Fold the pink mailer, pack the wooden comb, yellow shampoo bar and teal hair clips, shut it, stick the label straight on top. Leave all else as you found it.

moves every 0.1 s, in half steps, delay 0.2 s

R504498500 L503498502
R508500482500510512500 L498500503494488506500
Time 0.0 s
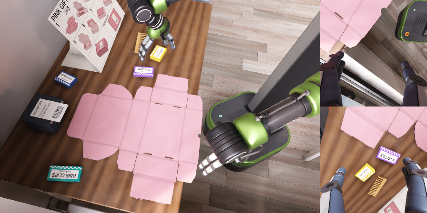C560 R502672418500600500409500458126t500425646i512574647m488574647e564586437 L555672303500600500591500542126t500575645i512426647m488426647e613586330

R514504451502528529500 L492502507486472517500
R527504423502544542500 L490502510480454528500
R537498409499556547500 L490498513478444531500
R549488408493562544500 L496490516481438530500
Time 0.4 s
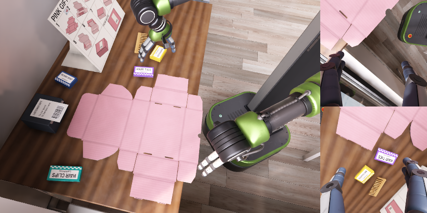C560 R503673412488599502406489469126t500425646i512574647m488574647e571592436 L553672304494600494584509553126t500575645i512426647m488426647e619591333

R557476410489566540500 L500478521487436527500
R566464415485568531500 L508468527494434524500
R573454422480570523500 L515456531499434522500
R580446426475570516500 L523448536503432520500
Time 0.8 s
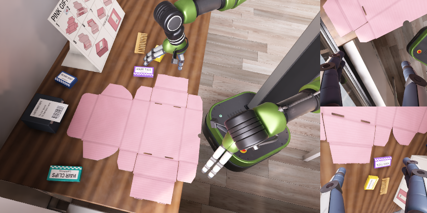C560 R511669397466594507406466505126t500425646i512574647m488574647e588602437 L553670306482596480557527578126t500575645i512426647m488426647e631601339

R584440432471570511500 L530442537508432518500
R586436436469570506500 L534438537514432517500
R586436440467568498500 L536436538516434516500
R585434442464568491500 L538432539521434516500
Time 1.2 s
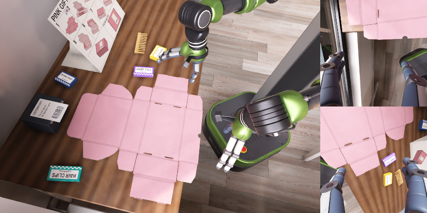C560 R524660384461592508420462546126t500425646i512574647m488574647e601607439 L557661312481595476520528594126t500575645i512426647m488426647e643607345

R583434446462566486500 L538432539524436514500
R584432448461564480500 L539430540529436514500
R587432450459560475500 L540428543533438511500
R573444460467546477500 L534440537527452508500
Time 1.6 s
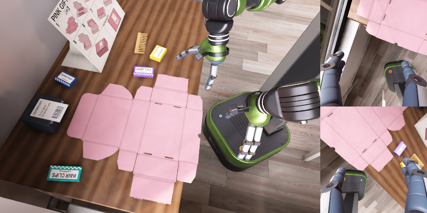C560 R538649374469595502443480580126t500425646i512574647m488574647e609610443 L563649319481596481481515597126t500575645i512426647m488426647e653610349

R545464477478528486500 L521462523518470505500
hold
hold
hold
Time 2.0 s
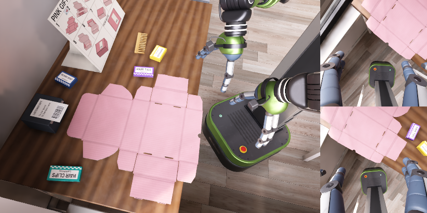C560 R547642369478597493460497592126t500425646i512574647m488574647e613611446 L567642323480597489460502592126t500575645i512426647m488426647e659611351

L502500501
hold
hold
R505498503 L505498503
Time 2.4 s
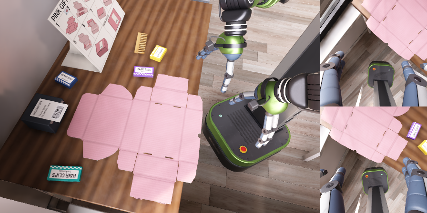C560 R547642369478597493460498592126t500425646i512574647m488574647e613611446 L567642323480597489460502591126t500575645i512426647m488426647e659611351

R504498505 L505498503
hold
hold
hold
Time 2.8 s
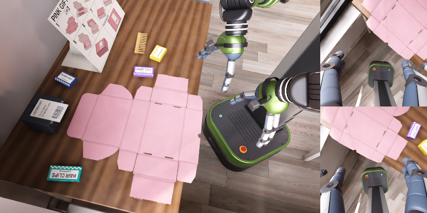C560 R547642369478597493460498592126t500425646i512574647m488574647e613611446 L567642323480597489460502591126t500575645i512426647m488426647e659612351

hold
B501505495
B504513486
B508524474
B512534463
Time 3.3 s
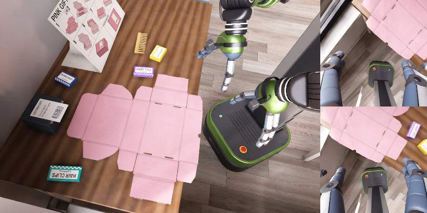C560 R547642370478597493461498592126t500425646i512574647m488574647e614611445 L566642324480597489461503592126t500575645i512426647m488426647e659612349

B515544453
B517551445
B520557439
B522561434
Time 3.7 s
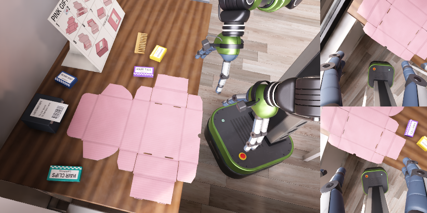C560 R543642367477597496473498596126t500425646i512574647m488574647e619611433 L557642319479597492473502596126t500575645i512426647m488426647e651612333

B523563431
B523563429
B523562431
B522560434
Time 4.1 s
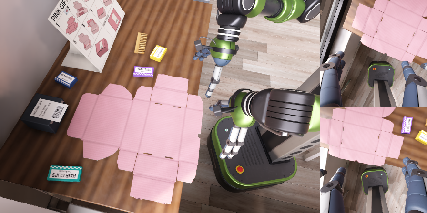C560 R538642365477597501493498600126t500425646i512574647m488574647e625611415 L541642315478597496493502600126t500575645i512426647m488426647e637612311

B520556439
B517550445
B514542454
B511533464
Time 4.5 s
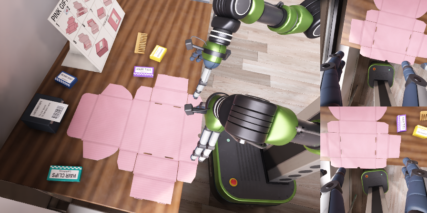C560 R531642363478597505511497599126t500425646i512574647m488574647e627611398 L526642314478597500510502599126t500575645i512426647m488426647e620612293

B508523475
B504512486
hold
hold
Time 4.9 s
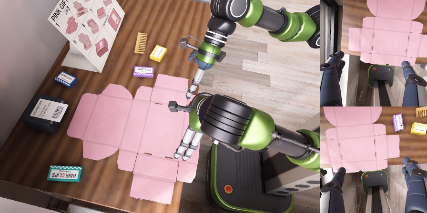C560 R529642364478597507519497598126t500425646i512574647m488574647e627611391 L520642315478597502518502598126t500575645i512426647m488426647e612612286

hold
hold
hold
hold
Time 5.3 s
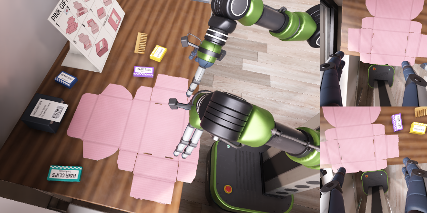C560 R530642365478597506519498598126t500425646i512574647m488574647e627611391 L521642316477597502518503598126t500575645i512426647m488426647e612612287

R501502498 L501502498
R503510502e500512500 L504510500e500512500
R505524503e498524499 L505522503e500524500
R503538502e498540499 L503538502e497540501
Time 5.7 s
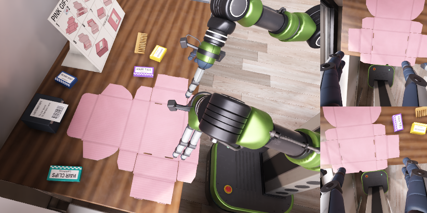C560 R529642364478597507519498598126t500425646i512574647m488574647e627611391 L520642315478597502518502598126t500575645i512426647m488426647e612612286

R502552501e498548499 L502552501e497548501
R501562498e500554500 L500562500e500554500
R501562498e500554500 L501562498e500554500
R503558499e500554500 L503558499e500554500
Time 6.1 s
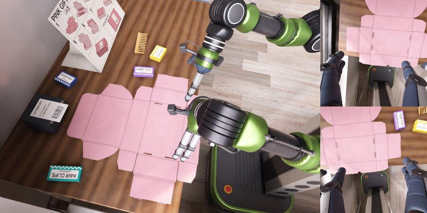C560 R529650364478597507519498598126t500425646i512574647m488574647e627619391 L520650315478597502518502598126t500575645i512426647m488426647e612619286

R502552501e500554500 L503554499e500554500
R503552502e498554499 L503552502e497554501
R502552501e498554499 L502552501e497554501
R502550501e497554501 L502550501e497554501
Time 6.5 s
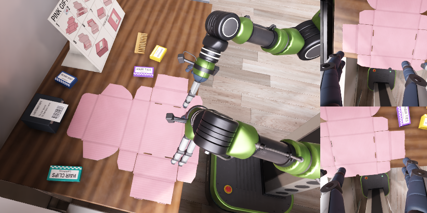C560 R529660364478597507519498598126t500425646i512574647m488574647e628628391 L520660315478597502518502598126t500575645i512426647m488426647e612628286

R503554499e498554499 L500552500e497554501
R503552499e498554499 L502552501e497554501
R503552499e498554499 L502550501e497554501
R502550501e497554501 L502550501e497554501
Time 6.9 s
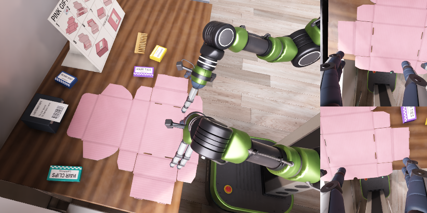C560 R529669364478597507519498598126t500425646i512574647m488574647e628637391 L520669315478597502518502598126t500575645i512426647m488426647e612637286

R502550501e497554501 L503550499e497554501
R502552501e498554499 L503554499e498554499
R502550501e497554501 L503550499e497554501
R502542501e494554499 L502540501e495554502
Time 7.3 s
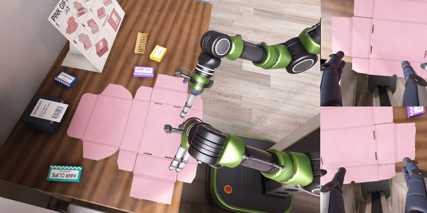C560 R529678364478597507519498598126t500425646i512574647m488574647e627646391 L520678315478597502518502598126t500575645i512426647m488426647e612646286

R503526499e494538499 L502526501e495538502
hold
hold
hold
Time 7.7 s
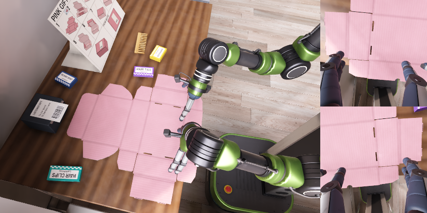C560 R529683364478597507519498598126t500425646i512574647m488574647e627653391 L520684315478597502518502598126t500575645i512426647m488426647e612654286

R503532502 L504530500
R503560504 L504558500
R504576505 L506574501
R503568502500500500500 L503568502
R503554502 L503552502
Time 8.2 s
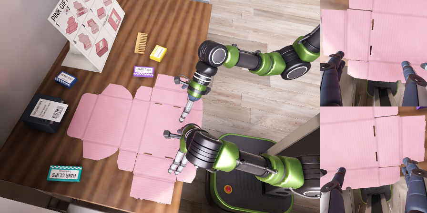C560 R530689365478597507519498598126t500425646i512574647m488574647e629653391 L521689315478597502518502598126t500575645i512426647m488426647e614654286

R503540502 L502540501
R503524502 L503524499
R503512499
hold
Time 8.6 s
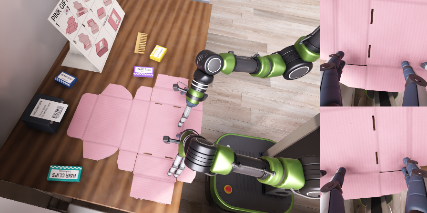C560 R530698365478597507519498598126t500425646i512574647m488574647e630654391 L521698315478597502518502598126t500575645i512426647m488426647e615654286

hold
hold
R527506501 L524506502498502499500
R552506501501502498500 L546506503
R575508501501504498500 L567506503500504500500
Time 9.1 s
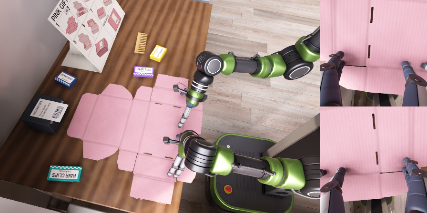C560 R530698365478597506519498598126t500425645i512574647m488575646e630654391 L521698315477597502518502598126t500576645i512426647m488426646e615654286

R584508501501504498500 L574506503500506500500
R586506502501504498500m500498501 L576506504498506499500t500499501m500502501
R580502504501504498500 L570502502498506499500m500503501
R558486503501504498500t500502501 L552484501
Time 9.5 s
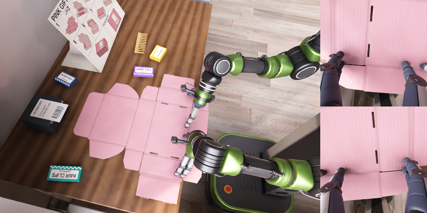C560 R540699365478597507521498598126t500424645i512574647m488575646e642655393 L530699316477597503520502598126t500576645i512426647m488424646e625655285

R534468501m500497501 L530468500m500503501
R512466500t500502501m500498501 L511466501t500498500
R503476499m500500499 Lt500500499m500499500
Rt500499500m500501500 Lm500499500
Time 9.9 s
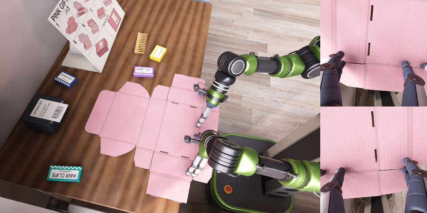C560 R549696365478597507523498597126t500425646i512574647m488573647e649655394 L538696316477597503522502597126t500575646i512426647m488427647e631655284

L503496499
Rm500501500
hold
R502480508501496503500 L502494501
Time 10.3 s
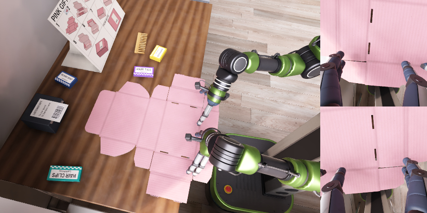C560 R549694365479597508523497597126t500424646i512574647m488574647e649655394 L538694316478597503523502597126t500575645i512426647m488426647e630655284

R499446522502488505500 L500484500
R491424536505474512500 L502476501
R479428541510454524500 L503472502
R470446541515438531500 L506476506500500504500
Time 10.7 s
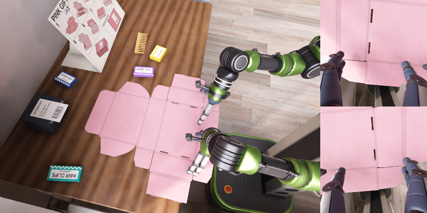C560 R549689367477597507519497598126t500424646i512574647m488574647e648655394 L538693316477597503523502597126t500575645i512426647m488426647e630655284

R464462540516426537500 L510484510501502510500
R459468537517420539500 L516494516503502515500
R456472537516418541500 L521500521503502520500
R456472537517418544500 L524504523503500523500
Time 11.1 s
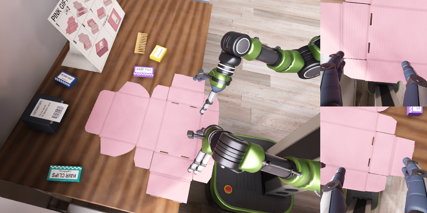C560 R544680374458591503485490598126t500424646i512574647m488574647e646655393 L539689317475597503523503597126t500575645i512426647m488426647e632655284

R455474539516420545500 L523504524503500523500
R455474539518424549500 L524504523503500523500
R455474539520428555500 L523504524503502523500
R456474537522430558500 L524506523505502524500
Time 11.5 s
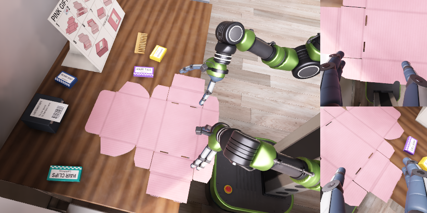C560 R536676380439578487447473580126t500424646i512574647m488574647e641655394 L542690321463593505523504597126t500575645i512426647m488426647e642654281

R454474536524432559500 L524506523504502525500
R452478537525430558500 L524506523504500525500
R450484536524430555500 L523506524502500524500
R447488537521430553500 L523506524503500523500
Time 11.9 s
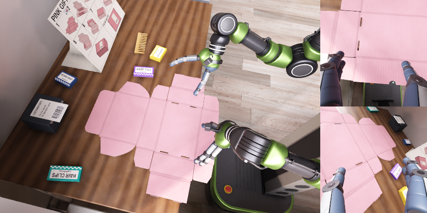C560 R527671386426559468434444550126t500424646i512574647m488574647e636654395 L545690325451587508523504597126t500575645i512426647m488426647e651651276

R444494535516434553500 L523506524503502523500
R443498537511438559500 L524506523503502523500
R442502534508444568500 L524506523503502523500
R442502534504450575500 L523506520504502521500
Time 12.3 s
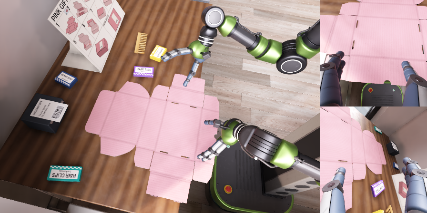C560 R518669392428541444442420517126t500424646i512574647m488574647e626653400 L549691329440580509523506597126t500575645i512426647m488426647e657649270

R443502532503452580500 L523508515505500516500
R442502534503454582500 L520512509503500511500
R442504534503454582500 L517514503
R445512529503460573500 L514514499
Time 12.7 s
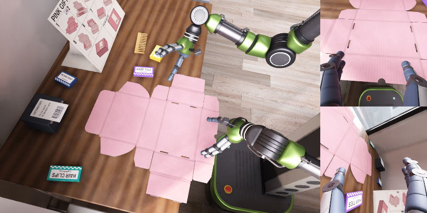C560 R508669397437513424478403502126t500424646i512574647m488574647e617650406 L552693332432572511522506597126t500575645i512426647m488426647e660646264

R450524520504466559500 L515514497
R461536508503476540500 L515516497
R475542500501488523500 L513522498
R487538495501496510500 L508530498
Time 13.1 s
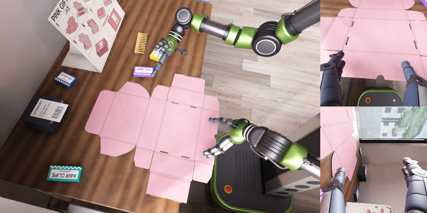C560 R499671401456492411518402500126t500424646i512574647m488574647e602642415 L554695332431571511522506597126t500575645i512426647m488426647e662645262

R495526493 L504536497
R497512489 L498538499
R497504477 L496536500
R492502461 L495526502499500502500t500500501
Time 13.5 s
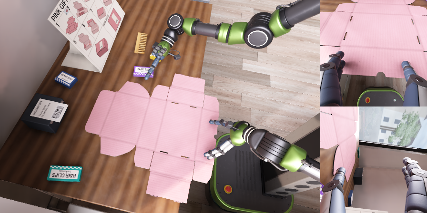C560 R496677401459489409525403500126t500424646i512574647m488574647e597639416 L555700332431571512522506597126t500575645i512426647m488426647e662645262

R489502441 L497514501
R487500429 L500504500
R487500424 L503498499
R489500434 L504488497
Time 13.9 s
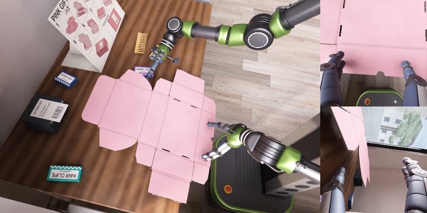C560 R495677394459490409525403500126t500424646i512574647m488574647e598640413 L555704332430571512522506597126t500575646i512426647m488426647e661646263

R491500454 L505478498t500499500
R494498474 L500464500
R500498488 L489454503
Rt500501500 L463448509
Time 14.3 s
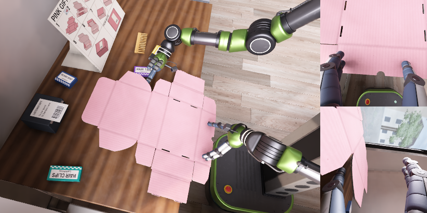C560 R492678384459490409525403500126t500424646i512574647m488574647e598641409 L555702332430571512522506597126t500575646i512426647m488426647e661646262

L429450516500500504500t500501500
L403464522502500508500
L391488524502502513500
L403510522502502513500
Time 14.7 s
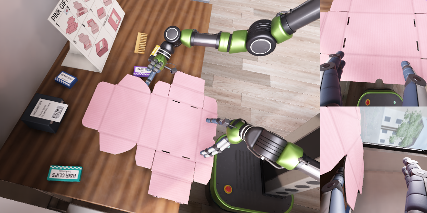C560 R492678383459490409525403500126t500425646i512574647m488574647e598641409 L548694334429570512522506597126t500575646i512426647m488426647e656649268

L430528514501500510500
R505496498501498503500 L459536507501500507500
R509494496505494507500 L482538504
R517488494512490516500 L493534501t500499500
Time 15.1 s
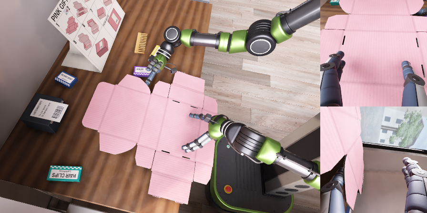C560 R492678383459490409525403500126t500425646i512574647m488574647e598641409 L533695337426566513523507597126t500576646i512426647m488426647e648652274

R526480490519482524500t500501500 L497530501
R535474487527476533500 L498528499t500498500
R538470485531472538500
R542466482534470542500t500503501 Lt500498500
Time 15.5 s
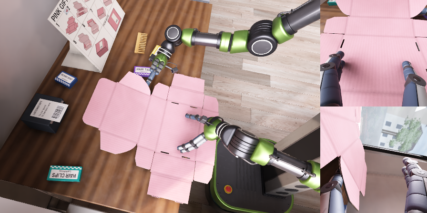C560 R496676382466493406534406495126t500423644i512574647m488574647e600642408 L531698338424563515523505597126t500576645i512426647m488425646e646652275

R545464481535468545500t500504502 Lm500502501
R538470485530474537500 L499524497t500497501m500503501
R522480489519484524500t500505502
Rt500505502 Lt500497502m500504501
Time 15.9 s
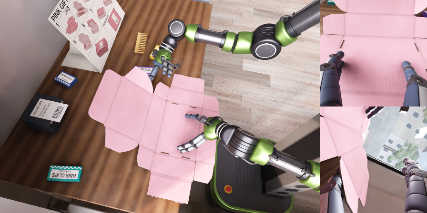C560 R503671379483506402557419486126t500423644i512574647m488574647e605645406 L531698338424563514523506597126t500576644i512426647m488424646e646652275

Rt500505502
R499500497500498500500 Lm500505502
Rt500504502 Lt500497502
L499524497m500506503
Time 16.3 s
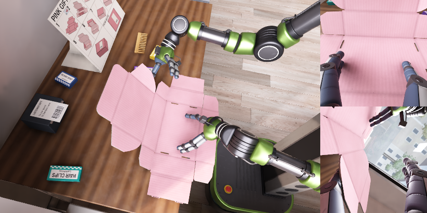C560 R505669379487511401563424484126t500425645i512574647m488574647e605645406 L531698338424563515523505597126t500576645i512426647m488424645e646652275

R497498496 L497524496 B499499500
R495498493 L495524493t500497502m500507503 B498497500
R491498488 L491524491 B497496500
R487500486 L489524487t500496501 B496495499
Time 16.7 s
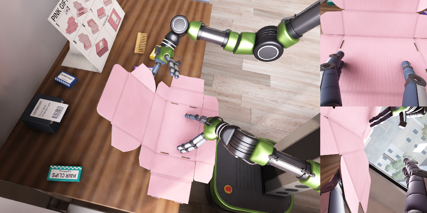C560 R505669379488511401563424484126t500425645i512574647m488574647e606645406 L531698338424563515523505597126t500576646i512426647m488424646e646653276

R482500483 L485524485m500508503 B494494499
R479500479 L481524480 B493492499
R478500478 L478524478m500509504 B492491499
R475500475 L477524476m500510504 B491490499
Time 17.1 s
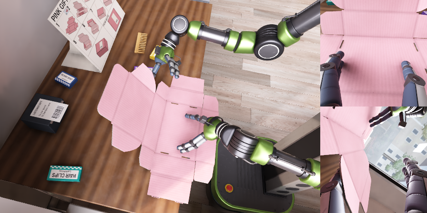C560 R505669379488511401563424484126t500425646i512574647m488574647e606644408 L531698338424563515523505597126t500575645i512426647m488423646e648653279

R472500473 L475524475497498498500 B490489498
R470500472 L474524472m500511504 B490488498
R468500471 L473524471m500512504 B489488498
R466500470500498500500t500502501 L471524470495498497500 B489488499
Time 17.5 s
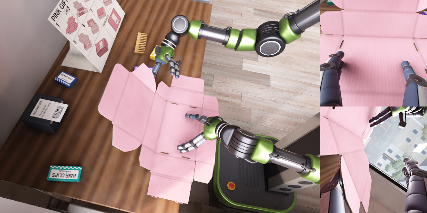C560 R506669379488511401563424484126t500426646i512574647m488574647e607642411 L531698339424563515523505597126t500575645i512426647m488423646e650653286

R466500470 L471524470m500513504 B489488499
R467500468 L471524470t500497502m500514505 B489487499
R467500468t500502501 L471524470t500497502 B489487498
R467500468 L473524471495498497500m500514505 B489488498
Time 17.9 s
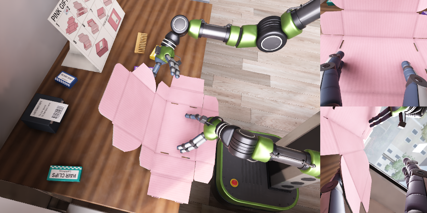C560 R506669379488510401563424484126t500426646i512574647m488574647e607639414 L531698338424563515523505597126t500575645i512426647m488424646e652654292

R468500471 L473524474m500515505 B490489498
R470500472t500502501 L475524475m500515505 B490489499
R473500474t500501501 L476524477m500515505 B491490499
R476500477 L479524479495498497500m500516505 B492491499
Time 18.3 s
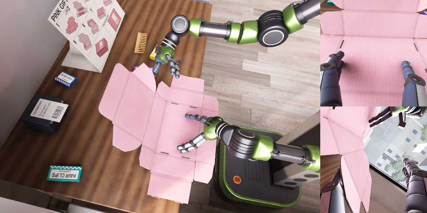C560 R506669379488510401563424484126t500425646i512574647m488574647e607635417 L531698338424563515523505597126t500575646i512426647m488424646e653654298

R479500479 L482524483 B493492499
R480500482 L485524485m500516505 B494493499
R484500484t500502500 L488524489t500496501m500516505 B496495499
R488500489 L491524491 B497497500
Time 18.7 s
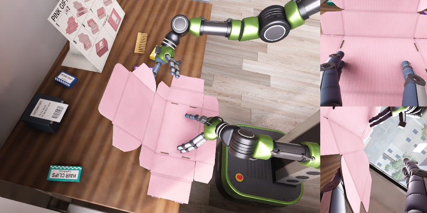C560 R506669379487511401563424484126t500424646i512574647m488574647e607632419 L531698338424563515523505597126t500576646i512426647m488425646e654655302

Rt500502500 Lm500517505
R496500495500498500500
Lt500494502
Lt500493503
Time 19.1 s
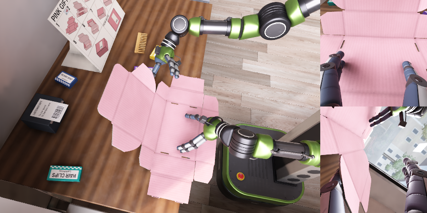C560 R505669379487510401563424484126t500425645i512574647m488574647e606631420 L530698338424563514523506597126t500577644i512426647m488426646e654655302

R499500497500500500500 L500524500499500497500m500515505
Lt500492504
Lt500491504
hold
Rt500503501 Lt500490504m500514505
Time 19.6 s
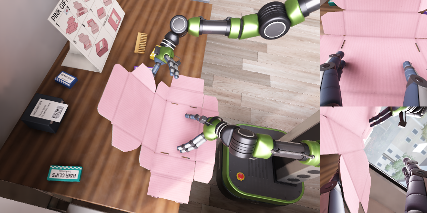C560 R505669378488511401563424484126t500425645i512574647m488574647e606631420 L530698338424563513522506597126t500577645i512426647m488426647e654655302

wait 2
R515478494493498487500 L501506498503500515500t500489504
R533458491485494473500t500502502 L502512497506502531500m500514504
R552450488480492461500 L505518496508502543500t500489504
R569458488479490456500 L507524495509502546500
R576482487478490453500t500504502 L510528494507502545500t500494502
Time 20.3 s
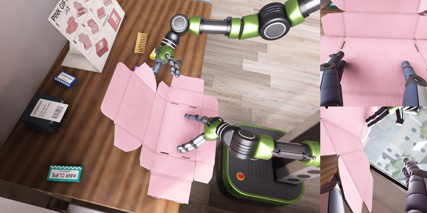C560 R508665378490507401557418489126t500424645i512574647m488574647e608633420 L530698338418555515522506597126t500572646i512426647m488429648e658654302

R578510488478490453500 L507530495507502541500t500495502m500509502
R570536489480492457500t500503501 L506530494504502530500t500496502m500508502
R565548490486494464500 L505528496501500519500t500497502m500507502
R554550489491496475500t500500499 L503526495500500509500t500497501m500506502
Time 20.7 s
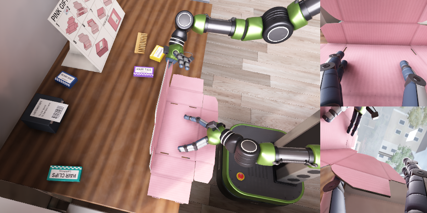C560 R520662376495497400535406501126t500427647i512574647m488574647e614637420 L531698338406530518521507597126t500572647i512426647m488430648e660654302

R544544490495496484500t500498499 Lt500497501m500504502
R529532493t500496498 Lt500498501m500503501
R516518495498498495500t500495498 Lt500498501m500502501
Rt500495498 Lm500501500
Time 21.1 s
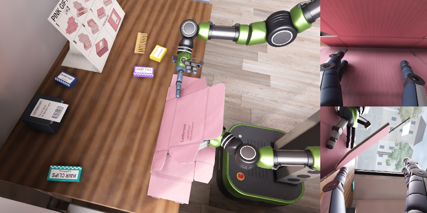C560 R529669374496492400521403507126t500429647i512574647m488574647e618640419 L531699337404522518520507598126t500573647i512426647m488431648e660654302

R506508497t500494497 Lt500499500m500499500
Rt500493497
R502504497t500492497 Lm500498500
R486488501503500499500t500491496 Lt500500499m500497499
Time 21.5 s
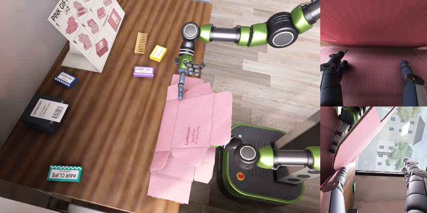C560 R530670374496491400521403508126t500429647i512574647m488574647e619640419 L531699337404522519521507598126t500573647i512426647m488431648e660654302

R466472504504500505500t500491496 Lm500496499
R449458508507502513500t500491496 Lt500501499m500495498
R442452509507502520500t500494497 Lt500501500m500494498
R443458507510504526500 L504524497m500493497
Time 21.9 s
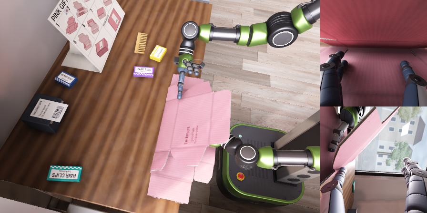C560 R527668375496492400523403507126t500424645i512574647m488574647e616638419 L531699337404522518520507598126t500573646i512426647m488431648e660654302

R447466505511506529500 Lt500502500
R453478501512506527500t500500501 Lm500492497
R458488502511506525500t500502502 Lt500503499m500491497
R460498503510504519500t500504502
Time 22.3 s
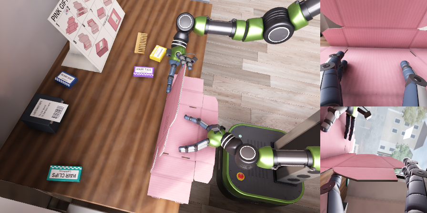C560 R518661376495497400537407501126t500419642i512574647m488574647e612635420 L531699337404522519521507598126t500573646i512426647m488430648e660654302

R461504504508502514500t500505502 Lt500504498m500490496
R471506502506502510500t500504502
R484504500t500503501 Lt500505498m500489495
hold
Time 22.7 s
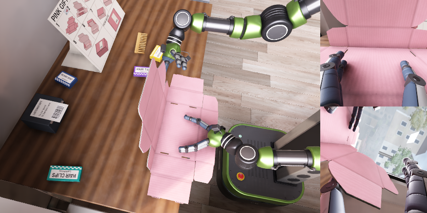C560 R512660377493502400547412495126t500423645i512574647m488574647e608632420 L531699337404522519521507598126t500573646i512426647m488429648e660654302

Lt500506498m500489495
Lm500489495
Lm500489495
Lt500506497m500488495
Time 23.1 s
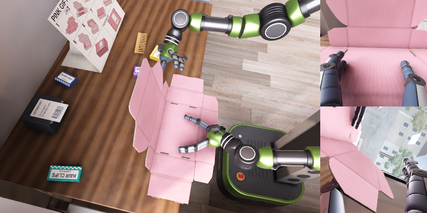C560 R510661377492503400549413494126t500425645i512574647m488574647e608632420 L531699337404522519521507598126t500574646i512426647m488427647e660654302

Lt500506497
R497502498
R495502497 Lt500506497m500490495
Lm500491495
Lt500507497
hold
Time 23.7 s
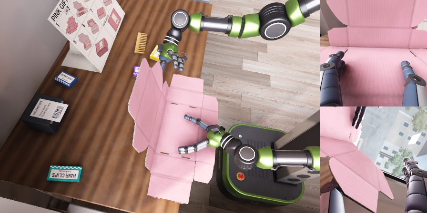C560 R510661377493503400549413494126t500425645i512574647m488574647e607631420 L530699337404522519521507598126t500574646i512426647m488425646e660654302

hold
R510502547499500497500 L507508495
R519502589498504495500 L509494491m500492496
R527506604495514481500 L512480486497500494500t500506497m500492497
R530506581487526465500 L514468483496500491500m500496499
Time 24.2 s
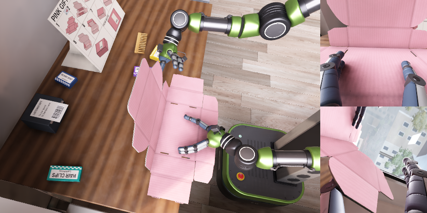C560 R510661380492503400548413494126t500425645i512574647m488574647e608632422 L530699337404523519521507598126t500576645i512426647m488423645e660654302

R534510537480544441500 L516464475496500486500t500501499m500502502
R533514498474558424500 L518468464496498479500t500496502m500508504
R531520474469568412500 L518474455496498470500t500495502m500508503
R528522463468574409500 L514478451494498465500t500495502m500506502
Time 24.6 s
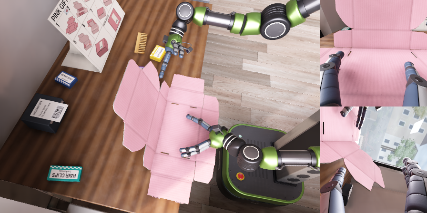C560 R514663393475499403526404495126t500425645i512574647m488574647e619640424 L532695334406529519521507597126t500581643i512426647m488418644e665654302

R525520464469578407500 L508484449494498462500
R526518462468580409500 L501486450494498462500
R525518464470582410500 L490488448494498462500
R526518462469584412500 L481488448495498460500
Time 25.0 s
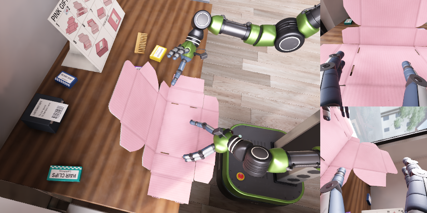C560 R518666387438506422476404512126t500425645i512574647m488574647e635649417 L534691326413547517522506597126t500575645i512426647m488426646e664654304

R523516463471586413500 L474490449495498460500
R521516462472588415500 L468492450495498460500
R519516462471590417500 L464494450494498462500
R519516462471592420500 L459494450494498462500
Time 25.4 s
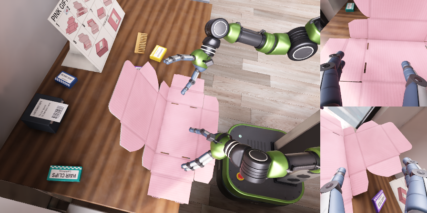C560 R521670381417533455447430547126t500425645i512574647m488574647e644652412 L531690317426566514522504597126t500575645i512426647m488426646e652655303

R519516462470592422500 L458494449494498462500
R519516462470594422500 L455492450495498460500
R518516464470594423500 L452494450495498460500
R517516466469596425500 L450494449494498462500
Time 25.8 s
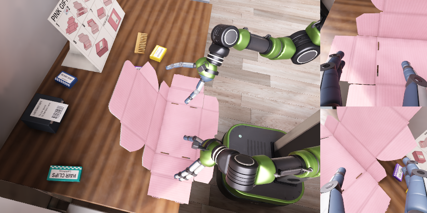C560 R524673376425566490457464583126t500425645i512574647m488574647e640650407 L525690309442581511522503597126t500575645i512426647m488426646e635654300

R515522469470590431500 L449494448494498462500
R513530473473582437500 L449494451494498462500
R512550479480560454500 L454500459495498468500
R509570489489538471500 L464510466495498472500
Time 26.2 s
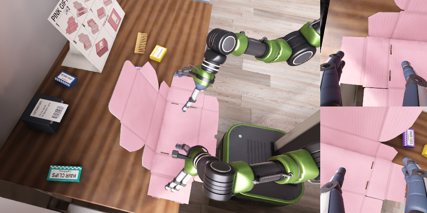C560 R527677370459591508499491600126t500425645i512574647m488574647e630646402 L516690300461592507522501598126t500575645i512426647m488426646e616648296

R506584497494520485500 L478524478496498482500
R504586500 L489536487
R504576500 L497544496499500497500
R503564502499500502500 L501544498
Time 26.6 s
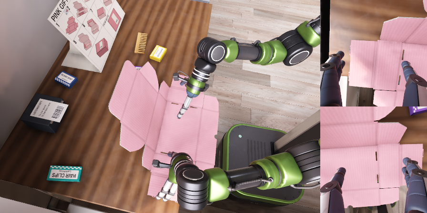C560 R528689368477597508520496598126t500425645i512574647m488574647e628645401 L510692294476597505521500598126t500575645i512426647m488426646e605643293

R502540501 L502530501
hold
hold
hold
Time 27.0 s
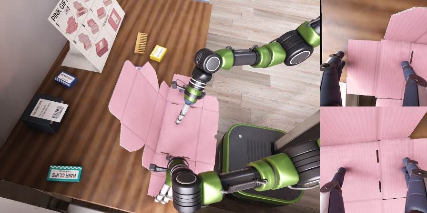C560 R528698368477597508521497598126t500425645i512574647m488574647e629645402 L510699294476597505521500598126t500575645i512426647m488426646e604643293

R505506516 L505502516
R509506533 L507502532
R514506549 L511502550m500501501
R517506560 L514502561
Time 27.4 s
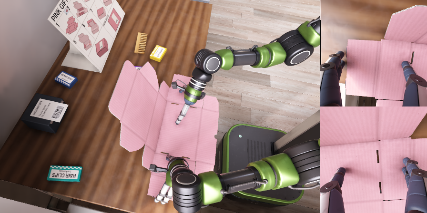C560 R528698369477597507521497598126t500424645i512574647m488574647e629646402 L510699295476597505521500598126t500575645i512426647m488425646e604643293

R521506569 L516502571
R520504575t500503502 L517502576m500503501
R522504579m500499500 L518502579500502500500
R521504578500502500500t500504502 L518502579t500500501m500504501
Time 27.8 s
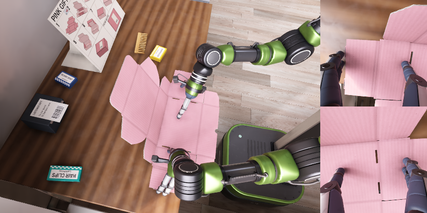C560 R530699378477597508521497598126t500423644i512574647m488575646e633648406 L512699304476597505521500598126t500575645i512426647m488424646e608645297

R522506579t500505502 L520502580
R521506578 L520502580
R521506578t500505502 L518502579498502499500
R520504575t500505502m500498501 L517502576
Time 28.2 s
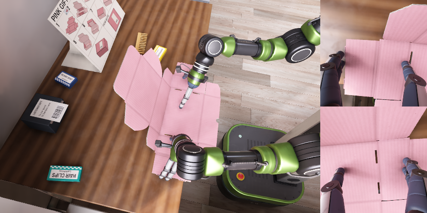C560 R533699390477597508522498598126t500423645i512574647m488575646e637649410 L515699316476597505521500598126t500575646i512426647m488426646e611647301

R519504568t500505502 L515502568m500502501
R516506557t500506502 L513504558t500500499
R513506539 L510504540
Rm500497502 Lt500500499
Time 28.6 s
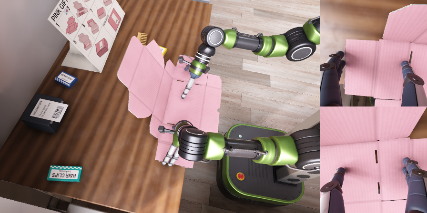C560 R536699402476597507522498598126t500424645i512574647m488575646e640650413 L517699328477597505522500598126t500575646i512426647m488427647e613647305

L504502509
Rt500505502
hold
Rm500497501
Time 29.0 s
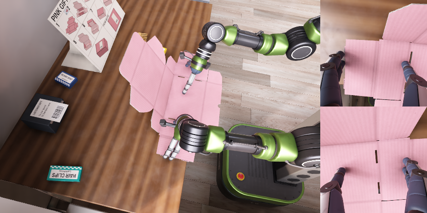C560 R537698405477597508522498598126t500425645i512574647m488575647e640650413 L518699331477597505522500598126t500575645i512426647m488426647e613648305

L502488501500506504500t500491500i500509500m500509500
R503508504501502498500 L503460495498514512500t500487500i500512500m500512500
R503510504m500497501 L499442493496530528500t500487500i500511500m500499500
L494440490492548546500t500488500i500511500
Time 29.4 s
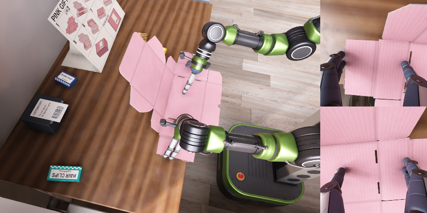C560 R537698405477597508522497597126t500425645i512574647m488574647e640650413 L518697331475597505525501597118t500568646i512434647m488433647e614648305

R505512503503500499500t500506503 L489452491490566563500t500488500i500511500
R505514503m500496501 L483464493489578574500t500489500i500511500
R503516502 L482470495487584577500t500495500i500504500
R503518502 L480474495486586579500t500497500i500504500
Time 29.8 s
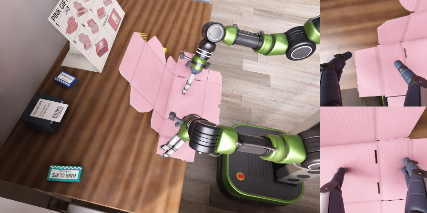C560 R537698405477597508522497597126t500424645i512574647m488574647e640650413 L516688330449585514552517584100t500553645i512446647m488426647e620650304

L480476495483588580500t500494500i500503500m500505501
R503520502 L478478495481590579500t500483499i500512500m500514504
L478480495480590576500t500499500i500502500m500507500
Rt500507503 L477482496480590576500t500504500m500509499
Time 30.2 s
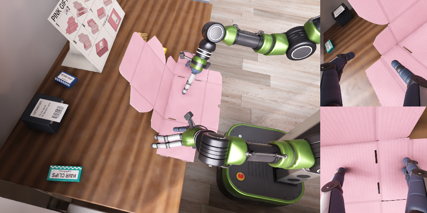C560 R537699405477597508522498597126t500424646i512574647m488575646e640650413 L512683329429558540570552549088t500546645i512452647m488431648e624651302

L476484498479592575500m500506498
Rt500507502m500495502 L478488499479592575500m500508499
L478494502476594571500m500510499
L482500504474594570500t500498500i500501500m500501500
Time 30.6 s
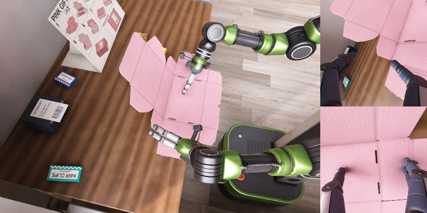C560 R537699405477597507522498597126t500425646i512574647m488575646e640650413 L508680329438534571554584507086t500549645i512452647m488441647e618649299

Rm500494503 L483504506474594570500t500488500i500509500m500506501
R504520505 L483506509474594570500t500501500i500499500m500505500
L486510513474596568500
Rm500493503 L490516517472596567500t500507500
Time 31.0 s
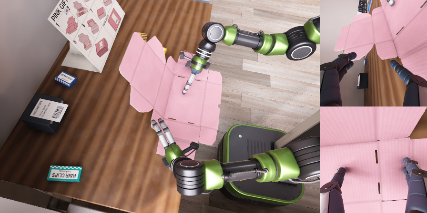C560 R537699405477597507522498597126t500425645i512574647m488575646e640650413 L505680330471526592511596476074t500543646i512456647m488448647e604643296

L494526524471598564500
L500532530469598563500
Rt500507503 L501536531469598563500
Rm500493503 L504536534469598563500
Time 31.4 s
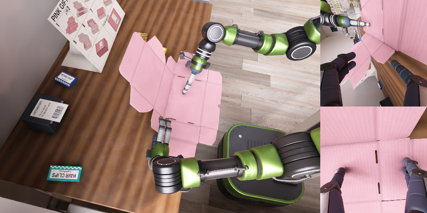C560 R537699405477597508522498597126t500425645i512574647m488575646e640650413 L505684334513537592459586471082t500550646i512451647m488451647e589633297

L503532527473580552500
Rm500493503 L504520518482550531500
L502508508
Rm500492502 L501502503
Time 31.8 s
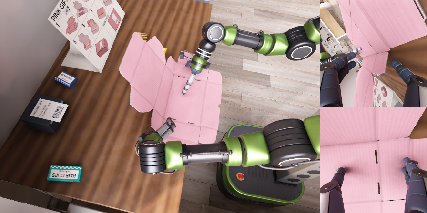C560 R537699405477597508522497597126t500424645i512574647m488575647e640650413 L506690338538557572425565488082t500550646i512451647m488451647e582626301

hold
Rt500508504 L499500502500500500500
hold
hold
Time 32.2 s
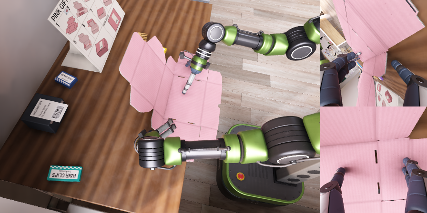C560 R537699405477597508522498597126t500424645i512574647m488574646e640650413 L506690338539559571424564489082t500550646i512451647m488451647e581626302

L509504521
Rm500492503 L519504540500496500500
L537494541501490498500
L551476528503482495500
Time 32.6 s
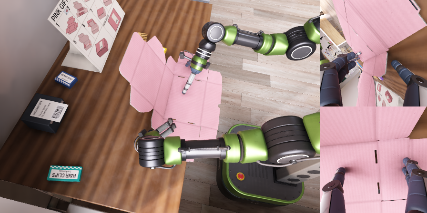C560 R537699405477597507522498597126t500424646i512574647m488575646e640650413 L507691340539559571424564489082t500550646i512451647m488451647e583628303

Rt500509503 L563460522503472490500
L569452527505466487500
L564454545505458482500
Rm500491504 L552460563507452479500
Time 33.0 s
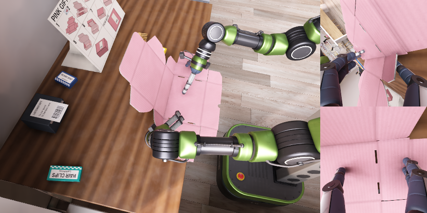C560 R537699405477597507522498597126t500425646i512574647m488575646e640650413 L516686345531557576428567479083t500551645i512451647m488451647e597639304

Rt500509503 L533470580508448477500t500498500
L515480588509448475500
Rm500490504 L495496591509450475500t500497500
L479508587511452476500
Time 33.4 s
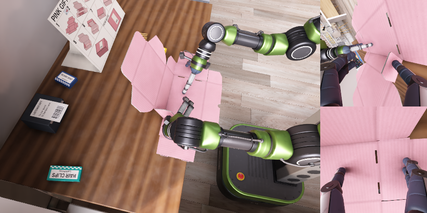C560 R537699405477597508522498597126t500425645i512574647m488575647e640650413 L523680356514551585445576464083t500551645i512451647m488451647e610646307

L470518575509458480500t500497500
L467522559509466484500
Rm500490503 L473518540507476488500
L483512522504486493500
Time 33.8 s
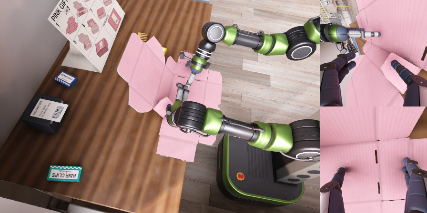C560 R537699405477597508522497597126t500425645i512574647m488575647e640650413 L518682369498546589466583456080t500549645i512451647m488451647e610646311

L491506511502492497500
Lt500501501
hold
hold
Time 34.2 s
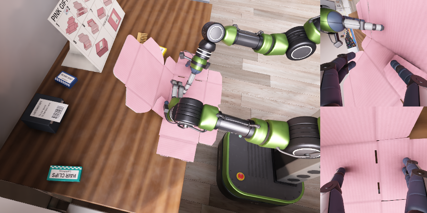C560 R537699405477597508522497597126t500424645i512574647m488575646e640650413 L516683372493544589471585456080t500548645i512451647m488451647e609645312

Rt500510504m500489504 Lt500502500
L503498495499504502500
L519488470495520509500
L536476440492536518500
L541474411492548523500t500502499
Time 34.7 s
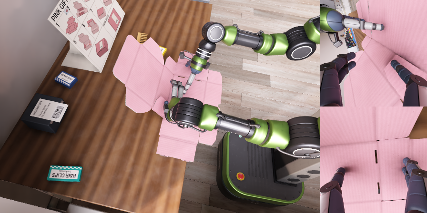C560 R537699405477597508522497597126t500424645i512574647m488574647e640650413 L516683372494544589470585456081t500549646i512451647m488451647e609645311

Rt500511504 L539482393493548521500
L540494387502534513500t500500499
L548506385513514501500t500499500
L564510389526490487500
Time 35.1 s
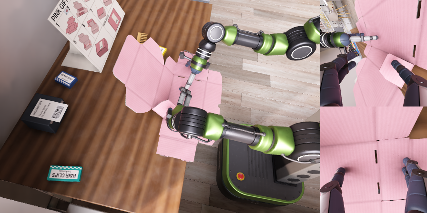C560 R537699405477597508522497597126t500424645i512574647m488574647e640650413 L523680357511548587450578462083t500551645i512451647m488451647e611647306

L577510392533472475500
Rt500511504 L587510393538462469500
L588512396538460469500
Rm500488503 L587528409534466471500
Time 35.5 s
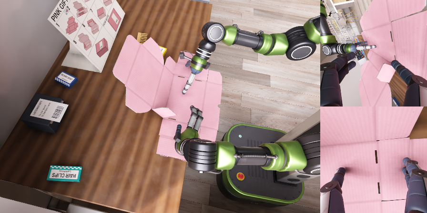C560 R537699405477597508522498597126t500425645i512574647m488575646e640650413 L533681338509535593458586471082t500550645i512451647m488451647e623651300

L583546430527472476500
L573568468518484485500
L559578505509492491500
Rm500487504 L540562539
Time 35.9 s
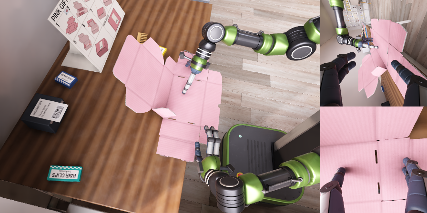C560 R537699405477597508522498597126t500425645i512574647m488575646e640650413 L547685323494517598478596482082t500550645i512451647m488451647e637654299

Rm500487505 L523532557498498499500
L513490555493498496500
L505454544487498495500
L501430539483500493500
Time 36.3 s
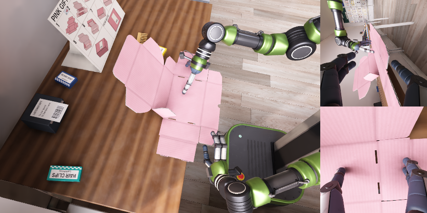C560 R537699405477597507522498597126t500425645i512574647m488575646e640650413 L554694329492514599481597484082t500550645i512451647m488451647e644655301

Rt500512504 L501420544480500491500
Rm500486505 L505426560476502489500
L509438574473502487500
L513462587471502486500
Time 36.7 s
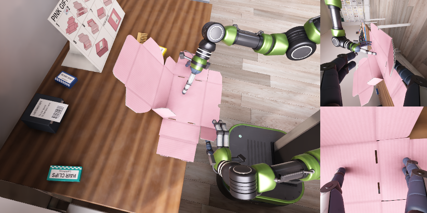C560 R537699405477597508522498597126t500425645i512574647m488575646e640650413 L554684335492525597485595474083t500551645i512451647m488451647e646655302

L515482593472500484500
L515508591475500484500t500498501
Rt500512505 L514528586478500486500
Rm500485505 L510544572482500488500t500497501
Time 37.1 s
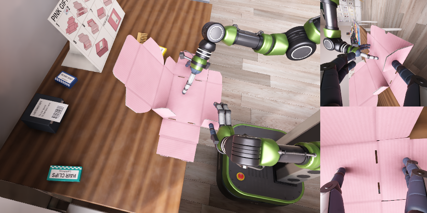C560 R537699405477597508522498597126t500425645i512574647m488575646e640650413 L557678349495541591492591459083t500551645i512451647m488451647e645655303

L506548558485500489500t500498500
L502538538491498492500
L499524522494498494500
hold
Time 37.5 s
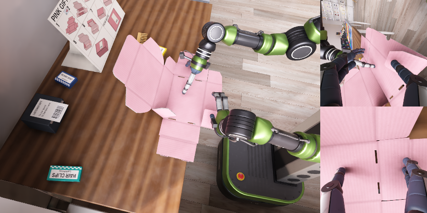C560 R537698405477597508522497597126t500424646i512574647m488574647e640650413 L559685361498551586499586449080t500549646i512451647m488451647e643655304

L500504504
Rm500485504 Lt500502500
hold
Lt500502499
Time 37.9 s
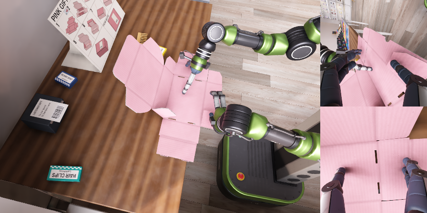C560 R537698405477597508522498597126t500424646i512574647m488574647e640650413 L559687362498553585501585447080t500548646i512451647m488451647e642654305

Rt500513504 L499498497502500501500t500503499
L499480481507502504500
L496460459511502509500
L493450439516502512500
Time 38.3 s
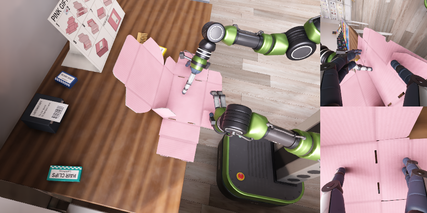C560 R537699405477597508522498597126t500424645i512574647m488574646e640650413 L559687362498552585500585448081t500550645i512451647m488451647e642655304

L491454426518502512500
L486466419520500513500
L484480418520500513500t500500501
L488490440t500499501
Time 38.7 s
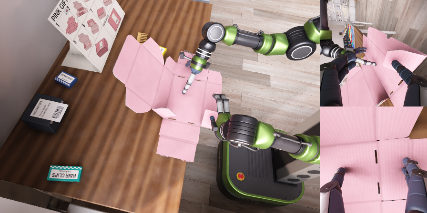C560 R537699405477597508522498597126t500425645i512574647m488574646e640650413 L557679352497544590494590456083t500551645i512451647m488451647e645655303

Rm500484505
Rt500513505 L498498492502500501500t500499500
L500500500
hold
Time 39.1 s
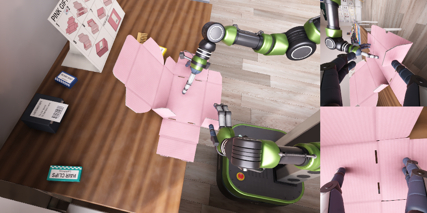C560 R537699405477597508522498597126t500425645i512574647m488574646e640650413 L555677343494537593490592463082t500550646i512451647m488451647e645655303

hold
hold
Rt500514505 L499500502
Rm500484506 L496502503
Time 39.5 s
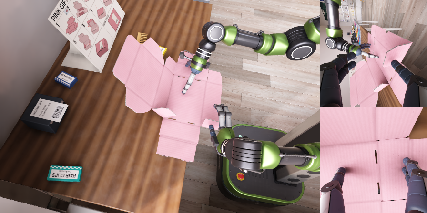C560 R537699405477597508522498597126t500425645i512574647m488574646e640650413 L555677343494537593490592463082t500550646i512451647m488451647e645655303

L495502504
L495502504
Rt500514504
hold
hold
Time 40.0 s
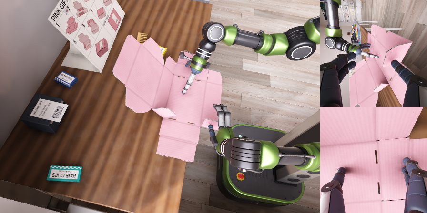C560 R537698405477597508522498597126t500425645i512574647m488574647e640650413 L555677343494537593490592463082t500550646i512451647m488451647e644655303

R507484504504498500500t500511502i500495500m500487502 L496470491502494497500t500506500i500495500m500495500
R509450508507494504500t500514501i500488500m500485500 L489444482503484490500t500514500i500486500m500486500
R507430516515476518500t500512500m500490499 L484436484507464479500t500520500i500479500m500478500
R501426526524456534500t500508498i500489499m500495497 L480448495511442467500t500520500i500480500m500479500
R498442540533434551500t500509499i500489500m500492499 L480464507515424456500i500487499m500487499
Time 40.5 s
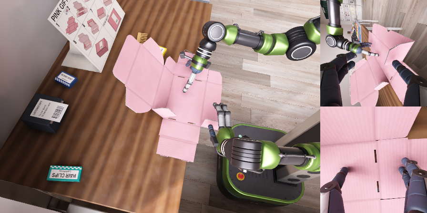C560 R537695406476597509520496598110t500436647i512566647m488561649e641651413 L553672342491536593495593464098t500558646i512443647m488443647e643655303

R494458552541418562500t500510500i500489500m500490500 L477476517519412449500
R488470558545410567500t500505501i500496501m500496501 L474486522520408444500
R486476558549406569500t500517500i500488501m500488501 L468496524521406443500
R484480557550404567500t500500499i500500499m500501500 L467502523520408440500
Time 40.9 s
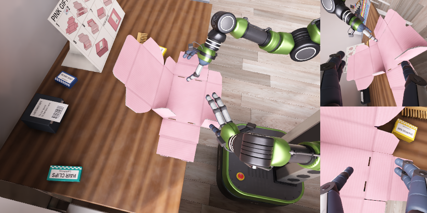C560 R536685413446583512487477597089t500447646i512553647m488553647e649653414 L549666343461535585532592477126t500575646i512427647m488426647e648655303

R483482555552402566500t500509500i500492500m500492500 L467506523520408440500
R483484555553400564500t500495499i500501499m500501499 L467510523519408437500
R484486553553400564500 L467514523520408436500
R483490550553400562500 L464516523518410435500
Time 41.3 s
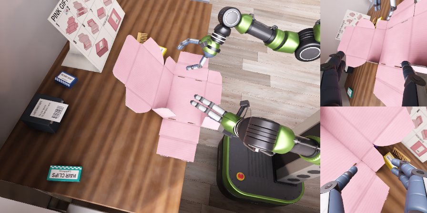C560 R532681422417555493455441567077t500454646i512548647m488548647e653653416 L542666346435545561564576513126t500575646i512426647m488426646e649655303

R482494545554400560500t500498500 L464522523519412433500
R482502540553400557500 L463524525517414432500
R483508534554398555500 L461526524517414432500
R483512530554398555500 L461526524517414429500
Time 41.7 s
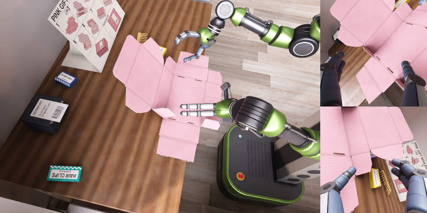C560 R529679429416532456457411517081t500450645i512549647m488549647e645651422 L536670350432567530570546555126t500575646i512426647m488426646e639654305

R485514523555398554500 L461528521515416428500
R487520511556396552500 L464534519514422434500
R490528497557396550500 L469544515512434442500
R495536481555394549500 L481564510509454459500
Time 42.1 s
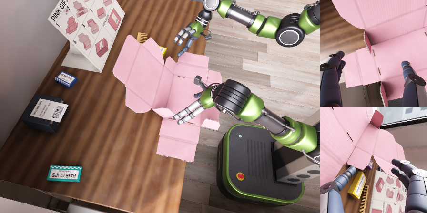C560 R527681434443529423491405472082t500450645i512549647m488549647e631645432 L529675353455589509546515587126t500575646i512426647m488426646e623651311

R497540473554396546500 L489580503505472475500
R498536471550406542500 L498590499
R498530476542422535500 L501588498
R500520484528448523500 L503580499
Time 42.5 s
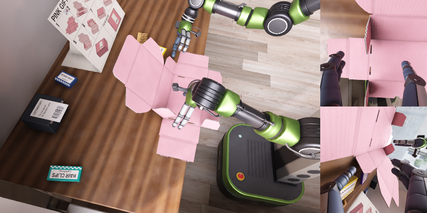C560 R526688431485545412540421453082t500450645i512549647m488549647e618637435 L526686355476597503524503597126t500575646i512426647m488426646e617649312

R500510491516470513500 L503568499499500502500
L503544499
L503522499
R501502498t500498500 Lt500499500
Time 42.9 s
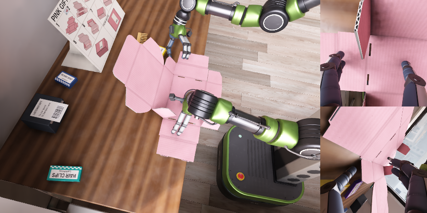C560 R526691429504558419563436457081t500451646i512549647m488549647e614634434 L526698355476597503523503597126t500576645i512426647m488426646e618649312

hold
Lt500499500m500501501
hold
R501502487t500497500
R498504467501502498500 Lt500499501m500502501
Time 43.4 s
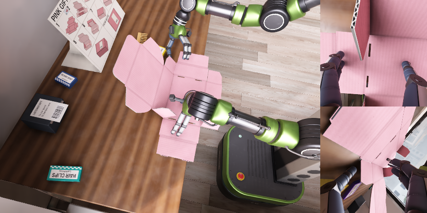C560 R526691429504559419564436457080t500452646i512549647m488549647e614634434 L526699356475597504523502597126t500576645i512426647m488425646e618649312

R507498451499506497500
R523482451497514496500t500496500
R538464453494522494500
R545448452491532492500t500499500 Lm500503501
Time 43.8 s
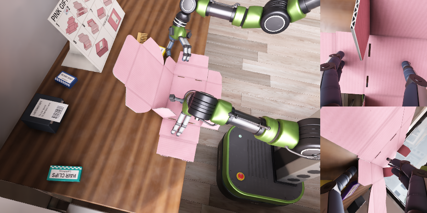C560 R526691424503559419563436456081t500451646i512549647m488549647e617637430 L526699356476597504523502597126t500576645i512426647m488425646e618649312

R539444442488538489500t500501500 Lt500498500
R527450428485546485500t500503500
R505460418483550481500 Lt500498501m500503502
R484474413481552480500t500504500
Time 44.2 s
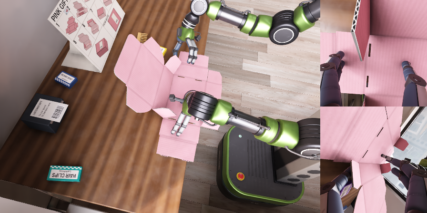C560 R533683416490555417551431448085t500447645i512549647m488549647e630646424 L526699355475597504523502597126t500576645i512426647m488425646e618649312

R464488416481550480500t500504500 Lm500504502
R452504423480548482500t500504500
R444518437484544484500
R447526452484540487500 Lt500497501
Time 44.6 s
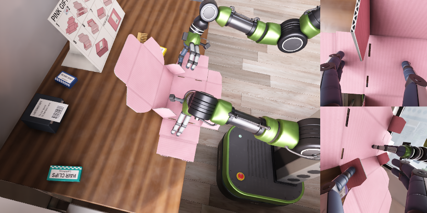C560 R529679402471549418527422444083t500449645i512549647m488549647e634648419 L526698355475597503523502597126t500576645i512426647m488425647e618649312

R456524468487530490500
R470518483492520493500
R483510493
R493504496498504499500t500499500 Lm500505501
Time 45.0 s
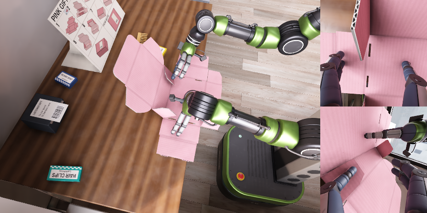C560 R521683394457545422509416447080t500452645i512549647m488549647e631647417 L526699355475597503523502597126t500576645i512426647m488425647e618649312

hold
Lm500505502
R500502500t500498500 Lt500496502
hold
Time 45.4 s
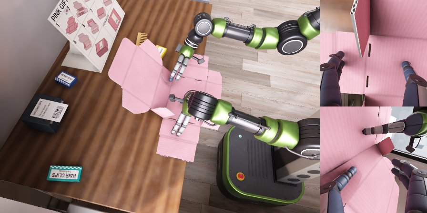C560 R519683393455544422506415448080t500452645i512549647m488549647e631647417 L526699355475597504523502597126t500576645i512426647m488425646e618649312

R515492511505490503500
R542476531511472509500t500497501 Lm500506502
R564468554516456516500
R575474574517450519500t500498500
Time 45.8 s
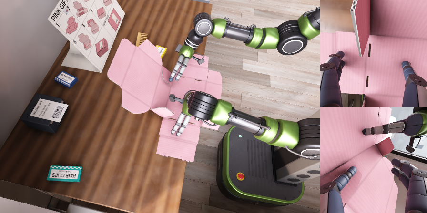C560 R520683394457545422509416447081t500451645i512549647m488549647e632647417 L526699355476597503523502597126t500576645i512426647m488425646e618649312

R578486585509458517500
R587500586497476510500t500501500 Lt500495502m500506503
R600508579480500503500t500501500
R616512572464520494500
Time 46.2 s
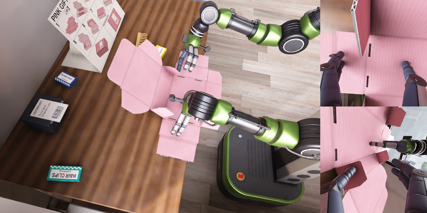C560 R533679406473548417530422445083t500449646i512549647m488549647e637649421 L526699355475597503523502597126t500576645i512426647m488425646e618649312

R625512563456532489500 Lm500507503
R630512559451538486500
R626522550454538488500
R618540539460532489500 Lm500508503
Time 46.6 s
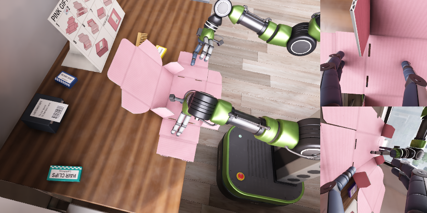C560 R552681418465532412523412458082t500450646i512549647m488549647e655653419 L526698356475597504523502597126t500575645i512426647m488425646e618649312

R597560515470522492500
R568576485482512495500
R534572459
R508550440499502497500 Lm500509502
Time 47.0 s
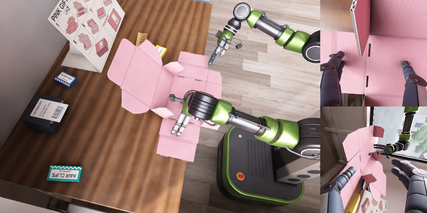C560 R571687424451515414512404476082t500450646i512549647m488549647e668655412 L526698356475597504523502597126t500575645i512426647m488425647e618649312

R492512441503502495500
R488470452507502492500 Lt500495502
R487440463511500488500 Lm500509503
R486422464513500484500
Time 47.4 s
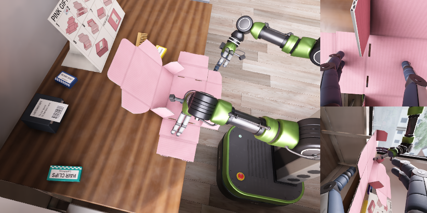C560 R573694415449515415510403477082t500450646i512549647m488549647e673655409 L526699355475597504523502597126t500576645i512426647m488425646e618649312

R482422454517500482500 Lm500509504
R478432437519500478500t500502500 Lt500494503
R477450423520498477500 Lm500510504
R475472413519498474500
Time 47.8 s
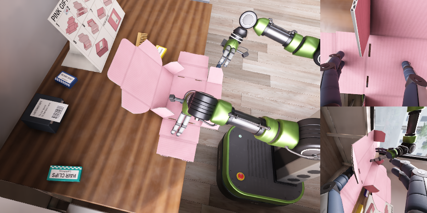C560 R570682408451527417501405469084t500448646i512549647m488549647e674655409 L526699355475597504523502597126t500576645i512426647m488425646e618649312

R475496410516498475500t500503500 Lm500510504
R475520413515500477500 Lt500494502
R477536423512500479500
R481546436510502483500 Lm500511504
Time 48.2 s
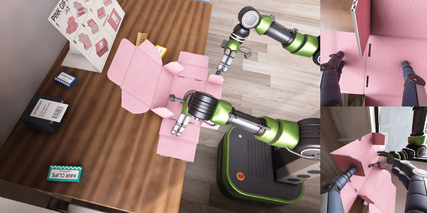C560 R566679394457542421487410459082t500450645i512549647m488549647e670655411 L526698355475597504523502597126t500576646i512426647m488425646e618649312

R484544455508502486500 Lt500494502
R490532474
R493518487503500495500
hold
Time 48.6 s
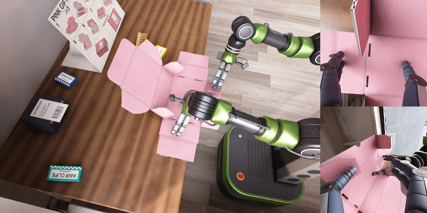C560 R563686384461551424478414454080t500451646i512549647m488549647e666655412 L526699355475597503523502597126t500576645i512426647m488425646e618649312

Rt500499500 Lt500493503
hold
Rt500498500 Lm500512504
Rt500497500
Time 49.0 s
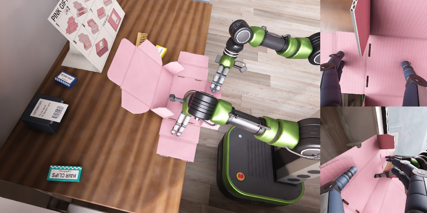C560 R563687384462553424477415453080t500452646i512549647m488549647e665655412 L526698355475597503523502597126t500576645i512426647m488425646e618649312

R504490509498500503500
R511468529494500510500t500496500
R517454551491498516500
R520450566489498519500t500498499 Lt500492503
R522460576487498520500
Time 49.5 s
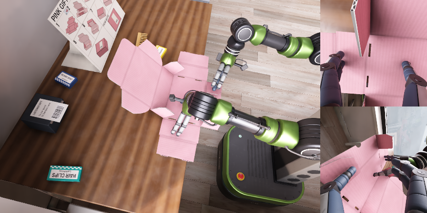C560 R564683387459549423480413455082t500449646i512549647m488549647e667655412 L526698355475597503523503597126t500576645i512426647m488425647e618649312

R520472582487500520500 Lm500512504
R517484572488500516500t500501500
R511494545 Lm500513504
R504498518497500505500
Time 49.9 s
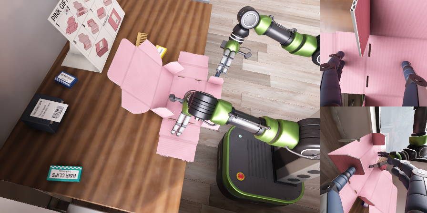C560 R568677400455539419491408461083t500448645i512549647m488549647e671655411 L526698355475597503523502597126t500576645i512426647m488425646e618649312

R500500504
Lt500492503
hold
Lm500514504
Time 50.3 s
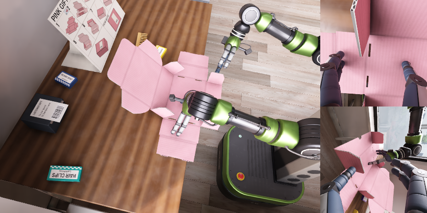C560 R568677403454536419493408462082t500449645i512549647m488549647e672655410 L526699355475597503523502597126t500576645i512426647m488425646e618649312

R503502499
R526508507496504500500
R549520518489512499500 Lt500491504
R555548529477526496500
R544578532463538496500
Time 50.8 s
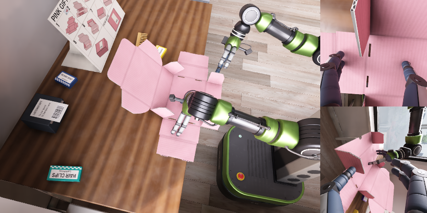C560 R570678403454536419493407463082t500449645i512549647m488549647e675655409 L526699355476597503523502597126t500576645i512426647m488425646e618649312

R527604529452550492500
R512614523446556490500 Lm500515505
R502614513444558485500
R496608500444558482500
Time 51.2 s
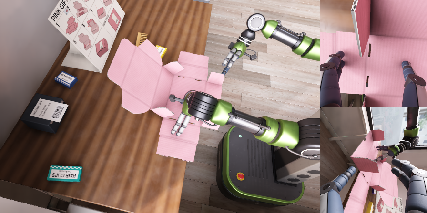C560 R577690408437520425484402486082t500449645i512549647m488549647e683653403 L526698355475597504523502597126t500576646i512426647m488425646e618649312

R491596488444558478500
R487580479443558475500 Lt500490503
R483560470442556472500
R484542463443554471500
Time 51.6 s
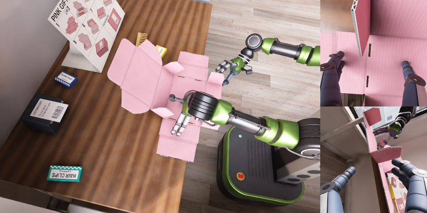C560 R576707409416506446477406526082t500449645i512549647m488549647e685653401 L526698355475597504523502597126t500576646i512426647m488425646e618649312

R489520462441552470500 Lm500516505
R499500465442552468500
R515472474443552466500
R530448480444552464500
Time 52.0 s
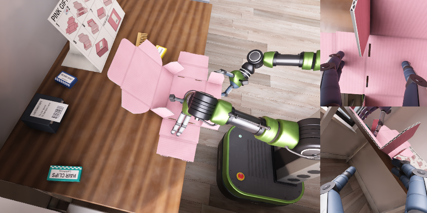C560 R573713404404506473477425562082t500449645i512549647m488549647e692651403 L526699356475597504523502597126t500575645i512426647m488425646e618649312

R542430487444552464500 Lm500517506
R544424490448550466500 Lt500490504
R532442495461536476500
R517468498
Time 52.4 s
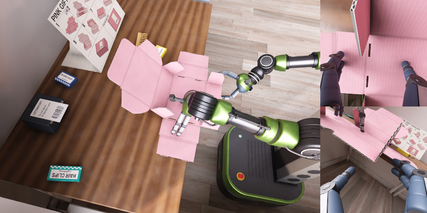C560 R577705401402522498488453588082t500449645i512549647m488549647e708646407 L526699356475597503523502597126t500575645i512426647m488425646e618649312

Lm500517505
L504522497497500498500
hold
Lm500517505
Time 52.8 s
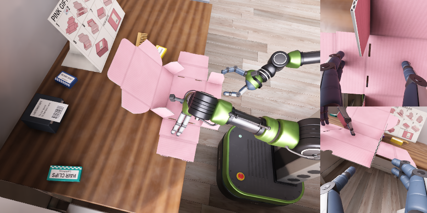C560 R581700401405530506496466594082t500449645i512549647m488549647e712644409 L526698355475597503523503597126t500575645i512426647m488426647e618649312

hold
Lt500489504
R497502501
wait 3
Rt500492501i500491500m500510500
Rt500494502i500484500m500506501
Rt500490501i500488502m500505501 Lm500518504
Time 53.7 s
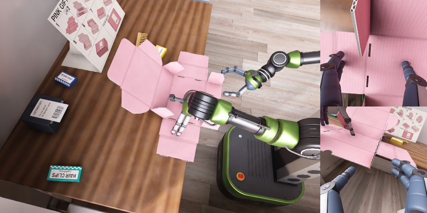C560 R581700401405529506496466594083t500449645i512549647m488549647e712644409 L526698355476597503523503597126t500576645i512426647m488426647e618649312

Rt500490500i500490502m500504501 Lt500489505
Rt500489499i500490502m500505501 Lt500488505
Rt500489499i500488501m500505501
Rt500490498i500487500m500506500 L504522497m500517505
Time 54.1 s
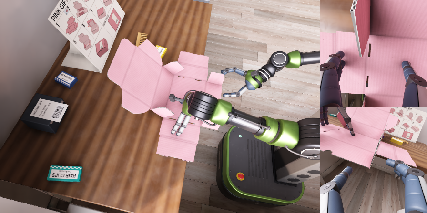C560 R581700401405529506496466594092t500437646i512535648m488557648e712644409 L526698355476597503523502597126t500576645i512426647m488426646e618649312

Rt500490498i500487499m500506500 Lt500488504
Rt500490497i500486498m500507499
Rt500491497i500487498m500507499
Rt500491497m500507499
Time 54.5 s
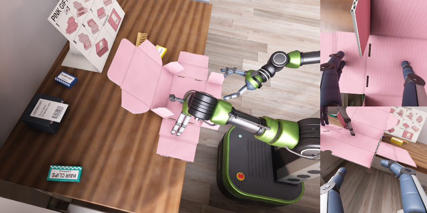C560 R581700401405529506496466594101t500425644i512520648m488565648e712644409 L526698355476597503523502597126t500575646i512426647m488426646e618649312

Rm500506499 Lm500517506
Rm500504499
hold
R483502502
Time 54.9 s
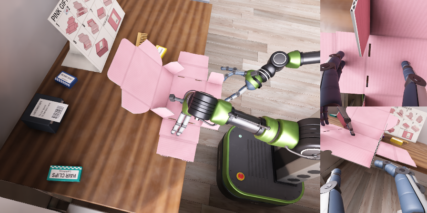C560 R581700401405529506496466594110t500414641i512510647m488573647e712644409 L526698356476597503523502597126t500575646i512426647m488426646e618649312

R458506506
R436506512501500498500
R425506515500500496500
R430496514499500486500 Lm500516505
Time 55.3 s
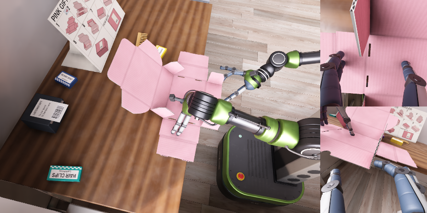C560 R577700402405529506496466594110t500414641i512509647m488574647e708646408 L526698356476597503523503597126t500575646i512426647m488426647e618649312

R443482512497500473500
R457470508497500460500
R466462508498502451500t500498498 Lt500489503
R467462509498502446500
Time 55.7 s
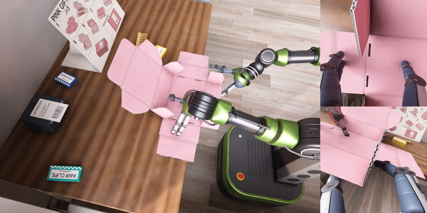C560 R567700404408538505492467594111t500413640i512509647m488574647e698650408 L526698356476597503523502597126t500575646i512426647m488426647e618649312

R466466508497504443500
R466476508496504441500
R464484507496504441500 Lm500516504
R465494506496504441500
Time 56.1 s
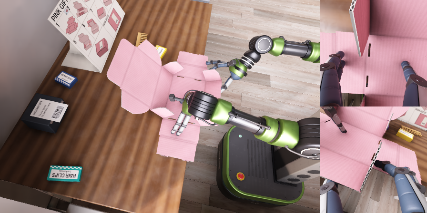C560 R563695405423563504482472594114t500411638i512509647m488574647e686653410 L526698356475597503522503597126t500575645i512426647m488426647e618649312

R465502506496504441500 Lt500490504
R468508505497504439500
R469512506497502439500
R472516505497502443500 Lt500489505
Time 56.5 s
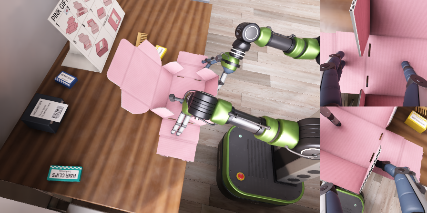C560 R558695406448585503475482595115t500410637i512509647m488574647e665655412 L526698356475597503522503597126t500575645i512426647m488426646e618649312

R475522504499502449500
R480528503500502459500 Lm500515505
R488534500
R496534500501502487500
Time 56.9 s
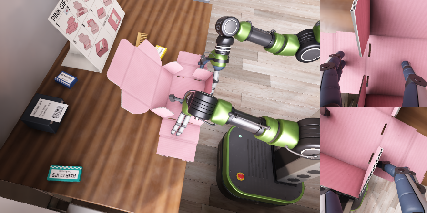C560 R555697407476597501471492595115t500410637i512509647m488574647e646652414 L526698355475597503522503597126t500575646i512426647m488427647e618649312

Ri500501501
R502524497i500503502
Ri500503503
Ri500502503 Lt500490503m500515505
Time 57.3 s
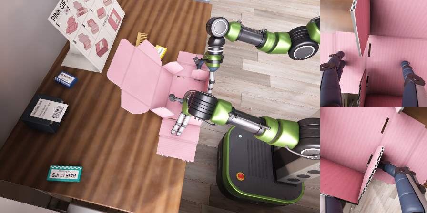C560 R554699408483599501471494596114t500410638i512508645m488574647e643651414 L526698356475597503522502597126t500575646i512426647m488426647e617649312

Ri500500503
Ri500499502 L505516496t500491501i500504500m500512502
Ri500498502 L506488497t500487500i500512500m500514500
L509454496i500512500m500512500
L505420498t500487500i500511500m500512500
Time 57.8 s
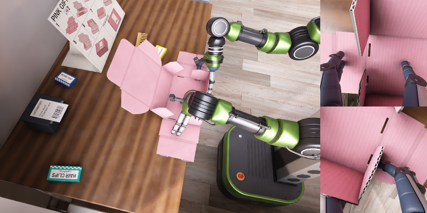C560 R554699408483598501472494596113t500410638i512508644m488574647e643651414 L526698355475597503522503597126t500574645i512429647m488427647e618649312

L499400502495500502500t500489499i500511499m500510499
L485408510485498506500t500489500i500511500m500511500
L470426520473496508500t500495500i500503500m500503500
L447446532459492512500t500483500i500512501m500512501
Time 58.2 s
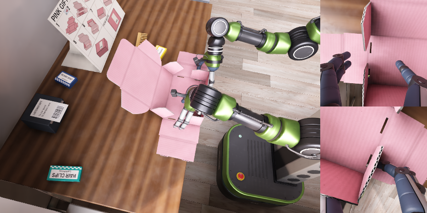C560 R554699408483599502472493596113t500410638i512507644m488574647e643651414 L527686355476597501523505597096t500557645i512444647m488444647e616648313

L432462540449490513500t500498500i500502500m500501500
L422474546443488516500t500488500i500511500m500510500
L424480547443490516500t500504500i500499500m500499500
L439490539450492516500i500499500m500499500
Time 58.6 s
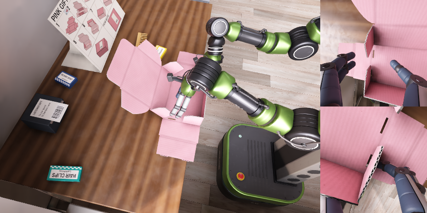C560 R554699408483599502472493596113t500411638i512507644m488574647e643651414 L520678359471594482518524595077t500546646i512452647m488452647e609644320

L458504529463494513500
L482526515477496508500
L500540504
L508536498
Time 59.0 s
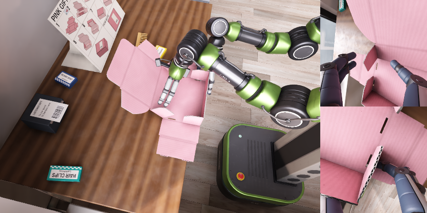C560 R554699408483599502472493596113t500411638i512507644m488574647e644651414 L508676366464580452509554583080t500549646i512452647m488451647e599634334

L506522497
L503508499500500500500t500501500
hold
hold
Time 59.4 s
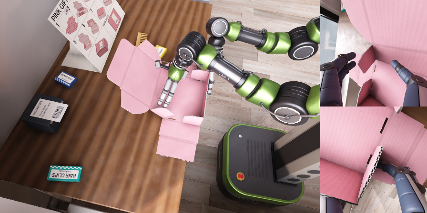C560 R554699408483599502472493596113t500411638i512507644m488574647e644651414 L509681366464578449508557582081t500549646i512452647m488451647e600635334

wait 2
L499500497
L500500496
hold
L500500496
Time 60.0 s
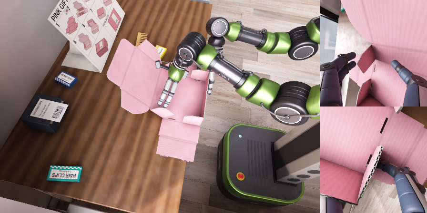C560 R554699408483599502472493596113t500411638i512507644m488574647e644651414 L509681366464578449508557582082t500550646i512452647m488451647e600635334

hold
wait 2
L506512497
L512524495
L515530494
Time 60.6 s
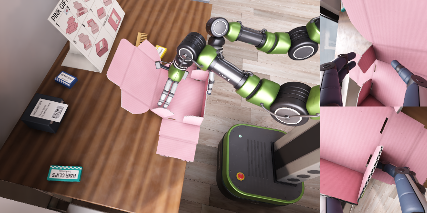C560 R554699408483599502472493596113t500411638i512507644m488574647e644651414 L509681366464578449508557582082t500550646i512452647m488451647e600635334

L512526495
L516518495m500502500
L521512496m500504500
L524506493m500505500
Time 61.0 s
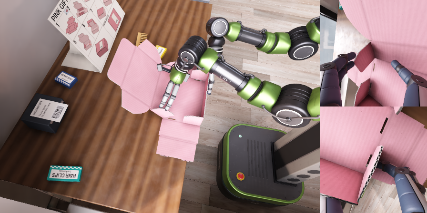C560 R554699408483599502472493596113t500411638i512507644m488574647e643651414 L511685365464578449508557582083t500550646i512452647m488447647e602637333

L526506494m500506500
L529506493m500506500
L528506495m500506500
L528508495i500501500m500506500
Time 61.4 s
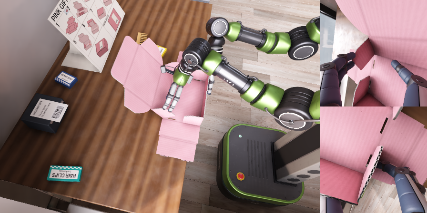C560 R554699408483599502472493596113t500411638i512507644m488574647e643651414 L515686364464578449508557582083t500550646i512451647m488449646e606640331

L526508494
L526510494m500503500
L526510494m500501500
L526510494i500502500
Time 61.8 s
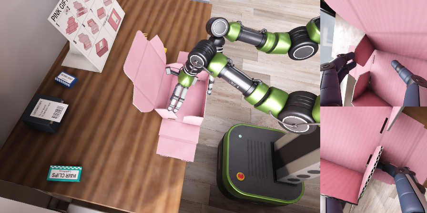C560 R554699408483599502472493596113t500411638i512507644m488574647e643651414 L519687364464578449508557582081t500550646i512450647m488454646e610642329

L524512493500500500500m500499500
L524514495m500497500
L524514495
L524516495i500502500
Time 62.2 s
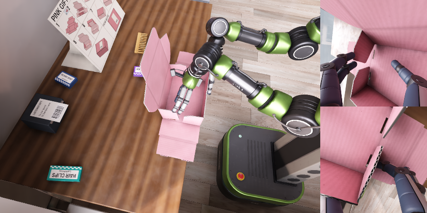C560 R554699408483599502472493596113t500411638i512507644m488574647e643651414 L524688363464578449508557582081t500550646i512450646m488454646e613644328

L521516496
L515516497
L510516499
L504514497
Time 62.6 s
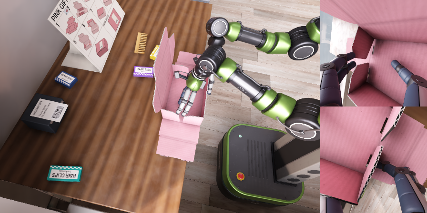C560 R554699408483599502472493596113t500411638i512507644m488574647e643651414 L527691362464578449508557582082t500550646i512450646m488452646e616646326

Li500503500
hold
Lt500504499
Li500505501
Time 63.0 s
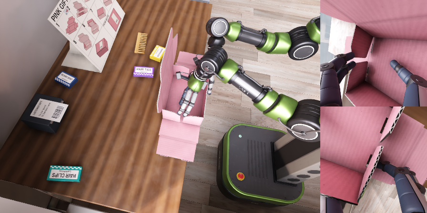C560 R554699408483598502472493596113t500411638i512507644m488574647e643651414 L528691363463578450508557582080t500547646i512449646m488451646e617646326

Lt500505500
Lt500506500i500506501
hold
R507514495 L502510497t500506500i500507500
R517500494 Lt500507500
R527478497498502499500i500504503 Li500508500
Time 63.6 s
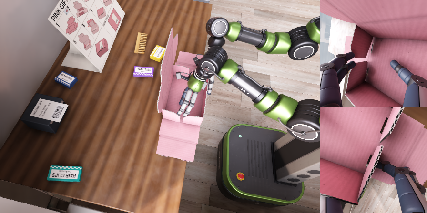C560 R554699408483598502472493596113t500411638i512507644m488574647e643651414 L528691362463578450507557582081t500548645i512449647m488451646e617646326

R536448506498508508500i500507504 Lm500501501
R535416520496514519500i500507503 Lt500508500
R534392533493522528500i500502500 Li500509501
R529398534492522527500i500498499 Lt500509500m500501500
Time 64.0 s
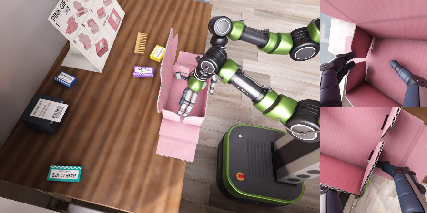C560 R558694408481598501474494596114t500411638i512511648m488574647e650653414 L528691362463578449507557582081t500548645i512449646m488450647e617646326

R519432524
Ri500498499 Lt500509500
R502492501 L502512497499502497500
Lt500509500m500499500
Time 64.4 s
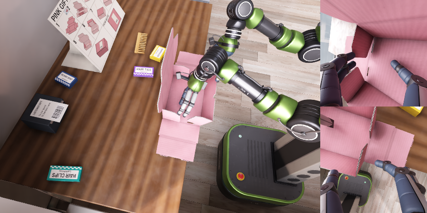C560 R562679413468595501485494599114t500411638i512511647m488574647e657654414 L528691362463578449507557582081t500549646i512451647m488452647e617646326

hold
Lt500510499i500508500
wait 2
R503500499
hold
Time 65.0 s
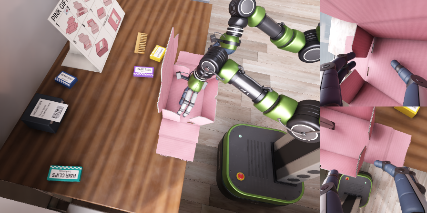C560 R562679413468595501486494599113t500411638i512510647m488574647e657654414 L528691362463578450507556582081t500549646i512451647m488451647e617646326

Lt500510499
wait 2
Rt500515507i500509499m500498499
Rt500513506i500512501m500493501
Rt500515506i500513502m500492502
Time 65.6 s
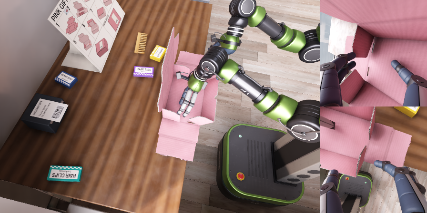C560 R562679413468595501486494599111t500413639i512511646m488573647e657654414 L528691362463578450507556582081t500550646i512452647m488451647e617646326

Rt500512503i500515502m500490502
Rt500512502i500514501m500491501
Rt500512501i500513500 Li500506501
Rt500512501i500513500m500494500
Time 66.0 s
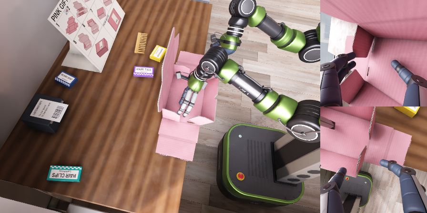C560 R562679413468595501486494599096t500431646i512527648m488563648e657654414 L528691363463578450507556582081t500550646i512452646m488451647e617646326

Rt500512500i500513499m500494500
Rt500512499i500513498m500493499
Rt500509499m500494499 Li500506500
Rm500494499
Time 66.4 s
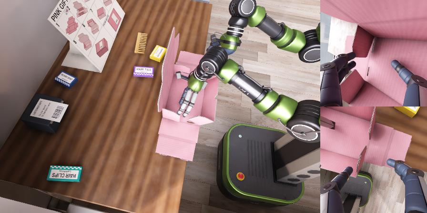C560 R562679413468595501486494599086t500446646i512542648m488555648e657654414 L528691363463578450507556583082t500550646i512451647m488451647e617646326

Rm500495499
Ri500501500
hold
Rt500489501i500484500m500509500
Ri500489502m500506501 Li500505500
Rt500488500i500489502m500506501
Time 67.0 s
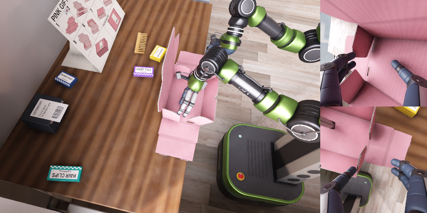C560 R562679413468595501486494599080t500451646i512547646m488548647e657654414 L528691363463578450507556583082t500550646i512452647m488451647e617646326

Rt500488499i500490502m500505501
Rt500489499i500488501m500505501
Rt500490499i500487500m500505501
Rt500490498i500487499m500506500
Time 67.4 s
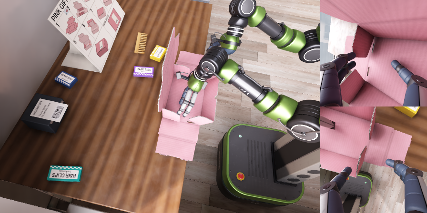C560 R562679413468595501486494599092t500435646i512533649m488557648e657654414 L528691363463578450508556583082t500550646i512452647m488451647e617646326

Rt500490498i500487499m500506500
Rt500490497i500487498m500507499
Rt500490496m500506499
Ri500494499m500506499 Li500504500
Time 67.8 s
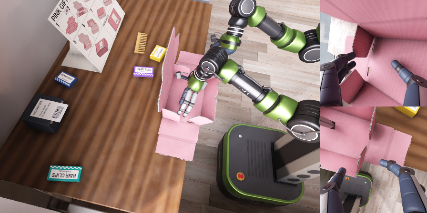C560 R562679413468595501486494599101t500423644i512518648m488564648e657654414 L528691363463578450508556583082t500550646i512452647m488451647e617646326

Rm500506499
Rm500505499
hold
R504498497
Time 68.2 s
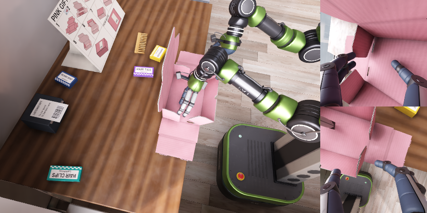C560 R562679413468595501486494599109t500415640i512510647m488573647e657654414 L528691363463579450508556583082t500550646i512451647m488451647e617646326

R523492492501500503500
R542488487501500507500
R546498480505496519500
R535516474508492530500 Li500504500
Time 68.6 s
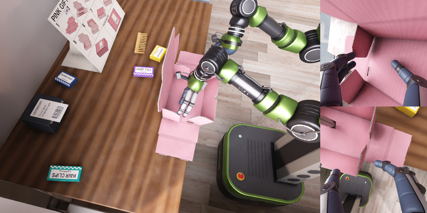C560 R565678412467594501486494599110t500415640i512510647m488573647e660654413 L528691363463579450508556583082t500550646i512451647m488451647e617646326

R518536469512488544500
R504548468515486552500
R493554476514486549500 Lt500509499
R482554483512488541500
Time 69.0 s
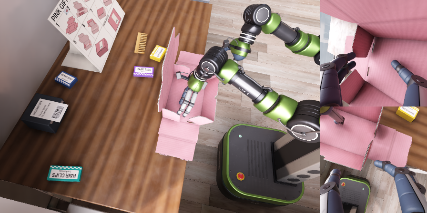C560 R568682408448585504483485597110t500415640i512510647m488573647e677654410 L528691363463579451508556583082t500550646i512451646m488451647e617646326

R466552495
R452548503503496506500
R445542508501498487500 Lt500509499
R444536510499500474500 Li500503500
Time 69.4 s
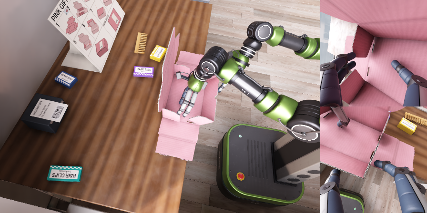C560 R563691406434575505481476595110t500415640i512510647m488573647e682654410 L528691363463579451508556583082t500550645i512452646m488451647e617646326

R450536511498500471500
R458538509499500474500
R474542506499500481500
R485542503499500486500
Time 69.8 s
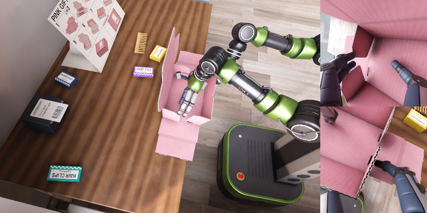C560 R555697408445583504477480595110t500414640i512510647m488573647e667655412 L528691363463579451508556583082t500550645i512451646m488451647e617646326

R496530500t500501501 L503508495495506493500
L502504492493510487500
Ri500502503 L502500492494514483500
Ri500499503 L501498494494514483500t500507500
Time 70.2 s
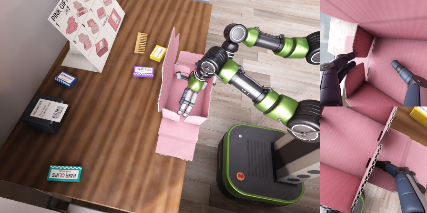C560 R553700409448585504476481595110t500415641i512509645m488573647e663654412 L528691362463579451511556582083t500552645i512452646m488451647e616646326

Ri500497502 L497496496495514484500t500505500i500502501
Ri500495502 L495494497496512486500t500502500
R501522498499500490500 L491492500i500502501
R501520498498500483500 L488492500t500497500
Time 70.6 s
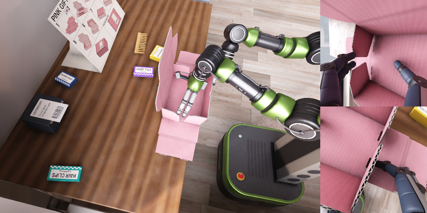C560 R553700409448585504477481595109t500415641i512508645m488573647e663655412 L528690362467581451521557579089t500557645i512451647m488451647e614645327

R499520497497500473500 Lt500494500i500502500
R500518496497500464500 L494498499498500499500
R500518496497500460500 Lt500496501
R503518495496500459500
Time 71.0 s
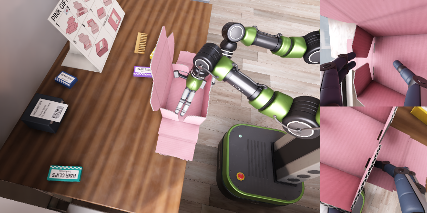C560 R553700409456590504475484596108t500415641i512507645m488573647e658654413 L527689362467581451524557579084t500552645i512452647m488451647e612644328

R505518496496500459500i500503502
R507518495496500461500i500506503 Lt500499500
R509520496496500470500i500508504
Ri500506504
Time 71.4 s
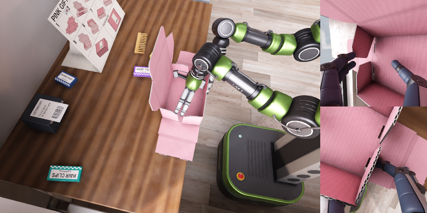C560 R552699409474597502472490596109t500415641i512508645m488573647e647652414 L527689362467581450523558578082t500551646i512451647m488451647e612644328

R510520499498502487500i500502503 Li500501500
Ri500499503
hold
hold
hold
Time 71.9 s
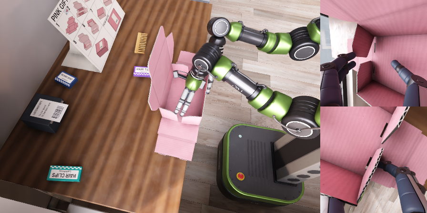C560 R553699409478598502471492595110t500415641i512509645m488573647e645652414 L527689362467581451524558578082t500550646i512452647m488451647e612644328

hold
L502500501
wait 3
Li500500499
L499502502500496500500
L499504502500492500500
L496504503501486498500
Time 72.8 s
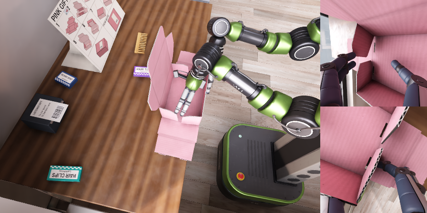C560 R553699409478598502471491595109t500415641i512509645m488573647e645652414 L527689362468581450523558578082t500550646i512451646m488451647e612644328

L496504503501482498500
L496504503501482498500
L499506502500484500500i500501501
L502506501500488500500i500502501
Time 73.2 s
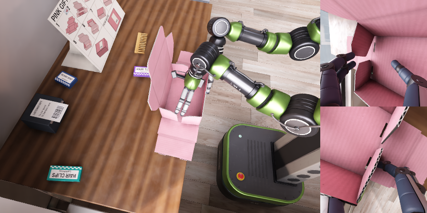C560 R553699409478598502471491595109t500415641i512509645m488573647e645652414 L526689362473581448517557580082t500550646i512450646m488451647e610642329

L505508498
L508510498i500503501
L508510498i500504501
L505510498
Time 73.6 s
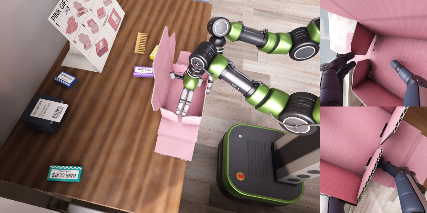C560 R553699409478598502471491595109t500415641i512509645m488573647e645652414 L527691362476581446512558581083t500550646i512449646m488451647e610642330

L505512498i500505500
hold
L505512496499500497500i500506500
Lt500503500i500507500
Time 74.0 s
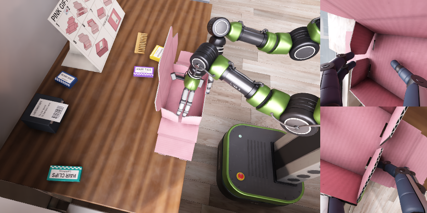C560 R553699409478598502471491595109t500415641i512509645m488573647e645652414 L528691362475581447511557581081t500548646i512448647m488451647e610642329

hold
Lt500504500i500508501
Li500508501
Lt500505500
L502510497i500509500
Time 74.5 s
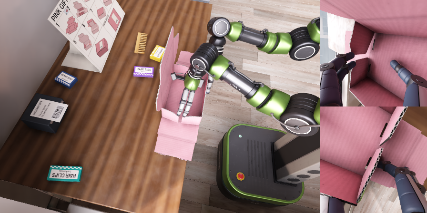C560 R553699409478598502471491595109t500415641i512509645m488573647e645652414 L528691362476581447511557581081t500548646i512449647m488451647e610642329

Lt500506500
L499510497
Lt500506500i500509500
R510524499497504496500 Lt500507500i500509500
R510524499499504502500 Li500510500
R510526499499502506500
R510526499500502509500i500502503 Lt500508499i500510500
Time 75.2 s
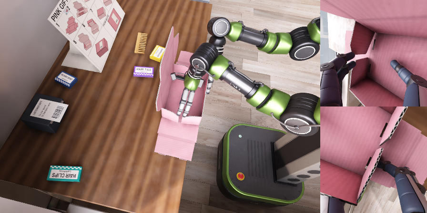C560 R553699409477597502472491595109t500415641i512509645m488573647e646652414 L528691362476581446511557581081t500548646i512450646m488451647e610642329

R508526498499500511500
R508526498499500511500 Li500510500
R508524498499500506500i500501503
hold
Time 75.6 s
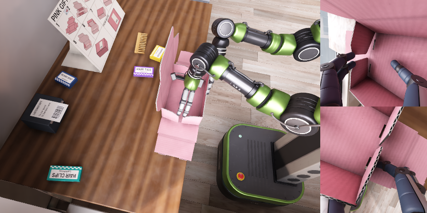C560 R553699409469595503473488596109t500415641i512509645m488573647e651653414 L528691362476581446511557581081t500549645i512450646m488451647e610642329

Ri500500503 Lt500508500i500510501
Lm500502500
hold
Lt500509499m500502499
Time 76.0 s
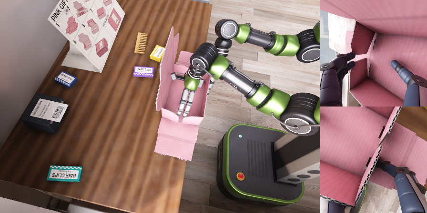C560 R553699409465594503474487596109t500415641i512508645m488573647e653653414 L528691362476581446511558581082t500549646i512451647m488450647e610642329

R505522498 Lm500502499
R505518498
R507510499 Lm500502500
R509504500
R512490502
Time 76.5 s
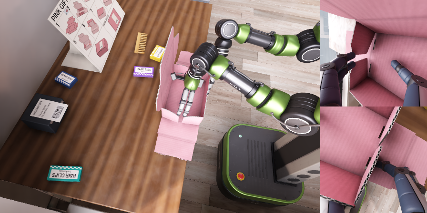C560 R553699409465594503474487596109t500415641i512508646m488573647e653653414 L528691362476581446511558581082t500549645i512451647m488451646e610642329

R519472506i500502500 Li500511500
R524448514i500504499 Lt500509500m500502501
R529426521i500502499
R535412528500504504500i500501500 Lt500510500
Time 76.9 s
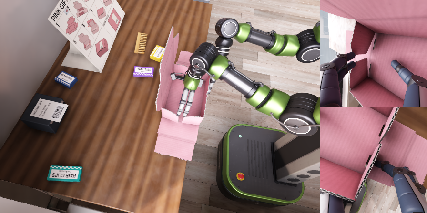C560 R555697409467594503473488596109t500415641i512509647m488573647e654654414 L528691362476581446511558581082t500549645i512450647m488451646e610642329

R537404532498510512500 Lt500510499
R532416529497512517500i500499500
R520448518498510512500 Lm500503500
hold
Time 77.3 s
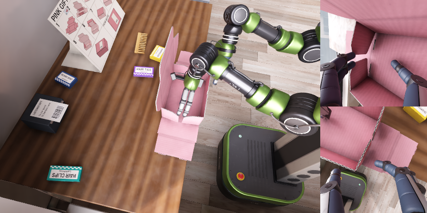C560 R561682414463593503477488597110t500415641i512510647m488573647e659654414 L528691362476581446511558581082t500549646i512451647m488450647e610642329

R502496501
Lt500510499
Lm500503501
Rt500499499i500510500m500498499
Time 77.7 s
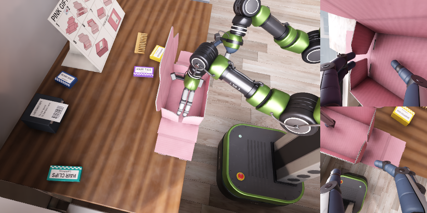C560 R562678416460591503480488597109t500415641i512510647m488573647e660654413 L528691362476581446511558581082t500550646i512451647m488451646e610642330

Rt500508503m500493501
Rt500507503i500513502m500492502 Lm500504500
Rt500510504i500514502m500490502 Lt500511499
Rt500511503i500515501m500491501
Rt500510502i500513500
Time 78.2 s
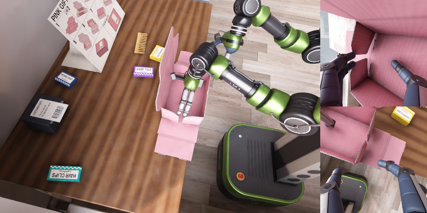C560 R562678415460591504480488597106t500421643i512520647m488567648e660654413 L528691362476581446511558581082t500550646i512451647m488451647e610642330

Rt500510502i500513500m500494500
Rt500510501i500513499m500494500 Lt500511498
Rt500511500i500513498m500494499
Rt500510500m500494499
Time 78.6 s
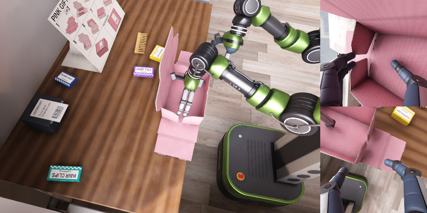C560 R562678415460591504480488597097t500433646i512536648m488558648e660654413 L528691362476581446511558581081t500550646i512451647m488451647e610642330

Rt500510499m500494499
Rt500510499m500495499 Lt500511499
Rt500507499i500501500
hold
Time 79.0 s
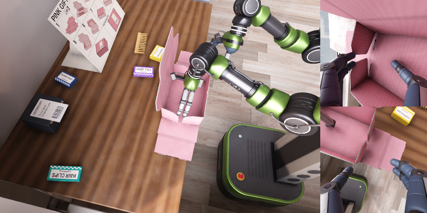C560 R562678415460591504480488597086t500446646i512547646m488551647e660654413 L528691362476580446511558581082t500550645i512451647m488451647e610642330

hold
R503500502517486510500t500499500i500502500m500501500
R510502503533470519500 L500514500503502499500
R515502506548458525500 L501514498504502497500t500511500
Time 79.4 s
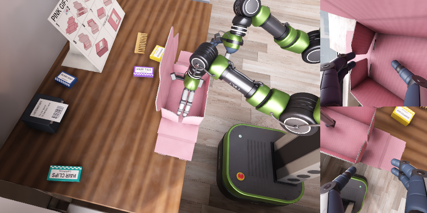C560 R562678416459591504479486597080t500451645i512547646m488548647e661654413 L528691362476580446511558581082t500550645i512451647m488451647e610642330

R517502507553454525500 L501514498505502498500
R517500507554452526500
R516502509554452526500
R516502509554452526500
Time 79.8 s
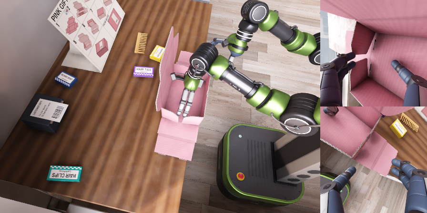C560 R564678417444581517461456581082t500450646i512549646m488549647e669655412 L528691362476581447511557582082t500550646i512451647m488451647e610642329

R516502509556452527500
R516502509556452527500
R516502512558450528500 Lm500505500
R517502514557450529500
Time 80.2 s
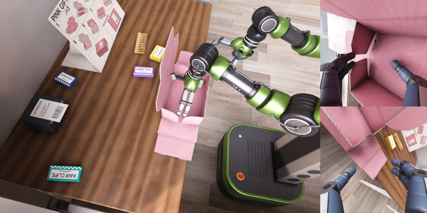C560 R567677419427565522451428549082t500450646i512549646m488549647e681654411 L528691362476581447511557582082t500550646i512451647m488450647e610642329

R517504514557450529500 Lt500510498
R515514515553454528500
R510530519546460524500 Li500511500
R498562529532472516500 L500514500
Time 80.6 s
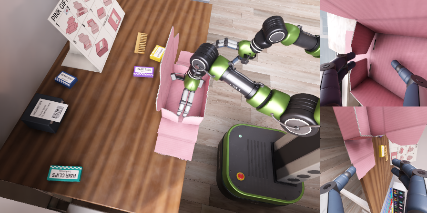C560 R569678421412545517456411508082t500450646i512549646m488549647e695651411 L528691362476581447511557582083t500550646i512451646m488451646e610642329

R485586535520484509500
R463586537
R446566534
R440522526497502501500 Lm500506500
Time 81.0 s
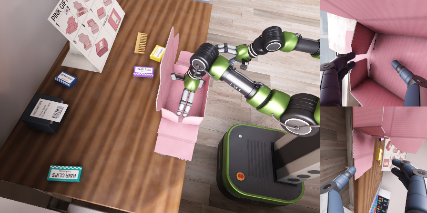C560 R567689426407536511463408489082t500450646i512549646m488549647e698650409 L528691362476581447511557582083t500551645i512451646m488451646e610642329

R448480519492506498500 Lt500509499
R463442509487512499500 Li500512501
R478420502479516500500
R483410493471522502500t500501500 Lm500505501
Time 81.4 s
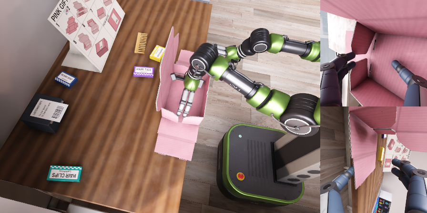C560 R559689430408536513463407493083t500449645i512549646m488549647e689653409 L528691362476581447511557582083t500551645i512451646m488451646e610642329

R484412487464524503500
R482422483456528501500t500502500 Lt500508500i500513500
R479434479451528498500
R476448473446528490500t500503500
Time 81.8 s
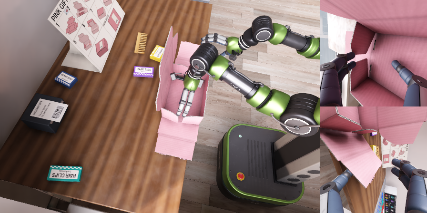C560 R556675428409538518465408515083t500449645i512549646m488549647e684653409 L528691362476581447511557582083t500551645i512450647m488451647e610642329

R475458467444526485500 L501514498502502497500i500513500
R470466463444524480500
R471476458445522479500
R472488457444524482500 Lt500507499
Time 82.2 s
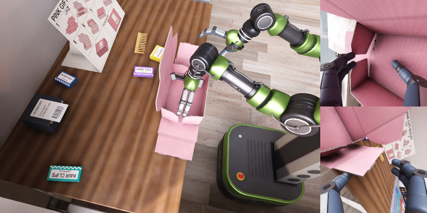C560 R552667424415550519464420549081t500450645i512549646m488549647e673655411 L528691362476581447511556582083t500551646i512450647m488452647e610642329

R475498459445528488500 Li500514499m500504500
R479506461445532492500
R481510464448532494500
R487508474463522497500t500499501
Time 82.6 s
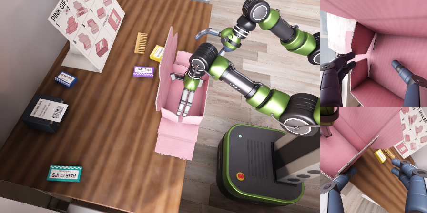C560 R548666417422561514468443576080t500452645i512549646m488549647e665655412 L527691362476581447511556582083t500551645i512450646m488452647e610642329

R493506484479512500500 Lt500506499i500514500m500503500
R497502494493504501500t500496500
Rt500495500
Lt500506500
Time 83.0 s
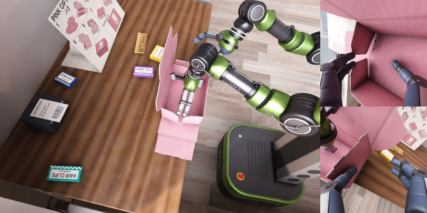C560 R546667414424564511476457587079t500453646i512549646m488549647e664655412 L527691362476581447511557582083t500551645i512450646m488451647e610642329

Rt500494499 Li500515500
R494504490496504495500t500503499i500494500m500495500
R488512473488514489500 Lt500505500
R480520457481522480500t500505500 Li500515501
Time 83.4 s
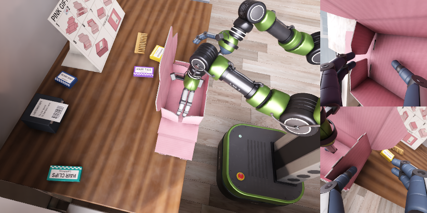C560 R546668414425565511476458588078t500453646i512548646m488548647e664655412 L528691362476581447511556582083t500551645i512450646m488451647e610642329

R478526449478528478500t500505500i500495500m500495500
R481532453476530477500t500505500i500495500m500495500
R488542464475532479500t500505500i500495500m500495500
R495550476475532484500t500505500i500495500m500495500 Li500516500
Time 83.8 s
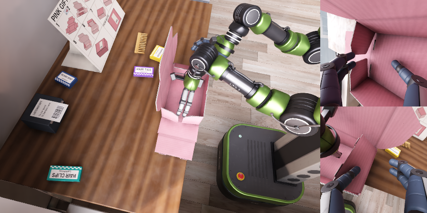C560 R543671407434574513485471595062t500463645i512542646m488542647e658654412 L528691362476581447511556582083t500550646i512450647m488451647e610642329

R501556487476534486500t500504501i500495500m500495500
R504554493478530490500t500504501i500495500m500495500 Li500517500m500503501
R505550498483526493500t500504501i500495501m500495500
R505542503487520495500t500505500i500495500m500495500
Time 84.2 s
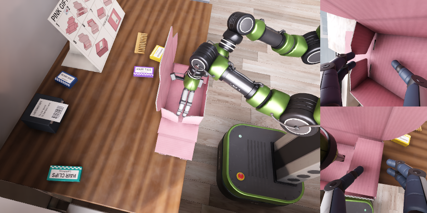C560 R543680403444582513502486599050t500470645i512536646m488537647e658654412 L528691362476581447511556582083t500551646i512450647m488451647e610642329

R504538505489518496500t500505500i500495500m500495500 Lt500504500
R505534507490516497500t500505500i500495500m500495500 Lm500504500
R505534507492514498500t500505500i500495500m500495500
R507530508491516500500t500499500i500495500m500495500
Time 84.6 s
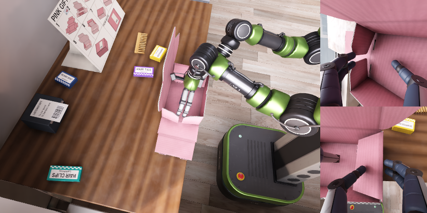C560 R544686404447584512513494599039t500475645i512531647m488532647e660654412 L528691362476582447511556582083t500551646i512451647m488450647e610642329

R505524507493518501500t500498500i500495500m500494500
R506516506493520501500i500495500m500494500 Lm500504500
R506512506495520502500i500495500m500494500
R506512506495520502500i500495500m500494500
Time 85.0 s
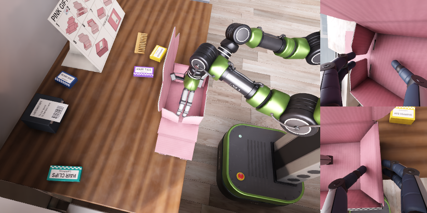C560 R545690405449585513523499597034t500474645i512525647m488525647e663655412 L528691362476582447511556582082t500551646i512451647m488451647e610642329

R506512506496520503500i500495500m500494500
R504510505499516502500i500495500m500494500 Li500515499
R501508503503508502500t500500501i500495500m500494500 Lm500504500
R499506502508498502500i500495500m500499500 Lt500503500
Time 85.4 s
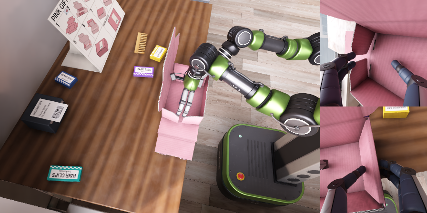C560 R546692406449585516534502594029t500474645i512519647m488519647e665655412 L528691362476582447511556582082t500551646i512451647m488451647e610642329

R496504500511490504500i500495500
R496502500513486505500t500501499i500495500
R494502499516484504500t500507498i500496499m500494498 Li500514500
R494502499509484505500t500517494i500488495m500486495
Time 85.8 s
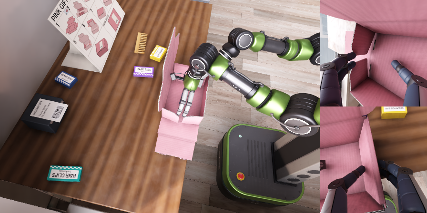C560 R545693406447583519531498595028t500473646i512516647m488519647e666655412 L528691362476581447511556582082t500550646i512452646m488451647e610642329

R493502501500488504500t500525490i500481491m500480492 Lt500503499
R495498502487492507500t500525489i500478489m500479491
R496498503477496508500t500521491i500477489m500479491 Li500514500m500505500
R499496502470496508500t500519492i500478490m500480492
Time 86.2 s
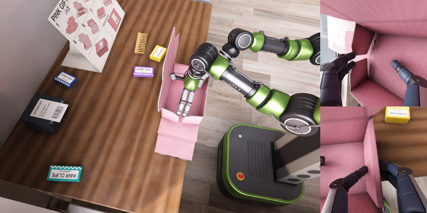C560 R545693406444581517525497597016t500481643i512514646m488514646e666655412 L527691362476581447511557582082t500550645i512451646m488450646e610642329

R499496502467498509500
R499494502467498509500t500517493i500481492
R500494500467500509500 Lt500504500i500513500m500507500
R500494500467500509500t500515494i500485494m500484494
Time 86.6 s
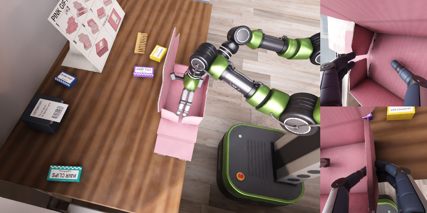C560 R545693407440580502523515596004t500487642i512507643m488509644e667655412 L527691362476581447511557581082t500549645i512452647m488449646e610642329

R500494500467500509500 Lm500508500
R500494500468498507500
R500494500470498508500i500487494m500483493 Lt500505501i500512500m500508501
R497494501470500508500
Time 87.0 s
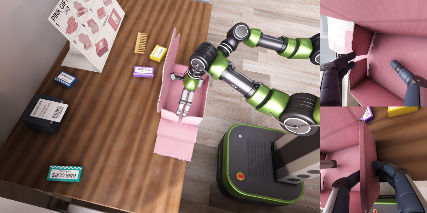C560 R545693408437577488522533592005t500485643i512505644m488510644e668655412 L527691362476581447511557581081t500549645i512452647m488450646e610642329

R497494501470500508500t500518491i500489494 Lm500508501
R498492499473500508500 Lt500506500i500511500m500509501
hold
R497492496496502503500t500520490i500490495m500482493 Li500510500
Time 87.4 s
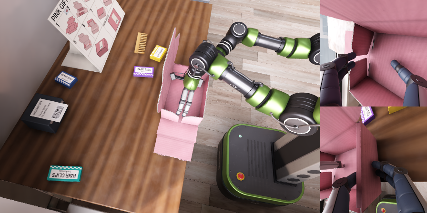C560 R545693408435572477521546586007t500483644i512504644m488511645e668655412 L527691362476581447511557582081t500549646i512453647m488450646e610642329

R497494494519502499500
R496496491535500494500i500491495m500481492 Lt500506499
R497496489546500491500 Lm500510500
R497498489552500490500 Lt500506499i500509501
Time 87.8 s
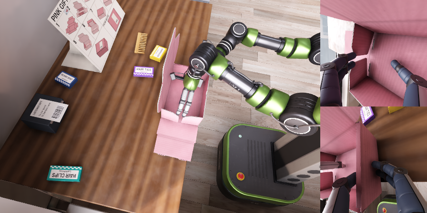C560 R545693408436575483522539589006t500484644i512504644m488510645e668655412 L527691362476581447511557582081t500549646i512453646m488450647e610642329

R497500489552500490500t500517491i500489494 Lt500506499
R498498492544500490500 Li500509501
Rt500515493i500486494 Li500509500
Li500509500m500510501
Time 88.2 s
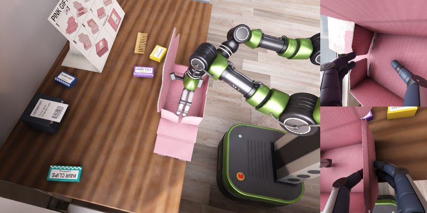C560 R545693407441580505523511597004t500487642i512507644m488509644e667655412 L527691362476581447512557581082t500550645i512452647m488451646e610642329

R499500497504498500500
hold
Li500508500
hold
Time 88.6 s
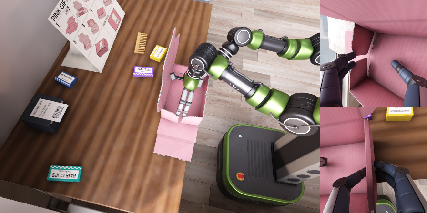C560 R545693407442581510523505597004t500487642i512507644m488508644e667655412 L527691362476581447512557581082t500550645i512452647m488451647e610642329

hold
L506512501
Ri500484493 L506510506
L507500508
L506486506t500505500m500511500
L505460503
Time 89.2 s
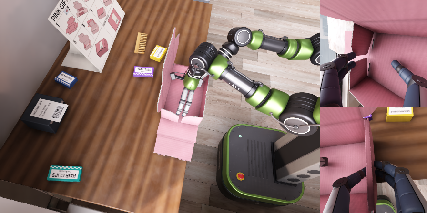C560 R545693407442581510523505597004t500487642i512507644m488508644e667655412 L527691363476581447512557581083t500552645i512452647m488451647e610642330

L504434500503502499500t500498501i500504500
L502416501499512502500t500496500i500496499m500501500
L503418504494526503500t500495500i500493500m500493500
R504500497 L504440509484554505500i500493500m500491500
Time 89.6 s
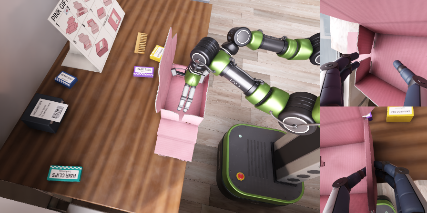C560 R544693407442581510523505597004t500487642i512507644m488508644e667655412 L528682363476582448514556582077t500553646i512458647m488460647e609642330

R505500498 L507466513476578507500
L507488516467600509500
R508500498500498500500 L506498517465610510500
L507502520465614506500
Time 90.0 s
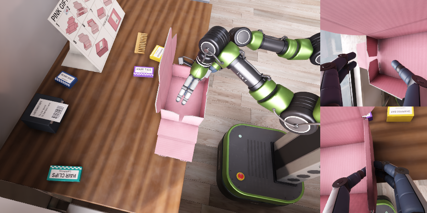C560 R545693407442581509523505597004t500486642i512506644m488508644e667655412 L528675365457576451535564568081t500550645i512452647m488453647e612643330

R508500498 L505502519462614502500m500499500
L505502519463614500500
R505500498500498500500 L505504516462616499500
L502502517462616499500
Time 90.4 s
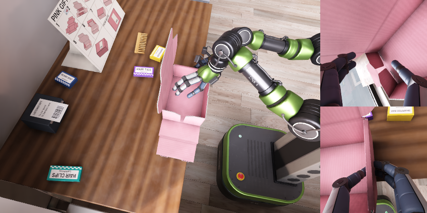C560 R546693407441581509522506597004t500486642i512506644m488508644e668655412 L528675369427565479564576513082t500550645i512452647m488451647e621648326

R505500498 L502500517459616495500
L502498517457614492500
L501498519454614488500
L501496519451612484500
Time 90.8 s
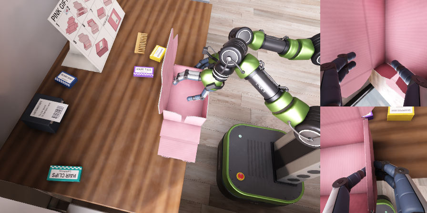C560 R546693406441580509522506597004t500486642i512506644m488508644e669655412 L528675373426566514554570454082t500550645i512452647m488451647e625650322

L500494521451612482500
L500492521448610478500
L501492523446608474500
L501492528444602469500
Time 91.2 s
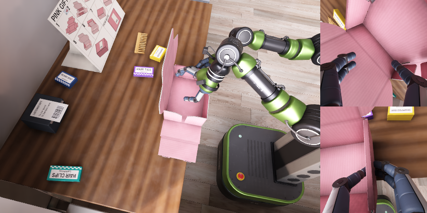C560 R546693406441580509522506597004t500486642i512506644m488508644e669655412 L528674377450579535515548413082t500550645i512452647m488451647e620648324

L498496536447592464500
L497508555455570461500
L495520575466544463500
L498530586477518471500
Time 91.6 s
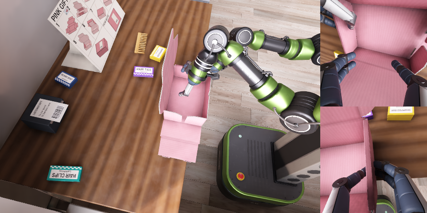C560 R546693406441580509522506597004t500486642i512506644m488508644e669655412 L528675383485595526472521406082t500550645i512452647m488451647e608640334

Rt500514494i500485492m500484492 L502532583487502482500
L505524558494498490500
L504512530
hold
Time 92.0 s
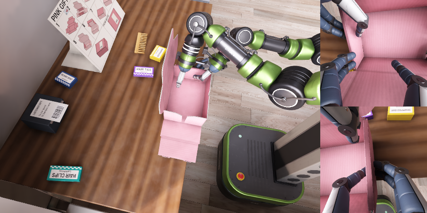C560 R546693407441581508522506597004t500486643i512506644m488507644e669655412 L528680396500599516467515407082t500550645i512452647m488451647e599628347

hold
hold
hold
hold
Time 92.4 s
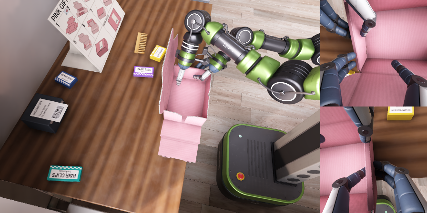C560 R546693407441581508522506597004t500486643i512506644m488507644e669655412 L528680397500599516467515407082t500550645i512452647m488451647e599627348

hold
L502498497
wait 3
L504504493500498500500
L503512490502498501500
L502518488
L500522488
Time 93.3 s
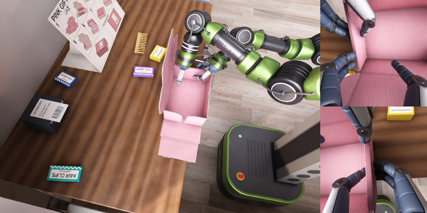C560 R546693407441581508522506597004t500486643i512506644m488507644e669655412 L529681397500599516468515407082t500550645i512452647m488451647e599627347

L500526488
L501530489
L501536489i500505501
L502542488m500503500
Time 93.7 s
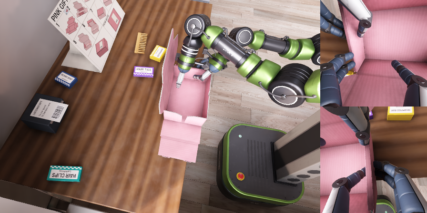C560 R546693407441580509522506597004t500486643i512506644m488507644e669655412 L528682395500598519468518407086t500550645i512446645m488449646e599628345

L502548488i500509502
L502552488i500512502m500507501
L505550491i500515503m500510502
Li500519504m500513503
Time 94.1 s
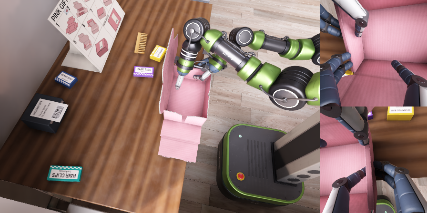C560 R546693407441580509522505597004t500486643i512506644m488507644e668655412 L528684394501597523467522408092t500550645i512440644m488443645e599629344

Li500522504m500516503
L507544495i500525504m500518503
Li500528504m500520503
Li500530504m500522503
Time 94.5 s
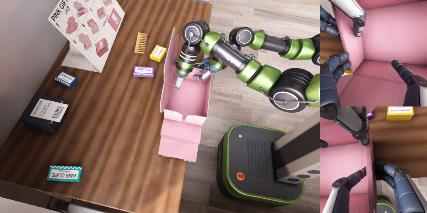C560 R546693407441580509522505597004t500486643i512506644m488507644e668655412 L528684394502597525467524409093t500550645i512439644m488441645e599630343

Rt500509497i500490495m500488494 Li500532504m500523503
Rt500505499i500493497m500491496 Li500533503m500523502
Rt500503500i500495498m500493497 Li500534502m500524502
Rt500502500m500494497 Li500535501m500524501
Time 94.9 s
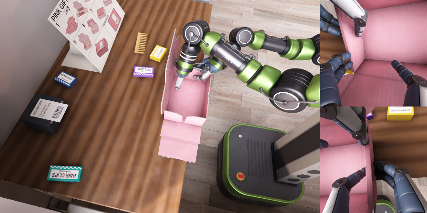C560 R546693407441580509522505597005t500485643i512506644m488507644e668655412 L528684394502597526467525409089t500550645i512443645m488446646e599630343

Rt500502500i500497499m500496498 Li500535501m500524501
R498500499t500504499i500495499m500494498 Li500536500m500524500
Rt500503499i500496499m500495498 Li500537500m500524500
Li500537499m500524500
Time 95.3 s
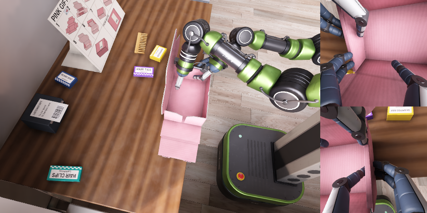C560 R547693407441580509522505597006t500483645i512506644m488507645e668655412 L528683395502597526467525409086t500550645i512445646m488448647e599630343

Li500538499m500524500
Ri500497499 Lm500524499
Rm500496499 Li500539498m500524499
Li500540498m500524499
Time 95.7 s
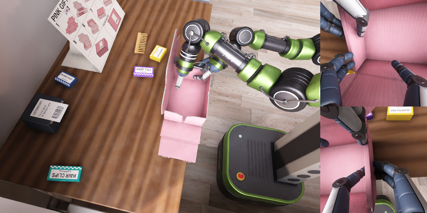C560 R547693407441580509522505597006t500483645i512506645m488507645e668655412 L528683395502597526467525409085t500550645i512446646m488449647e599630343

Lm500524499
Rt500502500i500499500m500498499 L504544489i500540497
Rt500501500i500500499m500500499 L505532491i500541497
Rt500499500i500502500m500502500 L505520496
Rt500497500i500503500m500503500 L504510497
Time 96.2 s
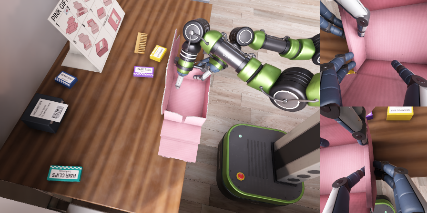C560 R547693407441580509522506597007t500483645i512506645m488507645e668655412 L528683395502597525467525409083t500550645i512448646m488452647e599630343

Rt500496500i500504500m500504500 L505500496m500512499
Rt500491500i500513501m500512501 L505488496m500488501
Rt500483500i500522501m500521501 L505474487490500506500i500505499m500481501
Rt500477500i500526502m500526501 L505456471496502507500i500475502m500482500
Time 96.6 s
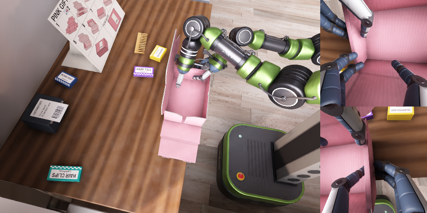C560 R546693407441581508522506597012t500480645i512509645m488510645e668655412 L528683395502598521468520407063t500550645i512469647m488472646e599629345

Rt500473500i500530501m500529501 L509458443501504510500i500470503
Rt500482500i500523500m500522500 L509460423507506516500i500475501
Rt500492500i500515500m500514500 L513468411512502520500m500498500
Rm500507500 L516474410520492522500
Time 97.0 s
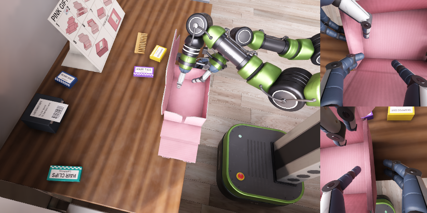C560 R546693407441581508522506597068t500454646i512538647m488539647e669655412 L529677390498598518466516407077t500550645i512461647m488453647e603634340

R501496498m500503500 L520480415527478522500
R504490497 L523486419532468520500
R508476498 L524490424534460517500
R514460499 L523492426536458513500
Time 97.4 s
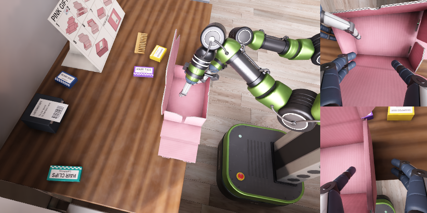C560 R546693407441581508522506597082t500450645i512548647m488548647e669655412 L531672376484594529469524408082t500550645i512452647m488451647e614644327

R517444498 L525492427535456511500
R522434498 L525494427535454508500
R517430494500500496500 L527496428533452507500
R510432487500500491500 L527496431534452505500
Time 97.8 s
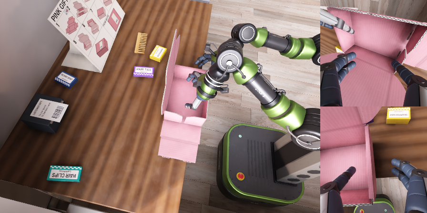C560 R548686406441581508522506597082t500450645i512549647m488549647e670655411 L534671364468585542489541409082t500550645i512452647m488451647e624651316

R492444477499498481500 L528498433533454507500
R475460463500498470500 L530504434533454507500
R461478451499498461500 L530510434531456510500
R453492437499498456500 L530512434532456513500
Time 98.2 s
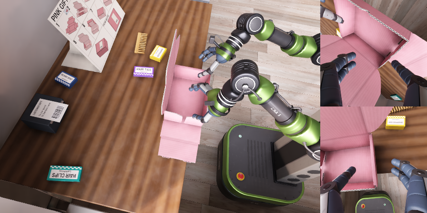C560 R549676404447584508521504598082t500450645i512549647m488549647e663655412 L538670352453575547512558419082t500550645i512452647m488451647e636654308

R450504433500500454500 L531514437533456519500
R451516431499500456500 L532516438535456520500
R459532443500500463500 L534518439535458520500
R471552458499498474500 L534520439533458519500
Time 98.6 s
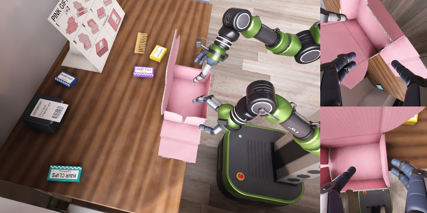C560 R541675394469595507521499598082t500450645i512549647m488549647e641651410 L542672341436562545525573437082t500550645i512452647m488451647e653655302

R484572475499498486500 L533520441532458520500
R494584490 L533520445530458519500
R499586497 L528518454525466516500
R503578499500500500500 L521514466519474511500
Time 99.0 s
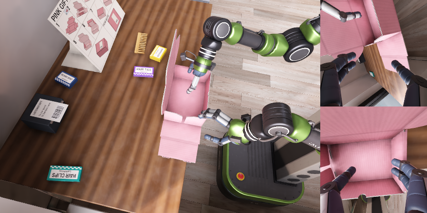C560 R536684387484598507520497598082t500450645i512549647m488549647e633648408 L546675331420546538530586459082t500550645i512452647m488451647e671652298

R502566501503500499500 L512508479512484507500
R503556499 L506504490
R500540500
R503528502
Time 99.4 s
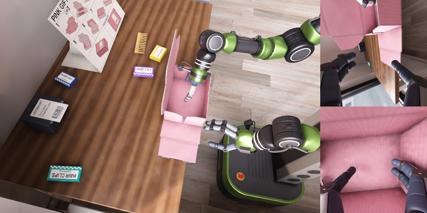C560 R537697387485599507520496598082t500450645i512549647m488549647e634648408 L549677325412537530529592473082t500550645i512452647m488451647e678650298

hold
Rt500498501
hold
hold
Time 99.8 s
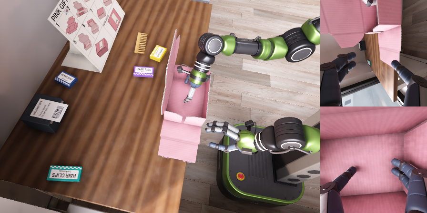C560 R536698387483598506520497598081t500451645i512549647m488549646e634648408 L550677325412536530529592474082t500550645i512452647m488451647e678650298

R503526502505502498500
Rt500497501m500500501
L496500503
L494502503
hold
Rt500496502 L495502502
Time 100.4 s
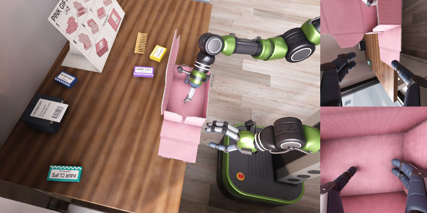C560 R536698387483598506520498598080t500451645i512549647m488549646e634648408 L550677325412536530529592474082t500550645i512452647m488451647e678650298

Rm500499502
hold
R503528504t500495501
Rt500495500 L497504498
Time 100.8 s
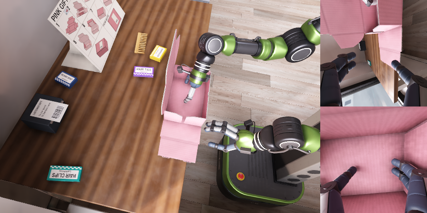C560 R536698387483598506520498598080t500451646i512549647m488549647e634648409 L549677325412536530529592474082t500550645i512452647m488451647e677650298

L487538490
Rt500495500 L475580479
Rt500495500m500501500 L454602479
L438592484
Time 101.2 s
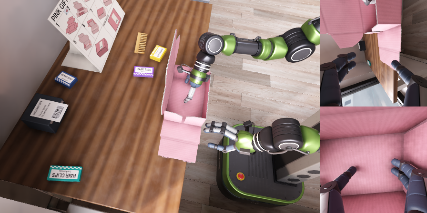C560 R536698387483598506520497598081t500451646i512549647m488548647e634648408 L548682324412536530529592474082t500550645i512452647m488451647e676651299

Rt500495500 L431548496501498498500
L436504503504496497500
Rt500494500 L453458506509490496500
L471428507516486493500
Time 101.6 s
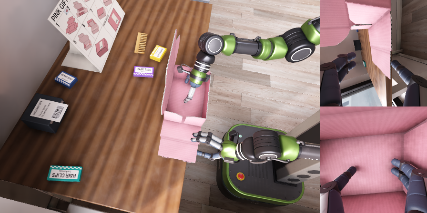C560 R536698387483598506520498598081t500451646i512549647m488548647e634648409 L538692322411536530529592475082t500550645i512452647m488451647e667653301

L483412509524480490500
Rt500494500 L487408516532476488500
Rm500502501 L488416521538474485500
L488428525544472479500t500498501
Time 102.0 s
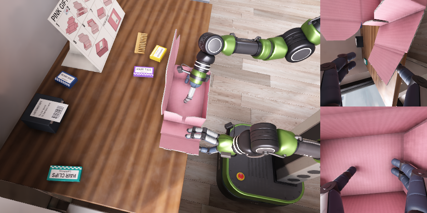C560 R536698387483598506520497598081t500450646i512549647m488548647e634648409 L534680324410537525535593489083t500551645i512452647m488451647e662654301

Rt500494500 L487442532545472473500
L487454539546472464500t500498501
Rm500503500 L488466546543474460500t500498500
L488474550543476455500t500498500
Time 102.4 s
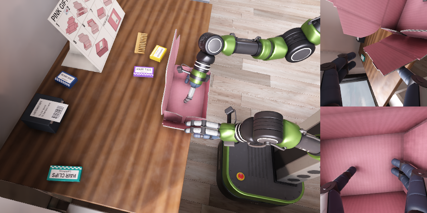C560 R536698387483598506520497598081t500450645i512549647m488548647e634648408 L533669328413544520548586519082t500551646i512452647m488451647e654655302

L491486550544476458500
Rt500493500 L492496548546474464500
L495506545548470467500
Rm500503501 L496510544548468472500
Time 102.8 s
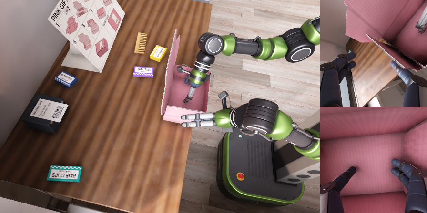C560 R536698387483598506520498598081t500451645i512549647m488548646e634648409 L532666336422559521561564546080t500549646i512452647m488451647e642655304

L496510532537474479500
L496506519522484489500t500502500
hold
Lt500504499
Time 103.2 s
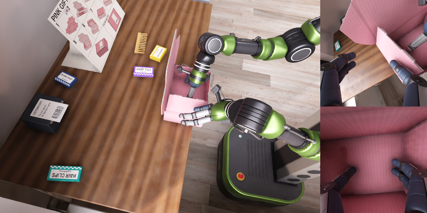C560 R536698387483598506520497598081t500451645i512549647m488548646e634648409 L531667342427565523560544567078t500547646i512452647m488451647e640654304

Rm500504501 Lt500505499
Rt500492501
L498506508502496497500t500496500i500505500m500505500
L500512525505488487500t500495500
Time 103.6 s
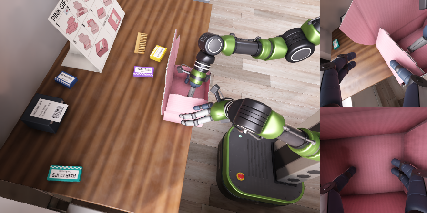C560 R536698387483598506520497598081t500451645i512549647m488548646e634648408 L531667342427564523559542568079t500547645i512452647m488451647e641654304

L501520544508478477500t500495500m500505500
L501526556510472469500t500495500i500505500m500505500
Rt500491500 L503534552513468468500t500495500i500505500m500505500
L504542539514468471500t500495500i500505500m500505500
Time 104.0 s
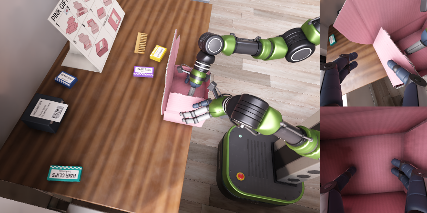C560 R536698387483598506520498598081t500451646i512549647m488548647e634648409 L532669346431570520557536574067t500540645i512456647m488456647e639654305

L504550525516466475500t500496501i500505500m500505500
Rt500491499m500505500 L504556514517468478500t500496501i500505500m500505500
L503558506516470479500t500496501i500505500m500505500
L503552499513474484500t500495500i500505500m500505500
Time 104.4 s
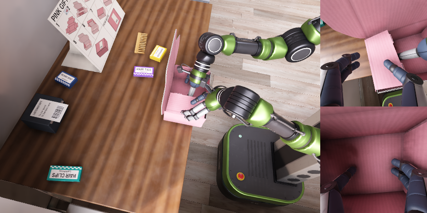C560 R536698387483598506520498598081t500450646i512549647m488548647e634648409 L533677353441580513545518588051t500531645i512462647m488462647e637654307

L500546496511478488500t500495500i500505500m500505500
Rm500506501 L500540491509482491500t500495500i500505500m500505500
L500536491508484493500t500495500i500505500m500505500
Rm500507501 L499534490507486495500t500496500i500505500m500505500
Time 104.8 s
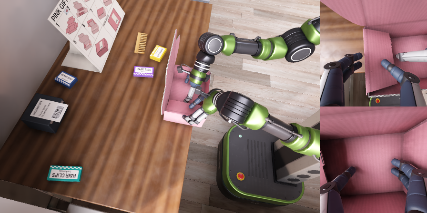C560 R536698387483598506520497598082t500449645i512549647m488548646e634648409 L534685353447584512533508594040t500525645i512468647m488467647e639654306

Rt500493500 L499532490507484495500t500501500i500505500m500505500
Rm500507500 L500526491506482497500i500506500m500505500
L500520491505480498500i500506500m500505500
Rm500508500 L502516492505480498500i500505500m500505500
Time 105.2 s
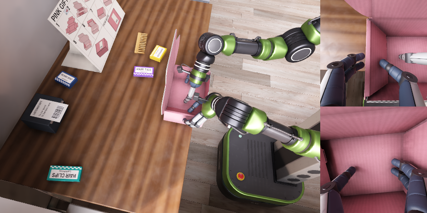C560 R536698387483598506520497598082t500449645i512549647m488548647e634648408 L534690351448585511525503597034t500524645i512473647m488473647e641654305

L502512492505480498500i500506500m500505500
L502512492505480498500t500501500i500506500m500505500
Rt500493500m500508500 L499512493504482500500i500506500m500505500
L497510496501490503500i500506500m500505500
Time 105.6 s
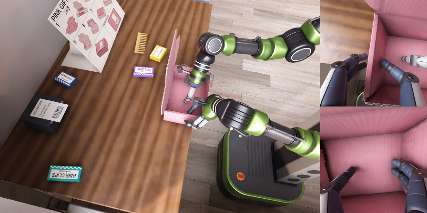C560 R536698387483598506520497598082t500450645i512549647m488548647e634648408 L535691350448585508513499599029t500526645i512480647m488478647e644655305

L497508498494500506500i500506500m500505500
Rm500509500 L496506500491510509500t500500501i500506500m500505500
Rt500493500 L493506501488514509500i500501500m500501500
L492504502488516509500t500491498i500506497m500506498
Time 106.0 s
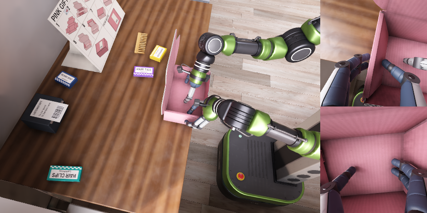C560 R536698387483598506520497598082t500450645i512549647m488548647e634648408 L535692350446584506510500599026t500527645i512485647m488483647e645655304

L491504504491516509500t500480493i500513494m500512495
L492502502500514504500t500472488i500521490m500519492
L493500501512510502500t500478490i500521490
Rm500507500 L494498499523506499500t500479491i500523490m500519492
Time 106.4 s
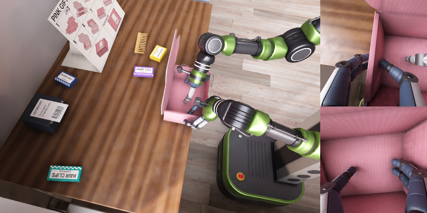C560 R536698387483598506520497598082t500450645i512549647m488550647e634648408 L534693350442582506518506598019t500522644i512486646m488486646e645655304

L494498499530502496500i500523490
Rm500506500 L494496499533502493500
Rm500505500 L496496500535502494500t500484493
L496496503535502494500t500487494
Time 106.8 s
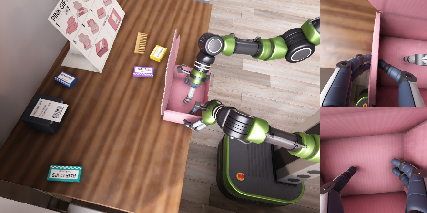C560 R536698387483598506520497598082t500451645i512549647m488551646e634648408 L534693349444581519520491598007t500514642i512491645m488490644e645655304

Rt500491500 L496496503532502495500t500490496i500517492
Rm500504500 L496494503532502495500t500489495m500516493
L496494503532500495500
L496494503532500495500i500515493
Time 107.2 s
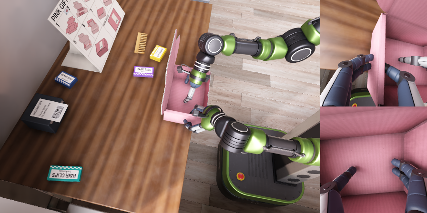C560 R536698387483598506520498598082t500451645i512549647m488551646e634648409 L534693348447578534519473594005t500514642i512493644m488490644e645655303

Rm500503501 L496494503532500495500
Rt500490501 L496494503530502496500
L495494504527500497500
Rm500503501 L497494505522500498500t500485493i500512494
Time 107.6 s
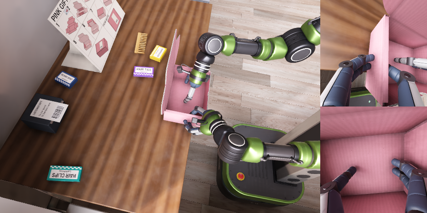C560 R536698387483598506520497598082t500451645i512549647m488550647e634648409 L534693348450573546518457588007t500516643i512494644m488488644e644655303

Rt500490500m500502500 L496494507509500500500
Rt500496500i500499500m500501500 L497496510486500504500t500483491m500517493
Rt500503499i500496500m500497500 L498496512467500507500
Rt500508499i500493500m500493500 L498498515456500510500
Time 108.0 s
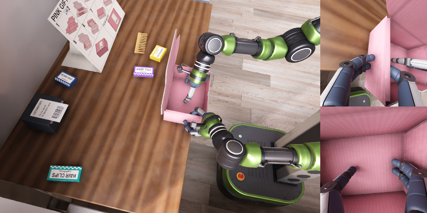C560 R536698387483598506520498598082t500450646i512548647m488550647e634648409 L534693348451572549518454587008t500516643i512495644m488488644e644655303

Rt500509499m500492500 L499500513450502511500i500513493m500516494
Rt500506501i500498500m500492501 L499502513448502512500
Rt500503501i500501500m500493501 L499502511453502510500t500486494i500515493
Rt500502501i500503500m500494501 L500502509468500507500
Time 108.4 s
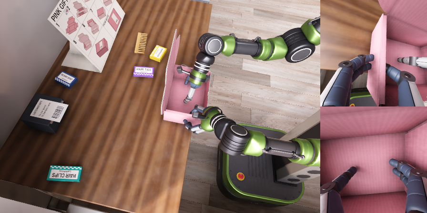C560 R536698386483598506520497598078t500452644i512543647m488552646e634648408 L534693348446580527520480596005t500513641i512493644m488490644e645655304

Rt500501501i500504500m500495501
Rt500501501 Lt500488495i500517492
Rt500500501m500496501
Ri500502500
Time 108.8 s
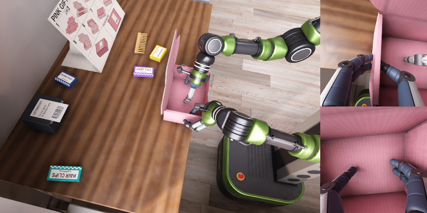C560 R536698386483598506520497598080t500452645i512546647m488551646e634648408 L534693349443581516520494598004t500513641i512492645m488491644e646655304

R504524505m500497501
R504496505t500499501
R504458505
R503422502505500498500
R500392500506496501500t500499500i500501500 Lt500485494i500520491m500515494
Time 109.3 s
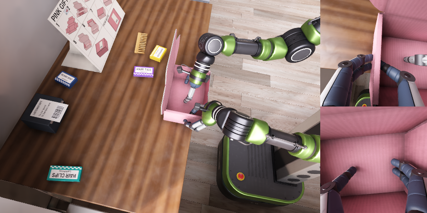C560 R536698387484598507521497598081t500451645i512547647m488550647e634648408 L534693349443581516520494598004t500513641i512493644m488491644e646655304

R502398497512484507500
R503416495522468514500
R499446493536446522500i500501500
R498470492549426532500
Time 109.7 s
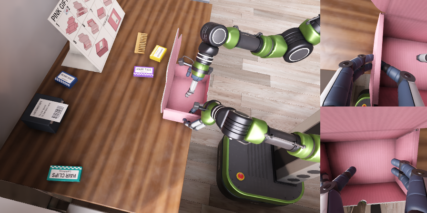C560 R536682387482598510516493598081t500450645i512548647m488548647e632647407 L533693349443581516520494598004t500514642i512494645m488492645e646655304

R497488489557412537500
R497494489559404538500
R497498489559400530500
R494496490558396523500
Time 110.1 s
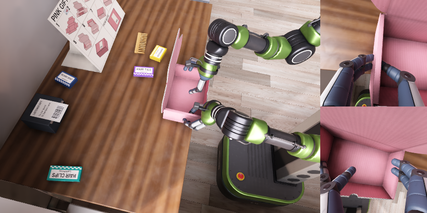C560 R535677386462590522485470594082t500450645i512549647m488548647e635648405 L533693349443581516520494598004t500514642i512494645m488493645e646655304

R494498490557394516500
R493496492557394513500
R493496492555392508500
R492496493554392502500
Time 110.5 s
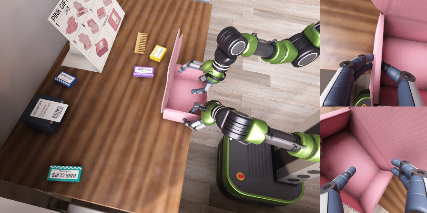C560 R533676384434573518442435549082t500450645i512549647m488548647e640650404 L533693349443581516520494598004t500514642i512494645m488493645e646655304

R492494493553390500500
R491494492551390499500
R491494492553388495500
R491492492554390489500 Li500519489
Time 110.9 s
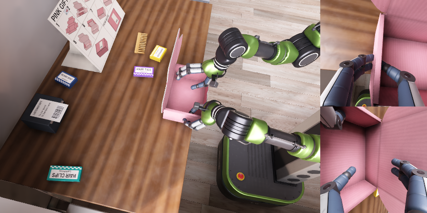C560 R531675382428569495432428486082t500450645i512549647m488548647e639650404 L533693349443581516520494598004t500514642i512494645m488493645e646655304

R489492491556390481500
R490492490558392475500
R485494485556396465500
R482496479555404460500
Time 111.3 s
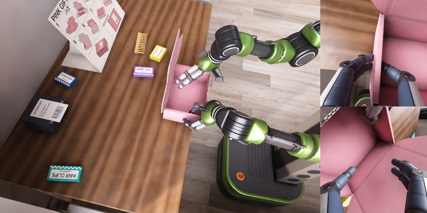C560 R529674381443579476456446428082t500450645i512549647m488548647e631647402 L533693349443581516520494598004t500514642i512494645m488493645e646655304

R473506462543428455500
R466518442532454456500
R463528427519480462500
R465532423511498472500 Lt500485494m500514492
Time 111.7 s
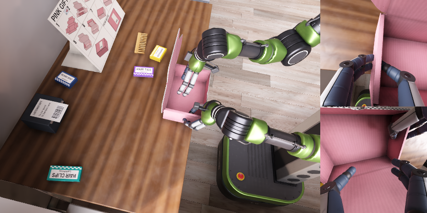C560 R526675376476595479491477403082t500450645i512549647m488548647e616637394 L533693349443581516520494598004t500514642i512494645m488493645e646655304

R478526442505506482500
hold
hold
hold
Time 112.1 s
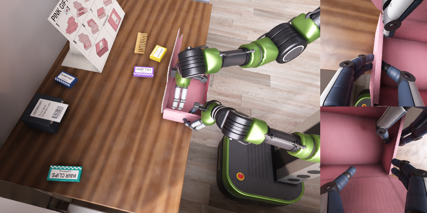C560 R521680365493599486491485401082t500450645i512549647m488548647e604624386 L533693349443581516520494598004t500515642i512495644m488493644e646655304

hold
hold
hold
hold
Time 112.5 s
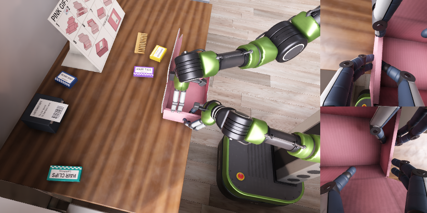C560 R521680364493599485491485402082t500450645i512549647m488548647e604624386 L533693349443581517520494598004t500515642i512495644m488493644e646655304

R503498504
hold
hold
R503498502
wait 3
R505504507499498502500
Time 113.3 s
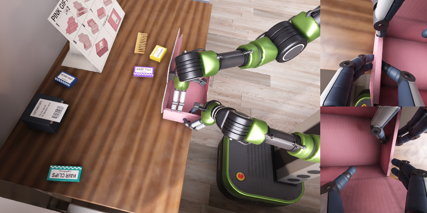C560 R521680365493599485491485402082t500450645i512549647m488548647e604624387 L533693349443581517520494598004t500515642i512495644m488493644e646655304

R507510513 Li500520489
R507518516497498501500
R507520513497500501500
R505522512 L502502501498502499500
R506528510
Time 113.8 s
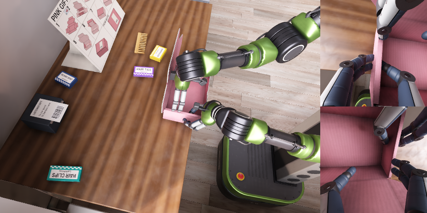C560 R522682366493599484492484402082t500450645i512550647m488548647e605626388 L533693349443581517520494598004t500515642i512495644m488493644e646655304

R506534510i500497501
R508540511i500494501m500498500
R508546511
R508552511i500490502m500495501
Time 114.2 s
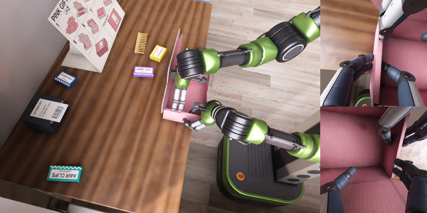C560 R522683367492598481492480402087t500450645i512555645m488552646e606627390 L533693349443581516520494598004t500515642i512495645m488493644e645655304

R509550509i500486503m500492501 Lt500486495i500520488
Ri500483503m500489502
Ri500480504m500486502
Ri500477504m500484503
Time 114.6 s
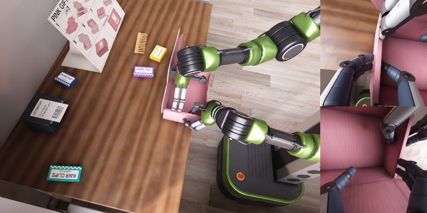C560 R522684369491597477493476403092t500450645i512560644m488558645e607629391 L533693349443581516520495598004t500515643i512495645m488493644e645655304

Ri500475504m500482503
Ri500473504m500481503
Ri500471503m500480502
Ri500469503m500479502 Lt500491497i500515491m500510495
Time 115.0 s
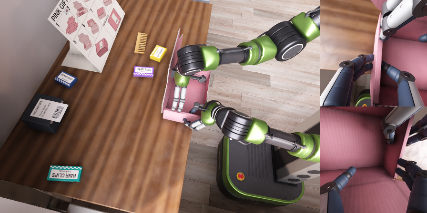C560 R522684369491597476493475403091t500450645i512559645m488557645e607629392 L533693349443581516520495598004t500515643i512495644m488493644e645655304

Ri500468502m500478501 Lt500494499i500512494m500507497
Ri500467502m500478501 Lt500496500i500510495m500505498
Ri500466501m500477501 L501502503t500497499i500509495m500503498
Ri500466501m500477501 Lt500498499i500508496m500502499
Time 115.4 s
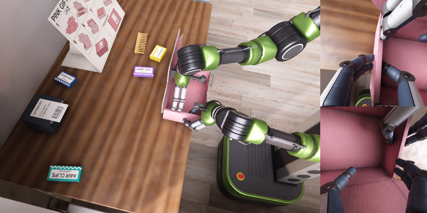C560 R522684368491596475493475404088t500450645i512557646m488554646e607629392 L533693349443581516520495598005t500516644i512495644m488493644e645655304

Ri500465500 Lt500498499i500507496m500501499
Ri500464500m500477500 Lt500499500i500506497
Ri500463500m500477500 Lm500501500
Ri500463499m500476500 Lt500499500i500505498m500501500
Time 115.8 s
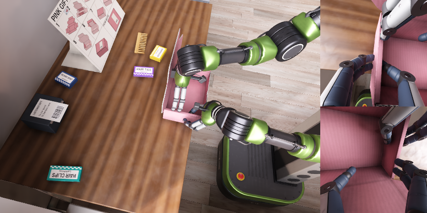C560 R522684367491596475493474404086t500450645i512554646m488551647e607629391 L533693349443581516520494598007t500517644i512495644m488492645e645655304

Ri500462499 Lt500498500i500506498m500502500
R509546509t500494500i500467501m500482501 Lt500495498i500508497m500504499
R508532507t500486500i500476504m500492503 Lt500487495i500514494m500509496
R506514501t500479500i500484507m500504505 Lt500479489i500519489m500515492
R505498498t500483501i500488508m500506505 Lt500480490i500520489m500515492
R506482497518502501500i500491507m500509503 Lt500480491i500521489m500516493
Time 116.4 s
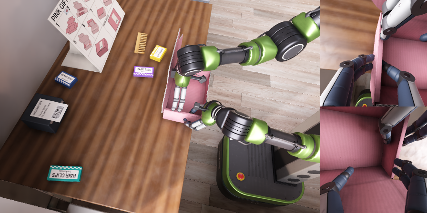C560 R522683368492597476492476403099t500438646i512555648m488552649e606628391 L533693349443581516520495598004t500515644i512495645m488493644e645655304

R513472510510506510500t500494499i500498504m500515498
R522466526502512522500t500497499i500504501m500515495
R531466538485532535500i500514497m500513495
R537474541472554546500i500519494
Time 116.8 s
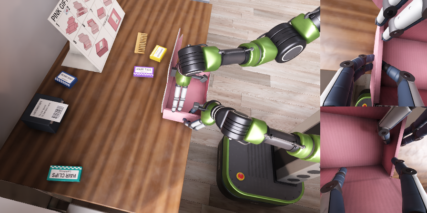C560 R523679369487597480490479403116t500426646i512552655m488566650e610631391 L533693349444581516520494598003t500515644i512496644m488494644e645655304

R537484532459576548500i500517493
R536488522453590547500i500512494
R531490515449598538500
R527490513448602528500
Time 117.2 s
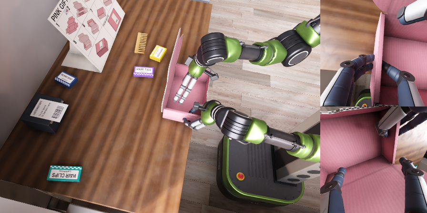C560 R528675374454585474465455418126t500425645i512570648m488574647e627644399 L533693349444581516521495598004t500515644i512496645m488494645e645655304

R524490511448606519500
R522488510447606514500i500501500
R520488509446606511500
R518488508446604511500
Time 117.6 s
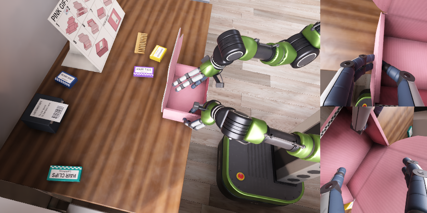C560 R531673376430570487437430466126t500425645i512574646m488574647e638649402 L533693349444581516521495598004t500516644i512496645m488494645e645655304

R515490506444604505500
R514490503443604500500
R511492501441602495500
R509490500439602491500
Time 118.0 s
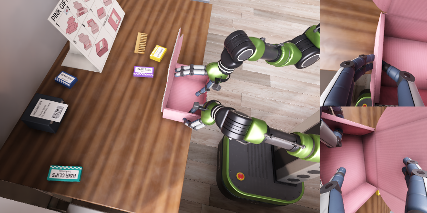C560 R533671378425566510439426528126t500425645i512574647m488574647e641650403 L533693349444581516521495598004t500516644i512496645m488494645e645655304

R507492499437600485500
R507492499437598478500
R506494497436594471500
R506496497434592466500
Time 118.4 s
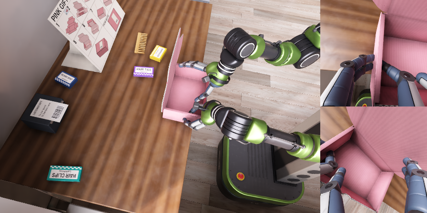C560 R535670378441577524467450580126t500425645i512574647m488574647e639649402 L533693349444581516521495598003t500516644i512496645m488494645e645655304

R507498495432590462500
R505498496435584464500
R505498496453560474500
hold
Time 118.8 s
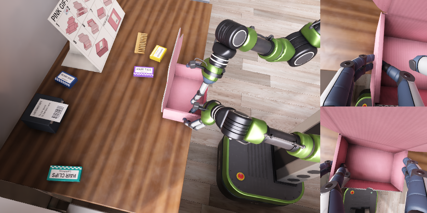C560 R536670377470594515509487599126t500425645i512574647m488574647e633647404 L533693349444581516521494598003t500516644i512496645m488494645e645655304

hold
R502498501498502499500
R502500501
hold
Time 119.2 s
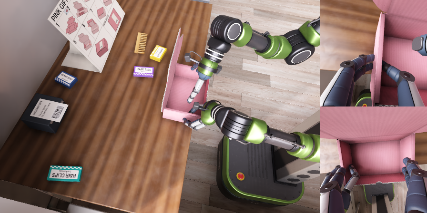C560 R536670376477597508523498597126t500425645i512574647m488574647e632647404 L533693349443581516521495598003t500516644i512496645m488494645e645655304

L503502499
Re502492501 Le500492500
R502500501e504484500 L503504499e500482500
Re508474502 Le500472500
R502502501e510468503 Le500464500
Re512462502 Le500456500
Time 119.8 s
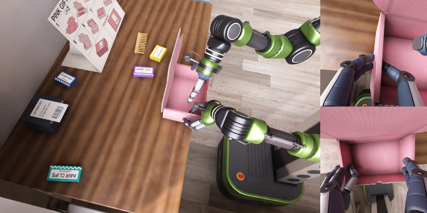C560 R536670376477597508523497597126t500425645i512574647m488574647e633645405 L533693349443581517521494598003t500516644i512496645m488494645e645652304

Re512458502 Le497452501
Re512454502 Le497450501
R503500499e511456501 Le495452502
R503498499e508458502 L503502499e495454502
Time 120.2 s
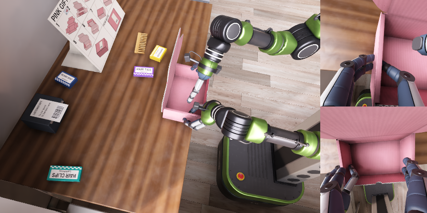C560 R536670376477597508523497597126t500425645i512574647m488574647e635639405 L533693349443581516521494598003t500516644i512496645m488494645e645645304

Re506464501 Le495462502
Re504472500 Le495470502
R502498501
hold
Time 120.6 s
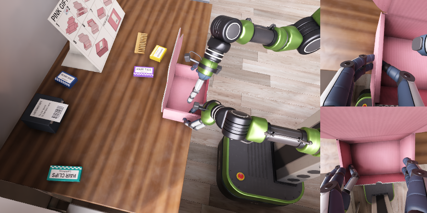C560 R536670376477597508523497597126t500425645i512574647m488574647e636632405 L533693349443581516521495598003t500516644i512496645m488494645e645638304

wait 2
R503498499
R505498498 L505502498 B501500500
R508498498 L510502499 B503501499
R513498498 L513502498 B505501499
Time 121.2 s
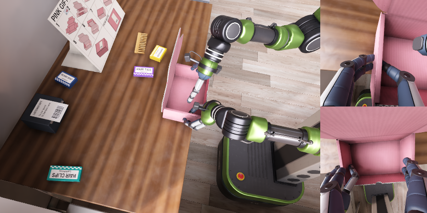C560 R536670376477597508523497597126t500425645i512574647m488574647e637632405 L533693349443581517521494598003t500516644i512496645m488494645e645637304

R515500497 L517502498 B506501499
R520500497 L520502497500498500500 B508501498
R523498497500498500500 L525502496 B510502498
R527498497 L528502495 B511503498
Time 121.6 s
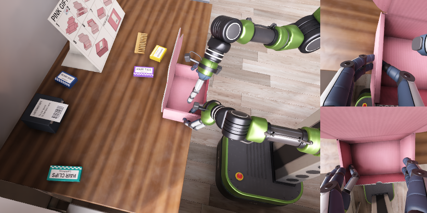C560 R536670376477597508523497597126t500425645i512574647m488574647e636632406 L533693349444581517521494598003t500516644i512496645m488494645e644637304

R530500496 L530502496 B512503497
R532500495 L533502493 B513503497
R535498494500498500500 L536502493 B515502497
R538498494 L538502494500498500500 B515503497
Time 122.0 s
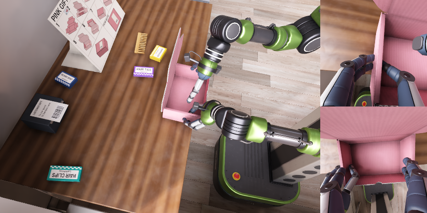C560 R536670376477597508523497597126t500425645i512574647m488574647e636633406 L533693349444581517521494598003t500516644i512496644m488494645e644637302

R540500495 L541502493 B516503496
R541500493500498500500 L542502494 B516504496
R542500491 L543502492 B517503497
R543500492 L542502494500498500500 B517503497
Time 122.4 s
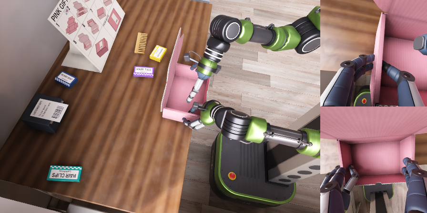C560 R536670377477597508523497597126t500425645i512574647m488574647e635635407 L533693349444581517521494598003t500516644i512496644m488494645e643637301

R542498494500498500500 L543502492t500479490m500514493 B517503496
R542498494 L542502494 B517504496
R541498493 L543502492499498502500 B516504496
R541500493500498500500 L542502494 B516503497
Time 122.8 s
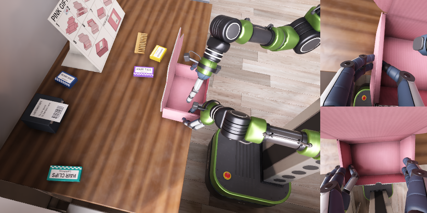C560 R536670377477597508523497597126t500425645i512574647m488574647e634636408 L532693350444581517521494598003t500516644i512496644m488494645e642636299

R538500494 L541502493 B515503497
R538500494 L538502494498498499500 B514503497
R535498494 L535502494 B513503497
R533498493500498500500 L533502493 B512502498
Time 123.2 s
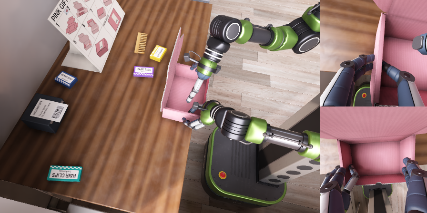C560 R536670377477597508523497597126t500425645i512574647m488574647e634637409 L533693350443581517521495598003t500516644i512496645m488494645e641634297

R530498496 L531502494 B511502498
R524500498 L528502495 B509502498
R522500498 L524502495500500500500 B508502498
R518498496 L521502496 B506501499
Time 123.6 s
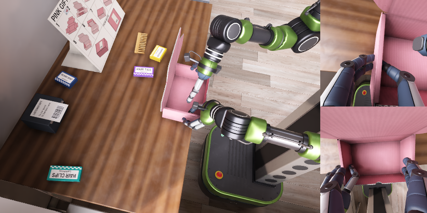C560 R536670377477597508523497597126t500425645i512574647m488574647e634637411 L533693350444581516521495598003t500516644i512496645m488494645e640633295

R514498496 L515502497 B504501499
R510500499 L512502500 B502500499
R507500499
L507502499500500500500
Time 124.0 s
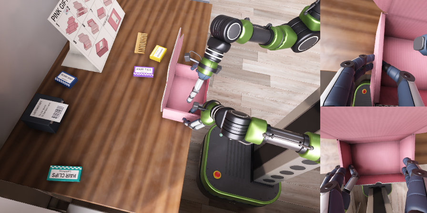C560 R536670376477597508523497597126t500425645i512574647m488574647e634637411 L533693349444581517521495598003t500516644i512496645m488494645e640632294

L504502500
hold
hold
R484500500 L484500500500500500500
R467498502500498500500 L467500502500498500500
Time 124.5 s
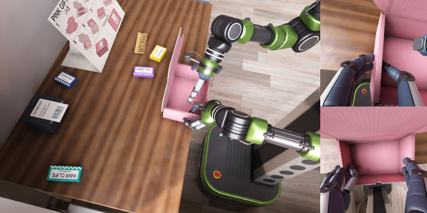C560 R537670377477597508523497597126t500425645i512574647m488574647e634637411 L533693350443581517521494598003t500516644i512496645m488494645e641632294

R451498502 L451498502
R443498503 L443500503
R443500503500498500500 L443500503500498500500
R448500503 L446500502
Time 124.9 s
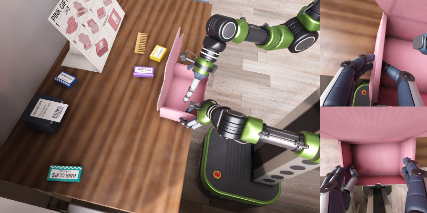C560 R530670377477597508522497597126t500425645i512574647m488574647e628637410 L527693350444581516520494598003t500516644i512496645m488494645e636634297

R465498501 L463498500
hold
hold
R502498501 L500500500
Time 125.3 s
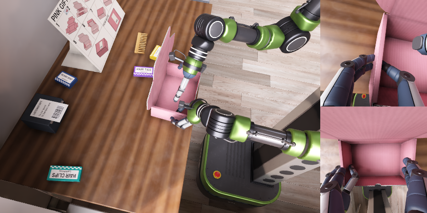C560 R523670377477597508522497598126t500425645i512574647m488574647e621636409 L520693350444581516519494598003t500516644i512496645m488494645e630635299

hold
hold
Lt500489496i500510495m500507497
Lt500501500i500501500m500501500
Lt500502500i500499500m500499500
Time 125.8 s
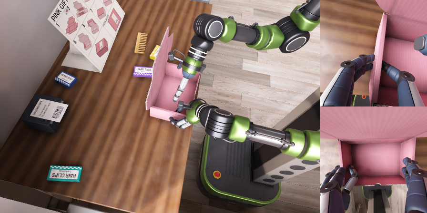C560 R523670377477597508522497598126t500425645i512574647m488574647e621636409 L520693350443581516519494598006t500517644i512495645m488493645e630635299

Lt500503500i500497500m500497500
L502500501t500503500i500496500m500496500
Lt500508500i500486500m500487500
Lt500518501i500477501m500479501
Lt500524501i500472501m500475501
Lt500528501i500468501m500470501
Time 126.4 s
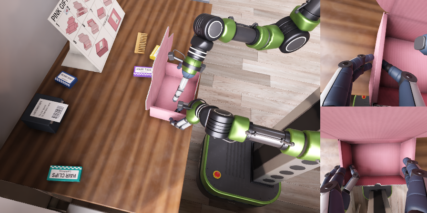C560 R523670377477597508522497598126t500425645i512574647m488574647e621636409 L520693350444581516519494598019t500523644i512488645m488486645e630635299

Lt500519501i500476501m500477501
Lt500508500m500485500
hold
hold
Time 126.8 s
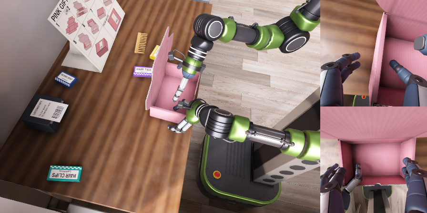C560 R523670377477597508522497598126t500425645i512574647m488574647e621636409 L520693350443581516519494598079t500551646i512455647m488455647e630635299

hold
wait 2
L504490500
L508474498
L515450494
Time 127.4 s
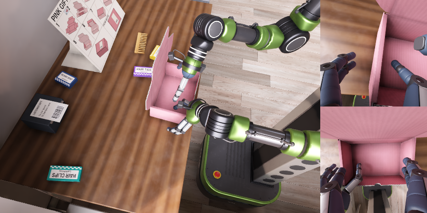C560 R523670377477597508522497598126t500425645i512574647m488574647e621636409 L520693350443581516519494598081t500550646i512451647m488452647e630635299

L521424491499500502500
L522410489496506507500
L513408489492518514500
R511502501 L499418486486534524500
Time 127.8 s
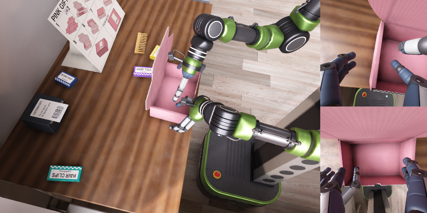C560 R523670377477597508522497598126t500425645i512574647m488574647e621636409 L523682349443580516520495598081t500550646i512451647m488452647e634635298

R525508500500504500500 L484428484480550535500
R540522502500508500500 L470436483477560545500
R550538501500510500500 L465442485477566549500
R539560496500510500500 L462444486481568551500
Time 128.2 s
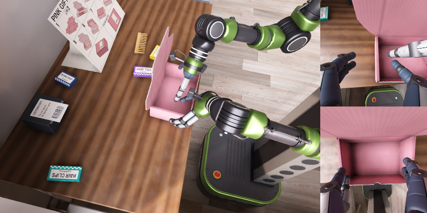C560 R526671378477597508523497597126t500425645i512574647m488574647e625636409 L521670347434571524543509590082t500550646i512451647m488452647e634635300

R516588493 L454438488484570553500
R495608488t500505503 L445432492490570554500t500492501
R469598485t500502501 L448448494493570549500
R466580488 L450454495495570550500t500499500
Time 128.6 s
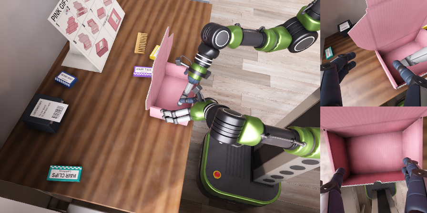C560 R529683377478597508529499596126t500425645i512574647m488574647e629637410 L514660345429554545568535564083t500551645i512451647m488452647e626636304

R472566489 L450456495497572551500
R482554492t500499500 L448458499500570553500
R491546495 L445460504504568555500
R497542496 L442462509505564558500
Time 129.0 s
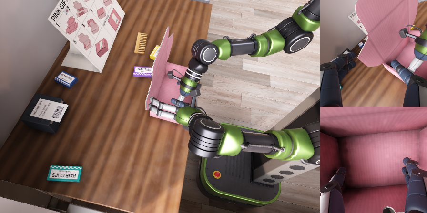C560 R523696375478597509528497596126t500426646i512574647m488574647e624636409 L505653345441536572575558533081t500550646i512451647m488452647e610637305

R501538498 L439464511507562561500
R504536500 L450470511506550551500
L467482507503530531500
Rm500496501
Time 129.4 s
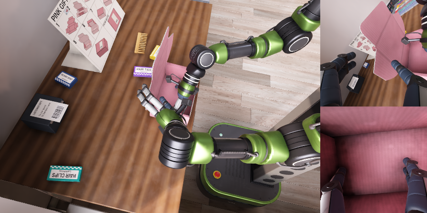C560 R522699374476597508528499596126t500426646i512574647m488577645e623636408 L496646347462516591559580511082t500550646i512451647m488452647e592635303

Rt500499499m500495502 L495500502500504504500
Rt500498499
Rm500494503 L497500501500500500500
Rt500498499m500493504 L497500501
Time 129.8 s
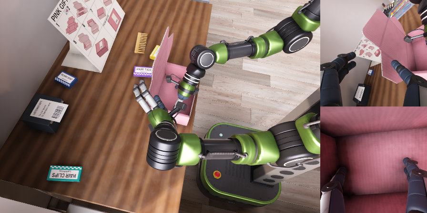C560 R522699374476597508528499596126t500426646i512574647m488577645e623636408 L495645348466513593555583508082t500550646i512451647m488452647e588634302

Rm500492504
Rt500497499 L501502523499504497500t500495500i500508500m500505500
Rm500491504 L504500562498510492500i500510500
L508500592498514492500t500495500i500504500m500505500
R504536505m500490504 L512500594500512496500t500495500i500504500m500505500
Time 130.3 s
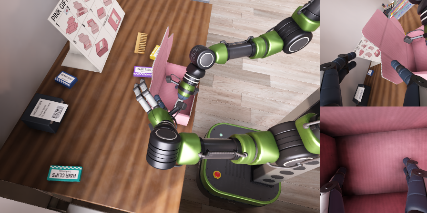C560 R522699374476597508528499596126t500426646i512574647m488577646e623636408 L495645351468514594556583507074t500547646i512456647m488454647e588634303

Rm500490504 L513500576502512508500t500495500m500505500
Rm500489504 L512498548508516523500t500499500i500501500m500501500
Rt500497499 L510498526511520538500t500493499i500506499m500505499
Rm500489504 L506500510513524546500t500498500i500501500m500502500
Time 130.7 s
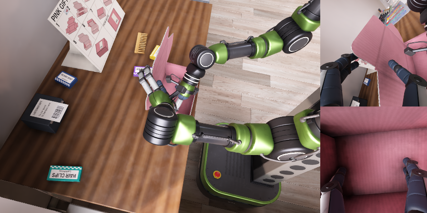C560 R522699374477597508528498596126t500425646i512574647m488576646e623636408 L498645364475513596554584503066t500542646i512460647m488459647e587634306

Rm500488504 L504500505513526551500t500493500i500505500m500505500
L502498501514528553500t500501500i500499500m500500501
Rt500497498 L504500500513524555500t500501500
Rm500487504 L506502501514518556500t500502500
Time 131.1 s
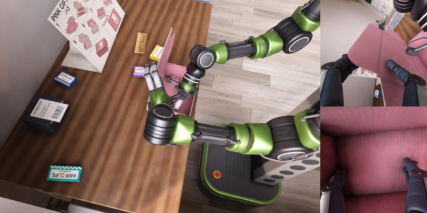C560 R522699374477597508528498596126t500425646i512574647m488576646e623636408 L500644366488500599530595504059t500539645i512462647m488463646e587634306

L510508499513510558500m500499500
Rm500486505 L513514498514500561500
L515522497513492562500
Rm500485505 L518530496514488561500t500501501
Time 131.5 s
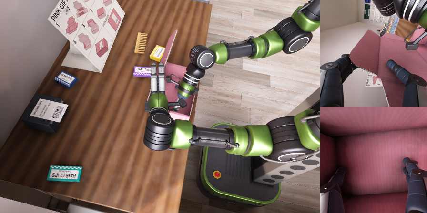C560 R522699374477597509528498596126t500425645i512574647m488576645e623636408 L502644365499490599499599510062t500539645i512460647m488461647e589634305

Rt500498500 L518542496513486555500t500503501
L515556497510488544500t500505501
Rm500484505 L510566499505490528500t500507501i500503500
L503572499500494509500t500507500i500505500
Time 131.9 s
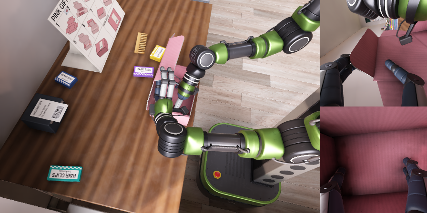C560 R523699374477597509528498596126t500424645i512574647m488576646e623636408 L506649364497481598468593517060t500536646i512457646m488461647e598636305

Rm500484506 L497574501492498489500t500507500i500508500
Rm500483506 L495572502486502472500i500510500
L495546502489502475500t500495499i500504500m500506499
L498502499500500500500t500484498i500508500m500516499
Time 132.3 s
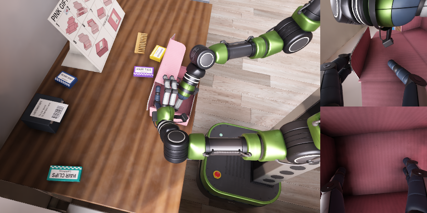C560 R523699374477597509528498596126t500424645i512574647m488576646e623636408 L506660364496483598468593515071t500543646i512457646m488455647e598636305

L498460487507496520500t500474495i500513499m500527497
Rm500482506 L493434467510496524500t500474494i500517498m500530496
Rt500499499 L485434437507496516500t500510501i500499500m500503499
Rm500482506 L477450402i500492501m500493501
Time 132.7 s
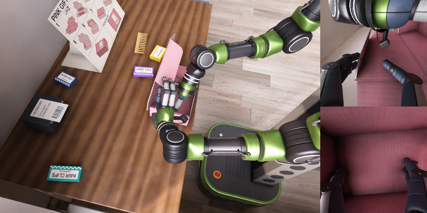C560 R523699374477597509528498596126t500424645i512574647m488575646e623636408 L506656363496481598464592516036t500521642i512468646m488468646e599636305

Rm500482506 L476472400t500521504i500489501m500486502
Rm500481506 L482488430m500493501
L492498470501500498500i500499500
Rt500499500
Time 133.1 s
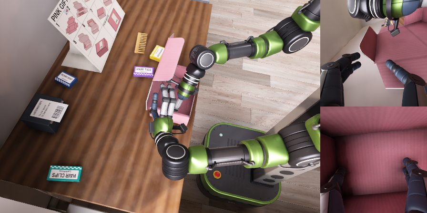C560 R522699374477597509528498596126t500424645i512574647m488576646e623636408 L503650348496480598461590517061t500539645i512460647m488461647e597636303

Rm500480506 L497502501
Rt500500501 Li500501500
Rm500480506
Rm500479506
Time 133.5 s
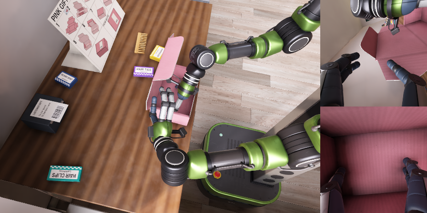C560 R523699374477597509528498596126t500424645i512574647m488575646e622636408 L503650347495479598461591517062t500540646i512460647m488461647e597636302

hold
L494504499
hold
Rt500501500m500478506
hold
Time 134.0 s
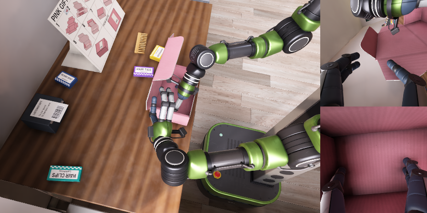C560 R523699374477597509528498596126t500424646i512574647m488575646e623636408 L503650347496479598461591517062t500540646i512460647m488461647e596636302

hold
L492510489492502489500t500495500i500505500m500505500
Rm500477506 L489518478487502479500
L486524467480504470500t500495500i500505500m500505500
L484526463478504469500t500495500i500505500m500505500
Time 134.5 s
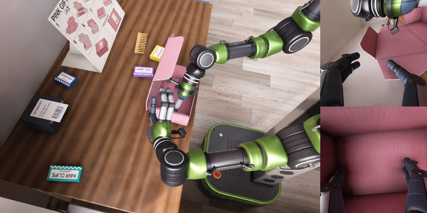C560 R523699374477597509528498596126t500424645i512574647m488575646e623636408 L503650346495481598464592516058t500538646i512462647m488463647e595636302

Rt500502501 L484526463476504468500t500495500i500505500m500505500
Rm500476507 L485526466477506467500t500495500i500505500m500505500
L483526470477506467500t500495500i500506500m500506500
L483526472477506467500t500495500i500506500m500506500
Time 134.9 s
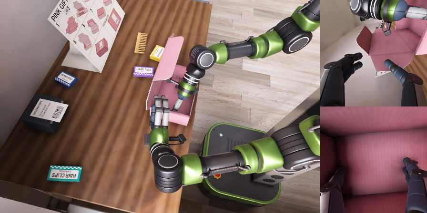C560 R523699374477597509528498596126t500424645i512574647m488575646e623636408 L501655341495494600481598505047t500532646i512468647m488468647e590635300

Rt500503501 L483526472476504468500t500495500i500506500m500506500
Rm500475507 L484524475476504468500t500495500i500506500m500506500
L484526480476504468500t500495500i500506500m500506500
Rm500474507 L484526484476506468500t500495500i500506500m500506500
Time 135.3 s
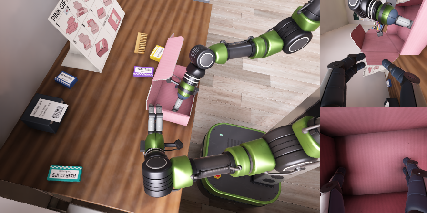C560 R522699374477597509528498596126t500424645i512574647m488576646e623636408 L499659336499508600499600492035t500526646i512474647m488475647e582632299

L484526488476506468500t500495500i500506500m500506500
L484524491478504469500t500495500i500506500m500506500
Rm500473507 L486524497477500476500t500495500i500506500m500506500
L486524501476496482500t500495500i500506500m500506500
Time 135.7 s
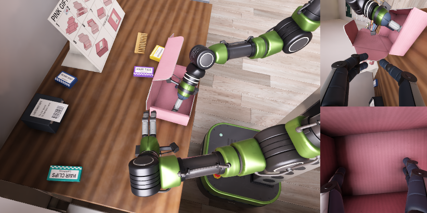C560 R522699374477597509528498596126t500424645i512574647m488576646e623636408 L496663333504521598516596478022t500521646i512481647m488482647e574629298

Rt500503502 L485524506475492488500t500495500i500506500m500506500
Rm500472507 L485522510476492489500t500495500i500506500m500506500
L480522516479494488500t500495500i500506500m500506500
Rt500504502 L470520517483498486500t500495500i500506500m500506500
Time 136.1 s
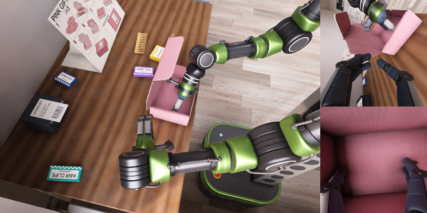C560 R522699374477597509528498596126t500424645i512574647m488575646e623636408 L494667333504534594527590466010t500515646i512488647m488488647e572628299

Rm500472507 L459520520488504477500t500495500i500506500m500505500
L450516520494510469500t500495500
Rm500471507 L447514525499514465500t500497499i500504499m500504499
L454510536499512472500t500489494i500510495m500510495
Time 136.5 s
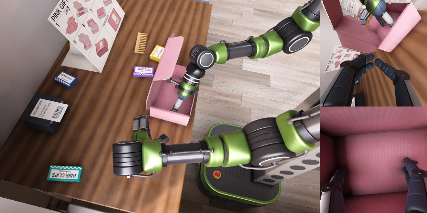C560 R523699374477597509528498596126t500424645i512574647m488575646e623636408 L490671336508542590535584458000t500509646i512494647m488494647e561623301

L470508550t500483491i500514493m500514493
L496506557t500476485i500519489m500519489
Rt500505501m500470507 L517506555500498500500t500484491i500513493m500513493
L536504538502496505500t500491496i500508496m500508496
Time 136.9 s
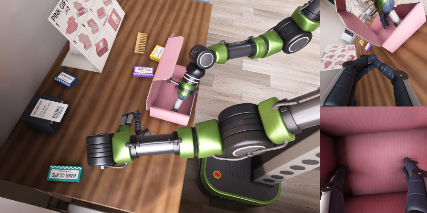C560 R522699374477597509528498596126t500424645i512574647m488575646e623636408 L483672342519541589544578455000t500504643i512499645m488499645e547611303

L548504520503492511500t500499500i500502499m500502499
Rt500505502m500469507 L556500502506488517500t500503501i500498500m500498500
L563494494508488523500i500499500m500499500
Rt500506503 L565486495510490524500m500501500
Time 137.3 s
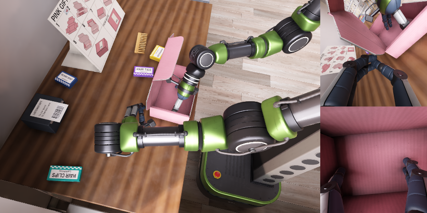C560 R522699374477597509528497596126t500424644i512574647m488575646e623636408 L489673348516541590542579457000t500504644i512498646m488498646e560622305

L562482505510496526500i500501500
Rm500468507 L557480516510498535500
Rt500506503 L553482525510498544500i500501500m500500499
L547488538509492549500m500499500
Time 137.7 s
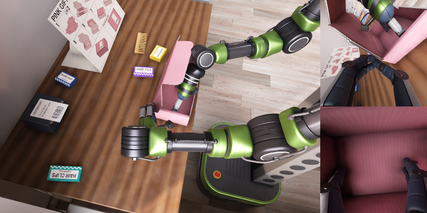C560 R522699374477597509528498596126t500424645i512574647m488575646e623636408 L499670348505538592533587463000t500505644i512497646m488497646e579631304

Rm500467507 L541494546509484546500
L532500554510476535500m500500501
Rt500507503 L519502547509474521500m500501500
L500502512503494506500i500499500
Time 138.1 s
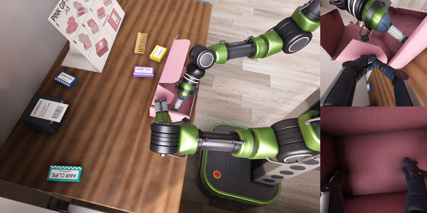C560 R523699374477597509528498596126t500424645i512574647m488575646e623636408 L507668354490533594510594468000t500506644i512498645m488497646e598636305

Rm500467507 L481502473496516491500
Rm500466507 L464504450491526475500
Rt500508503 L453508441493522459500
L441512437493510450500
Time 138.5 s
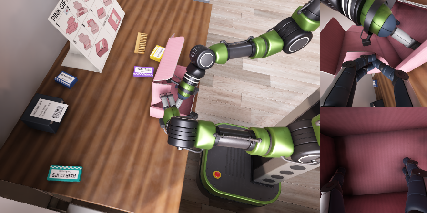C560 R523699374477597509528498596126t500424645i512574647m488575646e622636408 L508668355487531594508595470000t500506644i512497645m488497646e596636305

L438514438493502450500
L453510453494498465500
Rm500465508 Li500501500
hold
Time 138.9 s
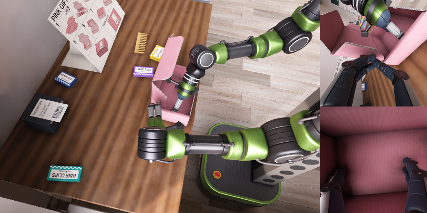C560 R522699374477597509528498596126t500424645i512574647m488575646e623636408 L499670345502536593530589465000t500506644i512497646m488497646e577630303

Rt500509504
hold
Rt500509503i500499500m500468507
R508520502t500508501i500495500m500486503 L505500498t500507503i500493503m500493503
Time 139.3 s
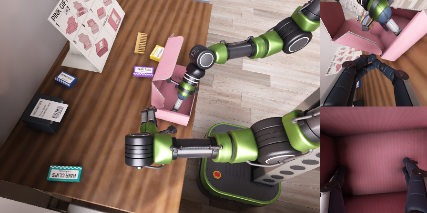C560 R522699374477597509528498596126t500424645i512574647m488575646e623636408 L497670343503537593534587464000t500506644i512497646m488497646e575630303

R513496505t500506500m500492501 L518496492500500504500t500530508i500468507m500465508
R519470506i500496500m500493501 L537490487500496509500t500558505i500447506m500442504
R524444506t500508501i500496500m500493501 L556484481500492516500t500559499i500446501m500443499
R526422507499502502500t500506501i500496500m500495500 L572478478501490519500t500542495i500458496m500460495
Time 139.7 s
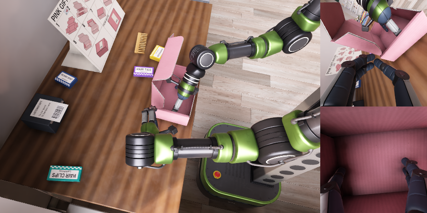C560 R523698374478597509528497596126t500426645i512569647m488572646e624637409 L498670342503537593533587464023t500521650i512482651m488481652e579632302

R532418509t500505500i500496500m500496500 L576478478501490519500t500522494i500473493m500476494
R534422510t500505500i500496500m500496500 L569482483500486512500t500509497
R533428511t500504500i500496500m500496500 L557490493498482503500i500492497
R532434516503496499500t500505500i500496500m500496500 L544496504498474492500
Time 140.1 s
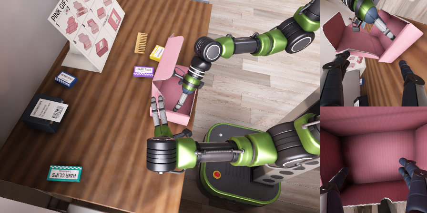C560 R527686375477597509528498596113t500434646i512564647m488565647e629637410 L509666339494537593526590466125t500573647i512431649m488430649e595636303

R532442525505490503500t500505500i500496500m500496500 L533502514497468485500
R531456538512480507500i500496500m500496500 L529504521498462478500
R529470551518470512500t500504500i500496500m500496500 L526506524498460476500
R525480562522462514500t500505500i500496500m500496500 L525506525497458473500
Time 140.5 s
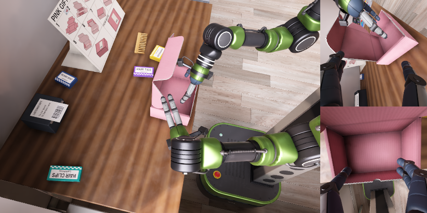C560 R532676378476597510525496597103t500440646i512560647m488560647e633637411 L516666339481539590535588469126t500575646i512426647m488427647e607637304

R524488568524456518500i500496500m500496500 L524506527495458472500
R521490569524454518500t500505500i500496500m500496500 L524506527493458471500
R521492569526454519500t500505500i500496500m500496500 L521506528493460471500
R520492571524454518500t500505500i500496500m500496500 L521506528493460471500
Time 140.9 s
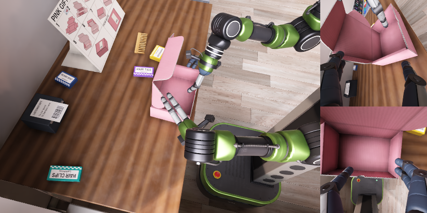C560 R536672388465592515504486599094t500445646i512555647m488556647e640637413 L519667343467545583555581478126t500575646i512426647m488426647e615637305

R517492572524454518500t500505500i500496500m500496500 L518504529495460472500
R510492572521452516500t500505500i500496500m500496500 L518504529495460472500
R504492571519450515500t500505500i500496500m500496500 L516504529495458472500
R498492570516448513500t500505500i500496500m500496500 L517506530496456475500m500500499
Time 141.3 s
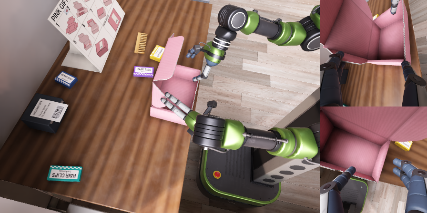C560 R539671400451586516480471594084t500451646i512551647m488552647e647637413 L522668348457555571571569490126t500575646i512426647m488426647e620637304

R493492570516448513500t500505500i500496500m500496500 L517506530496454479500
R493492570513448514500t500505500i500496500m500495500 L517506530497454480500
R493492570513448514500t500505500i500495500 L517504530496454482500
R491494569514450517500t500505500m500495500 L516504529497454480500m500502501
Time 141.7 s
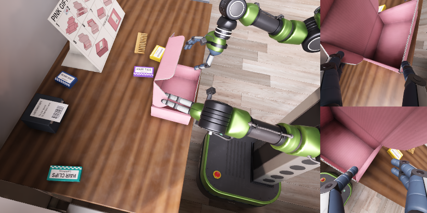C560 R538669412441580507457461581074t500456646i512547647m488547647e647637411 L525669352448564557581559508126t500575646i512426647m488425646e623637302

R487496564513452521500t500505500i500495500m500495500 L513504530500454479500
R484500557513454526500t500505500i500495500m500495500 L512506532503454479500m500504502
R479500550510454526500t500505500i500495500m500495500 L512506532504456477500i500499499m500505503
R476504544510454526500t500505500i500495500m500495500 L512506532504456477500i500498499m500507503
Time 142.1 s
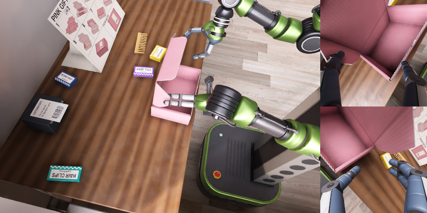C560 R537668423433574495440450563063t500462646i512542647m488542647e643637410 L527670357442570542582550529126t500575646i512427647m488422645e624636300

R475504541509452525500t500505500i500495500m500495500 L510506531505456475500
R473506540510452524500t500505500i500495500m500495500 L510506531505454475500m500509504
R473506540512452523500t500505500i500495500m500495500 L510508531505454475500i500495498
R472506537512452520500t500505500i500495500m500495500 L510508531505454475500m500511505
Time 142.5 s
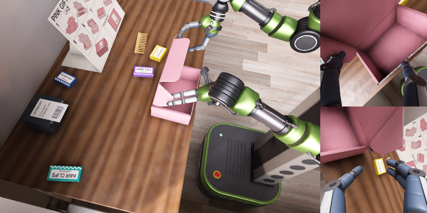C560 R532669430426564479434438543052t500468646i512536647m488536647e637637412 L529671362443577528577539550126t500575646i512429648m488422645e622637299

R473504531512450520500t500505500i500494500m500495500 L508508530506456473500i500493497m500512505
R478504520507450520500t500505500i500494500m500495500 L508506530507458472500m500513505
R479504509503450520500t500505500i500494500m500494500 L507506529509458471500i500492497m500513505
R482502499501450519500t500505500i500494500m500494500 L507504529509458471500i500498499m500502500
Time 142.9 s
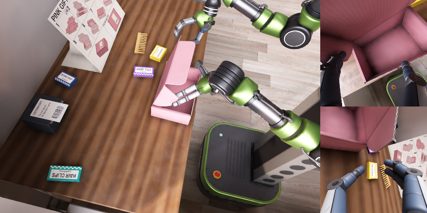C560 R528670436427557461434428519040t500473646i512530647m488531647e629637417 L530672367448584515566528570126t500575646i512429647m488424646e618637301

R483502497499450518500t500505500i500494500m500494500 L507502529509458471500i500502501m500495498
R484502496499450518500t500505500i500494500m500494500 L509502528509460471500m500493497
R484502496497450517500t500505500i500494500m500494500 L507502529508460473500
R485502494498452515500t500505500i500494500m500494500 L504514530507462474500
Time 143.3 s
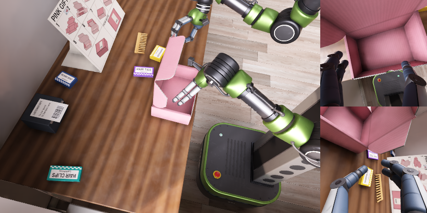C560 R524670436436549441439421500028t500479646i512524647m488525647e621635423 L531673372461592508550514585126t500575646i512424646m488430648e613637304

R487502495499458513500t500505500i500494500m500494500 L498530533506466476500
R491502495500470509500t500505500i500494500m500494500 L487558536505476482500
R495500497499482506500t500505500i500494500m500494500 L476582539
Rt500505500i500494500m500494500 L471596539502494497500
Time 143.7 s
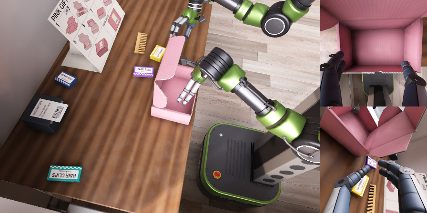C560 R522671435449543425448416486015t500485646i512517647m488518647e613633428 L532676377474596504532505595126t500575646i512426646m488426647e608637307

Rt500505500i500494500m500494500 L472594535
Rt500506500i500494500m500494500 L478582527
Ri500494500m500494500 L486568517
Ri500494500m500494500 L494556510
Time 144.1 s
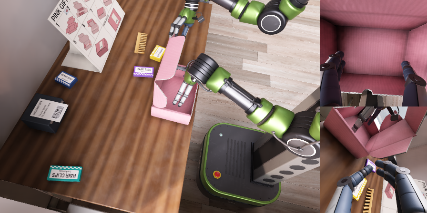C560 R521671435453542422451415484003t500491646i512510647m488511647e612632429 L527692384477597504528503596126t500575646i512426646m488426647e603637312

Rt500507497i500494498m500494498 L500550504
Rt500514492i500488494m500488494 L503540499
Rt500515492i500488494m500488494
Rt500514492i500488494
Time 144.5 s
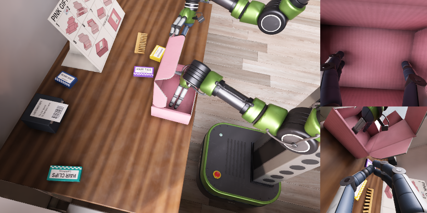C560 R522670435453542423451414484000t500496645i512505647m488505647e612632429 L526699386476597505528502596126t500575646i512426646m488424645e601636313

Rt500509496i500492497m500493497 Lm500504502
Rt500502499i500497499m500498499
Rt500499500i500499500m500501500 Lm500505503
Ri500500499 Lm500506503
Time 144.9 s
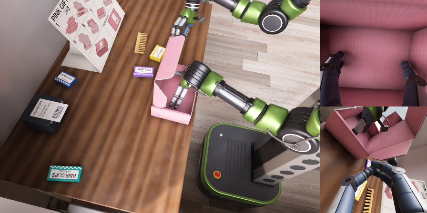C560 R522671435453542423451414484000t500498644i512503646m488504646e612632429 L526699387476597506528501596126t500575645i512426646m488423645e601636313

Lm500507503
R494500499t500501500m500499500 Lm500507503
R492502498i500499500 Lm500508504
Lm500508504
Ri500498500 Lm500509504
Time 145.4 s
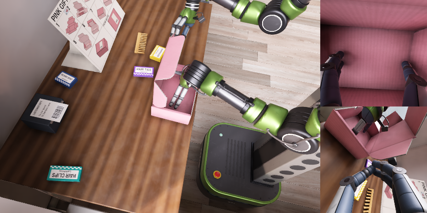C560 R522670435453542423451414484000t500496644i512505646m488505646e611632429 L526699387476597505528502596126t500576645i512426646m488423645e601636314

Lt500499500
Lm500510504
Lm500511504
R495500502m500498499 Lt500499501
R471504507497494494500 Lm500512504
R442508513493488484500
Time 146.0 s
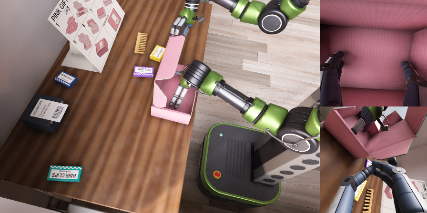C560 R521671435453542423451414484000t500496644i512504647m488505646e611632429 L526699387476597505528502596126t500576645i512426646m488423646e601636314

R424510508488484477500t500502500i500498499 Lt500498501m500512504
R426512493489484475500 Lm500513504
R447508468490488481500
R469506448m500499500 L504538493t500497501m500514505
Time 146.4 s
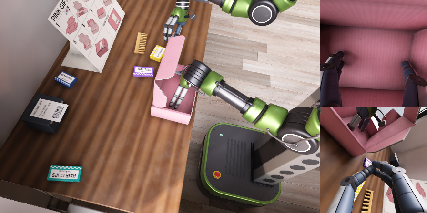C560 R512672436463541417444419485000t500496645i512504646m488505646e596624436 L526699387476597505528502596126t500576645i512426646m488424645e601636313

R499504444498500499500t500501500
R523502451502506508500 Lm500515505
R544498463504510514500i500499500 Lt500497502m500516506
R555496471502510517500t500500499
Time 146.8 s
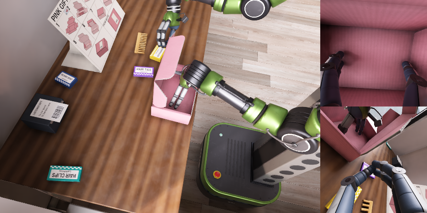C560 R509673427466541415442420485000t500496645i512504647m488505647e594624434 L526699387476597505528502596126t500576645i512426646m488423645e601636314

R557490472501508519500m500499500 Lt500496502m500517506
R553484470502504522500i500498499
R544480463507502532500t500501500i500498499 Lm500517506
R538480453513500542500t500502500i500497499m500498499 Lm500518506
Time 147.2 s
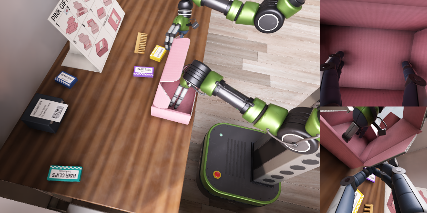C560 R518671423457539418450415486000t500496645i512505647m488505647e609632426 L526699386476597505528502596126t500576645i512426646m488424646e601636313

R528486442516504545500 Lt500495502
R518490439516512545500t500501499i500499499m500499499 Lm500519506
R504496436511522538500t500501500 Lm500520506
R495500440505528528500
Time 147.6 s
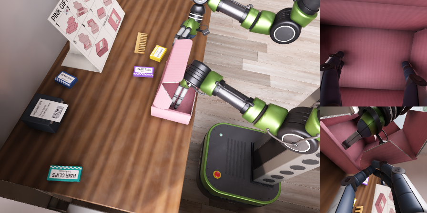C560 R523668415446534423470407479000t500496645i512503646m488505646e626636418 L526699387476597505528502596126t500576645i512426646m488423645e601636314

R492502473502512513500t500502499i500499500m500498499 Lm500521506
R497502517500490496500t500502499m500499500 Lm500521507
R496502553496476479500 Lt500494503
R490506570488476464500 Lm500522507
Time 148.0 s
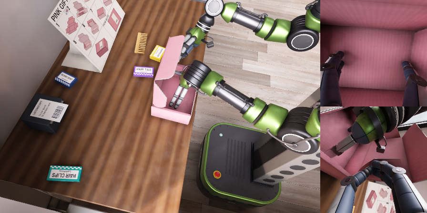C560 R523668409437530429479405478000t500496645i512504646m488505646e634637413 L526699386476597505528502596126t500577645i512426646m488424646e601636314

R483510580481486455500 Lt500493503
R476514588480494450500
R479512571485500462500 Lm500523507
R485506544490500476500 Lt500493503
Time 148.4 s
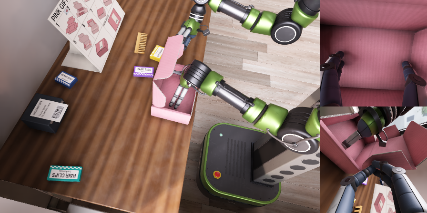C560 R522669421452535420460410484000t500496645i512504647m488505647e618635422 L526699386476597505528502596126t500576645i512426646m488424646e601636314

R493504517 Lm500524507
R496502503499500497500 Lt500492503
R498502499 Lm500525507
hold
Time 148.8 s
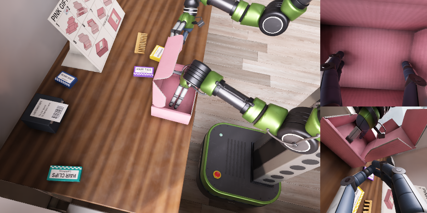C560 R521670426455536418452413488000t500496645i512504647m488505647e611633427 L526699386476597505528502596126t500576645i512426646m488424646e601636314

Lm500526507
hold
Lt500491503m500527507
hold
Lm500528507
Lt500491504
Lt500490504
Lm500529507
hold
R523496497503502504500t500497500i500502500m500502500 L507524492t500487501i500509500m500518502
R563484489504508509500t500482503i500517502m500517502 L513498489498500499500t500486501i500512500m500516501
R591476485506518510500t500468502i500527501m500527501 L518470487t500485501i500512500m500515501
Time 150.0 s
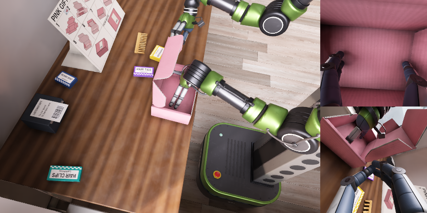C560 R521670426455537419452413488000t500496645i512504647m488505647e612633426 L526699386476597505528502596126t500576645i512426646m488424646e601636313

R593470485504534505500t500466500i500531500m500531500 L525442484500498500500t500483502i500511499m500517502
R560472495501554489500t500474498i500524499m500524499 L526420482t500486501i500511500m500514501
R514478508496576470500t500485498i500518499m500517499 L526414478t500487500i500512500m500513500
R472486521492592457500m500510499 L525420475t500488500i500512500m500512500
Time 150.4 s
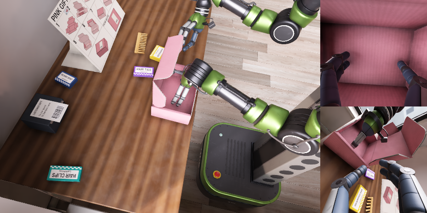C560 R533666425444537426453412491048t500465647i512530648m488531648e631637416 L528694385477597504528503596103t500561645i512442647m488440646e604637311

R448492528492602449500 L524426474500498500500t500488500i500512500m500512500
R437494531490608448500 L529436468499496497500t500494500i500504500m500504500
R435492530490612453500 L540450458500490496500t500483499i500512500m500513500
R436492528487616458500 L550470448503484495500t500499500i500501500m500501500
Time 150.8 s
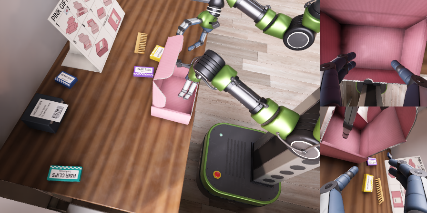C560 R529664429424552460437426523071t500455645i512543647m488543647e634637414 L532680381476597504527502596074t500546645i512455647m488454647e608637308

R437492527486618464500 L560490437504476493500t500489499i500510499m500510499
R435492526484620471500 L568504432505472491500t500504500i500499500m500499500
R434492527482622474500 L570510429506468490500
R432492528476622477500 L570514429506468490500
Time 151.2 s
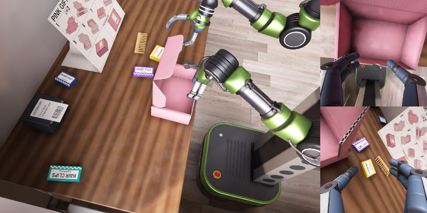C560 R518663435428569506452443567071t500455645i512543647m488544647e627637416 L540675372479598504517500598059t500538645i512462646m488461646e618637300

R430492527471622482500 L569514431506468490500
R430492527467620486500 L569514431506470490500
R431492525463620488500 L571514430506470490500
R432492528459618491500 L571514430506468490500
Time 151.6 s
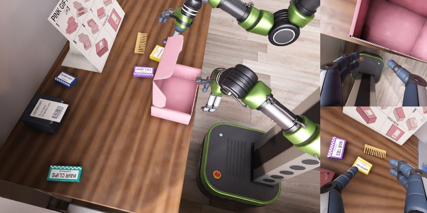C560 R506662441454580539503458591072t500455645i512544647m488544647e611634418 L551677360484599504499496600065t500542645i512460647m488459647e632634291

R432492528456616493500 L571514430506468490500
R431492530452614496500 L570514432506468490500
R432492531447612500500 L572514433506468490500
R432492531442612505500 L572516433506470490500
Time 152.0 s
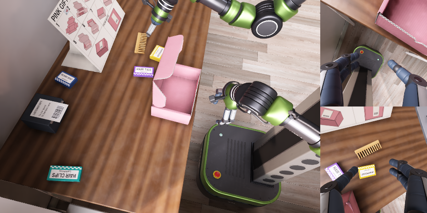C560 R495662446487591539560476576072t500455645i512544647m488544647e593626421 L563680349490599505481493598065t500542645i512460647m488459647e648627283

R434492532442610506500 L573516431506470490500
R446492527450590507500 L560514442505474491500
R467494518469556506500 L538508464
R487498507486526504500
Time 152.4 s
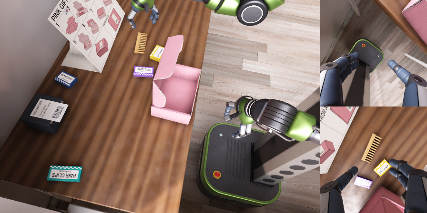C560 R484661451502599510596495529072t500455645i512544647m488544647e581617428 L575682337495600507463491593065t500542645i512460647m488459647e665618283

hold
hold
hold
hold
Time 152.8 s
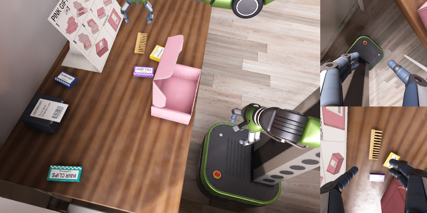C560 R481660452501600500599499512072t500455645i512544647m488544647e580616429 L578683334496600508458491590065t500542645i512460647m488459647e668616285

R503498499
R504498500 L504498500
R507496499 L507498499
R508496498 L507498499
L507498499
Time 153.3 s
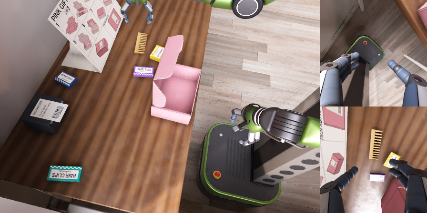C560 R481660452501600500599499512072t500455645i512544647m488544647e580616429 L578683334496600508458491590065t500542645i512460647m488459647e668616284

hold
hold
hold
hold
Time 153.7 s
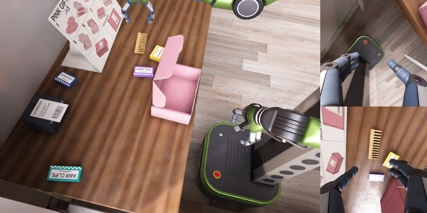C560 R482660452501600500599499512072t500455645i512544647m488544647e581617429 L579683334496600508458491591065t500542645i512460647m488459647e668616283

B501506495
B505518483
B509534467
B513546456
B515553450
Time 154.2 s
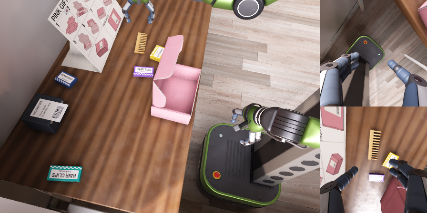C560 R483660454501600500600499509072t500455645i512544647m488544647e581616426 L577682333496600507461492592065t500542645i512460647m488459647e662616277

B515553451
B512545457
B508532469
B504515484
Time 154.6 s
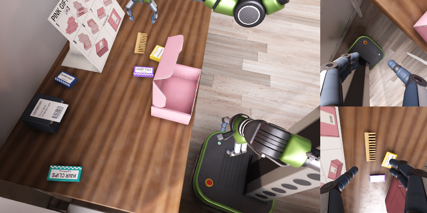C560 R486660454501600501600499495072t500455645i512544647m488544647e580616415 L562683322498600509474491596065t500542645i512460647m488459647e640616256

hold
hold
hold
R498498495
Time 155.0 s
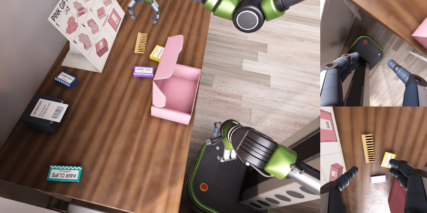C560 R488660456501600500600499491072t500455645i512544647m488544647e580617413 L558683320498600509478491597065t500542645i512460647m488459647e635616252

hold
hold
L499500497
hold
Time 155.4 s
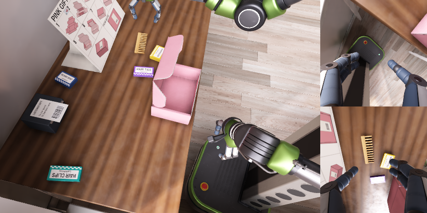C560 R488660456501600500600499491072t500455645i512544647m488544647e580617413 L559683321498600508478491597065t500542645i512460647m488459647e635616253

hold
hold
hold
hold
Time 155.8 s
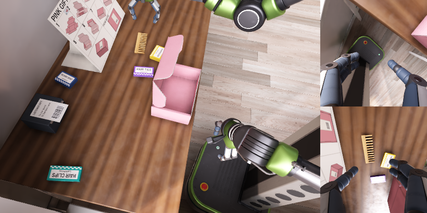C560 R488660456501600500600499491072t500455645i512544647m488544647e580617413 L558683321498600508478491597065t500542645i512460647m488459647e635616253

R501500498 L501502498
R503512499e500514500 L501514498e500516500
R503530499e500532500 L503532499e500534500
R503550499e500548500 L503550499e499550502
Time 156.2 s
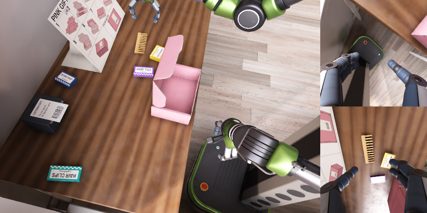C560 R488660456501600500600499491072t500455645i512544647m488544647e580617413 L558683320498600508478491597065t500542645i512460647m488459647e635616253

R501560498e500554500 L503560499e497556501
R501560498e500554500 L500562500e499556502
R501554498e500552500 L500554500e499554502
R503536499e497546501 L501538498e500548500
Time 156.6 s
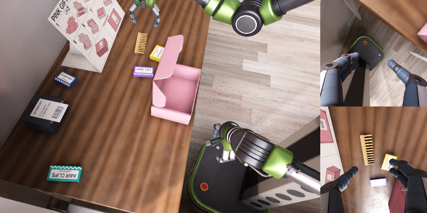C560 R488669456501600500600499491072t500455645i512544647m488544647e580625413 L558691320498600508478491597065t500542645i512460647m488459647e635624253

L503518499
hold
hold
hold
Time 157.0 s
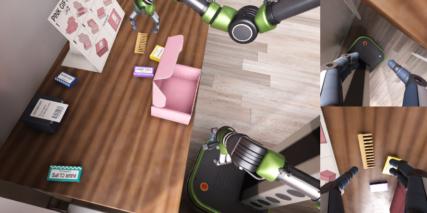C560 R488675456501600500600499491072t500455645i512544647m488544647e580631413 L558697320498600508478491597065t500542645i512460647m488459647e635630253

hold
R491532504
R482564508
R475588511
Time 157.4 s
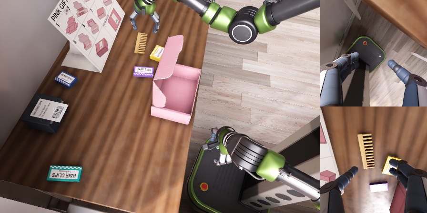C560 R488675456501600500600499491072t500455645i512544647m488544647e580631413 L558697321498600508478491597065t500542645i512460647m488459647e635630253

R475590511
R482582508500502500500
R488570505
R496560503
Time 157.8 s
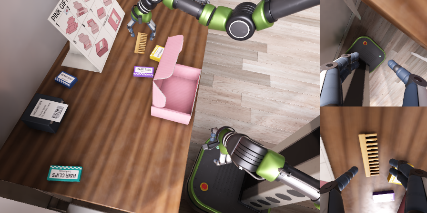C560 R484690458502600500600498491072t500455645i512544647m488544647e576627415 L558697321498600508478491597065t500542645i512460647m488459647e635630253

R500548500
R503532499
hold
R503508499
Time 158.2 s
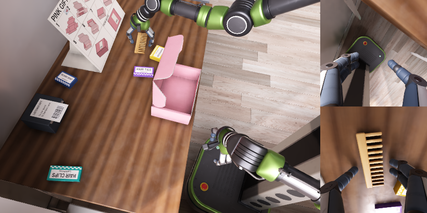C560 R483699459501600500599499490071t500456645i512544647m488544647e574625416 L558697320498600508478491597065t500542645i512460647m488459647e635630253

hold
hold
hold
Rt500509500i500492500m500491500
Rt500512500i500488500m500488500
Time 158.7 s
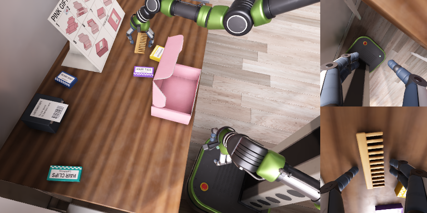C560 R483699459501600500599499490071t500456645i512544647m488544646e574625416 L558697320498600509478491597065t500542645i512460647m488459647e635630253

Rt500512500m500488500
Rt500512500i500488500m500488500
Rt500512500i500488500m500488500
Rt500508500i500492500m500493500
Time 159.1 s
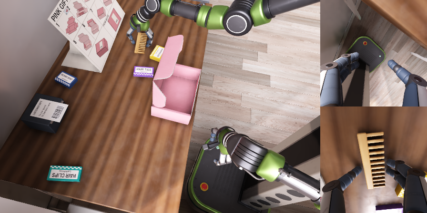C560 R482699459501600500599499490052t500465645i512535647m488534647e574625417 L558697320498600508478491597065t500542645i512460647m488459647e635630253

Rt500503499i500499499m500498499
Rt500507498i500497499m500495499
Rt500511497i500494498m500493498
hold
Rt500511498i500493499m500491499
hold
R505500498
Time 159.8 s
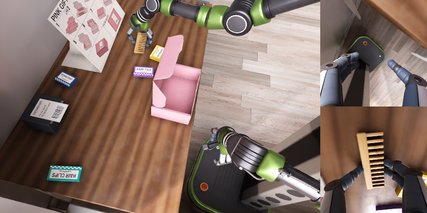C560 R482699459501600500599499490045t500468645i512531646m488531646e574624417 L558697320498600508478491597065t500542645i512460647m488459647e635630253

R505488498
R505468498
R503446499
R504426497t500510498i500492499m500492498
R504412497t500509498i500491498m500491498
R503402499
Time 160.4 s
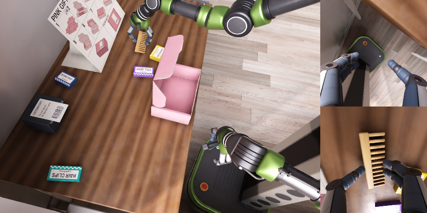C560 R483694459501600500599499490039t500473644i512529646m488529647e575626416 L558697321498600508478491597065t500542645i512460647m488459647e635630253

R502400501
R500416500
R501446498
hold
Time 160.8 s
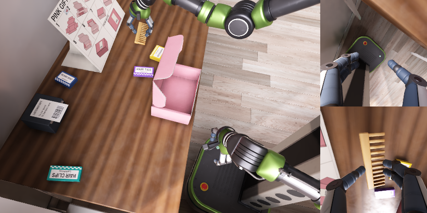C560 R483678459501600500599499490039t500473644i512529646m488529647e576627415 L558697321498600508478491597065t500542645i512460647m488459647e635630253

hold
hold
hold
R540498486501496503500
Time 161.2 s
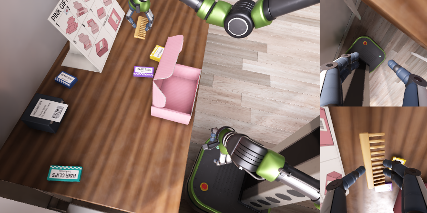C560 R483674458501600500599499490039t500473644i512529646m488529647e575626416 L558697321498600508478491597065t500542645i512460647m488459647e635630253

R577496472503494504500
R611498461503492506500
R620494457503492506500
R620494453502492505500
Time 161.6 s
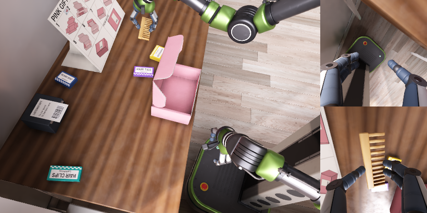C560 R492673455500600501600501493039t500473644i512529646m488529647e584634412 L558697321498600508478491597065t500542645i512460647m488459647e635630253

R619494452502492505500
R615494450502492505500
R614494447502492505500
R614490444503492506500
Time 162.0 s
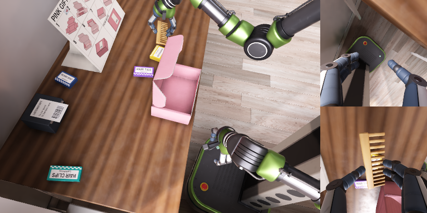C560 R512673447495600503600505497039t500473644i512529646m488529647e602645403 L558697321498600508478491597065t500542645i512460647m488459647e635630253

R611488441503492506500
R604484432503492506500
R598482424503490506500
R588480416503490506500
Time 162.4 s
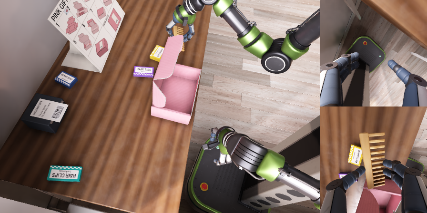C560 R530671437491599505600509502039t500473644i512529646m488529647e619651393 L558697321498600508478491597065t500542645i512460647m488459647e635630253

R580478410503490506500
R562474402503490506500
R543472394503490506500
R521472388502488508500
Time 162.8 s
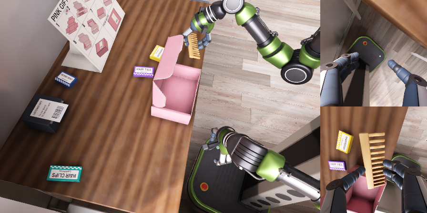C560 R542668425487599506599513507039t500473644i512529646m488529647e632652385 L558697320498600508478491597065t500542645i512460647m488459647e635630253

R502476389502488508500
R477480393502488508500
R456488398502490508500
R442504403502490508500
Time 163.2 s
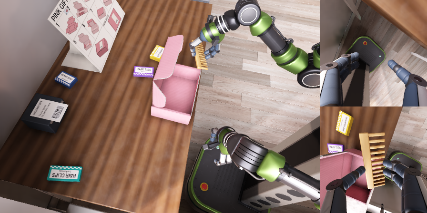C560 R544663404482598508597517515039t500473644i512529646m488529647e645651381 L559697320498600508478491597065t500542645i512460647m488459647e635630253

R436524409502490508500
R438548417504488509500
R443566427502490508500
R451580440501490503500
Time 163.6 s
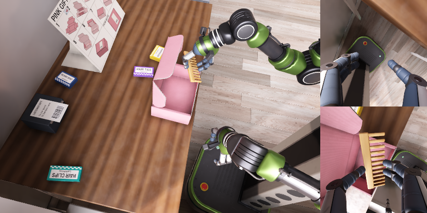C560 R534666389477597509596521521039t500473644i512529646m488529647e642651384 L558697320498600508478491597065t500542645i512460647m488459647e635630253

R457588453498492495500
R467594473495496484500
R475596488491498475500
R482588499490500469500
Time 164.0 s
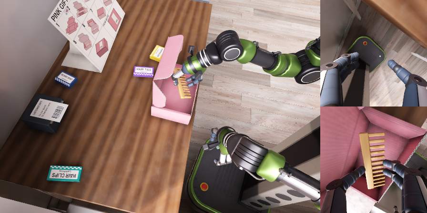C560 R526680380478597508595519525039t500473644i512529646m488529647e638652385 L559697320498600508478491597065t500542645i512460647m488459647e635630253

R486578504492500470500
R489562503492500473500
R492550502494500478500
R495530502
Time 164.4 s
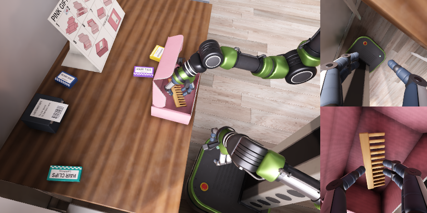C560 R524694380496600503597504525039t500473644i512529646m488529647e628652385 L558697320498600508478491597065t500542645i512460647m488459647e635630253

hold
hold
hold
hold
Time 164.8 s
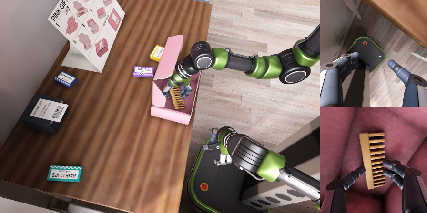C560 R523697380502600501597498525039t500473644i512529646m488529646e624652385 L559697320498600509478491597065t500542645i512460647m488459647e635630253

Rt500505499i500496499m500495499
Rt500499500i500499500m500499500
Rt500498500i500501500m500501500
Rt500497500i500503500m500503500
Rt500497500i500505500m500505500
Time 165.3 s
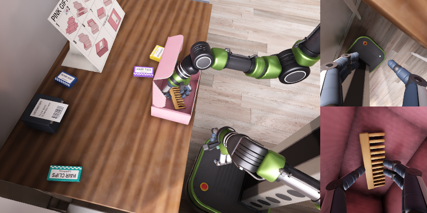C560 R523697380502600501597498525041t500471644i512529646m488529646e624652385 L559697320498600509478491597065t500542645i512460647m488459647e635630253

Rt500492500i500510501m500510501
Rt500490500i500513501m500513501
Rt500491501i500513501m500513501
Rm500508501
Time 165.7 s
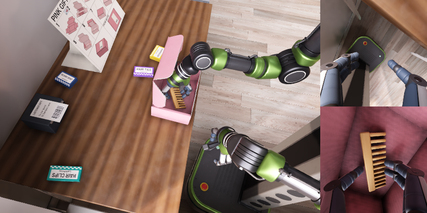C560 R523698380502600501597498525055t500465644i512537646m488537646e624652385 L558697320498600509478491597065t500542645i512460647m488459647e635630253

Ri500500501m500500501
R504488500502500505500i500497500m500497500
R508470498502500513500i500496500
R511450497504500521500
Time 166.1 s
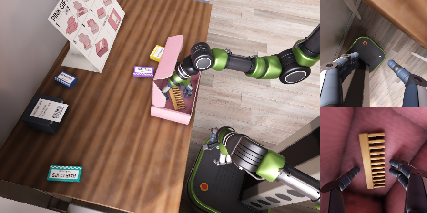C560 R523698380501600501597499525066t500459645i512542647m488542647e625652385 L558697320498600508478491597065t500542645i512460647m488459647e635630253

R514432496508500527500m500499500
R516416495509500533500
R519402495511500538500
R518414496508500534500
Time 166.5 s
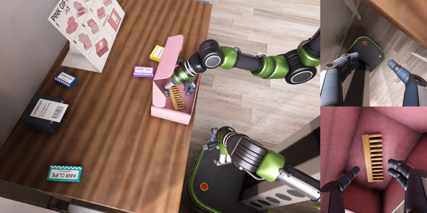C560 R524688380487599505596512525064t500459645i512540646m488540647e633652385 L558697320498600508478491597065t500542645i512460647m488459647e635630253

R513444498
hold
hold
hold
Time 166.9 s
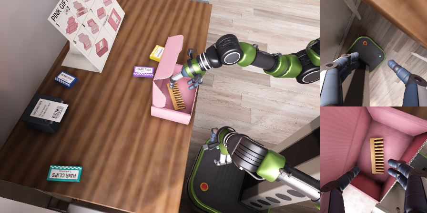C560 R526676379472596508593525525064t500459645i512540646m488540647e641652385 L559697320498600509478491597065t500542645i512460647m488459647e635630253

hold
R500500500
R499502502502500501500
R497502501
hold
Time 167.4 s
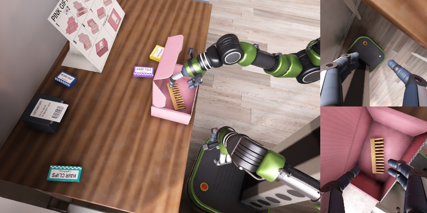C560 R526676379472596508593525525064t500459645i512540646m488540647e641652385 L558697320498600508478491597065t500542645i512460647m488459647e635630253

hold
hold
hold
R523490549504488497500t500491500i500508500m500508500
R546480599509476496500t500483500i500516500m500517500
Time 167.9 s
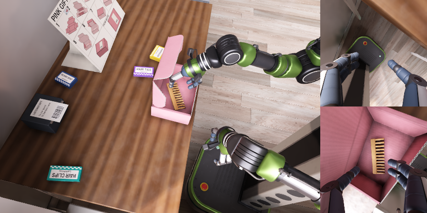C560 R526677380472596509593525526064t500459645i512540646m488540647e640652385 L558697320498600508478491597065t500542645i512460647m488459647e635630253

R564474639514466496500t500482500i500518500m500518500
R567476650515462497500
R564486652516460495500
R556494655519458495500
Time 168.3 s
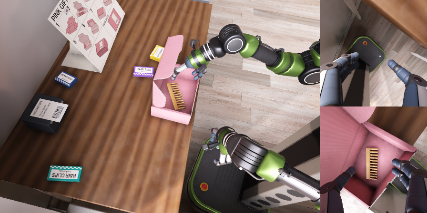C560 R533674395473596510590521539095t500443646i512555647m488556647e645651382 L558697320498600509478491597065t500542645i512460647m488459647e635630253

R532504655520456493500
R505508652520454493500
R461510636520452493500
R419506615522452494500
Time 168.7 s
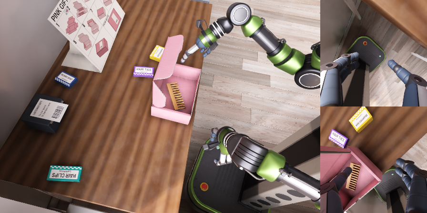C560 R542673420472595513578514561101t500440646i512559647m488559647e637652381 L559697320498600509478491597065t500542645i512460647m488459647e635630253

R381502582520454493500
R353498553520458493500
R339496529517462494500
R344494516516466495500
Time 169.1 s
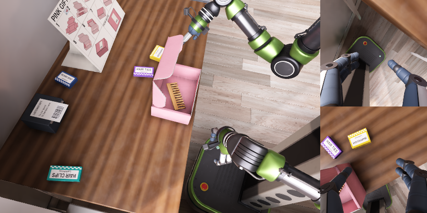C560 R528675439472595516559504581101t500440646i512559647m488559647e616650397 L558697321498600508478491597065t500542645i512460647m488459647e635630253

R389494507510476499500
R442494502
R483496497502496501500
hold
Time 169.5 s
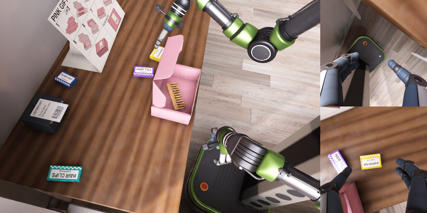C560 R505674443472594518543495590101t500440646i512559647m488559647e598643405 L558697321498600508478491597065t500542645i512460647m488459647e635630253

hold
hold
hold
R500534500
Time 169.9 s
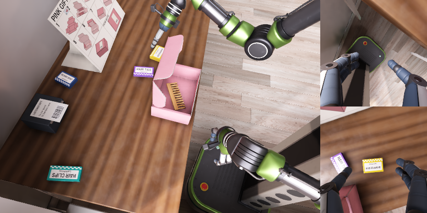C560 R504674443472594518542495591101t500440646i512559647m488559647e598643405 L559697320498600508478491597065t500542645i512460647m488459647e635630253

R500564500
R503590499
R502590501
R503582499
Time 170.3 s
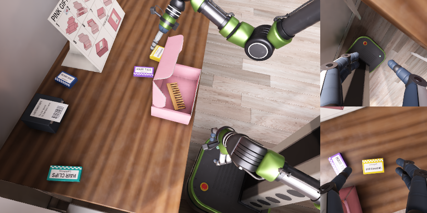C560 R503680443472594518542495591101t500440646i512559647m488559647e599644405 L558697321498600508478491597065t500542645i512460647m488459647e635630253

R503570499
R501556498
R501546498
R501530498
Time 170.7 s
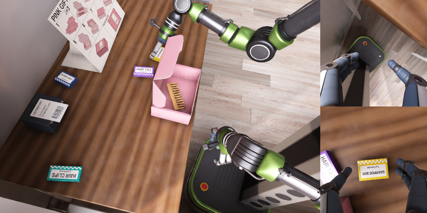C560 R504694443472594518542495591101t500440646i512559647m488559647e601644404 L558697321498600508478491597065t500542645i512460647m488459647e635630253

hold
hold
hold
Rt500504500i500496500m500496500
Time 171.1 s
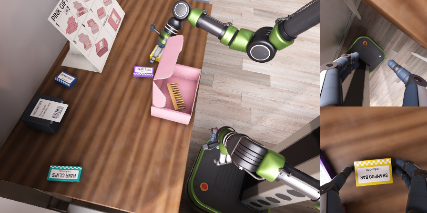C560 R503698443471594518542496591102t500440645i512559647m488559647e601644404 L558697320498600508478491597065t500542645i512460647m488459647e635630253

Rt500512500i500488500m500488500
Rt500513500i500488500
Rt500513500i500488500m500488500
Rt500513500i500488500m500488500
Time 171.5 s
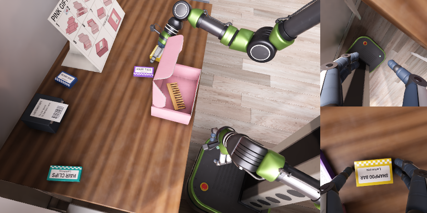C560 R503698443471594518542496591088t500446645i512550647m488552646e601644404 L558697320498600508478491597065t500542645i512460647m488459647e635630253

Rt500512500i500495500m500488500
Rt500503500i500499500m500499500
Rt500506501i500495500m500498501
Rt500511500i500491499m500495500
Rt500512500i500489499m500493500
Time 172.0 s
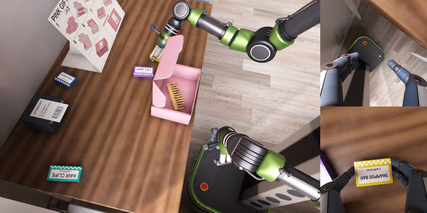C560 R503698443471594518542495591076t500453645i512545646m488546646e601645404 L558697320498600508478491597065t500542645i512460647m488459647e635630253

Rt500513499i500489499m500492500
Ri500489500m500492500
R503502502t500514499m500492500
R502492501
R502478501
R502454501
R503432499
R503416499
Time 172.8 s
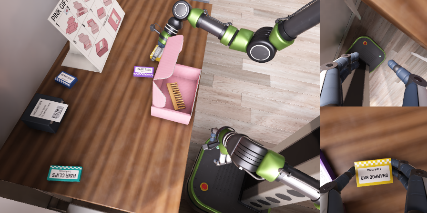C560 R503697443472594518542495591074t500454645i512545647m488546646e601645404 L558697321498600508478491597065t500542645i512460647m488459647e635630253

R503406499
R501402498
R501406498
R501432498
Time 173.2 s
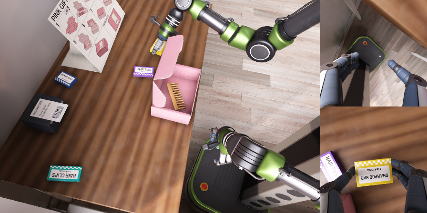C560 R504683443471594519542495591074t500454645i512545647m488546646e599644405 L558697320498600508478491597065t500542645i512460647m488459647e635630253

hold
hold
hold
hold
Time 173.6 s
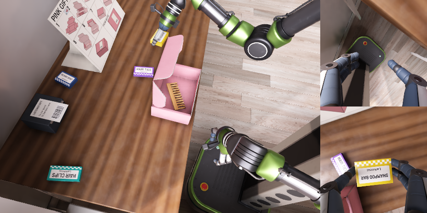C560 R503673443472594519542495590074t500454645i512545647m488546646e598643405 L558697321498600508478491597065t500542645i512460647m488459647e635630253

hold
hold
R503496499
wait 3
R550498496
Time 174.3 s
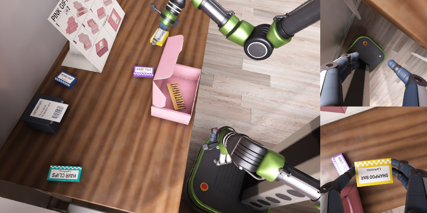C560 R504673443472594518542495591074t500454645i512545647m488546646e598643405 L558697321498600508478491597065t500542645i512460647m488459647e635630253

R598498493
R638500488500498500500
R644498480
R636500462500496500500
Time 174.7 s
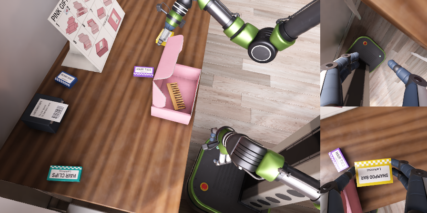C560 R515673442471594518542495591074t500454645i512545647m488546646e607647402 L558697321498600508478491597065t500542645i512460647m488459647e635630253

R621502439
R600502411
R581502392501498498500
R553504372501496498500
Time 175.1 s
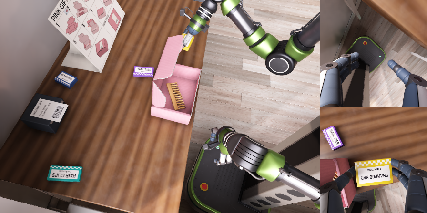C560 R536673433471594518540495591074t500454645i512545647m488546646e624651391 L558697321498600508478491597065t500542645i512460647m488459647e635630253

R529506363
R504506358498496499500
R485508359
R464510363
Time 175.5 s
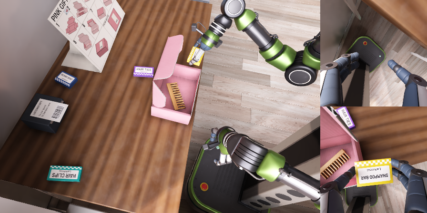C560 R542674411471594518539494592074t500454645i512545647m488546646e637652382 L559697320498600508478491597065t500542645i512460647m488459647e635630253

R450514369499496502500
R440522382
R440532402
R442550436
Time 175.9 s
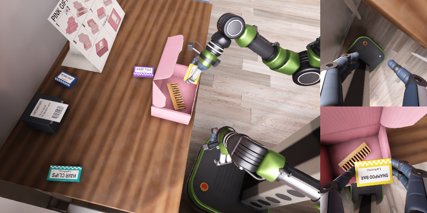C560 R535676389471594518537494593074t500454645i512545647m488546646e638652384 L558697320498600508478491597065t500542645i512460647m488459647e635630253

R450566467
R457572492
R464568503
R471556507
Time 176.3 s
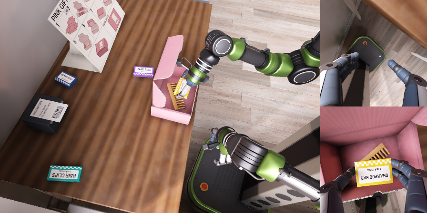C560 R527684381471594518537494593074t500454645i512545647m488546646e634652385 L558697320498600508478491597065t500542645i512460647m488459647e635630253

R478544506
R488528505
hold
R499502502
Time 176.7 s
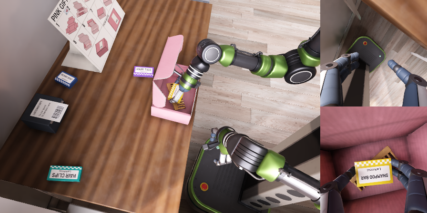C560 R522694382470594517537495593074t500454645i512545647m488546646e630652385 L558697320498600508478491597065t500542645i512460647m488459647e635630253

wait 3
Rt500509500i500491500m500493500
Rt500503500i500497500m500498500
Rt500499500i500501500m500501500
Rt500498500i500502500m500502500
Rt500497500i500503500m500503500
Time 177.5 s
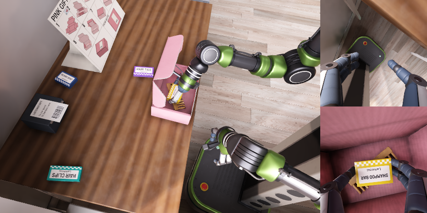C560 R522695382470594517537495593076t500453645i512546647m488546646e630652385 L558697320498600508478491597065t500542645i512460647m488459647e635630253

Rt500496500i500504500m500504500
Rt500491500i500508500m500508500
Rt500493500i500506500m500506500
hold
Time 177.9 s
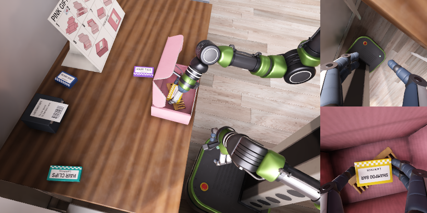C560 R522695382470594517537495593085t500448645i512551647m488551647e630652385 L558697320498600508478491597065t500542645i512460647m488459647e635630253

R500500500
R503496499
R514474496
R529444493
R545410489
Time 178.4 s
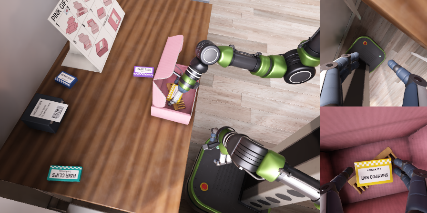C560 R522694382470594517537495593094t500444645i512554647m488554647e630652385 L558697320498600508478491597065t500542645i512460647m488459647e635630253

R553394486
R543416489
R524452495
hold
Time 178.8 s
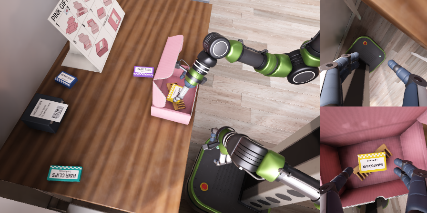C560 R528680380470594517537495593094t500444645i512554647m488554647e635652385 L558697320498600508478491597065t500542645i512460647m488459647e635630253

hold
R500500500
hold
R507498499498502499500t500510501i500492500m500491500 L489496499496506507500t500503500i500496500m500497500
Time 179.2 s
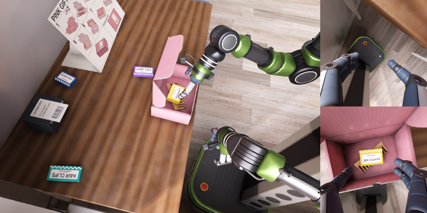C560 R530677380470594517537495593094t500444645i512554647m488554647e635652385 L558697320498600508478491597065t500542645i512460647m488459647e635630253

R518496501497506498500t500513501i500489500m500488500 L470492497488518518500
R526494503495510497500t500513500i500489500m500488500 L451488493479530529500i500497500
R530492503495512497500t500503500i500498500m500498500 L440486492473536535500
R537490503493514496500t500512499i500491500m500491500 L425482490468544544500
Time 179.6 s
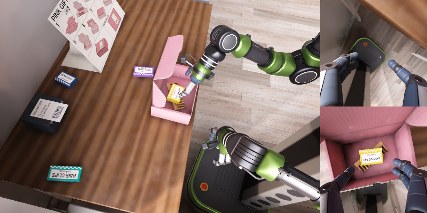C560 R532676380471594517539496592077t500453646i512547647m488546647e636652385 L556697320493600505484494599070t500544645i512457647m488457647e633632252

R550488505491518495500t500503500i500498500m500498500 L407480487459556553500
R559490505490522494500t500512498i500491499m500490499 L387476485450570561500
R565496507490524494500t500497500i500500499m500501500 L376474481444578563500
R566504505490524494500i500501500 L369474480439582560500
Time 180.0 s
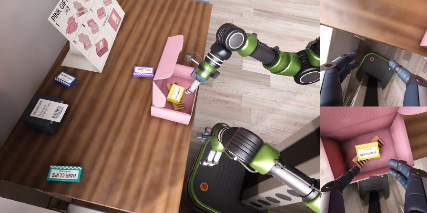C560 R538675380475596515546499589062t500461645i512541647m488540647e643651384 L542694318467594492511512599071t500544645i512456647m488457647e626636253

R566512505490524494500 L367476480437584554500
R566518505490524494500 L365478479433586550500
R566522505490522494500 L361480477433588543500
R564524504489522496500t500499500 L361482475429588536500
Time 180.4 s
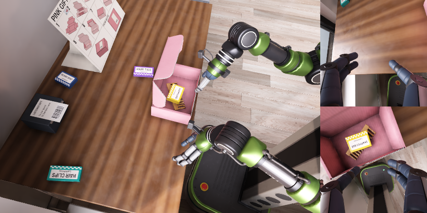C560 R549676381480597512558502581065t500459645i512541647m488540647e654649383 L519689315432572488542552574071t500544645i512456647m488457647e621642262

R563528503489522496500 L358482476426588530500
R562530505490522494500 L356482475424590522500
R560534504490522494500 L353480475423590514500
R560536504491522495500 L350478473421588506500
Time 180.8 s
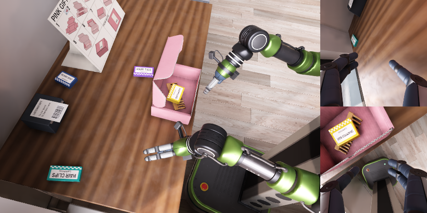C560 R560680381483598508568506573066t500458645i512541647m488541647e666645381 L495686311415553503552582521071t500544645i512456647m488457647e610648275

R558536503491522495500 L348476472420588499500
R559536501491520495500 L345472473418586491500
R559538501490520494500 L344470475418584482500
R559538501491520495500 L342468476419582473500
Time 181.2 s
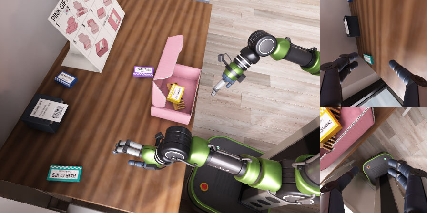C560 R570686382487599504577507563066t500458645i512541647m488541647e677640378 L469682308420555522543580458071t500544645i512456647m488457647e586652285

R558540503491520495500 L339468476419578464500
R558538503491520495500 L341466477420574458500
R555538503491520495500 L343466481423570453500
R547532501493516496500 L366468485436558455500
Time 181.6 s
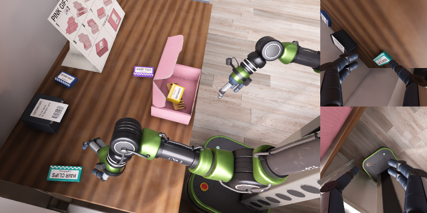C560 R580692382490600500584508553066t500458645i512541647m488541647e685635373 L443679304442577525520543412071t500544645i512456647m488457647e550645291

R532520500495510497500 L415476492458538469500
L463486496
hold
hold
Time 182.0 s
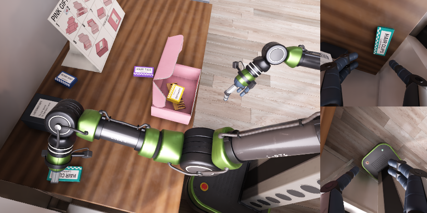C560 R586697382492600496589508545066t500458645i512541647m488541647e689631368 L423674301467594509497509400071t500544645i512456647m488457647e526630297

hold
hold
hold
R501500503
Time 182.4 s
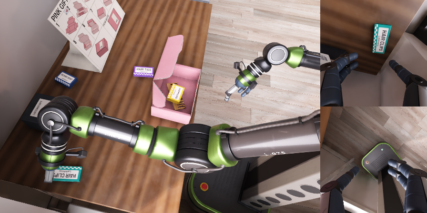C560 R587697382493600496589508545066t500458645i512541647m488541647e689631368 L423674301467594508496507400071t500544645i512456647m488457647e525630297

R501500503
hold
hold
L501530494
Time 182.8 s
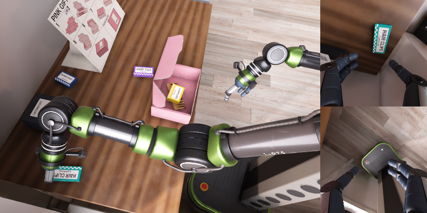C560 R587697382493600496589508545066t500458645i512541647m488541647e689631367 L422674301467594509496508400071t500544645i512456647m488457647e526630297

L499562486500498500500
L499588481500496500500
L497590480
L500580484
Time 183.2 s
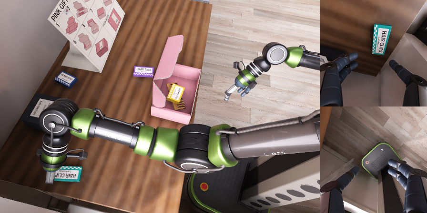C560 R587697382493600496589508545066t500458645i512541647m488541647e688631367 L422680300468594508496507400071t500544645i512456647m488457647e526630296

L501568489500498500500
L503556495
L501548498
L503532499
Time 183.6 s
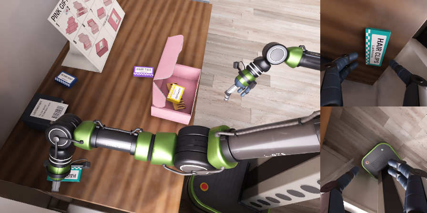C560 R587697382493600496589508545066t500458645i512541647m488541647e688631367 L422694297468594508498508400071t500544645i512456647m488457647e524629296

hold
hold
Lt500501501
hold
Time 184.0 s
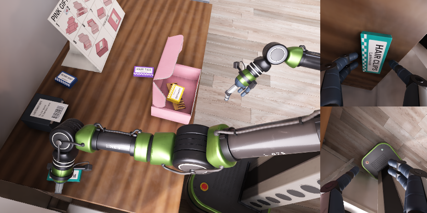C560 R587697382493600496589508545066t500458645i512541647m488541647e688631367 L422698297467594507498507400071t500544645i512456647m488457647e524629296

hold
Lt500491501i500508500m500508500
Lt500488500i500512500m500512500
Lt500488500i500512500m500512500
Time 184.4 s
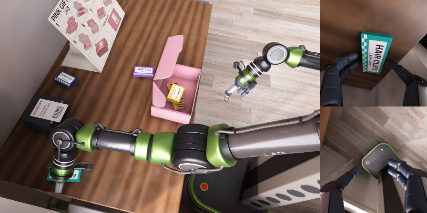C560 R587697382493600496589508545066t500458645i512541647m488541647e688631367 L422698297467594506498506400070t500544645i512457647m488458647e524629296

Lt500488500i500512500m500512500
L503508504t500488500i500512500m500511500
Lt500488500i500505500m500505500
Lt500499500i500501500m500501500
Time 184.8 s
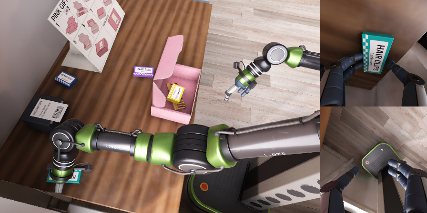C560 R587697382493600496589508545066t500458645i512541647m488541647e688631367 L422698297467594506498506400047t500535646i512471647m488471647e524629296

Lt500495499i500503499m500503499
Lt500491498i500507498m500507498
Lt500488497i500509497m500509497
Li500508498m500508498
Lt500488498i500508498
L503500502
L503488502
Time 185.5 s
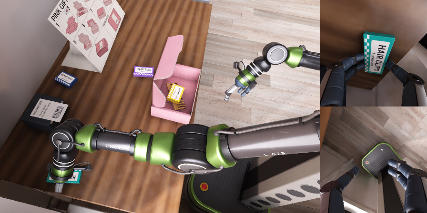C560 R587697382493600496589508545066t500458645i512541647m488541647e688631367 L421698297467594507498507400044t500534645i512472646m488473646e523628296

L503468502
L502444501
L503424499i500510498
L504412500i500512497
L504404500
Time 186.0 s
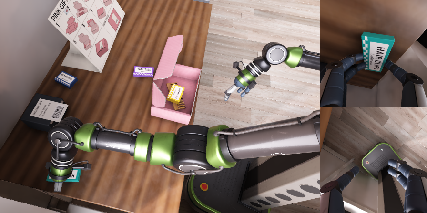C560 R587697382493600496589508545066t500458645i512541647m488541647e688631367 L421693297467594508498507400042t500532645i512471647m488475646e525630296

L502400501
L500416500
L500446500
hold
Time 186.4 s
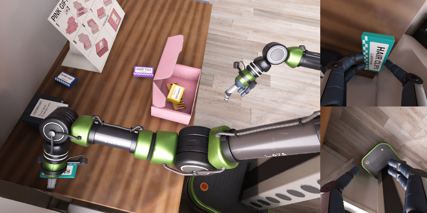C560 R587697382493600496589508545066t500458645i512541647m488541647e688631367 L422677297467594508498508400042t500532645i512471647m488475646e525630296

hold
hold
hold
hold
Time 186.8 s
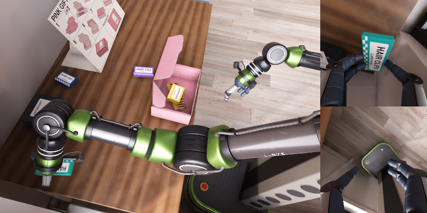C560 R587697382493600496589508545066t500458645i512541647m488541647e688631367 L422673297468594508498508400042t500532645i512471647m488475646e524629296

L551498515499508502500
L599496528499518502500
L642498538498524503500
L654494540500526504500
L656496541500528504500
L654496545499528502500
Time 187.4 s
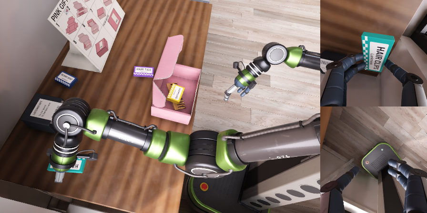C560 R587697382493600496589508545066t500458645i512541647m488541647e689631367 L437673301467594510489507401042t500532645i512471647m488475646e542641295

L651498545499528502500
L651496545499528502500
L651496545499528502500
L652496548499528502500
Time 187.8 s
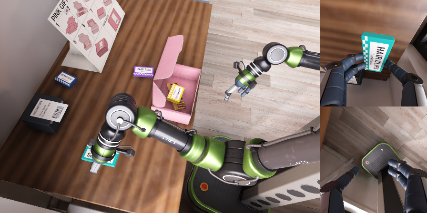C560 R587697382493600496589508545066t500458645i512541647m488541647e688631368 L462672309467593515473506404042t500532645i512471647m488475646e565650292

L650496552501530503500
L648496555501530503500
L643496559501532503500
L639496566499532502500
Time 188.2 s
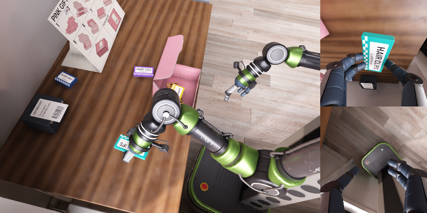C560 R587697382493600496589508545066t500458645i512541647m488541647e688631368 L487672317468593520458504409042t500532645i512471647m488475646e586652284

L634498575499534502500
L627496585501534503500
L609496600501536503500
L590496614500538504500
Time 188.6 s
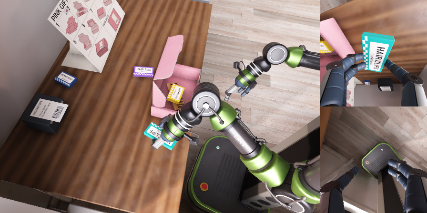C560 R587697382493600496589508545066t500458645i512541647m488541647e688631368 L510671328470592524442503419042t500532645i512471647m488475646e597650273

L561498633500538504500
L538502645501538503500
L518512652499538502500
L504522653499536502500
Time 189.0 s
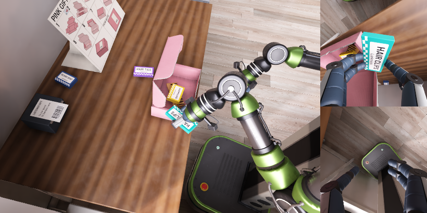C560 R587697382493600496589508545066t500458645i512541647m488541647e688631367 L525670346473592530426500432042t500532645i512471647m488475646e591651274

L492534645499532502500
L487546630501528498500
L482562598499522493500
L480572564498514487500
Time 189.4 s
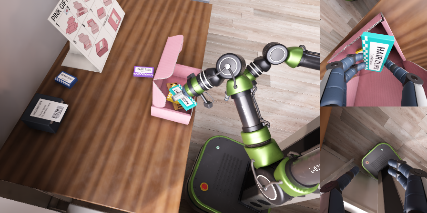C560 R587697382493600496589508545066t500458645i512541647m488541647e688631368 L526674371478592533414499448042t500532645i512471647m488475646e583652288

L481572533498508483500
L483564514498502483500
L489542503498500487500
hold
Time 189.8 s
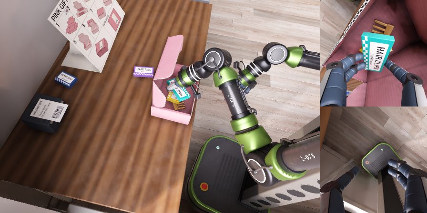C560 R587697382493600496589508545066t500458645i512541647m488541647e688631367 L523686382488593533411504456042t500532645i512471647m488475646e580651295

L498506499
hold
hold
hold
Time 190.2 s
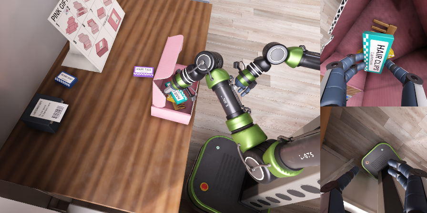C560 R587697382493600496589508545066t500458645i512541647m488541647e688631367 L522689382492594533411508455042t500532645i512471647m488475646e579651296

hold
Lt500495499i500507499m500502500
Lt500501500i500501500m500501500
Lt500502500i500499500m500498500
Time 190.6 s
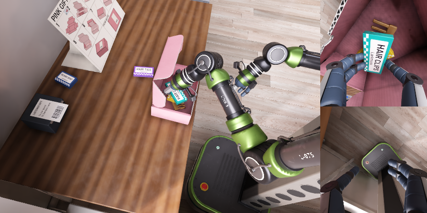C560 R587697382493600496589508545066t500458645i512541647m488541647e688631367 L522690382492594533411508455042t500532645i512471647m488475646e580651296

Lt500503500i500497500m500497500
Lt500503500i500496499m500495500
Lt500508500i500491499m500487500
Lt500506500m500484501
Li500494500
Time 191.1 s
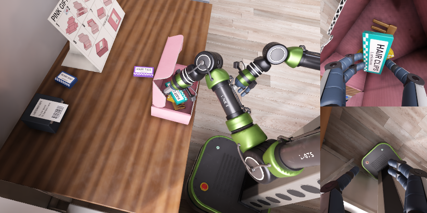C560 R587697382493600496589508545066t500458645i512541647m488541647e688631367 L522690382492594533411508455051t500537645i512466646m488471645e579651296

Lm500495501
hold
L504488497501500503500
L508468498502500508500
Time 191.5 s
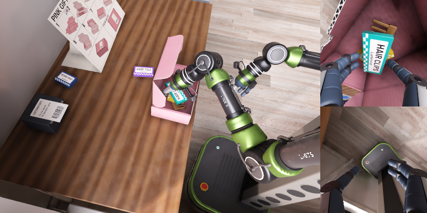C560 R587697382493600496589508545066t500458645i512541647m488541647e688631367 L522690382492594532411507455064t500541645i512460646m488459646e579651296

L516444495505500516500
L519424495504500521500
L519428495505500519500
L512454495
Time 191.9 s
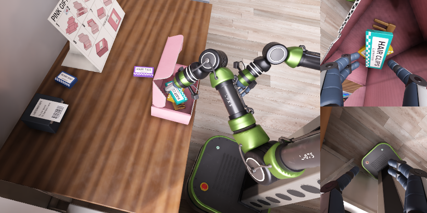C560 R587697382493600496589508545066t500458645i512541647m488541647e688631367 L524682382485593534411502455064t500541645i512460646m488460647e581651294

hold
hold
L500498500
hold
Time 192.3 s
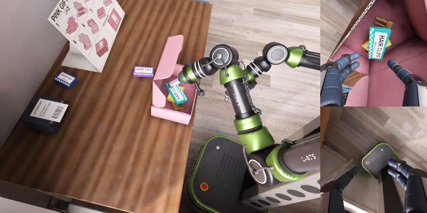C560 R587697382493600496589508545066t500458645i512541647m488541647e688631367 L525677382480591536411498455064t500541645i512460646m488460647e582652293

L500498496503498499500t500501500i500499500m500499500
L500494479514486496500
L499492461527474492500
L500488447536462488500
L498486437544456488500
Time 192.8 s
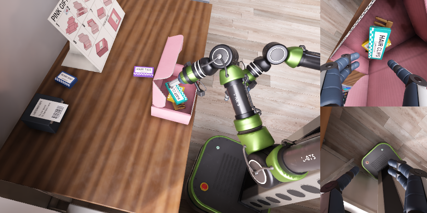C560 R587697382493600496589508545066t500458645i512541647m488541647e688631367 L525676380480590538412501452065t500541645i512460646m488459647e583652290

L497482423555444483500
L498480405569430479500
L499476392580420476500
L498476389583414475500
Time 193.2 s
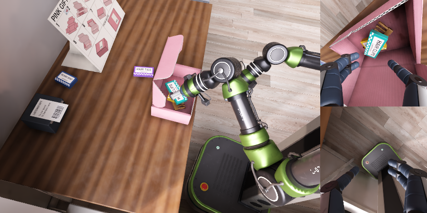C560 R587697382493600496589508545066t500458645i512541647m488541647e688631367 L524674370474579555429524434065t500542645i512460646m488459647e590651275

L493478393584412473500
L487482404580410471500
L477486418578408468500
L468490430572408465500
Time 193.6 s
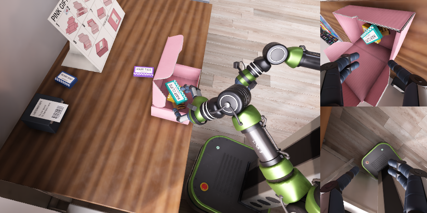C560 R587697382493600496589508545066t500458645i512541647m488541647e688631367 L523669352453554570471565430065t500542645i512460646m488459647e606645257

L463494436572408462500
L459496438570408461500
L459494443571406459500
L458488449569406458500
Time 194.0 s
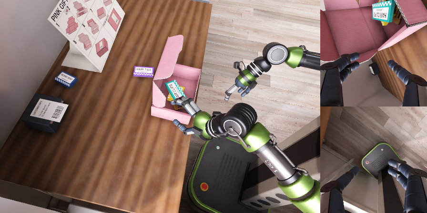C560 R587697382493600496589508545066t500458645i512541647m488541647e688631367 L517667340428539557518590461065t500542645i512460646m488459647e616642256

L457480462565406454500
L456474473563408448500
L454468484561408445500
L453464490560408442500
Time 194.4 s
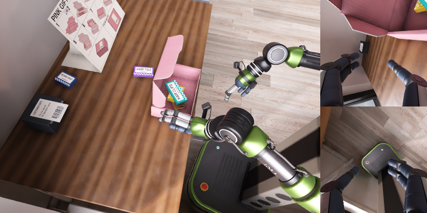C560 R587697382492600496589508545066t500458645i512541647m488541647e688631367 L510665331414542529548586516065t500542645i512460646m488459647e615644262

L455458495558408441500
L459454500557410438500
L472442509555412434500
L487428520552414431500
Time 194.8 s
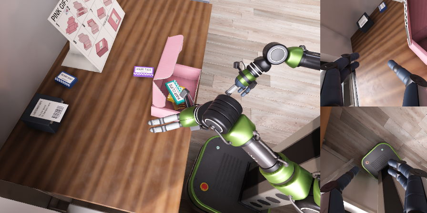C560 R587697382493600496589508545066t500458645i512541647m488541647e688631367 L502659329424565503549554568065t500542645i512460646m488459647e600650276

L500414532550414427500
L510406540551416425500
L515402543554416425500
L517406539553422426500
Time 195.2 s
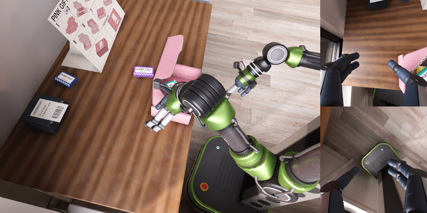C560 R587697382493600496589508545066t500458645i512541647m488541647e688631367 L500648333456590496520514597065t500542645i512460646m488459647e576651289

L512432527539444446500
L508464514
hold
hold
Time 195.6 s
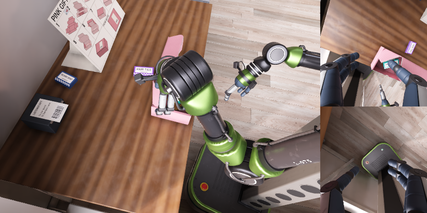C560 R587697382493600496589508545066t500458645i512541647m488541647e688631367 L503634339492599511480487597065t500542645i512460646m488459647e561648295

L503500499500498500500
hold
hold
hold
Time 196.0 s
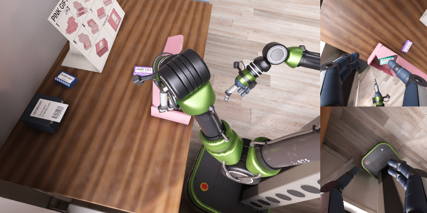C560 R587697382493600496589508545066t500458645i512541647m488541647e688631367 L504634339494599513477486596065t500542645i512460646m488459647e561648295

R501496498 L503494499
R503482499e501480498 L503480499e500482500
R503464499e501462498 L503462499e500464500
R502448501e501448498 L500448500e500448500
R500448500e500446500 L501448498e503446499
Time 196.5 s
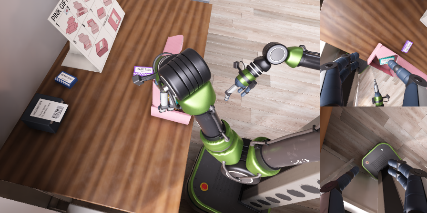C560 R587696382493600496589508545066t500458645i512541647m488541647e689629367 L504632339494599512477486596065t500542645i512460646m488459647e560646295

R500458500e500456500 L501458498e503458499
hold
hold
hold
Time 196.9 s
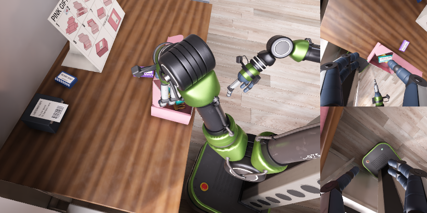C560 R587688382493600496589508545066t500458645i512541647m488541647e688621367 L504624339494599512477486596065t500542645i512460646m488459647e561638295

hold
B497496503
B491485510
B482472519
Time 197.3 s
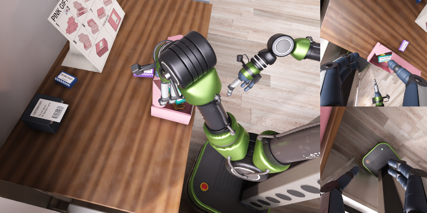C560 R587687382493600496589508545066t500458645i512541647m488541647e689621368 L504624339494599512476486596065t500542645i512460646m488459647e561638295

B475460527
B470452532
B469448534
B469449534
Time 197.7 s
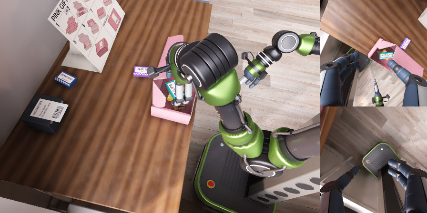C560 R598687389493600496585508552066t500458645i512541647m488541647e700621381 L518624340493599512470486594065t500542645i512460646m488459647e578638300

R496500500500500500500 B473455530
R495500497 B478465524
B486477516
hold
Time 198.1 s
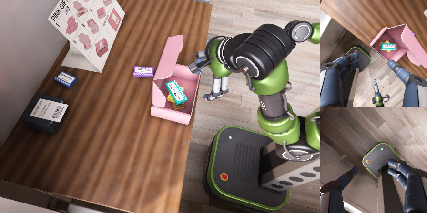C560 R612687400493600495581509559066t500458645i512541647m488541647e713621400 L536623344491599511462487591065t500542645i512460646m488459647e599638308

hold
hold
hold
hold
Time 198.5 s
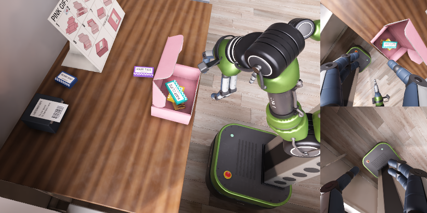C560 R612687400493600495580508560066t500458645i512541647m488541647e715621403 L537624343492599511461486591065t500542645i512460646m488459647e601638309

hold
hold
hold
hold
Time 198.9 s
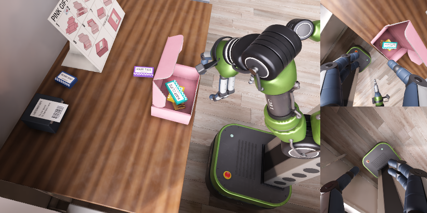C560 R613687400493600495580509560066t500458645i512541647m488541647e715621403 L538624344492599511461486591065t500542645i512460646m488459647e601638310

hold
R455470516 L477506503
R408440533 L458512509
R368416548 L440518512498500499500
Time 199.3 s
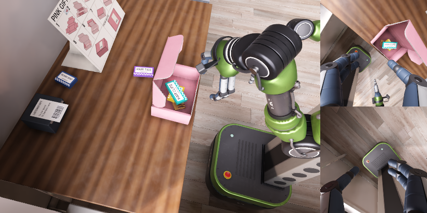C560 R611687401493600495580508560066t500458645i512541647m488541647e714622402 L537624344492599511461486591065t500542645i512460646m488459647e601638310

R357410551 L432522515
R354410551500500500500 L429520516498502499500
R355408550 L434520516
R356410548 L437518515
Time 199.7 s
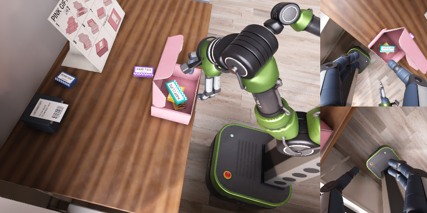C560 R588673409493600495580509560066t500458645i512541647m488541647e689636402 L526628346493599510461488591065t500542645i512460646m488459647e595636311

R357410544 L437518515500500500500
R353412542501500503500 L437516515498500499500
R351414538 L434516516
R347418531 L434516516
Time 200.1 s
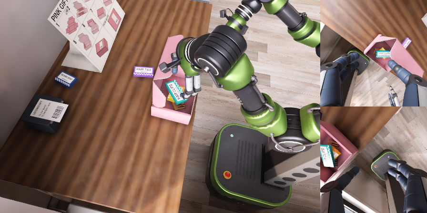C560 R564658417493600495580509560066t500458645i512541647m488541647e657642410 L515631349494599510461488591065t500542645i512460646m488459647e589634313

R346420526 L434516516500500500500
R344426513 L436516517
R341434502 L436516517500502500500
R338444487501500503500 L436514517
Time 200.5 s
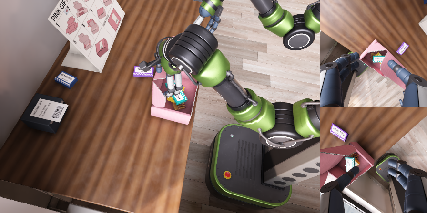C560 R538645422493600495580509560066t500458645i512541647m488541647e627637418 L503634352495599509461489592065t500542645i512460646m488459647e582630314

R343454477 L438514516
R389468477 L457510511498500499500
R442482486
R485494494 L496498503
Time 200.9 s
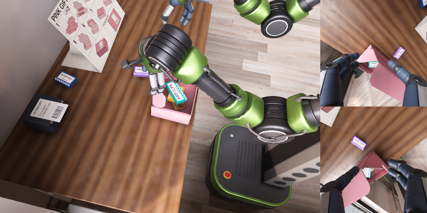C560 R512637420493600495580509560066t500458645i512541647m488541647e604626420 L493637355495599509462490592065t500542645i512460646m488459647e576626316

hold
hold
hold
hold
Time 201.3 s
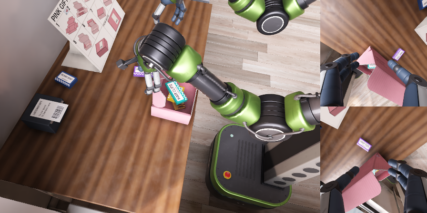C560 R510636419492600495580510560066t500458645i512541647m488541647e603625420 L492636355495600508462490592065t500542645i512460646m488459647e575625316

hold
L500500500
hold
hold
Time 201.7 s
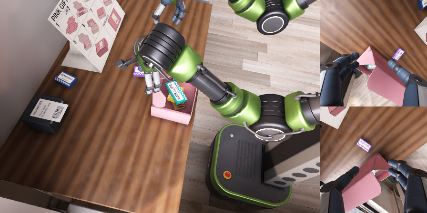C560 R510637419492600495580510560066t500458645i512541647m488541647e603625420 L492637355495600508462490592065t500542645i512460646m488459647e575625316

L503498499
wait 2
R504532493 L506530506501500503500
R505564487 L509562512
R507588483 L515588515
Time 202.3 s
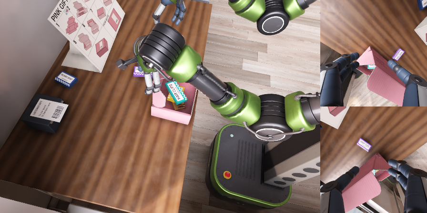C560 R510637419491600495580510560066t500458645i512541647m488541647e603625419 L492637355495600508462490592065t500542645i512460646m488459647e575626316

R507588483501502503500 L515588515
R513572477 L522572514501500503500
R519552470502500505500 L530552519
R525528459502500508500 L544528524502500508500
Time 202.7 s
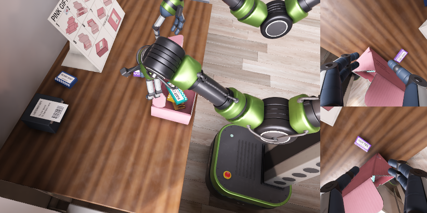C560 R510650417491599495580510559066t500458645i512541647m488541647e610629417 L494650358494599509462490592065t500542645i512460646m488459647e582630316

R532514451503500511500 L552514527503500511500
R537508450505500516500 L559508526505500516500
R540508449506500522500 L560510524506500522500
R547514457508500530500m500499500 L563514515508500530500
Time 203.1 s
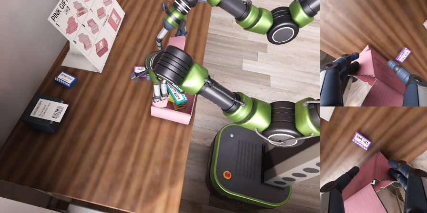C560 R514656410487599497579513559066t500458645i512541647m488542647e618634414 L500656361490599510462487592066t500542645i512460646m488458647e591634315

R554518466507500536500 L563520503510500535500
R557526477510500540500m500498500 L561526493511500538500m500502500
R557532484510500540500 L558532487510500540500
R552540488511500534500 L552538485508500534500
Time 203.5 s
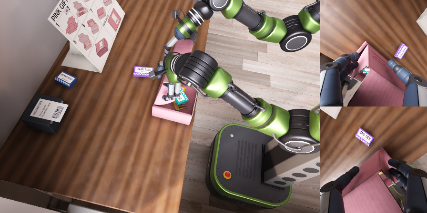C560 R521658403470595501576523560067t500458645i512541647m488542647e635640411 L510658363474595515466477591066t500542645i512460646m488458647e609640310

R546548491510500526500m500497500 L545546486505500528500t500500501
R535554494518498512500 L532552488491502520500t500500501m500502500
R525558496529496502500 L523558492475504516500m500502500
R514562499542496491500t500503500 L513560493460504514500
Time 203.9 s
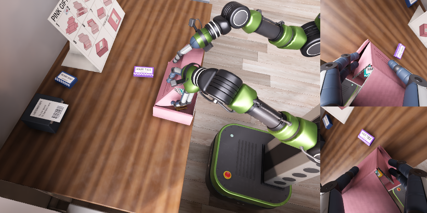C560 R529664401453588507571533562068t500456645i512541647m488542647e653642410 L517664361456588519471467590067t500543645i512460646m488458647e626642304

R506560501549498486500i500498500m500497500 L506558494452502512500
R502542501539500487500t500507500i500495500m500495500 L502540497462502511500t500498500m500503500
R502522501t500508500i500494500m500494500 Lt500498500m500502500
Rt500505500i500496500m500496500 L503506499492500502500m500499500
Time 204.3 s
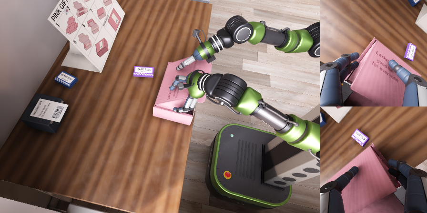C560 R531674402455586526570516569067t500457645i512541647m488541647e653642410 L519674360449586501475484596067t500543646i512460646m488459647e628642303

Rt500505500i500497500m500495500 Lt500498500
R502502501
Rt500503500m500497500 Lt500497500
R507494504493500501500t500501500i500502500m500499500 L504494493506500497500t500506500i500492500m500492500
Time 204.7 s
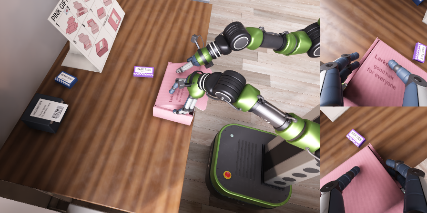C560 R531675402457585531571510570060t500459645i512535647m488538647e652642410 L519675359447585496476489596067t500543646i512460646m488459647e628642303

R520482509479500504500t500492501i500512501m500508501 L512480484522500494500t500507500
R532460516468502507500t500482500i500522500m500519500 L519458470532500493500t500509500
R546438521467502509500t500480500i500523500m500522500 L530436459534500492500t500505500
R545426523474498506500t500482499i500516499m500516499 L538422457527500492500t500501500
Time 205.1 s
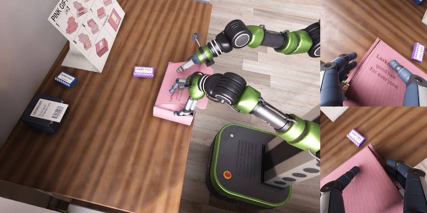C560 R533673403455586523571518568075t500453646i512545648m488545648e656642410 L520673357450586504475481595079t500549646i512453647m488453647e630642302

R533424523485492498500t500492499 L546416459517500494500i500499500
R494442515494480485500t500498500 L546420475512502491500
R442468505500468475500 L544432499511502488500
R398496489505458466500 L538444521513502484500
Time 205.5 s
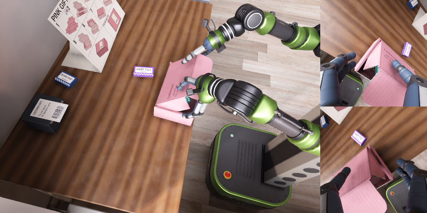C560 R539661406455588511568526568106t500437645i512560647m488560647e659642410 L527660351453587515474470592082t500551646i512452646m488452647e636641301

R372516474505450462500 L539452538515502481500
R366530457505448459500 L540456543516504479500
R369540443503446458500 L545458543518504480500
R385544436503450463500 L545462539517504482500
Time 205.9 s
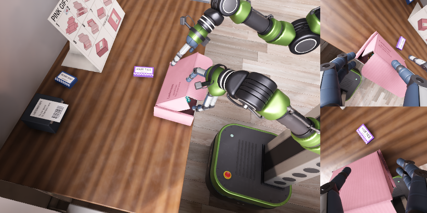C560 R520663403472596504552512585105t500438646i512560647m488561647e628638412 L534651356463590523472466590082t500550646i512452646m488452647e635642301

R404544437502456467500 L541468534513502484500
R421544440501464473500 L535472531512502486500
R436540450501470478500 L529478526510502487500
R459526466502480485500 L520484518
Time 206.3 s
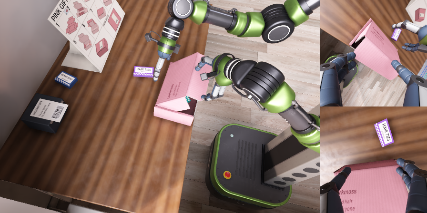C560 R502671393492600501529502596105t500438646i512560647m488561647e599622410 L541646362472591531470461587082t500550646i512452646m488452647e633642301

L511492509
hold
hold
hold
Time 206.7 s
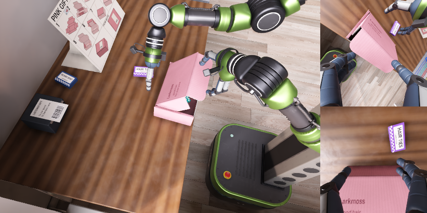C560 R497674389499600501520499598105t500438646i512560647m488561647e588613408 L543644364476591533469460586082t500550646i512452646m488452647e633642301

hold
hold
hold
hold
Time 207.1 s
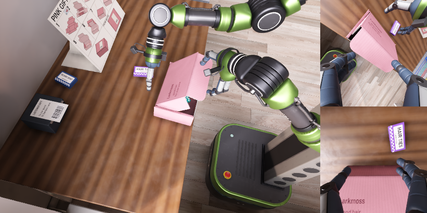C560 R497674389499600501520500598105t500438646i512560647m488561647e588613408 L543644364476591533469460586082t500550646i512452646m488452647e633642301

R504498500
hold
hold
hold
R507526499 L500504512
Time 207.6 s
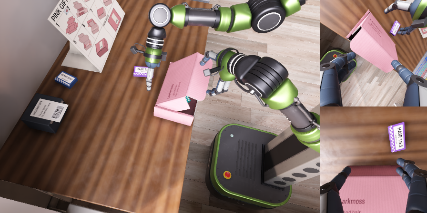C560 R497674389499600501520500598105t500438646i512560647m488561647e588613408 L543644364476591533469460586082t500550646i512452646m488452647e633642301

R515554497500502500500 L498508524
R523576497 L497512535502502501500
R525578496 L496514537
R529558493499502502500 L497516535
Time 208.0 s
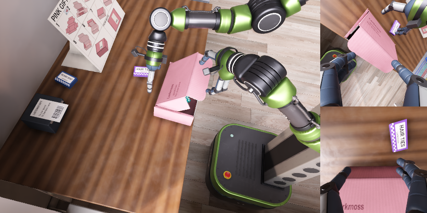C560 R499681388499600501521499598105t500438646i512560647m488561647e589614408 L543645367476591534469460586082t500550646i512452646m488452647e631642302

R533534491 L496522532500502500500
R527512492 L495532522
R518504496500500500500 L494544515
L496554507
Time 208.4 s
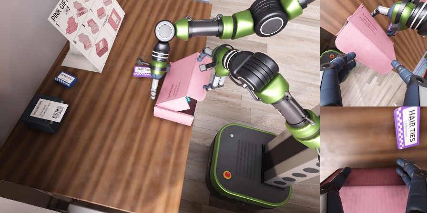C560 R503689387498600500522500598105t500438646i512560647m488561647e594618408 L542649373476591534470460587082t500550646i512452646m488452647e630642302

L498562503
L495568502
R503498499 L489568503
L481560505
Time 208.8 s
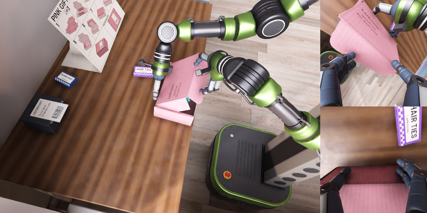C560 R504689387498600501522500598105t500438646i512560647m488561647e594618407 L541659374476591534470460587082t500550646i512451646m488452647e632642301

L477552508
L483546506
L494546503
L505546498
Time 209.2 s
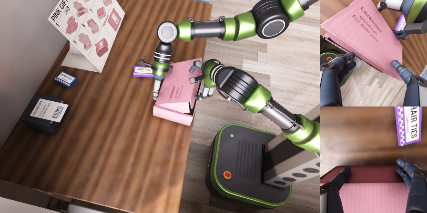C560 R504689387498600501522500598105t500438646i512560647m488561647e594618407 L537668375476591534470460587083t500550646i512450646m488452647e631642302

L513544498i500502501
L511530497
Lt500499500
L503506499i500503501
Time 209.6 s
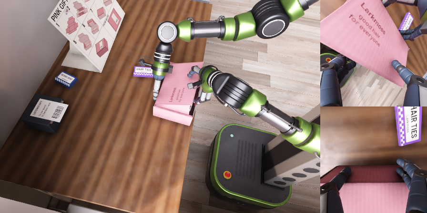C560 R504689387498600501522500598105t500438646i512560647m488561647e594619407 L538675374476591534470460586084t500551646i512449646m488452647e633642301

Lt500497500i500502500m500502500
Lt500494500i500505500m500505500
hold
Rt500500499m500500499 L506500501489498496500t500494500m500504500
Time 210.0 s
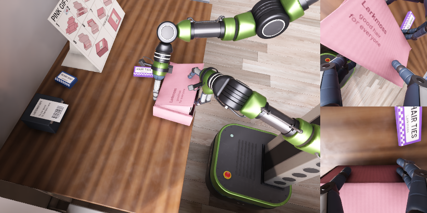C560 R504689387499600500522500598105t500438646i512560647m488561647e594618407 L539676374476591535470459586082t500551645i512449647m488453647e634642300

L513498501472492489500
L518498501458488481500t500497500i500503500m500499500
Rt500499500 L520502502451484477500i500502500
L519510504447484475500t500499500i500501500m500498500
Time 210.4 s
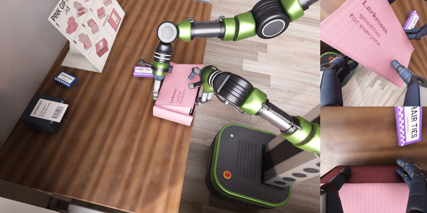C560 R504690387499600501522500598105t500439645i512560647m488561646e594619407 L540676374479595523465471589079t500550645i512450647m488456647e631642301

R502498501m500500501 L516518504447486475500t500500501m500495500
L511522504454490479500
L508524502468496484500
L506510501483498490500t500499500
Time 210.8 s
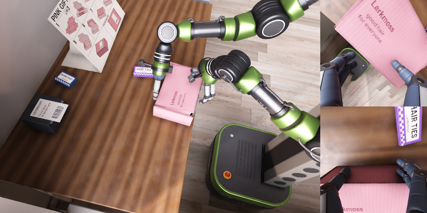C560 R504690387498600501522500598106t500438645i512560647m488561646e594619407 L543678374492599494456502590082t500551646i512451647m488453647e621642309

L504486500491500495500
L504468497t500498500
L500452500
L500454500t500499500
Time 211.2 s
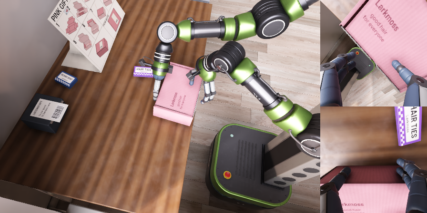C560 R504690387498600501522500598106t500438645i512560647m488561647e594619407 L543678374496599486455511589082t500551646i512451647m488451647e618641312

L502470501
hold
hold
hold
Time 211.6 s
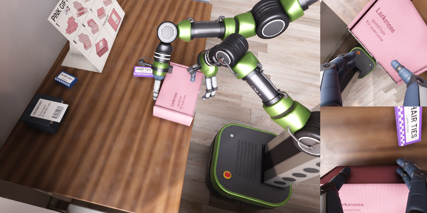C560 R504689387498600501522500598106t500438645i512560647m488561647e594619407 L543672374496599485456511589081t500550646i512451647m488451647e616641313

hold
hold
L503498499
hold
L504498500
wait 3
R497486501t500505501i500497500m500496500 L484498484493510508500t500496500i500504500m500504500
R493472505t500506501i500496500 L463496468484522516500t500488500i500512500m500512500
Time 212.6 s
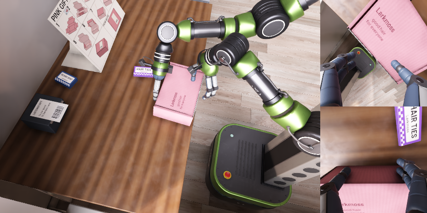C560 R504689387498600501522500598106t500438645i512560647m488561647e594619407 L543672374496599485456511589081t500550646i512451647m488451647e616641313

R490460506t500506500i500496500m500496500 L447496455478530522500m500512500
R489454508t500504500i500496500m500496500 L440496451475534528500t500488500i500512500m500512500
R494434510t500504500i500496500m500495500 L426496436468544533500t500488500i500512500m500512500
R501414519t500504500i500495500 L407496420460556539500t500488500i500512500m500512500
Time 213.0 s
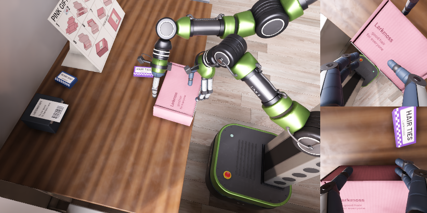C560 R503684388498600500522500598096t500444646i512556647m488557647e593618408 L536672368483596477467516593059t500538646i512462647m488462647e616641313

R523412533497500501500t500504500i500495500m500495500 L393496408452564542500t500497500i500503500m500502500
R547426551496498500500t500504500i500495500m500495500 L387496403447568541500t500488497i500509498m500509498
R574454573491498500500t500504500i500495500m500495500 L385496402444570539500t500498500i500501500m500501500
R595476588488496500500t500504500i500495500m500495500 L385496402443570537500t500489497i500509498m500509498
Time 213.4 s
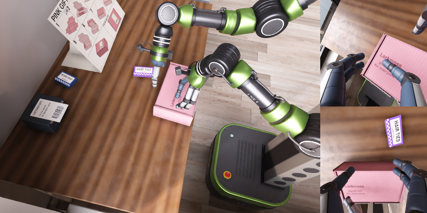C560 R505671392498600499522501598086t500448646i512551647m488551647e596621410 L518671354453581466494535593040t500529645i512472647m488471646e616641311

R612494595486496501500t500504500i500495500m500495500 L385494402440572533500t500501501i500501501m500501501
R622498589486494501500t500504500i500495500m500495500 L385496399440572530500t500495499i500505499m500504499
R630498570484494500500t500505500i500495500m500495500 L383494398438572525500t500504502i500499501m500499501
R636496548484494500500t500505500i500495500m500495500 L383496398439572523500t500503501
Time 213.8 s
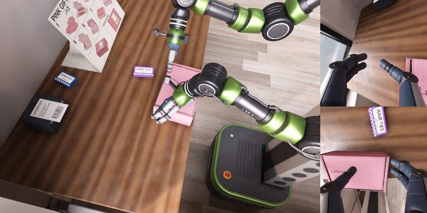C560 R522668407497600492519509598076t500453646i512545647m488546647e611630417 L497670337425558469519565574029t500523644i512477646m488476646e615641309

R637492513484494500500t500505500i500495500m500495500 L381494397437572518500
R635488479484494500500t500505500i500495500m500495500 L382494395437572515500
R627484445485494498500t500505500i500495500m500495500 L380492394436572512500i500499500
R614484426487494499500t500505500i500495500m500495500 L388492401440568510500
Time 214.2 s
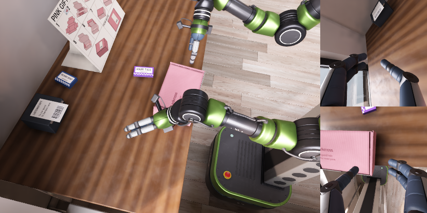C560 R544667411496598483516518597065t500458646i512540647m488540647e630638417 L477669321409540486533588535032t500525645i512476647m488476646e606640307

R580486439489496499500t500505500i500495500m500495500 L421494428456548505500
R545492465t500505500i500495500m500495500 L460496461476526502500
Rt500505500i500495500m500495500
Rt500505500i500495500m500495500
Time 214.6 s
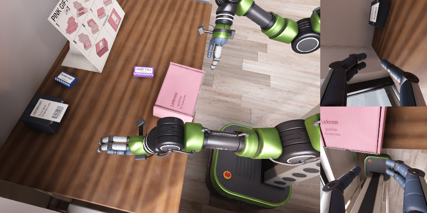C560 R558665401496597477514524596054t500464646i512535647m488535647e643641413 L461668308406534505534594499033t500525645i512476647m488475646e594636304

Rt500505500i500495500m500495500
Rt500506500i500495500m500495500
Rt500506500i500495500m500495500 L502498501
Rt500506500i500495500m500495500
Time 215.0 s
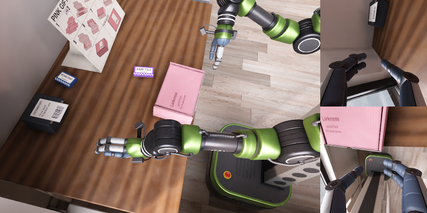C560 R559665401497597476514524596043t500470646i512529647m488529647e644641413 L461668308406534506534594498033t500525645i512476647m488475646e594636304

Rt500506500i500495500m500495500
Rt500506500i500495500m500495500 B506501494
Rt500506500i500495500m500495500 B518504484
Rt500506500i500495500m500495500 B533506472
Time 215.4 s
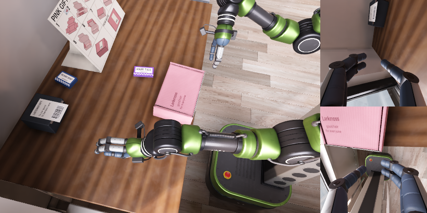C560 R559664401497597476514524596030t500477646i512524647m488524647e643641413 L461668309406534506534594498033t500525645i512476647m488475646e593636305

Rt500506500i500495500m500495500 B543508464
Rt500506500i500495500m500495500 B547508460
Rt500506500i500495500m500495500 B544508461
Rt500506500i500495500m500495500 B536506468
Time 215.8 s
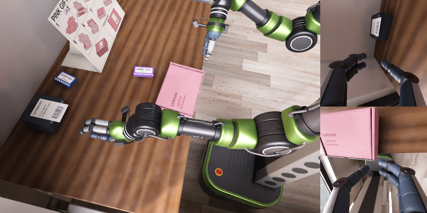C560 R547665412495597476523524594017t500484646i512518647m488518647e633641416 L441668330407534515534594495033t500525645i512476647m488475646e573636313

Rt500506500i500495500m500495500 B523504479
Rt500506500i500495500m500495500 B509502491
Rt500506500i500494500m500495500
Ri500494500m500494500
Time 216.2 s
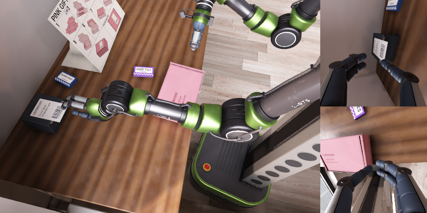C560 R540665421493597477530524592005t500491646i512513647m488513647e627641419 L428669346409535521534594492033t500525645i512476647m488475646e560636320

Ri500494500m500494500
Ri500495500m500494500
Rt500504498i500496499m500497499
Rt500508496i500494497m500494497
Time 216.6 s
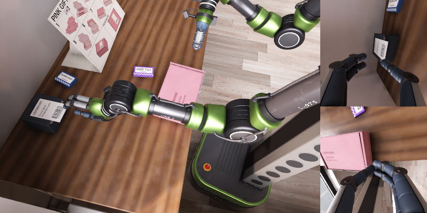C560 R542664420493597477529524592000t500495646i512506647m488507647e627641419 L430668345408534521533594493033t500525645i512476647m488475646e560636320

Rt500510495i500492496m500493496
Rt500515492i500488494m500489494
Rt500512494i500491496m500491496
Rt500506497i500495498m500496498
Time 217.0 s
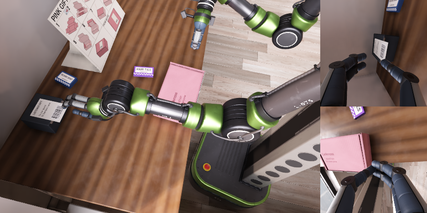C560 R541665420493597477529524592000t500498644i512504646m488504646e627641419 L429668346408534521533594493033t500525645i512476647m488475646e560636320

R500500500t500499500i500500499m500501500
Ri500501500
Ri500500499
Ri500499500m500499500 L500504500502500505500
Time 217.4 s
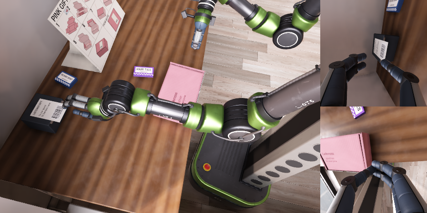C560 R541665420493597477529524592000t500497644i512505646m488506646e627641419 L429668346408534521533594493033t500525645i512476647m488475646e560636320

L495534502504500521500
L485566506508500539500
Rt500501500 L476584507508500543500
Ri500498499 L467578509508500539500
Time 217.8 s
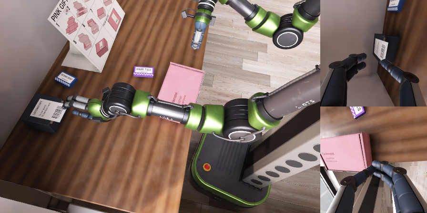C560 R541665420493597477529524592000t500497644i512505646m488506646e627641419 L428672346406525522525597495033t500525645i512476647m488475646e561637319

L457556511504500525500
L455536511504500514500
L452516512
L458506509
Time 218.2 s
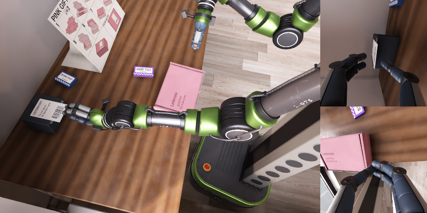C560 R541665420493597477529524592000t500497645i512505646m488506646e627641419 L421683348403507522507600498033t500525645i512476647m488475646e555634321

L474500506
L487498502
hold
hold
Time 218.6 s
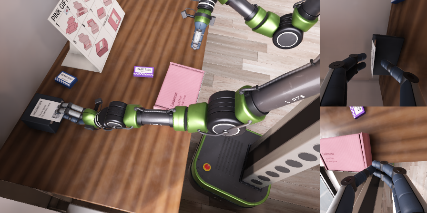C560 R541665420493597477529524592000t500497645i512505646m488506646e627641419 L416684349403507522507600499033t500525645i512476647m488475646e548630322

hold
Lt500495500i500505500m500505500
hold
Lt500495500i500505500
Lt500495500i500505500m500505500
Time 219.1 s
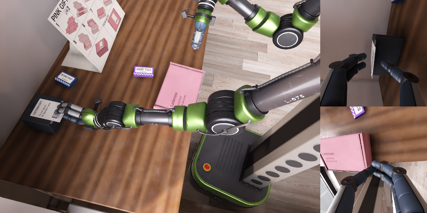C560 R541665420493597477529524592000t500497645i512505646m488506646e627641419 L415684349403507522507600499029t500523645i512477647m488477647e548630322

Lt500495500i500505500m500505500
Lt500495500i500505500
Lt500495500i500505500m500505500
Lt500495500i500505500m500505500
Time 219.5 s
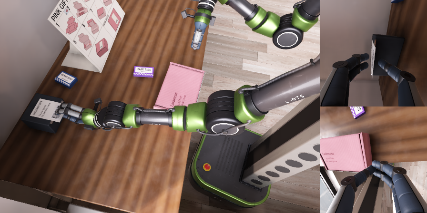C560 R541665420493597477529524592000t500497645i512505646m488506646e627641419 L415684349403507522507600499017t500517645i512483647m488483647e548630322

Lt500495500i500505500m500505500
Lt500495500i500505500m500505500
Lt500495500i500505500m500505500
Lt500495500i500505500m500505500
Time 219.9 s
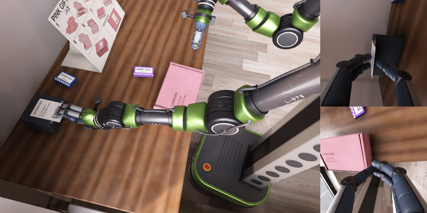C560 R541665420493597477529524592000t500497645i512505646m488506646e627641419 L415684349403507522507600499006t500512645i512489647m488488647e548630322

Lt500496500i500505500m500505500
Lt500499499i500502499m500501499
Lt500494496i500505497m500505497
Lt500488493i500509495m500509495
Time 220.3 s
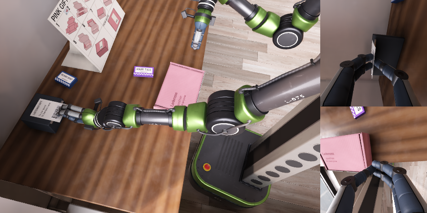C560 R541665420493597477529524592000t500497645i512505646m488506646e627641419 L416684349403507522507600499000t500508646i512492648m488492647e548630322

L504498500t500485492i500511494m500510495
L515494497t500486493i500511495
L526492494t500487494
L538490494
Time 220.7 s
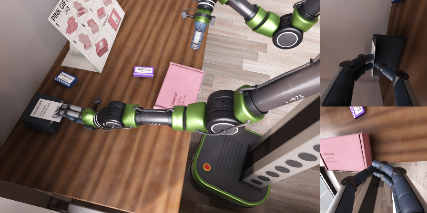C560 R541665420493597477529524592000t500497645i512505646m488506646e627641419 L415684349403507522507600499000t500506644i512493646m488493646e548630322

L544482490m500510496
L546472491t500490495m500511495
L549462491
L554450489
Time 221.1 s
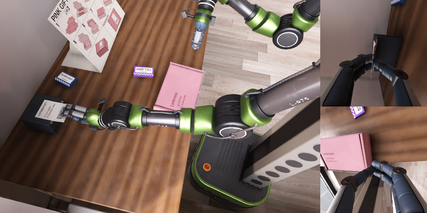C560 R541664420493597477529524592000t500497645i512505646m488506646e627641419 L422682348403507522507600499000t500505644i512493646m488492646e556634321

L560438488
L565426486
L562422487
L544442490
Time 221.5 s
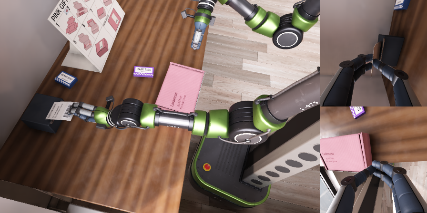C560 R541665420493597477529524592000t500497645i512505646m488506646e627641419 L431673346403507522507600499000t500505644i512493646m488493646e568639318

L524468495
hold
hold
hold
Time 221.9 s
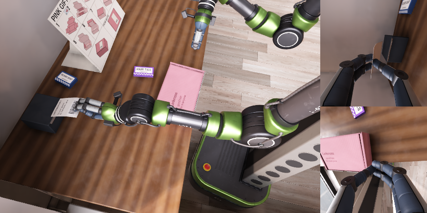C560 R541665420493597477529524592000t500497645i512505646m488506646e627641419 L436666344403507522507600499000t500505644i512493646m488493646e575640317

L508498502i500512494
L546496516498502499500
L591494535497502496500
L625492547498502495500
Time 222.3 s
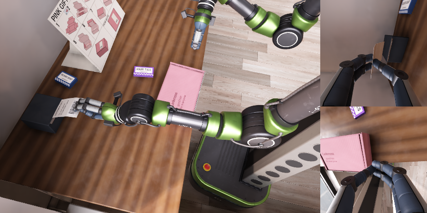C560 R541665420493597477529524592000t500497645i512505646m488506646e627641419 L438666345403507523507600499000t500505644i512493646m488493646e576640317

L638490552499502493500
L640490553499504493500
L637492554497504494500
L637494554497504494500
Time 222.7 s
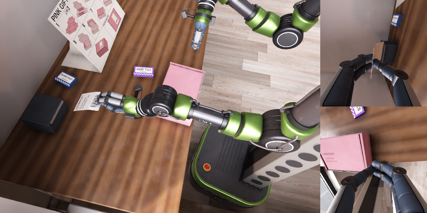C560 R541665420493597477529524592000t500497645i512505646m488506646e627641419 L459664353404512524511599497000t500505644i512493646m488493646e593642314

L637494554498504495500
L638494552499504493500
L638492552499504493500
L638492552499504493500
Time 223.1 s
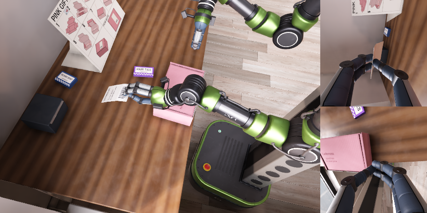C560 R541665420493597477529524592000t500497645i512505646m488506646e627641419 L482664362405516525515599496000t500505644i512493646m488493646e608640305

L637492554498504495500
L639494555498504495500
L639494555498504492500t500491496
L639494555498504492500
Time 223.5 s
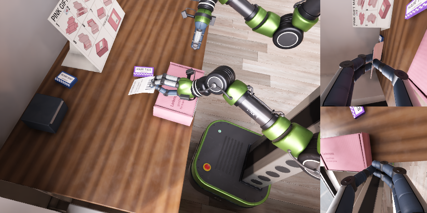C560 R541665420493597477529524592000t500497645i512505646m488506646e627641419 L505663370406520527519598494000t500505644i512493646m488493646e612637292

R499500497 L634496555498504492500
R493500484 L620504548498504495500
R481500464 L598516539
R459500434 L566532525499502497500
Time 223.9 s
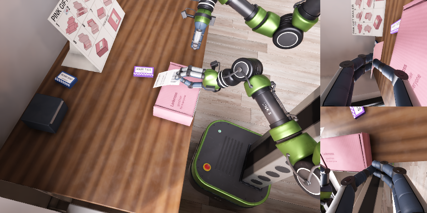C560 R541665420493597477529524592000t500497645i512505646m488506646e626641419 L528662379407524528523597493000t500505644i512493646m488493646e602636283

R442502408 L538544514
R430502388 L520546505
R426502378 L512544500
R424502377 L511540497
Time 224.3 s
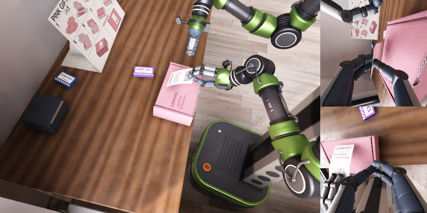C560 R532665407493597477529524593000t500497645i512505646m488506646e622640418 L536668382408525529524597492000t500505644i512493646m488493646e597636282

R428502382 L511534497
R448502416 L510522499
L507512499
hold
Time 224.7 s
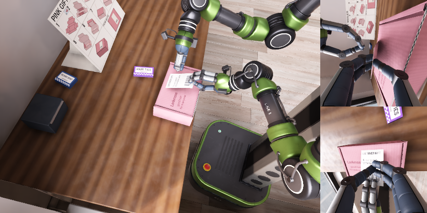C560 R520666388494597477529524593000t500497645i512505646m488506646e612638415 L538674382408525529524597492000t500505644i512493646m488493646e596636282

R501498498
hold
hold
R500526500
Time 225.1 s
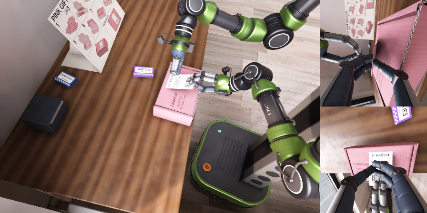C560 R519666386493597477529524592000t500497645i512505646m488506646e611638414 L538675382408526529524597492000t500505644i512493646m488493646e596636282

R499550502
R501568503500502500500
R501564503 Lm500512494
R501556503
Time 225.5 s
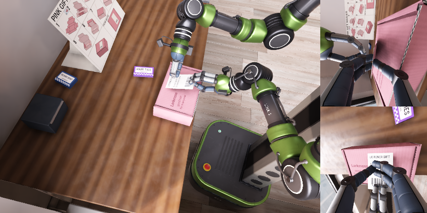C560 R518672386493597477530524592000t500497645i512505646m488506646e612638414 L538675382408526529524597492000t500505644i512493646m488493646e596636282

R502546501
R502540501
R503536502
R503530502t500502499
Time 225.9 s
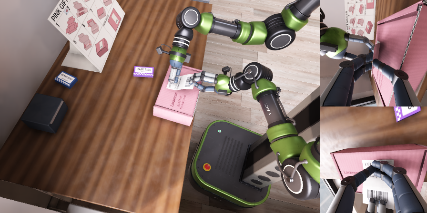C560 R518680387493597477530524592000t500496645i512504645m488505646e613638414 L538675382408526529524597492000t500505644i512493646m488493646e596636282

Rt500511495i500494498m500494498
Rt500520489i500487494m500487494
Rt500524485i500484492m500484492
Rt500523486
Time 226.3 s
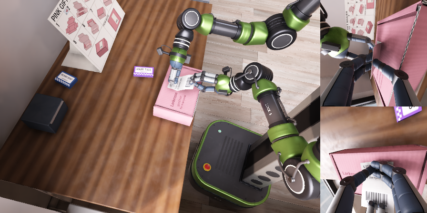C560 R518681387491597476530526592000t500496644i512502644m488502645e614638415 L538675382408525529524597492000t500505644i512493646m488493646e597636282

hold
Rt500521488 Lt500495498i500506497m500506497
L499498502t500499500i500501500m500501500
Lt500502500i500498500m500498500
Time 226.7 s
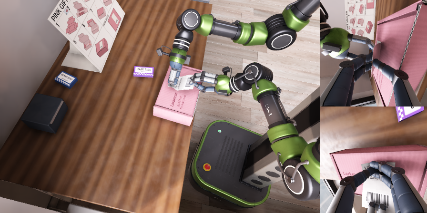C560 R518681386491597476529526592000t500498642i512501644m488501644e614638414 L538675381408525529524597492000t500506644i512493646m488493646e596636282

Lt500503500i500497500m500497500
Lt500504500i500496500m500496500
Lt500510500i500492500m500492500
Lt500516500i500489500m500489500
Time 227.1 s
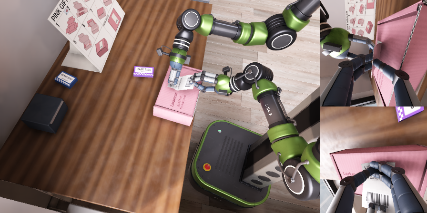C560 R518681386491597476530526592000t500498642i512501644m488501644e614638415 L538675381408525529524597492001t500508644i512490646m488490646e596636282

L499500502t500517500
Lt500516501m500494501
Lt500514502m500497501
L499506502t500513502
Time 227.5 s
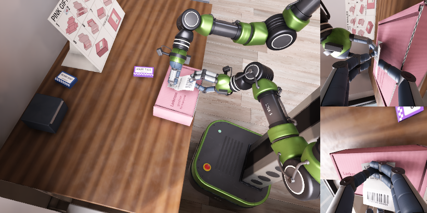C560 R518681386491597476530526592000t500498642i512501644m488501644e614638415 L538674382408526529524597492022t500519643i512480646m488480646e596636282

L499506502500500500500t500512502i500499500
Lt500511502
L499506502t500510502
L500506500t500509502
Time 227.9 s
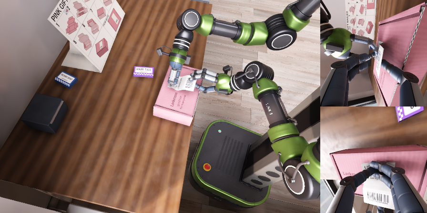C560 R518681386491597476530526592000t500498642i512501644m488501644e614638415 L538673382408526529525597492027t500523644i512479646m488479647e597636282

Lt500509502
L505506498t500508502
L511506497t500507502
L519506495t500505501
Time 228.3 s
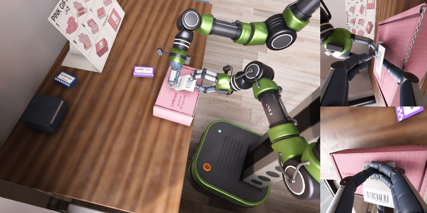C560 R518681386491597476530526592000t500498642i512501644m488501644e614638415 L538673382408526529525597492030t500526646i512479646m488479647e597636282

L524506493t500504501
L531504490t500502500
L542504487t500500499
L551498474t500498499
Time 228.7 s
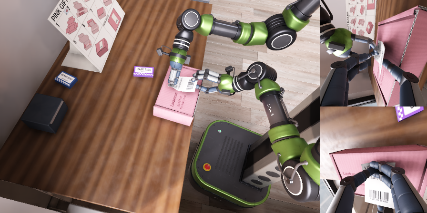C560 R518681386491597476530526592000t500498642i512500644m488501644e614639415 L541673381408525529524597493032t500529648i512479646m488479647e595636281

Rt500522488 L559490453t500497498
L544474429t500496499
L528466401t500496499
L514466405
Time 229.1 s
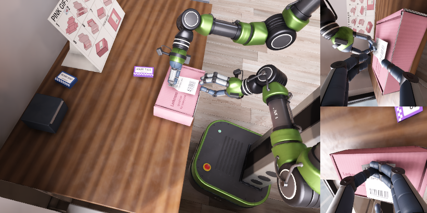C560 R518681386491597476530525592000t500500642i512501644m488501644e614638415 L550672374408526529524597492030t500526646i512479646m488479647e589633274

L506476437t500498500
L501488473
Lt500499500
hold
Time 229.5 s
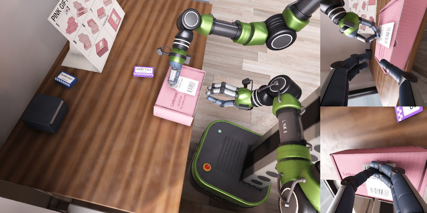C560 R518681386491597476530525592000t500500642i512501644m488501644e614638415 L551667361408526529525597492027t500523646i512479646m488479647e583626263

hold
hold
hold
L498504503
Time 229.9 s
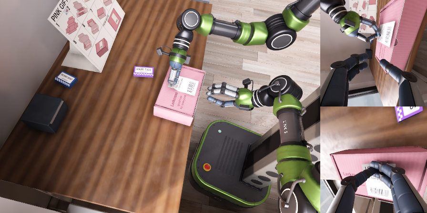C560 R518681386491597476530525592000t500500642i512501644m488501644e614638415 L551667361408526529524597492026t500523646i512479646m488479647e583626263

hold
hold
hold
hold
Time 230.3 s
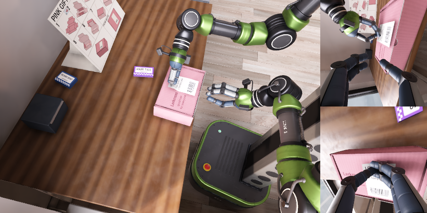C560 R518681386491597476530525592000t500500642i512501644m488501644e614638415 L551668362408526529524597492026t500523646i512479646m488479647e583626263

R508504502
R513484501
R532474493t500519488
R546470487500502500500
R555484483t500516489i500487493m500487493
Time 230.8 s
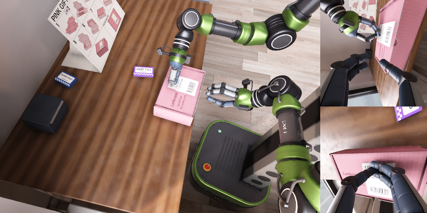C560 R519680386492597477530524592000t500501643i512501644m488501644e615639414 L551668362408526529525597492026t500523646i512479646m488479647e583627263

R552502485t500517489
R534524492t500518488i500486492m500486492
R518534496t500519488i500485492
R508514498
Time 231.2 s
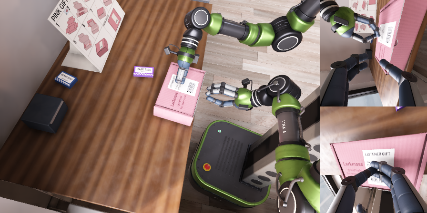C560 R527678384492597477531524592000t500500643i512501644m488502645e623641414 L551667362408526529524597492026t500523646i512479646m488479647e583626263

R511484497t500517490i500487493m500487493
R531470490
R547472485t500519488i500485492m500485492
R553492484t500518488i500486492m500486492
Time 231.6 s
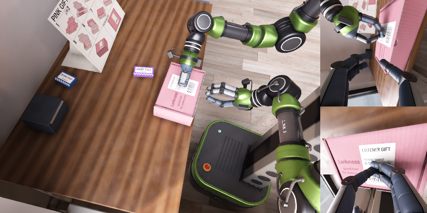C560 R528679383492597477531525592000t500500643i512501644m488502645e625641414 L551668362408526529525597492026t500523646i512479646m488479647e583626263

R544510488t500518489m500487493
R526528494
R513532498t500518488m500486492
R504508500
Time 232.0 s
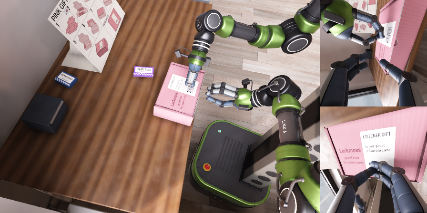C560 R536678381492597477531524592000t500500643i512501644m488502645e632642414 L551668362408526529524597492026t500523646i512479646m488479647e583626263

R502476501t500514492i500489495m500490495 L500500500
R502450501t500508495i500495497m500495497
R502444501t500501499i500499500m500500499
R503458499t500497501i500503501m500503501
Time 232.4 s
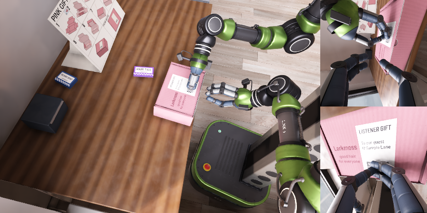C560 R537679381492597477531525592000t500500643i512502645m488502645e632642414 L551668362408526529525597492026t500523646i512479646m488479647e583626263

Rt500497501m500503501
Ri500502501
hold
Ri500502501
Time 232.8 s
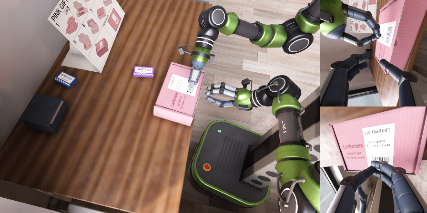C560 R537672380492597477531524592000t500497644i512504646m488505645e631642414 L551668362408526529525597492026t500523646i512479646m488479647e583626263

R502498501
R502494501t500495501i500505501m500505501 L506500501t500508500i500492500m500491500
R502484501t500483502i500516502m500516502 L513500498t500516500i500483500m500483500
R502476501t500476502i500526502m500522502 L516498495
R502470501t500473501i500527501m500527501 L519498495
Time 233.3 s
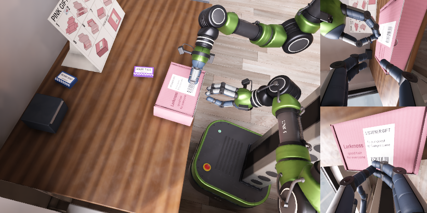C560 R537671381492597477531525592000t500492645i512509647m488509646e631642414 L551668362408526529525597492039t500529646i512473647m488473647e582626263

R503470499t500479500i500520500 L519498495
R503470499i500510499m500512499 L522500494
R503470499m500504499 L522500494
R502470501 L522500494
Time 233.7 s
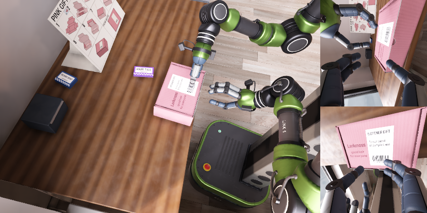C560 R537666380492597477531525592052t500465646i512534648m488534647e629641414 L554668361408526529525597492058t500538646i512462646m488463647e577626264

R502468501t500500499 L521500496
R502468501t500501500 L521500496
R502470501i500499499m500499500 L521500496
R502470501 L522498494
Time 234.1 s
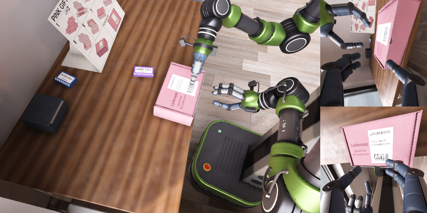C560 R537662381492597477531525592054t500464645i512535647m488535647e628641414 L557668360408526529525597492059t500538646i512462646m488463647e572626266

R503474499 L517498494
hold
hold
hold
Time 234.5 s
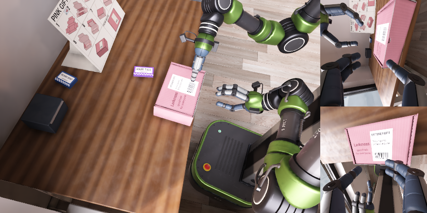C560 R537657380492597477531525592053t500464645i512534646m488534647e626641413 L560668359408526529525597492059t500538646i512462646m488463647e569626268

hold
hold
L504500500
L506498501
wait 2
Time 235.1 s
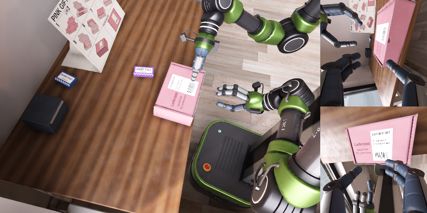C560 R537657380492597477531525592053t500464646i512534646m488534647e626641413 L560668358408526529525597492059t500538646i512462646m488463647e568626268

hold
hold
hold
hold
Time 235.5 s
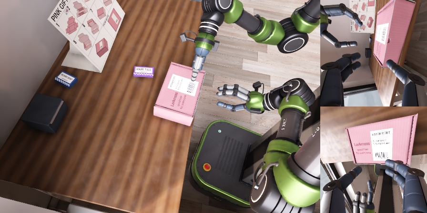C560 R537657380492597477531525592053t500464646i512534646m488534647e626641413 L560668359408526529525597492059t500538646i512462646m488463647e568626268

hold
hold
hold
hold
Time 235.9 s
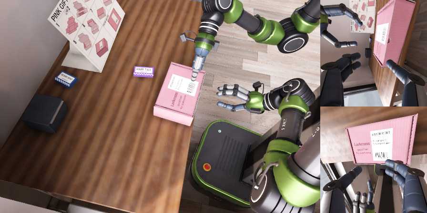C560 R537657380492597477531525592053t500464646i512534646m488534647e626641413 L560668359408526529525597492059t500538646i512462646m488463647e568626268

done
